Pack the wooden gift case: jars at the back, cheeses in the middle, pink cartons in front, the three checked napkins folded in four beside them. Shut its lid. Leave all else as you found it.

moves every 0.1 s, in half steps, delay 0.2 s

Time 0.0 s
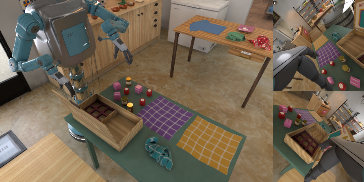C540 R386684471500600500583500444096t515488623i521606624m504606625e300657508 L475648506500600500417500556096t515512623i521394624m504394625e470622588

hold
L501500502
L503500503 B500500498
L504500507500498500500 B500500496
L505500509 B500500494
L508500512500496500500 B500500493
L510500515500496500500 B500500491
L510500518500496500500 B500500489
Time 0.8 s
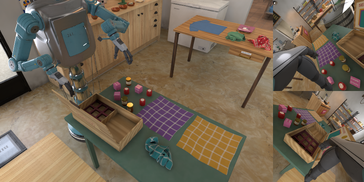C540 R384684471500600500582500443096t515488623i521606624m504606625e299657509 L475648506500600500417500556096t515512623i521394624m504394625e471623588

L511500519500494500500 B500500487
L514500522500494500500 B500500486
L515500524500494500500 B500500485
L516500528500492500500 B500500483
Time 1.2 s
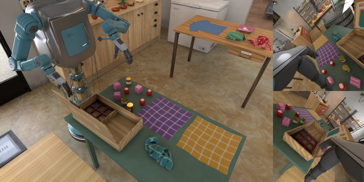C540 R381684470500600500580500440096t515488623i521606624m504606625e297657512 L475648506500600500417500556096t515512623i521394624m504394625e473623587

L517500530500492500500 B500500482
L519500531500492500500 B500500481
L519500531500492500500 B500500480
L520500533500490500500 B500500478
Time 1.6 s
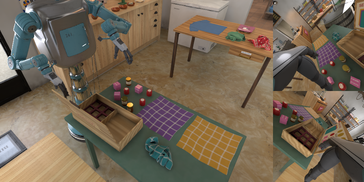C540 R375684470500600500577500436096t515488623i521606624m504606625e294657515 L475648506500600500417500556096t515512623i521394624m504394625e475624586

L520500536500490500500 B500500478
L521500537503490500500 B500500478
L521500537503490500500 B500500477
L521500537500490500500e513496534 B500500476
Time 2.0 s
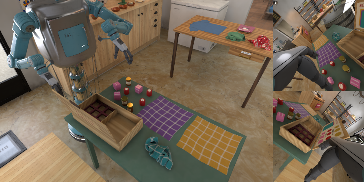C540 R368684469500600500572500431096t515488623i521606624m504606625e290657521 L475648506500600500417500555096t515512623i521394624m504394625e478625585

L522502539500490500500 B500500476
L522500539500492500500 B500500477
L521500537500490500500 B500500477
L523500536500490500500 B500500477
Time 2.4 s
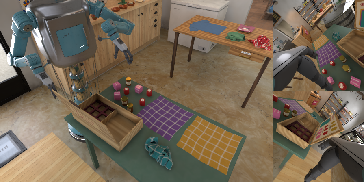C540 R361684469500600500567500426096t515488623i521606624m504606625e286656526 L475648506500600500417500555096t515512623i521394624m504394625e482625584

L521500534500490500500 B500500477
L520500536500490500500 B500500478
L520500536500492500500 B500500479
L520500533500492500500 B500500479
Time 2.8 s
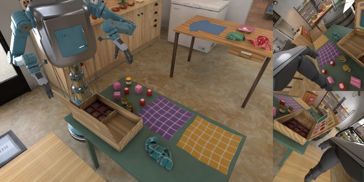C540 R353684470500600500562500421096t515488623i521606624m504606625e283656532 L475648506500600499417500555096t515512623i521394624m504394625e485625582

L519500531502492499500 B500500480
L517500530503492500500 B500500481
L516500528501492502500 B500500483
L515500527500494500500 B500500484
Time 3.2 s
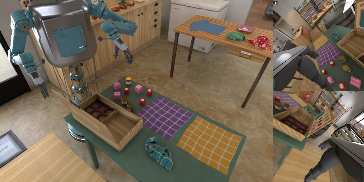C540 R347684471500600500556500417096t515488623i521606624m504606625e281656537 L475648506500600500417500555096t515512623i521394624m504394625e487625581

L514500522500494500500 B500500485
L512500521500494500500 B500500487
L510500518500496500500 B500500489
L510500515500496500500 B500500490
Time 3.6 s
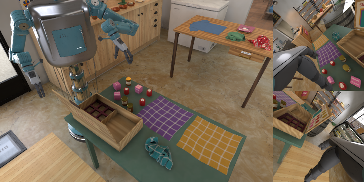C540 R342684472500600500553500415096t515488623i521606624m504606625e280656541 L475648506500600500417500555096t515512623i521394624m504394625e488625580

L508500512500496500500 B500500492
L506500510e508492512 B500500494
L504500507500498500500 B500500495
L503500503
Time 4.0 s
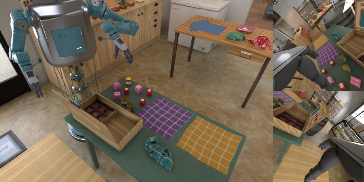C540 R339684473500600500550500413096t515488623i521606624m504606625e279657544 L475648506500600500417500555096t515512623i521394624m504394625e490624580

L499500498
B501499500
L498500504 B503498500
L501500510 B505497500
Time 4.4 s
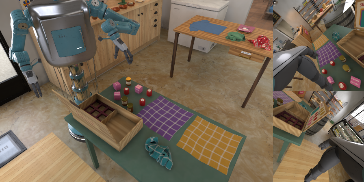C540 R339684473500600500549500413096t515488623i521606624m504606625e279657544 L475648506500600500417500555096t515512623i521394624m504394625e490624579

L502500514 B506495500
L503500519 B508494499
L502500524 B509493499
L504500526 B510493500
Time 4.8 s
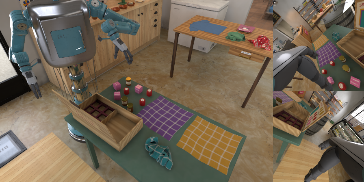C540 R338684470500600500549500413096t515488623i521606624m504606625e278657541 L475648506500600500417500555096t515512623i521394624m504394625e491623579

L505500527 B511492500
L505502530 B512491500
L503500531 B513491500
L503500531 B513491500
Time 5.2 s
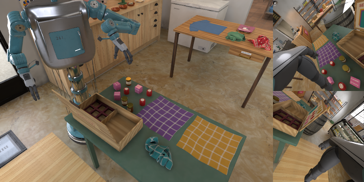C540 R337683465500600500549500413096t515488623i521606624m504606625e277657535 L475648506500600500417500555096t515512623i521394624m504394625e491622579

L505500530 B512491500
L503500529 B511492500
L502500527 B510492500
L505500525 B510493500
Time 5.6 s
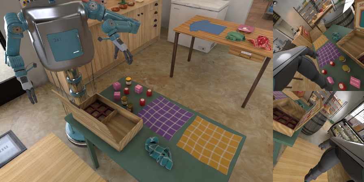C540 R337684458500600500549500413096t515488623i521606624m504606625e277657528 L475648505500600500417500555096t515512623i521394624m504394625e492620580

L502500521 B509494500
L501500517 B507495500
L502500514 B505496500
L502500512 B503497500
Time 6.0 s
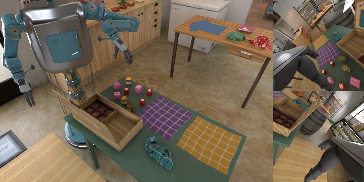C540 R336684452500600500549500413096t515488623i521606624m504606625e276657523 L475648505500600500417500556096t515512623i521394624m504394625e492617580

B502499500
hold
hold
hold
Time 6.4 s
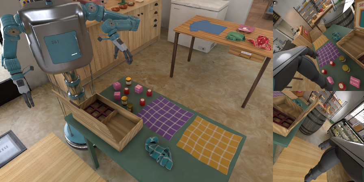C540 R336684451500600500549500413096t515488623i521606624m504606625e276657522 L475648505500600500417500555096t515512623i521394624m504394625e492616581

hold
hold
hold
hold
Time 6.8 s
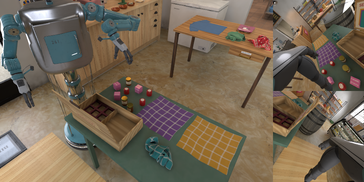C540 R336684451500600500549500413096t515488623i521606624m504606625e276657522 L475648505500600500417500555096t515512623i521394624m504394625e492616581

hold
R500504500 L500504500
R500516500e495510497 L500516500e496526498
R500532500e485522489 L500530500e496550495
R499546498501500502500e487534488 L500544500e496562495
R500556497503500500500e496540495 L502552499e495566497
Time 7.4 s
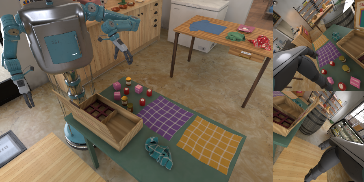C540 R336686451500600500549500413096t515488623i521606624m504606625e275659521 L475651506500600500417500555096t515512623i521394624m504394625e491622580

R502558499503500500500e503542500 L500554497e489578493
R500556500e503540500 L500554497501500502500e489576493
R500550500501500502500e502540499 L503550497e495560494
R500546500503500503500e502540496 L503548497503500500500e502548493
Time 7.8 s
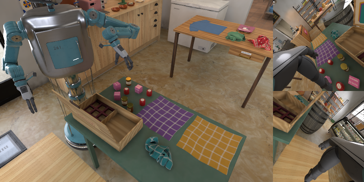C540 R336698451499600502549502413096t515488623i521606624m504606625e274668521 L475662505500600500417500556096t515512623i521394624m504394625e489637580

R500544500e502540496 L503548497503500500500e502544493
R500546500503500500500e502540496 L502550496504500502500e502546493
R500550500504500502500e502540496 L502552496e503546495
R500550500e502538496 L502550496503500503500e503544495
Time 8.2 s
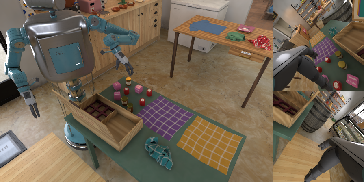C540 R336709451498600503549504413096t515488623i521606624m504606625e275676520 L476673505499600502417498555096t515512623i521394624m504394625e490648578

R500546500501500502500e500538497 L502548499e503544495
R500536500503500500500e500540494 L502540499503500500500e505542490
R500522500e500528494 L502524499e505530490
hold
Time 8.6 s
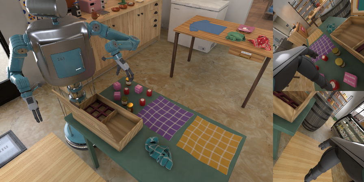C540 R336719451497600506549506413096t515488623i521606624m504606625e275685519 L476684504497600504417495555096t515512623i521394624m504394625e491657577

hold
hold
hold
hold
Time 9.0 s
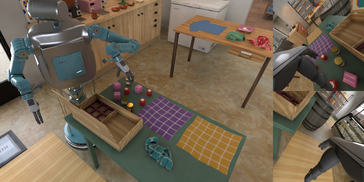C540 R336720451497600506549507413096t515488623i521606624m504606625e275686519 L476685504498600505417495555096t515512623i521394624m504394625e491658576

L500502497500502500500t500496501i500505501m500505500
L500504494500506500500t500490501i500510501m500511500
L502506487500512500500t500489501i500512501m500512500
L506508482498518501500t500488500i500512500m500512500
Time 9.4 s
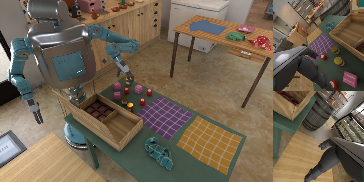C540 R336721451497600506549507413096t515488623i521606624m504606625e275686519 L476685504497600505417495556096t515511623i521395625m504395625e491659576

L508510475498524501500t500496500i500502500m500501500
L510512468497528500500t500481501i500511501m500506500
L510512465497532500500t500496500i500503500
L511514464497534500500t500487500i500508500
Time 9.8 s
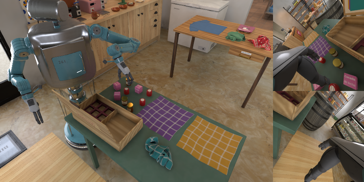C540 R336721451497600506549507413096t515488623i521606624m504606625e275686519 L477687499498600505427495568075t515498624i521409626m504407625e491657578

L510514463497534500500t501475495i500516498m500510499
L510514463497534500500t500504500i500498500m500501500
L510512463497534500500i500494500
L510512463497534500500t499518501
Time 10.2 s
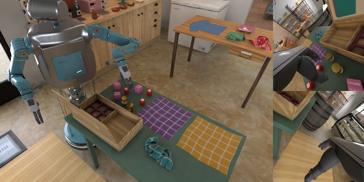C540 R336721451497600506549507413096t515488623i521606624m504606625e275686519 L480690491499600504446496584043t516477624i521422625m504416625e491657577

L511514464497534500500
L511514464497534500500
L510514465497532500500
L508514467498534501500
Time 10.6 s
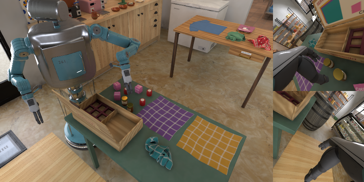C540 R336721451497600506549507413096t515488623i521606624m504606625e275686519 L482693483500600502469498595066t515493625i521413626m504413625e491658575

L507514471498534501500
L508514475497532500500
L508520475497528500500
L508530472499520498500
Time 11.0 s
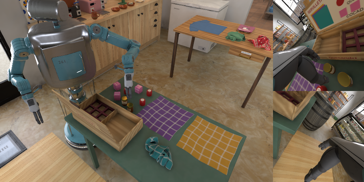C540 R336721451497600506549507413096t515488623i521606624m504606625e275686519 L484696476500600501494499600066t515494624i521413626m504413625e491659570

L506542479500510500500
L502546490500504500500
L500536497
L500522500
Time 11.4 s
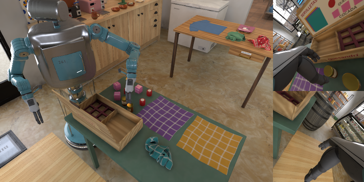C540 R336721451497600506549507413096t515488623i521606624m504606625e275686519 L485703471499600501507500600066t515494624i521413626m504413625e490663566

L500512500
hold
hold
hold
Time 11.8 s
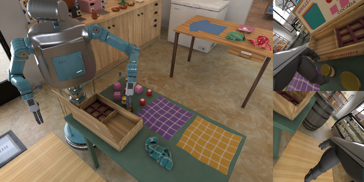C540 R336721451497600506549507413096t515488623i521606624m504606625e275686519 L485708471500600500507500600066t515494624i521413626m504413625e489664566

L500504500
L500510500
L500520500
L500528500
L500532500
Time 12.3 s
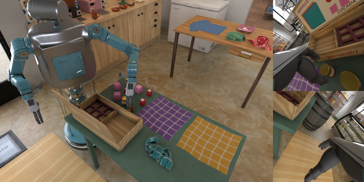C540 R336721451497600506549507413096t515488623i521606624m504606625e275686519 L485709471500600500507500600066t515494624i521413626m504413625e488665567

L501532502
L501524502
L500514500
hold
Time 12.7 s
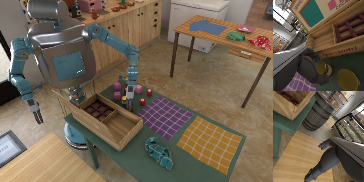C540 R336721451497600506549507413096t515488623i521606624m504606625e275686519 L486716471500600500507500600066t515494624i521413626m504413625e487667567

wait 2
Lt500494500i500504500m500505500
hold
Lm500505500
Lt500496500i500504500m500505500
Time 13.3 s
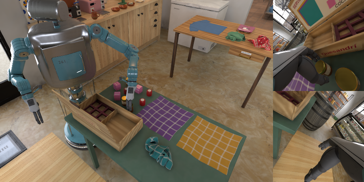C540 R336721451497600506549507413096t515488623i521606624m504606625e275686519 L486717471500600500507500600062t515491624i521414626m504415625e487667567

Lt500496500i500504500m500505500
Lt500496500i500504500m500505500
Lt500496500i500505500m500505500
Lt500496500i500505500m500505500
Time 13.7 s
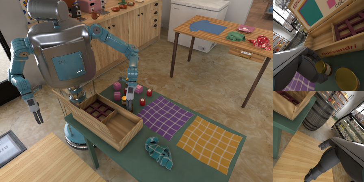C540 R336721451497600506549507413096t515488623i521606624m504606625e275686519 L486717471500600500507500600051t515486624i521419626m504421625e487667567

Lt500496500i500505500m500505500
Lt500496500i500506500m500505500
Lt500496500i500506500m500499500
Lt500501500i500506500m500499500
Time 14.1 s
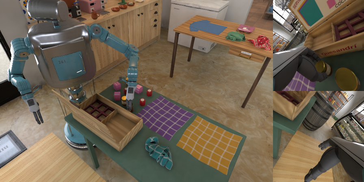C540 R336721451497600506549507413096t515488623i521606624m504606625e275686519 L486717471500600500507500600041t515482624i521425626m504426625e487667567

Lt500497499i500502499m500502499
Lt501492499i500504499m500504499
Lt501492499i500502499
Lt500494500m500502500
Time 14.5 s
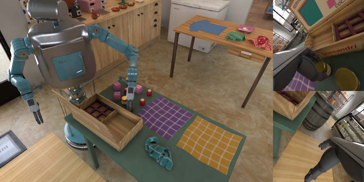C540 R336721451497600506549507413096t515488623i521606624m504606625e275686519 L486717471500600500507500600040t515482624i521428626m504427625e487667567

Lt500494499i500504499
Lt500493499i500505499
Lm500503499
Lt500492499i500506499m500504499
Lt500491499
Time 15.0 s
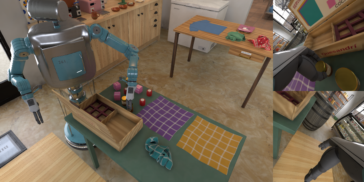C540 R336721451497600506549507413096t515488623i521606624m504606625e275686519 L486717471500600500507500600038t515481624i521427625m504428625e487667567

L500496500
L500490500i499506499
L500476500
L500458500t501490498
L500438500m500504499
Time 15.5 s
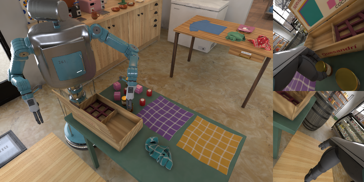C540 R336721451497600506549507413096t515488623i521606624m504606625e275686519 L486715471500600500507500600038t515481625i521428625m504428625e487666567

L500422500t501489498i500507499
L493414498
L482414491498498501500t500489498
L463432479500494500500
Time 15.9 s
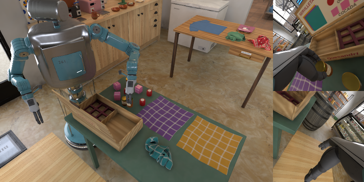C540 R336721451497600506549507413096t515488623i521606624m504606625e275686519 L485699471500600500507500600038t516481624i521428625m504428625e490661566

L438464464500490500500
L420488455500488500500
L416498453500488500500
L416498453500488500500
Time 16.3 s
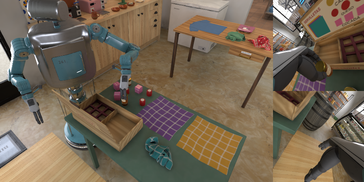C540 R336721451497600506549507413096t515488623i521606624m504606625e275686519 L473690464500600500500500600038t515480624i521428626m504428625e489662556

L416500453500488500500
L417498452497488500500
L419498454497488500500e459512430
L417500455500488500500e455508428
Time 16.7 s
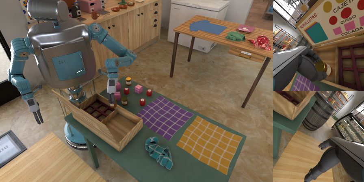C540 R336721451497600506549507413096t515488623i521606624m504606625e275686519 L455690454500600499491501600038t515480624i521428626m504428625e481667541

L416500453500488500500e448506426
L417506455500488500500
L424516457500488500500
L440538467500490500500
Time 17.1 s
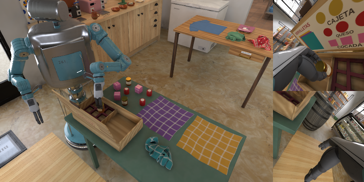C540 R336721451497600506549507413096t515488623i521606624m504606625e275686519 L437690444500600500482501598038t515480624i521428626m504428625e470669525

L468564480
L488574495
L498564501
L501548502
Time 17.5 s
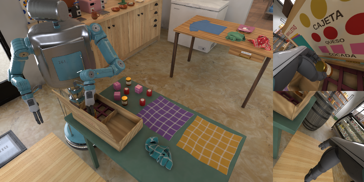C540 R336721451497600506549507413096t515488623i521606624m504606625e275686519 L429702439500600500477500597038t515480624i521428626m504428625e462674522

L500532500
L500516500
hold
hold
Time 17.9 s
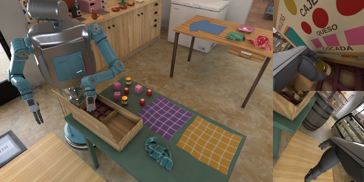C540 R336721451497600506549507413096t515488623i521606624m504606625e275686519 L429710439500600500478500597038t515480624i521428626m504428625e461676524

hold
L500500500
L500504500
L500506500
L500508500
L500510500
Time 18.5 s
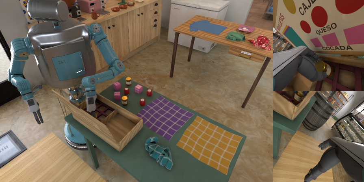C540 R336721451497600506549507413096t515488623i521606624m504606625e275686519 L429710439500600500478500597038t515480624i521428626m504428625e461677525

L500512500
L500510500
L500510500
L500510500
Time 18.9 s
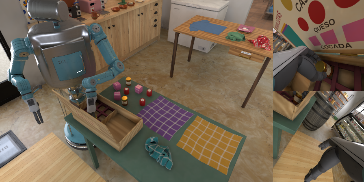C540 R336721451497600506549507413096t515488623i521606624m504606625e275686519 L429713439500600500478500597038t515480624i521428626m504428625e461678525

L500510500
L500508500
hold
hold
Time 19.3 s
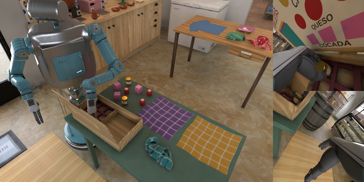C540 R336721451497600506549507413096t515488623i521606624m504606625e275686519 L429715439500600500478500597038t515480624i521428626m504428625e460678526

Lm501505499
L500502500t500495499i500503499m500502499
Lt500501500i500499500m499500500
Lm500499500
Lt500502500i500498500m500498500
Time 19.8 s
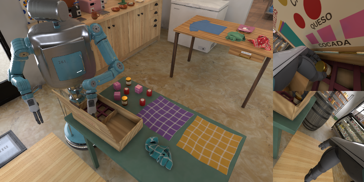C540 R336721451497600506549507413096t515488623i521606624m504606625e275686519 L429715439500600499478501597038t515481624i521427625m504428625e460678526

Lt500502500i500498500m500497500
Lt500503500i500497500m500496500
Li500496500
Lt500501500i500497500
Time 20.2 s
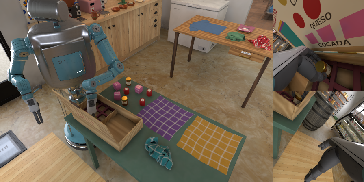C540 R336721451497600506549507413096t515488623i521606624m504606625e275686519 L429716439500600500478500597044t515483624i521425626m504424625e460678526

hold
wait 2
L500490500
L500478500
L500460500e512482490
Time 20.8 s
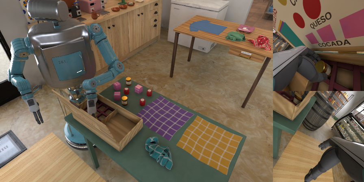C540 R336721451497600506549507413096t515488623i521606624m504606625e275686519 L429715439500600500478500597047t515485624i521422625m504423625e460678526

L500450500
L502456499
L499470498
L500484500
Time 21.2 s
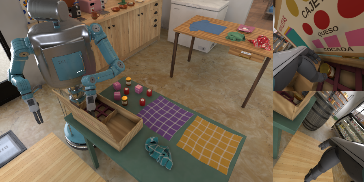C540 R336721451497600506549507413096t515488623i521606624m504606625e275686519 L429706439500600499478501597047t515485624i521422625m504422625e462675523

hold
L500500500
hold
L500500500t500502500i500498500m500497500
L505500506500502500500t500507500i500493500m500492500
L513500515
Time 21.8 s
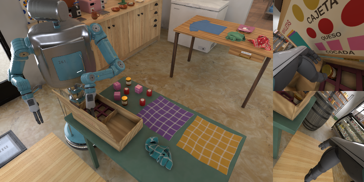C540 R336721451497600506549507413096t515488623i521606624m504606625e275686519 L429704439500600500478501597047t515485624i521422625m504422625e462674523

L526498528500504500500
L539498540500506500500
L551496554500510500500
L560496565501512502500t500501500
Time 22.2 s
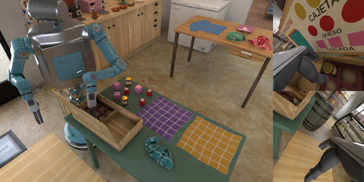C540 R336721451497600506549507413096t515488623i521606624m504606625e275686519 L433704443500600499480501598061t515491624i522415626m504415625e468674529

L567494569501512502500
L569494572500512500500
L569494572500512500500
L569496572503512500500e553458591
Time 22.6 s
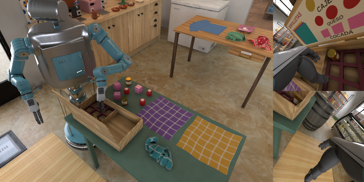C540 R336721451497600506549507413096t515488623i521606624m504606625e275686519 L446702457500600499488501599062t515492624i522415625m504415625e480672546

L569496572503512500500
L569494572500514500500
L569496572500514500500
L567502569501512502500
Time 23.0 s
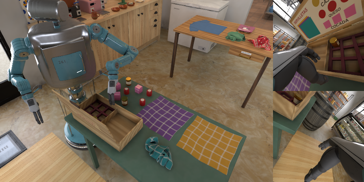C540 R336721451497600506549507413096t515488623i521606624m504606625e275686519 L461701473500600500498500600062t515492624i522415625m504415625e490662567

L552528555501510502500
L537558537
L518568519502502499500
L505560506
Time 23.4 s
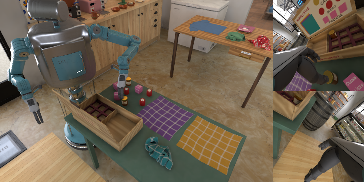C540 R336721451497600506549507413096t515488623i521606624m504606625e275686519 L473705486499600500506500600062t515492624i521415625m504415625e492653582

L500544500500500500500
L500528500
hold
hold
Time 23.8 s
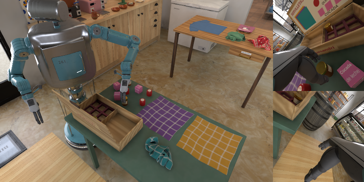C540 R336721451497600506549507413096t515488623i521606624m504606625e275686519 L475716488500600500507500600062t515492624i521415625m504415625e491657582

hold
Lt500495500i500505500m500505500
hold
Lt500495500m500505500
Lt500495500i500505500m500505500
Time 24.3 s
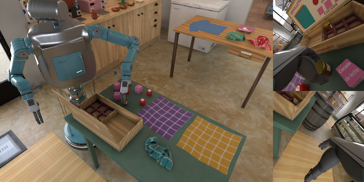C540 R336721451497600506549507413096t515488623i521606624m504606625e275686519 L475717488500600500507500600058t515490624i521417626m504417625e491657582

Lt500496500i500505500m500505500
Lt500496500i500505500m500505500
Lt500496500i500505500m500505500
Lt500496500i500505500m500505500
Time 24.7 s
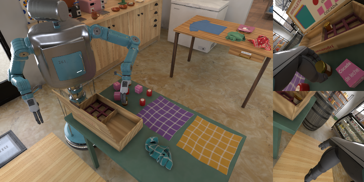C540 R336721451497600506549507413096t515488623i521606624m504606625e275686519 L475717488500600500507500600047t515485624i521423626m504423625e491657582

Lt500496500i500505500m500505500
Lt499500500i500501500m500505500
L500502500t500497499i500502499m500501499
Lt500492499i499504499m500501499
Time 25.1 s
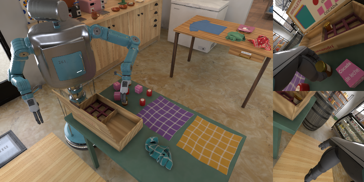C540 R336721451497600506549507413096t515488623i521606624m504606625e275686519 L475717488500600500507500600040t515483624i521428626m504429626e491657582

Lt501488498i499506499m500501499
L500500500m500503499
Li500508499m500504499
hold
hold
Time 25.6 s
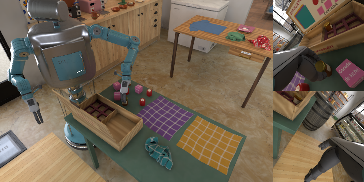C540 R336721451497600506549507413096t515488623i521606624m504606625e275686519 L475717488500600500507500600038t515481624i521428625m504428625e491657582

L500492500
L500482500
L500462500
L500444500
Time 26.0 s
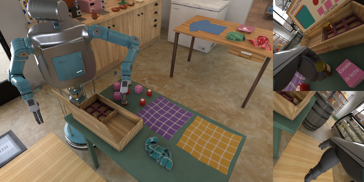C540 R336721451497600506549507413096t515488623i521606624m504606625e275686519 L475716488500600500507500600038t515481624i521428626m504428625e491656582

L500426500
L497414497
L482416489500498500500
L464430476500496500500
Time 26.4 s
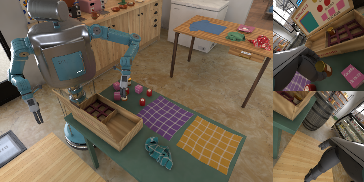C540 R336721451497600506549507413096t515488623i521606624m504606625e275686519 L475701488500600500507500600038t515481624i521429626m504428625e493650582

L441458461500494500500
L426484450500490500500
L419498445500490500500
L417500445500490500500
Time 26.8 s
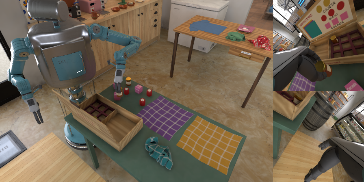C540 R336721451497600506549507413096t515488623i521606624m504606625e275686519 L463691480500600500502500600038t515481624i521429626m504428625e493657570

L417500445500490500500
L417500445500490500500e460532400
L417500445500490500500
L417500445500490500500
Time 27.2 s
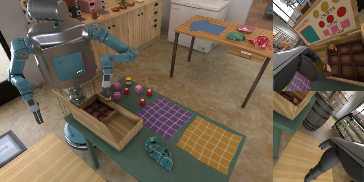C540 R336721451497600506549507413096t515488623i521606624m504606625e275686519 L445691468500600500494500600038t515481624i521429626m504428625e485666549

L417498445500490500500
L418500446499490498500
L418506446499490498500
L425516451498490501500
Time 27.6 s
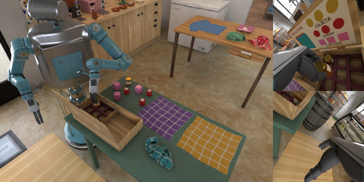C540 R336721451497600506549507413096t515488623i521606624m504606625e275686519 L428691456500600500486500599038t515481624i521429626m504428625e472670529

L450544466498494501500
L477572485
L495576497e494522521
L500562500
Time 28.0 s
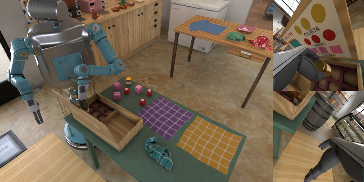C540 R336721451497600506549507413096t515488623i521606624m504606625e275686519 L416700449500600500482500598038t515481624i521428626m504428625e461674522

L500542500
L500526500
L501512502
hold
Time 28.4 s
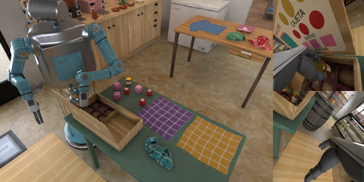C540 R336721451497600506549507413096t515488623i521606624m504606625e275686519 L416711448500600500482500598038t515481624i521429626m504428625e461677525

L500498500
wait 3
L500500500
L500502500
L500506500
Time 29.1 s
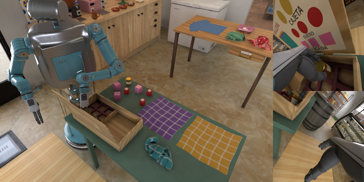C540 R336721451497600506549507413096t515488623i521606624m504606625e275686519 L416711449500600500482500598038t515481624i521429626m504428625e461677526

L500508500
L500510500
L500512500
L498512501
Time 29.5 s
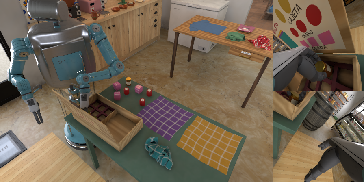C540 R336721451497600506549507413096t515488623i521606624m504606625e275686519 L416713448500600500482500598038t515481624i521429626m504428625e461678526

L498510501
L500508500
L500506500
L500504500
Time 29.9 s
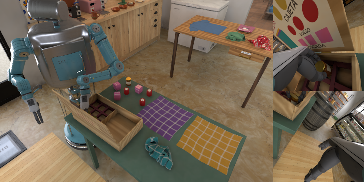C540 R336721451497600506549507413096t515488623i521606624m504606625e275686519 L416715449500600500482500598038t515481624i521429626m504428625e460679527

hold
hold
L500500500t500492499i500505499m501502500
Lt500497500i500502500m500501500
Lt500501500i500499500m500499500
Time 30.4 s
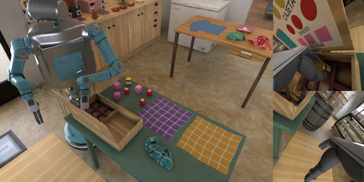C540 R336721451497600506549507413096t515488623i521606624m504606625e275686519 L416716449500600500482500598038t515481624i521429626m504428625e460679527

Lt500501500i500499500
Lt500502500i500498500m500498500
Lt500502500i500497500m500497500
Lt500503500
Lt500501500i500496500m500497500
hold
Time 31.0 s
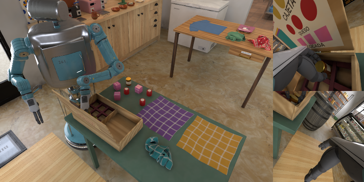C540 R336721451497600506549507413096t515488623i521606624m504606625e275686519 L416716449500600500482500598046t515485624i522423626m504424625e460679527

Lt500499500
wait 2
L500490500i499500499
L500478500
L500462500
L500452500
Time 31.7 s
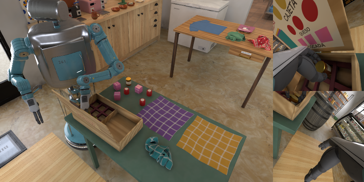C540 R336721451497600506549507413096t515488623i521606624m504606625e275686519 L416714449500600500482500598046t515484624i521423625m504423625e460678527

L500458500i500500501
L500470500
L500486500
hold
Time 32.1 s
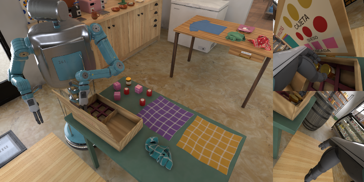C540 R336721451497600506549507413096t515488623i521606624m504606625e275686519 L416705449500600500482500598046t515484624i521422626m504423625e461676524

hold
L505500506t500502500i500498500m500497500
L510498515t500508500i500492500m500492500
L519498529500502503500e529498525
L528500542500504506500
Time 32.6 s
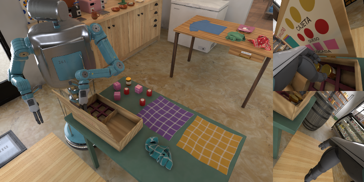C540 R336721451497600506549507413096t515488623i521606624m504606625e275686519 L417704450500600500482500598048t515485624i521422626m504421625e462676525

L539500559499506508500
L548498569501508510500
L552496577501508510500
L554496580499508511500
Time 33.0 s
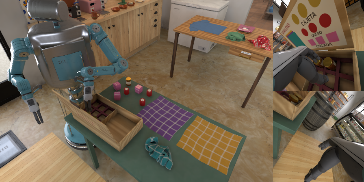C540 R336721451497600506549507413096t515488623i521606624m504606625e275686519 L423704460495600499485500599062t515492624i521415626m504415625e473676538

L554498580498508510500
L554498580499508508500
L554498580501508510500e552436611
L556498581501508510500
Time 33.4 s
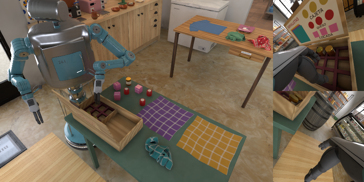C540 R336721451497600506549507413096t515488623i521606624m504606625e275686519 L435703477488599498491501600062t515492624i521415626m504415625e485670561

L556498581499508511500
L554498580499508511500
L556498581501508510500
L556498581501510510500
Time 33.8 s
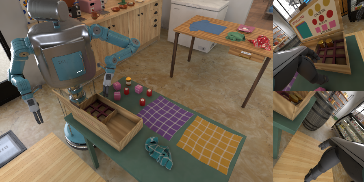C540 R336721451497600506549507413096t515488623i521606624m504606625e275686519 L446703494480598498497501600062t515492624i521415626m504415625e492650586

L554496580499510511500
L553496578499508511500
L547498568499506508500
L542498556500504506500e481440524
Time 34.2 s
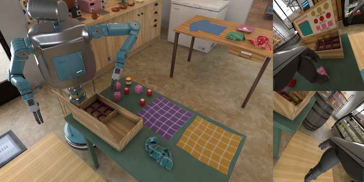C540 R336721451497600506549507413096t515488623i521606624m504606625e275686519 L457702512473596500505501600062t515492624i521415626m504415625e491623600

L540498553500504506500e478468529
L543498560499508508500e472484542
L547498571498510510500e469488544
L551498575498510513500e471494540
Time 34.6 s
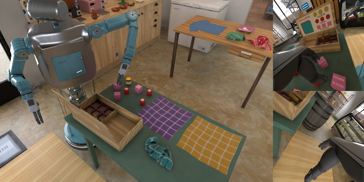C540 R336721451497600506549507413096t515488623i521606624m504606625e275686519 L467702525468595500508502600062t515492624i521415626m504415625e486614607

L550500578498510513500
L541524564499508508500
L529552544501504504500
L517564523501502502500
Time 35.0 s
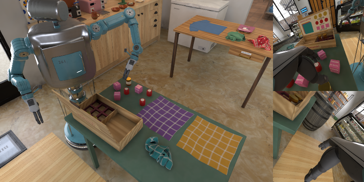C540 R336721451497600506549507413096t515488623i521606624m504606625e275686519 L477702541460592501514505599062t515492624i521415626m504415625e482614613

L505560509
L500544503
L500528500
L500514497
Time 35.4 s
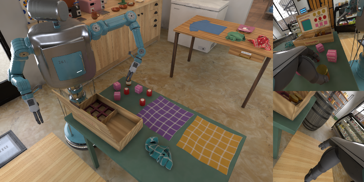C540 R336721451497600506549507413096t515488623i521606624m504606625e275686519 L480714546459591502515505599062t515492624i521415626m504415625e485620610

hold
hold
hold
Lt500494500i500503500m500505500
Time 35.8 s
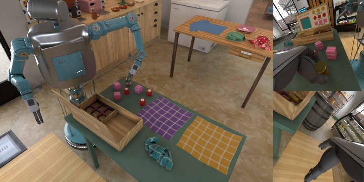C540 R336721451497600506549507413096t515488623i521606624m504606625e275686519 L480717545459591502515505599062t515492624i521415626m504415625e486621609

hold
Lt500494500m500505500
Lt500495500i500504500m500505500
Lt500496500i500504500m500505500
Lt500496500i500504500m500505500
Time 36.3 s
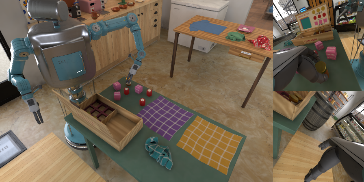C540 R336721451497600506549507413096t515488623i521606624m504606625e275686519 L480717545459591502515505599052t515486624i521418626m504420625e486621609

Lt500496500i500505500m500505500
Li501505500m500505500
Lt500501500i501506500m500505500
Li500506500m500501500
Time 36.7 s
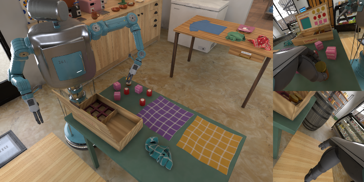C540 R336721451497600506549507413096t515488623i521606624m504606625e275686519 L480717546459591502515505599043t515482624i521423626m504426625e486621609

Li500507500
Li500507500
Lt500496499i500503499m500502499
Lt501491499i500504498m500503499
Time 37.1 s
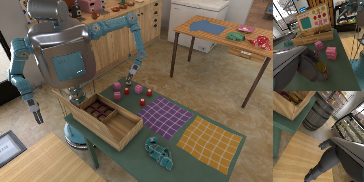C540 R336721451497600506549507413096t515488623i521606624m504606625e275686519 L480717545459591502515505599041t515484624i521429626m504428626e486621609

Lt501487498i499505498m500504499
Lt501489499
Li499506499
Lt500493499i500505499
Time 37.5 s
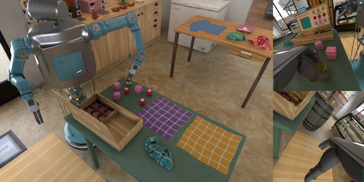C540 R336721451497600506549507413096t515488623i521606624m504606625e275686519 L480717545459591502515505599038t515482624i521430625m504429625e486621609

hold
hold
L500492500
L500480500
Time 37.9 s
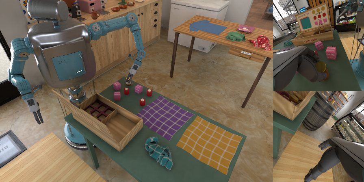C540 R336721451497600506549507413096t515488623i521606624m504606625e275686519 L480717545459591502515505599038t515483624i521430625m504429625e486621609

L498464501
L498448501
L500428500
L496416495t501490499i500506499
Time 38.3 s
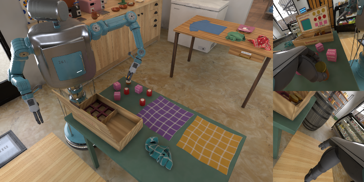C540 R336721451497600506549507413096t515488623i521606624m504606625e275686519 L480710546460591502515505599038t515483624i521430625m504429625e483617612

L478428474t501489499i500507499
L459450451m501504499
L444474434498498501500
L438490430498496501500
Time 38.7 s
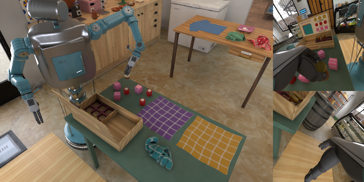C540 R336721451497600506549507413096t515488623i521606624m504606625e275686519 L475695540460592502515504599038t515482624i522430626m504429625e480610615

L435496427
L435496427500498500500
L435496427
L434496425498496501500
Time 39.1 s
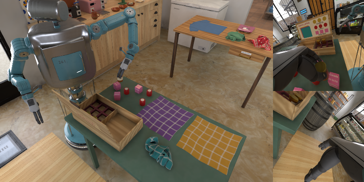C540 R336721451497600506549507413096t515488623i521606624m504606625e275686519 L462694525460592501514504599038t515482624i522430626m504429625e486613608

L434494425
L435494427500496500500
L437496425500496500500
L438496424500496500500
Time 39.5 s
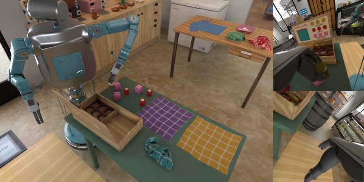C540 R336721451497600506549507413096t515488623i521606624m504606625e275686519 L447693509459591501512505599038t515482624i522430626m504429625e492629597

L438494424500496500500
L437494425499496498500
L435496427497496500500
L435496427498496501500t502489498m500504499
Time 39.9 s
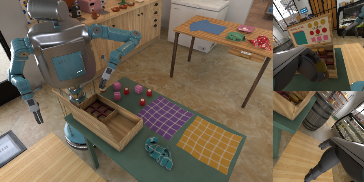C540 R336721451497600506549507413096t515488623i521606624m504606625e275686519 L434692492460591500510504599038t515482624i522430626m504429625e493652579

L435496427
L435496427500498500500
L435494427
L435496427500498500500e456526401
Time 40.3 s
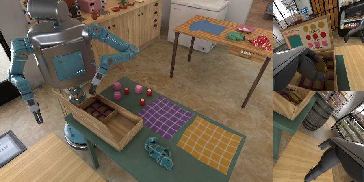C540 R336721451497600506549507413096t515488623i521606624m504606625e275686519 L420691476459591499507505600038t516482624i522430626m504429625e486667557

L436502428
L442514434497496500500
L460544456
L480572480
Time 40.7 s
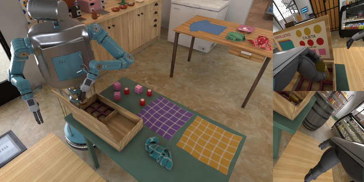C540 R336721451497600506549507413096t515488623i521606624m504606625e275686519 L406692461459591498506505600038t516482624i522430626m504429625e475673537

L496574495500500500500
L501562502
L501542502
L501524502
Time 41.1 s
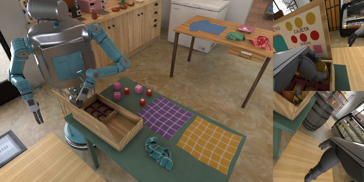C540 R336721451497600506549507413096t515488623i521606624m504606625e275686519 L404707458459591498505505600038t516482624i522430626m504429625e471678539

L502510499
hold
hold
hold
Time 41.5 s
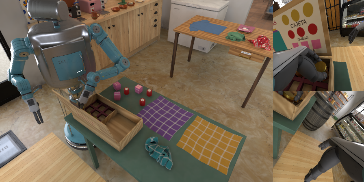C540 R336721451497600506549507413096t515488623i521606624m504606625e275686519 L404710458459591498505505600038t516482624i522430626m504429625e470679540

L501500502
L501502502
L500506500
L502510499
L502510499
L501510502
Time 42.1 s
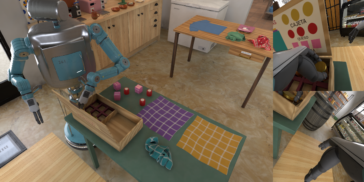C540 R336721451497600506549507413096t515488623i521606624m504606625e275686519 L404711458459591498505505600038t516482624i522430626m504429625e470680541

L500512500
L500512500
L500510500
L500508500
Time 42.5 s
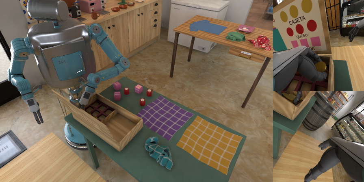C540 R336721451497600506549507413096t515488623i521606624m504606625e275686519 L404714458459591498505505600038t516482624i522430626m504429625e469680541

L500506500
hold
hold
L500500500t500491499i499506499m500503499
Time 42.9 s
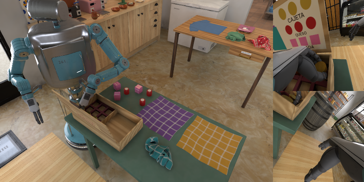C540 R336721451497600506549507413096t515488623i521606624m504606625e275686519 L404715458459591498505505600038t516482624i522430626m504429625e469681542

Lt500497500i500502500m500501500
Lt500501500i500499500m500499500
Lt500501500i500499500
Lt500502500i500498500m500498500
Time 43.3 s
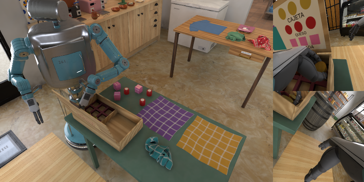C540 R336721451497600506549507413096t515488623i521606624m504606625e275686519 L404715458459591498505505600039t516483624i522429626m504429625e469681542

Lt500502500i500498500m500497500
Lt500503500i500497500m500497500
Lt500501500i500497500m500497500
Lt500499500i500496500m500497500
Lt500497500
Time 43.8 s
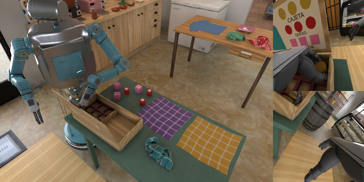C540 R336721451497600506549507413096t515488623i521606624m504606625e275686519 L404715458459591498505505600046t516486624i522425626m504425625e469681542

hold
Li499500499
Lt499499500
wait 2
L500490500
L500476500
L500458500
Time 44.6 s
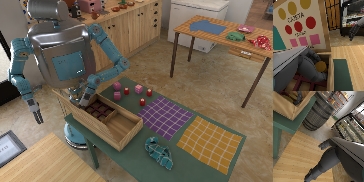C540 R336721451497600506549507413096t515488623i521606624m504606625e275686519 L404715458459591498505505600046t515484625i521423625m504423625e469681542

L500446500e514480483
L500452500
L500468500
L500484500
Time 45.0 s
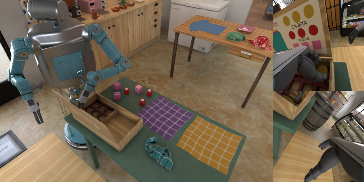C540 R336721451497600506549507413096t515488623i521606624m504606625e275686519 L404706458459591497505505600045t515483625i521423625m504423625e471677539

hold
hold
hold
L507500502499500498500t500506500i500494500m500494500
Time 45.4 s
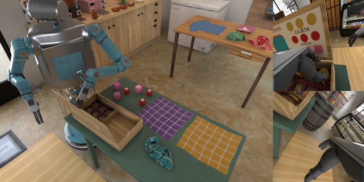C540 R336721451497600506549507413096t515488623i521606624m504606625e275686519 L404703458459591498505505600045t515483625i521423625m504423625e472677538

L515498506499500496500t500508500i500491500m500492500
L532498513499498493500
L550496518498496491500m500496500
L566494525498496488500
L580492529497494484500
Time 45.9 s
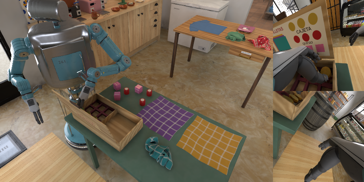C540 R336721451497600506549507413096t515488623i521606624m504606625e275686519 L408703459462593497505505600059t515490625i521416625m504416625e474676540

L587492531497494481500
L588492533499494483500
L590492532497494484500
L591496530497494484500
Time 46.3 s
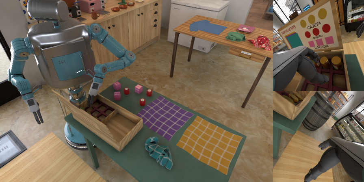C540 R336721451497600506549507413096t515488623i521606624m504606625e275686519 L427701466474596493501507600062t515491625i521415625m504415625e484669553

L594500528500490487500e532454559
L594502525499488490500
L595504522501488492500
L595506522501488492500
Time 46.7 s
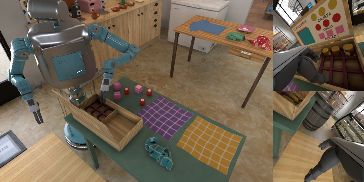C540 R336721451497600506549507413096t515488623i521606624m504606625e275686519 L448700472485598490495509599062t515491625i521415625m504415625e491660566

L595506522499488493500
L596506524499488493500
L595506522499488493500
L595506522499490493500
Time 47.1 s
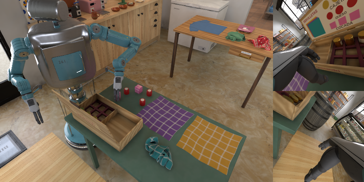C540 R336721451497600506549507413096t515488623i521606624m504606625e275686519 L468701477491599489487510599062t515491625i521415625m504415625e494652577

L595504522501490492500
L595504522501488492500
L595508522501486492500
L589518522499486493500
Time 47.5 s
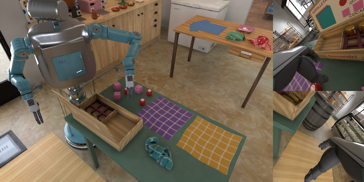C540 R336721451497600506549507413096t515488623i521606624m504606625e275686519 L487702482497599488481511598062t515491625i521415625m504415625e494647582

L567542517500492494500
L540566510500496497500
L518572503
L506562500
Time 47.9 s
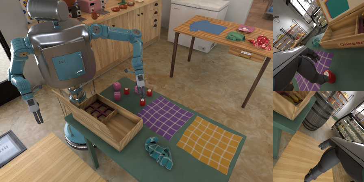C540 R336721451497600506549507413096t515488623i521606624m504606625e275686519 L506709486503599489473512596062t515491625i521415625m504415625e494646585

L500542500
L497524500
L497512500
L500504500
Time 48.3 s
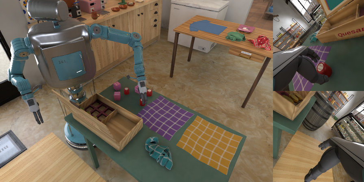C540 R336721451497600506549507413096t515488623i521606624m504606625e275686519 L507720486503599488472512595062t515491625i521415625m504415625e493651583

hold
hold
Lt500495500i500506500m500505500
hold
Lt500495500m500505500
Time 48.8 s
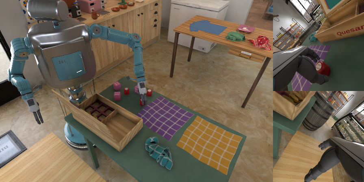C540 R336721451497600506549507413096t515488623i521606624m504606625e275686519 L507721486503599488472512595060t515491625i521415625m504415625e493651583

Lt500496500i500505500m500505500
Lt500496500i500505500m500505500
Lt500496500m500505500
Lt500496500i500504500m500505500
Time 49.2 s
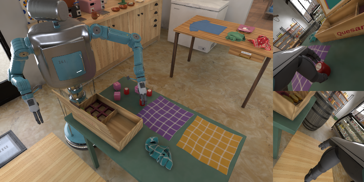C540 R336721451497600506549507413096t515488623i521606624m504606625e275686519 L507721486503599488472512595047t515485625i521423625m504422625e493651583

Lt500496500i500504500m500505500
Lt500496500i500504500m500505500
Lt500495500i500504500m500505500
Lt500500499i500501501m500501500
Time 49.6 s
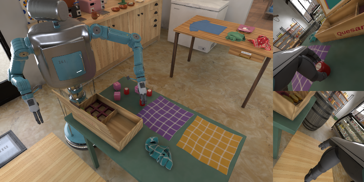C540 R336721451497600506549507413096t515488623i521606624m504606625e275686519 L507721486503599488472512595038t515481625i521428625m504428626e493651583

Lt500496499i500501500m500501499
Lt500493499i500503499m500502499
hold
Lt500492499m500503499
Lt500494499
Lt500495500i500502500
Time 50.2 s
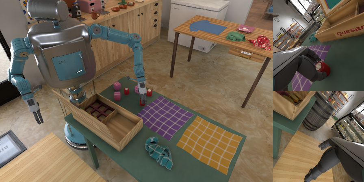C540 R336721451497600506549507413096t515488623i521606624m504606625e275686519 L507721486503599488472512595037t515480624i521428625m504428625e493651583

hold
hold
L500492500t500495499
L500482500
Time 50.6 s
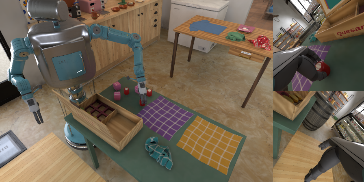C540 R336721451497600506549507413096t515488623i521606624m504606625e275686519 L507721486503599488472512595037t515480625i521428625m504429625e493651583

L500464500
L500446500
L499426498t500494499i500503500
L490416495
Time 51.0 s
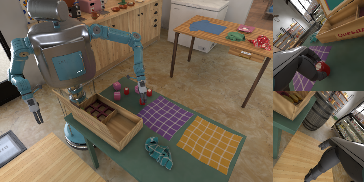C540 R336721451497600506549507413096t515488623i521606624m504606625e275686519 L507716487503599488472512595037t515480625i521428625m504429625e494648584

L462434483500502500500t500493499i500504499m501504500e507480496
L433460468500504500500e505504478
L418480459500504500500
L413490456500504500500
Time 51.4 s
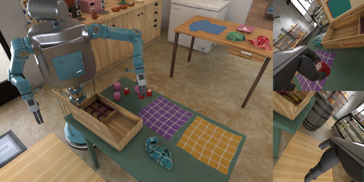C540 R336721451497600506549507413096t515488623i521606624m504606625e275686519 L502701484503599488473512596036t515480625i521429625m504429626e495644584

L410494456500506500500
L412494454
L412496454500504500500
L410496456500504500500
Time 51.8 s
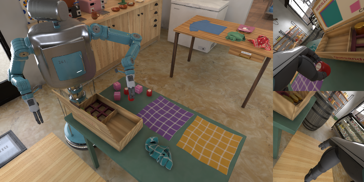C540 R336721451497600506549507413096t515488623i521606624m504606625e275686519 L483699475503599488477512596036t515480625i521429625m504429626e494653573

L411494457498506501500
L411496457e478534427
L410496456500504500500e472530421
L410496456500504500500
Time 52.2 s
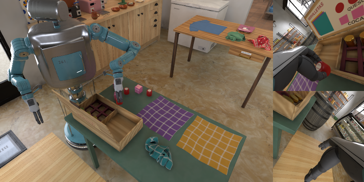C540 R336721451497600506549507413096t515488623i521606624m504606625e275686519 L464698465502599488480512597036t515480625i521429625m504429626e490662558

L413498456500506500500
L418506459500506500500
L440536469t501492499
L466566484
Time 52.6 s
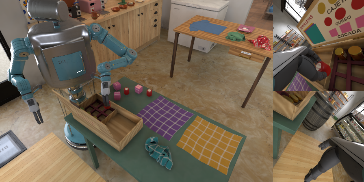C540 R336721451497600506549507413096t515488623i521606624m504606625e275686519 L445698455502599488483512598036t515480625i521429625m504429626e481668542

L486572496
L497560500e489518512
L500542500e496508508
L500526500t500495499i500502500m500503499
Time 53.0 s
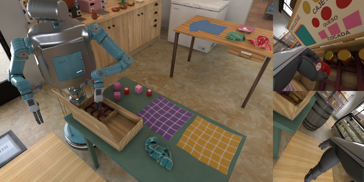C540 R336721451497600506549507413096t515488623i521606624m504606625e275686519 L438710452502599488484512598036t516480625i521429625m504429626e476674541

L500512500
hold
hold
hold
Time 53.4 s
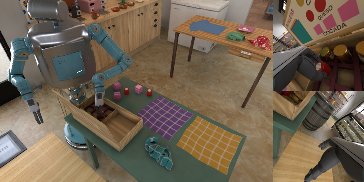C540 R336721451497600506549507413096t515488623i521606624m504606625e275686519 L438715452502599488484512598037t516480624i521429625m504429626e476675542

L500500500500502500500
L501500502500506500500
L503502500500512500500
L502504499500518500500
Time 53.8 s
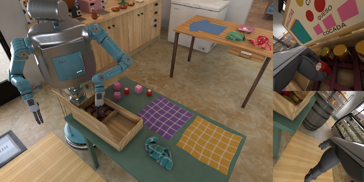C540 R336721451497600506549507413096t515488623i521606624m504606625e275686519 L438715452502599488486512598037t516480624i521429625m504429626e476675542

L500508500501516502500
L500510500
L502510499
L500510500
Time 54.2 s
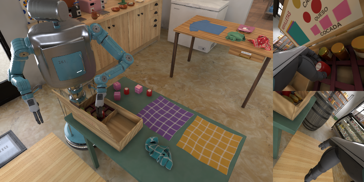C540 R336721451497600506549507413096t515488623i521606624m504606625e275686519 L438717452500599488495512599037t516480624i521429625m504429626e478673543

L500510500t501493499i499503499
L500508500
L500506500t501492499i499504499
L500504500t500492499
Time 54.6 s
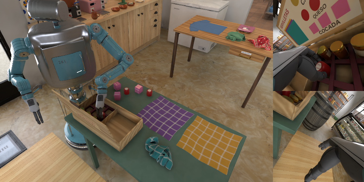C540 R336721451497600506549507413096t515488623i521606624m504606625e275686519 L438719452500599488495512599036t516480624i521429625m504429626e477674544

hold
Lm500504499
hold
L500500500t500494499i500503500m500503499
Lt500498500i500501500m500501500
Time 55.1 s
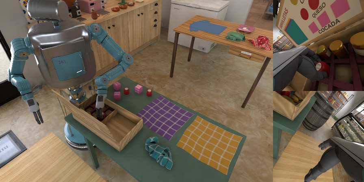C540 R336721451497600506549507413096t515488623i521606624m504606625e275686519 L438720452500599488495512599036t516480624i521429625m504429626e477674544

Lt500501500i500499500m500499500
Lt500501500i500499500m500499500
Lt500502500i500498500m500498500
Lt500502500i500497500m500497500
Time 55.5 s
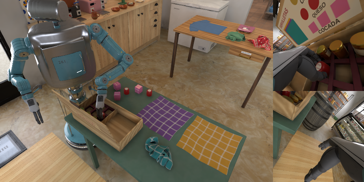C540 R336721451497600506549507413096t515488623i521606624m504606625e275686519 L438720452500599488495512599038t516481625i521428625m504428626e477674544

Lt500503500m500497500
Lt500501500m500496500
Li500499500
Lt499499500i500499500m500499499
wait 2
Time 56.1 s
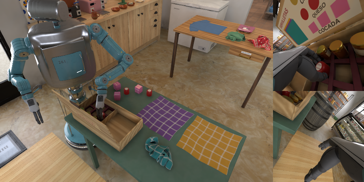C540 R336721451497600506549507413096t515488623i521606624m504606625e275686519 L438720452500599488495512599044t515483625i521424625m504424625e477674544

L500494500
L500484500
L500468500
L500454500
L500448500
L500450500
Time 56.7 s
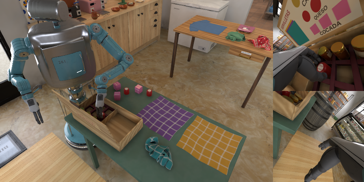C540 R336721451497600506549507413096t515488623i521606624m504606625e275686519 L438715452500599488495512599044t515483625i521424625m504424625e478672543

L500462500
L500478500
L500490500
hold
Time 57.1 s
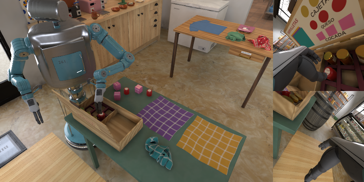C540 R336721451497600506549507413096t515488623i521606624m504606625e275686519 L438706452500599488495512599044t515483625i521424625m504424625e480670541

hold
hold
L505500503t500505500i500494500m500495500
L513500510500498500500t500509500i500491500m500491500
L525500521500496500500
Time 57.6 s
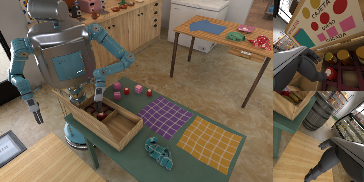C540 R336721451497600506549507413096t515488623i521606624m504606625e275686519 L438705452500599488495512599044t515483625i521424625m504424625e480669541

L539500530500496500500e525484536
L554500538500494500500i500498500
L566500547502492499500
L572500551502492499500
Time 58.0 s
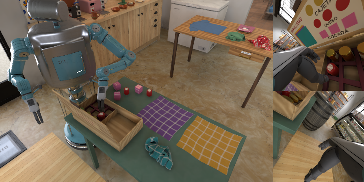C540 R336721451497600506549507413096t515488623i521606624m504606625e275686519 L445705457500599488493512599061t515491625i521415625m504415625e485667549

L575500554502492499500
L576500556501492502500
L576500556501492502500
L576500556502492499500
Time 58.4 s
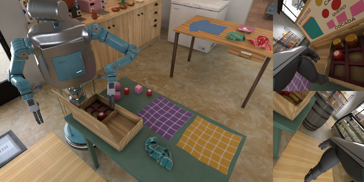C540 R336721451497600506549507413096t515488623i521606624m504606625e275686519 L461705468502599489487511598062t515492625i521415625m504415625e491660565

L576500556502492499500
L576500556501492502500
L578500555501490502500
L578500555502490499500
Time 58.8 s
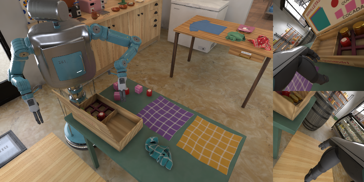C540 R336721451497600506549507413096t515488623i521606624m504606625e275686519 L477705481502599490481510598062t515492625i521415625m504415625e494649580

L576500556502492499500
L576500556500492500500
L576498556500492500500
L576500556503492500500
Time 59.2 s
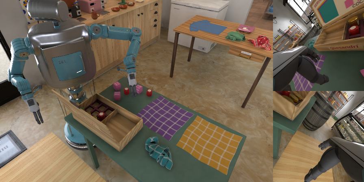C540 R336721451497600506549507413096t515488623i521606624m504606625e275686519 L494704493503600490474510596062t515492625i521415625m504415625e494638592

L576500553503490500500
L576502553500490500500
L574510553500490500500
L556536542
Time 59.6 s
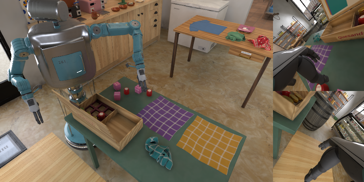C540 R336721451497600506549507413096t515488623i521606624m504606625e275686519 L511704504503600491468509594062t515492625i521415625m504415625e492628598

L535560526
L515564511
L505556503502498499500
L500538500
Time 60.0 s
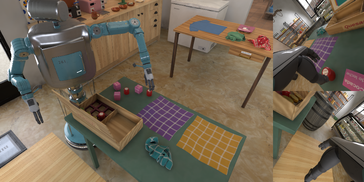C540 R336721451497600506549507413096t515488623i521606624m504606625e275686519 L521713512503600491465509593062t515492625i521415625m504415625e492631597

L500524500
hold
hold
L500500500
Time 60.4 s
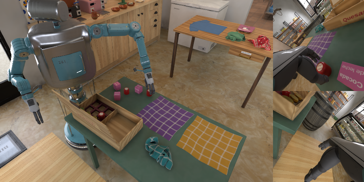C540 R336721451497600506549507413096t515488623i521606624m504606625e275686519 L521721513504600492464509593062t515492625i521415625m504415625e493635596

hold
Lt500498500i500503500m500503500
Lt500495500i500505500m500505500
Li500505500
Lt500496500i500505500m500505500
Lt500496500i500505500m500505500
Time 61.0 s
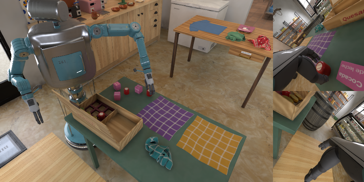C540 R336721451497600506549507413096t515488623i521606624m504606625e275686519 L521721513504600492464509593056t515489625i521418625m504418625e493635596

Li500505500m500505500
Lt500496500i500505500m500505500
Lt500496500i500505500m500505500
Lt500496500i500505500m500505500
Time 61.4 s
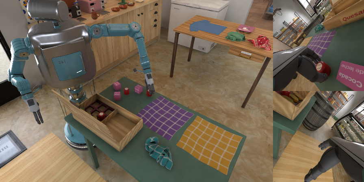C540 R336721451497600506549507413096t515488623i521606624m504606625e275686519 L521721513504600492464509593046t515485625i521424625m504424625e493635596

Lt500495500i500505500m500505500
Lt500495500i500505500m500505500
Lt500499500i500501500m500499500
Lt500495499i500502499m500500499
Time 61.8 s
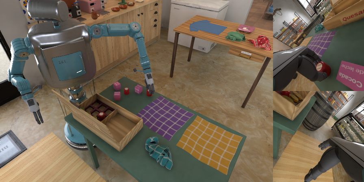C540 R336721451497600506549507413096t515488623i521606624m504606625e275686519 L521721512504600492464509593037t515481625i521429626m504430625e493635596

Lt500492498i500504499m500501499
Lt500493499
Lt500493499i500505499m500503500
hold
Li500505499
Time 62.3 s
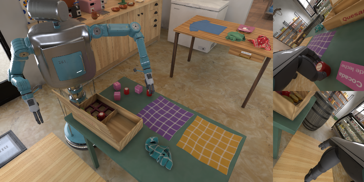C540 R336721451497600506549507413096t515488623i521606624m504606625e275686519 L521721513504600492464509593036t515480624i521429625m504429625e493635596

Lt501493499
L500498500
L500492500
L500482500
L500464500
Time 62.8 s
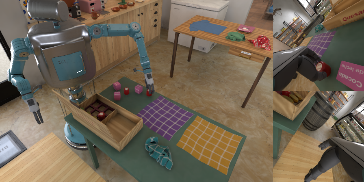C540 R336721451497600506549507413096t515488623i521606624m504606625e275686519 L521720513504600492464509593036t515480624i521430625m504430625e493634596

L499446498
L499428498
L490418495
L466434482500504500500
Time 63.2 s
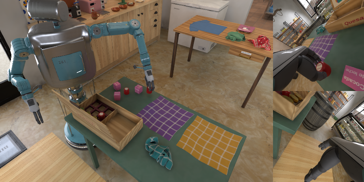C540 R336721451497600506549507413096t515488623i521606624m504606625e275686519 L521709512504600492464509593036t515480624i521430625m504430625e492628598

L438458466500506500500
L420480458500506500500
L414492455498508501500
L413496453498508501500
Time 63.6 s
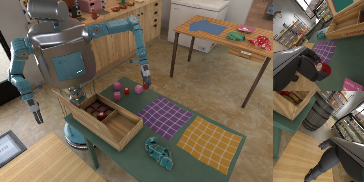C540 R336721451497600506549507413096t515488623i521606624m504606625e275686519 L510699506504600492467509594036t515480624i521430625m504430625e492625599

L413496453500508500500
L413496453500508500500e510546463
L413496453500508500500e511548457
L413496453498506501500
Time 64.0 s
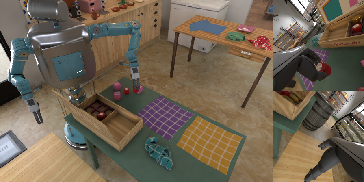C540 R336721451497600506549507413096t515488623i521606624m504606625e275686519 L491698496503600492473509596036t515480624i521430625m504430625e494634593

L412498454500506503500
L413496453500508500500
L414496455500508500500
L413496456500508500500
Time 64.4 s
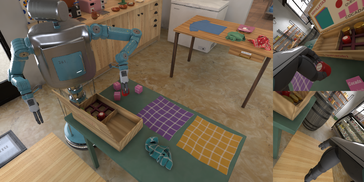C540 R336721451497600506549507413096t515488623i521606624m504606625e275686519 L472697486503600491478509597036t515480624i521430625m504430625e495647581

L413496453500508500500
L413496453500508500500
L413496453500506500500e472544408
L412496454500506500500e466536408
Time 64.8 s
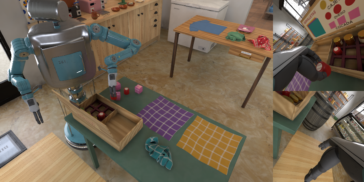C540 R336721451497600506549507413096t515488623i521606624m504606625e275686519 L453697476502600491483509598036t515480624i521430625m504430625e491660563

L413496456500508500500
L414500455500508500500
L418508456500508500500
L443538470
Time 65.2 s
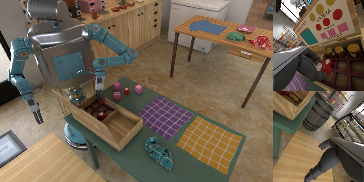C540 R336721451497600506549507413096t515488623i521606624m504606625e275686519 L434696466502600491488509599036t515480624i521430625m504430625e483667544

L470566483
L489572496
L497560500e493518516
L500542500i499505499m500503499e498508513
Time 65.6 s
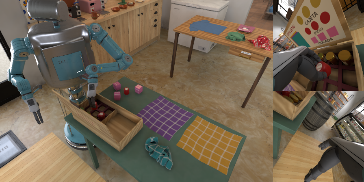C540 R336721451497600506549507413096t515488623i521606624m504606625e275686519 L426708462502600492490508599036t515480624i521430625m504430625e476674540

L500526500e499506508
L500512500
hold
hold
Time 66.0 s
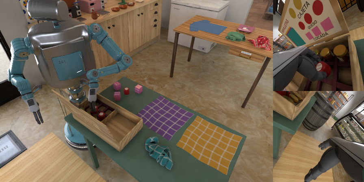C540 R336721451497600506549507413096t515488623i521606624m504606625e275686519 L426714462502600491490509599036t515480624i521430625m504430625e475675542

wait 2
L500502500
L500506500
L500510500
L500510500
L500510500
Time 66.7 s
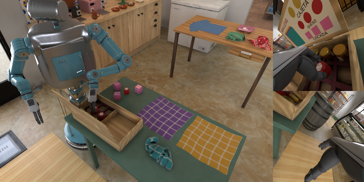C540 R336721451497600506549507413096t515488623i521606624m504606625e275686519 L426715461502600491490509599036t515480624i521430625m504430625e475676542

L500512500
L500512500
L500510500
L500506500
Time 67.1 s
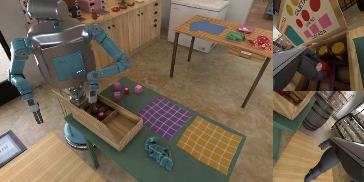C540 R336721451497600506549507413096t515488623i521606624m504606625e275686519 L426718462502600491490509599036t515480624i521430625m504430625e474677543

L500504500
hold
hold
hold
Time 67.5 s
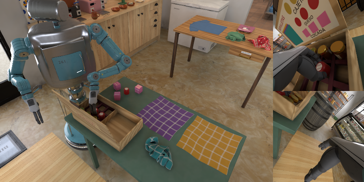C540 R336721451497600506549507413096t515488623i521606624m504606625e275686519 L426719462502600491490509599036t515480624i521430625m504430625e474677543

Lt500497500i500502500m500502500
Lt500499500i500501500m500501500
Lt500501500i500499500m500499500
Lt500501500i500498500m500498500
Lt500502500i500497500m500497500
Lt500503500i500497500m500497500
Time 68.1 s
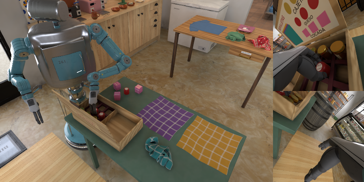C540 R336721451497600506549507413096t515488623i521606624m504606625e275686519 L426719462502600491490509599038t515482625i521429625m504429625e474677543

Lm500497500
Lt500501500i500498500m500497500
Lt500499500i500498500
hold
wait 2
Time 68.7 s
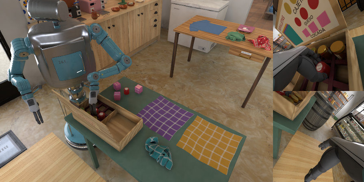C540 R336721451497600506549507413096t515488623i521606624m504606625e275686519 L426719462502600491490509599044t515483625i521424625m504424626e474677543

L500488500
L500472500
L500448500
L500434500
L500444500
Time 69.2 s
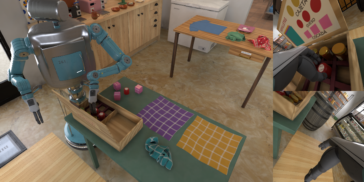C540 R336721451497600506549507413096t515488623i521606624m504606625e275686519 L426713461502600491490509599044t515483625i521424625m504424626e475675542

L500462500e510482487
L500482500
hold
hold
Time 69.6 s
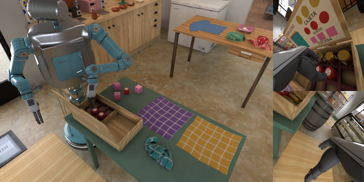C540 R336721451497600506549507413096t515488623i521606624m504606625e275686519 L426704462502600491490509599044t515483625i521424625m504424626e477672539

hold
L505500506500500503500t500504500i500495500m500495500
L513500512t500509500i500491500m500490500
L525500526500502506500t500508500
L536500540499502508500
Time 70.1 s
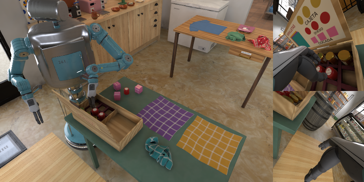C540 R336721451497600506549507413096t515488623i521606624m504606625e275686519 L427704463500600491490509599052t515486625i521420626m504420626e478672541

L551502554501504510500
L560502565500504513500
L567502569499504514500
L568502571499504514500
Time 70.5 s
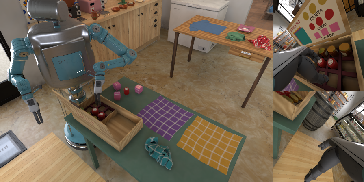C540 R336721451497600506549507413096t515488623i521606624m504606625e275686519 L437704474493599491492508599062t515491625i521415625m504414626e487667558

L569502572502504514500
L568502574502504514500
L568502574500504516500
L569502572500504516500
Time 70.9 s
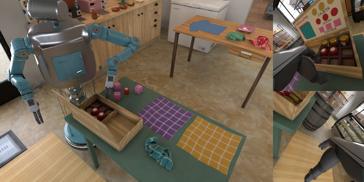C540 R336721451497600506549507413096t515488623i521606624m504606625e275686519 L451705490482598491494508600062t515491625i521415625m504414626e493650582

L565502568502504514500
L561502563500504513500
L553502557500502513500
L548502551499502511500
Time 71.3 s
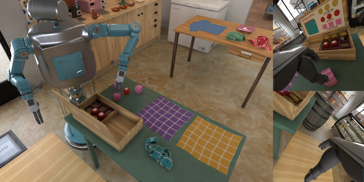C540 R336721451497600506549507413096t515488623i521606624m504606625e275686519 L465705505471596492497507600062t515491625i521415625m504414626e493631597

L544504546501504510500
L539518540499504508500
L533544535499502508500
L522562526
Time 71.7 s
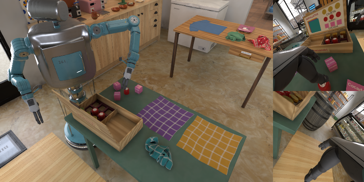C540 R336721451497600506549507413096t515488623i521606624m504606625e275686519 L474706514465593493497507600062t515491625i521415625m504414626e491624601

L509564511
L500552503
L498534501
L500518500
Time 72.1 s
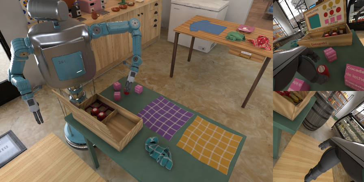C540 R336721451497600506549507413096t515488623i521606624m504606625e275686519 L477719518462592492498507600062t515491625i521415625m504414626e492630599

L500506500
hold
hold
Lt500495500i500505500m501505500
hold
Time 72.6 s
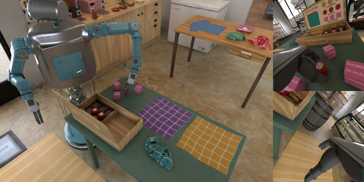C540 R336721451497600506549507413096t515488623i521606624m504606625e275686519 L477721518462592493498507600062t515491625i521415625m504414626e492632598

Lm500505500
Lt500496500i500505500m500505500
Lt500496500i500505500m500505500
Li500505500m500505500
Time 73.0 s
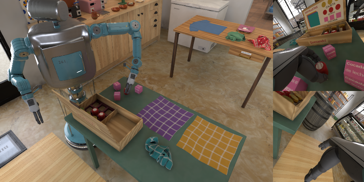C540 R336721451497600506549507413096t515488623i521606624m504606625e275686519 L477721518463592493498507600052t515487625i521420625m504420626e492632598

Lt500496500i500505500m500505500
Lt500496500i500505500m500505500
Lt500496500i500505500m500505500
Lt500495500i500505500m500506500
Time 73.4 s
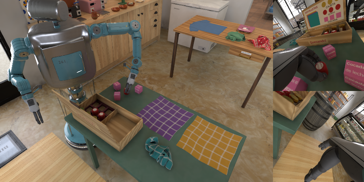C540 R336721451497600506549507413096t515488623i521606624m504606625e275686519 L477721518463592493498507600041t515482625i521427625m504426626e492632598

Lt499500500i500501500m500506500
Lt500496499i500502499m500501499
Lt500492498i500504499m500501499
Lm500500499
Lt500492499i500505499m500503499
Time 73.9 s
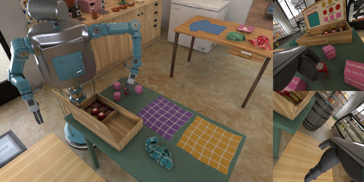C540 R336721451497600506549507413096t515488623i521606624m504606625e275686519 L477721518463592493498507600037t515481625i521429625m504429626e492632598

hold
hold
L500492500
L500480500
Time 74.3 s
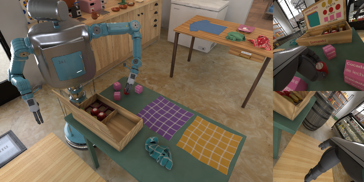C540 R336721451497600506549507413096t515488623i521606624m504606625e275686519 L477721518463592493498507600036t515480624i521430625m504429625e492632598

L500462500
L500446500
L499426498
L491416492e487458524
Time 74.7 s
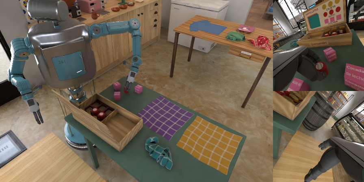C540 R336721451497600506549507413096t515488623i521606624m504606625e275686519 L477714518463592493498507600036t515480624i521430625m504429625e491627600

L465434474500504500500
L438462455500506500500
L422482442501506502500
L420490439500504503500
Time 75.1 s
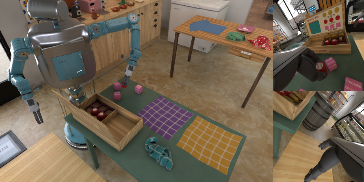C540 R336721451497600506549507413096t515488623i521606624m504606625e275686519 L470700513463593494500507600036t515481624i521430625m504429625e490623602

L420494439498504501500
L420494439500504500500
L419494438500504500500
L420494439498504501500
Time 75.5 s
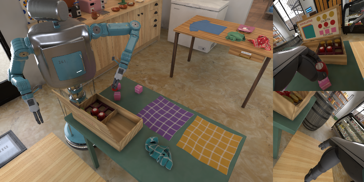C540 R336721451497600506549507413096t515488623i521606624m504606625e275686519 L453699500462592496504507600036t515481624i521430625m504429625e494636592

L420496439498504501500
L420496439499506498500t502492499e492572410
L418494441499506498500
L418494441500506500500
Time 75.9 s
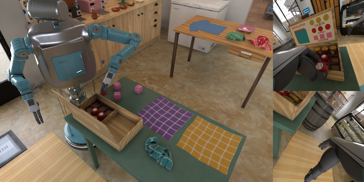C540 R336721451497600506549507413096t515488623i521606624m504606625e275686519 L435698487462592496508507599036t515480624i521430625m504429625e493653575

L420498442500506500500
L424506444500504500500
L444534458
L468564477498502501500
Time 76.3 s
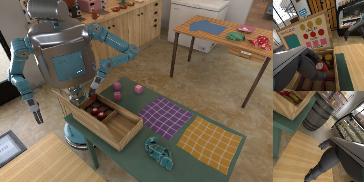C540 R336721451497600506549507413096t515488623i521606624m504606625e275686519 L418698474462592498512507599036t516480624i521430625m504429625e486666555

L488572492
L496562498
L500544500
L501528502
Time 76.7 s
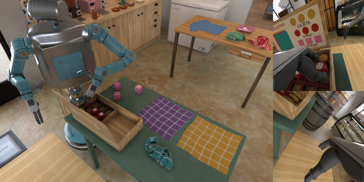C540 R336721451497600506549507413096t515488623i521606624m504606625e275686519 L414711471461592498513507599036t516480625i521430625m504429625e481673553

hold
L500504500t500493499
L500500500
hold
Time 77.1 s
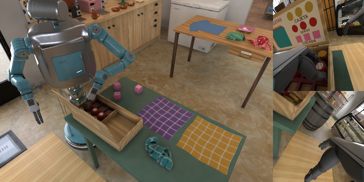C540 R336721451497600506549507413096t515488623i521606624m504606625e275686519 L414715471461592498513507599036t516480625i521430625m504429625e480674554

hold
L500500500502500499500
L500504500
L502508499
L502510499
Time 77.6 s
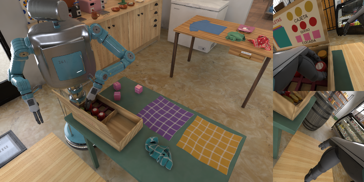C540 R336721451497600506549507413096t515488623i521606624m504606625e275686519 L414715471462592499513507599036t516480624i521430625m504429625e480674554

L500510500
L498512501
L500512500
L500510500
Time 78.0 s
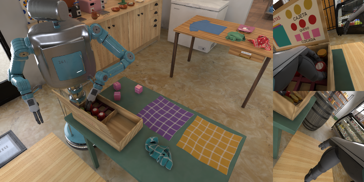C540 R336721451497600506549507413096t515488623i521606624m504606625e275686519 L414718471462592499513507599036t516480624i521430625m504429625e479675554

L500508500
L500506500
hold
hold
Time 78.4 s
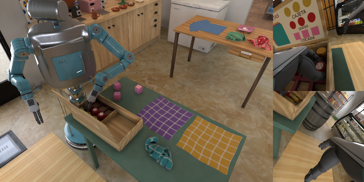C540 R336721451497600506549507413096t515488623i521606624m504606625e275686519 L414720471462592499513507599036t516480624i521430625m504429625e479676555

hold
Lt500496500i500502500m500501500
Lt499500500i500501500m500501500
Lt500501500i500499500m500499500
Lt500502500i500498500m500498500
Li500497500m500497500
Lt500503500i500497500m500497500
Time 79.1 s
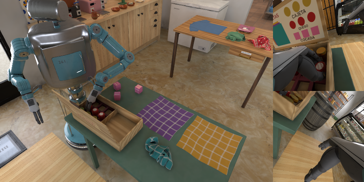C540 R336721451497600506549507413096t515488623i521606624m504606625e275686519 L414720471462592499513507599039t515482625i521429625m504429626e479676555

Lt500502500i500497500m500497500
Lt500500499m500497500
Lt500499500i500498500
hold
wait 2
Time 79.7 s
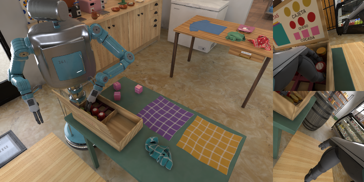C540 R336721451497600506549507413096t515488623i521606624m504606625e275686519 L414720471462592499513507599045t516483625i521424625m504423626e479676555

L500488500
L500472500e510488494
L500450500e514480488
L498436501e515478487
L498442501
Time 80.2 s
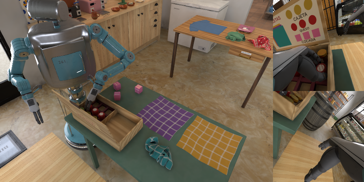C540 R336721451497600506549507413096t515488623i521606624m504606625e275686519 L414714471462592499513507599045t516483625i521424625m504423626e481673553

L500462500
L500482500
hold
hold
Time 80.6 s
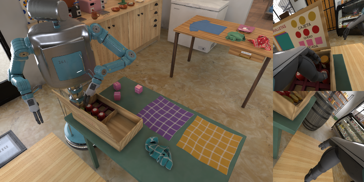C540 R336721451497600506549507413096t515488623i521606624m504606625e275686519 L414705471462592499513507599045t516483625i521424625m504423626e483671551

hold
L505500506500502497500t500505500i500495500m500495500
L512500514499504496500t500510500i500490500m500490500
L520500527500510494500
L528502542501516492500
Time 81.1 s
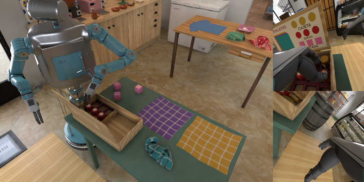C540 R336721451497600506549507413096t515488623i521606624m504606625e275686519 L415705473464593499514507599053t515487625i521419625m504419626e484670553

L538500557500520487500
L545500569500524484500
L551500575501528483500
L555502577501528483500
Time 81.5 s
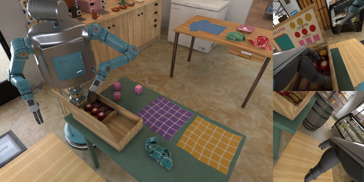C540 R336721451497600506549507413096t515488623i521606624m504606625e275686519 L423705485472596503529505596064t516493625i521414625m504414626e490662562

L554502580501528483500
L553502581503530485500
L553500578501530483500
L553502578501528483500
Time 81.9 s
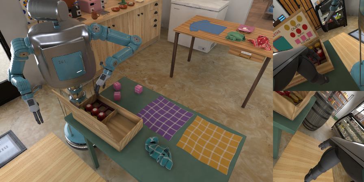C540 R336721451497600506549507413096t515488623i521606624m504606625e275686519 L435705502486599508549500587065t516493625i521414625m504414626e495649578

L553502581501528483500
L554502580501530483500
L552502577501530483500
L548508572501528483500
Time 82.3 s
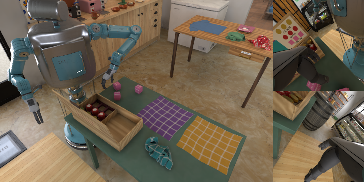C540 R336721451497600506549507413096t515488623i521606624m504606625e275686519 L447706519500599510566492575065t516493625i521414625m504414626e494635593

L539524559501522486500
L528542542501514492500
L517554523
L506554508502502499500
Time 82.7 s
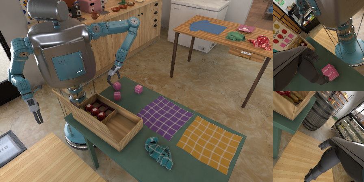C540 R336721451497600506549507413096t515488623i521606624m504606625e275686519 L456711532512599509576485564065t516493625i521414625m504414626e491626600

L502540499
L500526500
L500512500
hold
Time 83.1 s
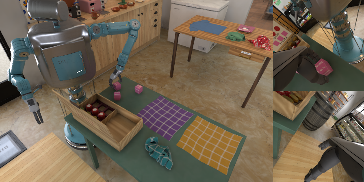C540 R336721451497600506549507413096t515488623i521606624m504606625e275686519 L457720533512599510576484563065t516493625i521414625m504414626e492631598

hold
Lt500498500i500503500m500503500
Lt500496500i500505500m500505500
Li500505500m500505500
Lt500496500i500505500m500505500
Lt499496500i500505500m500505500
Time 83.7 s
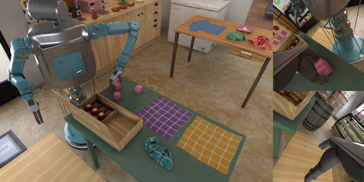C540 R336721451497600506549507413096t515488623i521606624m504606625e275686519 L457720533512599510576484563059t516491625i521417625m504417626e492631598

Li500505500m500505500
Lt500496500i500505500m500506500
Lt500496500i500505500m500506500
Lt500496500i500505500m500506500
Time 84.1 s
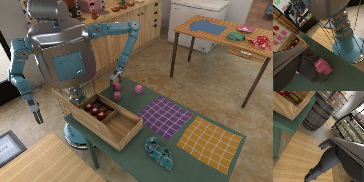C540 R336721451497600506549507413096t515488623i521606624m504606625e275686519 L457720533512599510576484563049t515487625i521423625m504423626e492631598

Lt500496500i500505500m500506500
Lt500500499i500505500m500501500
Lt500496499i500502499m500502499
Lt500493499i500502499
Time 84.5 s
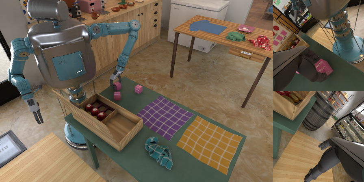C540 R336721451497600506549507413096t515488623i521606624m504606625e275686519 L457720533512599510576484563042t515485625i521428626m504428626e492631598

hold
Lt500493500i500503500m500503500
hold
Lm500503499
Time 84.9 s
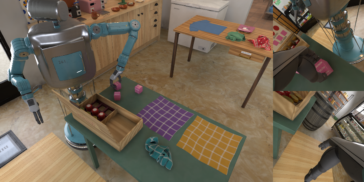C540 R336721451497600506549507413096t515488623i521606624m504606625e275686519 L457720533512599510576484563041t515484624i521428625m504428626e492631598

L500498500
L500492500
L500482500
L500464497
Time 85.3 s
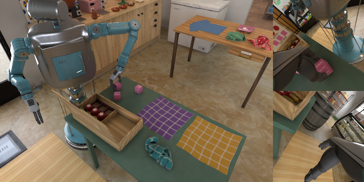C540 R336721451497600506549507413096t515488623i521606624m504606625e275686519 L457720533512599510576484563041t515484625i521428626m504428626e492630598

L502446490
L506432474
L508428454
L498438436500498500500
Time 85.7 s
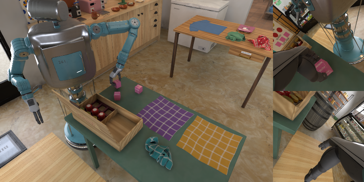C540 R336721451497600506549507413096t515488623i521606624m504606625e275686519 L457711531512599510576484563041t515484625i521428626m504428626e491627600

L481452425500494500500
L458470423500490500500
L439488425500488500500e519562411
L428496427500488500500e513562400
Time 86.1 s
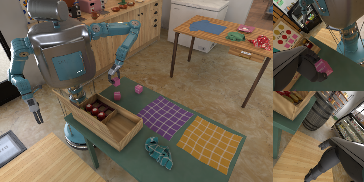C540 R336721451497600506549507413096t515488623i521606624m504606625e275686519 L455698517512599510574484565041t515484625i521428626m504428626e495636589

L428496427499488498500e502560394
L428496427498488501500e491556390
L428496427498488501500
L428496427500488500500
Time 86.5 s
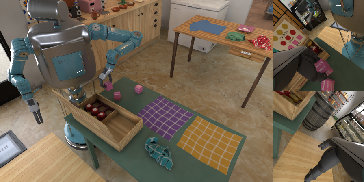C540 R336721451497600506549507413096t515488623i521606624m504606625e275686519 L440697502512599511568484571041t515484625i521428626m504428626e496649566

L432502432500488500500
L446528446498490501500
L463556463497494500500
L482568481
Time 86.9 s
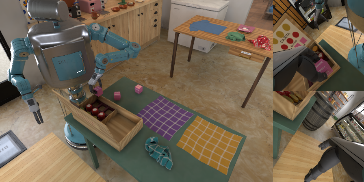C540 R336721451497600506549507413096t515488623i521606624m504606625e275686519 L426698486510599513562484577041t515484625i521428626m504428626e489658545

L495562494498498501500
L501544502
L501526502
L500512500
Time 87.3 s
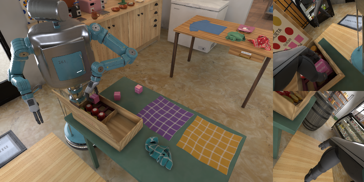C540 R336721451497600506549507413096t515488623i521606624m504606625e275686519 L422711483510599513559484579041t515484625i521428626m504428626e485664545

L500504500
hold
hold
hold
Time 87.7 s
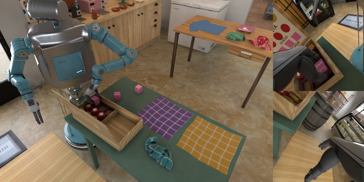C540 R336721451497600506549507413096t515488623i521606624m504606625e275686519 L422713483510599512560485579041t515484625i521428626m504428626e485665546

L500500500
L501504502
L501508502
L501510502
L500510500
L500510500
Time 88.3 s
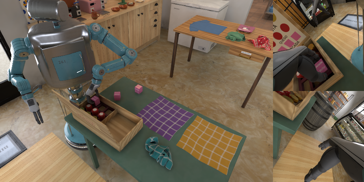C540 R336721451497600506549507413096t515488623i521606624m504606625e275686519 L422714483510599512560485579041t515484625i521428626m504428626e485665546

L500508500
L500506500
hold
hold
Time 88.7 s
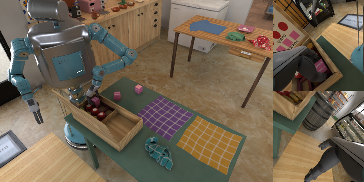C540 R336721451497600506549507413096t515488623i521606624m504606625e275686519 L423716483509599512560485579041t515484625i521428626m504428626e484666547

hold
Lt500497500i500502500m500501500
Lt499500500i500501500m500501500
Lt500501500i500499500m500499500
Lt500502500i500498500m500498500
Lt500502500i500497500m500497500
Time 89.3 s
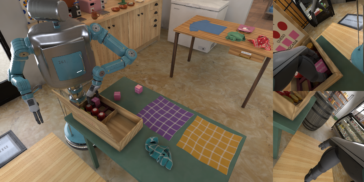C540 R336721451497600506549507413096t515488623i521606624m504606625e275686519 L422717483509599512560485579042t515485625i521428626m504428626e484666547

Lt500503500i500497500m500497500
hold
Lt500503500
Lt501503500
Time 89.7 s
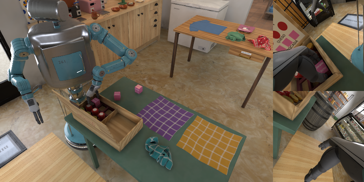C540 R336721451497600506549507413096t515488623i521606624m504606625e275686519 L422717483510599512560485579047t515486625i521425626m504425626e484666546

hold
hold
hold
L501490502
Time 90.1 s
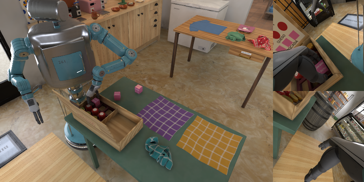C540 R336721451497600506549507413096t515488623i521606624m504606625e275686519 L422717483510599512560485579049t515488625i521424626m504424626e484666546

L500474503
L500454500t500499500i500498500m500498500
L500442500502502499500t500496500
L500448500t500495500
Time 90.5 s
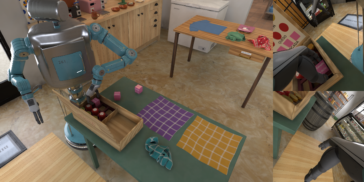C540 R336721451497600506549507413096t515488623i521606624m504606625e275686519 L422713483510599512560485579051t516489625i521424626m504424626e485664546

L500466500
L500484500
L500494500
hold
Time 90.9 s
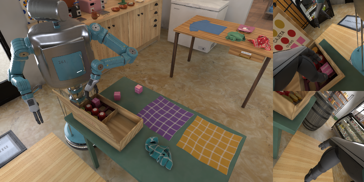C540 R336721451497600506549507413096t515488623i521606624m504606625e275686519 L423703483510599512560484578048t516485625i521422626m504422626e486661543

hold
L505500503500496500500t499502500i500498500m500498500
L514502507498492501500t499508500i500492500m500492500
L524502513498488501500e516490531
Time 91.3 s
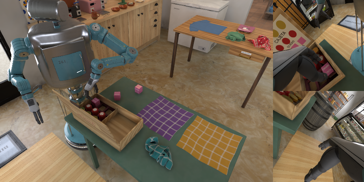C540 R336721451497600506549507413096t515488623i521606624m504606625e275686519 L423703484510599513559484579048t516485625i521422626m504422626e487661544

L537502519497482503500
L550502525496476501500
L561504532496470501500
L567504535496466501500
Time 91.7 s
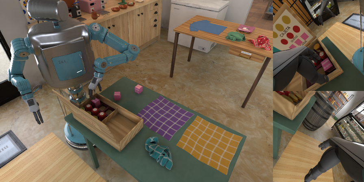C540 R336721451497600506549507413096t515488623i521606624m504606625e275686519 L430703487507599511549486586063t515492625i521414626m504414626e491658553

L568504537494466502500
L571502537494466502500
L571502537494464502500
L564506535496464501500
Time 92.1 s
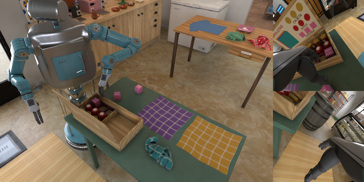C540 R336721451497600506549507413096t515488623i521606624m504606625e275686519 L445704495503600509525491596063t515492625i521414626m504414626e494652572

L557512530496468501500
L546530524496476501500
L537548519498486501500
L520556512500494500500
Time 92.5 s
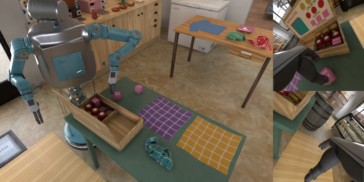C540 R336721451497600506549507413096t515488623i521606624m504606625e275686519 L457707502500600505502495600063t515493625i521414626m504414626e494645586

L505554503
L499540498
L500524500
L500510500
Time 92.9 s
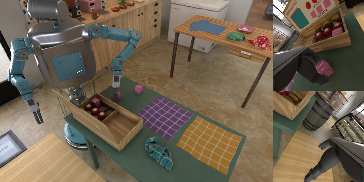C540 R336721451497600506549507413096t515488623i521606624m504606625e275686519 L460718503500600505500495600063t515493625i521414626m504414626e493648587

L500504500
hold
hold
Lt500499500i500501500m500503500
Lt500497500i500504500m500505500
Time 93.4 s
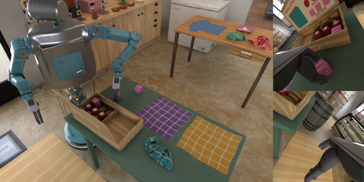C540 R336721451497600506549507413096t515488623i521606624m504606625e275686519 L460720503500600505500495600063t515492625i521414626m504415626e493648586

Lm500505500
Lt500497500i500504500m500506500
Lt500497500i500504500m500506500
Lt500497500i500505500m500506500
Lt500497500i500505500m500506500
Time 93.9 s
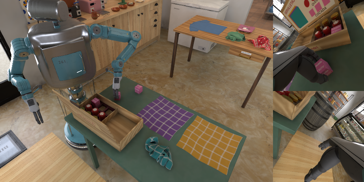C540 R336721451497600506549507413096t515488623i521606624m504606625e275686519 L460720503500600505500495600054t515489625i521419626m504422626e493648586

Lt500496500i500505500m500506500
Lt500496500i500506500m500506500
Lt500496499i500506499m500506499
Lt500500499i500506499m500501499
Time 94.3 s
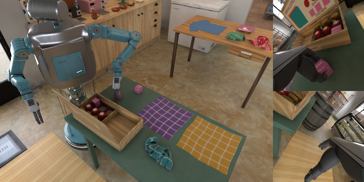C540 R336721451497600506549507413096t515488623i521606624m504606625e275686519 L460720503500600505500495600044t515486625i521425626m504428626e493648586

Li500506500
Lt500496500i500501500m500502499
Lt501491500i500501500m500503500
hold
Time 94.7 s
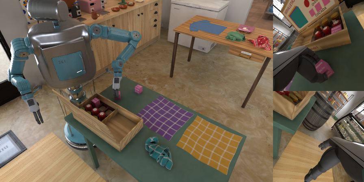C540 R336721451497600506549507413096t515488623i521606624m504606625e275686519 L460720503500600505500495600042t515487624i521430626m504430625e493648586

Li500503499m500503499
Lt500494499m501504499
hold
hold
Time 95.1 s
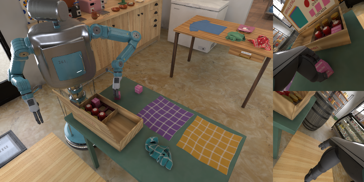C540 R336721451497600506549507413096t515488623i521606624m504606625e275686519 L460720503500600505500495600040t516484625i521429625m504430625e493648586

L500492500
L500482500
L500464500
L500448500
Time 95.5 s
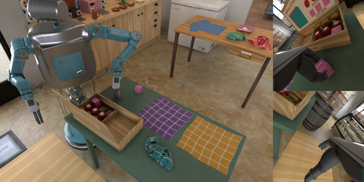C540 R336721451497600506549507413096t515488623i521606624m504606625e275686519 L460718503500600505500495600040t516485624i522429625m504430626e493647587

L500428500
L497420497500498500500
L490432488500490500500
L483456477500482500500e506512466
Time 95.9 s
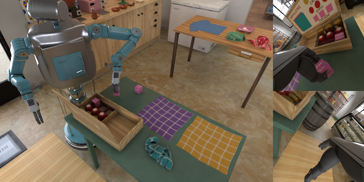C540 R336721451497600506549507413096t515488623i521606624m504606625e275686519 L460704503500600505499495600040t515485624i522429625m504430626e494641588

L478478471501476502500e504532449
L476490468500472500500e499546440
L473496465500468500500e494554431
L472496464500468500500
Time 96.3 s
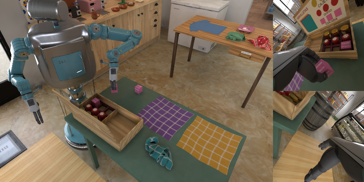C540 R336721451497600506549507413096t515488623i521606624m504606625e275686519 L455697497499600506483494598040t515485624i522429625m504430626e495647578

L473498465500468500500
L473498465500470500500
L472498464500470500500
L472498464500468500500
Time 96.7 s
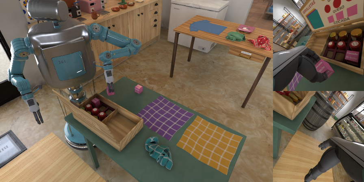C540 R336721451497600506549507413096t515488623i521606624m504606625e275686519 L449697490497600505460494591040t515485624i522429625m504430626e492658562

L473498465499468498500
L473498465499470498500
L473496465500470500500
L472498466502470499500e462512427
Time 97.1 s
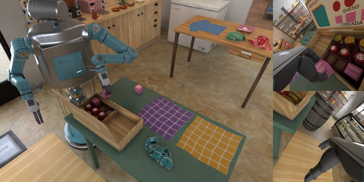C540 R336721451497600506549507413096t515488623i521606624m504606625e275686519 L444696483496600504442495581040t515485624i522429625m504430626e486665550

L474502469500470500500e483476428
L479508476500470500500e500446435
L486532480500480500500e501454455
L489556483500490500500e495486478
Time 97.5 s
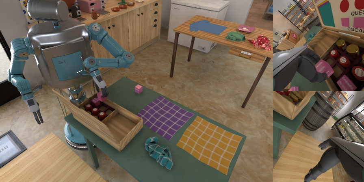C540 R336721451497600506549507413096t515488623i521606624m504606625e275686519 L438697475496600503423495564040t515485624i522429625m504430626e480662531

L492564491e493512498
L496558495
L500542500
L500524500
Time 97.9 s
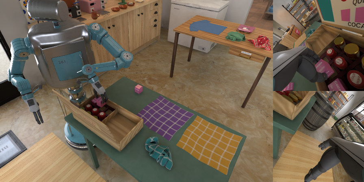C540 R336721451497600506549507413096t515488623i521606624m504606625e275686519 L436709473496600503420495560040t515485624i522429625m504430626e478663529

L500510500
L500502500
hold
hold
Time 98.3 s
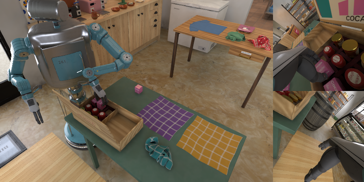C540 R336721451497600506549507413096t515488623i521606624m504606625e275686519 L436713473496600503420495560040t515485624i522429625m504430626e478664530

L500500500
L500502500500504497500
L500504500502506493500
L500508500504506492500
L500510500502506493500
L500510500
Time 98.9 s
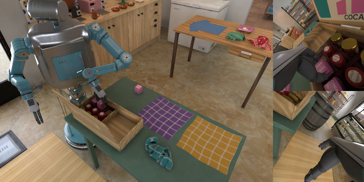C540 R336721451497600506549507413096t515488623i521606624m504606625e275686519 L437714473500600505422497563040t515485624i522429625m504430626e477664529

L500512500500502497500
L500512500
L500508500500500500500
L500506500
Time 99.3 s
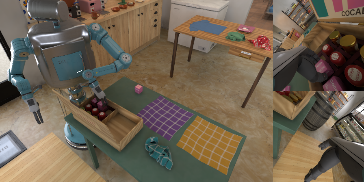C540 R336721451497600506549507413096t515488623i521606624m504606625e275686519 L437716473502600505423499564040t515485624i522429625m504430626e477665529

hold
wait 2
Lt500496500i500501500m500502499
Lt500499500i500501500m500501500
Lt500501500i500499500m500499500
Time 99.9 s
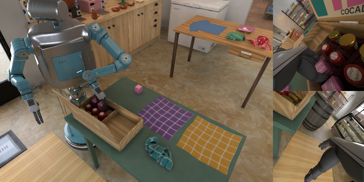C540 R336721451497600506549507413096t515488623i521606624m504606625e275686519 L437717473502600505423498564040t515485624i522429625m504430626e476665529

Lt500501500i500498500m500498500
Lt500502500i500497500m500497500
Lt500502500
hold
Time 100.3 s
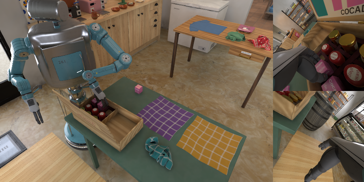C540 R336721451497600506549507413096t515488623i521606624m504606625e275686519 L437717473502600505423498564043t515486624i522428625m504428626e476665529

Lt500499500i500497500m500495500
Lt500497500
Lt500496500
hold
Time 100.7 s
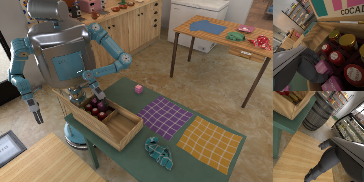C540 R336721451497600506549507413096t515488623i521606624m504606625e275686519 L437717473502600505423498564048t515487624i522424625m504424626e476665529

hold
L500498500
L500486500
L500472500
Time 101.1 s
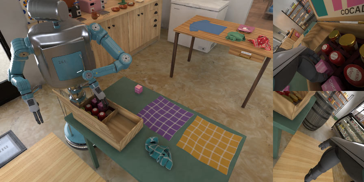C540 R336721451497600506549507413096t515488623i521606624m504606625e275686519 L437717473502600505423498564047t515485624i522424625m504422626e476665529

L500452500e508478488
L500436500m500501500e508470485
L500442500e507474486
L500462500e505476488
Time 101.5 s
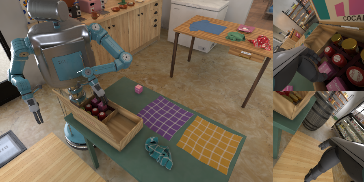C540 R336721451497600506549507413096t515488623i521606624m504606625e275686519 L437707473502600504423499564046t515484624i522424625m504422626e478661527

L500482500e505484490
hold
L500500500
hold
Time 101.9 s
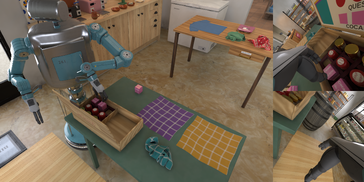C540 R336721451497600506549507413096t515488623i521606624m504606625e275686519 L437702473502600505423498564046t515484624i522423625m504423626e479658525

L501500502t500502500i499497500m500497500
L507500505t500508500i499491500m500492500
L515502511t500509500i500491500m500491500e515484511
L529502522i500493500e531472524
L544502533e539474543
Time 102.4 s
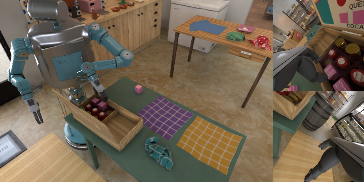C540 R336721451497600506549507413096t515488623i521606624m504606625e275686519 L438702474502600505423498564058t515490624i521417625m504417626e480656527

L559502545498498501500e547482568
L569502554e549480589
L577504560e547474602
L579504562497498500500e542468608
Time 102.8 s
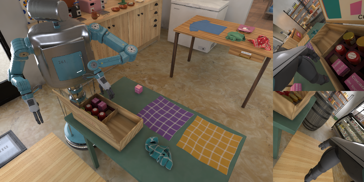C540 R336721451497600506549507413096t515488623i521606624m504606625e275686519 L450703483501600504423499564064t515493624i521414625m504414626e490652540

L579504562e533468616
L580502561e521470621
L581502562500498500500e511462619
L580504563498498501500
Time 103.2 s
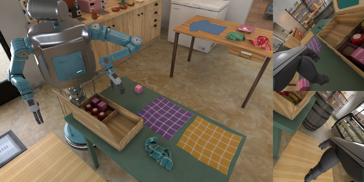C540 R336721451497600506549507413096t515488623i521606624m504606625e275686519 L467703497501600502422499563064t515493624i521414625m504414626e497645565

L580504561
L580502561498498501500
L581502562
L577506560497498500500
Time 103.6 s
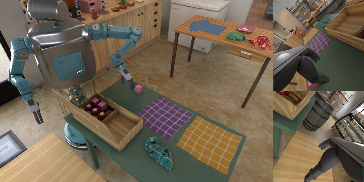C540 R336721451497600506549507413096t515488623i521606624m504606625e275686519 L485704510500600501422499562064t515493624i521414625m504414626e495634589

L568524552
L555544543
L532556525
L512556508
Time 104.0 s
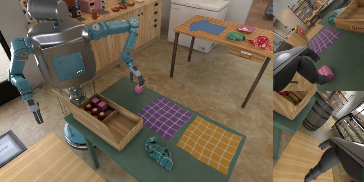C540 R336721451497600506549507413096t515488623i521606624m504606625e275686519 L499709521500600500421500562064t515493624i521414625m504414626e491627601

L500544500
L499526498
L500512500
hold
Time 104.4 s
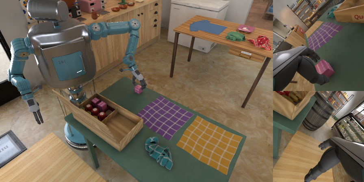C540 R336721451497600506549507413096t515488623i521606624m504606625e275686519 L501718523500600500421500561064t515493624i521414625m504414626e492630598

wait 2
Lt500494500i500505500m500505500
hold
Lt500494500i500505500m500505500
Lt500495500i500505500m500506500
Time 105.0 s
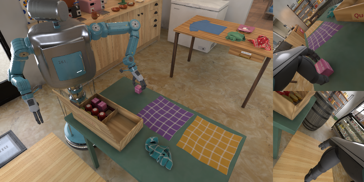C540 R336721451497600506549507413096t515488623i521606624m504606625e275686519 L501719523500600500421500561063t515492624i521414625m504415626e492630598

Li500505500m500506500
Lt500496500i500505500m500506500
Lt500496500i500505500m500506500
Lt500496500i500505500m500506500
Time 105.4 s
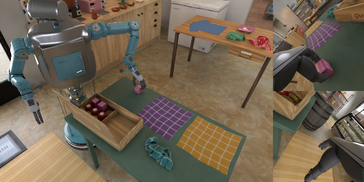C540 R336721451497600506549507413096t515488623i521606624m504606625e275686519 L501719523500600500421500561047t516485624i521422625m504423626e492630598

Lt500496500i500505500m500506500
Lt500501500i500505500m500500499
Lt500497500i500501500m500502499
Lt500493499i500502499m500502499
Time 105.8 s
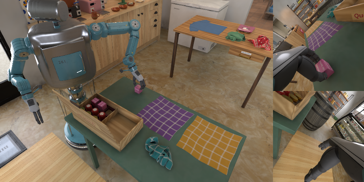C540 R336721451497600506549507413096t515488623i521606624m504606625e275686519 L501719522500600500421500561041t516483625i521427626m504428626e492630598

hold
Li500503499m500503499
Lm500504499
hold
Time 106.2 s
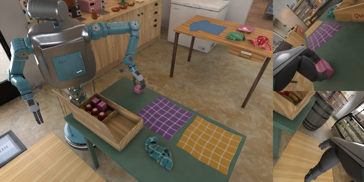C540 R336721451497600506549507413096t515488623i521606624m504606625e275686519 L501719523500600500421500561040t516482624i521427625m504427626e492630598

hold
L500492500
L500482500
L500464500
L500446500
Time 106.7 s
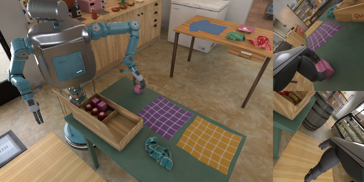C540 R336721451497600506549507413096t515488623i521606624m504606625e275686519 L501718523500600500421500561040t516483624i521427625m504428625e492630599

L499426498
L494418492
L474432472
L453456448
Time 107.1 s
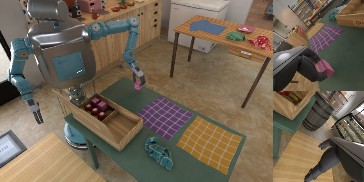C540 R336721451497600506549507413096t515488623i521606624m504606625e275686519 L501705522500600500421500561040t516483624i521427625m504428625e489624604

L442478431
L437492425
L434498425e530546399
L434498425
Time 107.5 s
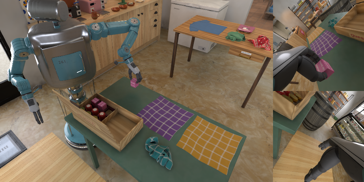C540 R336721451497600506549507413096t515488623i521606624m504606625e275686519 L491697511500600500421500561040t516483624i521427625m504428625e495632591

L434496425
L434498425
L434498425
L435498427498498501500e484528388
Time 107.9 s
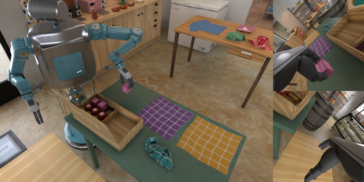C540 R336721451497600506549507413096t515488623i521606624m504606625e275686519 L476696495500600500421500561040t516483624i521427625m504428625e498641567

L435498427e475522390
L434498425500500500500e466520392
L434498425
L438504430
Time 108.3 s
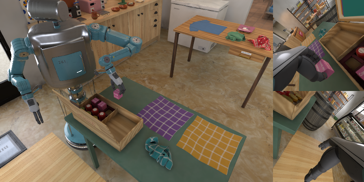C540 R336721451497600506549507413096t515488623i521606624m504606625e275686519 L462696478500600500420500561040t516483624i521427625m504428625e493647543

L452530446
L467558465
L484568485e480528488
L496560495
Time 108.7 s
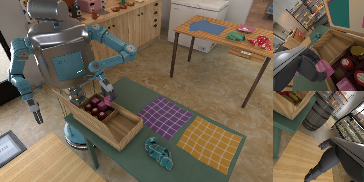C540 R336721451497600506549507413096t515488623i521606624m504606625e275686519 L450700465500600501421500561040t516483624i521427625m504428625e484653529

L500542500
L501526502
L501510502
hold
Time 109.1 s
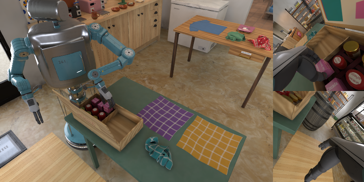C540 R336721451497600506549507413096t515488623i521606624m504606625e275686519 L449711464500600500421500561040t516483624i521427625m504428625e482656529

L500500500
hold
hold
L498502501502500499500
L498506501502502499500
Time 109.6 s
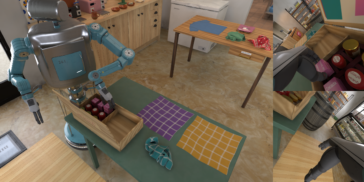C540 R336721451497600506549507413096t515488623i521606624m504606625e275686519 L449712464500600500421500561040t516483624i521427625m504428625e482657530

L498508501502504496500
L498510501
L498510501502502499500
L498510501
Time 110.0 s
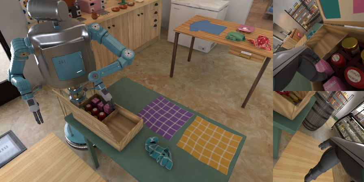C540 R336721451497600506549507413096t515488623i521606624m504606625e275686519 L449714464502600501422501562040t516483624i521427625m504428625e482657529

L500510500
L500508500
L500506500
hold
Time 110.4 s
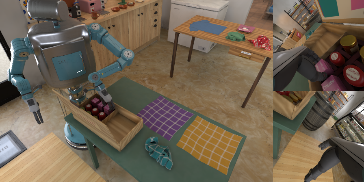C540 R336721451497600506549507413096t515488623i521606624m504606625e275686519 L449716464502600502422501563040t516483624i521427625m504428625e481658529

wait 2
Lt500497500i500502500m500502500
Lt500499500i500501500m500501500
Lt500501500i500499500m500499500
Lt500501500i500498500m500498500
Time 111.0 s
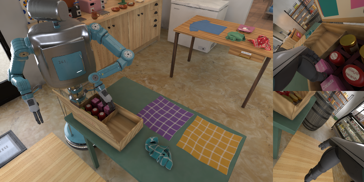C540 R336721451497600506549507413096t515488623i521606624m504606625e275686519 L449716464502600502422501563041t516483625i521427625m504428626e481658529

Lt500502500i500497500m500497500
Lt500502500
hold
Li500499500
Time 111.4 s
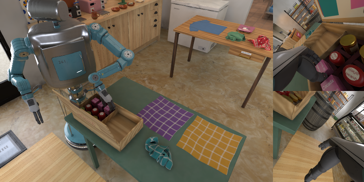C540 R336721451497600506549507413096t515488623i521606624m504606625e275686519 L449716464502600502422501563045t516485625i521424625m504425626e481658529

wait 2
L500492500
L500480500t500499500m500498500
L500462500i500499500
L500448500e508474491
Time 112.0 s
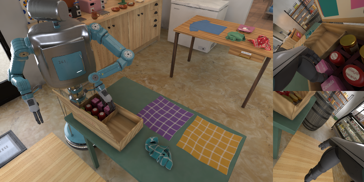C540 R336721451497600506549507413096t515488623i521606624m504606625e275686519 L449715464502600502422501563047t515486625i521424625m504424626e481658529

L500442500t500499500e509470489
L500442500e508472491
L500456500m500500499
L500472500
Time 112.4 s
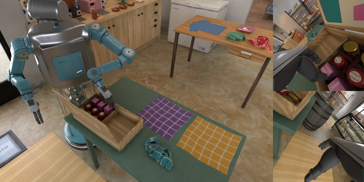C540 R336721451497600506549507413096t515488623i521606624m504606625e275686519 L449704464502600501422501563047t516485625i521423625m504423626e483652528

hold
hold
L500500500
hold
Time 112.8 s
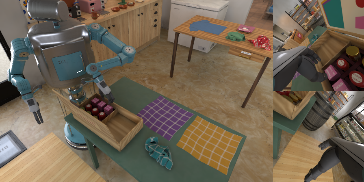C540 R336721451497600506549507413096t515488623i521606624m504606625e275686519 L449699464502600502422501563047t516485625i521423625m504423625e484651527

hold
L507496502
L515488508
L531478518
L545468528498500501500
L561462540
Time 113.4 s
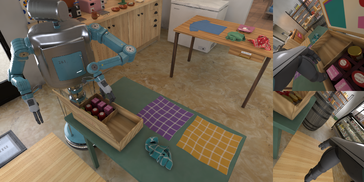C540 R336721451497600506549507413096t515488623i521606624m504606625e275686519 L452696466502600502422501563047t516485625i521423625m504423625e486649530

L571460553498500501500e545462585
L574466566500498503500
L573472577500492503500
L570480582500482500500
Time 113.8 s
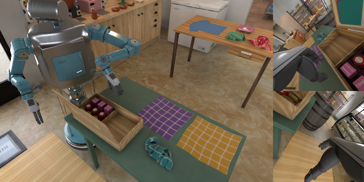C540 R336721451497600506549507413096t515488623i521606624m504606625e275686519 L467688477501600500422500562047t516485625i521423625m504423625e495642548

L570486585500472500500
L567490588500470500500
L565490589500470500500
L564492588500472500500
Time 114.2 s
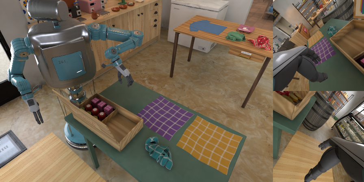C540 R336721451497600506549507413096t515488623i521606624m504606625e275686519 L481685496500600500412500548047t516485625i521423625m504423625e498637570

L565494589503476500500
L565494589502476499500
L563494590500476500500
L559494591500476500500
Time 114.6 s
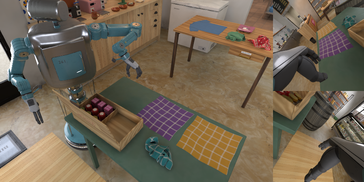C540 R336721451497600506549507413096t515488623i521606624m504606625e275686519 L495683515500600500405500530047t516485625i521423625m504423625e495629592

L556494594500474500500e453462584
L551496598500474500500e447468576
L547496599500472500500
L538496601502470499500
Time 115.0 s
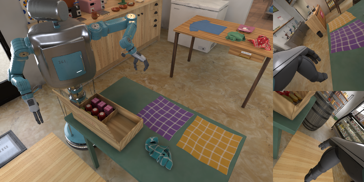C540 R336721451497600506549507413096t515488623i521606624m504606625e275686519 L508682535500600499401500511047t516485625i521423625m504423625e484620611

L531496602502468499500
L524496600500466500500
L517496598500462500500
L512498597500462500500
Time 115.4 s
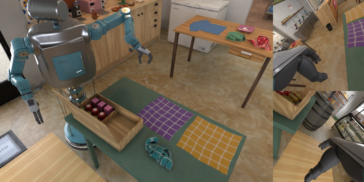C540 R336721451497600506549507413096t515488623i521606624m504606625e275686519 L515681557500600500401500488047t516485625i521423625m504423625e472613623

L505500598501462502500e448486531
L499498598501460502500e448490528
L495498596502460499500
L492500596502462499500
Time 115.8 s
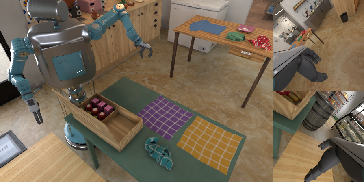C540 R336721451497600506549507413096t515488623i521606624m504606625e275686519 L516681579500600500409500459047t516485625i521423625m504423625e460610631

L489500598500462500500
L489500598500460500500
L488500597500460500500e455496515
L488500594501462502500e459498514
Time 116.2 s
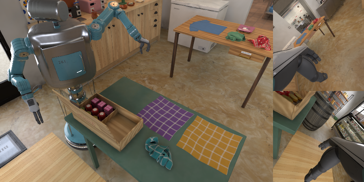C540 R336721451497600506549507413096t515488623i521606624m504606625e275686519 L514681600501600499424500435047t516485625i521423625m504423625e449606635

L488500591501464502500e464498510
L491500579502470499500
L492500562502476499500
L495500541501482502500
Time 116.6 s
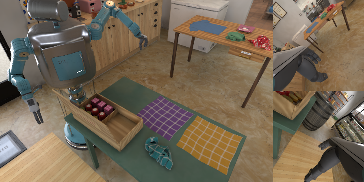C540 R336721451497600506549507413096t515488623i521606624m504606625e275686519 L511681619500600500444500417047t516485625i521423625m504423625e440606637

L498500525501490502500
L499500511500496500500
hold
hold
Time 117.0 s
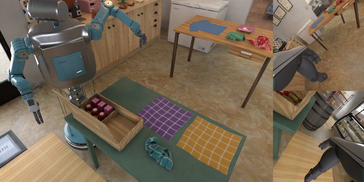C540 R336721451497600506549507413096t515488623i521606624m504606625e275686519 L510681625500600500452500413047t516485625i521423625m504423625e439606637

hold
B499501499
B497504496
B493508492
B490512488
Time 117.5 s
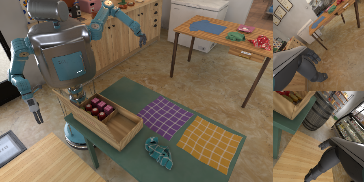C540 R336721452497600506549507413096t515488623i521606624m504606625e275686520 L511681625500600500451500413047t516485625i521423625m504423625e439606638

B486516484
L501500502 B483520480
B480525476
B477529473
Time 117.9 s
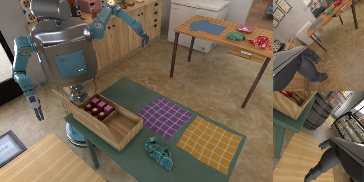C540 R334721462498600507544507411096t515488623i521606624m504606625e277686533 L518681626500600500447500415047t516485625i521423625m504423625e447606643

B474532469
B472535466
B470538463
B467541459
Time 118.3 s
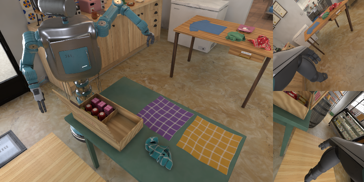C540 R333721482498600507536507407096t515488623i521606624m504606625e283686558 L531681628500600500439500421047t516485625i521423625m504423625e462606651

B465544456
B463547455
B461550453
B460552450
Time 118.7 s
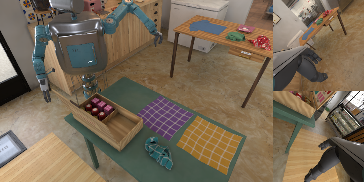C540 R334721509499600507523507403096t515488623i521606624m504606625e295686591 L550681628500600500429500429047t516485625i521423625m504423625e485606660

B459553448
B457554448
B456555447
B456557446
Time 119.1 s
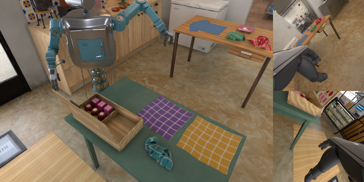C540 R341721542500600507507507401096t515488623i521606624m504606625e315686629 L573681625500600500419500441047t516485625i521423625m504423625e514606667

B456557445
B456557445
B456557445
B457557445
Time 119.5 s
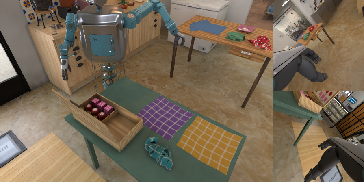C540 R353721575501600507490507401096t515488623i521606624m504606625e342686666 L596681618500600500410500456047t516485625i521423625m504423625e545606669

B457556446
R499500498501500502500 B458554448
B459552449
B460551451
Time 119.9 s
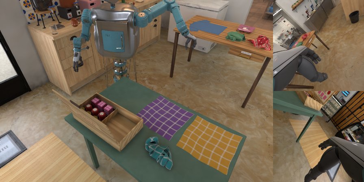C540 R371721605502600507474507404096t515488623i521606624m504606625e375686696 L618681606500600500404500472047t516485625i521423625m504423625e575606665

B461549453
R502500499 B463547455
B466544457
B468541460
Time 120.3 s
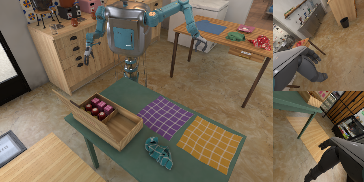C540 R391720629503600506460507409096t515488623i521606624m504606625e409686719 L635681594500600500401500486047t516485625i521423625m504423625e602606658

B470537463
B472534466
B475531470
B477527474
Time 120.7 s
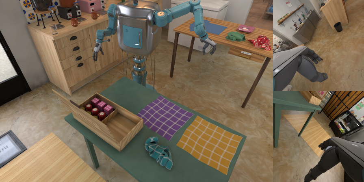C540 R406720644504600506450507413096t515488623i521606624m504606625e430686730 L646681583500600500400500497047t516485625i521423625m504423625e617606652

B480523477
B484520480
B488516484
B491511489
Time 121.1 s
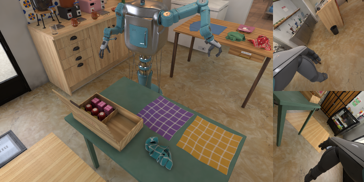C540 R421720655504600506443507418096t515488623i521606624m504606625e455686739 L654681574500600500400500505047t516485625i521423625m504423625e634606644

B494507493
B497503497
hold
hold
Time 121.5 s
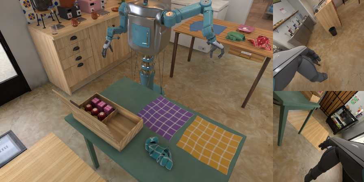C540 R425721658504600506441507420096t515488623i521606624m504606625e462686741 L656681571500600500400500508047t516485625i521423625m504423625e637606641

hold
hold
hold
B500502500
B501506500
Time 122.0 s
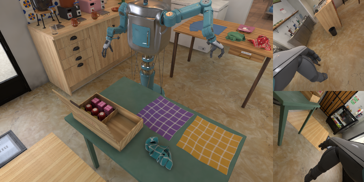C540 R425721658504600506441507419096t515488623i521606624m504606625e461686741 L656681571500600500400500508047t516485625i521423625m504423625e637606641

B503511500
B504517500
B504522500
B505527500
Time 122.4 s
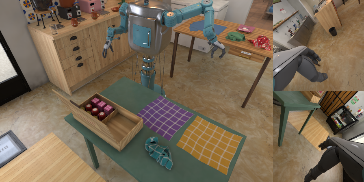C540 R428721655504600506441507419096t515488623i521606624m504606625e464686738 L659681567500600500400500508047t516485625i521423625m504423625e640606638

B506532500
B507536500
B508540499
B509544499
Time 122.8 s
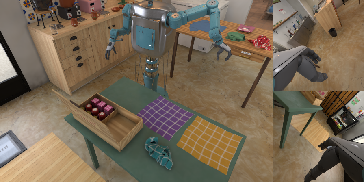C540 R437721644504600506441507419096t515488623i521606624m504606625e474686728 L668681557500600500400500508047t516485625i521423625m504423625e650606628

B510548500
B511552500
B512555500
B512558500
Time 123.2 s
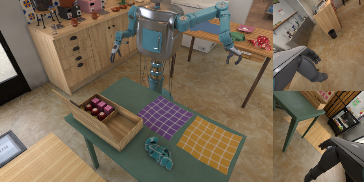C540 R452721628504600506441507420096t515488623i521606624m504606625e489686711 L683681541500600500400500508047t516485625i521423625m504423625e664606611

B512561500
B513564499
B513566499
B514568500
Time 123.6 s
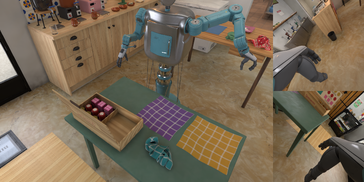C540 R471721608504600506441507420096t515488623i521606624m504606625e507686691 L701681520500600500400500508047t516485625i521423625m504423625e683606590

B514569500
B514570500
B514570500
B514571499
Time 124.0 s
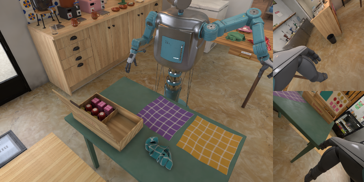C540 R492721584504600506441507420096t515488623i521606624m504606625e529686668 L722681497500600500400500508047t516485625i521423625m504423625e704606567

B515571499
B515571500
B514570500
B514568500
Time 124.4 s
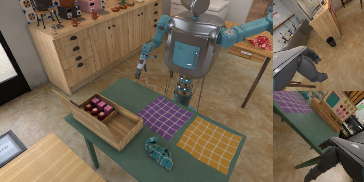C540 R514721560504600506441507420096t515488623i521606624m504606625e550686644 L744681472500600500400500508047t516485625i521423625m504423625e726606543

B513567500
B513565499
B513563499
B512560500
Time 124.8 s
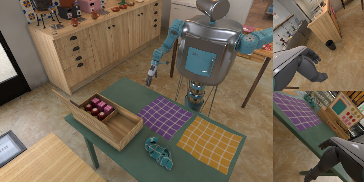C540 R534721538504600506441507420096t515488623i521606624m504606625e571686621 L765681449500600500400500508047t516485625i521423625m504423625e747606520

B512557500
B511554500
B510551500
B509547500
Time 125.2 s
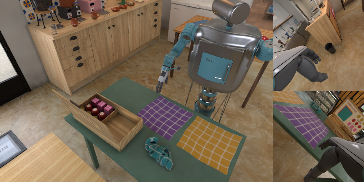C540 R552721518504600506441507420096t515488623i521606624m504606625e589686601 L782681430500600500400500508047t516485625i521423625m504423625e764606500

B509543499
B508539499
B507535500
B506530500
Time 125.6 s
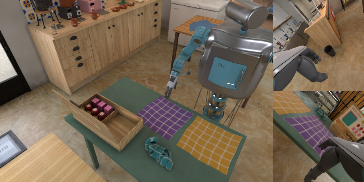C540 R565721503504600506440507420096t515488623i521606624m504606625e602686586 L796681414500600500400500509047t516485625i521423625m504423625e778606485

B505525500
B504520500
B503515500
B502510500
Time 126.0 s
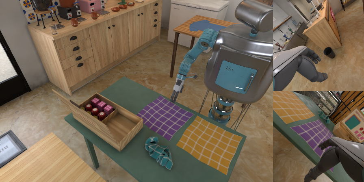C540 R573721494504600506440507420096t515488623i521606624m504606625e610686578 L804681406500600500400500509047t516485625i521423625m504423625e786606476

B501505500
hold
hold
R499500498t500503501i500497501m500497500 L493500495500502500500t499496500i500503500m500503500
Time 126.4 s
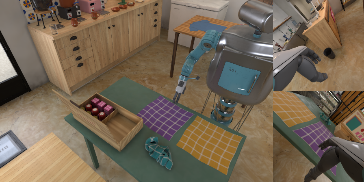C540 R575721492504600506440507420096t515488623i521606624m504606625e612686575 L806681404500600500400500509047t516485625i521423625m504423625e788606474

R498498494t500508501i500492501m500491500 L486500486500506500500t499494500i500505500m500504500
R497498490t500512501i500489501m500488500 L472500474500512500500m500504500
R493498485t500511500i500488500m500488500 L459500464500518500500t500499499i500501500m500500501
R490496479498500501500t500511500i500489500m500488500 L443500451500526500500t501495499i500503500m500501500
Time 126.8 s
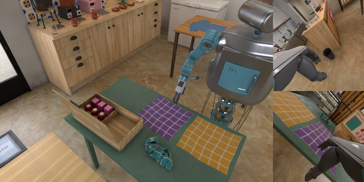C540 R575720491504600506441507420088t515495625i521598626m504599625e611687574 L802681401500600500401500513039t515480625i521427625m504426625e788606472

R491496477t500512500i500489500m500488500 L432500442500530500500t500498500i500501500m500502500
R489496475t500513500i500488500m500488500 L426502437500532500500t500498500m500501500
R488494473498502501500t500512500i500489500m500488500 L426500434500534500500t500496500i500503500m500502500e506516442
R490494472t500511500i500488500m500488500 L423500434500534500500t500501500i500501500e504520439
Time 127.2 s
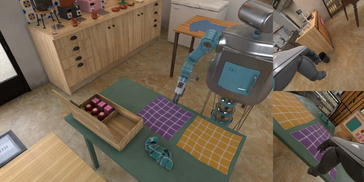C540 R573720487504600505440506420063t515507624i521585626m504586625e609689571 L791681391500600500405500531034t515477624i521429625m504427625e789606465

R490496472498500501500t500509500i500495500m500495500 L423500434498534501500i500500501e501518439
R488496473t500502500i500495500m500495500 L425500433498534501500i500499500e496520433
R489494475498500501500t500502500 L425500433500534500500i500499500
R489494475t500502500i500496500m500498500 L423502434500534500500
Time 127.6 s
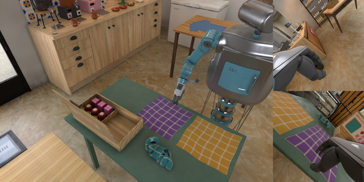C540 R570718481503600504440505420039t515520624i521574626m504574625e605692563 L772681374500600500418500557034t515478624i521429626m504428625e789611448

R488496473t501513498i500490498m500495499 L425502433500534500500
R487496472498500501500t500502500i500498500m500499500 L426500434498534501500
R487494469i500502500 L424500436498534501500
R485490460497502500500 L421500438500534500500
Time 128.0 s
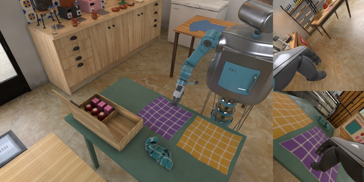C540 R567717475502600504440504420026t516527624i521566625m504570625e601694557 L756681360500600500435500576034t515478624i521429625m504429625e786615433

R484486453496502501500m500501500 L420500442500536500500
R486484452 L419500451498536501500
R490482454497500503500 L418500462498536501500
R494478455497502503500 L417500473498538501500
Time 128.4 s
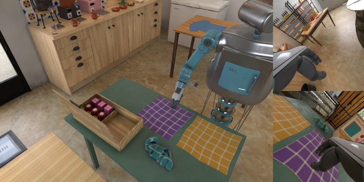C540 R564715465502600502439502421034t515523624i521571625m504571625e597696547 L738681348500600501457499590034t515478624i521429625m504429625e781620420

R496476459 L418500483500536500500
R502470459498500501500 L411500494500534500500
R508464459 L403500506498532501500
R513460463 L402500520498532501500
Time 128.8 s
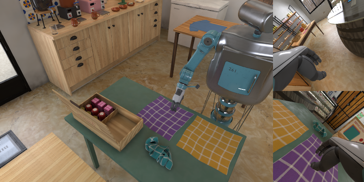C540 R563710457500600500438501421034t515522624i521571625m504571625e595697539 L723681344500600501479499598034t515478624i521429625m504429625e776623413

R516458466 L405500530500530500500
R519458470 L410500542500528500500
R522458476 L414500550500526500500
R521464482 L416500555500526500500
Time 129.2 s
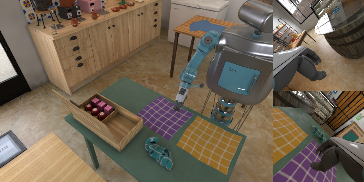C540 R567701449500600500439500421034t515522624i521571625m504571625e591696525 L699681350500600500505500600034t515478624i521429625m504429625e768629404

R518470484 L419500559500526500500e465510472
R515474487 L420500560501526502500
R517474489 L419500559501524502500
R517474489e485488476 L420502560500524500500
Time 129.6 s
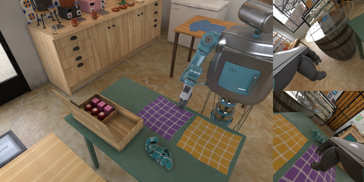C540 R571694445500600500439500421034t515522624i521571625m504571625e590694517 L681681362500600500524500597034t515478624i521429625m504429625e760632398

R515474487e475484479 L420500560500526500500
R514474488e481484477 L419500559500526500500
R517474489e491486474 L419500559501524502500
R518474487e482482476 L420500557501524502500
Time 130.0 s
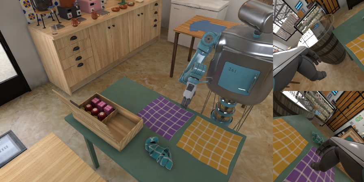C540 R574688443500600500439500421034t515522624i521571625m504571625e587691512 L664681375500600499542500591034t515478624i521429625m504429625e748636391

R515476487e432458494 L424500556500524500500
R512480490e419450503 L434500548500522500500
R506486495e443460501 L447500537500516500500
R507490496e470476499 L467500526500510500500
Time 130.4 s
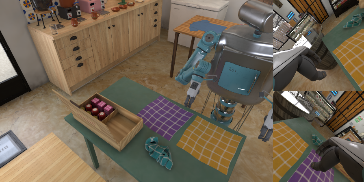C540 R578683440500600500439500421034t515522624i521571625m504571625e576684510 L648681387500600500557500582034t515478624i521429625m504429625e732639386

R506492498e485486497 L482500516501506502500
Re493492498 L491500508501504502500
hold
hold
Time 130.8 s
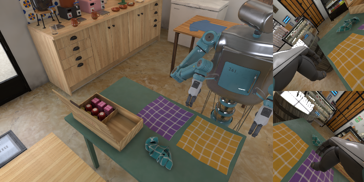C540 R579681439500600500439500421034t515522624i521571625m504571625e572680509 L642681391500600500561500579034t515478624i521429625m504429625e727640385

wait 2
B501500500
B509497500
B522492500
L495502497 B532489500
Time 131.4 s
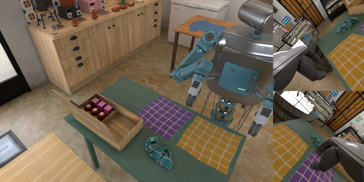C540 R578681439500600500439500421034t515522624i521571625m504571625e570680508 L642681390500600500562500579034t515478624i521429625m504429625e726640385

R493504495 B532489500
B521492500
hold
hold
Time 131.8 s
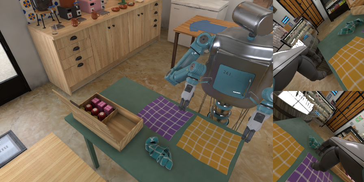C540 R566682431501600500439501421034t515522624i521571625m504571625e559680501 L629681382500600500562500579034t515478624i521429625m504429625e715640377

hold
hold
hold
hold
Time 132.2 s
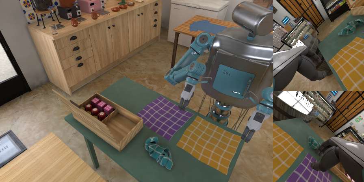C540 R567681431500600500439500421034t515522624i521571625m504571625e560680501 L630681383500600500562500579034t515478624i521429625m504429625e715640378

hold
hold
R500502497500498500500t500498500i500502500m500502500 L500502503500502500500t500502500i500497500m500497500
R504504492500494500500t500494500i500506500m500506500 L499504508500506500500t500506500i500494500m500494500
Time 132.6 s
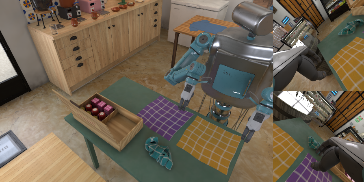C540 R567681431500600500439500421034t515522624i521571625m504571625e560680501 L630681383500600500562500579034t515478624i521429625m504429625e715640378

R507508486500486500500 L499506514500514500500
R509510479500480500500 L497510518500520500500
R511514473500474500500 L496514527500524500500
R513516466500470500500 L496518532500530500500
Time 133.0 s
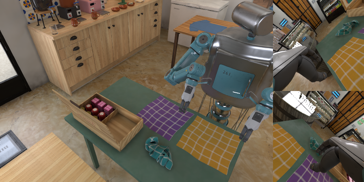C540 R568683429500600500446500416045t515517624i521577625m504577625e560680501 L630682385500600500569500573045t515483624i521423625m504423625e716641378

R515518461500466500500 L497520537500534500500
R516520460499464498500 L495520538500534500500
R515520461499464498500 L495518538500536500500
R515520461498464501500 L495520538500536500500
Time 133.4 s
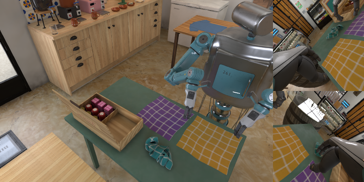C540 R571687421500600501468501405045t515517624i521577625m504577625e560680500 L629686393500600500584500555046t515484624i521423625m504423625e718643379

R516520460498464501500 L495520538500534500500
R517520462499464498500 L495520538503534500500
R515518461499464498500 L495520538503536500500
R515518461500464500500 L496520535500536500500e497500500
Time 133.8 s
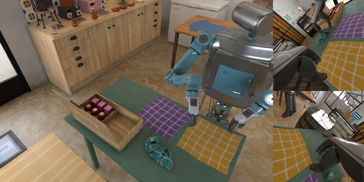C540 R575691412500600500495500400046t515517624i521577625m504577625e560678497 L628691401500600500595500531046t515484624i521423625m504423625e719645379

R516520460500464500500 L494518536500536500500e493498498
R516520460500464500500 L495518538500534500500
R515520461498466501500 L495520538500534500500
R516520463499466498500 L495520538500536500500
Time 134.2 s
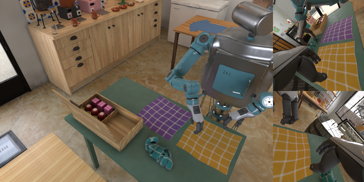C540 R578695404500600501522501403046t515517624i521577625m504577625e560676491 L627695409500600500600500504046t515484624i521423625m504423625e717645379

R515520461499464498500 L495520538500536500500
R516520460500464500500 L495520538501534502500
R516518460498464501500 L495520538503534500500
R515518461498464501500 L497518537502536499500
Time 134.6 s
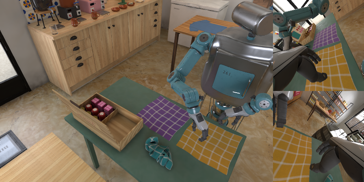C540 R581700395500600501547500412046t515517624i521577625m504577625e563672483 L626699418500600500598500478046t515484624i521423625m504423625e714647379

R511518467500466500500 L496518532500536500500
R511518473500466500500 L496518529500536500500
R510516478500466500500 L497518524500536500500
R509520479500468500500 L497520521500532500500e475496498
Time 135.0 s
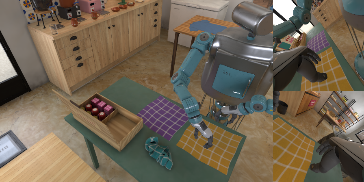C540 R584703388500600500569500427046t515517624i521577625m504577625e567666473 L625703425500600500588500453046t515484624i521423625m504423625e709648379

R509542477498480501500 L497542524500520500500
R509566474498492501500 L496566527500508500500
R507570484e526490475 L498570520
R502558493e512492487 L501558507
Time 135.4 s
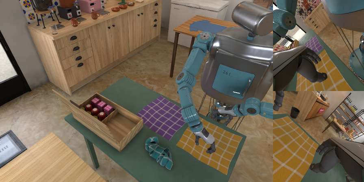C540 R586713383500600500579500439046t515517624i521577625m504577625e574661465 L624712430500600500579500439046t515484624i521423625m504423625e704651380

R497542500e508496494 L500542500
R498526501e506498495 L500526500
L500510500
R500504500
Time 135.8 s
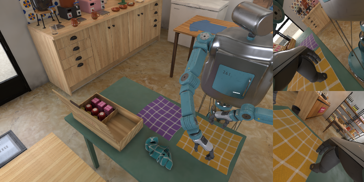C540 R587722382500600500579500439046t515517624i521577625m504577625e577660462 L624722431500600500579500439046t515484624i521423625m504423625e703656382

L500500500
hold
hold
R500504500 L502504499
R500510500 L502510499
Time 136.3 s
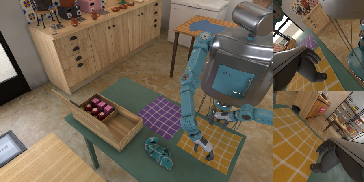C540 R587722382500600500579500439046t515517624i521577625m504577625e577660462 L624722431500600500579500439046t515484624i521423625m504423625e703656382

R501516502 L503518497500502500500
R501522502 L506524498
R501520502 L504520499
R503512500 L503514497
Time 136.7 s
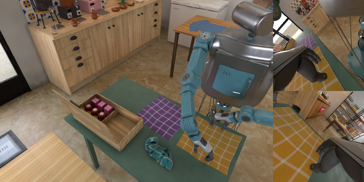C540 R587726382500600500579500439046t515517624i521577625m504577625e579660461 L625726431500600500579500438046t515484624i521423625m504423625e704658382

hold
L500502500
R500500500
hold
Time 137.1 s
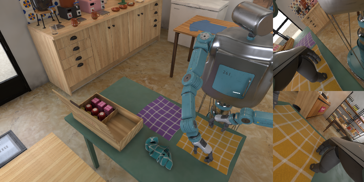C540 R587727382500600500579500439046t515517624i521577625m504577625e580660461 L625728430500600500579500438046t515484624i521423625m504423625e704658383

R500502500
L500502500
R500504500 L500504500
R500506500 L500506500
R500506500 L500506500
R500508500
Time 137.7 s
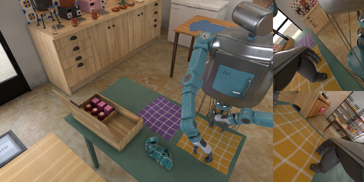C540 R587728382500600500579500439046t515516624i521577625m504577625e580659460 L625728430500600500579500438046t515484624i521423625m504423625e704659383

Li500499500
Ri500501500
Rm500502501
hold
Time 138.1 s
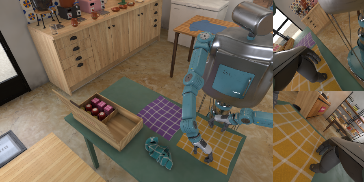C540 R587728382500600500579500439046t515516624i521577625m504576625e581658460 L625728430500600500579500438046t515484624i521423625m504423625e704659383

Li500498500
Rt500503500i500498500m500498500 Lt501497500i500502500m500502500
Rt500505500i500496500m500496500 Lt500495500i500504500m500505500
R498506501i500495500m500495500
Rt500505500i500496500 Lt500495500i500504500m500505500
Rt500505500i500496500m500496500 Li500504500m500505500
Rt500505500i500496500m500496500 Lt501496500i500504500m500505500
Rt500505500i500496500m500496500 Lt501496500i500504500m500505500
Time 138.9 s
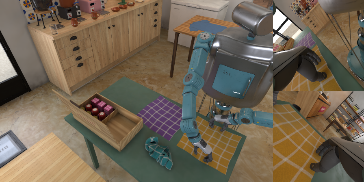C540 R587728382500600500579500439037t515519625i521572625m504571625e581658460 L625728430500600500579500438037t514480624i521428625m504429625e704659383

Rt500505500i500496500m500496500 Lt501496500i500504500m500505500
Rt500506500i500496500m500496500 Lt500496500i500504500m500505500
Ri500496500m500496500 Lt500495500i500504500m500505500
Rt500506499i500496500m500496500 Li500504500m500505500
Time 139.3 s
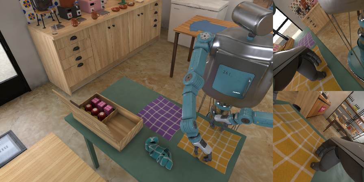C540 R587728382499600500579500439029t515523625i521567625m504566625e581658460 L625728430500600500579500438029t515478624i521432625m504435625e704659383

Rt500506499i500495500m500496500 Lt501495500i500504500m500505500
Rt500506500i500495500m500496500 Lt501495500i500504500m500505500
R500506503i500495500m500496500 Lt501495500i500504500m500505500
Rt500504500i500495500m500496500 Lt500494500i500504500m500505500
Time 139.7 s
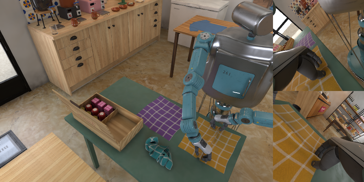C540 R587728382500600500579500439018t515529624i521562625m504562625e581658460 L625728430500600500579500438021t515474624i521436625m504441625e704659383

Rt500505500i500495500m500496500 L500504500t500494500i500504500m500505500
Rt500506500i500495500m500496500 Lt500494500i500505500m500505500
Ri500495500m500495500 L502506499t500494500i500505500m500505500
Rt500506500i500494500m500495500 Lt500494500i500505500m500505500
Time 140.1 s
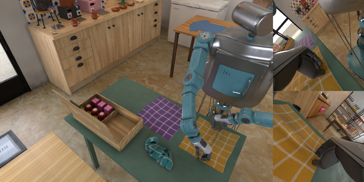C540 R587728382500600500579500439009t515533625i521556626m504557625e581659460 L625728430500600500579500438010t515469625i521441625m504447625e704659383

Rt500506499i500494499m500495500 Lt500493500i500505500m500505500
R498508501t500507500i500493499m500495500 L500506500t500493500i500506500
Rt500502499m500494499 Lt501497499i500506499
Rt500505499i499497499m500498499 L502506499i500508499m500502499
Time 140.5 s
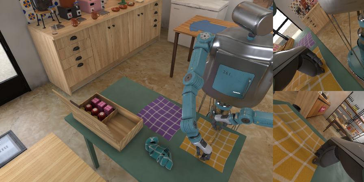C540 R587728382500600500579500439003t515534625i522552626m504553626e581658460 L625728430500600500579500438004t514466626i521445626m504450627e704659383

R497508503t501522492i498487495m500492496 Lt501486496i500508497m500505497
Rt504537483i497478489m501487493 Lt503469489i498517493m501510495
R498506504t506547473i496471483m501483490 Lt506455478i497526486m501515491
Rt505546474i496471483 Lt507451473i498529483m501517489
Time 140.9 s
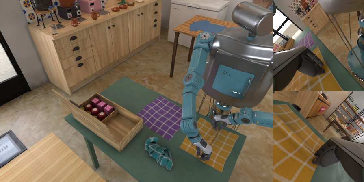C540 R587728382500600500579500439001t516536625i521550626m505553626e581658460 L625728430500600500579500438003t514467626i520448626m504451627e704659383

Li501528484
R498508501 L503506500
Rt505544474 Lm501514491
R497506500m501487492 L501506502
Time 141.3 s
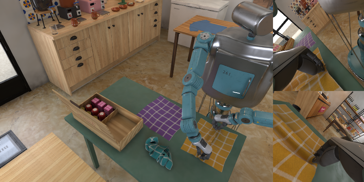C540 R587728382500600500579500439000t517537625i522551626m505549625e581659460 L625727430500600500579500438000t518462625i521449625m505454624e704659383

L501506502i497528484m501513492
hold
R497506503 L503506500
Rm502490494
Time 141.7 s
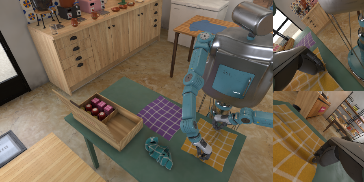C540 R587728382500600500579500439000t517538625i522551626m503547623e581658460 L625728430500600500579500438000t518462625i521449625m504455624e704659383

hold
R498506501
L503508500
hold
L503506500
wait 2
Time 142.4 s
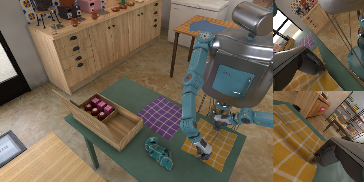C540 R587728382500600500579500439000t517538625i522551626m504547623e581659460 L625728430500600500579500438000t518462625i521449625m504455624e704659383

R498502501 L503502500
R498498501 L503498500
R497490500 L503490500
R498480501 L501480502
R498470501e470498515 L501472502t503455474
R498464501e468490512 L500466500
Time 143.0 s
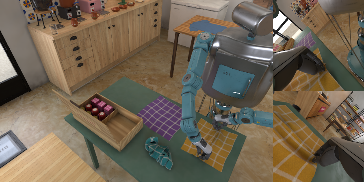C540 R587726382500600500579500439000t517538625i522551626m504546623e578660462 L625726430500600500579500438000t518462625i521449625m504455624e704658382

R500460500e472488508 L502460499500498500500
R503458497e478490505 L503458497
R505456496 L504458499i497529484
R503456495 L506458498m501509494
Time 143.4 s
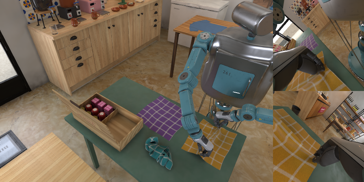C540 R588718383500600500579500439000t517538625i522551626m504546623e572658464 L625718430500600500579500439000t518461625i521449626m505458622e705654381

R503456495 L506458495i497529483
R503456495 L507458496t503455473i497529483
R503458495 L507458496
R505458493 L506458495
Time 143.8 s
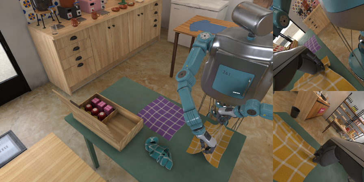C540 R589709382500600500579500439000t517538625i522551626m504546623e570656464 L626709429500600500579500439000t518462625i521449626m505459622e707649379

R505456493 L507460496
R506456495 L507460496
R505460493 L506460495
R505462493 L506462495
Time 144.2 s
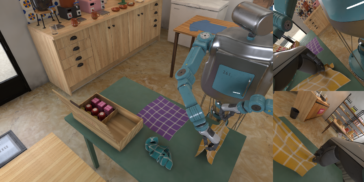C540 R590700381500600500579500439000t517538625i522551626m504546623e569652463 L628700428500600500579500439000t518462625i521449626m505459622e709644378

R505466493 L506468498
R503474495 L506476498
R500482497 L503484497
R499488498 L502490499
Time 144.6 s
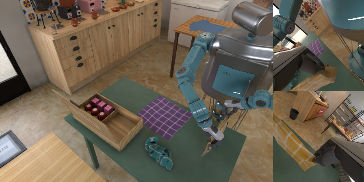C540 R592693379500600500579500439000t517538625i522551626m504546623e569649462 L629692427500600500579500439000t518462625i521449626m505459622e710641377

R499494498
hold
hold
hold
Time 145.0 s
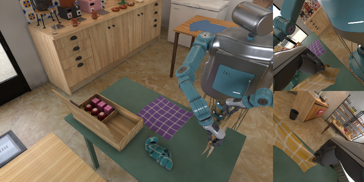C540 R592691379500600500579500439000t517538625i522551626m504546623e569649462 L629691427500600500579500439000t518462625i521449626m505459622e711640377

hold
hold
hold
hold
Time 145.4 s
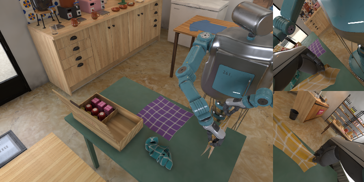C540 R592691379500600500579500439000t517538625i522551626m504546623e569649462 L629691427500600500579500439000t518462625i521449626m505459622e711640377

hold
hold
hold
hold
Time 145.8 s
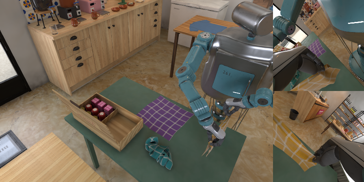C540 R592691379500600500579500439000t517538625i522551626m504546623e569649462 L629691427500600500579500439000t518462625i521449626m505459622e711640377

hold
hold
hold
hold
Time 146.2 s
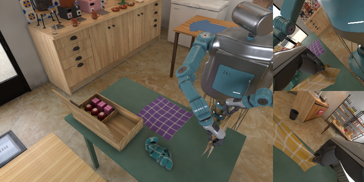C540 R592691379500600500579500439000t517538625i522551626m504546623e569649462 L629691427500600500579500439000t518462625i521449626m505459622e711640377

hold
hold
hold
hold
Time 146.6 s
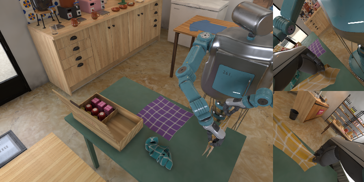C540 R592691379500600500579500439000t517538625i522551626m504546623e569649462 L629691427500600500579500439000t518462625i521449626m505459622e711640377

R500502497 L503502500
R502504496 L506506498
R508510494 L510512494
R512516490 L514516491
R515524487e515494490 L514524488e517500501
R512530490e511494491 L512530490500500497500e513504502
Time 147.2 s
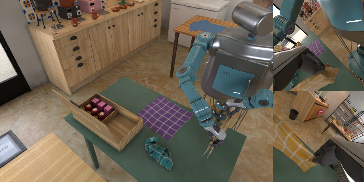C540 R594692378500600500579500439000t517538625i522551626m504546623e571649461 L631692425500600500579500439000t518462625i521449626m505459622e713641377

R496530501497502497500 L498532501
R480528514496500495500 L483530514497500497500
R470524520495500494500 L471526522496500495500
R468522524495500494500 L468524524
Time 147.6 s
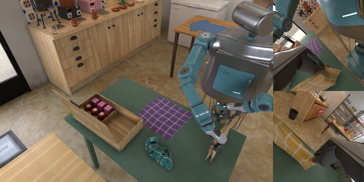C540 R594699378502600499579498439000t517538625i522551626m504546623e570651462 L631698425502600499579498439000t518462625i521449626m505459622e712643378

R467522526496500495500 L469522526497500497500
R468522524496500495500 L471522525497500497500
R467524523496500493500 L470524523496498495500
R467524523495500494500 L470526523496498495500
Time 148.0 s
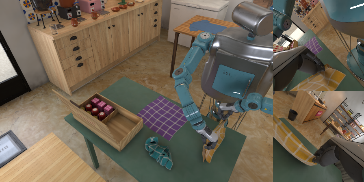C540 R587703383505600496579493439000t517538625i522551626m504546623e564656468 L625703430504600497579495439000t518462625i521449626m505459622e701646378

R470524523495500494500 L471528525497500497500
R470526523495500494500 L471528525497500497500
R470526523495500494500 L471528525496500495500
R470526523495500494500 L471528525496500495500m500503498
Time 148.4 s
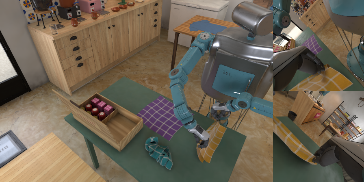C540 R581709388510599492578487439000t517538625i522551626m504546623e561660474 L618708435508600495579491439000t518461625i521448626m505463619e691650381

R468528522495500494500 L473528523497500497500
R470528520495500494500 L474530522496500498500
R473528520495500494500 L474530522496500495500e459512519
R473528520495500494500 L473530523496500495500e457510521
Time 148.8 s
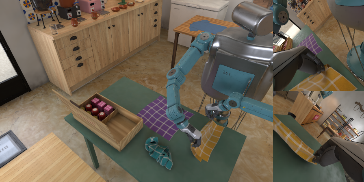C540 R575714393515598489578481440000t517538625i522551626m504546623e559664479 L613714439511599492578487439000t518461625i521448626m505464619e682654384

R471530522495500494500 L473532523496500495500
R471532519495500494500 L474532522
R473530518495500494500 L476530521497500497500
R476528518495500494500 L477530519496500495500
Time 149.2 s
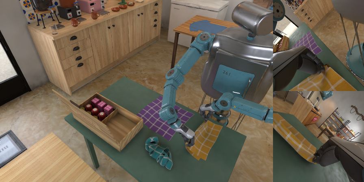C540 R569721397520597485577475441000t517538625i522551626m504546623e559667482 L607721444514598490578483439000t518461625i521448626m505464619e674657389

R477524517495500494500 L481526518
R482518513 L485520516497500497500
R488512508497500497500 L489514509
R493508504 L494510505
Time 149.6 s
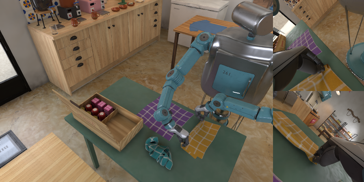C540 R565726400524595482576470442000t517538625i522551626m504546623e560669483 L603726447517598488577479440000t518461625i521448626m505464619e668659394

L498506504
L500504503
hold
hold
Rt504541477i496471484m501491495 Lt503457475i497528484m500502498
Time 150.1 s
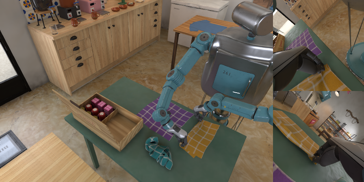C540 R565727401525595481575469442000t517538625i522551626m504546623e560669482 L602727448517598488577479440000t518461625i521448626m505464619e667660394

Rt502525488i498485493m501501499 Lt500473487i499515492m499491503
R497500500t499499498i499507499m500515501 L500502503t498501497i500493499m499479505
Rt498483500i500520500m499520502 Lt496517499i499484499m499468506
Rt497480500i497523500m499518501 Lt495522500i495479500m500473503
Rt498481501i497519499m499515501 Lt497522501i497480499m501475501
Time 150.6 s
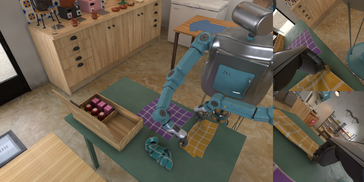C540 R564727401524595481575469442000t517540623i524554626m505554624e560669482 L602727448517598488577479440000t518459623i525445625m504451622e667660395

Rt499491500i498507499m500508500 Lt499509500i498491500m500489500
Rt500494500i499500499 Lt500501500i499499500m500497500
Ri500498500 Lm499503501
Rt500495501 Li500502501
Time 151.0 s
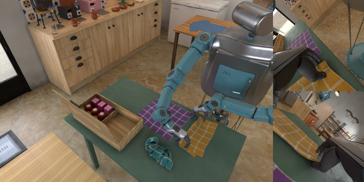C540 R564726401524595481575469442035t515523624i521574625m504572625e560668482 L602727448517598488577479440041t514481624i521425625m504424625e667660395

Rt500495501 Li501502500
R500502503t500495501
R498502504t500495501 L497500500
R495502504t500495501 L495498504
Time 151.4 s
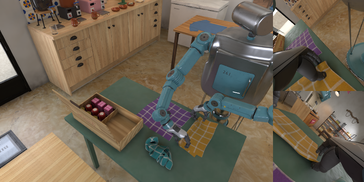C540 R564726401524595481575469442036t515522624i521572625m504572625e560668483 L602727448517598488577479440037t515479624i521428625m504427626e667660395

R495500504 L495496504i500499500
R495500504 L495496504
R497500505
R497498505 L497498503
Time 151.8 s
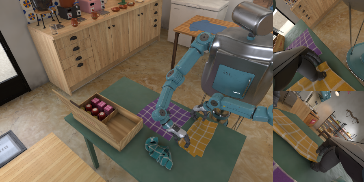C540 R564726401524595481575469442038t515520624i521572625m504572625e559668483 L601726448517598488577479440036t515479624i522428625m504428626e666660395

R497498503 L497498503
Rt500499500 L497498503
Rt500501500
Rt500503500
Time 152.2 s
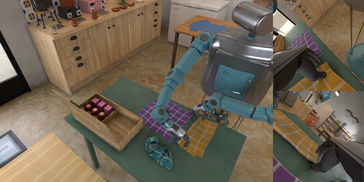C540 R563726402524595481575469442040t515518625i521572625m504572625e559669484 L601726449517598488577479440037t515479624i522427625m504428626e665660396

R500500500
hold
hold
R500496500 L500496500
R500492500 L500492500
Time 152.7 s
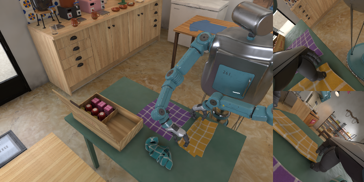C540 R563725402524595481575469442037t515520625i521572625m504572625e559668484 L601726449517598488577479440037t515479624i522427625m504428626e665660396

R500484500 L500484500
R500478500 L500476500
R498468501 L502468499
R498462501500502500500 L503462497498498501500
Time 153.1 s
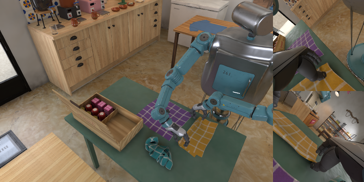C540 R563723402524595481575469442037t515520625i521572625m504572625e557668485 L601723449517598488577479440037t515479624i522427625m504428626e665658395

R498462501507508505500 L505460496501494504500
R498466501512512511500 L508464494505488509500
R500468500514516514500 L509470492508482512500
R500470500516520515500 L511472491509480514500
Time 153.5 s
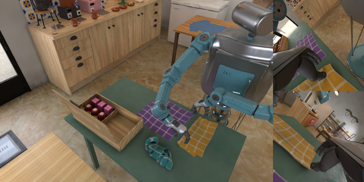C540 R562715402521596483574473438037t515520625i521572625m504572625e553667490 L601715449515598489579481442037t515479624i522427625m504428626e668655392

R498472501517520517500 L511474491507480515500
R498476501516518515500e481474506 L511476491507482515500e537502485
R498480501513516512500 L510480494506484510500
R498484501511512509500 L509484495505488509500
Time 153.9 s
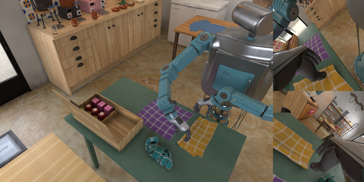C540 R562709403507599493567490426037t515520625i521572625m504572625e549663492 L603709447506600496588493454037t515479624i522427625m504428626e676657388

R498490501508508506500 L505490496504492505500
R500492500 L503494497503494503500
R500498500501502502500 L502498499
hold
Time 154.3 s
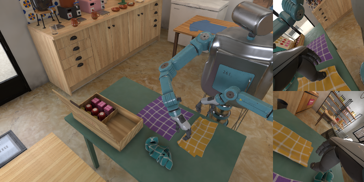C540 R561706403500600500561500421037t515520625i521572625m504572625e548660492 L604706446500600500592500461037t515479624i522427625m504428626e680657387

hold
R503502500 L502502499
R508504501 L500506497
R517510501 L502510493
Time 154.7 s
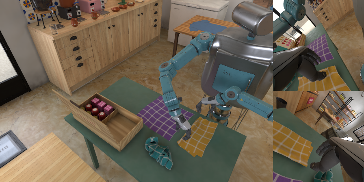C540 R561706403500600500560500420037t515520625i521572625m504572625e548660492 L605706446500600500592500462037t515479624i522427625m504428626e680657387

R525516502 L504514489
R535522502 L503518485
R543524501 L503522482
R545526501 L504524481
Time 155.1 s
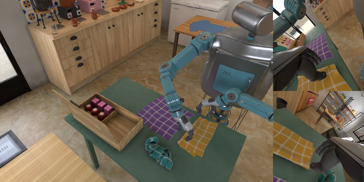C540 R566709404500600500560500420037t515520625i521572625m504572625e549663492 L605709443500600500592500462037t515479624i522427625m504428626e682658386

R547528502 L504524481500502500500
R547528502 L505528478
R544530502 L505532478
R535534502 L504540481
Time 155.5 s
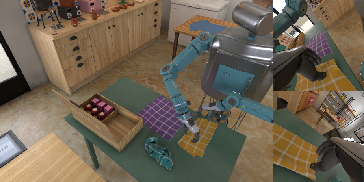C540 R576715404500600500560500420037t515520625i521572625m504572625e552667492 L606714439500600500592500461037t515479624i522427625m504428626e686659386

R523540502 L504544483
R510538499 L502540490
R503532500 L500534497
R500522500 L498524501
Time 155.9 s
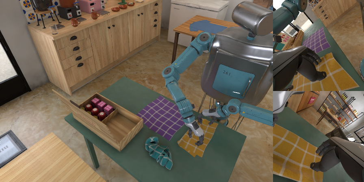C540 R582723404500600500560500420037t515520625i521572625m504572625e555671492 L607723436500600500592500461037t515479624i522427625m504428626e689663387

R501514502 L498514501
hold
R500502500
L500500500
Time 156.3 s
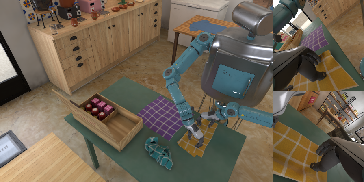C540 R582726404500600500560500420037t515520625i521572625m504572625e556672492 L607727436500600500592500461037t515479624i522427625m504428626e689664388

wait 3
R500502500 L500502500
hold
R500502500 L500504500
R500502500
L500502500
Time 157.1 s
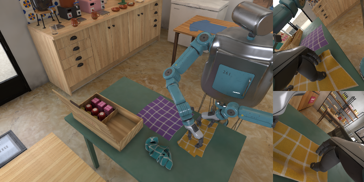C540 R582727404500600500560500420037t515520625i521572625m504572625e556672492 L607727436500600500592500461037t515479624i522427625m504428626e689665388

hold
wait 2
R497502500 L497502500
R494502500 L494502500
R492502499 L494502500
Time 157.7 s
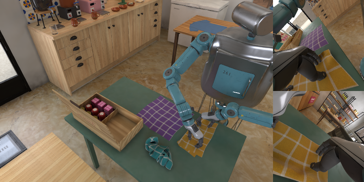C540 R582727404500600500560500420037t515520625i521572625m504572625e556672492 L606728436500600500592500461037t515479624i522427625m504428626e689665388

R492502499 L492502499
R492502499 L490504498
R492502499 L490502498m501499500
R490502501 L492502499
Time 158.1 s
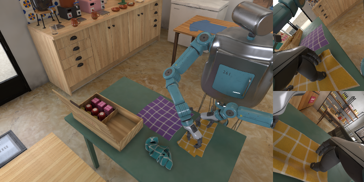C540 R580728404500600500560500420037t515520625i521572625m504572625e556672492 L605728436500600500592500461036t515479624i522428625m504429625e687665388

R490502501 L492502499i499500500
R493502501t500501499 L494502500t501499500
R496504498 L496502498m500499500
Lt501499501
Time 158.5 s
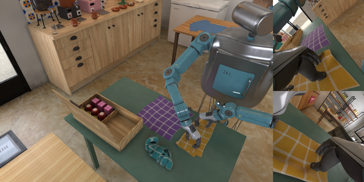C540 R578728404500600500560500420036t515521624i521572625m504572625e556672492 L603728436500600500592500461036t515479624i521428625m505428625e686665389

R500502500 Li500500501
Rt500503500i500499500m500499500
Rt500508499i500496499m500498499
Rt501513498i500493499m500496499 Lt499499500
R500500500t501510498 L500502500i501499499
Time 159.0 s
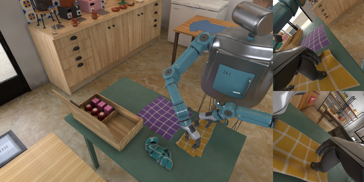C540 R578728404500600500560500420033t515524624i521571625m504572625e556672492 L603728435500600500592500461036t516479625i521428626m505427625e685665389

R499498498t500504499i500497500 L500500500t499499499
R496496498t499499501m500498501 L497500500
R495496497t499488502i500507501m500504501 L493498498
R493498498t499489502 L492498499
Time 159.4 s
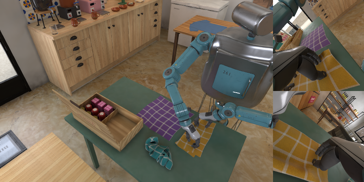C540 R578728404500600500560500420020t516532622i521566624m504568624e556671492 L603728435500600500592500461036t515478624i522427625m505427625e685665389

R494498500 L494498500t500501500
L497500500
hold
hold
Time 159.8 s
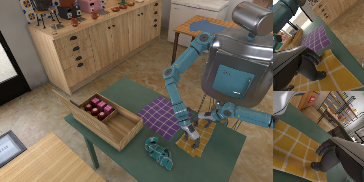C540 R577727404500600500560500420036t515522624i521572625m504572625e555671492 L601727435500600500592500461036t515478624i522427625m505427625e684664389

R500496500t500503500i500499500m500498500 L500496500t500498500i499501500m499502500
R500490500t501504500m500499500 L500490500t500496500m500501500
R500482500t501515497i500492499m500496499 L502480499t501484497i499509499m500505499
R502476499500502500500t500501500i500497500m500498500 L503474500500498500500t500499500i500503500m500502500
R505476493500508500500t501509498i500494499m500496499 L508476501503492500500t501491498i500506499m500504499
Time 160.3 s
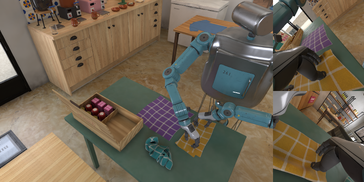C540 R577726404500600500560500420032t515524624i521572625m504571625e555670492 L601726435500600500592500461033t515476624i521428625m504429625e684663388

R509482489501518502500t499494502i500502501m500500501 L513482500506484500500t500507502i500498501m500500501
R511490488500526503500t500495501 L514490498506476500500t500505501
R509496489500532503500 L514496498507470502500
R511498491500534503500 L516498497510466502500
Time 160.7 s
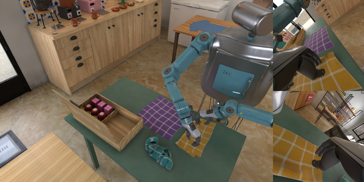C540 R578721402499600500553501415024t515529624i521567625m504569625e554670492 L603721435499600502595501469024t515471624i521433625m504431625e688664388

R512498487500536503500t500499500 L518500500510466502500
R514500486500536503500 L521502500508466501500
R514500486500534503500 L520500499508466501500
R511500485500534503500 L520500499508466501500
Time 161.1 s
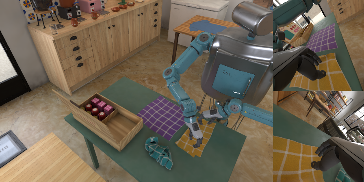C540 R580721400497600501529502404030t515524624i521569625m504569625e557673492 L607721435497600509600504493030t515476624i521431625m504431625e696671391

R511500485500536503500 L521502500508466504500
R514500486498536504500 L521502500508466504500e528522518
R514500486500536506500 L521500500508466501500
R513500484501534504500 L518500500508466501500
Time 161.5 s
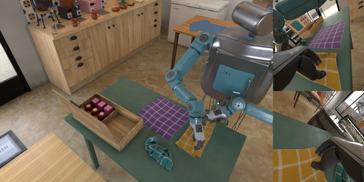C540 R583721397495600502503502400030t515524624i521569625m504569625e562676489 L611721435492599514598505519030t515476624i521431625m504431625e702676395

R511500485500534503500 L518502500510466502500
R512500487500536503500 L521502500510466502500
R512500487500536503500 L521500500508468501500
R512502487501534504500 L518502500508468501500
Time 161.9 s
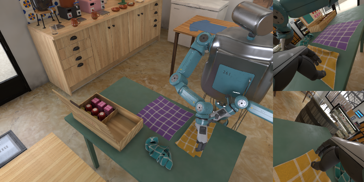C540 R585721394493600503477501403030t515524624i521569625m504569625e570678484 L615721435487597518590504544030t515476624i521431625m504431625e708681400

R509504489501534504500e532498473 L514502501507468502500
R509508489500530503500 L514508501506472500500
R508512488500522503500 L514512501506478500500
R508522491500512503500 L510520499
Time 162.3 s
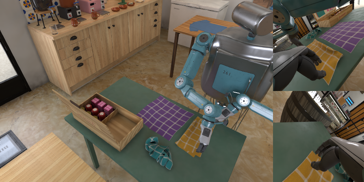C540 R588721391492600505453501412030t515524624i521569625m504569625e577678478 L619721435481596520576501564030t515476624i521431625m504431625e711686406

R503526495 L506524500
R500522500 L503520500500500500500e504500499
R501514502 L500512500
R500508500
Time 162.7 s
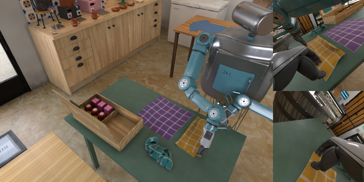C540 R589726389491599506446500416030t515524624i521569625m504569625e580679477 L621726436480596521572500570030t515476624i521431625m504431625e713687407

R500502500 L500502500
hold
hold
R500502500 L500502500495500504500
R503502500497500500500 L501504502492500506500
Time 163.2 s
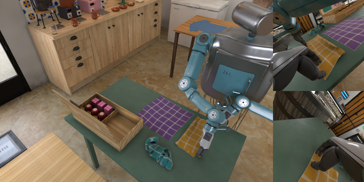C540 R589727390491599506446500416030t515524624i521569625m504569625e580679477 L621727435479596521572500570030t515476624i521431625m504431625e713687407

R504504502496500501500 L504506502491500508500
R501504502497500503500 L503504500494500508500
R500502500 L500504500497500505500
L500502500
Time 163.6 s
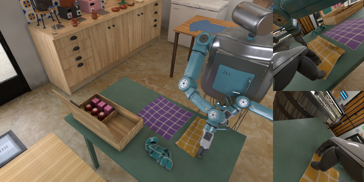C540 R589728390490599504446498416030t515525624i521569625m504569625e581680478 L621727435475595516571507570030t515476624i521431625m504431625e715688409

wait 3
Rt500499500 L498504501
R500504500
hold
R498506501
L499506498
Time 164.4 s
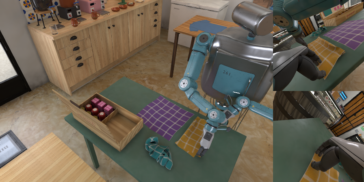C540 R589728390490599504446498416030t515525624i521569625m504569625e581680477 L621727435473595515571509569030t515476624i521431625m504431625e716688409

hold
Rt501499501
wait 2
Rt501504500i500495500m500495500 Lt500495500i500505500m500505500
R500506503t500505500 L497506497
R501504504t500506500i500495500m500495500 L496506495i500505500m500505500
R501504504t500505500i500494500m500495500 L496504495t499496500i500506500m500505500
R501506504t501505500i500495500m500495500 L496504495t499496500i500505500m500505500
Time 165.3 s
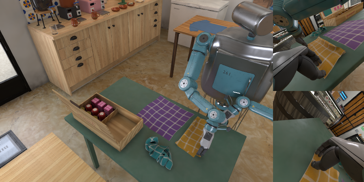C540 R590728390490599504446498416023t515527625i521565625m504565625e581680478 L621727435473595515571509569023t516472624i521435625m504435625e716688409

R502506506t501506500i500494500m500495500 L496506495i500506500m500505500
R502506506i500494500m500494500 L496506495t500496500i500506500m500505500
R501506504t501506500i500494500m500495500 L498506494t500496500i500506500m500504500
R501506504t501506500i500494500m500494500 L498508494t500495500i500506500m499504500
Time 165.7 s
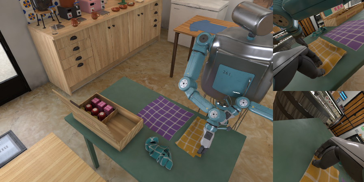C540 R590728391490599504446498416012t514532625i521559626m504560626e581681478 L620727434473595515571509569013t515469624i521441626m505440625e715687409

R501506504t501506500i500494500m500494500 L498508494t500495500i500506500m499504501
R501506504t501507499i500493499m500494499 Lt500495500i500506499m500504501
R501506504t501507499i500493498m500494499 L499506496t500494500i500507499m500504501
R501506504t500507499m500495499 L499508496t500494499m500499500
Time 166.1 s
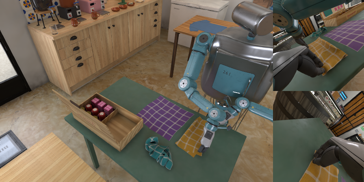C540 R591728392490599504446498416001t515537625i521553626m504553626e581681479 L619727433473595515571510569004t516465625i521448626m504445625e715687408

R503506503500500500500t501510497i499492497m500498499 Lt500492499
R501506502t502517494i499486495m500497498 Lt500492498i500504499m500501500
Rt503523491i498482493m500495497 Lt501485495i499509496m500504499
L500506497t501478491i498514494m500507498
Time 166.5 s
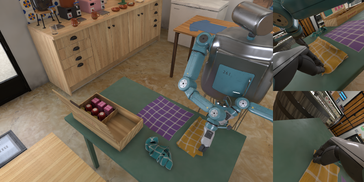C540 R591728392490599503446497416000t514539625i521553626m504548625e581682479 L619727433473595515571509569001t516464626i521450626m504446624e715687408

L502506499t502477491i498516494m500507498
hold
hold
hold
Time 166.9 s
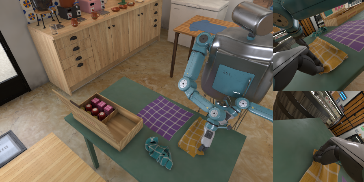C540 R591728392490599503446497416000t513544624i522546624m504549625e581682480 L619727433473595515571509569000t514461625i518448626m504450624e715687408

R497500500 L501504502
R497496500 L501500502t503480492
R496490501 L498492501
R497482503 L497484503
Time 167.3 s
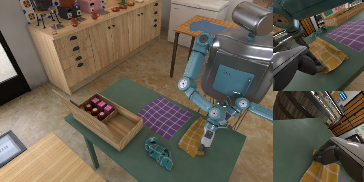C540 R591728393490599504446498416000t513544624i522546624m504549625e580682480 L619727433473595515571509570000t514460624i518453624m504451624e715687408

R493476504m501494497 L491478505t503483493i502511495
R487474506 L485474504t503488496i503508497m500500499
R480474507 L480474507t502490497i502507498m501500500
R478476508t502502500i498502500m500501500 L477476509t502491497
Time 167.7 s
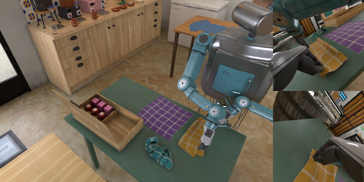C540 R590724393490599503446497416000t513544624i522546624m504549625e578681480 L618724433473595515571509570000t514460624i519452625m504451624e712687408

R475478508 L475476508m500501500
R474478509t502502500i499501500 L475478508
R477478509t503506498i499497499m500498499 L475478511
R477480509t502502499i500498500m500499500 L477480509
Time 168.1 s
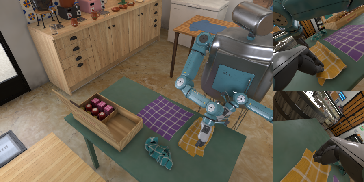C540 R585719395490599503446497416000t513543624i521550625m504550625e574680482 L612718435473595515571509570000t514460624i521453625m504450625e705689409

R481482506t502501499 L480482507e470498499
R485486504i500498499 L483486504e475496498
R490490503t501501499i500499499 L490492503
R494496502 L494496502
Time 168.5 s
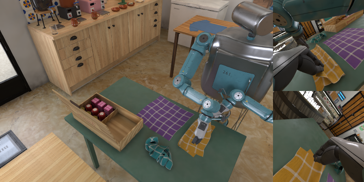C540 R580714397490599503446497416000t513543624i521551626m504550626e571679483 L608714437473595515571509570000t514460624i521453625m504450624e699688409

R496498501t501503499i500499499m500499499 L497498500
hold
R500500500
Ri500498500
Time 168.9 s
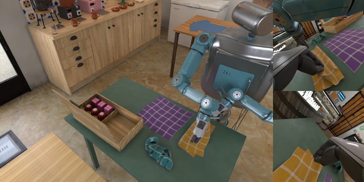C540 R579713397490599503446497416000t513542624i522551625m504550625e570679484 L607713437474595515571509570000t514460624i521453625m504450624e698689409

hold
hold
R502502499t501500500i500501500m500502500
R504502499t501489501i501511501m500512501
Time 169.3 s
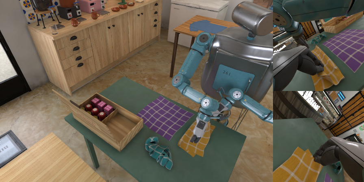C540 R579713397490599503446498416000t513543624i522551626m504550625e570679484 L607713437473595515571509570000t514460624i521453625m504450624e698688409

R506502498499500498500t501477501i501522501m500522501
R510504497t501475500i500524500m500524500
R513506494499502496500i499518499
R515506493
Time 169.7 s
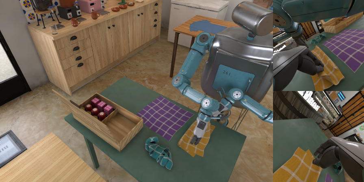C540 R580714397491600503446497416029t514525625i523569627m504569626e571679483 L607713437473595515571509570000t514460624i521453625m504450624e698688409

R518506493499502496500t500497500i499503500
R518506493t501500500i499500500
R518506493497500497500
R518508493499500496500
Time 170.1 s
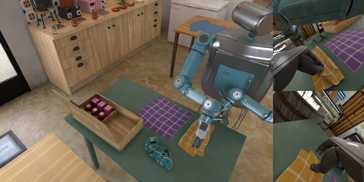C540 R584715395494600503445499417045t515517624i521577626m504577625e574680482 L607713437473595515571509570000t514460624i521453625m504450624e698688409

R518508493499502496500
R519508492499502496500
R520508493499502496500e508498494
R518508493499502496500
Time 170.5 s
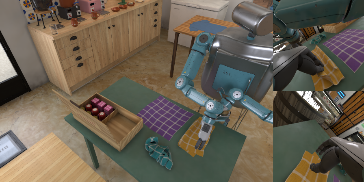C540 R588717393497600502444499417044t515517624i521577626m504577625e577680481 L607713437473595515571509570000t514460624i521453625m504450624e698688409

R515510493499500496500
R515514496499500496500
R510516497
R507518496
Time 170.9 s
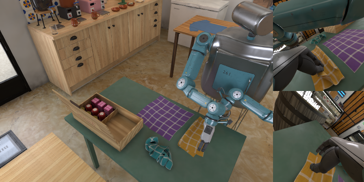C540 R592719392500600501443501418044t515517624i521577626m504577625e578681480 L607713437473595515571509570000t514460624i521453625m504450624e698688409

R504520499
R503522500
R500520500
R499520498
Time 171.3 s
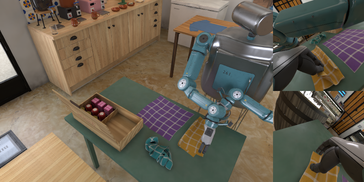C540 R593723392500600501443501418044t515517624i521577626m504577625e580682480 L607713437473595515571509570000t514460624i521453625m504450624e698688409

R500518500
R500512500
R500508500
R500506500
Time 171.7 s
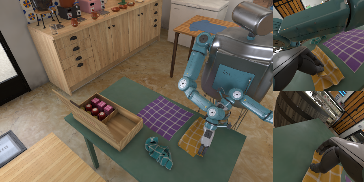C540 R593727391500600501443501418044t515517624i521577626m504577625e581682481 L607713437473595515571509570000t514460624i521453625m504450624e698688409

hold
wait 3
R500504500
R500506500
R501508502
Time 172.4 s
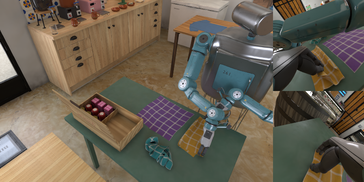C540 R593728391500600501443501418044t515517624i521577626m504577625e581683481 L607713437473595515571509570000t514460624i521453625m504450624e698688409

Rm501500500
hold
Ri501500500
Rt500500501
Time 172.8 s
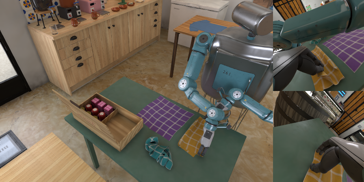C540 R593728391500600500443500418044t515517624i521576625m504577625e581683481 L607713437473595515571509570000t514460624i521453625m504450624e698688409

R500508500m500500501
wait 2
Rt500506500i500495500m500495500
R500508503
Ri500495500m500495500
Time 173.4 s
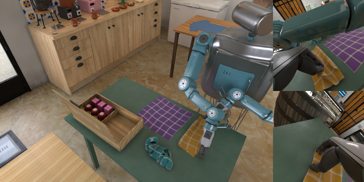C540 R593728391500600500443500418043t515517625i522576625m504576625e581682480 L607713437473595515571509570000t514460624i521453625m504450624e698688409

Rt500506500i500495500m500495500
R498506501i500495500m500495500
Rt500506499i500495500m500495500
Rt500507499i500495500m500495500
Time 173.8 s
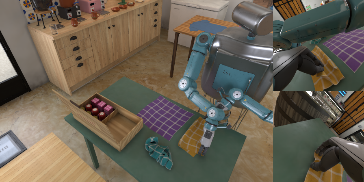C540 R593728391500600501443501418032t515522625i521569625m504569625e581683481 L607713437473595515571509570000t514460624i521453625m504450624e698688409

R498508501i500495500m500495500
Ri500495500m500495500 Lt502490497
Rt501504500i500495500m500495500
Ri500495500m500495500 L500500500
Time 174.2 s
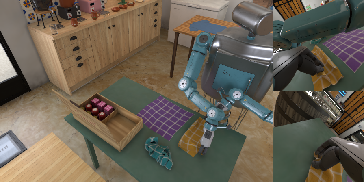C540 R593728391500600500443500418021t515527624i521564625m504563625e581683481 L607713437473595515571509570000t514460624i521453625m504449625e698688409

Rt500504500i500495500m500495500
Rt500505500i500495500m500495500
Rt500505500i500495500m500495500
Rt500506500i500495500m500495500
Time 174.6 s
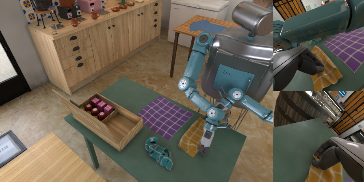C540 R593728391500600500443500418012t515530624i521558625m504557625e581683481 L607713437473595515571509570000t514460624i521453625m504450625e698688409

Rt500505500i500495500m500495500 Lt502488496i499507497m500502499
Rt500506500i500494500m500495500 Lt503486495i499509496m501503499
Rt501506500i500494499m500495500 Lt503484494i499510495
Rt501503500m500497500 Lt503486495i499505498
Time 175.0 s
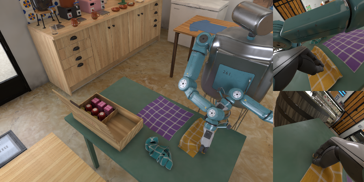C540 R593728391500600500443500418003t515534625i522553626m504552626e581683481 L607713437473595515571509570000t513460624i521454624m504451624e698688409

R498508501t502519493i498488495m500493496 Lt503484495i498504498
Rt504535484i497477489m501488493 Lt503486495i497502498
R500506503t507545474i496471483m501484490 Lt502494498i499499500m499500500
Lt502498499i501496501m499499500
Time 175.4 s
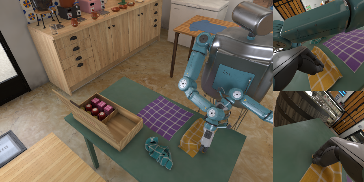C540 R593728391500600501443501418000t514536625i521550625m503550625e581683481 L607713437473595515571509570000t513459624i521454624m505451625e698688409

hold
R498508501
Rm501485491 Lt501496499i500498500m500501500
Ri497476485
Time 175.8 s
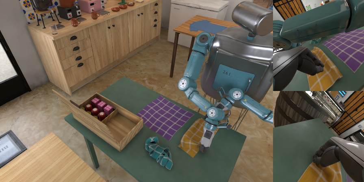C540 R593728391500600500443500418000t513539624i521546624m504549625e581683481 L607713437473595515571509570000t513460624i522452625m504450625e698688409

hold
R498508501 Li501498500
Lt501497499
hold
hold
hold
hold
hold
R498506501
hold
hold
R498508501
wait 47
R498506501 L503500497499500498500t501500499i501494501m500497500
L506498495499502498500t501511500i502485502m500488501
R498504501 L511496491500504497500t501521500i502474502m499475502
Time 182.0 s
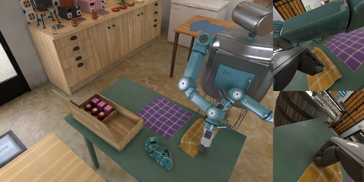C540 R593728391500600501443501418000t513539624i521545624m504549625e581683481 L607713437474595515571509570000t513460624i522453625m504450625e698688409

R498502501 L517494486499506496500t501523500i501472501m500482500
R498500501 L524492482498508494500t501515500i499481499m501484499
R498496501 L530490480498510491500i498492499m501493499
R500494500 L532488478498512491500
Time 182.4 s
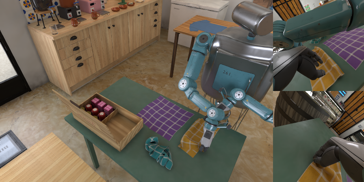C540 R593728391500600501443501418000t513540624i521545624m504549625e581683481 L610712435476596515574508567037t514480624i524427627m503430626e701686406

R500492500t508540476 L533488477498512491500
R500490500 L535488476498512491500
R498488501 L533488474498512491500t501499500i499501499e527468467
R496480501 L531488474498512491500
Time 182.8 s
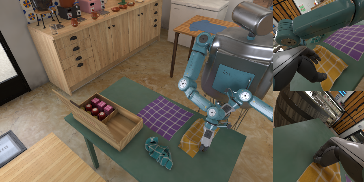C540 R593726392500600501443501418000t512540624i521545624m504549625e581682481 L617710430484598515580504560045t514484624i522423626m504424625e707682400

R490474501 L529488473496512493500
R484472503 L525488468494510492500
R481472503 L523490465492510494500
R480478501 L521492463492510494500
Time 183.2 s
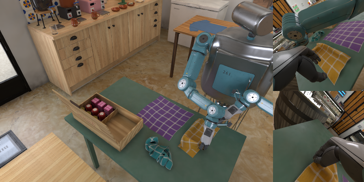C540 R591722392500600501443501418000t512540624i521545624m504549625e579681480 L624707424491599513585501553044t515483624i521424625m504424625e713675394

R486484502 L520490462492508496500
R488488502 L517490462492508496500
R488488502 L519490463490510495500
R488488502 L517490465492510496500
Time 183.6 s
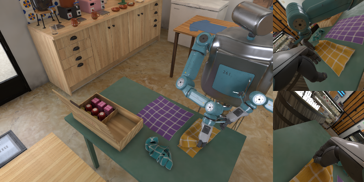C540 R588717392500600501443501418000t512540624i521545624m504549625e576680481 L629705416495600508588501547044t515483624i521424625m504424625e719669391

R488490502 L516492466493508495500
R490490501 L514494470493506495500
R493492501 L512494477495506497500
R496494501 L508496485
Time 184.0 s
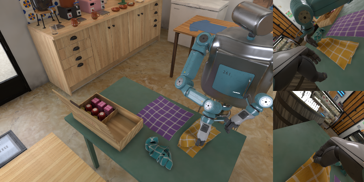C540 R586715393500600501443501418000t512540624i521545624m504549625e575680481 L632703409498600503591500541044t515483624i521424625m504424625e722664389

L505498490497502500500
L503500495
L500500497
hold
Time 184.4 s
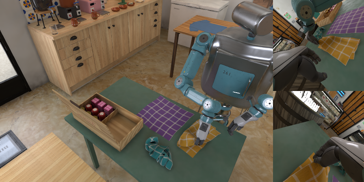C540 R585714393500600501443501418000t512540624i521545624m504549625e574679481 L634702405500600500592500538044t515483624i521424625m504424625e725661388

hold
hold
L497502503
L497506505500498500500t500494500i500503500m500502500
L492512509502496499500t500498500i500501500
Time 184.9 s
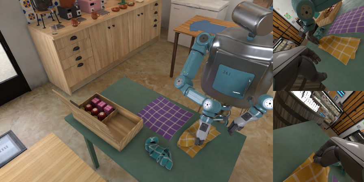C540 R585714393500600501443501418000t512540624i521545624m504549625e574679481 L634702405500600500592500538044t515483624i521424625m504424625e725662388

L486516514502494499500t500496500i500502500
L481522518500490500500t501490498i500507499m500504499e468522506
L477526522500488500500t500498500i500501500m500501500
L473528523500488500500t500493499i500505500m500503500
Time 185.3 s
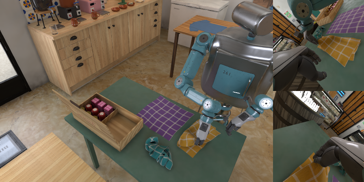C540 R585714393500600501443501418000t512540624i521545624m504549625e574679481 L631706408500600500590500543036t515478624i521427625m504426625e720665389

L474532525500488500500t499506501i500497501m500499501
L474534525500486500500
L472534526500486500500
L474534525500486500500m500499500
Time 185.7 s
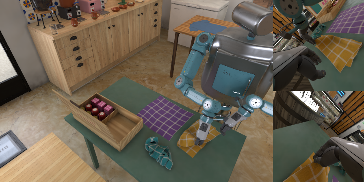C540 R585714393500600501443501418000t512540624i521545624m504549625e574679481 L626713413501600500586499551035t515477624i521428625m504427625e712673393

L478536521500488500500
L485540513500492500500
L492542509
L497536503
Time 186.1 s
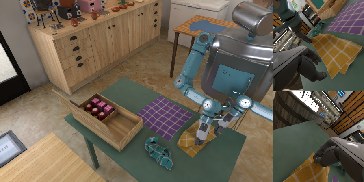C540 R585714393500600501443501418000t512540624i521545624m504549625e574679481 L621721417501600501581499559038t515480624i521427626m504427626e706680398

L498528501
L500518500
L501512502e500498497
L500506500
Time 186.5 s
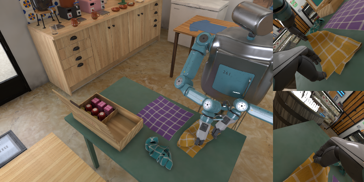C540 R585714393500600501443501418000t512540624i521545624m504549625e574679481 L620727418501600501581499559038t515480624i521427626m504426626e707682400

hold
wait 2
L500500500
L500504500
L500506500
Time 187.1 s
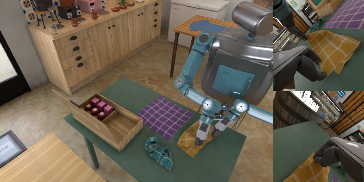C540 R585714393500600501443501418000t512540624i521545624m504549625e574679481 L620728418501600501581499559038t515480624i521427626m504426626e706681400

L500506500
R499500498 L503508500
hold
hold
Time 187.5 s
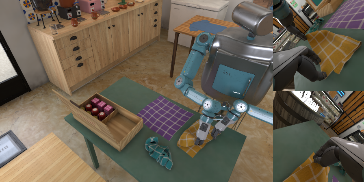C540 R585714393500600501443501418000t512540624i521545624m504549625e574679481 L620728418500600500581500559038t515480624i521427625m504427625e707681400

R500500500
Li501499500
hold
Lt501500500
Lt500496500i500503500m500504500
Lt500495500i500504500m500505500
L501506502m500505500
Lt500496500i500504500m500505500
Lt500496500i500504500m500505500
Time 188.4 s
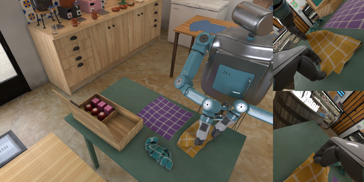C540 R585714393500600501443501418000t512540624i521545624m504549625e574679481 L620728418500600500581500559032t515477624i521429625m504430625e707681400

Li500504500m500505500
Lt500496500i500504500m500505500
L503508500t500496500i500504500m500505500
Lt500496500i500504500m500505500
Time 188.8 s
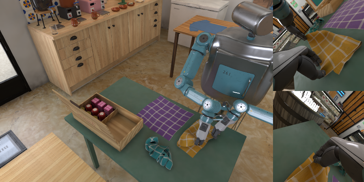C540 R585714393500600501443501418000t512540624i521545624m504549625e574679481 L620728418500600500581500559024t515473624i521433625m504436625e707681400

L503506500t500496500i500505500m500505500
Lt500496500i500505500m500505500
Lt500496500i500505500m500505500
Lt500496500i500506500m500505500
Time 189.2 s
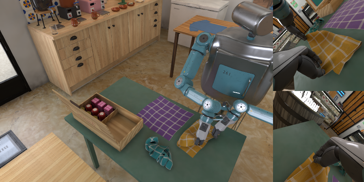C540 R585714393500600501443501418000t512540624i521545624m504549625e574679481 L620728418500600500581500559015t515469624i521436626m504442626e707681400

L504508502t500495500i500506500m500505500
Lt500495500i500502500m500506500
L504508502t500495500m500506500
Lt500495500m500505500
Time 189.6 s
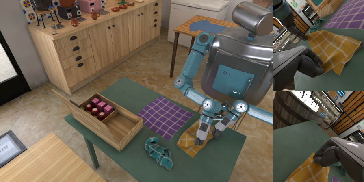C540 R585714393500600501443501418000t512540624i521545624m504549625e574679481 L620728418500600500581500559006t515464624i522439626m504448626e707681400

Lt500495500
Lt500494500m500502499
Lt500494500
Lt500494499
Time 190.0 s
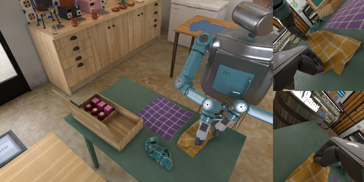C540 R585714393500600501443501418000t512540624i521545624m504549625e574679481 L620728418500600500581500559000t515460625i522439626m504453626e707681400

Lt500495498i499505498m500503498
Lt502480490i499516494m501508495
L504506502t504467481i498526489m501513492
Lt505461475i498529486m501515491
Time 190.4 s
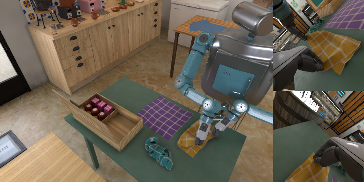C540 R585714393500600501443501418000t512540624i521545624m504549625e574679481 L620728418500600500581500559000t516457625i521439626m504452626e707681400

L501506502
L501508502t505466477
Lt505467478m501505497
hold
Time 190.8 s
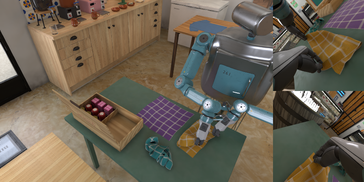C540 R585714393500600501443501418000t512540624i521545624m504549625e574679481 L620728418500600500581500559000t516450622i522441625m505463620e707681400

hold
hold
Lm500503498
hold
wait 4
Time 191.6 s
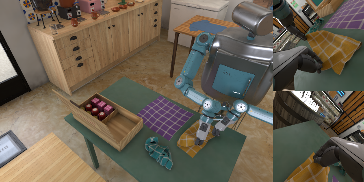C540 R585714393500600501443501418000t512540624i521545624m504549625e574679481 L620728418500600500581500559000t516450622i522441625m505463620e707681400

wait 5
L500500500
L503500500
L501496502
L500488503
L495480504
L494474505
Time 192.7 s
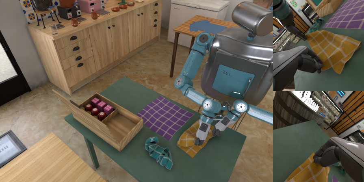C540 R585714393500600501443501418000t512540624i521545624m504549625e574679481 L620727418501600501581499559000t515450622i522441626m505463620e706681400

L491474511
L487476516
L484476519
L483476517
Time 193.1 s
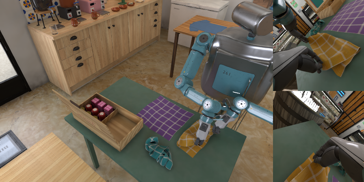C540 R584714393500600501443501418000t512540624i521545624m504549625e574679481 L619722420501600501581499559000t515450622i522441626m505463620e703681400

L485478516
L486480514
L488484513
L491488511
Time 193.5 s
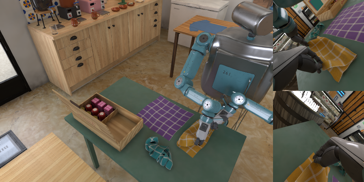C540 R585714393500600501443501418000t512540624i521545624m504549625e574679481 L615717423501600501581499559000t515450622i522441626m505463620e697682401

L495492507
L497494503
hold
L498500501
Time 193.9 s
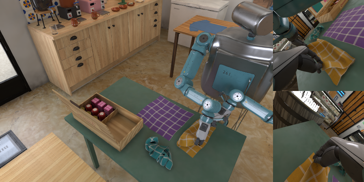C540 R585714393500600501443501418000t512540624i521545624m504549625e574679481 L614715425501600501581499559000t515450622i522441626m505463620e694682401

hold
hold
R500502500 L501502502
R499504498 L504504502
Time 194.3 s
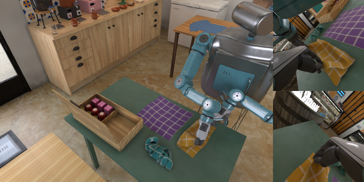C540 R585714393500600501443501418000t512540624i521545624m504549625e574679481 L613714425501600501581499559000t515450622i522441626m505463620e694682401

R497508497 L505506503
R498510494 L507510505
R496514493 L508514506e507500499
R496518493 L511516507
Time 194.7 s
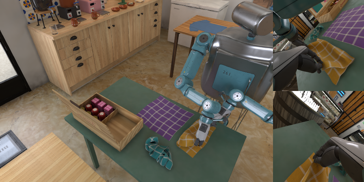C540 R584715392500600501443501418000t512540624i521545624m504549625e575680481 L614716426501600501581499559000t515450622i522441626m505463620e695683402

R496522493 L512520505
R496522493 L512522505
R499522493 L510522502
R500524494 L507524502
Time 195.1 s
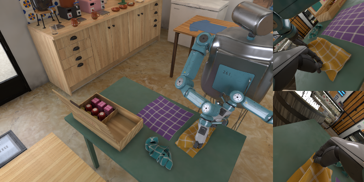C540 R584720391500600501443501418000t512540624i521545624m504549625e576680480 L617720427501600500581499559000t515448621i522442625m505463620e698683402

R502524496 L508524501
R502522496 L507522499
R503516495 L506520500
R502512496 L504516502
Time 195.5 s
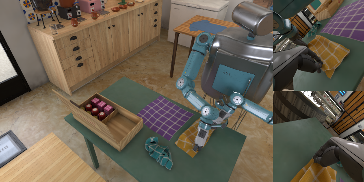C540 R584725390500600501443501418000t512540624i521545624m504549625e578681480 L618724427501600500581499559000t515448621i522442625m505463620e700684403

R500508497 L504510502
R499506498 L503506500
L501504502
hold
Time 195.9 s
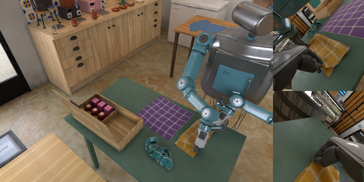C540 R585727389500600501443501418000t512540624i521545624m504549625e579681480 L618727426500600500581500559000t515448621i522442625m505463620e701684403

hold
L500500500500500500500
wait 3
Rt508540477
Rt507531484i498485491m501492494 L503500503t505479487i498521490m500497500
R497498497t504506497i500508501m500509499 L504502505502500499500t502505499i498503497m499483504
Rt503483500i502527502m500520500 Lt502525503i500488500m499466506
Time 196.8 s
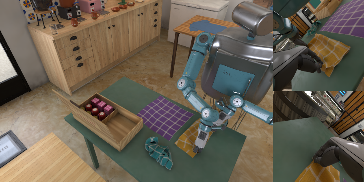C540 R585727389500600501443501418000t512540624i521545624m504550625e579681480 L618727426500600500581500559000t514448621i521441625m505463620e702684403

Rt503475501i501530502m500524500 L500500503t502535504i501487499m499468507
Rt503473502i499528500m500520501 Lt499539504i502487500m500476505
Rt501487500i499512499 Lt499519501i501493500m500488500
Rt500497500i499503500m500503500 Lt499505500m500494500
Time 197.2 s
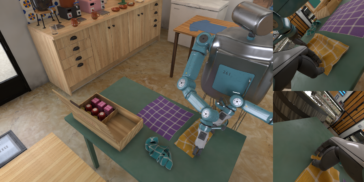C540 R584727389500600501443501418031t515524624i522570626m504570625e579681480 L619727427501600501581499559025t516471624i520429625m504433625e702685404

Lt499497500i500501500
hold
hold
R499500498 L501500502
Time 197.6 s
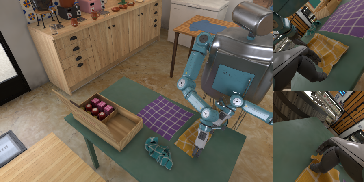C540 R584727389500600501443501418045t515517624i521577626m504576625e579681480 L619727427501600501581499559040t515481624i521425625m504426625e702685404

R496500498
R496500495 L503500503
R495500494 L504498505
R495498494 L505498503
R495498494 L505500503
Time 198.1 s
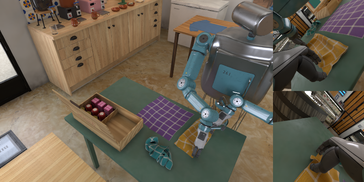C540 R584727388500600501443501418045t515517624i521577626m504576625e579680479 L619727427501600501581499559040t515481624i521425625m504426625e702685404

R495498494 L504500505
R495498494 L503498503
R495498494 L503498503
R495500494 L504500505
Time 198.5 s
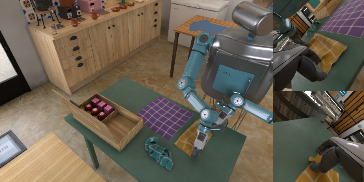C540 R583727387500600501443501418045t515517624i521577626m504576625e579680478 L620726428501600501581499559040t515481624i521426625m504426625e702685404

R496500495 L504500505
R496498495 L503498503
L503498503
R499500498
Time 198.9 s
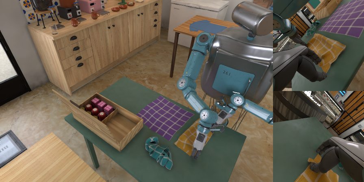C540 R582726386500600501443501418045t515517624i521577626m504576625e579679477 L621726429501600501581499559040t515481624i521426625m504426625e702685404

hold
hold
R500496500 L500496500
R500488500 L500490500
R500478500 L500480500
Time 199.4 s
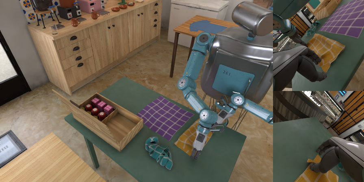C540 R581726385500600501443501418045t515517624i521577626m504576625e579679477 L621726429501600501581499559040t515481624i521426625m504426625e703685404

R498470501 L500470500
R498462507 L502458496500502500500
R500460516 L504452489500506500500
R501468526500496500500 L506454482500518500500e507470465
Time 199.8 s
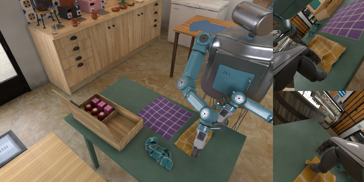C540 R581721386500600501443501418045t515517624i521577626m504576625e577678477 L621721429501600501581499559040t515481624i521426625m504426625e701684403

R498478535500492500500 L506462479500528500500e518462459
R498484547500490500500 L506474485500524500500e518470469
R500488555500488500500 L505484490500514500500
R499488558500488500500 L504490492500510500500
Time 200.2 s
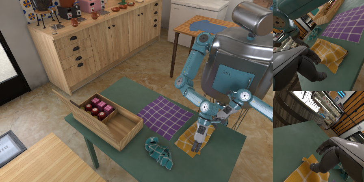C540 R581715391500600500446500416045t515517624i521577626m504576625e574679481 L622712426501600500587499549040t515481624i521426625m504426625e703679398

R499486558500488500500 L501492492500508500500
R498486559502488499500e466504550 L502492493500508500500
R498486559502488499500e466500550 L502492493500508500500
R499488561500488500500 L502492493500508500500
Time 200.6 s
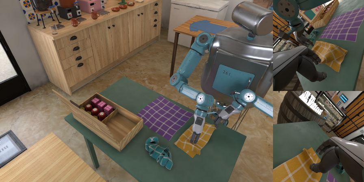C540 R581711405500600499454499411044t515517624i521577626m504576625e566682494 L623709424501600500592499540040t515481624i521426625m504426625e706675394

R499488558500488500500 L504490492500508500500
R500488555502488499500 L504490492498508501500
R500488552500490500500 L502492493500506500500
R499490545500492500500 L502494496500506500500
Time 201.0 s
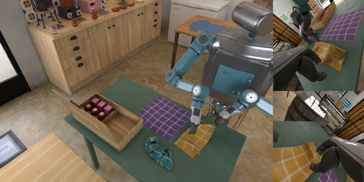C540 R581709417500600499463499407044t515517624i521577626m504576625e560682506 L623707422501600500594499534040t515481624i521426625m504426625e708673392

R498492535500494500500 L502496496500506500500
R499494524502494499500
R500496516 L500498497
hold
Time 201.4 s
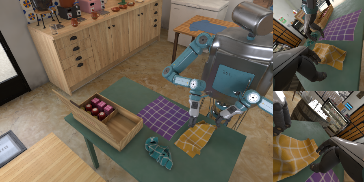C540 R580707427500600499468499405044t515517624i521577626m504576625e557681513 L624706421500600500595500530040t515481624i521426625m504426625e709672391

hold
hold
R500500500 L500502503500502500500
R501502502 L500504506
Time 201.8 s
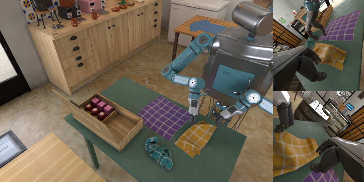C540 R580706428500600500469500405044t515517624i521577626m504576625e557681514 L624706421500600500595500530040t515481624i521426625m504426625e709671391

R500502503 L498508510501502502500
R500502506 L496510514501504502500
R501504507 L494514518500506500500
R502504509 L494516521500506500500
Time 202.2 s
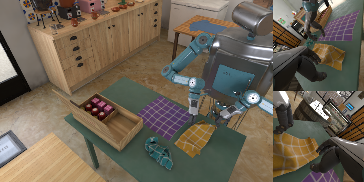C540 R580706429500600500469500405044t515517624i521577626m504576625e556681515 L623708423500600500596500528040t515481624i521426625m504426625e709672392

R502504512 L492518522500506500500
R502506512 L494518524500508500500
R502508514501500502500 L494520524500508500500
R506510519 L497524521501508502500
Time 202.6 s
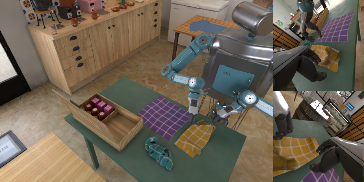C540 R581708431501600500469500405044t515517624i521577626m504576625e556681517 L622711428500600500597500523040t515481624i521426625m504426625e707675394

R508512522500496500500 L504528515
R511514522500492500500 L509528508500502500500
R511514519500492500500 L513528502
R511514517500494500500 L513528500
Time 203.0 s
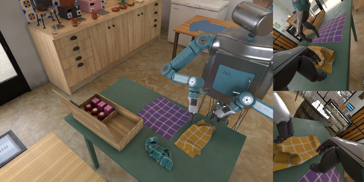C540 R582710435500600500472500404044t515517624i521577626m504576625e556682521 L622717431500600501598500519040t515481624i521426625m504426625e708677396

R509512514500494500500 L516526497e521498500
R508510512 L515524496
R505508509500496500500 L512522495
R505506506 L510518499
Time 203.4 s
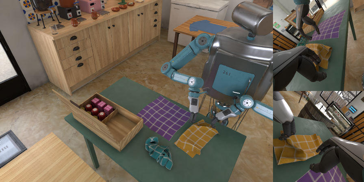C540 R584713438500600500476500403044t515517624i521577626m504576625e557682525 L625723431500600500598500519040t515481624i521426625m504426625e712677396

R505504506500498500500 L507512499
L504506499
hold
L500500500
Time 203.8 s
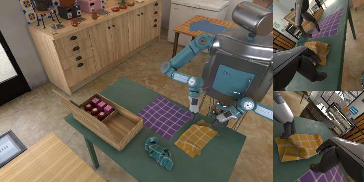C540 R585714439500600500478500403044t515517624i521577626m504576625e557682526 L627725430500600500598500519040t515481624i521426625m504426625e714678397

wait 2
R502502499502498499500
R503502495503494500500
R508502488503490500500
R511504482503488500500
R516506476503484500500
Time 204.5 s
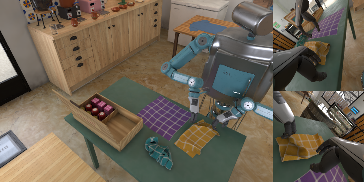C540 R586714439500600501481501402044t515517624i521577626m504576625e556682525 L627725430500600501598500519040t515481624i521426625m504426625e715678397

R519506470506480500500
R521506466507476499500
R523508465507476499500
R523508465506476500500
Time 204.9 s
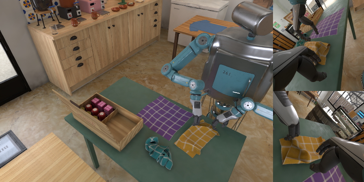C540 R589715433499600505494505400044t515517624i521577626m504576625e557682517 L627725430500600501598500519040t515481624i521426625m504426625e714678397

R523508465506474500500
R523508465507474499500e501488452
R523508465507476499500
R520512468506476500500
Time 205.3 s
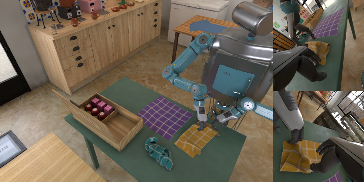C540 R594717426498600509513510401044t515517624i521577626m504576625e558680506 L627725430500600500598500519040t515481624i521426625m504426625e714678397

R518518475506478500500
R511524482503486500500
R507530489
R503530497
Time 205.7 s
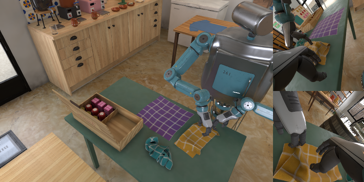C540 R598720420496599514529514405044t515517624i521577626m504576625e560679499 L627725430500600501598500519040t515481624i521426625m504426625e714678397

R500524500
R500516500
R500510500
hold
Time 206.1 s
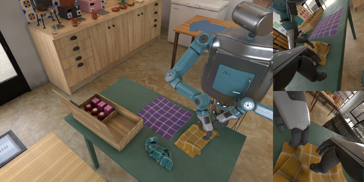C540 R599726419496599513530514406044t515517624i521577626m504576625e561681500 L627725430500600501598500519040t515481624i521426625m504426625e715678397

R500502500
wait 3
R500502500
hold
Ri501500500
R498504501
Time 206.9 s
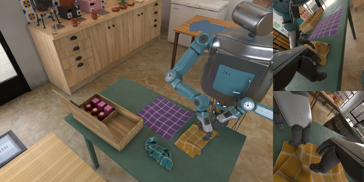C540 R599727419496599513530514405044t515517624i521576626m504576625e561681500 L627725430500600501598500519040t515481624i521426625m504426625e715678397

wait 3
L501500502
L503500503500502500500
L505500503
Ri499500499 L507500505500504500500
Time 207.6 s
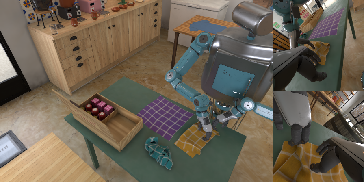C540 R599727419496599513530514405044t515517624i522576625m504576625e561681500 L627725431500600501598500519040t515481624i521426625m504426625e715678397

L509500508500504500500
L511500509500504500500
R501502502 L512500511500506500500
Ri500500501 L513498512500506500500
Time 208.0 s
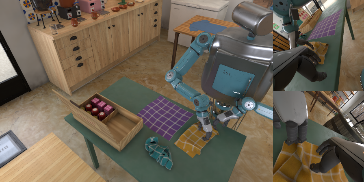C540 R599727419496599513530514405044t515517624i521576625m504576625e561681500 L629725432500600500599500516040t515481624i521426625m504426625e716677397

L515498511499504498500
L513498510499504498500
L513498510500506500500
L513498510500508500500
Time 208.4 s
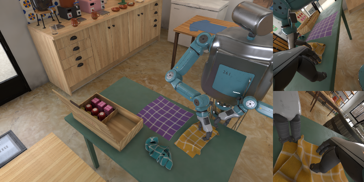C540 R599727419496599513529514405044t515517624i521576625m504576625e561681500 L632725435500600500599500512040t515481624i521426625m504426625e718677397

Ri501501500 L515498508500508500500
L513496510500510500500
L515496511500510500500
L515496508500508500500
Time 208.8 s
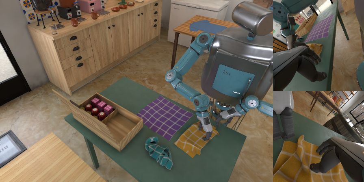C540 R599727419496599513529514405044t515517624i521576625m504576625e561681500 L635724437500600500600500506040t515481624i521426625m504426625e720676397

L515496508500508500500
L515496508500510500500
L514496507500508500500
L514496507500508500500
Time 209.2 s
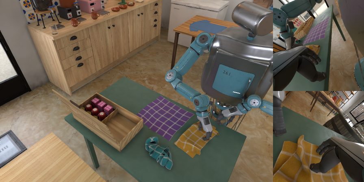C540 R599727419496599513529514405044t515517624i521576625m504576625e561681500 L638723439500600500600500499040t515481624i521426625m504426625e723674396

L512498508500508500500
Ri500501501 L508498506
L505498503500502500500
L504500502500502500500
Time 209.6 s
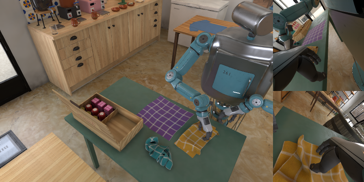C540 R599727419496599513529514405044t515517624i521576625m504576625e561681500 L641723440500600500600500494040t515481624i521426625m504426625e725673396

hold
L500500500
Ri501502500
hold
Rt500502500i500499500m500498500
R500500500t500505500i500495500m500499500 L498498494
R500494500t500502500i500498500m500498500 L494496490502498499500
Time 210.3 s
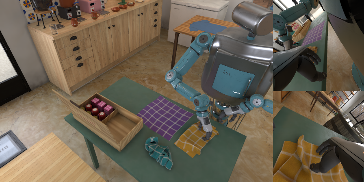C540 R599727419496599513529514405044t515517624i521576626m504576625e561681500 L641723440500600499600500493040t515481624i521426625m504426625e725673396

R500484500t500506499i500495499m500498500 L492490481502494499500e492488488
R498474501t500499500i500501500m500499500 L487486472500492500500
R494468502 L480484464500490500500
R487466503499504498500 L476484460502488499500
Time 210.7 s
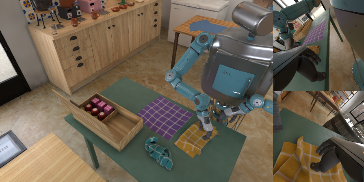C540 R599724419496599513530514406036t515522624i521572625m504574625e561680499 L639721436500600500600500497040t515481624i521426625m504426625e724671394

R480474507496516493500 L475486464503486500500
R475482511494526490500 L476490468504482502500
R475490511494526490500 L469492466508478504500
R477494509495522491500 L464490460510476502500
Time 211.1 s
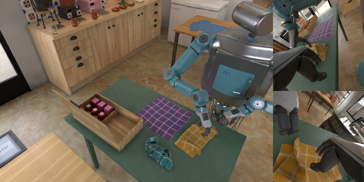C540 R595718421501599511520510403039t515520624i521574626m504574625e558680503 L634718429500600502600500508040t515481624i521426625m504426625e722669392

R478496508495518491500 L460490456510474502500
R479496510495518494500 L457490455511472504500
R479494510495518494500 L458490457511472504500e475498492
R477496509495520491500 L462490459510474502500
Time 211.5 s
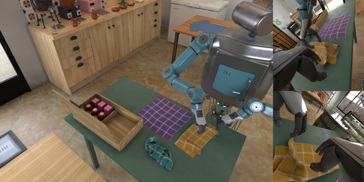C540 R591717422509599506506506400039t515520624i521574626m504574625e557681510 L626716420497599510596501527040t515481624i521426625m504426625e718670391

R477496509494526490500 L467494467508478501500
R475498511492532491500 L472496476507482502500
R478498508494534492500 L474500485503486503500
R483502504495534494500 L473502486503490503500
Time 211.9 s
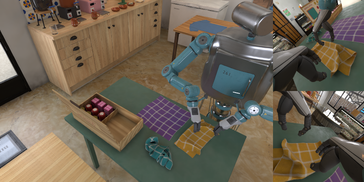C540 R586716424516599499487501401039t515520624i521574626m504574625e557682516 L618714413493598516591499542040t515481624i521426625m504426625e713670390

R488504502496534495500 L467504489503490503500
R493506501495532497500 L461506491501488504500
R496506501496530498500 L455510493501484504500
R496506501497526497500 L449510493502482506500
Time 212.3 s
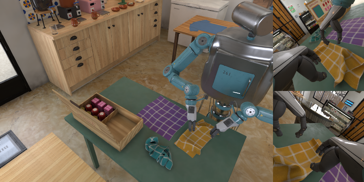C540 R583717425519598491462499407039t515520624i521574626m504574625e561686520 L611715410490598517587501550040t515481624i521426625m504426625e707673392

R496504498497522497500 L454510492502484506500
R496504498499516498500 L464508494503488503500
R499504498499512498500 L476506497503492503500
L485502497
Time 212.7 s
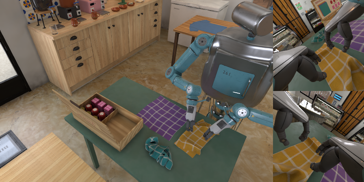C540 R582717424519597486447498415039t515520624i521574626m504574625e566689521 L601717409485597518580502560040t515481624i521426625m504426625e699677395

R500500500500504500500
L497500500
L500500500500498500500
hold
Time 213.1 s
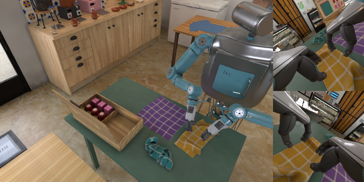C540 R582718424519597485444498417039t515520624i521574626m504574625e567689521 L599717409483597518579502561040t515481624i521426625m504426625e698677396

hold
R500506500 L500506500
R501512502 L500512500
R501520502498498501500 L501522502
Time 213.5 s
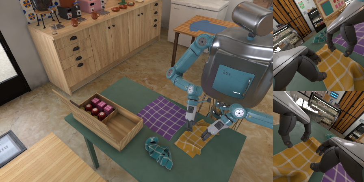C540 R582718424519597485444498417039t515520624i521574626m504574625e567690521 L599718409483597518579502562040t515481624i521426625m504426625e698677396

R501528502 L501530502498500501500
R501532502 L500534503
R501532502e504502507 L498532501
R501524502e501500507 L500524500
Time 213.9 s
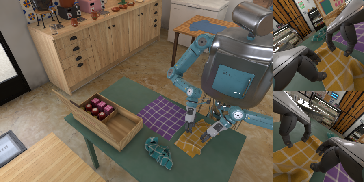C540 R582724424518597485445497417039t515520624i521574626m504574625e568690523 L599723409483597517579503562040t515481624i521426625m504426625e698679398

R501514502 L500514500
R501506502
R500502500
L500500500
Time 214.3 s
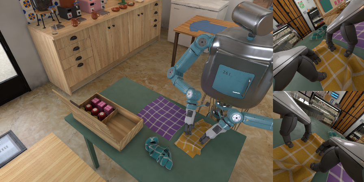C540 R583727425518597484445497417039t515520624i521574626m504574625e568691523 L599727409483597517579503562040t515481624i521426625m504426625e699681399

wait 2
R502502499 L500502500
R502504499 L498506501
R502506499 L498508501
R500508500 L500508503
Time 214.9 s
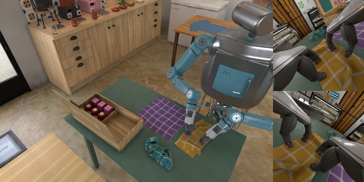C540 R583727424518597484445497417039t515520624i521574626m504574625e569691523 L599727409483597517579503562040t515481624i521426625m504426625e699681399

Rm500501501 L500508503m500499501
R501508502500500500500
Lm500498501
Rm500502501
Lt501500500
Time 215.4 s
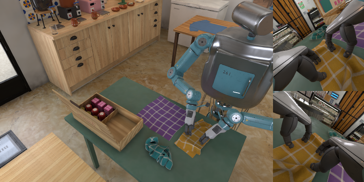C540 R583728424518597483445496417039t515519624i521574626m504573625e569691524 L599728409482597517579504562040t515481624i521426625m504427625e698681399

Rm500502501 Lt501500500
Rt500501500i500498500m500501501 Lm500499501
Rt500505501i500494500m500496501 Lt500496500i500504500m500504501
R502506499t500505500
Ri500494500m500495500 Li500504500
Rt500506500i500494500m500495500 L501510502t500496500i500504500m500504500
Ri500494500m500495500 Li500504500m500504500
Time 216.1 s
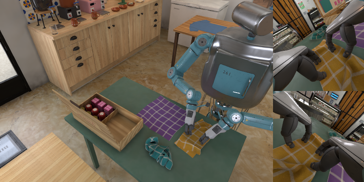C540 R583727424518597483445496417032t515523625i521569626m504571625e569691523 L599727409482597517579504562034t515478624i521429625m504429625e698681400

Rt500504500i500494499 Lt500497500i500504500m500504500
Rt500505500i500493500m500496501 Lt500497500i500504500m500504500
R501508502t499505500i500494500m500496501 Lt500496500i500504500m500504501
Rt499505500i500495500m500496501 Li500504500
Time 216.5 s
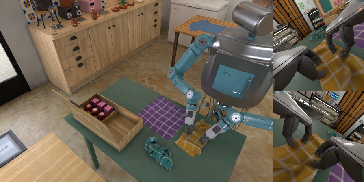C540 R583728424518597483445496417021t516528625i521562625m504566625e569691523 L598728409482597517579504562027t515475624i521433625m504433624e698681400

Rt500505500i500494500m500495501 L501508502t500496500i500505500m500503501
Rt500506500i500494500 Lt500496500i500505500m500504501
Rt500506499i500494499m500495500 Lt500496500i500505500
Rt500506499i500493498m500495500 Lt499496500i500505500m500504501
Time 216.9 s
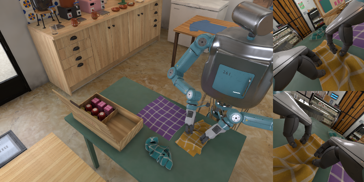C540 R583727424518597483445496417009t515534625i521555626m504561625e569691523 L598727409482597517579504562019t516472624i521439625m505437625e698681400

R500508503t500505500 Lt499496500i500505500m500504501
Rt500505500m500501501 Lt500496500i500505500
Rt501511496i499493497m500497499 Lt500496500i500505500m499504501
Rt503528487i497482492m500491496 L503510500t500495500i500506500m499504501
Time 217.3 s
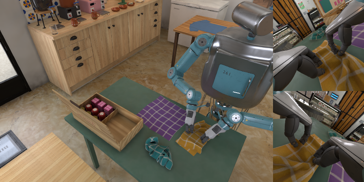C540 R583727424518597483445496417002t515537625i522551625m504557625e569691523 L598727409482597517579504562008t515467624i521444626m505443625e698681400

Rt505541476i496472485m500485493 Lt500495500i500506499m500499501
Rt506542475i496471484 Lt500494500i500506499
Rt507539477 Lt500495499m501500500
R498508501 Lt502479492i498514494m500507498
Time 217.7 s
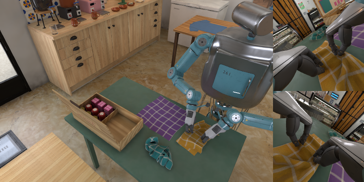C540 R583728424518597484445496417000t514541624i522549625m503552623e569691523 L598727409482597517579504561003t515465625i521449626m504446625e698681400

L503510500t504464482i497524488m500513494
Lt506456474i497529483m500516492
hold
R498508501
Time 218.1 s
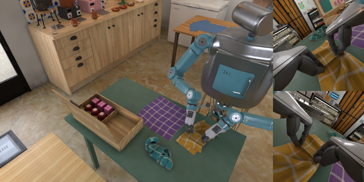C540 R583728424518597483445496417000t513542623i521550625m503552623e569691523 L598727409482597517579504562000t515464625i520451625m504448624e698681400

Lm498513493
L501510502t505457475
hold
R500508500 L502510499
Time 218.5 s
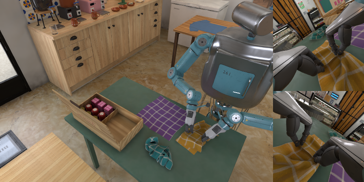C540 R583728424518597484445496417000t513542623i521550625m503552623e569691523 L598727410482597517579504562000t516463625i521450625m505448624e698681400

hold
L502510499t506457475
hold
R500508500
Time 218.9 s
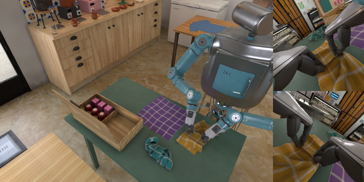C540 R583728424518597484445496417000t513542623i521550625m502551623e569691523 L598727410482597517579504561000t515463625i521450626m503450624e698681400

hold
R500508500 L500510500
hold
R500508500
L502508499
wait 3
R500504500 L502506499
R500500500 L502502499
R500490500 L500492500
R498480501i496471483 L501482502
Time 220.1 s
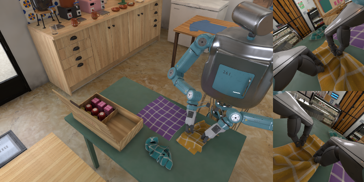C540 R583728424518597484445496417000t513542623i521550625m502551623e569691523 L598727410483597517579503562000t516463625i521450625m503450623e698681400

R498470501 L500470500
R500464500 L499464498m502509495
R497460497 L497460497
R495458494t508538477 L496460495
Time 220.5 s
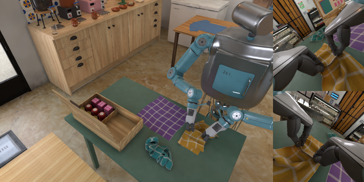C540 R583722424518597484445497417000t513542623i522549625m502551623e568690522 L598722410483597517579503562000t515462624i521450626m503453623e697680398

R494460492 L495458494
R492460491 L492460491
R492460488 L491460489
R491460486 L490460488e486478483
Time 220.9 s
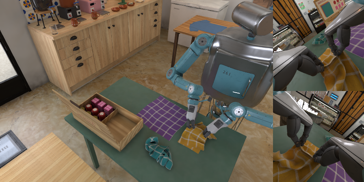C540 R582713422518597484445497417000t513542623i522549625m502551623e566689518 L597713408483597517579503562000t516462624i521450625m505452623e695677396

R488462486 L488462486
R488462486 L490464485
R488462486 L488464486
R487462485 L488462486
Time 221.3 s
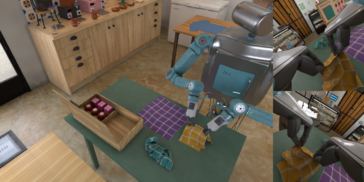C540 R580705419518597484445497417000t513542623i522549625m502551623e564687513 L595704406483597517579503562000t516462624i521450625m505452623e692673393

R487462485 L487462485
R490462485 L490464485
R490462485 L488462486
R488462486 L488462486
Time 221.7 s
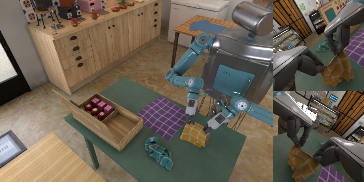C540 R577696416518597484445497417000t513542623i522549625m502551623e562684507 L592696402483597517579503562000t516462624i521450625m505452623e689669391

R488464486e485480476 L488464486
R490466488 L491466486
R491472489 L492472488
R492476491 L494478492
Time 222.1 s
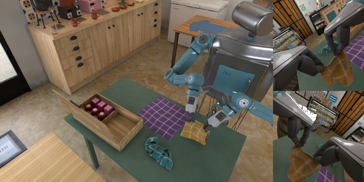C540 R575688413518597484445497417000t513542623i522549625m502551623e559680501 L590688399483597517579503562000t516462624i521450625m505452623e686665389

R495484494 L493484495
R497492497 L496490495
R499496498
hold
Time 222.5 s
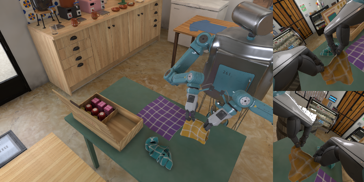C540 R574685412518597484445497417000t513542623i522549625m502551623e558678499 L589685398483597517579503562000t516462624i521450625m505452623e684663388

hold
hold
hold
hold
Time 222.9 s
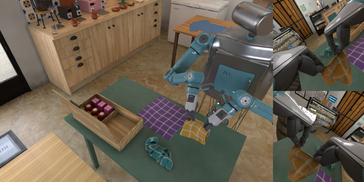C540 R574684412518597484445497417000t513542623i522549625m502551623e558678499 L589685398483597517579503562000t516462624i521450625m505452623e684663388

hold
hold
hold
hold
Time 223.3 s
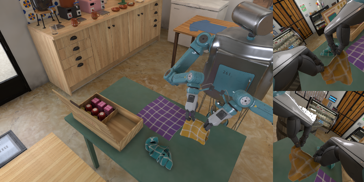C540 R574684412518597484445497417000t513542623i522549625m502551623e558678499 L589685398483597517579503562000t516462624i521450625m505452623e684663388

hold
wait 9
B500497500
B501490500
B502480500
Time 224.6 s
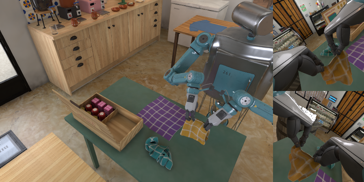C540 R574684412518597484445497417000t513542623i522549625m502551623e558678499 L589685398483597517579503562000t516462624i521450625m505452623e684663388

B503470499
L497500503 B504461499
R498500501 B504454499
B505448499
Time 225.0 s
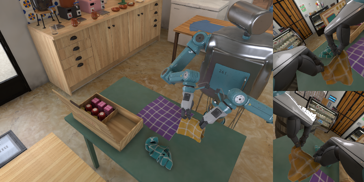C540 R565684417518597484445497417000t513542623i522549625m502551623e547678506 L580685403483597517579503561000t516462624i521450625m505452623e673663395

B506443499
B506438499
B506435499
B506434499
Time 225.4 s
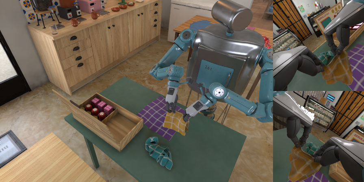C540 R544684430518597484445497417000t513542623i522549625m502551623e526678519 L559685416483597517579503561000t516462624i521450625m505452623e651663408

B506434499
B506435499
B506437499
B506441499
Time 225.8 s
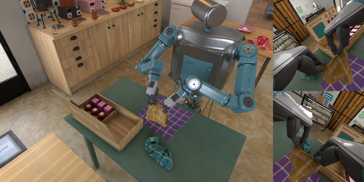C540 R518684446518597484444497417000t513542623i522549625m502551623e500678535 L533685432483597517579503561000t516462624i521450625m505452623e625663423

B506446499
B505452499
B504459499
B503467499
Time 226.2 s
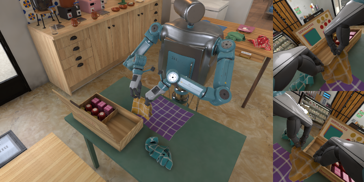C540 R496684460518597484444497417000t513542623i522549625m502551623e479678548 L511685446483597517579503561000t516462624i521450625m505452623e604663436

B502476499
B501486500
B500495500
hold
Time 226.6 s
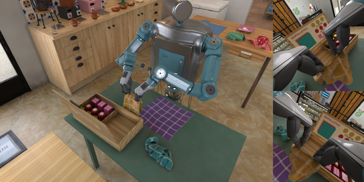C540 R485684467518597484444497417000t513542623i522549625m502551623e471678554 L499685453483597517580503561000t516462624i521450625m505452623e595663442

hold
R500500500500502500500
hold
hold
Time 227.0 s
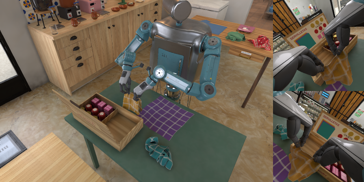C540 R484684467518597484444497417000t513542623i522549625m502551623e470678555 L499685453483597517580503561000t516462624i521450625m505452623e594663442

hold
hold
hold
hold
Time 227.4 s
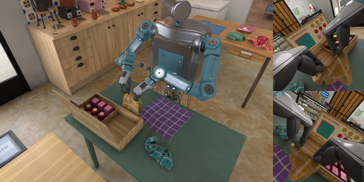C540 R484684468518597484443497418000t513542623i522549625m502551623e470678554 L499685454483597517580503561000t516462624i521450625m505452623e594663442

R497500497 L497500497
R495500491500498500500 L496500493500498500500
R491502484500496500500 L494500487500496500500
R486502478500494500500 L489500481500494500500
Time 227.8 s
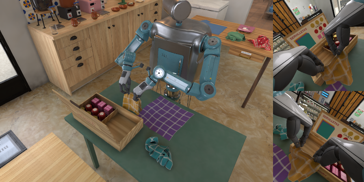C540 R484684467518597484443497418000t513542623i522549625m502551623e470678554 L498685453483597517579503561000t516462624i521450625m505452623e594663442

R483502470500492500500 L485502473500492500500
R477504464500492500500 L483504467498490501500
R476508460500490500500 L480508464498490501500
R474510459498490501500 L479512466498490501500
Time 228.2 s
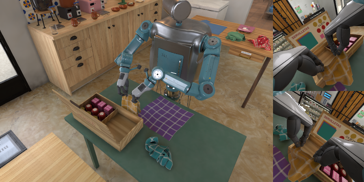C540 R480685461519597485448497414000t513542623i522549625m502551623e469676551 L495685447482597516576503565000t516462624i521450625m505452623e592662443

R473516462496494501500 L476516465
R475520464 L476518465497498503500
R476524465496502501500 L477522467497500505500
R476526468495502504500 L477526467
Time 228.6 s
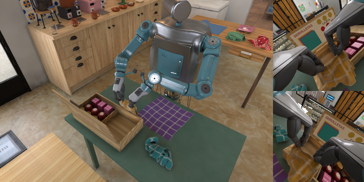C540 R474688452519597485453496412000t513542623i522549625m502551623e469674547 L490688440480597514573505569000t516462624i521450625m505452623e589662444

R474528469495500504500 L476528468497500503500
R475530471494500502500 L475530471495500504500
R478532471 L478532471495500504500
R480534473495500504500 L481534471495498504500
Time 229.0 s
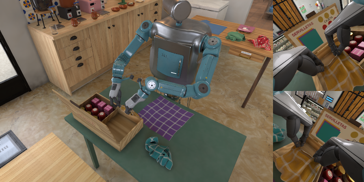C540 R469694445518597481453492412000t513542623i522549625m502551623e471674545 L485694433478597512573508568000t516462624i521450625m505452623e586663445

R480534473495500504500 L480536473497500505500
R479536476494500502500 L479538476497500505500
R479536476494502502500 L482536476495500504500
R482534479495502504500 L483534477495500504500
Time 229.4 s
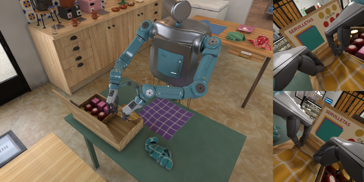C540 R464702439516596479453488413000t513542623i522549625m502551623e473674542 L480702427475596510572512568000t516462624i521450625m505452623e583664448

R486528480497500503500 L486528480
R489524483496500501500 L487524485
R491516489 L491516489497498503500
R496510495 L495508494
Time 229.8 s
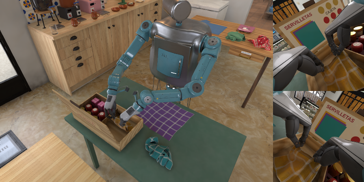C540 R461708435514596476453485413000t513542623i522549625m502551623e475674539 L477709422474596508572514568000t516462624i521450625m505452623e579664450

R499504498 L500504497
hold
L500500500
hold
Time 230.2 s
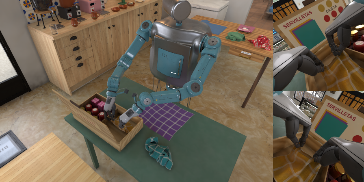C540 R460710434514596475453485413000t513542623i522549625m502551623e475674539 L477710422472596507571516568000t516462624i521450625m505452623e579665451

hold
R499502498 L499502498
R497506497 L497506497
R495510494498500501500 L496510495
R494516492 L494516492498502501500
R491522489498500501500 L491522489
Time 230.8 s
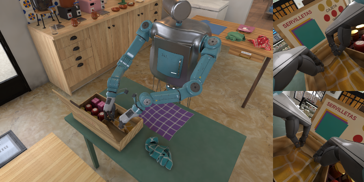C540 R460711433514596475453484413000t513542623i522549625m502551623e476674538 L476711421472596507571516568000t516462624i521450625m505452623e578665452

R490526485497500503500 L488526486500500503500
R489528483 L487530485498500504500
R487530485497500503500i496472484 L487532485
R487530485496500501500 L488530486497500503500
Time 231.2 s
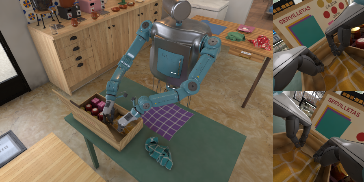C540 R458716431513596474453482414000t513542623i522549625m502551623e478673535 L474716418471595506572518567000t516462624i521450625m505452623e574664454

R488530486496500501500 L488528486e463480518
R490524488m502490495 L490526488e458474522
R491518489498500501500 L492518488498500501500e459476526
R495512494t508539476m503490495 L495512494498500501500
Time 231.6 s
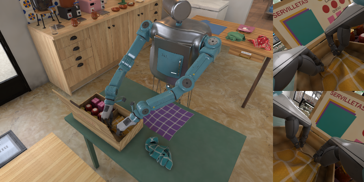C540 R455722427512595471453480414000t513542623i521548625m502551623e480670531 L471723415469595505572519567000t516462624i521450625m505452623e566661459

R497508497i496472483 L499510496
hold
R499502498
hold
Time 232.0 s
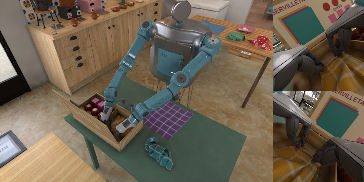C540 R454724427512595471454479414000t513542623i522548625m506552623e481669529 L470724414469595504571521567000t516462624i521450625m505452623e560658463

hold
L500500500500500500500
hold
hold
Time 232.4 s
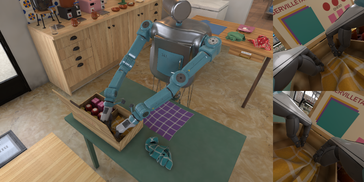C540 R454724426512595471454479414000t513542623i522548625m506552623e481668528 L470723414468595504571521567000t516462624i521450625m505452623e560657463

hold
hold
L500500500
hold
hold
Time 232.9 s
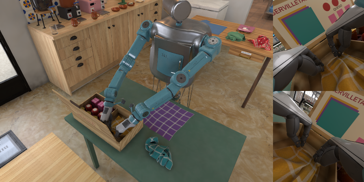C540 R454724426512595471454479414000t513542623i522548625m506552623e481668528 L470723414469595504571521567000t516462624i521450625m505452623e561658462

hold
Rt507538478i496473484 L500502500t505459476i496529483
Rt505526487i497484491m499496497 L502506499t503470485i498519490m500502497
Rt503502497i499507500m498509500 L503508500t501495497i499495500m499488501
R502500499t502483501i500520501m498517502 Lt500513500i500482500m499481502
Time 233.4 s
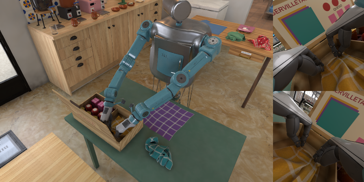C540 R454724426512595471454479414000t513542623i522548625m506552623e481668528 L470724414468595504571521567000t515462624i521450626m505452623e560657463

Rt503479501i500522500m499517502 Lt500517500i500483499m500479502
Rt503479502i499519499 Lt500520501i500481498m500485501
Rt500491501i499508500 Lt500509501i500491500m500494501
Ri499501500m500501500 Lt500502501i500497501
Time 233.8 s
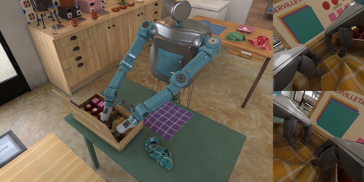C540 R454724426512595471453479414029t515525624i522569625m504570625e481668528 L471725414469595504571521567029t515475624i521432625m504430625e560658463

hold
R501500502m500499500 Lm500501500
R501498502 L500498500
R500498503 L503498500t499499500
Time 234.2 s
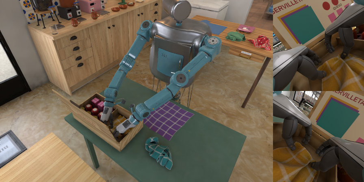C540 R455724426512595471453479414033t515523625i521571625m504571625e481669529 L471724414469595504571521567033t515477625i521429626m504429626e560658463

R500498503 L504500502500498500500
R501496502 L503500503e515502484
L501498502
Rt500501500
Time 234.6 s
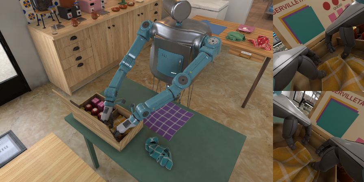C540 R455724427512595471454479414033t515523625i521570625m504570625e481669530 L471724414469595504571521568032t515476625i521429626m504429626e564659460

R500498500
hold
hold
hold
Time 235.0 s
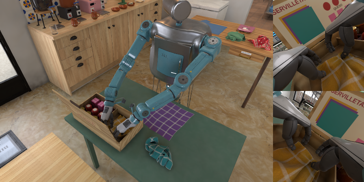C540 R455723427512595471453479414032t515523625i521570625m504570625e480669530 L471724414469595504571521568032t515476625i521429626m504429626e564659459

R501498502 L501496502
R501494502 L501492502
R503486503 L501486504500500497500
R502480506 L502478506
R505472506502500499500 L504468507502500499500e527490470
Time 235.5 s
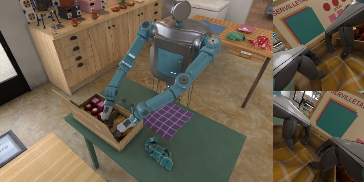C540 R455722427512595471453479414032t515523625i521570625m504570625e480670531 L471723415469595504571520568032t515476625i521429626m504429626e567659457

R506466508504500499500 L506464508503500497500
R508462509504500499500 L508460509t501500500
R509462514503500497500 L508460512503500497500
R510464515505500496500 L510460515505500496500
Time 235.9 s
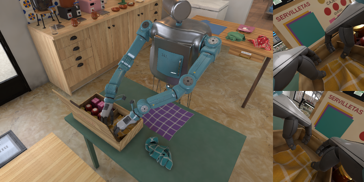C540 R456716429512595473453481414032t515523625i521570625m504570625e478671534 L472716416471595505571518568032t515476625i521429626m504429626e572657451

R513462515505500496500 L511462517503502495500
R513464515506500498500 L513464515503502495500
R511468517506500498500 L511466517505500496500
R512472514505500496500 L510472515505500496500
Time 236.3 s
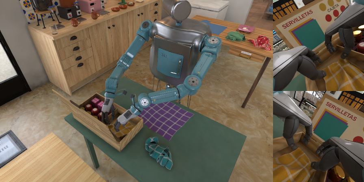C540 R459707432514596475453485413032t515523625i521570625m504570625e475671537 L475707419473596507572515568032t515476625i521429626m504429626e577655446

R509478511503500497500 L509478511505500496500
R506484508 L504484507
R504492505502500499500 L501490504
R501496502
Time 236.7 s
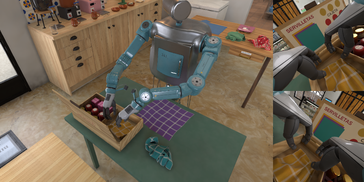C540 R461702435516596478452488413032t515523625i521570625m504570625e474671538 L477702422476597510572511568032t515476625i521429626m504429626e579653444

hold
hold
hold
B497503500
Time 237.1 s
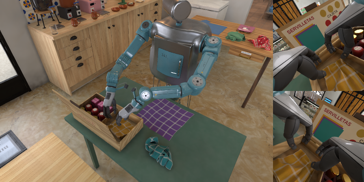C540 R461701435516596479452489413032t515523625i521570625m504570625e474671538 L477701423476597510572511568032t515476625i521429626m504429626e579653444

B489512500
B480522500
L508496501 B476526500
L506498500 B480521500
B490510500
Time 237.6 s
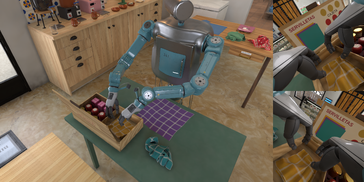C540 R470701436516596479452489413032t515523625i521570625m504570625e484671539 L486701424476597510572511568032t515476625i521429626m504429626e590653445

hold
hold
hold
hold
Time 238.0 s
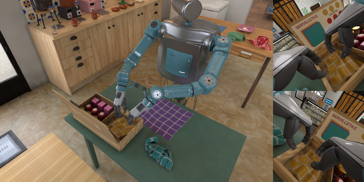C540 R475701437516596479452489413032t515523625i521570625m504570625e488671539 L491701424476597510572511568032t515476625i521429626m504429626e593653445

hold
hold
hold
hold
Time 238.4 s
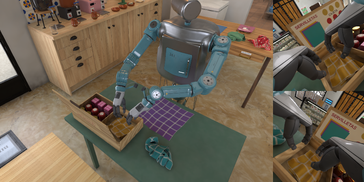C540 R475701437516596479452489413032t515523625i521570625m504570625e488671539 L491701424476597510572511568032t515476625i521429626m504429626e593653445

R504500502500498500500t500495500i500505500m500505500 L508498504500502500500t500504500i500497500m500496500
R507498502501496502500t500494500i500506500m500506500 L515498508499506498500t500506500i500494500m500494500
R515498503504492502500 L530496514499512496500
R525496505507486502500 L544494521499518493500
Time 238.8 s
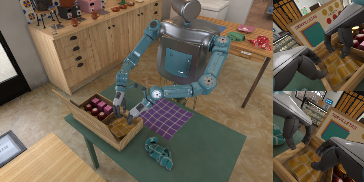C540 R476701437516597479454489412039t515520625i521574625m504574625e488671540 L493701425477597510574511567038t515479625i521427626m504426626e595653444

R532494507508482504500 L561490529499522493500
R539492509508478504500 L572488536498526491500
R549494508511474504500 L571490534498526491500
R555494509512470505500 L564492532499526493500
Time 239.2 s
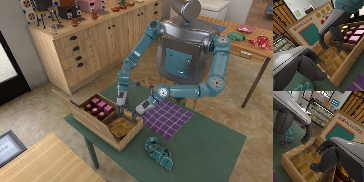C540 R483700439516598487465493406044t515518625i521576625m504576625e487670539 L506699431483598512584508554044t515482625i521423626m504423626e607653439

R555496509511468507500 L554496530499522493500e547486484
R551498507508468506500 L547498528498520494500
R545500504504466507500 L538498526497520497500
R539500503501466507500 L532500523497520497500
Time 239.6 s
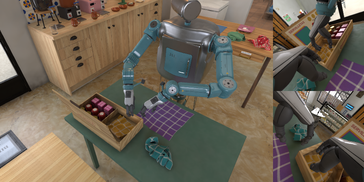C540 R494699441513599498488499401044t515518625i521576625m504576625e488669536 L518698438490599512592505540044t515482625i521423626m504423626e618650436

R537502503500466506500 L530500519497518497500
R534504500500468506500 L531500524496520498500
R523502499498478504500 L540502532493526498500
R513500500498488501500 L551504538493532498500
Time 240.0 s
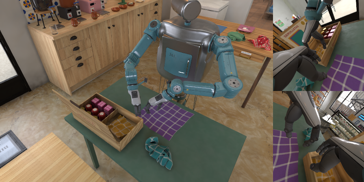C540 R502700442508600500513499401044t515518625i521576625m504576625e489668535 L525698443493599510597504525044t515482625i521423626m504423626e624650435

R507500502500494500500 L556504544492534496500
R506502500501494502500 L554504546493534495500
R511502501500488503500 L549504540495530497500e534486497
R518502500498482504500 L544506533496528498500
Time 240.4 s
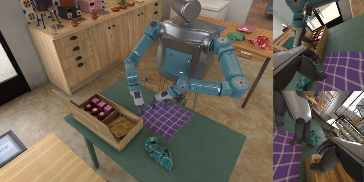C540 R504700442507600500520499402044t515518625i521576625m504576625e489668534 L537699452497600505600503501044t515482625i521423626m504423626e633648434

R527504498498474504500 L536506530496524498500
R531506497500468506500 L530506527496520498500
R533510498500466506500 L528506524496518498500
R534512497500466506500 L529508525496520498500
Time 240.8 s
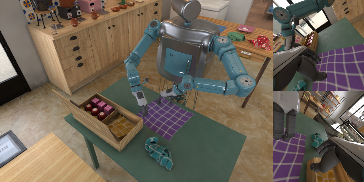C540 R509701441503600500538499408044t515518625i521576625m504576625e491667532 L545700458499600502599502483044t515482625i521423626m504423626e639647434

R540520492498468504500 L537514537499526498500
R545528488498470501500 L546522548499532498500
R539530488500474500500 L548528551500536500500
R528526490500480500500 L546530548502536499500
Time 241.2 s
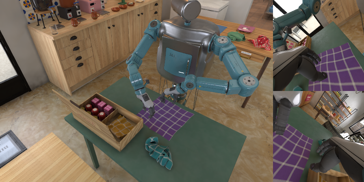C540 R518705440500600500559500420044t515518625i521576625m504576625e495666528 L553703466500600500593500464044t515482625i521423626m504423626e643647435

R521522490500484500500 L542528546502534499500
R519520492500486500500 L540528544500532500500
R516516491500490500500 L535524538500528500500
R510512494500492500500e507488489 L527518532502522499500e501500502
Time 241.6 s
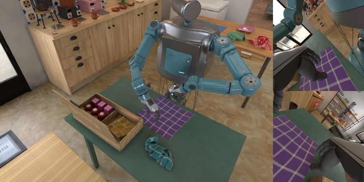C540 R523710438500600500570500428044t515518625i521576625m504576625e500665524 L562709476500600500581500442044t515482625i521423626m504423626e647649437

R507508496500494500500e501486492 L518512521502514499500
R503506497500496500500e499490496 L510508512500508500500
Re499496498 L505504506500504500500
hold
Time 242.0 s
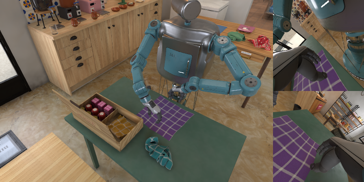C540 R525712437500600500573500432044t515518625i521576625m504576625e501663522 L567712481500600500574500432044t515482625i521423626m504423626e648649437

hold
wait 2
R500502500 L500504500
R498508501 L499508498
R497516500e497496500 L497516500
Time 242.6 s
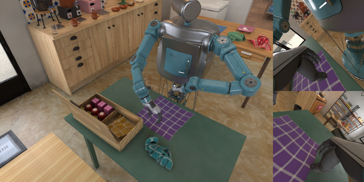C540 R525712437500600500573500432044t515518625i521576625m504576625e501662522 L567712481500600500573500432044t515482625i521423626m504423626e648649437

R496522501e496494498 L496522501499502498500
R493528501e499496498 L494530500
R493536501501502502500e503498497 L494536500
R494538500e506496495 L494538500
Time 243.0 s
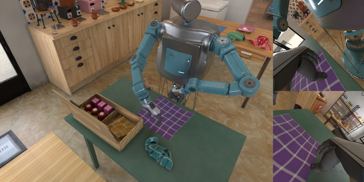C540 R524716437500600500573500432044t515518625i521576625m504576625e501662522 L566716481500600500573500431044t515482625i521423626m504423626e646651437

R497538500e509496492 L496538498
R497532500e510498494 L499534498
R500526500e509500495 L501526502499500498500
R502518499e507500496 L500516500
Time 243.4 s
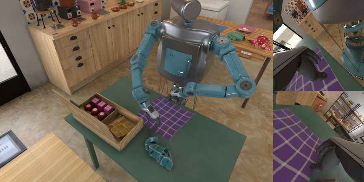C540 R523724437499600501573501431044t515518625i521576625m504576625e502661520 L565724481501600500573499431044t515482625i521423626m504423626e644655438

R500510500e505498496 L500510500
L500506500
L500502500
R500502500
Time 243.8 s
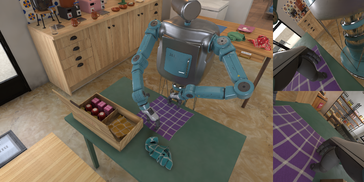C540 R523727437499600501573501431044t515518625i521576625m504576625e504661519 L565728481501600499573499431044t515482625i521423626m504423626e643656439

hold
hold
hold
R500502500 L500502500
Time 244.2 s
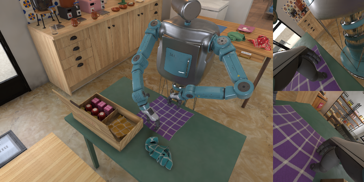C540 R523728437499600501573501431044t515518625i521576625m504576625e504661519 L565728481501600499573499431044t515482625i521423626m504424626e643656439

R500504500 L500506500i501500500
R500506500 L500508500i501500500
R500508500 L502508499500500500500i501500500
hold
R498508501 L502506499i500499500
Rm500502501
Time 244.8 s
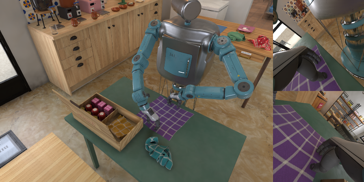C540 R523728437500600500573500431044t515517625i521576625m504575625e504661519 L565728481500600500573500431043t515482625i521424625m504424625e644656439

Lt500500499
Lm500499500
Ri501500501 Lt500501499
Rt500503500i500498501m500499501 Lt500497500i500502500m500502500
Rt500506500i500495500m500496500 Lt500496500i500504500m500505500
R498508501i500494500m500495500
R498506501t500505500i500493500m500495500 Lt500496500i500504500m500505500
Rt500505500i500494500m500495500 Li500504500m500505500
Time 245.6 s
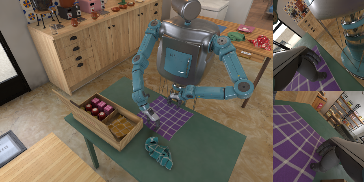C540 R523728437500600500573500431037t515521625i521573626m504573625e504661519 L565728481500600500573500431038t515479624i521426625m504428625e644656439

Rt500505500i500494500m500495500 Lt500497500i500504500m500505500
Rt500505500i500493500m500495500 Lt500497500i500504500m500505500
R497508503t500505500i500494500m500495500 L503508497t500497500i500504500m500505500
Rt500505500i500493500m500495500 Lt500497500i500504500m500505500
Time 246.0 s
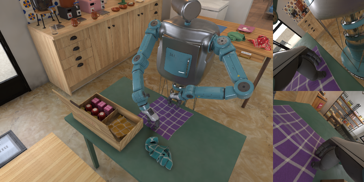C540 R523728436500600500572500431026t515525625i521567626m504567625e504661519 L565728481500600500573500431030t515476624i521430625m504433625e644656439

Rt500505500i500493500m500495500 L503506497t500497500i500504500m500505500
R500508503t500505500i500493500m500495500 Lt500496500i500504500m500505500
Rt500506499i500493499m500495500 Li500504500m500505500
Rt499506499i500492499m500495500 L502508499t500496500i500504500m500505500
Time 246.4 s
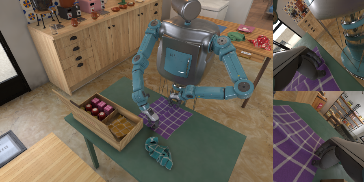C540 R523728436500600500573500431014t516531625i521559626m504561625e504661519 L565728481500600500573500431022t515473624i521434625m504438625e644656439

Rt500505500i500493500m500495500 Lt500496500i500504500m500505500
Rt500504500i500495500m500495500 L503506497t500496500i500503500m500505500
Rt500505500i500494499m500495500 Lt500496500i500503500m500505500
Rt500507499i500494498m500494499 Lt500496500i500503500m500505500
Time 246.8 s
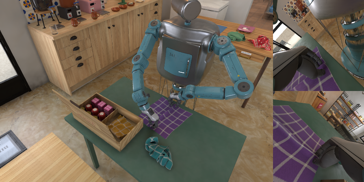C540 R523728437500600500573500431004t515535625i521553626m504555626e504661519 L565728481500600499573499431013t515470624i521439625m504444625e644656439

Rt500502499m500496499 Lt500495500i500503501m500505500
Rt501519494i498487495m500494497 Lt500495500i500503501m500505500
Rt503534484i497477489m501490494 Lt500495500i500504501m500505500
Rt506544475i496470483m501486492 L502508499t500494500i500505500
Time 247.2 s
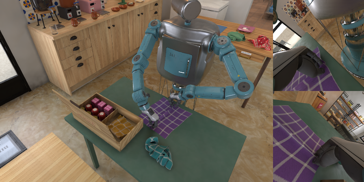C540 R523728437500600500573500431001t516535625i521550626m504552625e504661519 L565728481500600499573499431005t515466625i521443625m504449626e644656439

Rt506543475 Lt500494500i500506500
L503508497t500493499i500507499
Lt500497499i500508498
L502506499t502481493i499513495m501507496
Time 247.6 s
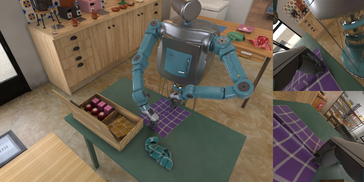C540 R523728437500600500573501431000t515538625i522550625m504549623e504661519 L565728481500600499573499431000t515463625i521447626m504451626e644656439

Lt504465484i498521489m501512493
Lt507454474i497528483m502516490
Lt507455474
L503508500
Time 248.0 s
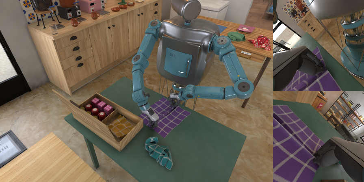C540 R523728437500600500573501431000t515538624i522550625m504549623e504661519 L565728481500600499573499431000t514461625i521450625m505452626e643656439

hold
L502506499
hold
hold
hold
L502508499
hold
hold
L502506499
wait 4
L502508499
hold
hold
hold
R497504500 L502502499
R497500500 L502498499
R498490501 L502488499
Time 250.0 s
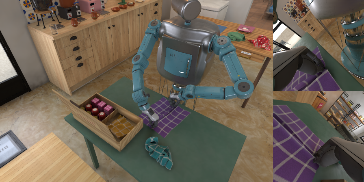C540 R523728437500600500573501431000t515538624i522550625m504549623e504661519 L565728481500600499573499431000t514461625i521450625m503452625e644656439

R498478501e477488504 L501476502
R498466501e470478505 L501464502501498502500
R500458500499498498500e469474503 L501458502
R500454500e471474503 L501454502
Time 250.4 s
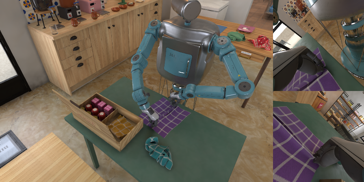C540 R523725437499600501573501431000t514538624i522549625m504548623e502660520 L565725481501600499573499431000t514461625i521450625m503452625e644655438

R500452500e477478504 L500452503
R501450502 L500452503
R501452502 L503452503
R500452500 L501452502
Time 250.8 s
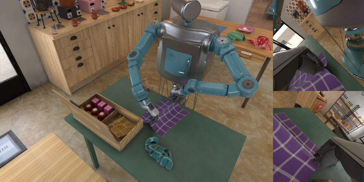C540 R523715437500600500573500432000t514538624i522549625m504548623e495654521 L565714481500600500573500432000t514461625i521450625m503452625e646650437

R500452500 L501452502
R500450500 L501452502
R500452503 L501452502
R500454500 L500454503
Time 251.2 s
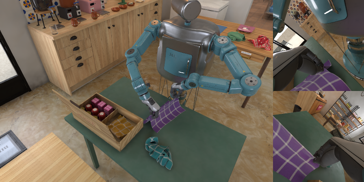C540 R524705437500600500573500432000t514538624i522549625m504548623e492650521 L565705481500600500573500432000t514461625i521450625m503452625e647647436

R500458500 L500456503
R500462500 L501464502
R500470500 L501472502
R500480500e496482498 L501480502
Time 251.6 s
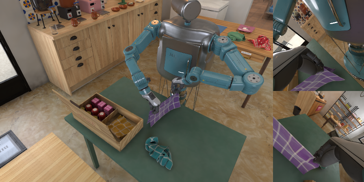C540 R524694437500600500573500432000t514538624i522549625m504548623e489645521 L565694482500600500573500432000t514461625i521450625m503452625e647642435

R500488500 L501488502
hold
L500500500
R499500498
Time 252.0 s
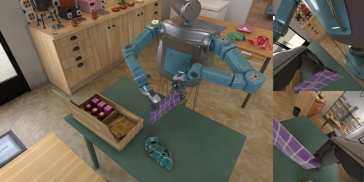C540 R524690437500600500573500432000t514538624i522549625m504548623e488643521 L566690482500600500573500432000t514461625i521450625m503452625e647640434

hold
hold
hold
R500500500
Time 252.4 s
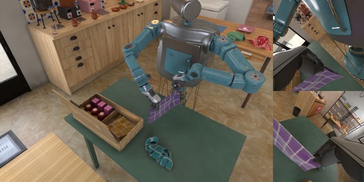C540 R524690437500600500573500432000t514538624i522549625m504548623e488643521 L566690482500600500573500432000t514461625i521450625m503452625e647640434

hold
hold
hold
hold
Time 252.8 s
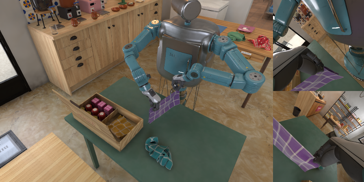C540 R524690437500600500573500432000t514538624i522549625m504548623e488643521 L566690482500600500573500432000t514461625i521450625m503452625e646640434

hold
hold
hold
hold
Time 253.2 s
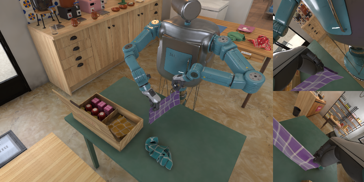C540 R524690437500600500573500432000t514538624i522549625m504548623e488643521 L566690482500600500573500432000t514461625i521450625m503452625e647640434

R498502501 L497500503
R495504504500498500500 L494502505500498500500
R492506506500496500500 L488508510500496500500
R489508509500496500500 L481512518500496500500
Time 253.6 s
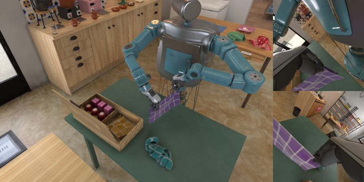C540 R523691438500600500573500432000t514538624i522549625m504548623e488643521 L565690482500600500574500432000t514461625i521450625m503453625e646640434

R482514513500494500500 L473514523500494500500
R477518517500492500500 L468518524500492500500e458514496
R474520522 L466522528
R473522523 L466522528
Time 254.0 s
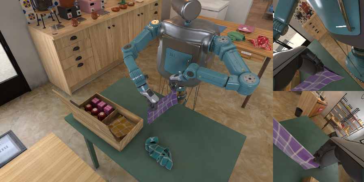C540 R520693440500600500576500436000t514538624i522549625m504548623e486645524 L560693487500600500576499436000t514461625i521450625m503453625e638644434

R469524526 L466524528
R468526527 L466526528
R468526527 L468528527
R468528527 L468528527
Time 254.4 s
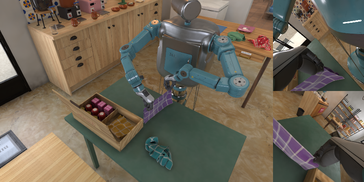C540 R513698446500600500577500436000t514538624i522549625m504548623e482648529 L552698493501600500577499436000t514461625i521450625m503453625e628649434

R468530524 L469528526
R468532524 L469530526
R469530526 L469532526
R469530526 L469530526
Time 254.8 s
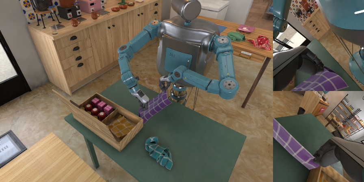C540 R507705452500600500577500436000t514538624i522549625m504548623e478652535 L546705499501600500577499436000t514461625i521450625m503453625e619654437

R468532524 L471532525
R470532523e488508520 L471532525
R471532525 L471532525
R473532523 L471532525
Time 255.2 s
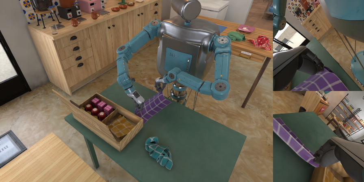C540 R500712457500600500577500436000t514538624i522549625m504548623e475655540 L539712504501600500577499436000t514461625i521450625m503453625e611660441

R473534523 L474534525
R473536523 L475536524
R471536522 L474534522e474516522
R473534520 L474532522e474514522
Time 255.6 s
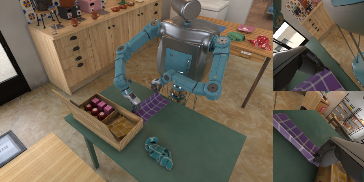C540 R494719462500600500577500436000t514538624i522549625m504548623e474658545 L533719509501600500577499436000t514461625i521450625m503453625e605665446

R477526517 L479528518e480514520
R483522514 L483524514
R488514510 L488516510
R492510506 L492508506
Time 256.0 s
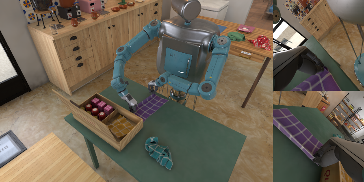C540 R489725466500600500577500436000t514538624i522549625m504548623e474660547 L528725513501600500577499436000t514461625i521450625m503453625e600668451

L497504503
hold
hold
hold
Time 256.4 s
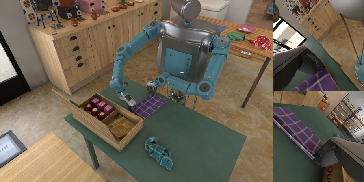C540 R488726467500600500577500436000t514538624i522549625m504548623e474661548 L527727514500600500577500436000t514461625i521450625m503453625e599669452

Rt506537480i496475486m500493495 Lt506461479i497523487m502511493
Rt503516492i499495496m500507500 Lt503484492i499504496m501496498
Rt501489500i500518501m500519502 Lt501512499i500482501m500475502
Rt501478500i500526500m500522502 Lt501523500i499478501m500474500
Rt502473501i499527499m501520501 Lt501528501i500473500m501477500
Rt500483501i499516500m501513501 L500498500t500517501i500485500m501489499
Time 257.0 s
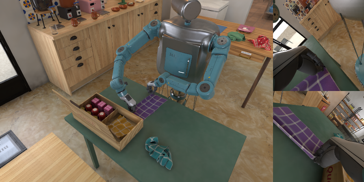C540 R488726467500600500577500436005t515538623i522556625m504560624e474661548 L527727514500600500577500436006t515462623i521443625m504439626e599669452

Rt500494501i499505500 Lt500506500i500494499
hold
Rt500502500i500499500 Lt500499500i500501500
Lm500501500
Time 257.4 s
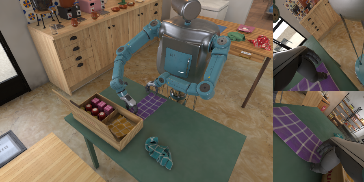C540 R488726467500600500577500436046t515516625i521577625m505576625e474661548 L527726514500600500577500436046t515484624i521423625m504423625e599669452

R500498500
L500498500
R498496501 L500496500
R500496500 L500494500
R500494500 L500494500
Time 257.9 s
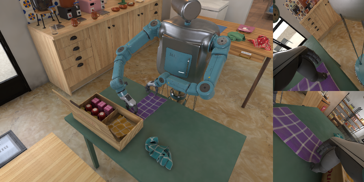C540 R488726467500600500577500436044t515518624i521577625m505577626e474660548 L527726514500600500577500436045t515483624i521424625m504424625e599669452

R500494500 L500494500
R500494500 L500494500
R500496500
L499498498
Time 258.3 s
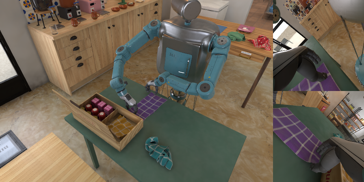C540 R488725467500600500577500436044t515518624i521577625m505577626e474660548 L527725514500600500577500436045t515483624i521424625m504424625e599668451

R500498500 L500498500
L500498500
hold
hold
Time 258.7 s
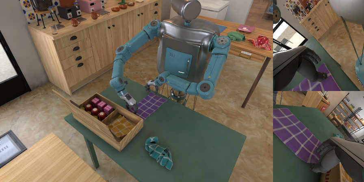C540 R488724467500600500577500436044t515518624i521577625m505577626e473660548 L527724514500600500577500436045t515483624i521424625m504424625e599668451

R500492500 L500492500
R500482500 L500482500
R498466501 L502466499
R500454503 L502456496500498500500
R503454510500506497500 L505454488502494499500
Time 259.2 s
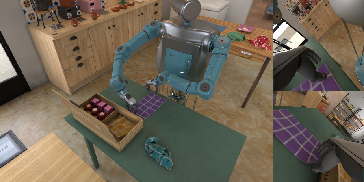C540 R488722467500600500577500436044t515518624i521577625m505577626e472658549 L527721514500600500577500436045t515483624i521424625m504424625e599666450

R504462517502516496500 L512462477502490499500
R506472519502526496500e476482536 L512474474504482499500
R504482517503532495500 L511484475504474499500
R506488519503534495500 L512490477504470499500
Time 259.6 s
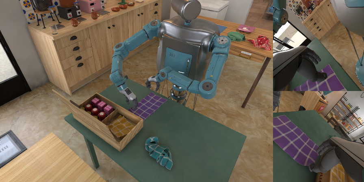C540 R489713469501600501571499430044t515518624i521577625m505577626e468654555 L529712511500600501580500441045t515483624i521424625m504424625e602663447

R506490519503532495500 L515492474506470498500
R504494515502520496500 L517494467506470498500
R502498506500510497500 L519494463504468499500
R502498509502512499500 L517494465504468499500
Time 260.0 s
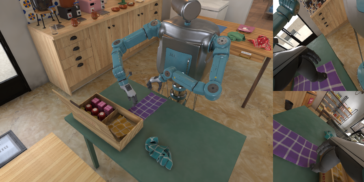C540 R490710473505600502553499415044t515518624i521577625m505577626e465653562 L532710505501600505591501460045t515483624i521424625m504424625e610665445

R506496513502520496500 L517492467506470498500e533500493
R507494518503528495500 L513494468506470498500e528498492
R508494522503532495500 L510496468503470497500e524502498
R511496522503534495500 L505498469504472499500
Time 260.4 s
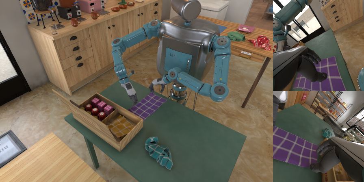C540 R491709476508600502542499409044t515518624i521577625m505577626e464652566 L535709498501600510598501482045t515483624i521424625m504424625e617666443

R515498521503534495500 L504498471504472499500
R517500520502534493500 L500498472504472499500
R517500520499534493500 L497500471504472502500
R517500520498534494500 L494502474504472505500
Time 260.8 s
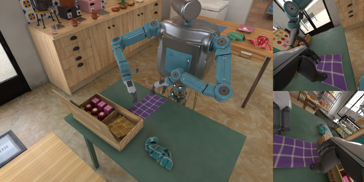C540 R494708480512599502519500402044t515518624i521577625m505577626e463653573 L537708491499599513600500504045t515483624i521424625m504424625e622668444

R520500517498536494500 L491502474503472503500
R523502517498536494500 L490502472504470502500
R523504517498534494500 L487502472505470503500
R524504516498534494500 L483504470504468505500
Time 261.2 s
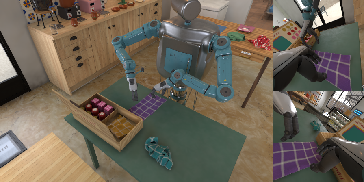C540 R498708484516599497492498400044t515518624i521577625m505577626e464656578 L535708485494599515597502525045t515483624i521424625m504424625e624670446

R524504516498534494500 L480506470504466505500
R524504516498534494500e511524504 L481504471505466503500e489512509
R523504515499532496500 L482504473504470502500
R520504512499526496500 L485504476503474503500
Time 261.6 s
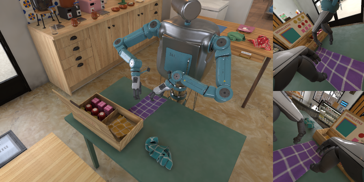C540 R503709488519598490467497406044t515518624i521577625m505577626e467662580 L531709479487598517588503548045t515483624i521424625m504424625e623674448

R516502510497522497500 L489504481503478503500
R511502507499514498500 L492502488501486502500
R505502503502508499500 L495500494501492502500
R501500502500504500500 L497500497
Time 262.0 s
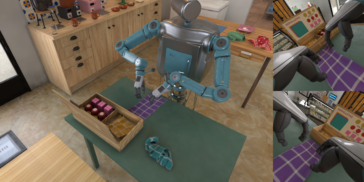C540 R507710490519597485450497413044t515518624i521577625m505577626e469666580 L528710474483597517577503563045t515483624i521424625m504424625e621676450

hold
hold
hold
R500504500 L500504500
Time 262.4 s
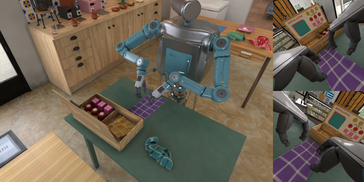C540 R508710490519597485448497415044t515518624i521577625m505577626e470667580 L527710474482597517576503565045t515483624i521424625m504424625e621676450

R499508498 L498506501
R500514497502498499500 L498512501499498498500
R500518497 L496518501
R502524496500498500500 L496524501500498500500
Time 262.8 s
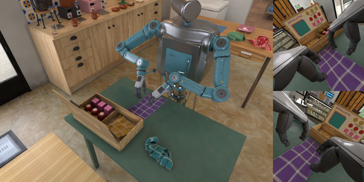C540 R507711490519597485448497414044t515518624i521577625m505577626e470667580 L527711474482597516576503565045t515483624i521424625m504424625e621676451

R500530494500498500500 L495530504500498500500
R501534492500496500500 L495534504500496500500
R500536494500496500500 L495536504
R500536497 L496534501
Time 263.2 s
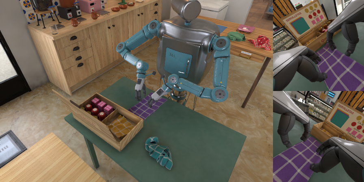C540 R508717489520597486450498413044t515518624i521577625m505577626e471669580 L526717474482597516574503567045t515483624i521424625m504424625e620679453

R500532497 L497532500
R500528497 L500528500e501504504
R500522500 L500522500e501500502
R500514500 L502514499
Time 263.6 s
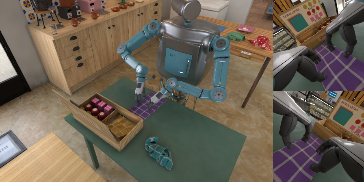C540 R508725488520597486451498413044t515518624i521577625m505577626e473672580 L525724475482597516574503567045t515483624i521424625m504424625e621681455

R500508500 L500508500
L500504500
hold
hold
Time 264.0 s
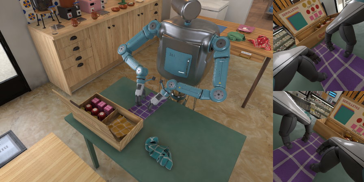C540 R508727488520597486451497413044t515518624i521577625m505577626e474673580 L525726475482597516574503567045t515483624i521424625m504424625e621681456

hold
R500504500 L500504500
R500506500 L498506501
R502506499 L498508501
R502506499 L498508501
R503508500m499500500 L500510503
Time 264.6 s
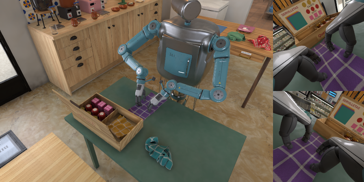C540 R508727488520597486451497413044t515518624i521577625m505576625e474673580 L525727475482597516574503567044t515483624i521424625m504424625e621682456

L500510503m500499500
hold
Lm499498501
hold
Lt500499500
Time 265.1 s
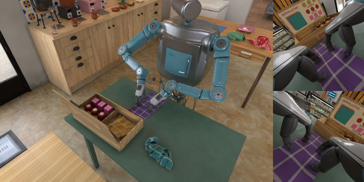C540 R508728488519597485451496413044t515518624i521577625m504576625e475673580 L525728475481597516574503567044t515483624i521424625m504424625e621682456

Rt500503500i500497500m500498501 Lt500497500i500503500m500501501
Rt500505500i500495500m500496501 Lt500495500i500505500m500504501
Li500505500
R501508502t500504500i500495500m500495500 L501508502t500495500i500505500m500504500
Rt500504500i500495500m500495500 Lt500496500i500505500m500504500
Rt500504500i500495500m500495500 Lt500496500i500505500m500504500
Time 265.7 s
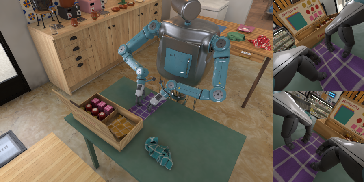C540 R508728488519597485451496413035t515522624i521572625m504574625e475673580 L525727475481597515574504567036t515479624i521429625m504427625e621682456

Rt500504500i500495500 Lt500496500i500505500m500504501
Rt500504500i500495500m500496501 Lt500495500i500505500m500504501
Rt500504500i500495500m500496501 Lt500495500i500505500m500504501
Rt500505500i500495500 L503510500t500495500i500505500m500504501
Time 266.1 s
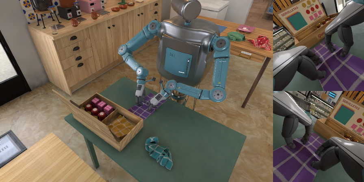C540 R508728488519597485451496413026t516526625i521565625m504569625e475673580 L525727475481597516574504567027t515475625i521435626m504432625e621682456

Rt500505500i500495500m500496501 Lt500495500i500506500m500504501
Rt499505500i500495500m500496501 Lt500495500i500506500m500504501
Rt499505500i500494500m500496501 Lt500495500i500506500m500504501
Rt500505500i500494500m500496500 Lt500495500i500506500m500504501
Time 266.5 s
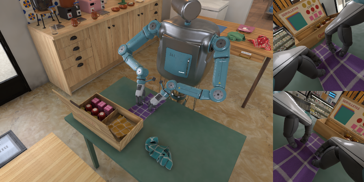C540 R508728488519597485451496413015t515532625i521559626m504565625e475673580 L525727475481597515574504567016t516470625i521441626m504437625e621682456

R500508503t500505500i500494500m500495500 Lt499495500i500506500m500504501
Rt500505500i500494500 Lt499495499i500506499m500498500
R500506503t500505500i500494499m500496501 Lt500495500i500507499
Rt500506499i500493498m500496500 L503508500t500494500
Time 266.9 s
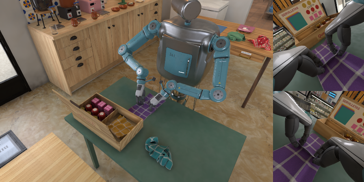C540 R508728488519597485451497413005t515536625i521554626m505560625e475673580 L525727475481597515574504567005t515465625i521448626m505441625e621682456

R500508503t500508499m500496500 Li500502499
Rt500505499i500497499m500495500 L500508500
Rt501511497i499493498m500498500 Lt501482493i498513495m500504499
Rt503527489i498483493m500493497 Lt504468484i497524489m500510497
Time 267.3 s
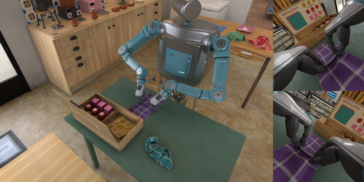C540 R508727488520597485451497413002t515537626i522552626m505557625e475673580 L525727475481597516574503567004t515462625i522447626m505439624e621682456

Rt505541478i496473486m500488494 Lt506458474i496532482m500514494
R500508503t506545473i497469483m500486493 L503508500
Rt507545473i498469482
L503510500
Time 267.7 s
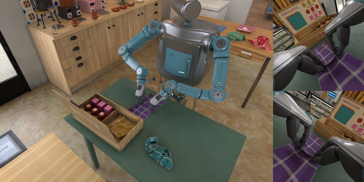C540 R508727488520597485451497413000t515539625i521551626m504555625e475673580 L525728475481597516574503567000t515460624i522448626m504443623e621682456

Lt506459475i495532482
hold
Lm501510496
Lt506458475
R498510501
hold
R498508504 Lm500510495
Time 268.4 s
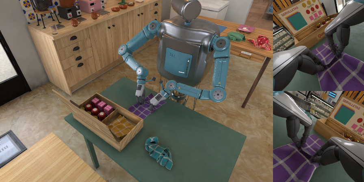C540 R508727488520597485451497413000t515539625i521551626m503554624e475673580 L525728475481597516574504567000t516460624i522448626m505444623e621682457

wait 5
R498510501
hold
hold
R497508503
hold
hold
hold
R497504503 L503506500500498497500
R497498503 L503500500
R497488503 L503490500
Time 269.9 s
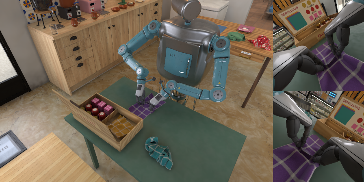C540 R508727488520597485451497413000t515539625i521551626m503555624e475673580 L525728475481597516574503567000t516460624i522448626m504444623e621682457

R497476503i496469482 L503476497499498498500
R496462501500502500500 L502462496499496498500
R493454498t506544474 L500454494500496497500
R492452496501502502500 L498450494499496498500i494533481m500509496
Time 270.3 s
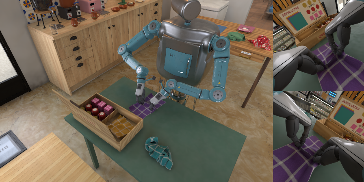C540 R508724488520597486451497413000t516540625i522551626m503553624e473672580 L525724475482597515573503568000t516459624i522448626m505445623e620681456

R490450495 L495450491499496498500
R491448492501502502500 L497448490499496498500e481480484
R489448491501504502500 L495448488t506458475e480478483
R489446491 L494448487499496498500e479478484
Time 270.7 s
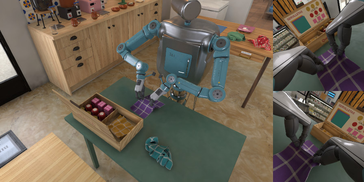C540 R507713487519597486450497414000t516540625i522551626m503552624e471668578 L524713474482597515571502570000t516459624i523448626m504446623e616678453

R487448490501502502500 L494448487
R485448489 L491448484499498498500
R484450485501502502500e486472478 L489452481499498498500
R480452480 L486454478
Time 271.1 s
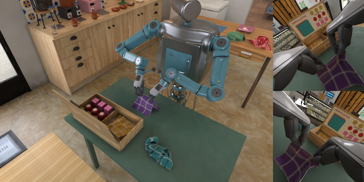C540 R505702485519597486448497415000t516540625i522551626m503552624e469665574 L523702472482597514569502572000t516459624i523448626m504446623e612674451

R478456477 L484456475499498498500
R476460475 L483460470
R476462475 L483462470
R479468478501500502500 L485468473
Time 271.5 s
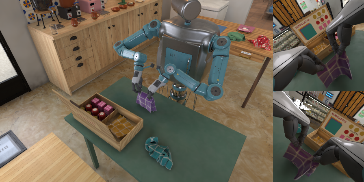C540 R502692480518597486448498415000t516540625i522551626m503552624e467660569 L519692467482598513569502573000t516459624i523448626m504446623e607669448

R482476481 L488476479
R487482488 L491484484
R491490492 L495490488
R495494497
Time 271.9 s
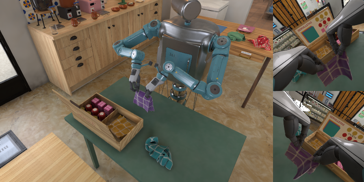C540 R498686476518597487448498415000t516540625i522551626m503552624e466657565 L516686463482598513569502573000t516459624i523448626m504446623e605666447

hold
hold
R496500501
hold
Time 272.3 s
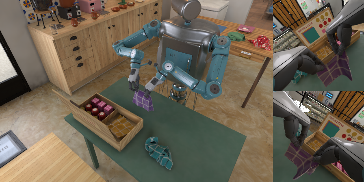C540 R498685475518597487448498415000t516540625i522551626m503552624e466657565 L515685462482598513569502573000t516459624i523448626m504446623e604665447

hold
hold
hold
hold
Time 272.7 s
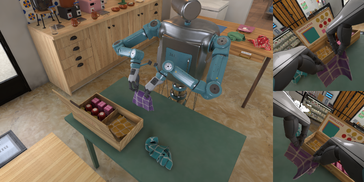C540 R498685475518597487448498415000t516540625i522551626m503552624e466657565 L515685462482598513569502573000t516459624i523448626m504446623e604665447

hold
hold
hold
hold
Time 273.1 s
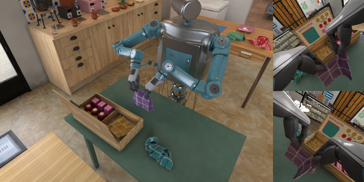C540 R498685475518597487448498415000t516540625i522551626m503552624e466657565 L515685462482598513569502573000t516459624i523448626m504446623e604665447

hold
hold
hold
B502498500
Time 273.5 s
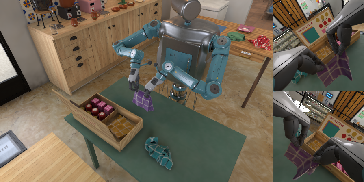C540 R498685475518597487448498415000t516540625i522551626m503552624e466657565 L515685462482598513569502573000t516459624i523448626m504446623e604665447

B510491500
B520481500
B526476500
L496502495 B523479500
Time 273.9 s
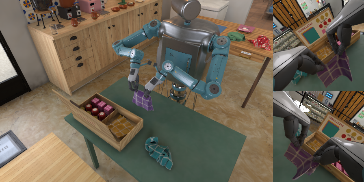C540 R495685475518597486448498415000t516540625i522551626m503552624e460657564 L512685462482597513569503573000t516459624i523448626m504446623e598665446

B513488500
hold
hold
hold
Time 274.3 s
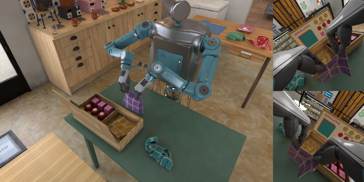C540 R482685472518597487448498415000t516540625i522551626m503552624e451657562 L500685459483598513569502573000t516459624i523448626m504446623e589665444

hold
L502502496
hold
hold
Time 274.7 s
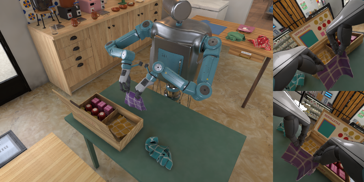C540 R483685473518597487448498415000t516540625i522551626m503552624e452657562 L501685460482598513569502573000t516459624i523448626m504446623e590665445

hold
R500500500500500500500 L500500500500500500500
hold
hold
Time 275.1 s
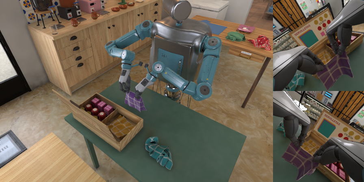C540 R483685473518597487448498415000t516540625i522551626m503552624e452657562 L501685460482598513569502573000t516459624i523448626m504446623e590665445

hold
hold
hold
hold
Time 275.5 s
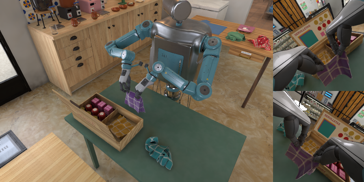C540 R483685473518597487448498415000t516540625i522551626m503552624e452657562 L501685460482597513569503573000t516459624i523448626m504446623e590665445

hold
hold
hold
hold
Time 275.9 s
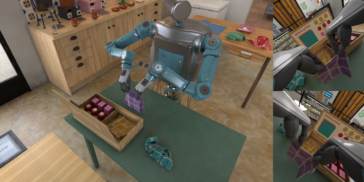C540 R483685473518597486448498415000t516540625i522551626m503552624e452657562 L501685460482597513569503573000t516459624i523448626m504446623e590665445

hold
hold
hold
hold
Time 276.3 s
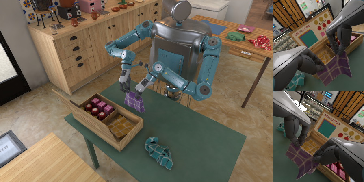C540 R483685473518597486448498415000t516540625i522551626m503552624e452657562 L501685460482597513569503573000t516459624i523448626m504446623e590665445

hold
hold
hold
hold
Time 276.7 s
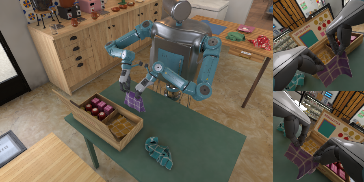C540 R483685473518597486448498415000t516540625i522551626m503552624e452657562 L501685460482597513569503573000t516459624i523448626m504446623e590665445

hold
hold
hold
hold
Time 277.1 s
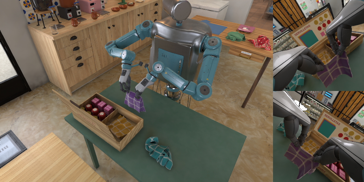C540 R483685473518597486448498415000t516540625i522551626m503552624e452657562 L501685460482597513569503573000t516459624i523448626m504446623e590665445

hold
hold
hold
R497500497 L499500496
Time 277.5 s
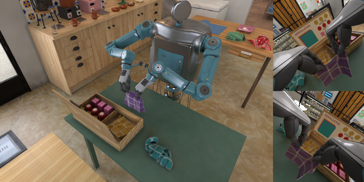C540 R483685473518597486448498415000t516540625i522551626m503552624e452657562 L501685460482597513569503573000t516459624i523448626m504446623e590665445

R495500491 L497500490
R491500484 L493500482
R488498476500498500500 L489498475501502502500
R484498469497498500500 L486498468
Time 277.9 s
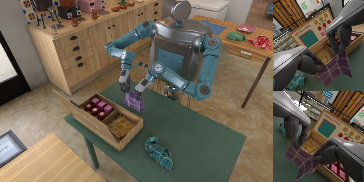C540 R483685472518597487448498415000t516540625i522551626m503552624e452657562 L500685459482597513569502573000t516459624i523448626m504446623e590665445

R482500463497498500500 L483498462500502503500
R481502459 L479500457
R479502457499498498500 L480502454500502503500
R477504457497498500500 L478506456
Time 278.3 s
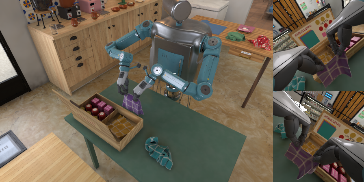C540 R480685464519597486449497414000t516540625i522551626m503552624e453656557 L497685451481597514570503572000t516459624i523448626m504446623e590664443

R475510458 L477510457500502503500
R475514461497500503500 L475514461497502503500
R475518461494500502500 L475516461
R473522465494500502500 L475520464495500504500
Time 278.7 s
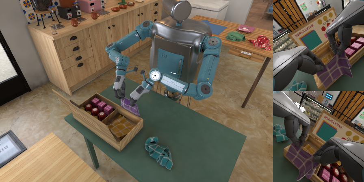C540 R475687455519597485450497414000t516540625i522551626m503552624e455657552 L492687442480597515571504571000t516459624i523448626m504446623e589663443

R474526467497500503500 L474524467497500505500
R476528468497500503500 L476528468498500504500
R476530468495500504500e508502485 L477530467497500503500e490498503
R475532471495500504500 L477532470495500504500
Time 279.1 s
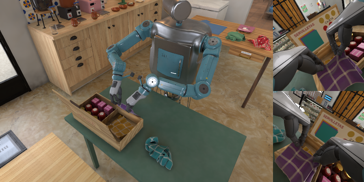C540 R470691448518597482450493414000t516540625i522551626m503552624e457658548 L487691435478597512571507570000t516459624i523448626m504446623e586663445

R477532473494500502500 L478532471494500505500
R478534474494500502500 L480534473
R479536476495500504500 L481536474495500504500
R479538476495500504500 L481538474495500504500
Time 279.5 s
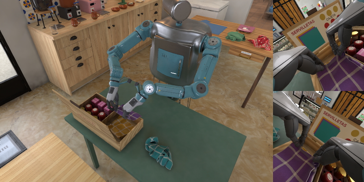C540 R465698441516596479450490414000t516540625i522551626m503552624e459660545 L482698428476597510570511570000t516459624i523448626m504446623e583663446

R482538476494500502500 L481540474495500504500
R482538476494500502500 L482540476497500505500
R481538477495500504500 L482540476497500505500
R481538477495502504500 L482538476495500504500
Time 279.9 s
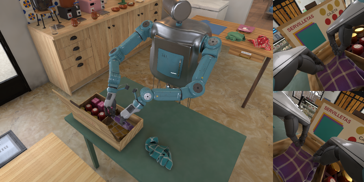C540 R460706436514596476451486414000t516540625i522551626m503552624e463662541 L477706423473596507570514570000t515459624i523448626m504446623e579664449

R482540479 L482538476495500504500
R482538479496500501500 L483538477
R483536480495500504500 L483536480497500503500
R486530483497500503500 L486532483497500503500
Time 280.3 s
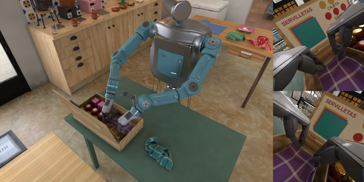C540 R456715431513596473451483415000t516540625i522551626m503552624e468664536 L473715418470595505570518569000t515459624i523448626m504446623e573664453

R490524485497500503500 L490526485497500503500
R492516491 L494516490e478484511
R496510495 L498508494498498501500e485486504
R497504497t506544473 L499504496e493492504
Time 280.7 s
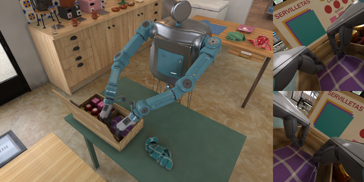C540 R454720427511595471451480415000t516540625i522551626m503552624e472664532 L471720415469595504570520569000t515459624i523448626m504446623e568662457

hold
hold
hold
Rt506544474
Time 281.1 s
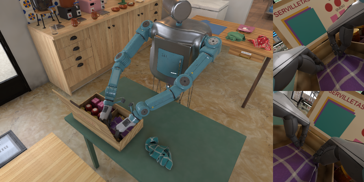C540 R453722427511595471451479415000t516540625i522551626m503552624e473663531 L470722414468595503569521569000t515459624i523448626m504446623e565660458

Rt504531484i497480490m502497497 Lt504471485i496522489m501503498
Rt501505496i499504499m501509500 L500500500t501496497i498500498m500492501
Rt499485500i499517500m501517502 Lt500516500i499484499m500485502
Rt500481500i499519499m500518502 Lt500520500i499480500m500484502
Rt500478501i499518499 Lt500521501i499481499
Rt500490500i500508499m500505500 Lt500510500i500492499m500496500
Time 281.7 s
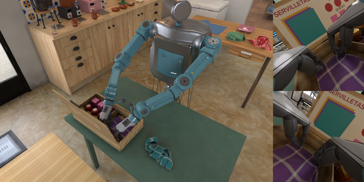C540 R453722427511595471451479415010t515537624i521560626m504563624e473663531 L470722414468595503569521569010t515464624i521441625m504436625e566660458

Rt500498500i500501500 Lt500502500i500500499
Rm500499500 Lm500501500
R501498502 L500498500
R501496502 L501496502
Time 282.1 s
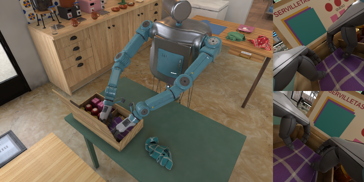C540 R453722427511595471451479415034t515522624i521571625m504571625e473663531 L470722414468595503569521569034t515478624i521429625m504429625e566660458

R501496502 L501496502e508496488
R501496502499500498500 L503496500e508496488
R501496502 L503496500
R501496502 L503498503499502498500
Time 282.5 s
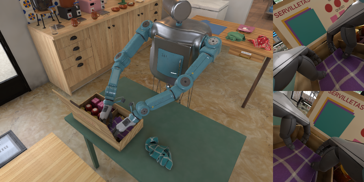C540 R454721427511595471451479415033t515523624i521570625m504570625e472664532 L471721414468595503569521569033t515477624i521430625m504430625e567660456

L501498502
R501500502 L502498499500500500500
hold
L500500500
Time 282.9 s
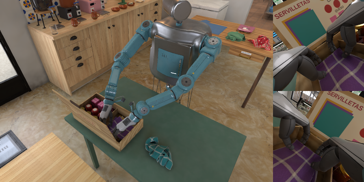C540 R454720427511595470451479415033t515523624i521570625m504570625e472664532 L471720414469595503570521569033t515477624i521430625m504430625e568660455

hold
hold
R500496500 L500496500
R501492502 L501492502
R503484503 L503484503502500499500
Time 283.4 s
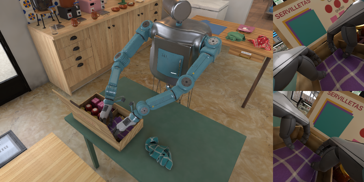C540 R454720427511595470451479415033t515523624i521570625m504570625e471664533 L471720414469595503569521569033t515477624i521430625m504430625e568660455

R504478505503500500500 L502478506
R505470506504500499500 L505470506502500499500
R506464508 L506464508503500497500
R509460511504500499500e478484514 L511460509503500497500
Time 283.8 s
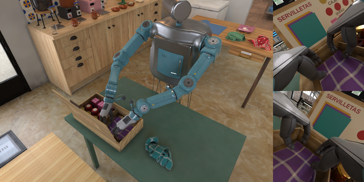C540 R455715428511595472451481415033t515523624i521570625m504570625e469663534 L472715415470595504570520569033t515477624i521430625m504430625e571660452

R513460512506500498500 L515460511503500495500
R514462514506500498500 L520464512503500495500
R516464515507500499500 L522466513502500493500
R516466518506500500500 L523468512502500493500
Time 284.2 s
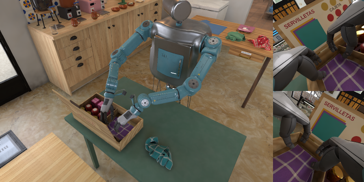C540 R457707431512596475450484415033t515523624i521570625m504570625e465660537 L475707417473596506570516570033t515477624i521430625m504430625e577658447

R517470517506500500500 L522468513503500495500
R513476515507500499500 L519474510503500495500
R512480511 L516480507
R506488508 L510486505500500497500
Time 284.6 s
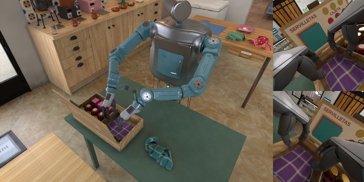C540 R460701435512597479450488414033t515523624i521570625m504570625e462658539 L480701420477597507570512570033t515477624i521430625m504430625e581656443

R504492505502500499500 L505492503
hold
hold
hold
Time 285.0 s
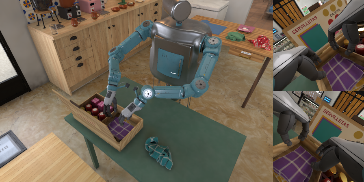C540 R462699436513597480450489414033t515523624i521570625m504570625e461658540 L481698421478597507570511570033t515477624i521430625m504430625e582656442

R506498500501500502500 L510500499
R514496501501498502500 L519498497500500497500
R528494502501496502500 L536496493499498496500e530494483
R539494503504496502500 L553494489498498494500
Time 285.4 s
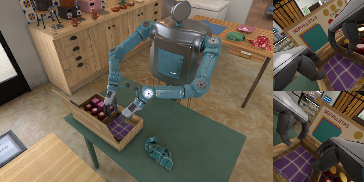C540 R463698436512597481451489414033t515523624i521570625m504570625e462658540 L483698421479597507571510570033t515477624i521430625m504430625e584656442

R554492504505494503500 L572492486498498491500
R565488503505494503500 L586490484497498490500
R576486503507492502500e510492481 L595490482497498490500
R586484503508490504500 L597492478498498488500
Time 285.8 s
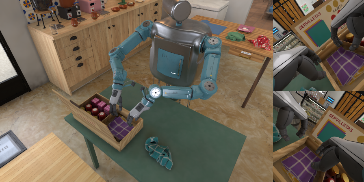C540 R474696437511598485454491411033t515523624i521570625m504570625e463658538 L498697418484599504570508571033t515477624i521430625m504430625e597655436

R594488499510488505500 L595494470498498488500
R598492495509486508500 L592500464499498490500
R590496492508486509500 L589506456498498491500e572482492
R579498491508486509500 L586508453498498491500e567480496
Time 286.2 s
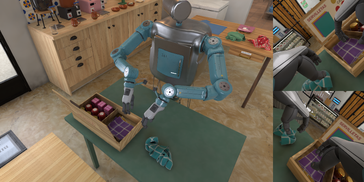C540 R493694438508599492463495407033t515523624i521570625m504570625e468657531 L519696412491600502569504572033t515477624i521430625m504430625e614653433

R569500489509488508500 L582508451498496491500e562482500
R562500490508488506500 L579510451499496493500
R553500492505490506500 L570510459499498493500
R542500494504492505500 L555506466
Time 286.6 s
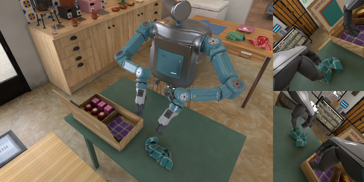C540 R509694436502600498472499404033t515523624i521570625m504570625e476655522 L537698401497600501568502574033t515477624i521430625m504430625e628649433

R529500497 L536504477499498496500
R517500499501498502500 L522502486
R507500499
hold
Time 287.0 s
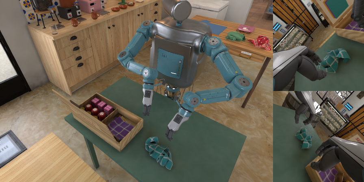C540 R515694435500600500475500403033t515523624i521570625m504570625e480655519 L547698396500600500567500574033t515477624i521430625m504430625e633647434

L500500500
hold
Lt500503500i500496500m500496500
L497502497t500507500i500493500m500493500
L489504493t500506500
L480508488498500501500
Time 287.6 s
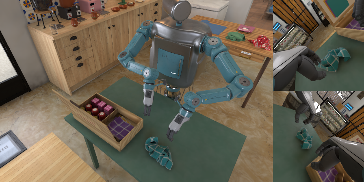C540 R516694435500600500475500403033t515523624i521570625m504570625e480655519 L547698396500600500567500574036t515478624i521428625m504428625e633647434

L470510481
L461514475497498503500
L451516470495496504500
L449518467495496504500
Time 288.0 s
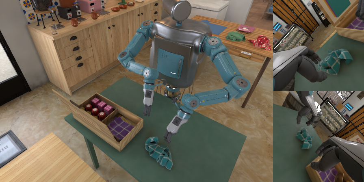C540 R516694435500600500475500403033t515523624i521570625m504570625e480655519 L542700392499600499567501575046t515483624i521423625m504423625e627650433

L449520467494498505500
L453528469
L461538475497498503500
L471540485e461510507
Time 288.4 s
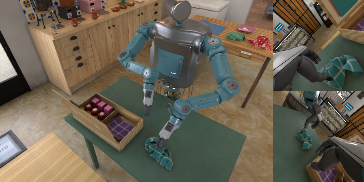C540 R516694435500600500475500403033t515523624i521570625m504570625e480655519 L531705385496600496565505576046t515483624i521423625m504423625e615653433

L484538493
L492524496
L497518500
hold
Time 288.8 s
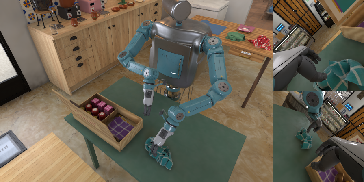C540 R516694435500600500475500403033t515523624i521570625m504570625e480654519 L526713382496600495564506576046t515483624i521423625m504423625e608655435

hold
hold
L500502500
L500506500
L501510502
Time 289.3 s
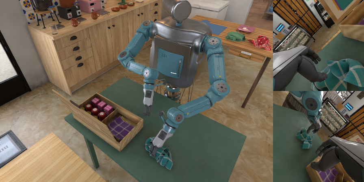C540 R516694435500600500475500403033t515523624i521570625m504570625e480654519 L525714382496600495564507576046t515483624i521423625m504423625e608656435

L501514502
L501518502
L501522502
L503522503
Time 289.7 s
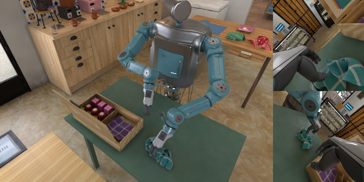C540 R516694435500600500475500403033t515523624i521570625m504570625e480654519 L525717383496600495564506576046t515483624i521423625m504423625e607657436

L503522503
L501520502498500501500
L501516502
L501510502
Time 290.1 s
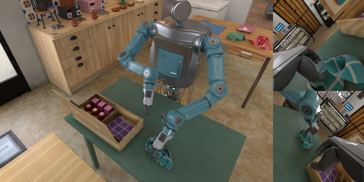C540 R516694435500600500475500403033t515523624i521570625m504570625e480654519 L526721383496600495564507576046t515483624i521423625m504423625e607659437

L500506500
L498504501
hold
hold
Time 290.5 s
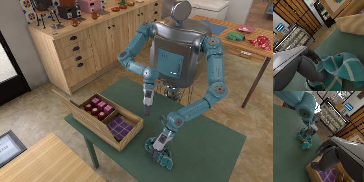C540 R516694435500600500475500403033t515523624i521570625m504570625e480654519 L526723383495600494564507576046t515483624i521423625m504423625e607660437

hold
hold
hold
Lt500497500i500502500m500503500
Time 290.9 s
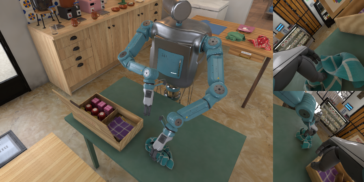C540 R516694435500600500475500403033t515523624i521570625m504570625e480654519 L526724383495600495564507576046t515483624i521423625m504423625e607660437

Lt500494500i500504500m500505500
hold
Lt500496500i500504500m500505500
Lt500497500i500504500m500505500
Lt500497500m500505500
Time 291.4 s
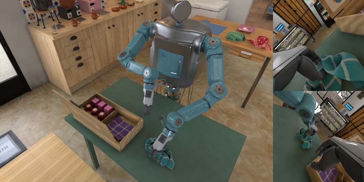C540 R516694435500600500475500403033t515523624i521570625m504570625e480654519 L526724383495600495564507576036t515478624i521427625m504428625e607660437

Lt500497500i500503500m500505500
Lt500497500i500503500m500505500
Lt500496500i500503500m500505500
Li500503500m500505500
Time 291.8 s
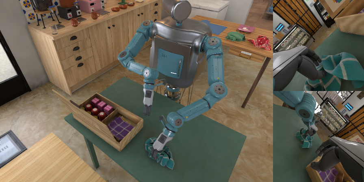C540 R516694435500600500475500403033t515523624i521570625m504570625e480654519 L526724383495600494564507576028t515475624i521431625m504434625e607660437

Lt500496500i500503500m500505500
Lt500496500i500503500m500505500
Lt500496500i500503501m500505500
Lt499496500i500503501m500505500
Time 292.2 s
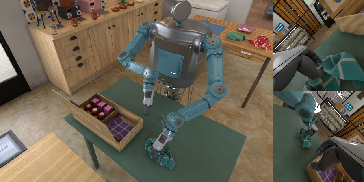C540 R516694435500600500475500403033t515523624i521570625m504570625e480654519 L526724383495600494564507576019t516471624i521434625m504440625e607660437

Lt499496500i500504500m500505500
Lt500496500i500506500m500505500
Lt500496500i500506500m500505500
Lt500495500i500505500m500506500
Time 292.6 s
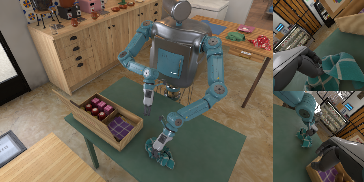C540 R516694435500600500475500403033t515523624i521570625m504570625e480654519 L526724383495600494564507576009t515466624i521439626m504446626e607660437

Li500506500m500506500
Lt500495500i500506500
Lt500495500i500506500
Lt500493500i500508499
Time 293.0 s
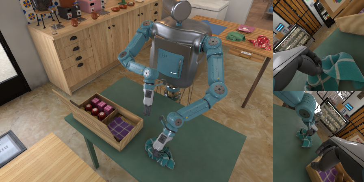C540 R516694435500600500475500403033t515523624i521570625m504570625e480654519 L526724383495600494564507576001t515463625i521445626m504451626e607660437

Lt500491499i500508498
Lt501487496i499509497m500506497
Lt503471487i497519492m501511494
Lt505457476i496528485m502516490
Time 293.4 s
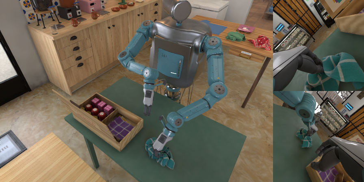C540 R516694435500600500475500403033t515523624i521570625m504570625e480654519 L526724383495600494564507576000t515462626i522448626m504450627e607660437

Lt506454473i496530483m502516490
Lt506454473
hold
hold
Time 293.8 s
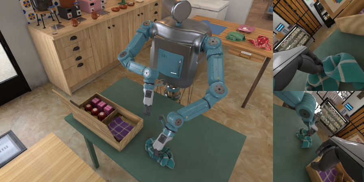C540 R516694435500600500475500403033t515523624i521570625m504570625e480654519 L526723383495600494564507576000t514460625i522450626m504455625e607660437

hold
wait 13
L500496500
L500490500
L503480500
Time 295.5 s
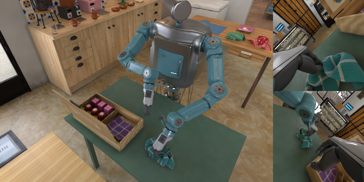C540 R516694435500600500475500403033t515523624i521570625m504570625e480654519 L526723383495600495564507576000t514460625i522450626m504455625e607660437

L503470500
L504460502
L503452503
L504448505
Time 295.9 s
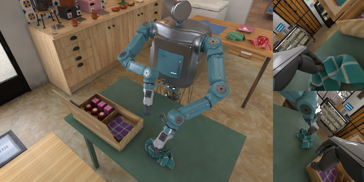C540 R516694435500600500475500403033t515523624i521570625m504570625e480654519 L526717384495600494564507576000t515460625i522450626m504455625e609658436

L508446504e518472487
L511446507
L512446508497500500500
L513446510497500503500
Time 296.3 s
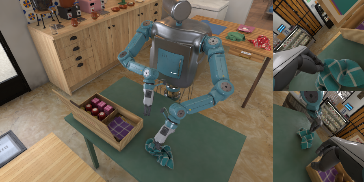C540 R516694435500600500475500403033t515523624i521570625m504570625e480654519 L528706385495600494564508576000t515460625i522450626m504455625e614653433

L515446511495500504500
L518448511495500504500
L516450513495500504500
L516450513495500504500
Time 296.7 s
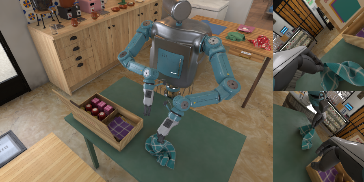C540 R516694435500600500475500403033t515523624i521570625m504570625e480654519 L531694387493599491564512576000t514460625i522450626m504455625e620649432

L515452511495500504500
L513460510
L511470507498500501500
L507480505498500501500
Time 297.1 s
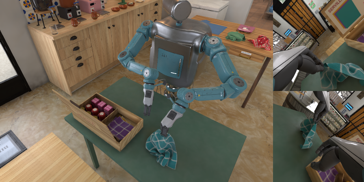C540 R516694435500600500475500403033t515523624i521570625m504570625e480654519 L534685389490599488563516576000t514460625i522450626m504455625e625647432

L504488502
L501494502
hold
L500500500
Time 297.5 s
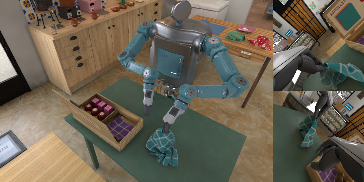C540 R516694435500600500475500403033t515523624i521570625m504570625e480654519 L535681390490599487563517576000t514460625i522450626m504455625e627645432

hold
hold
hold
hold
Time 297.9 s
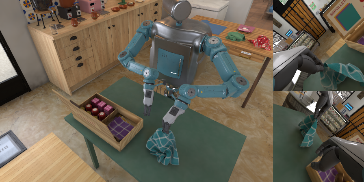C540 R516694435500600500475500403033t515523624i521570625m504570625e480654519 L535681390489599487563517576000t514460625i522450626m504455625e627645432

hold
hold
hold
hold
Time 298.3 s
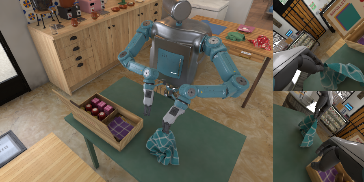C540 R516694435500600500475500403033t515523624i521570625m504570625e480654519 L535681390490599487563517576000t514460625i522450626m504455625e627645432

hold
R501500502498498501500 L501494502498500501500
R501500502497496500500 L503488503497502503500
R502500506494496500500 L505478506495502504500
R503498510493494501500 L509468508495500504500e517484499
R503498513488492502500 L513456512494502505500e526478499
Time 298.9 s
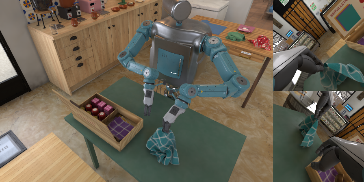C540 R516694435500600499477499403033t515523624i521570625m504570625e479655520 L536679390488598486564519575000t514460625i522450626m504455625e629644432

R506498513486490502500 L516446515492502506500
R507498518486486502500 L517440517492502509500
R507498520483484501500e472508529 L517440517492502509500
R508500522479482502500 L517440517491502508500
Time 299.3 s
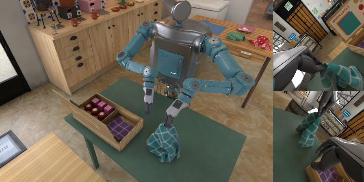C540 R517693438499599490484489402033t515523624i521570625m504570625e475658524 L538669393483597481563525573000t515459625i521450625m504454625e634640432

R509500523476482502500 L519440516489502509500
R509502526474482501500 L517442514491504508500
R509502526473480499500 L514442514491504508500
R508504525472482498500 L514444514491502508500
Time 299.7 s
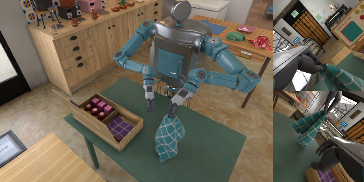C540 R519693442500596473497473404033t515523624i521570625m504570625e469662533 L542656396477594474563535570000t515459625i521450625m504454625e640637434

R507504523473482496500 L516444513492502509500
R507506520476484497500 L517444514492502509500
R506506516479486500500 L516444513491502508500
R503504513483490499500 L512452511492502506500t507457474
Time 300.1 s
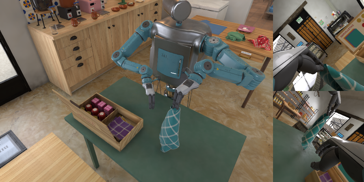C540 R521693446505590457508456410033t515523624i521570625m504570625e466666542 L545645399471591469562542566000t515459625i521450625m504454625e644634435

R503502510486492499500 L509462508494502505500
R502502506492494499500 L506476508
R501502504494496500500 L505484503498502501500
L503492500498500501500
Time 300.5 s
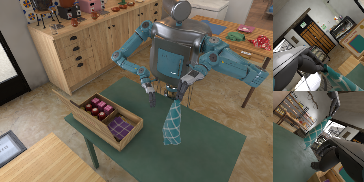C540 R522694449510583445515444419033t515523624i521570625m504570625e465671550 L547634401466587464560549562000t514459625i521450626m504454625e647631436

hold
hold
hold
hold
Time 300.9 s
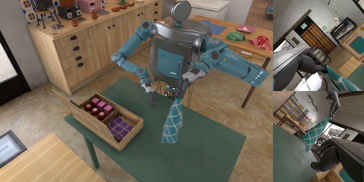C540 R522694449511582444516442420033t515523624i521570625m504570625e465672551 L548632402465586464560550562000t514459625i521450626m504454625e648631436

hold
hold
hold
hold
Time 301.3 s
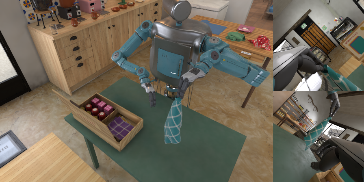C540 R522694449511582444516443420033t515523624i521570625m504570625e465672551 L548632402465586464560550562000t514459625i521450626m504454625e648631436

hold
hold
hold
hold
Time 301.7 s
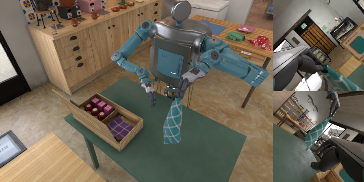C540 R522694449511582444516443420033t515523624i521570625m504570625e465672551 L548632402465586464560550562000t514459625i521450626m504454625e648631436

hold
hold
hold
hold
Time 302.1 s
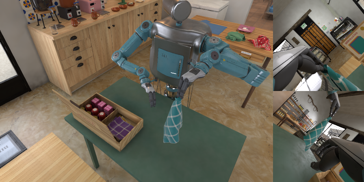C540 R522694449511582444516443420033t515523624i521570625m504570625e465672551 L548632402465586464560550562000t514459625i521450626m504454625e648631436

hold
hold
hold
hold
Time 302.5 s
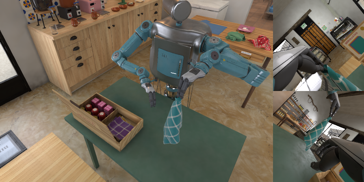C540 R522694449511582444516443420033t515523624i521570625m504570625e465672551 L548632402465586464560550562000t514459625i521450626m504454625e648631436

hold
hold
hold
hold
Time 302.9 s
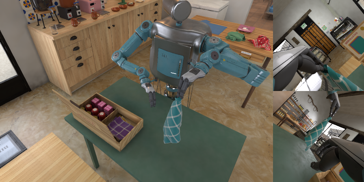C540 R522694449511582444516443420033t515523624i521570625m504570625e465672551 L548632402465586464560550562000t514459625i521450626m504454625e648631436

hold
hold
hold
hold
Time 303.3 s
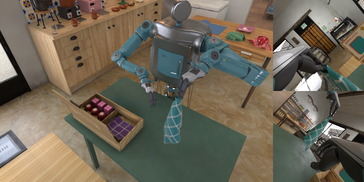C540 R522694449511582444516443420033t515523624i521570625m504570625e465672551 L548632402465586464560550562000t514459625i521450626m504454625e648631436

hold
hold
hold
hold
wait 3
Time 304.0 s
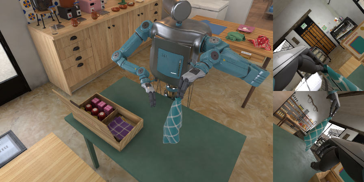C540 R522694449511582444516443420033t515523624i521570625m504570625e465672551 L548632402465586464560550562000t514459625i521450626m504454625e648631436

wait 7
L497500500 B499501500
L494500502 B499502500
L493500504 B499504500
L490500503 B498506500
L485500504e490494495 B497507500
L484500506e486496493 B497508500
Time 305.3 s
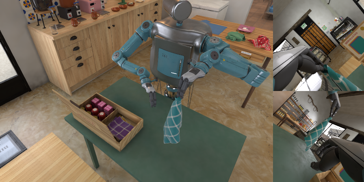C540 R523694449511582444516442420033t515523624i521570625m504570625e467672551 L548632402465586464560550562000t514459625i521450626m504454625e647631435

L481500506 B497509500
L478502505 B496510500
L477500507 B496511500
L475498511 B496513500
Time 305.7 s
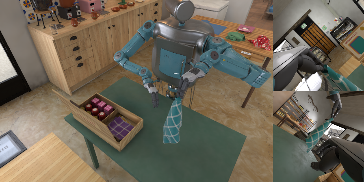C540 R527694447511582444516443420033t515523624i521570625m504570625e471672549 L548633402465587464560550562000t514459625i521450626m504454625e648631432

L471500509 B495514500
L470502507 B495514500
L472500510 B495514500
L469498510 B495514500
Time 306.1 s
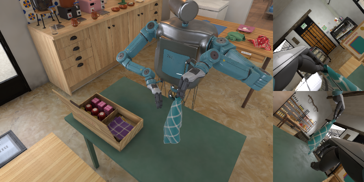C540 R533694445511582444516443420033t515523624i521570625m504570625e477672547 L548633402465587464560550562000t514459625i521450626m504454625e647632428

L469500510 B494515500
L468500512 B494515500
L469498510 B494515500
L468500509 B495515500
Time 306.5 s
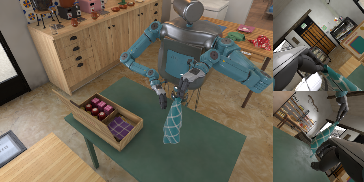C540 R539694444511582444516443420033t515523624i521570625m504570625e482672546 L548633402465587464560550562000t514459625i521450626m504454625e647632425

L469500510 B495515500
L471502509 B495514500
L474500509 B495513500
L472498510 B495512500
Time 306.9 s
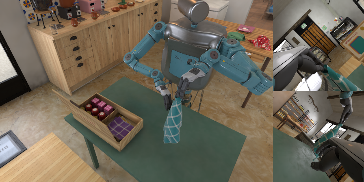C540 R546694441511582444516443420033t515523624i521570625m504570625e490672543 L548632402465587464560550562000t514459625i521450626m504454625e646633421

L475500508 B496512500
L478500505 B496511500
L481500506e486494499 B497509501
L482500507 B497508501
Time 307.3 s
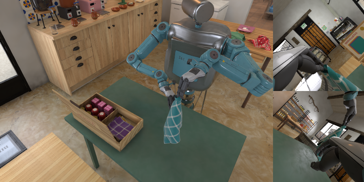C540 R552694440511582444516443420033t515523624i521570625m504570625e495672542 L548632402465587464560550562000t514459625i521450626m504454625e645633419

L484500506 B497507500
L487500503 B498506499
L491500502 B499504500
L494500502 B499502500
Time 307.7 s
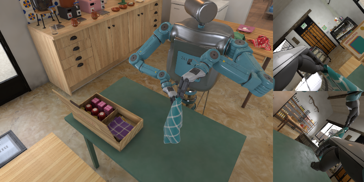C540 R556694439511582444516443420033t515523624i521570625m504570625e499672541 L548633402465587464560550562000t514459625i521450626m504454625e646632418

hold
hold
hold
hold
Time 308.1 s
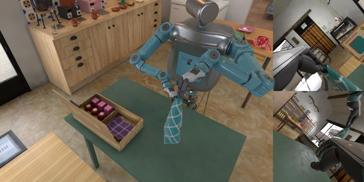C540 R556694438511582444516443420033t515523624i521570625m504570625e499672541 L548632402465586464560550562000t514459625i521450626m504454625e646632418

hold
hold
hold
R500500500500502500500 L500500500502500499500
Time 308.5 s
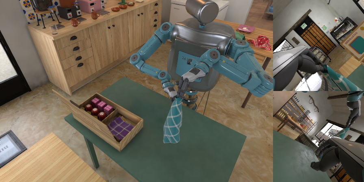C540 R556694438511582444516443420033t515523624i521570625m504570625e499672540 L548632402465586464560550562000t514459625i521450626m504454625e646632418

R500500500498506501500
R500500500497510500500 L500498500505500496500
R498500501497514500500 L499500498506500495500
R498500501496520501500 L499500498508500494500
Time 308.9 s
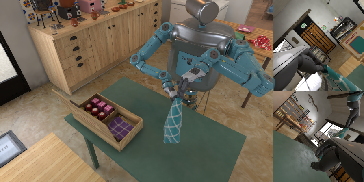C540 R556694438509581442513442420033t515523624i521570625m504570625e501674541 L548632402467588465561548563000t514459625i521450626m504454625e645631418

R499500498494524502500 L499500498509500489500
R497502500494526502500 L499498498511500488500
R497500500493526501500 L497498500511500491500
R497500500493526501500 L499498498511500491500
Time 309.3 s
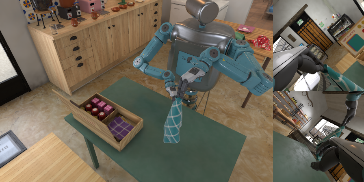C540 R555694438498579439500439421033t515523624i521570625m504570625e508681542 L548632402473592471564540566000t514459625i521450626m504454625e642629418

R497502500493528501500 L499498498509500489500
R497502500494528502500e540522492 L499498498511500488500
R499500498494526502500 L499500498512500490500
R499500498493526501500 L499500498511500491500
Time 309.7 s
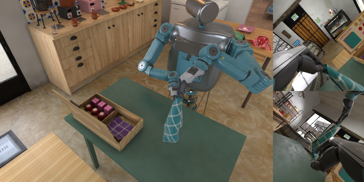C540 R554694438485576437485435425033t515523624i521570625m504570625e517687541 L548632402480596479567529569000t514459625i521450626m504454625e639626418

R499502498493526501500 L497500500509500489500
R499500498494526502500 L499498498509500489500
R497500500496526501500 L499500498511500491500
R497500500496522501500 L499500498509500492500
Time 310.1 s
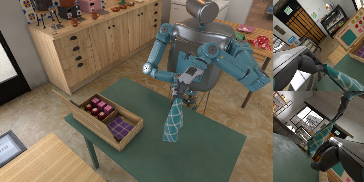C540 R553694438472573437472431433033t515523624i521570625m504570625e526691539 L548632402487598487569519570000t514458625i521450626m504454625e635624419

R499502498496518501500 L500500500508500494500
R499502498497512500500 L498498501503500495500
R500500500498506501500 L500500500502500496500
hold
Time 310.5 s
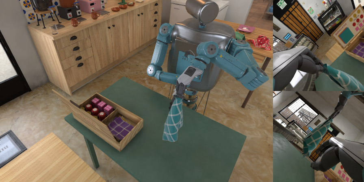C540 R553694438464571440463430439033t515523624i521570625m504570625e533692537 L548632402492599492569511571000t514458625i521450626m504454626e633622420

R500500500500500500500
hold
hold
hold
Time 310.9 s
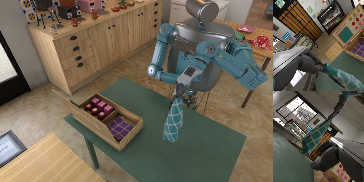C540 R552694438463571440463429440033t515523624i521570625m504570625e533692537 L548632402493599492569511571000t514458625i521450626m504454626e633622420

hold
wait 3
R500498500499500498500t500502500i500499500m500499500 L499498498500498500500
R498498501498500494500t501511498i500494499m500497499 L497498500
R496496501494500490500t500503500i500499500m500499500e494500502 L497498503500496500500
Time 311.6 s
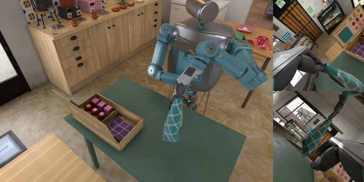C540 R552694438463571440463429440032t515523624i521570625m504570625e533692537 L548632402493599492569511571000t514458625i521450626m504454626e633622420

R496494501493500485500t501511498i500493499m500496499 L497496503500494500500
R494492502490500479500t499496501i500501501m500500501 L495494504500492500500
R493492504486500475500 L495492504500492500500
R491490502485500473500 L494492505500492500500
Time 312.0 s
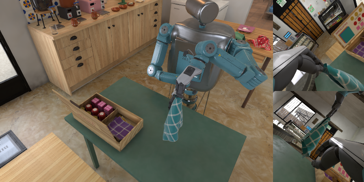C540 R552693438469571437456430443021t516531623i521566625m504568625e532693539 L547632402493599492567511574000t514458625i521450626m504454626e631621420

R491490502484500472500 L493492504500490500500
R490490503484500472500e493504516 L494492502500490500500
R491490505484500472500e492502515 L495492504500490500500
R491490502487500472500 L494492505500490500500
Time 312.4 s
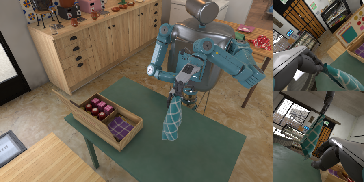C540 R551691438484568429442435451027t515526625i521568626m504568626e531694543 L546630403493599492561511578000t514458625i521450626m504454625e628619421

R491492502487500472500 L494492505500490500500
R493490504484500472500 L493492504500490500500
R493490504484500472500 L494494502502490499500
R491492502485500473500 L495492504500490500500
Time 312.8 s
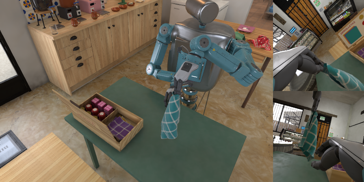C540 R549688439498562422429444457027t515526625i521568626m504568626e531695547 L545628404494599491556511582000t514458625i521450626m504454625e625618422

R491492502485500473500e500504516 L494492505500490500500
R493492504484500472500e500502516 L495492504500490500500
R491492502484500472500e503504516 L494492505500490500500
R493492504485500470500e506504516 L494492505500490500500
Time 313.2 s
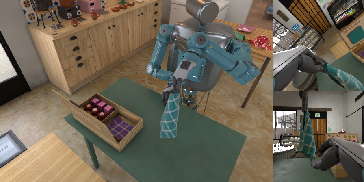C540 R548686439510552415419455463027t515526625i521568626m504568626e531696551 L544627405495599491549510586000t514458625i521450626m504454625e622616423

R493492504487500472500e507506515 L493492504500490500500
R494492502485500473500e509506514 L493492504499490498500
R493492501484500472500e509506514 L495492504499490498500
R491492502484500472500e510504515 L495492504500490500500
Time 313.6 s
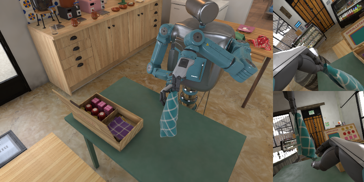C540 R547684439520539410411470467027t515526625i521568626m504568626e532697554 L542625406495599491543510590000t514458625i521450626m504454626e619614425

R493492504485500473500e512504514 L494492505500490500500
R494494502485500473500e515506511 L494492505500490500500
R493492501485502470500 L493492504500490500500
R493492501485500470500 L494494502500490500500
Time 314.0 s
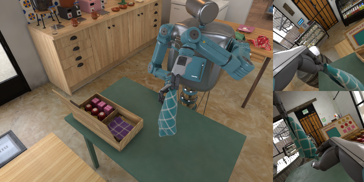C540 R546681440527524407406486470027t515526625i521568626m504568626e535698557 L541623406497599490536510593000t514458625i522450626m504454626e616612427

R496492501484500472500 L495492504500490500500
R494494502485500473500e518504509 L494492505500490500500e491482511
R494494502485500473500 L494492502500490500500e493474511
R494492502484500472500 L493492504500490500500e492478509
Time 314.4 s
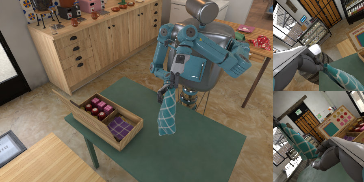C540 R544679440530507405405503470027t515526625i521568626m504568626e539700559 L540622407497599490529510595000t514458624i522450626m504453626e613609429

R496492501485500470500 L494492505500490500500e489482512
R496494501487500472500 L495494504500490500500e491484511
R496494501486500475500 L495492504500492500500e491484511
R497494500488500479500 L495494504500492500500e493482511
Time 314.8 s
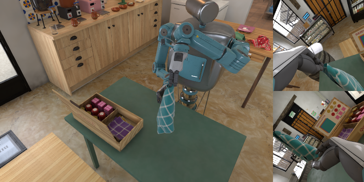C540 R543677440530492405407518469027t515526625i521568626m504568626e543700561 L539620408498599490522510597000t514458624i522450626m504453626e611606431

R497494500490500482500 L497494503500494500500e496486508
R498496501494500487500 L497496503500496500500e498486507
R498498501496500493500 L497498500e501488504
hold
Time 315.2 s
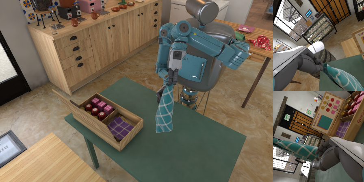C540 R542675440527478406411531467027t515526625i521568626m504568626e548701561 L538619409499599490516510598000t514458624i522450626m504453626e610601433

L500500500
hold
hold
hold
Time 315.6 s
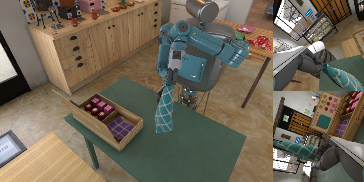C540 R542675440527476407412533466027t515526625i521568626m504568626e548701561 L537619409499599490516510598000t514457624i522450626m504453626e610601433

hold
hold
hold
hold
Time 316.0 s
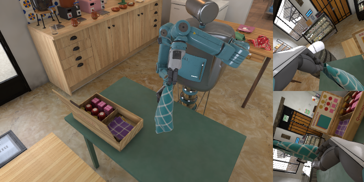C540 R542675440527476407412533466027t515526625i521568626m504568626e548701561 L537619409499599490516510598000t514457624i522450626m504453626e610601433

hold
hold
hold
hold
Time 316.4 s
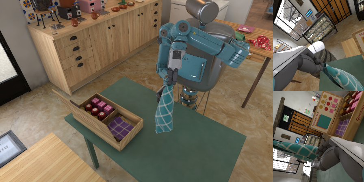C540 R542675441527476407412533466027t515526625i521568626m504568626e548701561 L537619409499599490516510598000t514457624i522450626m504453626e610601433

hold
hold
hold
hold
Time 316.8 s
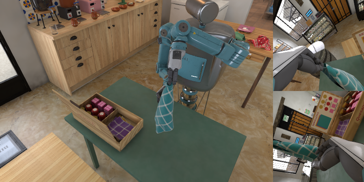C540 R542675440527476407412533466027t515526625i521568626m504568626e548701561 L537619409499599490516510598000t513457624i522450626m504452626e610601433

hold
Lt508460475
hold
hold
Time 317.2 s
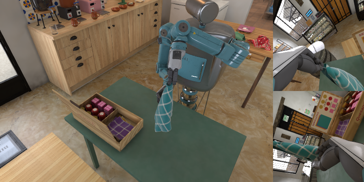C540 R542675440527476407412533466027t515526625i521568626m504568626e548701561 L537619409498599490516510598000t513456624i522450626m504451626e610601433

hold
hold
hold
hold
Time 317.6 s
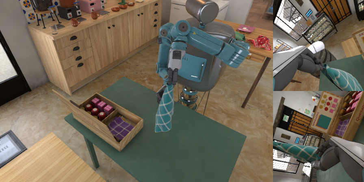C540 R542675441527476407412533466027t515526625i521568626m504568626e548701561 L537619409499599490516510598000t513456624i522450625m504451627e610601433

hold
hold
hold
hold
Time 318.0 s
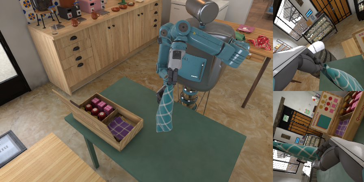C540 R542675441527476407412533466027t515526625i521568626m504568626e548701561 L537619409499599490516510598000t513456624i522450625m504451627e610601433

hold
hold
hold
hold
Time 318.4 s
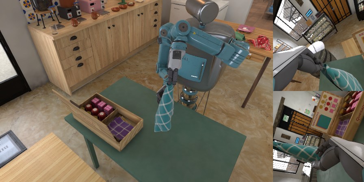C540 R542675441527476407412533466027t515526625i521568626m504568626e548701561 L537619409499599490516510598000t513456624i522450625m504451627e610601433

hold
hold
hold
hold
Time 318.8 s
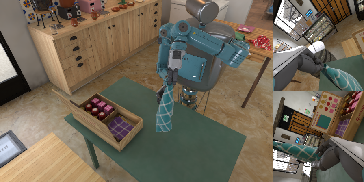C540 R542675441527476407412533466027t515526625i521568626m504568626e548701561 L537619409499599490516510598000t513456624i522450625m504451627e610601433

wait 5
R500498497
R502498496
R505496493
R505494490
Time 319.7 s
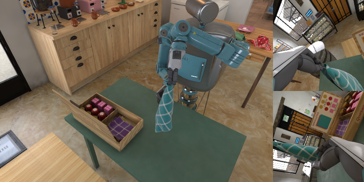C540 R542675440527476407412533466027t515526625i521568626m504568626e549701561 L537619409499599490516510598000t513456624i522450625m504451627e610601433

R507492486
R509490482
R510490481
R511490482e503498479
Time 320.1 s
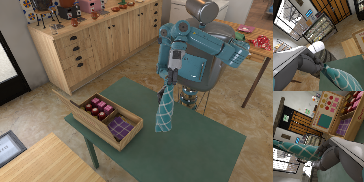C540 R544673437527476407412533466027t515526625i521568626m504568626e550701558 L537619409499599490516510598000t513456624i522450625m504451627e610601433

R510490484e502498480
R509490482e503496479
R509490482e499496477
R507490481e491496477
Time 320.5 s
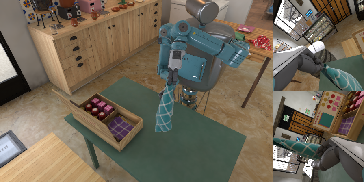C540 R546671433527476407412533466027t515526625i521568626m504568626e550700553 L537619409499599490516510598000t513456624i522450625m504451627e610601433

R500498482e485494479
R494502481e482494481
R492506481e489494483
R493506480e494496484
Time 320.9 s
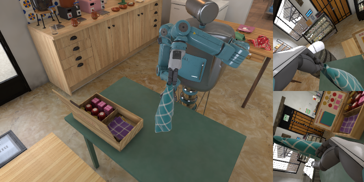C540 R546670429527476407412533466027t515526625i521568626m504568626e548699549 L537619409499599490516510598000t513456624i522450625m504451627e610601433

R500504479e496494483
R507504481e496494480
R510504481e496494480
R510502481e494494481
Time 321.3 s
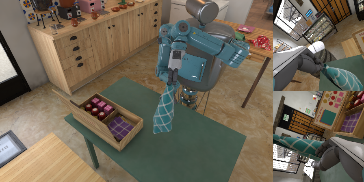C540 R546671425527476407412533466027t515526625i521568626m504568626e547698545 L537619409499599490516510598000t513456624i522450625m504451627e610601433

R509502482e493494482
R505502488e491494486
R505502493e488494489
R502502496e486496493
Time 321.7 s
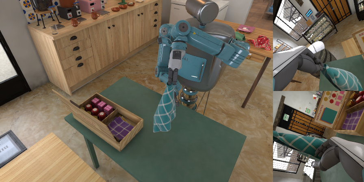C540 R548671421527476407412533466027t515526625i521568626m504568626e545696541 L537619409499599490516510598000t513456624i522450625m504451627e610601433

R500500497e492498496
Re497498497
hold
hold
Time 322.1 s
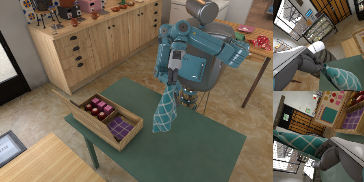C540 R548672421527476407412533466027t515526625i521568626m504568626e544696540 L537619409499599490516510598000t513456624i522450625m504451627e610601433

hold
hold
hold
hold
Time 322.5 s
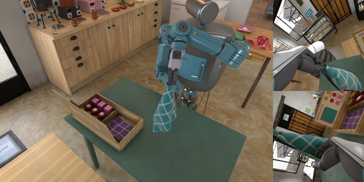C540 R548672421527476407412533466027t515526625i521568626m504568626e544696540 L537619409499599490516510598000t513456624i522450625m504451627e610601433

hold
hold
hold
R502500499e493498498
Re486496493
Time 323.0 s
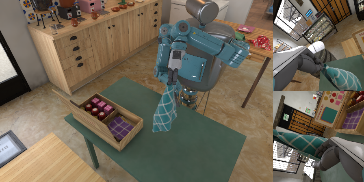C540 R548672421527476407412533466027t515526625i521568626m504568626e544696540 L537619409499599490516510598000t513456624i522450625m504451627e610601433

R500498494503500500500
R502496490504498502500
R504496489507498502500
R505496488507498502500
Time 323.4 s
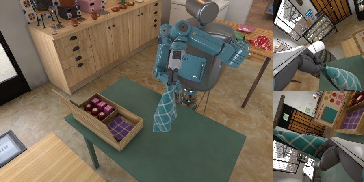C540 R549671419527478406412533467027t515526625i521568626m504568626e541695538 L537619409499599490516510598000t513456624i522450625m504451627e610601433

R504496489507498502500
R502498490505498503500
R502498493504498502500
R502498496
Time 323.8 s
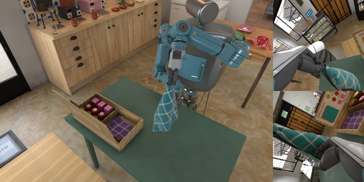C540 R550671417529483406411533467027t515526625i521568626m504568626e540693536 L537619409499599490516510598000t513456624i522450625m504451627e610601433

hold
hold
hold
hold
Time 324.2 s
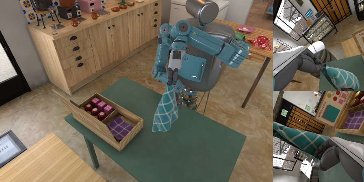C540 R550671417529484406412533467027t515526625i521568626m504568626e540693535 L537619409499599490516510598000t513456624i522450625m504451627e610601433

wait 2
Rt500503500i500497500m500497500
Rt500506500i500494500m500494500
Ri500494500
Rt500505500i500494500m500494500
Rt500505500i500494500m500494500
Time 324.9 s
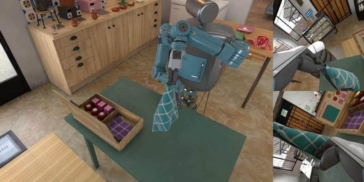C540 R550671417529484406412533467020t515529625i521564626m504565626e540693535 L537619409499599490516510598000t513456624i522450625m504451627e610601433

Rt500505500i500494500m500494500
Rt500505500i500493500m500494500
Rt500505500i500493500m500494500
Rt500505500i500493499m500494499
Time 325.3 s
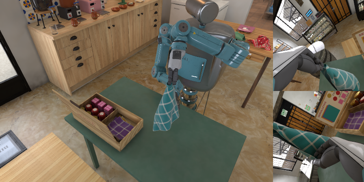C540 R550671417529484406412533467008t515535625i521557626m504558626e540693535 L537619409499599490516510598000t513456624i522450625m504451627e610601433

Rt500505500i500492498m500494499
Rt500505500m500494500
Rt500507499m500495500
Ri500497499m500498500
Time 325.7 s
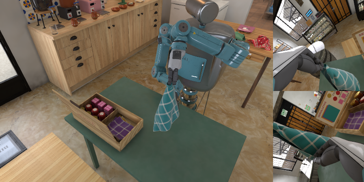C540 R550671417529484406412533467000t515538625i521551626m504551625e540693535 L537619409499599490516510598000t513456624i522450625m504451627e610601433

Rt501517494i499488496m501495497
Rt504533484i497478489m501490493
Rt506545473i495469482m502485490
Rm502486491
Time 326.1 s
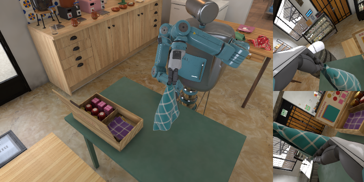C540 R550671417529484406412533467000t515540625i522550626m504548625e540693535 L537619409499599490516510598000t513456624i522450625m504451627e610601433

Rm503487492
hold
hold
hold
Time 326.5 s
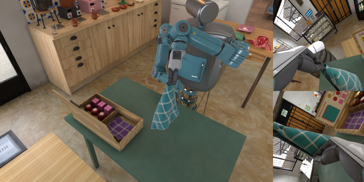C540 R550670417529484406412533467000t513544624i522548625m504548625e540693535 L537619409499599490516510598000t513456624i522450625m504451627e610601433

hold
hold
hold
hold
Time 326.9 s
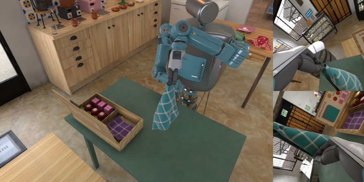C540 R550670417529484406412533467000t513544624i522548625m504548625e540693535 L537619409499599490516510598000t513456624i522450625m504451627e610601433

hold
hold
hold
hold
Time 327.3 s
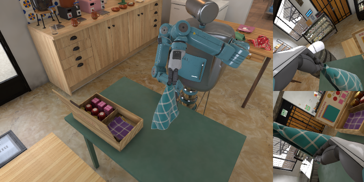C540 R550670417529484406412533467000t513544624i522548625m504548625e540693535 L537619409499599490516510598000t513456624i522450625m504451627e610601433

hold
hold
hold
hold
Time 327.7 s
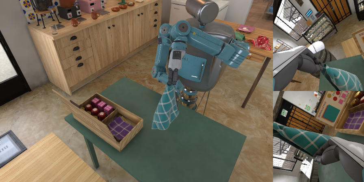C540 R550670417529484406412533467000t513544624i522548625m504548625e540693535 L537619409499599490516510598000t513456624i522450625m504451627e610601433

hold
hold
hold
hold
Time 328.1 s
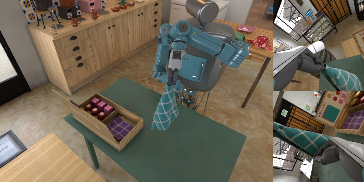C540 R550670417529484406412533467000t513544624i522548625m504548625e540693535 L537619409499599490516510598000t513456624i522450625m504451627e610601433

hold
hold
hold
hold
hold
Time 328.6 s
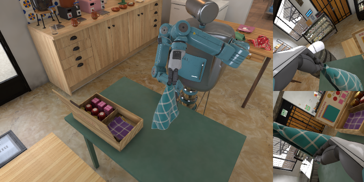C540 R550670417529484406412533467000t513544624i522548625m504548625e540693535 L537619409499599490516510598000t513456624i522450625m504451627e610601433

hold
R500500503501498502500 L500500497
R498500504503498503500 L500500494e506492500
R496498508504496507500 L501502489500502500500e512490498
R495494512508492512500 L501504483500504503500e515496493
R493492516509490516500 L503508476500506503500e517504489
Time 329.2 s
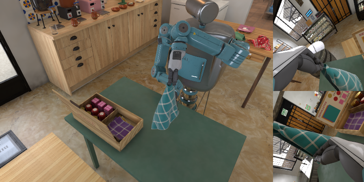C540 R550670417530485406411532466000t513544624i522549625m504548625e538693536 L537619408499599490516510598000t513456624i522450625m504451627e611600433

R490490519510488518500 L505512472501508502500
R484486519511488519500 L508512469501508502500
R481484518512488521500 L511512470500510503500
R479486515512486521500e431466506 L513514476500510503500
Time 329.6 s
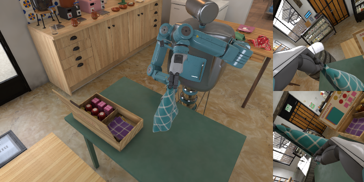C540 R548669421539496408411524461000t513544624i522548625m504548625e526690537 L538621403497599490521510597000t513456624i521451625m504451627e615601430

R478488511512486521500e430460504 L514514480500508503500
R477486509512486521500e436458502 L516512481501508502500
R475486511511488519500e440458504 L517514480501510502500
R475486508511488519500 L520514480501510502500
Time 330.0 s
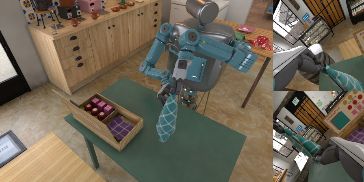C540 R544667424547511412412514455000t513545624i522548625m504548625e512683538 L541624397494599490527511596000t513456624i521451625m504451627e621604427

R474486506512486521500 L521514482500508503500
R474484506512486521500 L521516485501508504500
R474484504512488521500 L520516486501510502500
R476484499512488521500 L518514487501510502500
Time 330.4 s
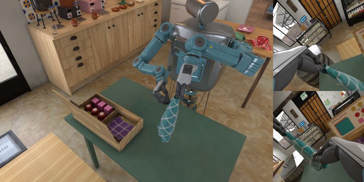C540 R538664426552526419415505447000t513545624i522548625m504548625e501673539 L545627393492599491533511594000t513456624i521451625m504451627e628608423

R477484498512486521500 L518514490500508503500
R477484498512486521500t508539476 L518516490500508503500
R479484497512486521500 L518516493501508502500
R478484495512488521500 L516516494501510502500
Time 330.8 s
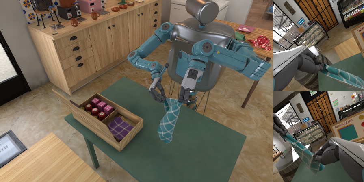C540 R533661426554541427421497439000t513545623i522548625m503548625e493661538 L549630391489599492539511591000t513456624i521451625m504451627e634611421

R476484494512488521500 L516518494500510503500
R478482492512488521500e479440491 L517516496500508503500
R481482493512488521500 L517516496501508502500
R481484493514488520500 L515516496501510502500
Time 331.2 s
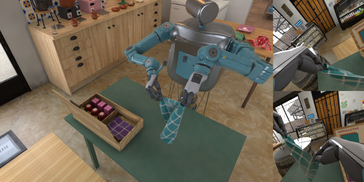C540 R529658426553556436428491432000t513546623i522548625m503549625e488650536 L553634390487599493545512589000t513456624i521451625m504451627e640614419

R482484491514486520500 L513518497501510502500
R482482491512486521500 L513518497501508502500
R484484490512488521500 L513518497500508503500
R485484492512488521500 L512518495500508503500
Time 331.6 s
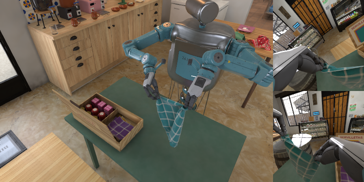C540 R525655424550569447436488424000t513546623i522549625m503549625e487639533 L555638390485599495551512585000t513456624i521451625m504451627e645618418

R487484490512486521500 L512518495501510502500
R485484489512486521500 L510516497501510502500m502518489
R485484489512488521500 L512518498500508503500
R487484490512488521500 L512518498500508503500
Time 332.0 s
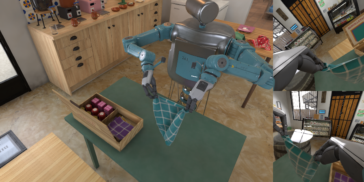C540 R522652422543580458446486417000t513546623i522549625m503549625e488631529 L557642390483598497556513582000t513456624i521451625m504451627e649621418

R487484490511488519500 L510518497500508500500
R488488492510490518500 L509516495500506500500
R489492493507494515500 L507512496500506500500
R489494496506496510500 L507508496
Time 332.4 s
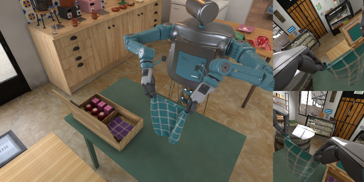C540 R520648420534589469456486411000t513546623i522549625m503549625e491624524 L558645390481598498560513579000t513456624i521452625m504451627e653623418

Re503486495 L506506495499502498500
R493500501503500503500
R493500501
L508502494
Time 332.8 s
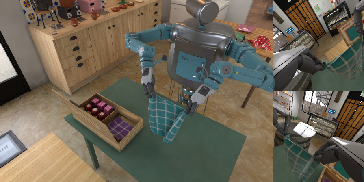C540 R519647419530592473460486409000t513546623i522549625m503549625e492622523 L559647390480598499562514577000t513456624i522452625m504451627e654624418

hold
L506502495
hold
hold
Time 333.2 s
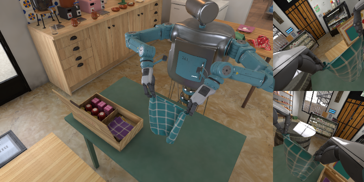C540 R519647419529592473460486409000t513546623i522549625m503549625e492621522 L559647390480598499562514577000t513456624i522452625m504451627e654624418

hold
hold
hold
Ri495471483
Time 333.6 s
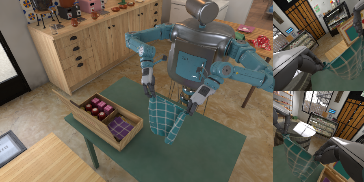C540 R519647419529592473460486409000t513546623i522549625m503549625e492621522 L559647390480598499562514577000t513456624i522452625m504451627e654624418

hold
hold
hold
hold
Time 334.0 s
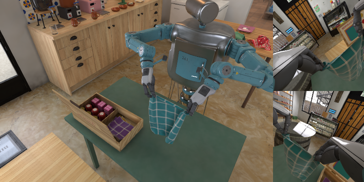C540 R519647419529592473460486409000t513546623i522549625m503549625e492621522 L559647390480598499562514577000t513456624i522452625m504451627e654624418

hold
hold
hold
hold
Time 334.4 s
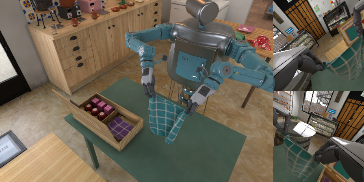C540 R519647419529592473460486409000t513546623i522549625m503549625e492621522 L559647390480598499562514577000t513456624i522452625m504451627e654624418

R491506502 L504506492
R490510501 L501512492
R487520498 L497520490
R485528494 L495530488
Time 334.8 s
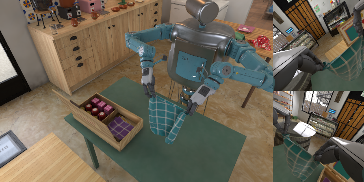C540 R519648419529592473460486409000t513546623i522549625m503549625e492622522 L559647390480598499562514577000t513456624i522452625m504451627e653625418

R486538499 L495542491
R492546506 L497550500
R500548521 L506548513
R507546533 L515546527500502497500
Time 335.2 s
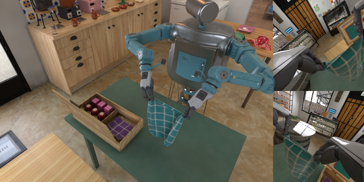C540 R518654418529592473460487409000t513546623i522549625m503549625e492626523 L557654389480598499562514577000t513456624i522452625m504451627e653628418

R512542539501500502500 L520542533
R516540541 L524540535
R516540541503500500500e485514529 L525540536502502499500
R518540543503498500500 L525540536503504497500
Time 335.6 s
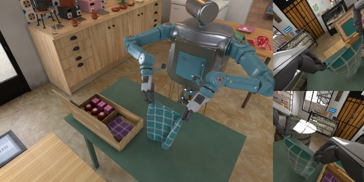C540 R520663425529592474460486409000t513546623i522549625m503549625e488631528 L559663396481598499563513576000t513456624i522452625m504451627e657632418

R516540544503498500500 L525540536503504497500
R515540542504500499500 L525540536503504497500
R516540541504500499500 L524540535
R516540541503498500500 L524540535502504496500
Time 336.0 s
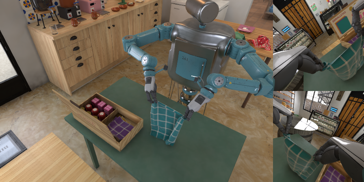C540 R524671433529593475461488409000t513546623i522549625m503549625e486634533 L563671404481598502565512575000t513456624i522452625m504451627e663636420

R516540541503498500500 L524540535503504497500
R516540541 L524540535502504499500e522510508
R519540541504500502500 L525542536502504499500e522508508
R518538543504498502500 L525540536503504497500
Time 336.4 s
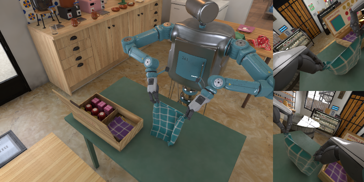C540 R529680442529593477462490408000t513546623i522549625m503549625e485639538 L568679413481598504567510573000t513456624i522452625m504451627e667639421

R518538543503498500500e495516522 L525540536
R516540541503500500500e497516521 L524540535502502496500
R516540541504500499500 L524542535502504496500
R519538541504498499500 L524542535503504497500
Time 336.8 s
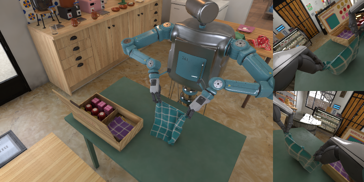C540 R533688450529594480463491407000t513546623i522549625m503549625e484643542 L572688421482598506569508572000t513456624i521452625m504451627e671642423

R518540543 L525540536502504499500
R516540541503500500500 L525540536500504497500
R516538541503500500500 L524540535502504496500
R518538543504498502500 L524540535503504497500
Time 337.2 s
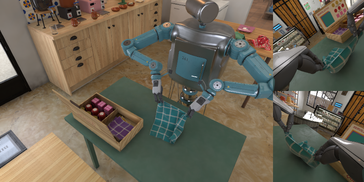C540 R537696459529594482464493407000t513546623i522549625m503549625e484649547 L577696430483598508571507570000t513456624i521452625m504451627e674646425

R518540543 L524540535503504497500
R518540540503498500500e503518519 L525542536
R518538540503498500500 L524542535500504497500
R518538543503500500500 L524540535503504497500
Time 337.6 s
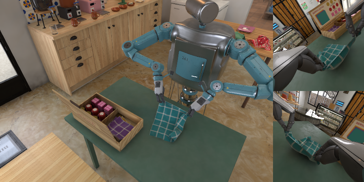C540 R542704467529594484465495406000t513546623i522549625m503549625e485653550 L581704438484598511573504568000t513456624i521452625m504451627e677650427

R519538544503500500500 L525540536503504497500
R519538541503500500500 L525540536e508514509
R518540540503498500500 L524542535500504497500
R518540540503498500500 L524542535
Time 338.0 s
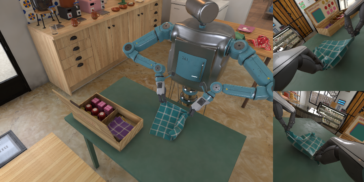C540 R546712476529595486466497406000t513546623i522549625m503549625e486659555 L585712447485598514575502566000t513456624i521452625m504450627e679653430

R518536540 L524540535500502497500
R517534538503500500500 L524538532500504497500
R514532532e507512515 L519532526
R511526525 L517528520502502499500
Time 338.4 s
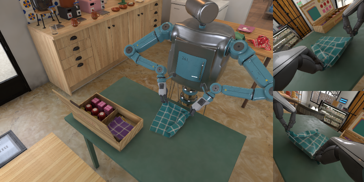C540 R551720484529595488467499406000t513546623i522549625m503549625e489664559 L590720455486598515576501564000t513456624i521452625m504450627e681658432

R507518520 L513520512
R503510513501500502500 L511514507
R501504507
hold
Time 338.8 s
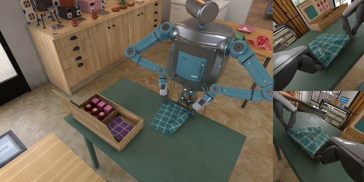C540 R553725488529595489467499406000t513546623i522549625m503549625e490666561 L592725459486598516577500563000t513456624i521452625m504451627e682660434

hold
hold
L500500500500500500500
hold
Li496527484
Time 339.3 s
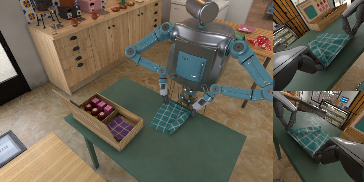C540 R553726489528595490467500406000t513546623i522549625m503549625e490666561 L592725460486598517577501563000t513456624i521452625m504451627e682660434

hold
Lt508462477m502517489
L505504496497500497500t506474486i498516491m501508493
L506506495t503502498i500493500m500489499
Lt503520501i501481502m500478501
L505504493t503525501i501478500m501482499
Lt502524501i499480499m501485498
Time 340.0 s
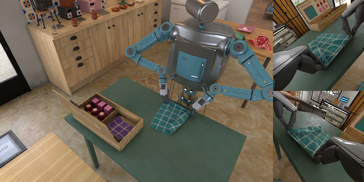C540 R553726489528595490467500406000t513546623i522549625m503549625e490666561 L593725460486598516577501563000t512456623i521447625m503445626e682660434

Lt500510500i499491499m501495498
Lt500502500i499498500
Lt500498500
L501498502
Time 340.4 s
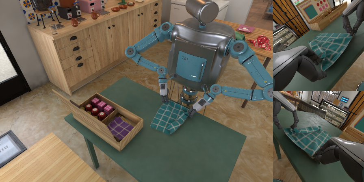C540 R553726489528595490467500406000t513546623i522549625m503549625e490666561 L593725459487598516577500563037t515480624i521427625m504428625e682660434

hold
L503498503
L503498503
L503498503
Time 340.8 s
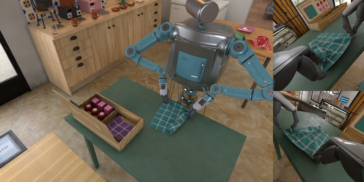C540 R553725489528595490467499406000t513546623i522549625m503549625e490666561 L593725460487598516577500563035t515478624i521429625m504428625e682659434

L501498502
L500498503
hold
hold
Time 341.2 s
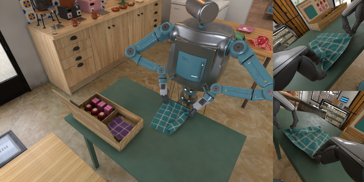C540 R553725489528595490467499406000t513546623i522549625m503549625e490666561 L594725460487598516577500563035t515478624i521429625m504428625e682659435

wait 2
L502494499500502500500t500504500i500496500m500497500
L503486497502504499500
L502474493502510499500
L501466489500514500500
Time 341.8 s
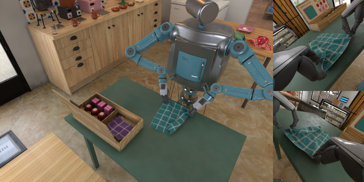C540 R553725489528595490467499406000t513546623i522549625m503549625e490666561 L594723460487598516578500562040t515481624i521426625m504426625e683658434

L490464482497520500500
L475468477496524498500
L459472470495528497500
L447474466493532495500
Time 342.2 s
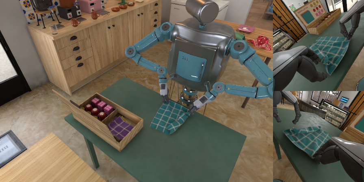C540 R553725489528595490467499406000t513546623i522549625m503549625e490666561 L592716456490598516586500551042t515482624i521425625m504425625e683652431

L442476463492534496500
L442476463492534496500e446472470
L440480467493534498500e443472473
L437484472493532498500e440476475
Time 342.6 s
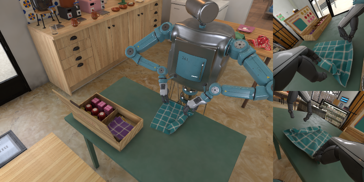C540 R553725489528595490467499406000t513546623i522549625m503549625e490666561 L580711449497599512596499528042t515482624i521425625m504425625e673647425

L432492476493532501500
L429498479493534501500
L426500481494534500500
L426500481494534500500
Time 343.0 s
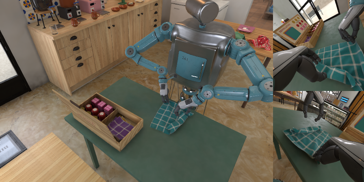C540 R553726489528595490467500406000t513546623i522549625m503549625e490666561 L566709443500600508600500503042t515482624i521425625m504425625e658643420

L426502481494534502500
L426502481494532502500
L430500483493532501500
L435502485493532501500
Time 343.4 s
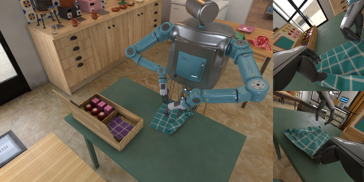C540 R553725489528595490467499406000t513546623i522549625m503549625e490666561 L550709439501600504598500479042t515482624i521425625m504425625e641641420

L437510488496526501500
L441522489498520501500
L451524492498514501500
L464524494497510500500
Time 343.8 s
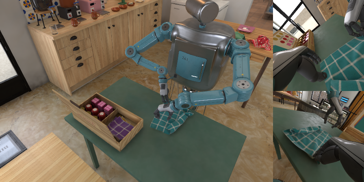C540 R553725489528595490467499406000t513546623i522549625m503549625e490666561 L536711436501600501592499460042t515482624i521425625m504425625e626645424

L475518495497506500500
L485510497500504500500
L493504498
hold
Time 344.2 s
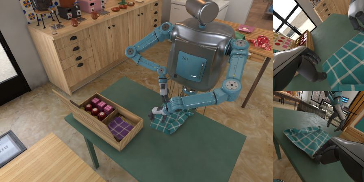C540 R553725489528595490467499406000t513546623i522549625m503549625e490666561 L530715435502600500589499455042t515482624i521425625m504425625e618648428

hold
L501502502
L500506500
L500514500
L498518501498500501500
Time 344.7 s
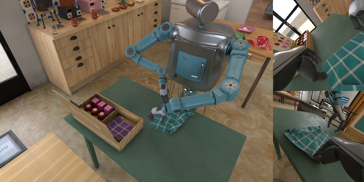C540 R553725489528595490467499406000t513546623i522549625m503549625e490666561 L530715435502600500589499455042t515482624i521425625m504425625e618649429

L500524503
L501530502e495510507
L500532500
L498530501
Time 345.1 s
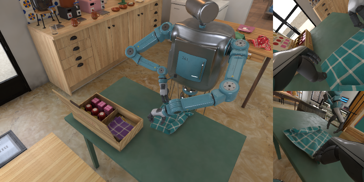C540 R553725489528595490467499406000t513546623i522548625m503549625e490666561 L530720435501600499589499455042t515482624i521425625m504425625e617651430

L500526503
L500520500498500501500
L500514500
L500510500
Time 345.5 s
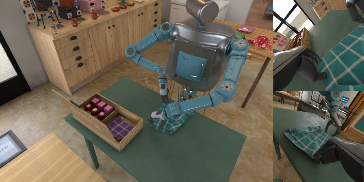C540 R553725489528595490467499406000t513546623i522548625m503549625e490666561 L530726435501600499589499455042t515482624i521425625m504425625e616654432

L500504500
hold
hold
hold
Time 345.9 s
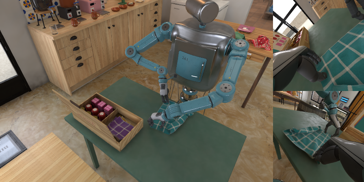C540 R553725489528595490467499406000t513546623i522548625m503549625e490666561 L530728435501600499589499455042t515482624i521425625m504425625e616655432

L500502500
L500504500
L500506500
L500508500
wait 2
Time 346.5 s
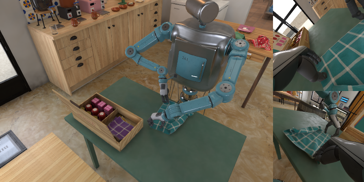C540 R553725489528595489467499406000t513546623i522548625m503549625e490666561 L529728435500600499589499455042t515482624i521425625m504425625e616656433

L503508500m499499501
hold
Li500498501
Lm500498501
hold
Lt500495500i500505500m500505500
hold
Li500506500m500505500
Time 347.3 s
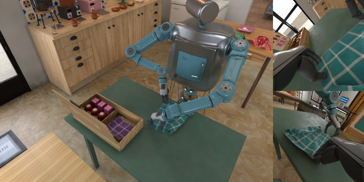C540 R553725489528595490467499406000t513546623i522548625m503549625e490666561 L529728435500600499589500455041t515482624i521426626m504426625e616656433

Lt500496500i500506500m500505500
Li500506500m500505500
Lt500497500i500506500m500505500
Lt500497500i500506500m500505500
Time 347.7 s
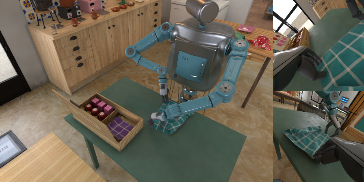C540 R553725489528595489467499406000t513546623i522548625m503549625e490666561 L529728435499600499589500455029t515476624i521432626m504432625e616656433

Lt500496500i500506500m500505500
Li500506500m500505500
Lt500496500i500507500m500505500
Lt500496500i500507500m500505500
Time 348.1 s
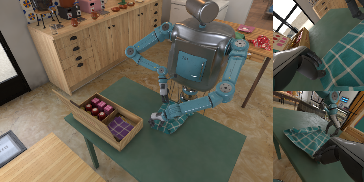C540 R553725489528595489467499406000t513546623i522548625m503549625e490666561 L529728435500600499589500455020t516473624i521438626m504438625e616656433

Lt500496500i500507499m500506499
Lt499496500i500507499m500506499
Lt499496500i500506500m500505500
Lt500496500m500504500
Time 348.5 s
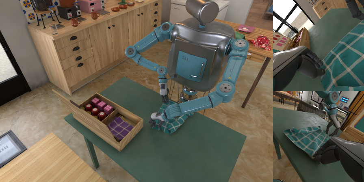C540 R553725489528595490467499406000t513546623i522548625m503549625e490666561 L529728435500600499589500455008t516468624i521446625m504445625e616656433

Lt500495500i500505499m500504500
Lt500495500i500505498m500505500
Lt500495500m500505500
Lt500494500
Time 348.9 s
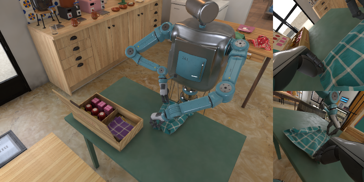C540 R553725489528595489467499406000t513546623i522548625m503549625e490666561 L529728435500600499589500455000t515464625i521452625m504450625e616656433

Lt500493500i500501500
Lt500492499
Lt500491499
L502508499i500501500
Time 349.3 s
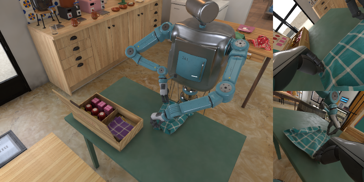C540 R553725489528595489467499406000t513546623i522548625m503549625e490666561 L529728435500600499589499455000t515463626i521451625m504452625e616655433

Lt502479492i499511496m501507497
Lt504465482i497521489m502512493
Lt506455472i496528483m502516490
L501506502t507456473i495526484
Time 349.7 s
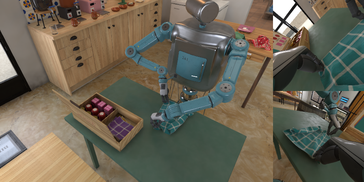C540 R553725489528595489467499406000t513546623i522548625m503549625e490666561 L530728435501600499589499455000t514458625i522453625m504453626e616655433

Lt508461476m502512492
L500506503
hold
L501506502
L501508502
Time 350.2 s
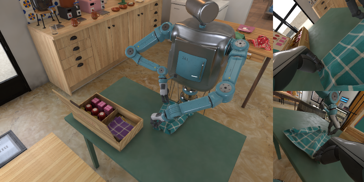C540 R553725489528595489467499406000t513546623i522548625m503549625e490666561 L530728435500600499589499455000t513453623i522454624m504455624e616656433

hold
hold
hold
hold
L501506502
hold
hold
L501508502
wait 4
L501506502
hold
hold
L500502500
L501502502
L503498500501498502500
L503492500503496503500
L504488499
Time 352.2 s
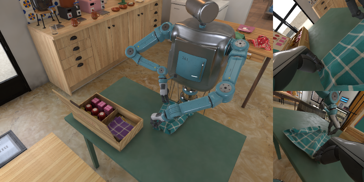C540 R553725489528595490467499406000t513546623i522548625m503549625e490666561 L530728435500600499589499455000t513452623i522454624m504455624e616656432

L503486500504498502500
L502490499
L502494499501498502500
Lt502504501i500495501m500495501
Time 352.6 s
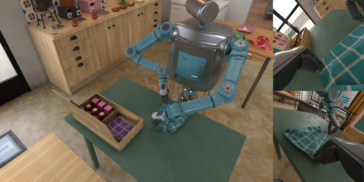C540 R553725489528595490467499406000t513546623i522548625m503549625e490666561 L530726435499600501590502457000t513452623i522454624m504455624e618655431

hold
Lt502504501i499497501
Lt503486493i498512495m500502498
hold
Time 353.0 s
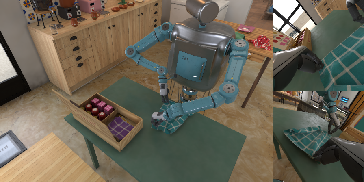C540 R553725489528595490467499406000t513546623i522548625m503549625e490666561 L531725435498600501590502457000t514454623i522448626m504452624e619655431

Lt502491495i499509496m499500499
Lt501507500i500495500m498488502
Lt501526501i502478502m497475503
Lt500533502i501473502m499470504
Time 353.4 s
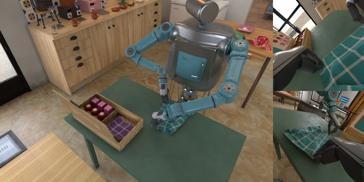C540 R553725489528595490467499406000t513546623i522548625m503549625e490666561 L530725435498600501590502457000t514452622i523449625m503452624e619655431

Li500477501m501480501
Lt500514500i498488499m502490499
Li498496499
Lt501501500i499499499m501499499
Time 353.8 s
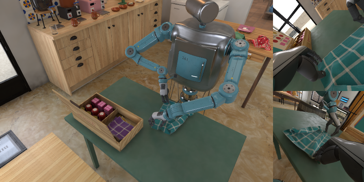C540 R553725489528595490467499406000t513546623i522548625m503549625e490666561 L530725435498600501590502457044t514482624i523423627m502423627e619655431

hold
Li500501500
L500498500t500499501i499501499m501501500
L502496499
L502496499
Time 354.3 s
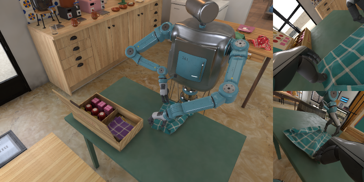C540 R553725489528595490467499406000t513546623i522548625m503549625e490666561 L530725435498600501590502457048t515485624i522422626m504422625e619655431

L502494499
L503492497
L505492496
L503492497499500498500
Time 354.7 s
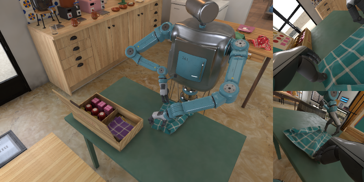C540 R553725489528595490467499406000t513546623i522548625m503549625e490666561 L531724435498600501590502457046t515484624i521422625m504423625e619654430

L503492497
L504494499
L504496499
L502496499
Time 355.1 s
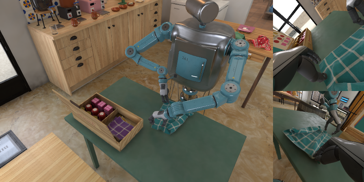C540 R553725489528595490467499406000t513546623i522548625m503549625e490666561 L532722434499600501591501458046t515484624i521422625m504423625e620653429

hold
L500498500
hold
hold
hold
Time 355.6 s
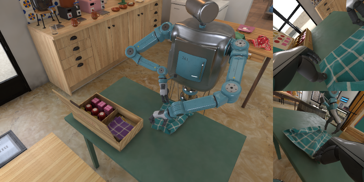C540 R553725489528595490467499406000t513546623i522548625m503549625e490666561 L532722434499600501591501457046t515484624i521422625m504423625e621653429

L500502500
L500504500
L501510502
L501514502
L501516502
L501518502
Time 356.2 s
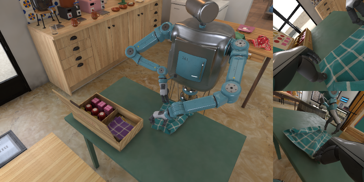C540 R553725489528595490467499406000t513546623i522548625m503549625e490666561 L532723434499600501590501457046t515484624i521422625m504423625e621654429

L500518500
L502514499500500503500
L502508499
L502506499
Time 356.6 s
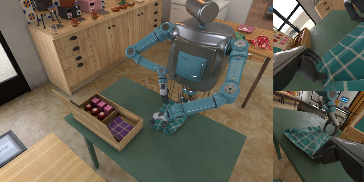C540 R553725489528595490467499406000t513546623i522548625m503549625e490666561 L532727434499600501590501457046t515484624i521422625m504423625e620656430

hold
hold
hold
L500502500
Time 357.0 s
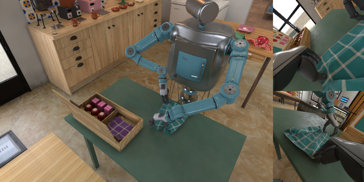C540 R553725489528595490467499406000t513546623i522548625m503549625e490666561 L532728434498600501590502457046t515484624i521422625m504423625e621656431

L500504500
L500508500
hold
L500510500t500499500
hold
L503508500
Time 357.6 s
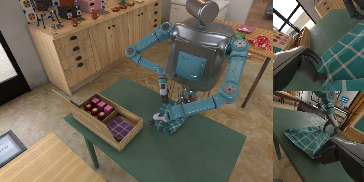C540 R553725489528595489467499406000t513546623i522548625m503549625e490666561 L532728434498600500591502458047t515485624i521422625m504423625e620657431

Lt500498500
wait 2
L500508500500500500500
L500510500
L501510502502500499500t501498500
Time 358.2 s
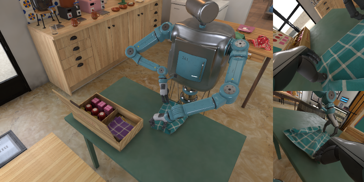C540 R553725489528595490467499406000t513546623i522548625m503549625e490666561 L532728434498600500591502458047t515484624i521422625m504423625e620656431

hold
L501510502500500500500t501497500
hold
hold
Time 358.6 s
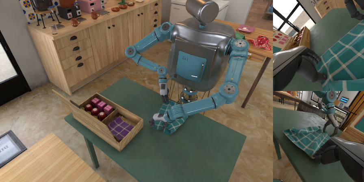C540 R553725489528595489467499406000t513546623i522548625m503549625e490666561 L532728434499600500591501458047t515485624i521422625m504423625e620656431

hold
Lt500494500i500504500m500505500
Lt500495500
Li500504500m500505500
Lt500495500i500504500m500505500
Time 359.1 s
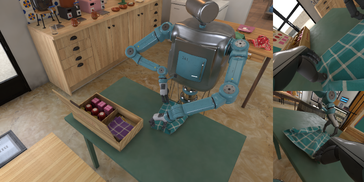C540 R553725489528595489467499406000t513546623i522548625m503549625e490666561 L532728434499600500591501458043t515484624i521425625m504426625e620656431

Li500504500m500505500
Lt500495500i500504500m500505500
Lt500494500i500504500m500505500
Li500504500m500505500
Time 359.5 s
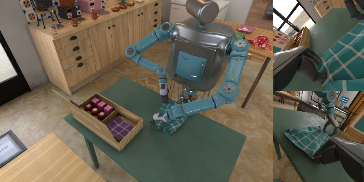C540 R553725489528595489467499406000t513546623i522548625m503549625e490666561 L532728434499600500591501458038t515483625i521429625m504432625e620656431

Lt500493500i500504500m500505500
Lt500493499i500504500m500505500
Lt500492499i500504500m500505500
Li500504500m500505500
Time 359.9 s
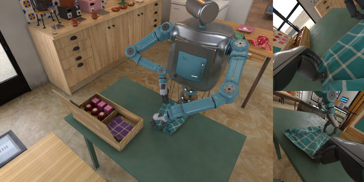C540 R553725489528595489467499406000t513546623i522548625m503549625e490666561 L532728434499600500591500458031t515481625i521434625m504438625e620656431

Lt501494500i500504500m500505500
L503510500t501495500i500504500m500505500
Lt501495500i500504500m500505500
L503512500t501494500i500504500m500505500
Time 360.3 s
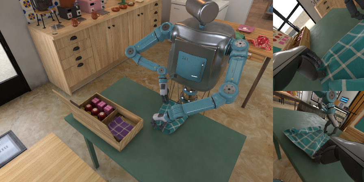C540 R553725489528595489467499406000t513546623i522548625m503549625e490666561 L532728434499600500591501458020t514476624i521438625m504444625e620656431

Lt501494500i500504500m500505500
Lt500493500i500504500m500505500
L501510502t500492500i500504500m500505500
Lt500491499i500504500m500504500
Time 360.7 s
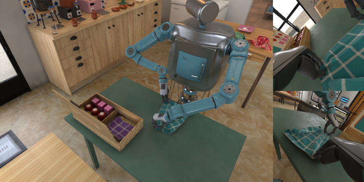C540 R553725489528595489467499406000t513546623i522548625m503549625e490666561 L532728434499600500591501458013t515474625i521443625m504449625e620656431

Lt500490499i500505500
Lt501490499i500505500
Lt501491499i500505500
Lt501490499i500505499
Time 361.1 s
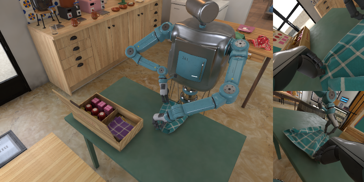C540 R553725489528595489467499406000t513546623i522548625m503549625e490666561 L532728434499600500591501458004t515470625i521448626m504452626e620656431

Lt500493499i500503499
Lt502479493i499511495m500507496
Lt504463484i497520490m501512493
L501510502t507453474i496527484m502516490
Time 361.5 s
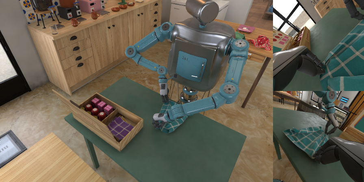C540 R553725489528595489467499406000t513546623i522548625m503549625e490666561 L532728434499600500591501458000t515467626i521453625m504452626e620656431

hold
hold
L504512499t507454474
hold
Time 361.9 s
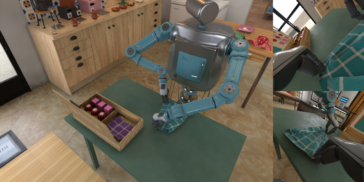C540 R553725489528595489467499406000t513546623i522548625m503549625e490666561 L532728434499600500591501458000t514465625i521454624m503453625e620656431

hold
hold
hold
hold
L503512500
hold
hold
hold
L504512499
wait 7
R497496497500498500500 L503506497
R496492495 L503500495
R494484490502496499500 L504488489502496499500
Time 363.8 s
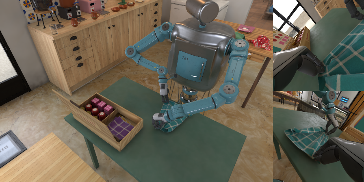C540 R553725489528595490467499405000t513546623i522548625m503549625e490666561 L532728434499600500591501458000t515464625i521454624m503453625e620656431

R491476486502492499500 L503474485499494498500
R487466482500490500500 L500460479499494498500
R483458477500490500500 L502454477502494499500
R481456474500488500500 L505448472502492499500
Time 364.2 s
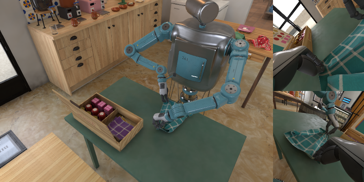C540 R551720486529595491472500404000t513546623i522548625m503549625e487661560 L533723431500600500592500461000t515463625i521453625m503453625e621653429

R481456471500488500500 L511448470500490500500
R478456468500490500500e482452481 L514450470500484500500t506457475
R477456470498488501500 L517454467500478500500
R476456468498488501500 L520456468501474502500e537462479
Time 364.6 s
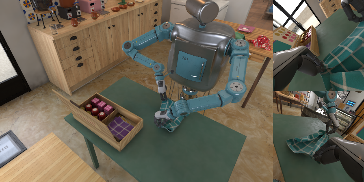C540 R547710480530595494480500402000t513547623i522548625m503549625e483652556 L535712425500600500595500469000t516463624i521453625m503453625e625647425

R474456467498488501500 L524456467500474503500
R475454464497490503500 L526454465500474503500
R475454464497490503500 L526456465500474503500
R473456465497488503500 L524456467500474503500
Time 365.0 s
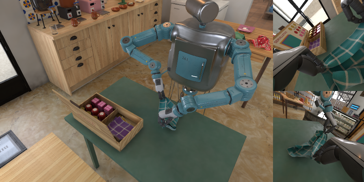C540 R541701473529595495489498401000t513547623i522548625m503549625e481643554 L539702418498600500599502487000t516463624i521453625m503453625e633640421

R474456467498488501500 L525456468501474502500
R474456467498490501500 L527456467501474502500
R475456464497490503500 L527456467500474503500m502514491
R476458463496490501500e502462480 L525454468500474503500
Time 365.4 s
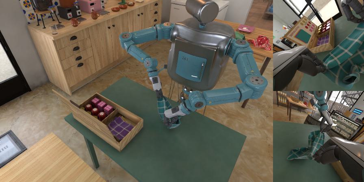C540 R536691466529596496497496400000t513547623i522548625m503549625e480635551 L545692410497600500600503507000t516463625i521453625m504454625e641634419

R478460461497492500500 L524452469501474502500
R476460460498494501500 L524452469503472503500
R478460458497496503500 L525452471501472504500e530472498
R479460457497496503500 L522460476501476504500
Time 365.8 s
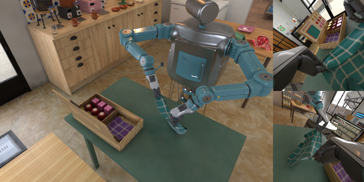C540 R531682457528596496503495400000t513547623i522547625m503549625e480628547 L550682403494600500596506527000t517463625i521453625m504454625e648629418

R479462457497496503500 L517468483503480503500
R479462457498496501500 L514472486501482502500
R478462456498496501500 L512472487501484502500
R478462456497496503500 L512472487501484502500
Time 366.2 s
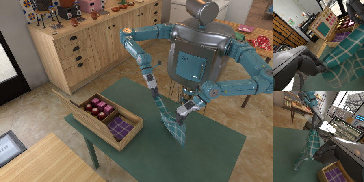C540 R526674448527596495506493400000t513547623i522547625m503549625e482624541 L554674399492600499591507542000t517463625i521453625m504454625e653625418

R479462457496496501500 L514472486501482502500
R481462459496496501500 L517468483501478504500
R481464459497496503500 L519460479501474504500
R484464459497496503500 L520458480501472504500
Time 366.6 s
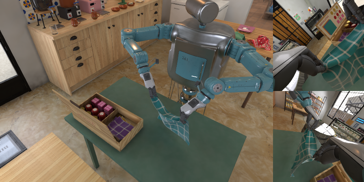C540 R522666440527596493508491401000t513547623i522547625m503549625e484623536 L557669397491600499585508552000t518463625i521453625m504454625e654624418

R485464458 L519458482501474504500
R484464456497498503500e521484466 L518458484501476504500
R482464455495498504500e525482461 L517460486500478503500
R484462456495498504500 L517460489500480503500
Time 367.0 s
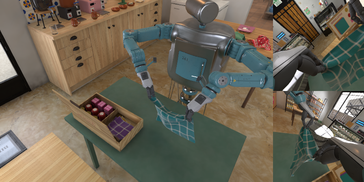C540 R518657429525596492511489401000t513547623i522547625m503549625e489620527 L561659392487599498571511569000t518463625i521453625m504455625e658620418

R486464459497498503500 L514464491500480503500
R490470464497498503500 L512470492500482503500
R491476471497498503500 L509476495500486503500
R494484481 L505484496500490503500
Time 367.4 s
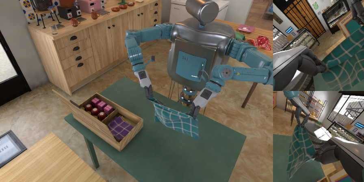C540 R515650420524597490513487402000t513547623i522547625m503549625e495617519 L564651390485599496560513579000t519463625i521453625m504455624e659617419

R497490490 L503490497498494501500
R498496494 L500496500500496500500
Le501490502
L500500500
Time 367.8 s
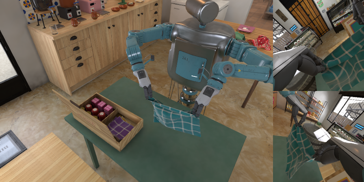C540 R514647417523597490513487402000t513547623i522547625m503549625e497617516 L565648389484599494556514582000t519463625i521453625m504455624e659616419

hold
hold
hold
hold
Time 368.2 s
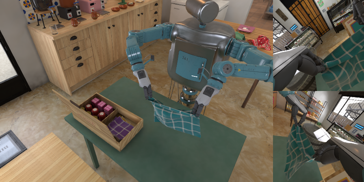C540 R514648417523597490513486402000t513547623i522547625m503549625e497617516 L565648389484599495556513582000t519463625i521453625m504455624e659614419

hold
hold
hold
hold
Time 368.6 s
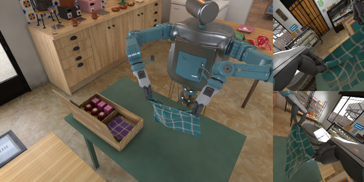C540 R514648417523597490513486402000t513547623i522547625m503549625e497617516 L565648389484599495556513582000t519463625i521453625m504455624e659614419

hold
hold
hold
hold
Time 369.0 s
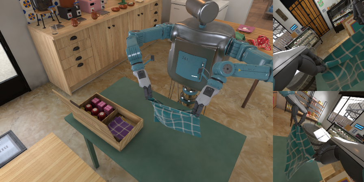C540 R514648417523597490513486402000t513547623i522547625m503549625e497617516 L565648389484599495556513582000t519463625i521453625m504455624e659614419

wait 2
R504500505498498501500 L500500500500502500500
R509502508497496503500 L500502500500504500500
R517504514498496504500 L503504500499506498500
R527504522497494505500 L504504499499508498500
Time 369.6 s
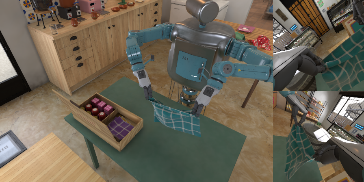C540 R515648418523597489514486402000t513547623i522547625m503549625e496617517 L565649389484599495556513581000t519463625i521453625m504455624e659615419

R536504530495492507500 L504506499500512497500
R544506536495490507500e479490528 L504506499499516496500
R548506538495490510500 L503508497497518497500
R549506540493490511500 L505508496499518498500
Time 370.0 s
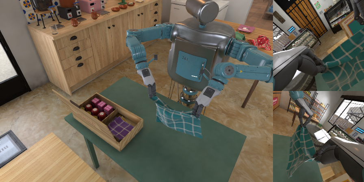C540 R521649423519597487519484403000t513547623i522547625m503549625e492616523 L566650389486599495563513577000t519463625i521453625m504455624e661615419

R551506541494488508500 L506508498499518496500
R548508541494488508500 L506508500499518496500
R543506535495490507500 L507512499499522496500
R539506530496492508500 L509514498498528494500
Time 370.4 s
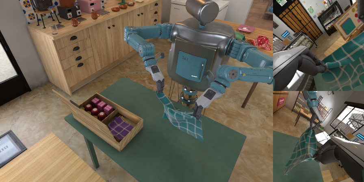C540 R532650432513598484528481406000t513547623i522547625m503549625e489614529 L567651389488599496573512567000t518463625i521453625m504455624e663617419

R535506526496492508500e498490507 L510514499498530491500
R535504523497492505500e500486506 L508512504499530493500
R535504523497492503500 L508512506499532496500
R534504521496492501500 L509512508499532496500
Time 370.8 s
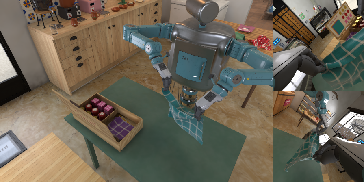C540 R539651438508598481535479409000t513547623i522547625m503549625e488612530 L569654389492600497586509551000t518463625i521453625m504455624e664618420

R534504518496490498500 L509510511499532496500
R533504517497490497500 L508510512500532494500
R535504517497490497500 L509510511502528496500
R541502518496488498500 L506508510500522497500
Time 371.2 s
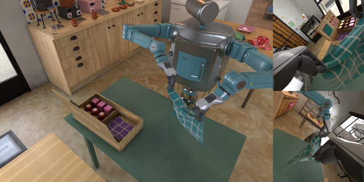C540 R547652442510597479541477412000t513547623i522547625m503549625e488613531 L571657391495600498595506529000t517463625i521453625m504455625e665620420

R548502520495486497500 L504504507500514497500
R553504523493486495500
R556506526493484495500 L500500500500500500500
R558504525495484497500e505506488
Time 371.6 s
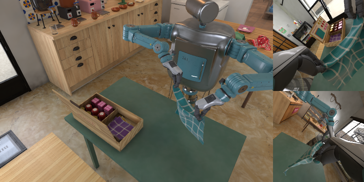C540 R556653446514596476547473416000t513547623i522547625m503549625e488614530 L572658393497600499599504516000t517463624i521453625m504455625e664621419

R558504525495484497500e507504486 L501500502500500500500e504494502
R555506522495484497500e507508486 L501500502500504500500
R547504518493486495500e507512486 L504504507500514497500
R537506516495488497500 L506510513500526497500
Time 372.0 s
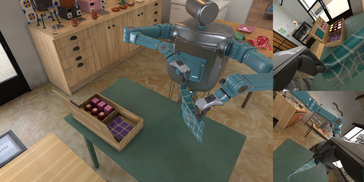C540 R569654451519595474556468424000t513547623i522547625m503549625e489616527 L572658393496600499599504516000t517463624i521453625m504455625e665620420

R532504513495488497500 L504510517500532497500
R533504511497488497500 L503508516502532496500
R537506510499488498500 L503510519502532496500
R540508510499488498500 L500512518500532497500
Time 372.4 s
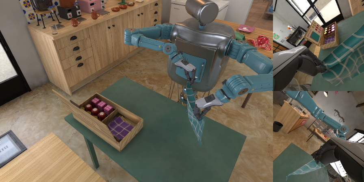C540 R577655454524593472562463430000t513548623i522547625m503549625e491619525 L573660395498600499600502497000t517463624i521453625m504454625e663622419

R543510508500486500500 L496514519499532498500
R543512508500486500500 L493514519500532500500
R541514505500484500500 L490516519500532500500e477504498
R535518504500484500500 L486516520500530500500
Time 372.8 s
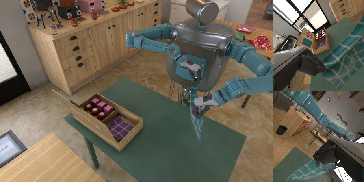C540 R586656457527593474568463436000t513548623i522547625m503549625e494620519 L573662400500600499596500473000t517462624i521453625m504454625e659625418

R528522508500484500500 L481520521500528500500
R516528513500488500500 L477528522502526499500
R500534516500492500500 L473534523500520500500
R488544520 L465540527500514500500
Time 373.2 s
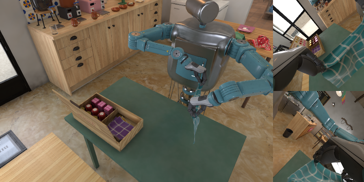C540 R593661458529593477574463444000t513548623i522548625m503549625e497622516 L570666404500600500588500453000t517463624i521452625m504454625e653626418

R477548522 L462542527500510500500
R470546523 L462542527500508500500
R465546524501500502500 L462542527
R467546526504500505500 L462542527501502502500e474514504
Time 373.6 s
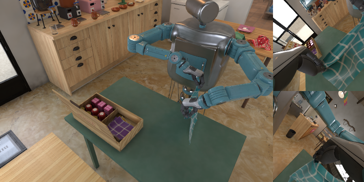C540 R590670462530593478576463446000t513548623i522548625m503549625e493629521 L562675410500600500583500444000t517462624i522452625m504454625e646631418

R467544526506500508500e482502525 L464540525501500504500
R464542525506502508500e484496524 L464538525501500504500
R464542525506502508500e484500527 L467536526503500503500
R464542525506500508500 L465536527503500503500
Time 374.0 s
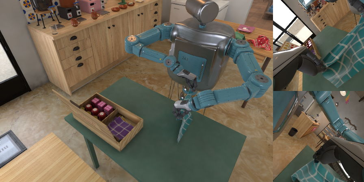C540 R583679467527594480576466445000t513548623i522548625m503549625e490631526 L555683415499600501582501443000t517462624i521452625m504454625e641633419

R465542527505500509500 L465538527
R465544527505500509500 L462540527501500504500
R464544525506502508500 L461540528
R464544525506504508500 L461540528503500503500
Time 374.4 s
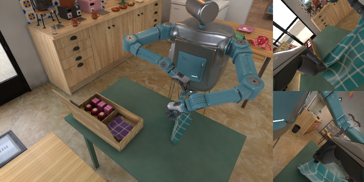C540 R574689474521596484578474443000t513548623i522548625m503549625e486632533 L546692421496600502582504442000t517462624i521452625m504454625e634640421

R465542527506504508500 L462540527503500503500
R464542525506502508500 L464538525501500504500
R464542525506502508500 L467536526501500504500
R464542525506504508500 L465536524
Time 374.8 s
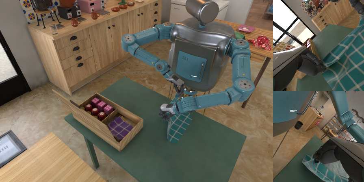C540 R566698479515598488577480440000t513548623i522548625m503549625e483635540 L538701427494600504581507442000t517462624i521453625m504454625e626645424

R462542527506504508500 L464538525503500503500
R462542527506504508500 L461540528503500503500e461520522
R462542527506504508500 L461540528503500503500e461518525
R462542527506504508500 L461540528
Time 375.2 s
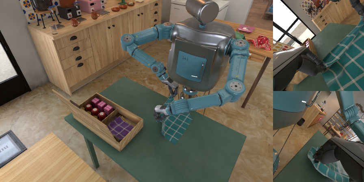C540 R558708485510599492577487437000t513548623i522548625m503549625e482637546 L530709433492600506581510443000t517462624i521453625m504454625e619650429

R462540527505504506500 L464538528500500503500
R462540527505504506500 L462538527501500504500
R463538524505504506500i495472483 L464536525
R465538524505504506500e497502521 L467534523
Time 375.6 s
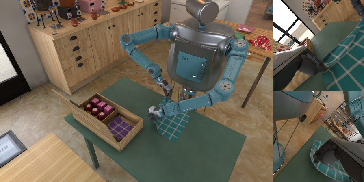C540 R550717491505600496575494434000t513548623i522548625m503549625e480639552 L522717439490599506581512443000t517462624i521453625m504454625e610655436

R468532522504504505500e497502518 L473528520500500503500
R476526518504504505500e499504514 L480522517
R483518511e499502508 L486516509
R490510506501502502500 L491508505
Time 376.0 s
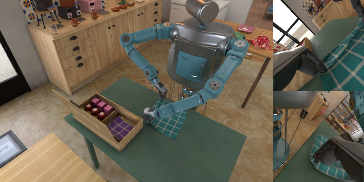C540 R542724496501600499573498432000t513548623i522548625m503549625e480639556 L515724444489599507581514443000t517463624i521453625m504454625e602658444

L495504504
hold
hold
hold
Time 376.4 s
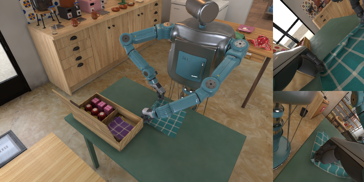C540 R540726497500600500572500431000t513548623i522548625m503549625e480639557 L513726445489599507581514443000t517463624i521453625m504454625e600658446

Rt507531481i496476487m502488493 Lt504462479i497522487m501510493
Rt504508495i499495497m501503498 Lt501483492i499501498m500494499
Rt502480501i501517501m500519500 Lt499510499i500480501m500476502
Rt502470502i499527500m500525500 Lt498521500i500473501m500473501
Rt503464502i498528499m500524500 Lt498526501i499474499m500477500
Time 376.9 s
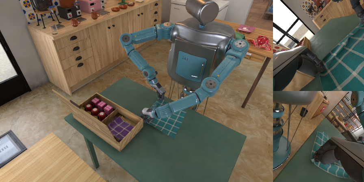C540 R540726497500600500572500431000t513548621i523551625m503555625e480640557 L513726445488599507581514443000t516460623i521446625m504447625e600658446

Rt501478501i498518499m501514500 Lt499517501i500485499m500487499
Rt500493500i499506500m501505500 Lt500506501i500495500m500495500
Rm501500500
Rt500502500m500499500 Lt500499500i500501500
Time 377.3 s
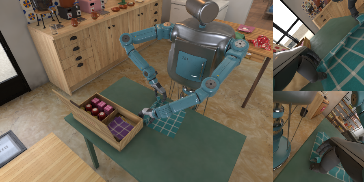C540 R541726498500600500572500431048t515515624i521578625m504578625e480640557 L513726445488599507581514443046t515484624i521422625m504423625e600658446

Ri500499500 Li500501500
R500498500 L500498500
R500496500
R500496500 L499496498
R500496500 L500496500
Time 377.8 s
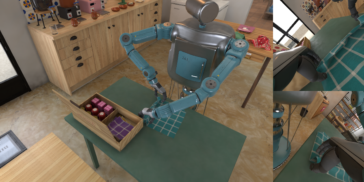C540 R541726498500600500572500431045t516517624i521577625m504577625e480639557 L513726445488599507581514443045t515483624i521423625m504423625e600658446

R500494500 L500494500
R500494500 L500494500
R500494500 L500494500
R500496500
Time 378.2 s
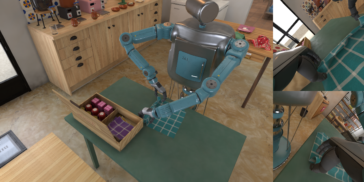C540 R541725498500600500572500431045t516517624i521577625m504577625e480639557 L513724445488599507581514443045t515483624i521423625m504423625e601658445

R500496500 L500498500
hold
hold
L500500500
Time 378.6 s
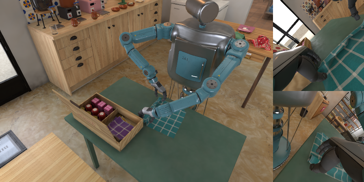C540 R541724498500600500572500431045t516517624i521577625m504577625e479638557 L513724445488599507581514443045t515483624i521423625m504423625e601657445

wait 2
R500496500 L500496500
R500492500 L500490500
R500484500 L502484499
R500476500 L504478499
R500468497 L507468496
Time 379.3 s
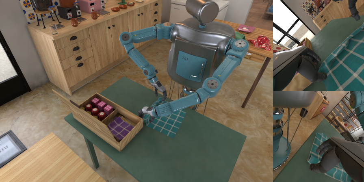C540 R541722498500600500572500431045t516517624i521577625m504577625e479637557 L513722445488599507581514443045t515483624i521423625m504423625e602657443

R506464495 L512462492502500499500
R518468487500494500500 L521468485499498496500
R529478478500486500500 L527478480495494491500
R536488472500482500500 L529486478495494491500e524474472
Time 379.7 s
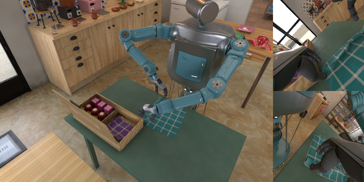C540 R542715496500600500573500432045t516517624i521577625m504577625e479633556 L516715443490599507581512443045t515483624i521423625m504423625e607654438

R538492471500484500500 L527494480495494491500e517480477
R539494472500486500500 L523496481496496493500e517486483
R536496475500486500500 L521496485496496493500
R529498478500488500500e515490453 L518496484498496494500
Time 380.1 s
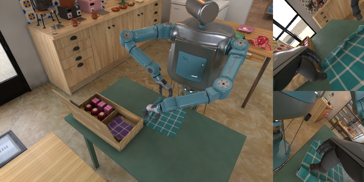C540 R550713490500600500581500441045t516517624i521577625m504577625e481631544 L522713438496600503584505446045t515483624i521423625m504423625e611649432

R523498483499490498500 L515498490499498496500
R515498490 L509498492497498497500
R509498492500496500500 L505498496
hold
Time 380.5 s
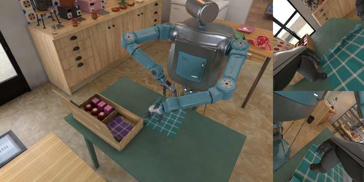C540 R555712486500600500585500447045t516517624i521577625m504577625e484630536 L526712436499600501586501448045t515483624i521423625m504423625e613648430

hold
hold
hold
R500504500 L500504500
R500508500 L500508500
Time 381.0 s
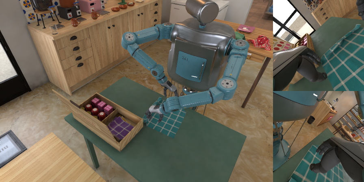C540 R556712486500600500586500448045t516517624i521577625m504577625e485629535 L526712436499600500586501448045t515483624i521423625m504423625e614648430

R500514500 L501516502502498499500
R500522503500498500500 L501522502
R500530503 L503530500500498500500
R498534501500498500500 L503536500
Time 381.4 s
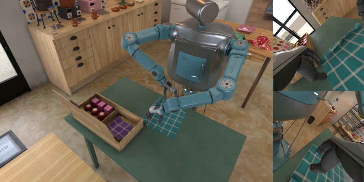C540 R556715486500600500586500449045t516517624i521577625m504577625e485632535 L526715436500600501586500449045t515483624i521423625m504423625e613649431

R498538501 L503538500500498500500
R498538501500498500500 L501536502
R500534503 L501532502
R500526500 L500526500
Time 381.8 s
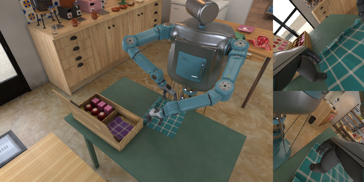C540 R556722487500600500586500450045t516517624i521577625m504577625e486637534 L527722436500600501587501450045t515483624i521423625m504423625e613654433

R500516500 L500518500
R500508500 L500510500
R500504500 L500504500
hold
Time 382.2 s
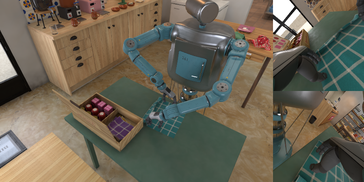C540 R556727487500600500587500450045t516517624i521577625m504577625e487639533 L527727436500600501587501450045t515483624i521423625m504423625e612656435

hold
hold
R500504500 L500504500
R500508500 L500508500
R500508500 L500510500
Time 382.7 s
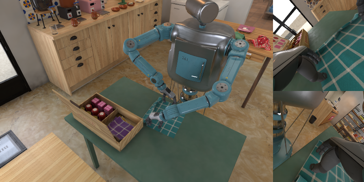C540 R556728487500600500587500450045t516517624i521577625m504577625e487640533 L527728436500600501587501450045t515483624i521423625m504423625e612657435

R500508500 L502510499499500498500
Rt500501500
hold
Rt500502500
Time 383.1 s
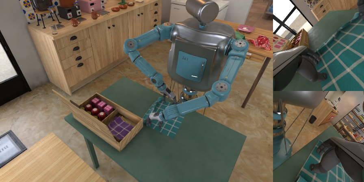C540 R556728487500600500587500450045t515516624i521576625m504576625e487640533 L527728436500600501587500450045t515483624i521424625m504424625e611657436

Lt500499500
Rt499503501
Ri501501501 Lm500499501
Rm500500501
Rt500503500 Lm500498501
Rt500506499i500497500m500497500 Lt500497500i500503500m500502500
R497508500t500507500i500494500m500494500 Lt500495500i500505500m500505500
Rt500506500i500494500
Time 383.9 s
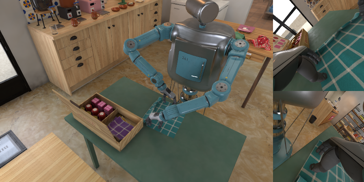C540 R556728487500600500587500450044t515517625i521576626m504576626e487640533 L527728436500600501587501450044t515483624i521424625m504424625e611657436

Rt500505500i500494500m500495500 Lt500495500i500505500m500505500
R498506501t500506500i500494500m500494500 Lt500496500i500505500m500504500
Rt500506500i500494500m500494500 L503508500t500496500i500505500m500504500
Rt500506500i500493500m500494500 Lt500495500i500505500m500504500
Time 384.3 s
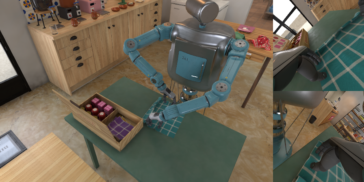C540 R556728487500600500587500450034t515521625i521570626m504570626e487640533 L526728436500600501587500450036t515480624i521428625m504429625e611657436

R498508501t500507500i500493500m500494500 L503510500i500505500m500504500
Rt500507499i500493499m500494499 Lt501495500i500506500m500504500
Rt500507499i500493499m500494499 Lt501495500i500506500m500504500
Rt500507500i500494500m500495500 Lt501494500i500506500m500504500
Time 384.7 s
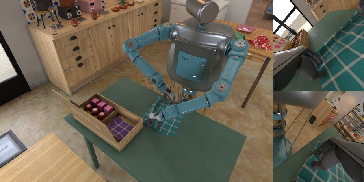C540 R556728487500600500587500450021t515526625i521562626m504562626e487640533 L527728436500600501587500450028t515477625i521433626m504434625e611657436

R498506501t500506500i500495500m500496500 Lt500494500i500506500m500504500
Rt500506500i500495500m500496500 Lt500494500i500506500m500504500
Rt501507499i500494499m500495500 Lt500494500i500506500m500504501
Rt501507499i500494499m500495500 L502510499500500500500t500493499i500506499m500505500
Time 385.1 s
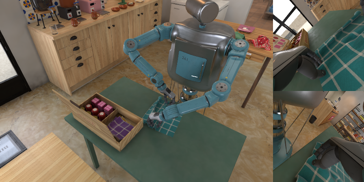C540 R556728487500600500587500450009t514532625i522556626m504557625e487640533 L527728436500600501587500450018t515472625i521440626m504439625e611657436

Rt501507499i500495499m500495500 Lt500493500i500507500m500505500
R499508498i500496500m500495500 Lt500493500i500506500m500505500
Rt500501500i499496499m500494500 L501508502t500493499i500506499m500505500
Rt501510497i499495498m500497498 Lt500492499i500506498m500505500
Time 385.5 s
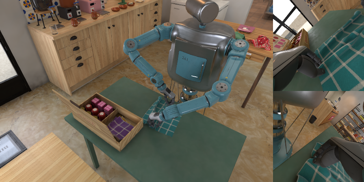C540 R556728487500600500587500450000t515536625i522551625m504552626e487640533 L527728436500600501587500451006t515467625i521447626m504445625e611657435

R498508501t503527489i498484493m501492495 Lt500491499m500505500
Rt505541478i497475486m501487491 Lt501496499m500505500
R498506501t506544475i498472484m501485491 L502512499t501487496i499507497m500503498
Lt503470488i497518492m500509495
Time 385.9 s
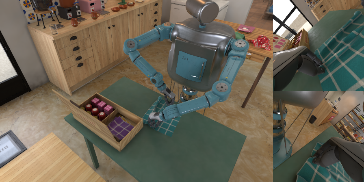C540 R556728487500600500587500450000t514537625i519550625m504550625e487640533 L526728436500600501587501451001t514465626i522449626m504449626e612657435

L504510499t506456477i496527485m501513492
R498508501 Lt507454474i495529483m501515492
hold
Li496529483
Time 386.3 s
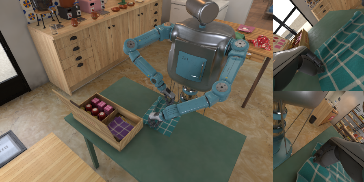C540 R556728487500600500587500450000t515538624i521550625m505549625e487640533 L526728436500600501587501450000t514464625i522451625m503451625e612657435

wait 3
Lt506454474
hold
L503512497
Li496530482
L503510500
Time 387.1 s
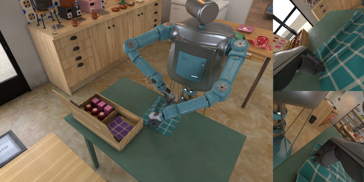C540 R556728487500600500587500450000t515538624i521550625m505549625e487640533 L526728436499600501587501451000t515463625i521450626m505451625e612657435

hold
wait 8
R498502501 L503506497
R498498501 L503500497
R500488500 L503490500m500514491
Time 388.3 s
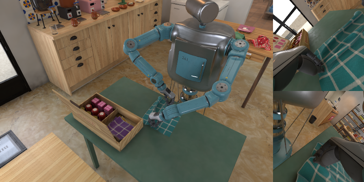C540 R556728487500600500587500450000t515538624i521550625m505549625e487640533 L526728436499600500587501451000t515463625i521450625m505451625e612657435

R500474500 L503478500499502498500
R503462500 L500466500
R503454500500502500500 L500456500
R500452500 L502450499
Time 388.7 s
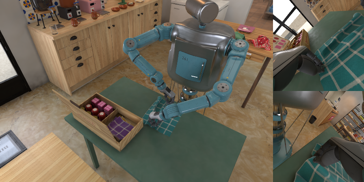C540 R556724487500600500587500450000t515539624i521550625m505548625e486637534 L527724436500600500587500450000t515463625i521450625m504451625e613654433

R502450499 L502450499
R502448499 L499448498
R502448499 L500448497e504466486
R502450499 L503450497
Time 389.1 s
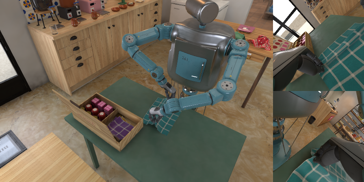C540 R556713486500600500586500450000t515539624i521550625m505548625e484630536 L527714436500600500586500450000t515463625i521450625m504451625e615649430

R504450499 L503448497
R507450496503500500500e503458495 L506450495
R511452491 L509452492
R520456486499500498500 L517456486500502500500
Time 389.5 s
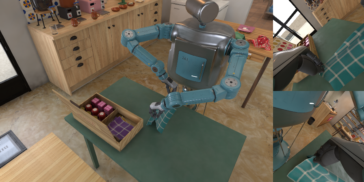C540 R557702486500600500586500449000t515539624i521550625m505548625e484622536 L527702435500600500587500450000t515463625i521450625m504451625e617642427

R527462482497502497500 L524462479
R533474477499504496500 L532472476502504499500
R536482472499504496500 L536480472502504499500
R539488469496502495500 L535488470500504500500
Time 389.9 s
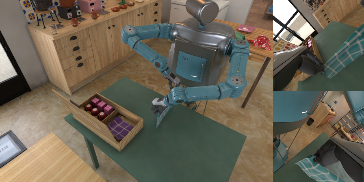C540 R561693483501600500586499449000t515539624i521550625m505548625e486618532 L532693432500600500586500449000t515463625i521450625m504451625e622638424

R541492471496502495500 L535490473500504500500
R541492471498504494500 L533492474e528490490
R541492471498504494500 L532494473500502500500
R539492469496504495500 L531492474500504500500
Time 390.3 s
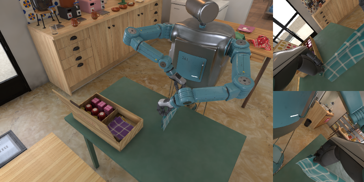C540 R570691476504600498585495447000t515539624i521550625m505548625e491619525 L540690426500600500584500446000t515463625i521450625m504451625e629637421

R536494472496504495500e524504469 L530494477
R530494477 L526494481
R524496482497502497500 L521496485500502500500
R517498489 L514498488
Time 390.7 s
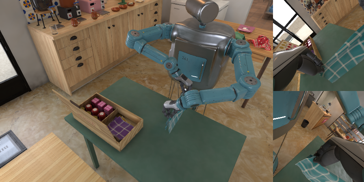C540 R578689470507600496583491445000t515539624i521550625m505548625e496620518 L546689421500600500583500445000t515463625i521450625m504451625e634636420

R508498494 L508498494
R503498497 L503498497
R502500499
hold
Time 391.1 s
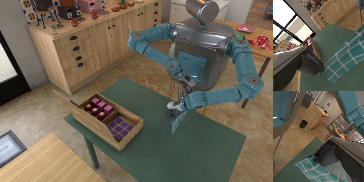C540 R581688468508600495582490444000t515539624i521550625m505548625e497620516 L549688419500600500583500444000t515463625i521450625m504451625e636636420

hold
hold
hold
hold
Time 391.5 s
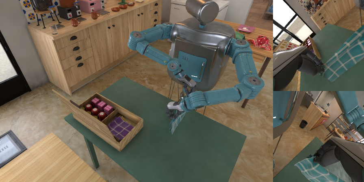C540 R582688468508600495582490444000t515539624i521550625m505548625e497620516 L549688419500600500583500444000t515463625i521450625m504451625e636636420

hold
hold
hold
hold
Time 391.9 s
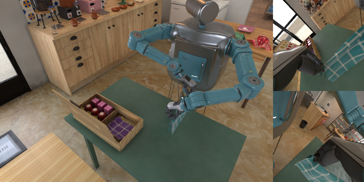C540 R582688468508600495582490444000t515539624i521550625m505548625e497620516 L549688419500600500583500444000t515463625i521450625m504451625e636636420

hold
hold
hold
hold
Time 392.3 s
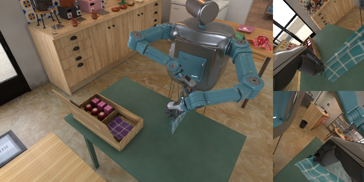C540 R582688468508600495582490444000t515539624i521550625m505548625e497620516 L549688419500600500583500444000t515463625i521450625m504451625e636636420

R497500503 L496500501
R492500506 L491500505
R485498513 L483500511
R477498519501500502500 L477500517
R468500524 L468498524
R462500529501500502500 L461498531
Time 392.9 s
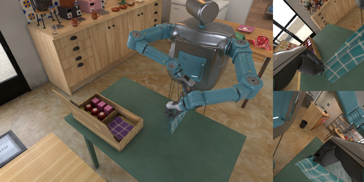C540 R579688469508600495582490444000t515539624i521550625m505548625e495620519 L546688421500600500583500444000t515463625i521450625m504451625e633637420

R456498535501500502500 L456498535
R454498536501500502500 L454498536e459492511
R454498536503500503500 L454498536
R454498536e476482549 L454498536
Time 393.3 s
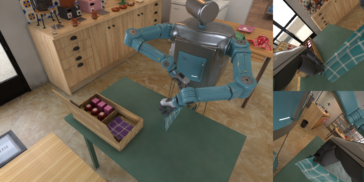C540 R570688476507600495583492444000t515539624i521550625m505548625e488618529 L538688427500600500583500444000t515463625i521450625m504451625e625636423

R456498535 L455498533
R459498532501500502500 L459500532
R467498526 L465498527
R474500522501500502500 L473498520
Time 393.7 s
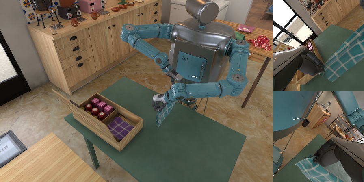C540 R561687484506600496583493444000t515539624i521550625m505548625e483616540 L528688435501600500583500444000t515463625i521450625m504451625e616636426

R483500514501500502500 L482500513
R489500509 L488500508
R495500504501500502500 L495500504
hold
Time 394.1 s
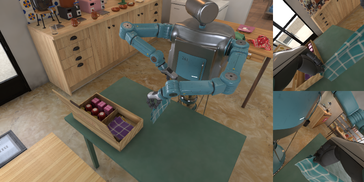C540 R556687488505600496583494444000t515539624i521550625m505548625e481616546 L523687439500600500583500444000t515463625i521450625m504451625e611636428

hold
hold
hold
R502502499 L502502499
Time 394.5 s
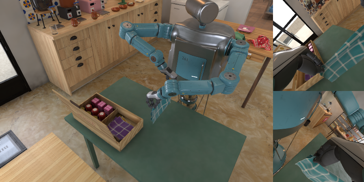C540 R555687488504600497583495444000t515539624i521550625m505548625e481616546 L522687439500600500583500444000t515463625i521450625m504451625e611636428

R505506496 L505506496500502500500
R511510491500502500500 L508512494
R515516487 L512514490500502500500
R523520483502504499500 L518520487498504501500
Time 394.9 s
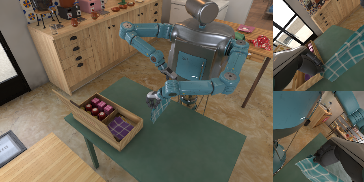C540 R556688487504600497583495444000t515539624i521550625m505548625e482616544 L523688439500600500582500443000t515463625i521450625m504451625e612637428

R526524481 L523524483e515508493
R529526478500504500500 L524526482500504500500e519508494
R530526477 L527526480
R530526477499502498500 L529528478
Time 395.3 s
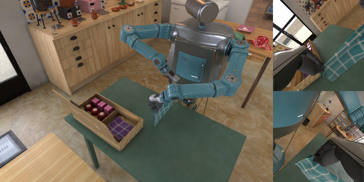C540 R561693483504600498581495442000t515539624i521550625m505548625e484620536 L527693436500600499581500442000t515463625i521450625m504451625e616639427

R532526476 L530526477
R533526477 L530524477
R533526477499500498500 L532526476
R532526478 L530526477
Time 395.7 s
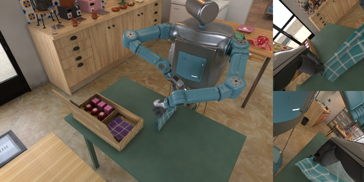C540 R568698478505600497581494441000t515539624i521550625m505548625e488627528 L533698431500600500581500441000t515463625i521450625m504451625e621642425

R530528477e521530472 L530526477
R530528477499500498500e522530473 L532528478
R530528477497500497500e523530475 L530528477
R530528480e525530476 L530530477
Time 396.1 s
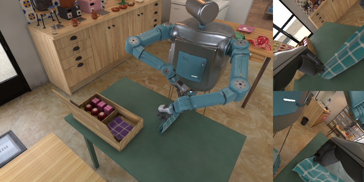C540 R575704473506600497581494441000t515539624i521550625m505548625e493634521 L540704426500600500581500441000t515463625i521450625m504451625e627645424

R530528480e525530476 L530530477
R529530478e526532478 L530530477
R529530478497500500500e527532480 L530530477
R529530478e527530482 L529530478
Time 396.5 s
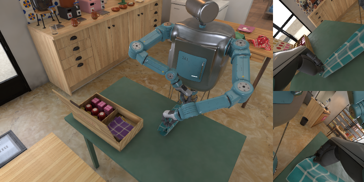C540 R580710469507600496581492441000t515539624i521550625m505548625e498638517 L546710422500600500581500441000t515463625i521450625m504451625e631648424

R529532478499502498500e530530483 L529532481
R529532478 L527530480
R527532480499500498500 L527532480
R527530482 L527532480
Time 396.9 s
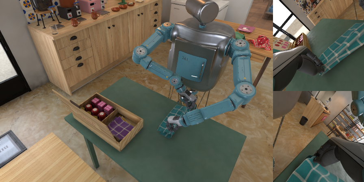C540 R588717464507600495580491441000t515539624i521550625m505548625e506646512 L553717417500600500581500441000t515463625i521450625m504451625e635651424

R525530484499500498500 L526530481
R521526485 L521524485
R517520489 L515520487
R511512491 L511514491
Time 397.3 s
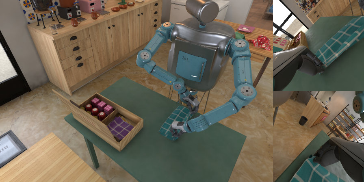C540 R593724460508600495580490441000t515539624i521550625m505548625e512651509 L559724412500600500581500441000t515463625i521450625m504451625e637655425

R506508495 L506508495
hold
hold
hold
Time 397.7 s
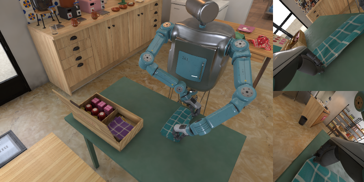C540 R595726458508600494580490441000t515539624i521550625m505548625e514653508 L561727411500600500581500441000t515463625i521450625m504451625e638656425

R500500500499500498500t506541476
Rt505532483i498480489m500494495 Lt505464482i497521489m501507495
Rt502507496i500503498m499511500 Lt502491496i500495500m500490500
Rt500483500i500522501m499524502 Lt500516499i500479500m500476501
Rt500476501i500525500m499522501 Lt500522500i499474500m499480500
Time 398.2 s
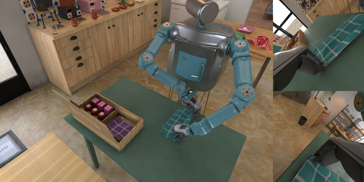C540 R595726458509599494580489441000t515539624i521551625m505549624e514653508 L561727411500600500581500441000t515463625i522450626m505450625e638656425

Rt500473501i500525499m500519500 Lt500525500i499475499m499481500
Rt500487500i500511499m500510499 Lt500512500i500488500
R500500500t500496500i500503500 Lt500503500i500497500
hold
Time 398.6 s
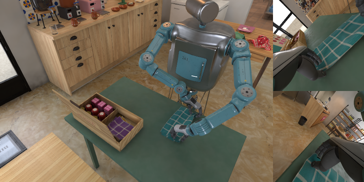C540 R595726458509599494580489441042t515518624i521577625m504573625e514653508 L561727411500600500581500441042t515483624i521424625m504427625e637655425

Rt500501500i500498500
Ri500499500 Lt500499500
L500498500
R500498500 L500496500
R500496500 L500496500
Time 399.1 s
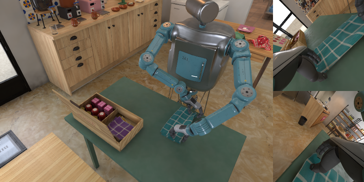C540 R595726458509599494580489441045t515517624i521577625m504577625e514653508 L561726411500600500581500441045t515483624i521423626m504423625e637655425

R500494500 L500494500
R500494500 L500494500
R500494500 L500494500
R500494500 L500494500
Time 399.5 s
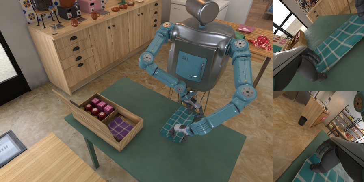C540 R595725458509599494580489441045t515517624i521577625m504577625e513652508 L561725411500600500581500441045t515483624i521423626m504423625e638655425

Le499490496
R500498500 L500498500
hold
hold
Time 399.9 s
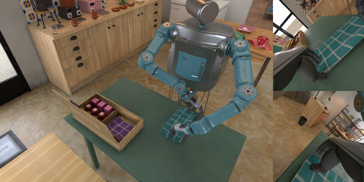C540 R595725458509599494580489441045t515517624i521577625m504577625e513652508 L561724411500600500581500441045t515483624i521423626m504423625e638653424

R500490500 L502490499
R498480501 L502480499
R497464500501500502500 L503464500
R493452498 L503452503
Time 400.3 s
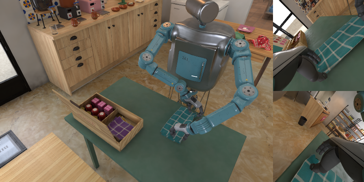C540 R595722458509599494580489441045t515517624i521577625m504577625e513651508 L561722411500600500581500441045t515483624i521423626m504423625e639652424

R484454500503506500500 L508454504502490499500
R474466501504516499500 L512464505504480499500
R472478500504524499500 L515476508507470499500
R473486502506528498500e479506518 L514484507507466499500
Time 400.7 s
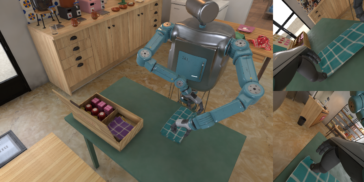C540 R592713458508600495577491437045t515517624i521577625m504577625e509646509 L563713411500600501585500447045t515483624i521423626m504423625e645648421

R470488502507530499500e480506520 L515488506506468498500
R464490501507530499500 L512490505506472498500
R461492504509532498500 L508494504504480499500
R457492502507534496500 L505498503502488499500
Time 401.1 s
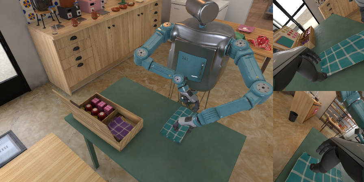C540 R585710459509600498561493421045t515517624i521577625m504577625e504647514 L566710413501600505595501468045t515483624i521423626m504423625e653646421

R460490500506532498500 L508496504502484499500
R463492500507530499500 L515494508506472498500e530482498
R466494497507530499500 L519494513507464499500
R468496496506530498500 L517494517507464499500
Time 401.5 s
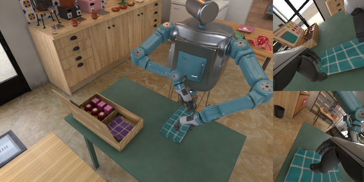C540 R577709459510599501540497409045t515517624i521577625m504577625e500650519 L568709414501600508599500483045t515483624i521423626m504423625e657643420

R471498493503532497500 L516496518507464499500
R471500493502534496500e495510512 L516496518506464500500
R471498491499534496500 L517498523507464502500
R473500489499534496500 L516500525505464503500
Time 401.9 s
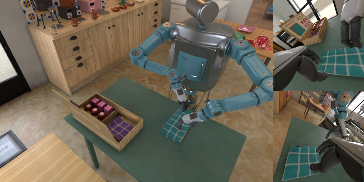C540 R570708458513599501517499401045t515517624i521577625m504577625e498652522 L571708418498599512600500510045t515483624i521423626m504423625e665641421

R474504488499534496500 L515502527505464503500
R476504484498534494500 L513502528505464503500
R477504483498536494500 L513504528505462503500
R477504483498536494500 L513506531507464505500
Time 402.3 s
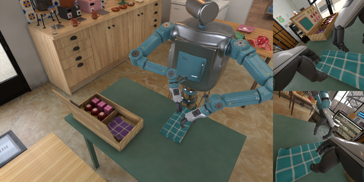C540 R564708455517598496492498400045t515517624i521577625m504577625e498656524 L574708424492599515593502536045t515483624i521423626m504423625e671643423

R479504484496536495500 L513504531507464505500
R480504486496534495500e510514497 L512504529505466503500e509518508
R483504486499528496500 L509502523503472503500
R485504489499522496500 L507502518503478503500
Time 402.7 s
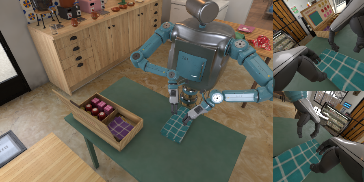C540 R560709451520598490465497406045t515517624i521577625m504577625e501660525 L577709431485598516581503559045t515483624i521423626m504423625e675647426

R491502492499516498500 L506502513503484503500
R496500495500510500500 L503502510501490502500
R497500497500504500500
hold
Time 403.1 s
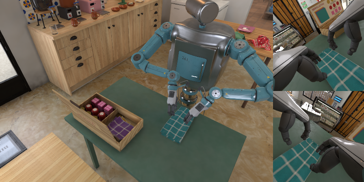C540 R558709449520597487454497411045t515517624i521577625m504577625e502662524 L578709434481597515573503568045t515483624i521423626m504423625e675649427

hold
hold
R501504502 L500504500
R503506500 L500508500
R502512499 L498512501
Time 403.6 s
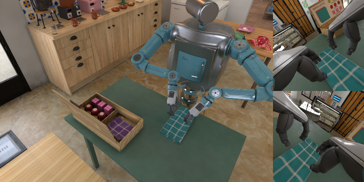C540 R557710449520597486453497412045t515517624i521577625m504577625e502662524 L578710434481597515572503569045t515483624i521423626m504423625e675650427

R503518497 L500518503502500499500
R506526498 L500526503
R506530498497502500500 L498530501
R506534498 L497534503
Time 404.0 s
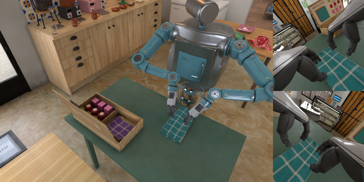C540 R558712449520597487453497412045t515517624i521577625m504577625e503663524 L578712434482597515572503569045t515483624i521423626m504423625e675651427

R507536496 L497536503
R506536498e510510499 L498534501
R502532499 L500534500
R500526500 L500528500
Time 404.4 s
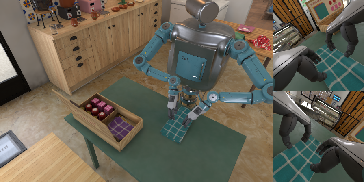C540 R559720448520597485452497412045t515517624i521577625m504577625e506668525 L577720435482597516572502569045t515483624i521423626m504423625e673656428

R500522500 L500522500
R501516502 L500514500
R500510500 L500510500
hold
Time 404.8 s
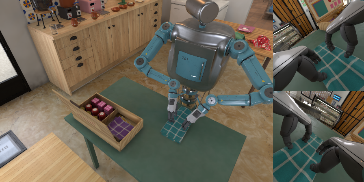C540 R560726448520597485452496412045t515517624i521577625m504577625e507670526 L577726435482597516572502569045t515483624i521423626m504423625e672658429

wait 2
R500500500 L500500500
R502504499 L498504501
R502506499 L498508501
R502508499 L498508501
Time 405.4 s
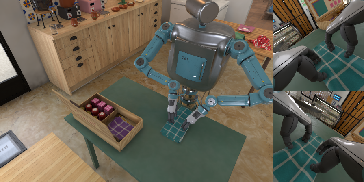C540 R560727448520597485452496412045t515517624i521577625m504577625e508670526 L577727435482597516572502569045t515483624i521423626m504423625e672659430

R502508499 L498508501
R503508500m500500501 L498508501
hold
R500508500 Lm501500501
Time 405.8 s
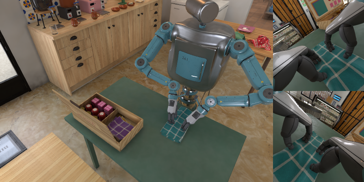C540 R560728448520597485453496412044t515517624i521577625m504576624e508671526 L577728435481597515572503569044t515483624i521423626m504424625e672659430

hold
Lm501499501
Lm500499501
hold
Rt500501501m500501502 Lm500498502
Rt500505500i500495500m500496501 Lt500495500i500505500m500504501
hold
Rt500505500m500495500 L501510502t500495500i500505500m500505500
Rt500504500i500495500m500495500 Lt500496500i500506500m500505500
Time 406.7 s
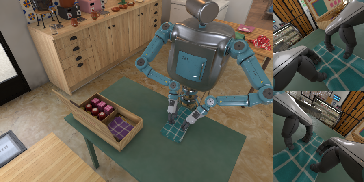C540 R560727447519597484452495412041t515519624i521574625m504575625e508671526 L576727435481597515572503569041t515481624i521426626m504426625e672659430

Rt500504500m500495500 Lt500496500i500506500m500505500
Rt500504500i500495500m500496500 Lt500496500i500506500m500505500
Rt500504500i500495500m500496500 Lt500495500i500506500m500505500
Rt500504500i500495500m500496501 Lt499495500i500506500
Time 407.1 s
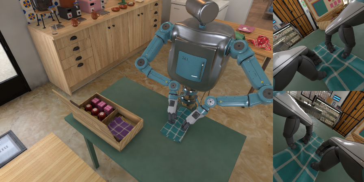C540 R560728447519597484453495412031t515523624i521569625m504570625e508671526 L576728435481597515572504569031t516477625i521433626m505429625e672659430

Rt500505500i500495500 Lt499495500i500506500m500504501
Rt500505500i500495500m500496501 Lt499495500i500506500m499504501
R500510503t500505500i500495500m500496501 Lt500494500i500506500m499504501
Rt500505500i500495500m500496501 Lt500495500i500506500m500505500
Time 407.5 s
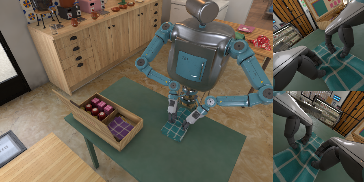C540 R560728447520597484453495412023t515527625i521564625m504566625e508671526 L576728435481597515572503569023t516473625i521439626m505433625e672659430

Rt500505500i500495500m500496501 Lt500494500i500507500m500505500
Rt500505500i500495500m499496501 Lt500494500i500507500m500505500
Rt499505500i500495500m499496501 Lt500494499i500507498m500505500
Rt499505500i500494500m500496501 Lt500494499i500506498m500504500
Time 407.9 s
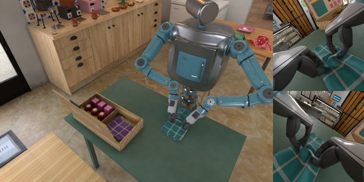C540 R560728447519597484453495412010t516533625i521557626m505560625e508671526 L576727434481597515572504569010t515467625i521446626m504437625e672659430

Rt500505500i500494500m500502501 Lt500494499m500504500
R498510504t500506500i500493499 Lt500498499i500501500m500504500
Rt500508499i500493498 L503512503m500504500
Rt500511497i499491497m500498500 Lt501489496i499507497m500502499
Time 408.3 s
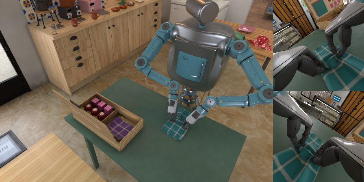C540 R560727447520597484453495412004t515536625i521553626m504557625e508671526 L576727435481597515572504569004t515465625i521452625m504440625e672659430

Rt502527488i497481492m500492497 Lt502473490i498517492m500506497
Rt505540477i496472485m501487494 L505510503t505460479i496526485m500511494
Rt506544473i495469482m501486493 Lt506457476i496529483m500513494
R498508501 L503510500i496530482
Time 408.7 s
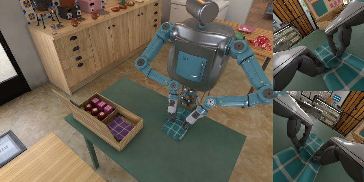C540 R560728447520597485453496412000t516538625i522551626m504556624e508671526 L576728435481597515572503569002t515463624i521451625m504443624e672660430

Rt506544474 Lm501509496
Rm499487494
R498510501 L502510499
hold
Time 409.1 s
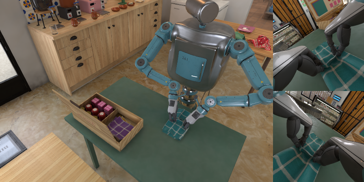C540 R560728447520597485453496412000t516539625i522551626m506555624e508671526 L577728435481597516572503569000t515462624i522450626m504445623e672660430

R497510503
Lt506459476
hold
hold
hold
hold
R497512503
hold
R497510503
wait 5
R497506503 L502504499
R497502503 L502498499
R497490503503502500500i495468482 L502488499m500510495
R496476501503502500500 L502476499
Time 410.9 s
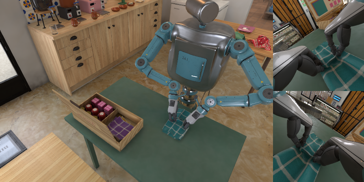C540 R560727447520597485453496412000t515539625i522551626m504555624e508671526 L577728435482597516572502569000t515461624i522450626m504445623e672659430

R497462500503502500500t506544474 L502462499t505465481i496527485m500508496
R496456498 L500454497t503471487i497522489m501505498
R495450497e488474489 L499450496t502478491i497518492m501502499
R493450495e487470488 L496448493500498500500t502480492i498517492
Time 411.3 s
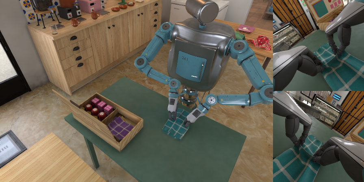C540 R560722448520597486451497413000t515539625i522551626m504554624e507668525 L577721435482597516572502569000t515461624i522450626m503446623e673656429

R493448495503502500500 L496448493
R492448494 L495448494t502479492
R492448494 L494448492500498500500t503477491i498518492
R492448494 L494448492t504473489i498521490m500505498
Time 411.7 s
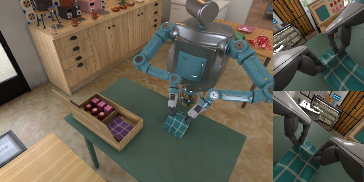C540 R559710447520597487451498413000t515539625i522551626m504554624e505662522 L576710434481597515572503570000t514461624i520450626m504445624e673651427

R487450498 L490450495t504470486i497524488m500506497e490474488
R482450500500502500500 L485450497i496523489
R474456504e477472507 L474456504t504479491i496517492m500502499
R465464508e472472516 L465462508t504482493i497516493
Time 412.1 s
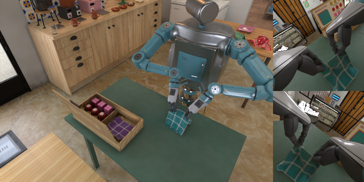C540 R556699446519597487450499413000t515539625i522551626m504554624e502657521 L574699432481597515571503570000t513458624i523451625m504446623e672646424

R458472515 L459472514
R453480519 L456480519
R453484522 L454486520500498500500t505480491i498518492
R453486522 L452488520t506476489i498521490m501504499
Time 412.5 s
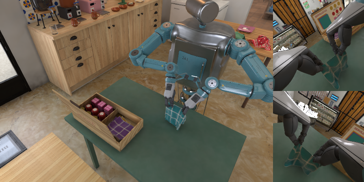C540 R549692448519597487450498414000t515539625i522551626m504554624e496653526 L566692435481597515571503570000t512459624i521450625m504446623e662646422

R453488522 L452488520t506472486i497523488m501505498
R453488522 L453488522t507468483i497526486m501507497
R452488520e472482542 L453488522t507469484i497525487m500506497
R453488522e472480542 L453488522t505476489i497520490m500504498
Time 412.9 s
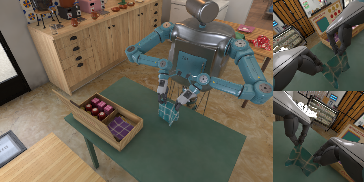C540 R539689452519597487450498414000t515539625i522551626m504554624e490651534 L556689439481597515571502571000t513458624i522451625m504446623e649648421

R453488522500500500500e477486543 L454488520t504482493i497516493m500502500
R456488519e480486541 L457490521
R463490518 L465490517t505480491i497517492m500503499
R472492513 L472492513t505481492i496515493
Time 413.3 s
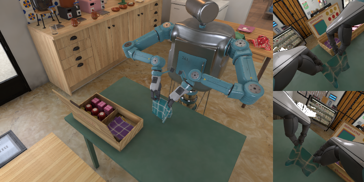C540 R528686457519597487450498414000t515539625i522551626m504554624e485647543 L546686444481597515571502571000t513459624i522451625m504446624e637648422

R481496508 L481494508
R488498505 L488498505
R494498502
hold
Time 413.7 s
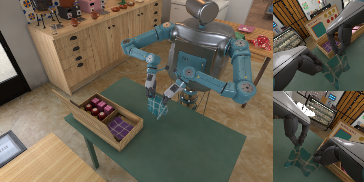C540 R523685460519597487450498414000t515539625i522551626m504555624e483646547 L540685447481597515571502571000t512458624i522451625m504446624e632648423

hold
L500500500
hold
hold
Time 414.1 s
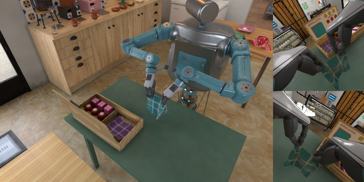C540 R522684460519597487450498414000t515539625i522551626m504555624e483645548 L540685447481597515571503571000t512458624i522451625m504446624e632648423

hold
hold
B500499500
B503492500
B508479500
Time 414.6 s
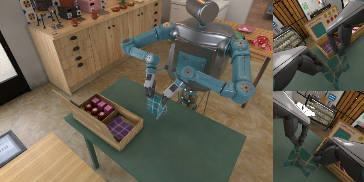C540 R522685460519597487450498414000t515539625i522551626m504555624e483645548 L540685447481597515571503571000t512458624i522451625m504446624e632648423

B514464500
B518454500
R494502502 B520450500
B519452500
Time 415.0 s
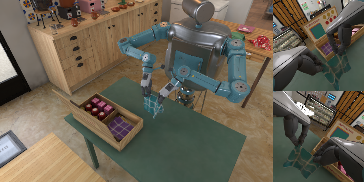C540 R511684463519597487450498414000t515539625i522551626m504555624e468645552 L528685450481597515571503571000t512458624i522451625m504446624e617648428

B516459500
B511470500
B505485500
hold
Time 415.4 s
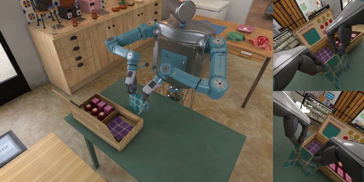C540 R489685469520597487450498414000t515539625i522551626m504555624e449645558 L507685456481597515571502571000t512458624i522451625m504446624e598648433

hold
hold
hold
hold
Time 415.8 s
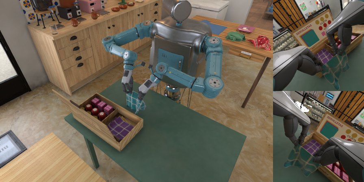C540 R489685470519597487450498413000t515539625i522551626m504555624e449645558 L506685457481597515570503571000t512458624i522451625m504446624e598648433

hold
hold
hold
hold
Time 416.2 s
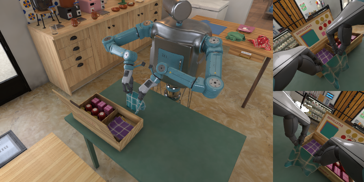C540 R488685470519597487450498414000t515539625i522551626m504555624e449645558 L506685457481597515571503571000t512458624i522451625m504446624e598648433

hold
hold
hold
hold
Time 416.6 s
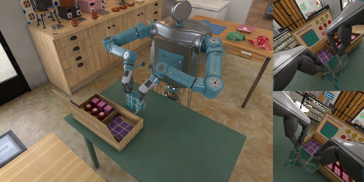C540 R488685470519597487450498414000t515539625i522551626m504555624e449645558 L506685457481597515571503571000t512458624i522451625m504446624e597648433

hold
hold
hold
hold
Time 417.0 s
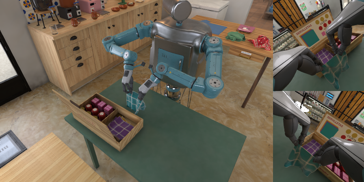C540 R488685470519597487450498414000t515539625i522551626m504555624e449645558 L506685457481597515571503571000t512458624i522451625m504446624e597648433

hold
R497500497 L497500497
R495500494 L495500494
R490500488 L490500488
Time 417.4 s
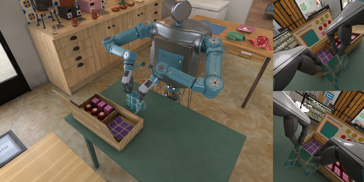C540 R488685470519597487450498414000t515539625i522551626m504555624e449645558 L505685457481597515571503571000t512458624i522451625m504446624e597648433

R484500482 L484498482
R480498473 L478498474
R474498467497500500500 L473498468
R472500466 L472500464498500501500
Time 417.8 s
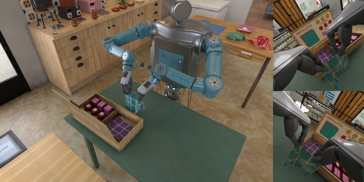C540 R485685467519597487450498414000t515539625i522551626m504555624e449645556 L503685454481597515571502571000t512458624i522451625m504446624e596648434

R470502465 L472502464
R472504464498500501500 L472504464
R472508464497500503500 L472508464498500501500
R472512464496500501500 L472512464497500503500e487496503
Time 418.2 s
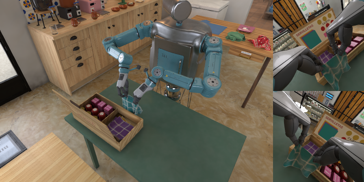C540 R479685459520597486450498414000t515539625i522551626m504555624e450645553 L497685446481597515571503571000t512458624i522451625m504446624e593647434

R472514466496500501500 L472514466498500504500
R474518467495500504500 L472518466497500505500
R476522468495500504500e507504484 L474522467495500504500
R476526468 L476524468497500503500
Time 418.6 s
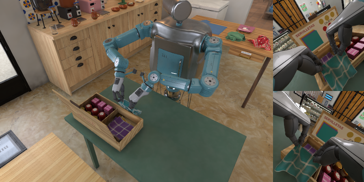C540 R473687451519597483450495413000t515539625i522551626m504555624e452647549 L490687438479597514571505571000t512458624i522452625m504446624e590647435

R474526469496500501500 L477526470497500503500
R477528473494500502500 L478528471495500504500
R480530473495500504500 L480530473495500504500
R480532473495500504500 L480532473497500505500
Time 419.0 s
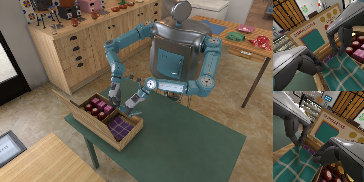C540 R468693444517597481450492414000t515539625i522551626m504555624e454649546 L485693431477597511571508570000t512458624i522452625m504446624e587649437

R480534473494500502500 L480534473497500505500
R479536476494500502500 L481534474495500504500
R482536476495500504500 L482536476495500504500
R482534476495502504500 L482538476495498504500
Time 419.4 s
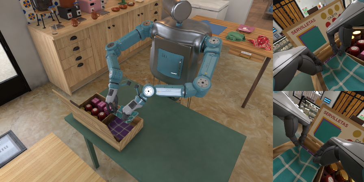C540 R463700438515596478451488414000t515539625i522551626m504555624e457652542 L481700425474596509570512570000t512458624i522452625m504446624e583653440

R482536476494500502500 L482536476495498504500
R481538477494500502500 L482536476495500504500
R482538479495500504500 L482538479495500504500
R485536479497500503500 L485538479
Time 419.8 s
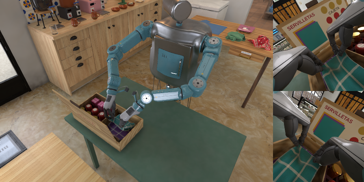C540 R459708433513596474451484414000t515539625i522551626m504555624e461655538 L476708420472596506570516570000t512458624i522452625m504446624e578656444

R484534482496500501500 L486534480498500504500
R486530483 L487530482498500504500
R488524486497500503500 L488524486497500503500
R494514490 L492516491
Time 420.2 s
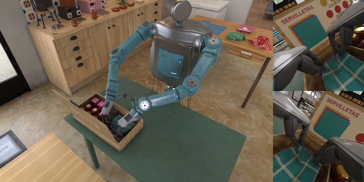C540 R456716429512595472451481415000t515539625i522551626m504555624e466658533 L473716415469595504569519569000t512458624i522452625m504446624e572658450

R496508495 L496508495
R499504498
hold
L500500500
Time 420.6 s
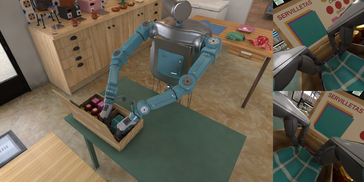C540 R455719427511595471452480415000t515539625i522551626m504555624e468659531 L472719414469595503569520569000t512458624i522452625m504446624e569658452

hold
Lt505482493i497514494m501502499
Rt504532484i497480490m501494496 Lt504490496i498506497m501498500
Rt501506496i499503499m500506500 Lt504506499i499490500m500490501
Rt500486500i499517500m500515501 Lt504517501i500481501m500485501
Rt500482500i499520499m500515501 Lt504520501i500478500m500486501
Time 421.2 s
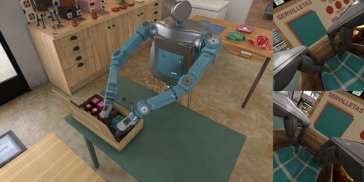C540 R455719427511595471452480415000t515539625i522552626m504555624e468659531 L472719414469595503569521569000t511458623i521451625m504444624e569658452

Rt500480501i500519499m500512501 Lm500492501
Rt500491500i500508499m500504500 Lt500507500i500493499
Rt500498500i500501500 Lt500502500i500499500
hold
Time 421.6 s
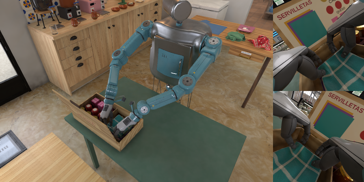C540 R455719427511595471452480415033t515523624i521571625m504571625e468659531 L472719414469595503569521569032t515476624i521429625m504430625e569658452

Rt500501500
R500498500 Lt500499500
R500498500500502500500
R498498501 L501498502
L501498502498500501500
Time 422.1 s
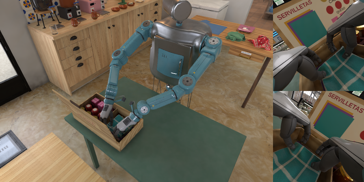C540 R455718427511595471451479415033t515523624i521571625m504571625e468659531 L472719414469595503569521569033t515477624i521430625m504429625e569658452

R501498502
hold
hold
hold
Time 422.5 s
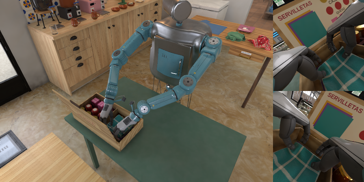C540 R455718427511595471451479415033t515523624i521571625m504571625e468659532 L472718414468595502569521569032t515477624i521430625m504429626e570658452

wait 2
R500496500e496492501 L501496502
R501492502e493490504 L501492502502500499500
R500486503 L501484502
R501480504 L503476503502500499500e510484484
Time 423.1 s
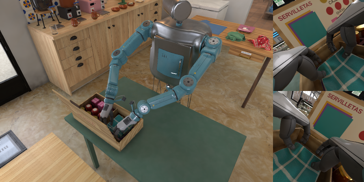C540 R455717427511595471451479415033t515523624i521571625m504571625e467658532 L472718414469595503569521569032t515477624i521430625m504429625e571658451

R504470505502500499500 L505470506503500497500
R505464509503500497500 L506466508503500497500
R506462513 L511462509503500497500
R503462519503498497500 L515462508502500496500
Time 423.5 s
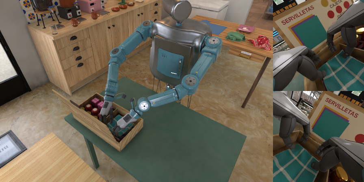C540 R456711428512595472451481415033t515523624i521571625m504571625e464655534 L473711415470595504569519570032t515477624i521430625m504429625e574655447

R504464523504500499500 L519464510502500493500
R504468526507500502500 L520466512502500493500
R503470529507500502500 L524468513500500494500
R502470530507500502500 L524470513499498493500
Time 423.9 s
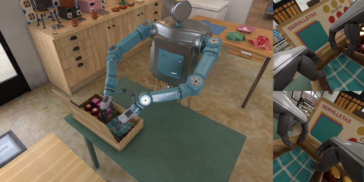C540 R456704433511596475451483415033t515523624i521571625m504571625e459652539 L477704417474596505570515570032t515477624i521430625m504429625e579652442

R502472530507500502500 L523472512499498493500
R503474529506500500500 L523474512502500493500
R502478524506502500500 L522478510
R503482519506502500500 L516482507499500496500
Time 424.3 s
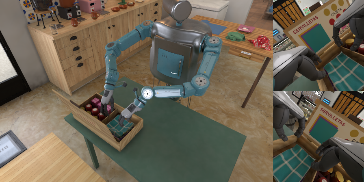C540 R457698440510597479451487414033t515523624i521571625m504571625e455649544 L482698420478597505570512570032t515477624i521430625m504429625e583649439

R500488513 L510488505499500496500
R501494507 L505494503e500488494
L501498502
hold
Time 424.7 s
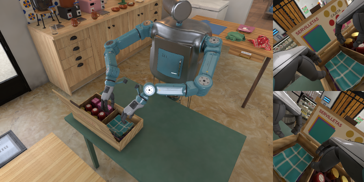C540 R457695443510598481450488414033t515523624i521571625m504571625e454648546 L485695421481598505570511570032t515477624i521430625m504429626e585647437

R500500500
hold
Rt500497500i500503500m500503500
R499494498t500491500i500509500m500509500 L503498500
R496486498500500503500t500489500i500511500m500511500 L507498502
R495474497497502505500e494482500 L513496502498502501500
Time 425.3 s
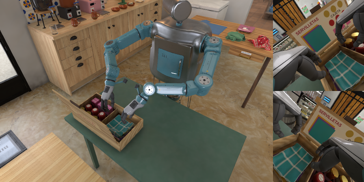C540 R457695443510598481450489414035t515522624i521572625m504572625e454647546 L485695421481598505570510570032t515477624i521430625m504429625e585647437

R490460495495502507500 L518494503497504500500
R486446493495504510500 L525492502497504500500
R482436491495506512500 L529492504496504501500
R482428491493506514500 L532492504496504501500
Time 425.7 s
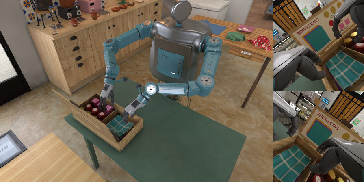C540 R455688442506598479450484415055t515512624i521582625m504582625e452643546 L488693422480598504572512569032t515477624i521430625m504429625e590647435

R481424490490504513500 L535490504496506501500
R481426490492506515500 L536490506496506501500
R482428489493506514500 L541490505494506500500
R477432483493506514500e501466489 L555486506491510502500
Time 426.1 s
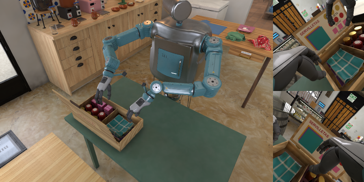C540 R450672440495596473448474418055t515512624i521582625m504582625e452638545 L495691423479598501574515566032t515477624i521430625m504429625e598647433

R472442476492506512500 L567484508490512503500
R466452466490506513500 L572486510490512503500
R458464454490506513500 L567490508490512503500
R453472448489506512500 L558494506493512504500
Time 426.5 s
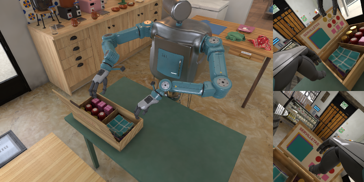C540 R445659435484594468447465423055t515512624i521582625m504582625e453632541 L508688424477597496578521559032t515477624i521430625m504429626e613646431

R455474447489506512500 L549496505493512504500e559488502
R455476447489506512500 L553494507491512505500e565486505
R455480447489506512500 L562494508491512505500
R459490448492506509500 L570498506491514505500
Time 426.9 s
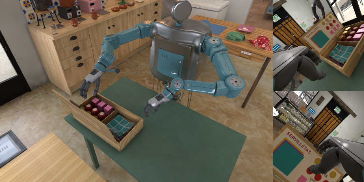C540 R435652424475589463448455428055t515512624i521582625m504582625e459630531 L520687426474596491582527550032t515477624i521430625m504429626e627644431

R463498453 L572498505492514506500
R471504462 L562500505492512506500
R480506473498500501500 L548500504494510505500
R486506480 L533500501495508504500
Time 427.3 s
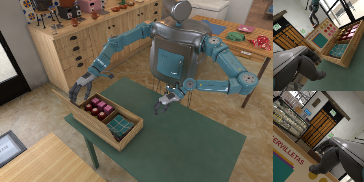C540 R426650414469586460447450431055t515512624i521582625m504582625e469627520 L535686427468594488585534540032t515477624i521430625m504429626e645641436

R491504489 L521500500
R496504495
R499502498
hold
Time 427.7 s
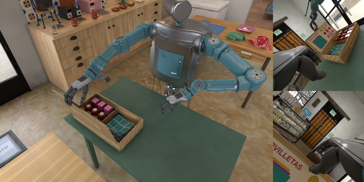C540 R423651410469586459448449432055t515512624i521582625m504582625e476626515 L541686427465593486586537535032t515477624i521430625m504429625e651639438

hold
hold
R500502500
L500500500
R500506500
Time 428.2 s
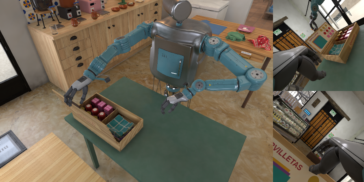C540 R423651410469586459448449432055t515512624i521582625m504582625e476626514 L541686427466593486586537535032t515477624i521430625m504429626e650639438

R500510500
R500512500
R500512500
R500512500
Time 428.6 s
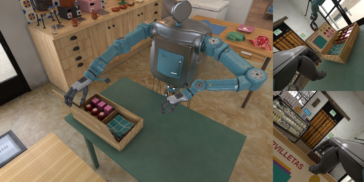C540 R423653410469586459448449432055t515512624i521582625m504582625e476627514 L541686427465593486586537535032t515477624i521430625m504429626e650639438

R497512500
R497512500
R500512500
R500512500
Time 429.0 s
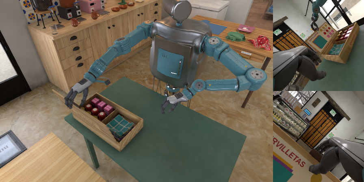C540 R423655410469586459448449432055t515512624i521582625m504582625e476628514 L541686427466593486586537535032t515477624i521430625m504429626e651639438

R500512500
R502512499498500501500
R502512499
R498510501
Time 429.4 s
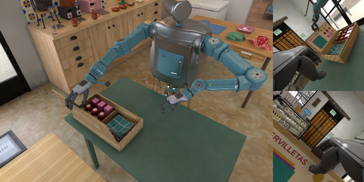C540 R423658410469586459448448432055t515512624i521582625m504582625e476630514 L541686427466593486586537535032t515477624i521430625m504429626e651639438

R498508501
R500506500
hold
hold
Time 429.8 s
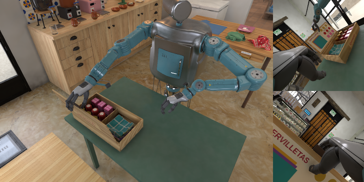C540 R423660410468585459448448432055t515512624i521582625m504582625e476631514 L541686427466593486586537535032t515477624i521430625m504429626e651639438

hold
Rt500507500i500494500m500495500
R501498502502500499500t500512500i500489500m500489500
R503496503t500513500i500488500m500488500
R502494506502500499500t500507500i500493500m500492500
R504494507503500497500i500498500m500499500
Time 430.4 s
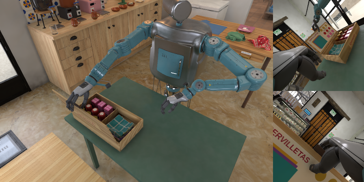C540 R423660410469586459448449432041t515519624i521575625m504575625e476631515 L541686427466593486586537535032t515477624i521430625m504429626e651639438

R506494508503500497500i500498500m500498500
R506492508503500497500i500499500m500499500
R506492508503500497500t500504499i500497499
R504492507503500497500m500499499
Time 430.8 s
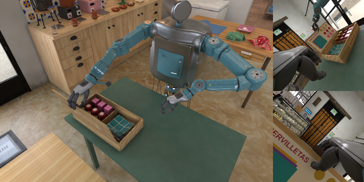C540 R424659412470587461447451431031t515524624i521570625m504570625e472631517 L541686427465593486586537535032t515477624i521430625m504429626e651639438

R505494506503500497500t500505499i500497500m500498500
R505494506503500497500i500498500m500498500
R506492508i500498500
R505492509503500497500t500502500i500497500m500498500
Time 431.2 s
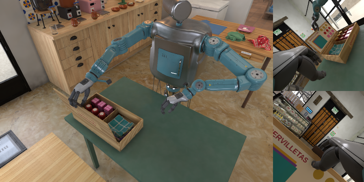C540 R426657413472589463446454430025t515528624i521568625m504568625e470630519 L541686427466593486586537535032t515477624i521430625m504429625e651639438

R505494509e488490508
R506494508503500497500
R506496508t500497501i500502500m500501500
R506494508502500499500m500501500
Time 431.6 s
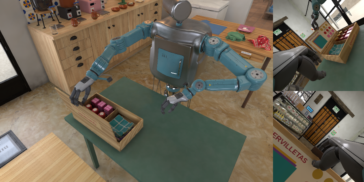C540 R427656415473590465445456429021t515530623i521565625m504566625e468628521 L541686427466593486586537535032t515477624i521430625m504429626e650639438

R506496508502500499500
R506496508
R506496508502500499500i500500501
R508496509
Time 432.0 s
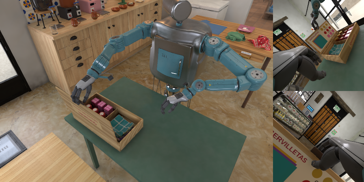C540 R428655417474590466445457428025t515527624i521568625m504567625e466628523 L541686427465593486586537535032t515477624i521430625m504429626e651639438

R508496509502500499500i500499500
R506498510
R506498508502500499500
R506500508
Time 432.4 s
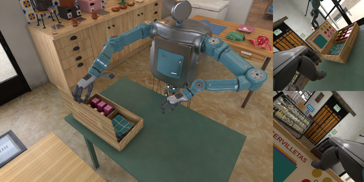C540 R430654419475591467444458428025t515527624i521567626m504567625e464628525 L541686427465593486586537535032t515477624i521430625m504429626e651639438

R506498510
R506498510
R505498506502500499500
R503500503
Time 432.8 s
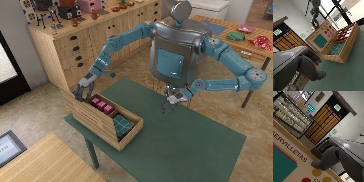C540 R431654421475591467444459428025t515527624i521567625m504567625e462629527 L541686427465593486586537535032t515477624i521430625m504429626e651639438

hold
hold
R503500503
R506500508
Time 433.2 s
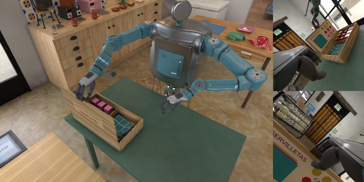C540 R432654421475592468444460428025t515527624i521567625m504567625e462628527 L541686427466593486586537535032t515477624i521430625m504429626e651639438

R510500515498500501500
R517502523
R523502530498500501500
R527502535497500503500
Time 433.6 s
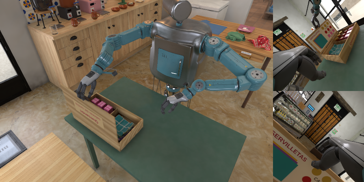C540 R434654424475591467444459428025t515527624i521567625m504567625e459630531 L541686427465593486586537535032t515477624i521430625m504429626e651639438

R529506538495500504500e475508539
R531510539495500504500
R531512539495500504500
R531514539495498504500
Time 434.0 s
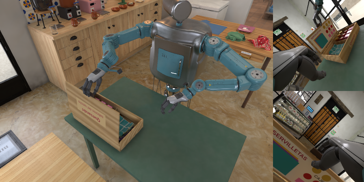C540 R440655432472589464445455429025t515527624i521567625m504567625e454632539 L541686427465593486586537535032t515477624i521430625m504429626e651639438

R529516538494498505500
R529518538494500505500
R529520538493500504500
R528522536491500505500e491516529
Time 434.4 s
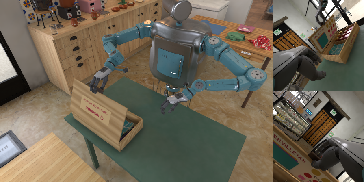C540 R446658441469586460448450431026t515527625i521567625m504567625e451637546 L541686427465593486586537535032t515477624i521430625m504429626e650639438

R527524535492500506500
R527526532494500505500
R526530533494500505500
R524532532492500506500
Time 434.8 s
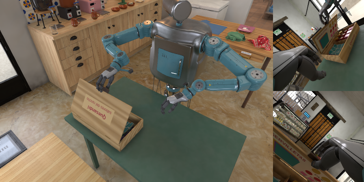C540 R452663448466582455450443435026t515526625i521567625m504567625e449641552 L541686427466593486586537535032t515477624i521430625m504429626e651639438

R524534532491500508500
R523536530491500508500
R522538529491500508500
R520538527491500508500e504526517
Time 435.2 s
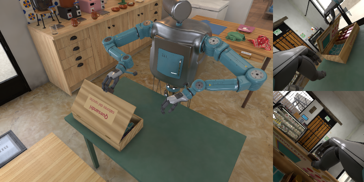C540 R458670455461577450453437438026t515526625i521567625m504567625e449648558 L541686427465593486586537535032t515477624i521430625m504429626e651639438

R521540524491500508500e504526515
R519540523491500508500t500502499e507528515
R518542524491500505500
R517544523491500505500
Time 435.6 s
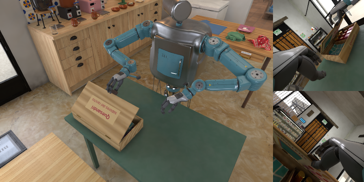C540 R462678460457571444457430443026t515526625i521567625m504567625e451654561 L541686427466593486586537535032t515477624i521430625m504429626e651639438

R514546520492500506500
R514548517492500506500t499502500
R513548515492500506500
R512548514492500506500e513524502
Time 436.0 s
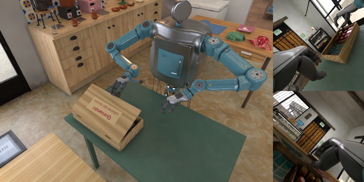C540 R465688464454565440460424448026t515527624i521567625m504567625e453661565 L541686427466593486586537535032t515477624i521430625m504429626e651639438

R510546512494500505500
R508546509494500505500
R505540509
R504532507497500503500t500501500
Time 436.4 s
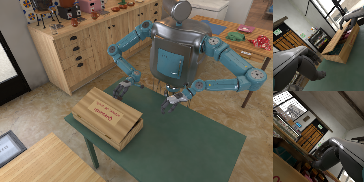C540 R467698467451560437464420452025t515527624i521567625m504567625e457667565 L541686427466593486586537535032t515477624i521430625m504429626e650639438

R503520503
R501512502
R501506502t501502500
hold
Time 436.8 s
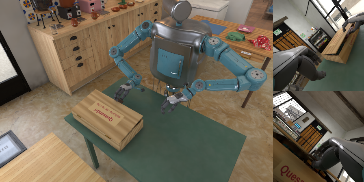C540 R467703468451558436465419453026t514527624i521567625m504567625e458669566 L541686427466593486586537535032t515477624i521430625m504429626e651639438

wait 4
R500500500
R500502500t501501499
R500506500
R501508502
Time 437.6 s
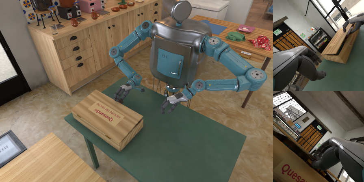C540 R468703468451559436465419453025t515527625i521567625m504567625e459670566 L541686427466593486586537535032t515477624i521430625m504429626e651639438

R501508502
R501508502
R501508502t500501500
R501508502
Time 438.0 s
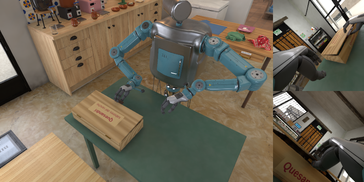C540 R468705468451559436465419453025t516527624i521567625m504567625e459670566 L541686427466593486586537535032t515477624i521430625m504429626e651639438

R503508500
R503508500
R500508500e502498493
R500508500t500502500
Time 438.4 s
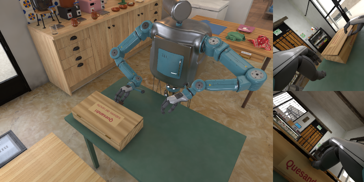C540 R468707468451559436465419453026t515526624i521567625m504567625e460671566 L541686427466593486586537535032t515477624i521430625m504429625e651639438

R500506500499502498500
R501508502
R500508500500500500500
R500508500t500502500
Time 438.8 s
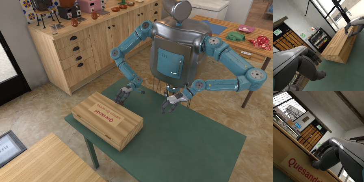C540 R468709469451559436464419454025t515527624i521567625m504567625e461672565 L541686427466593486586537535032t515477624i521430625m504429625e651639438

R501508502
R501510502t499500500
R500510500t500499500
R500510500
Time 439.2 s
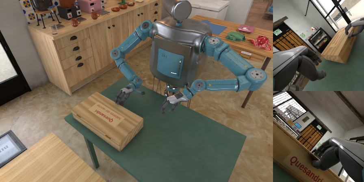C540 R468710469451558436464419454024t515528624i521567625m504567625e461672565 L541686427466593486586537535032t515477624i521430625m504429625e651639438

R500508500t500499500
R500506500
R500506500
Rm500499500
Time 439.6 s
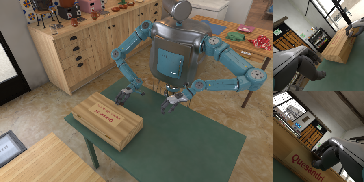C540 R468712469451558436464419454025t515527624i521567625m504568625e462673565 L541686427465593486586537535032t515477624i521430625m504429626e651639438

hold
Rm500498500
hold
Ri500498500m500497500
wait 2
R500502500m500497500
R503500503
R505498506m500496499
R508496512i500498499
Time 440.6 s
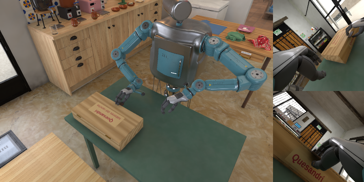C540 R468712469450558436464419454026t515527624i521567626m504568626e462673565 L541686427466593486586537535032t515477624i521430625m504429626e651639438

R510496515
R513498518i501500500
R514500520i500501500m500501500
R517500520m500502500e498500507
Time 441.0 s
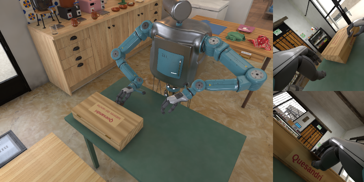C540 R470711471451559436464419454023t515527624i521565625m504565625e462673567 L541686427465593486586537535032t515477624i521430625m504429626e651639438

R516498518i500501500
R513496515
R509500514
R508500509
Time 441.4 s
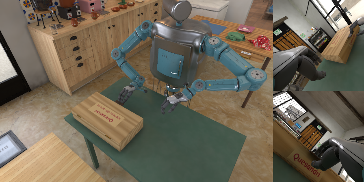C540 R473711475451559436464419454024t515527624i521566625m504566625e461674568 L541686427466593486586537535032t515477624i521430625m504429626e651639438

R505500506
R503500503
hold
hold
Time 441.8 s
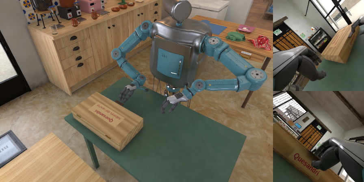C540 R475711477451559436464419454025t515527624i521567625m504566625e462674569 L541686427465593486586537535032t515477624i521430625m504429626e651639438

Rt500494500i500506500m500506500 Lt500506501i500494500m500494500
R500498503502500499500t500488500i500512500m500512500 Lt500512501i500488500m500489500
R500496503t500484500i500516500m500517500 Lt500517500i500484500m500484500
R498494504503498497500t500482500i500518500m500518500 Lt500519500i500482500m500482500
R500492506506496498500t500481500i500518500m500518500 Lt500519500i500482500m500482500
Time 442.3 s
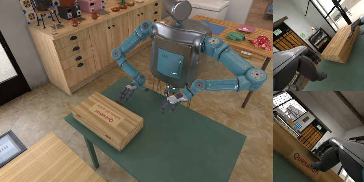C540 R475710478451559436464420453045t515517624i521577625m504577625e461674570 L541686427466593486586537535052t515486625i521419626m504419626e651639438

R499488508506496498500t500481500i500518500m500518500 Lt500519499i500485500m500482500
R498486510506496495500t500482498i500517499m500518500 Lt500514498i500490499m500486499
R498486510507496496500t500488498 Li500493498
R499484511509496495500
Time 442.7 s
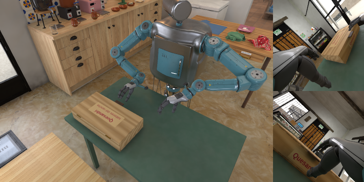C540 R475708480454563437463423449091t515494624i522601625m504600625e459671572 L541686427465593486586537535096t515509624i521399626m504397626e651639438

R498482513510494494500
R496480514510494494500
R497478515510492494500 Li500499500
R497478515512492492500
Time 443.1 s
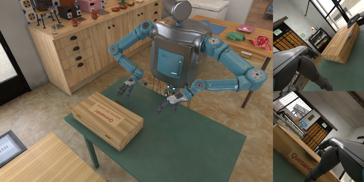C540 R475705482459569440462427442096t515488623i522606624m504606625e456668575 L541686427465593486586537535096t515512623i521395624m504394625e651639438

R497478515512494492500e480464517
R499478517512494492500
R496478517510494494500
R496478517512492492500
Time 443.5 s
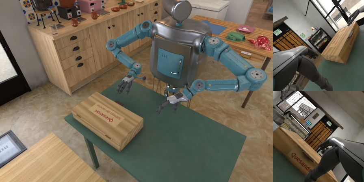C540 R474700486467577445462436434096t515488623i522606624m504606625e451659581 L541686427465593486586537535096t515513623i521394624m504394625e651639438

R497478515512492492500
R499480514510494494500
R499480514510494494500
R498482513509494495500
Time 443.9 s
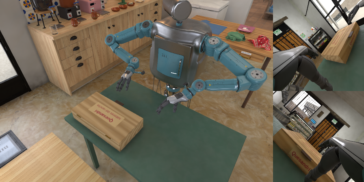C540 R474696490473583450462444426096t515488623i522606624m504606625e449652586 L541686427465593486586537535096t515513623i521394624m504394625e651639438

R499484511509496495500
R499488508507496496500
R498490507505496496500
R498490507505498496500
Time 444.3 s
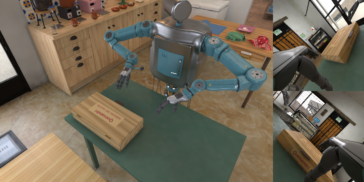C540 R474693492478587455463450422096t515488623i522606624m504606625e448647589 L541686427465593486586537535096t515513623i521394624m504394625e651639438

R500492506503498497500
R500496503502498499500
hold
hold
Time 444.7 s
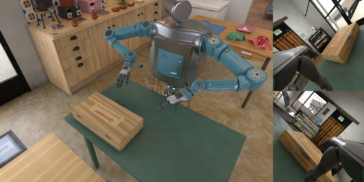C540 R474691494481588457464453420096t515488623i522606624m504606625e447645591 L541686427465593486586537535096t515513623i521394624m504394625e651639438

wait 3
R500500500503500500500
hold
R500500500500500500500
hold
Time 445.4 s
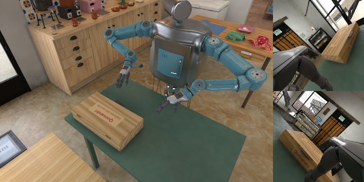C540 R474691494481589458464454419096t515488623i522606624m504606625e447645591 L541686427466593486586537535096t515513623i521394624m504394625e651639438

hold
hold
hold
hold
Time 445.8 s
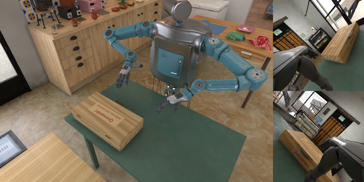C540 R474691494481588457464453419096t515488623i522606624m504606625e447645591 L541686427466593486586537535096t515513623i521394624m504394625e651639438

hold
hold
hold
hold
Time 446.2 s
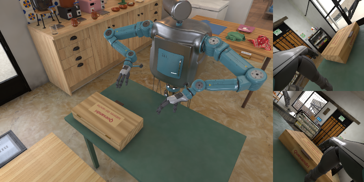C540 R474691494481588457464453419096t515488623i522606624m504606625e447645591 L541686427466593486586537535096t515513623i521394624m504394625e651639438

done
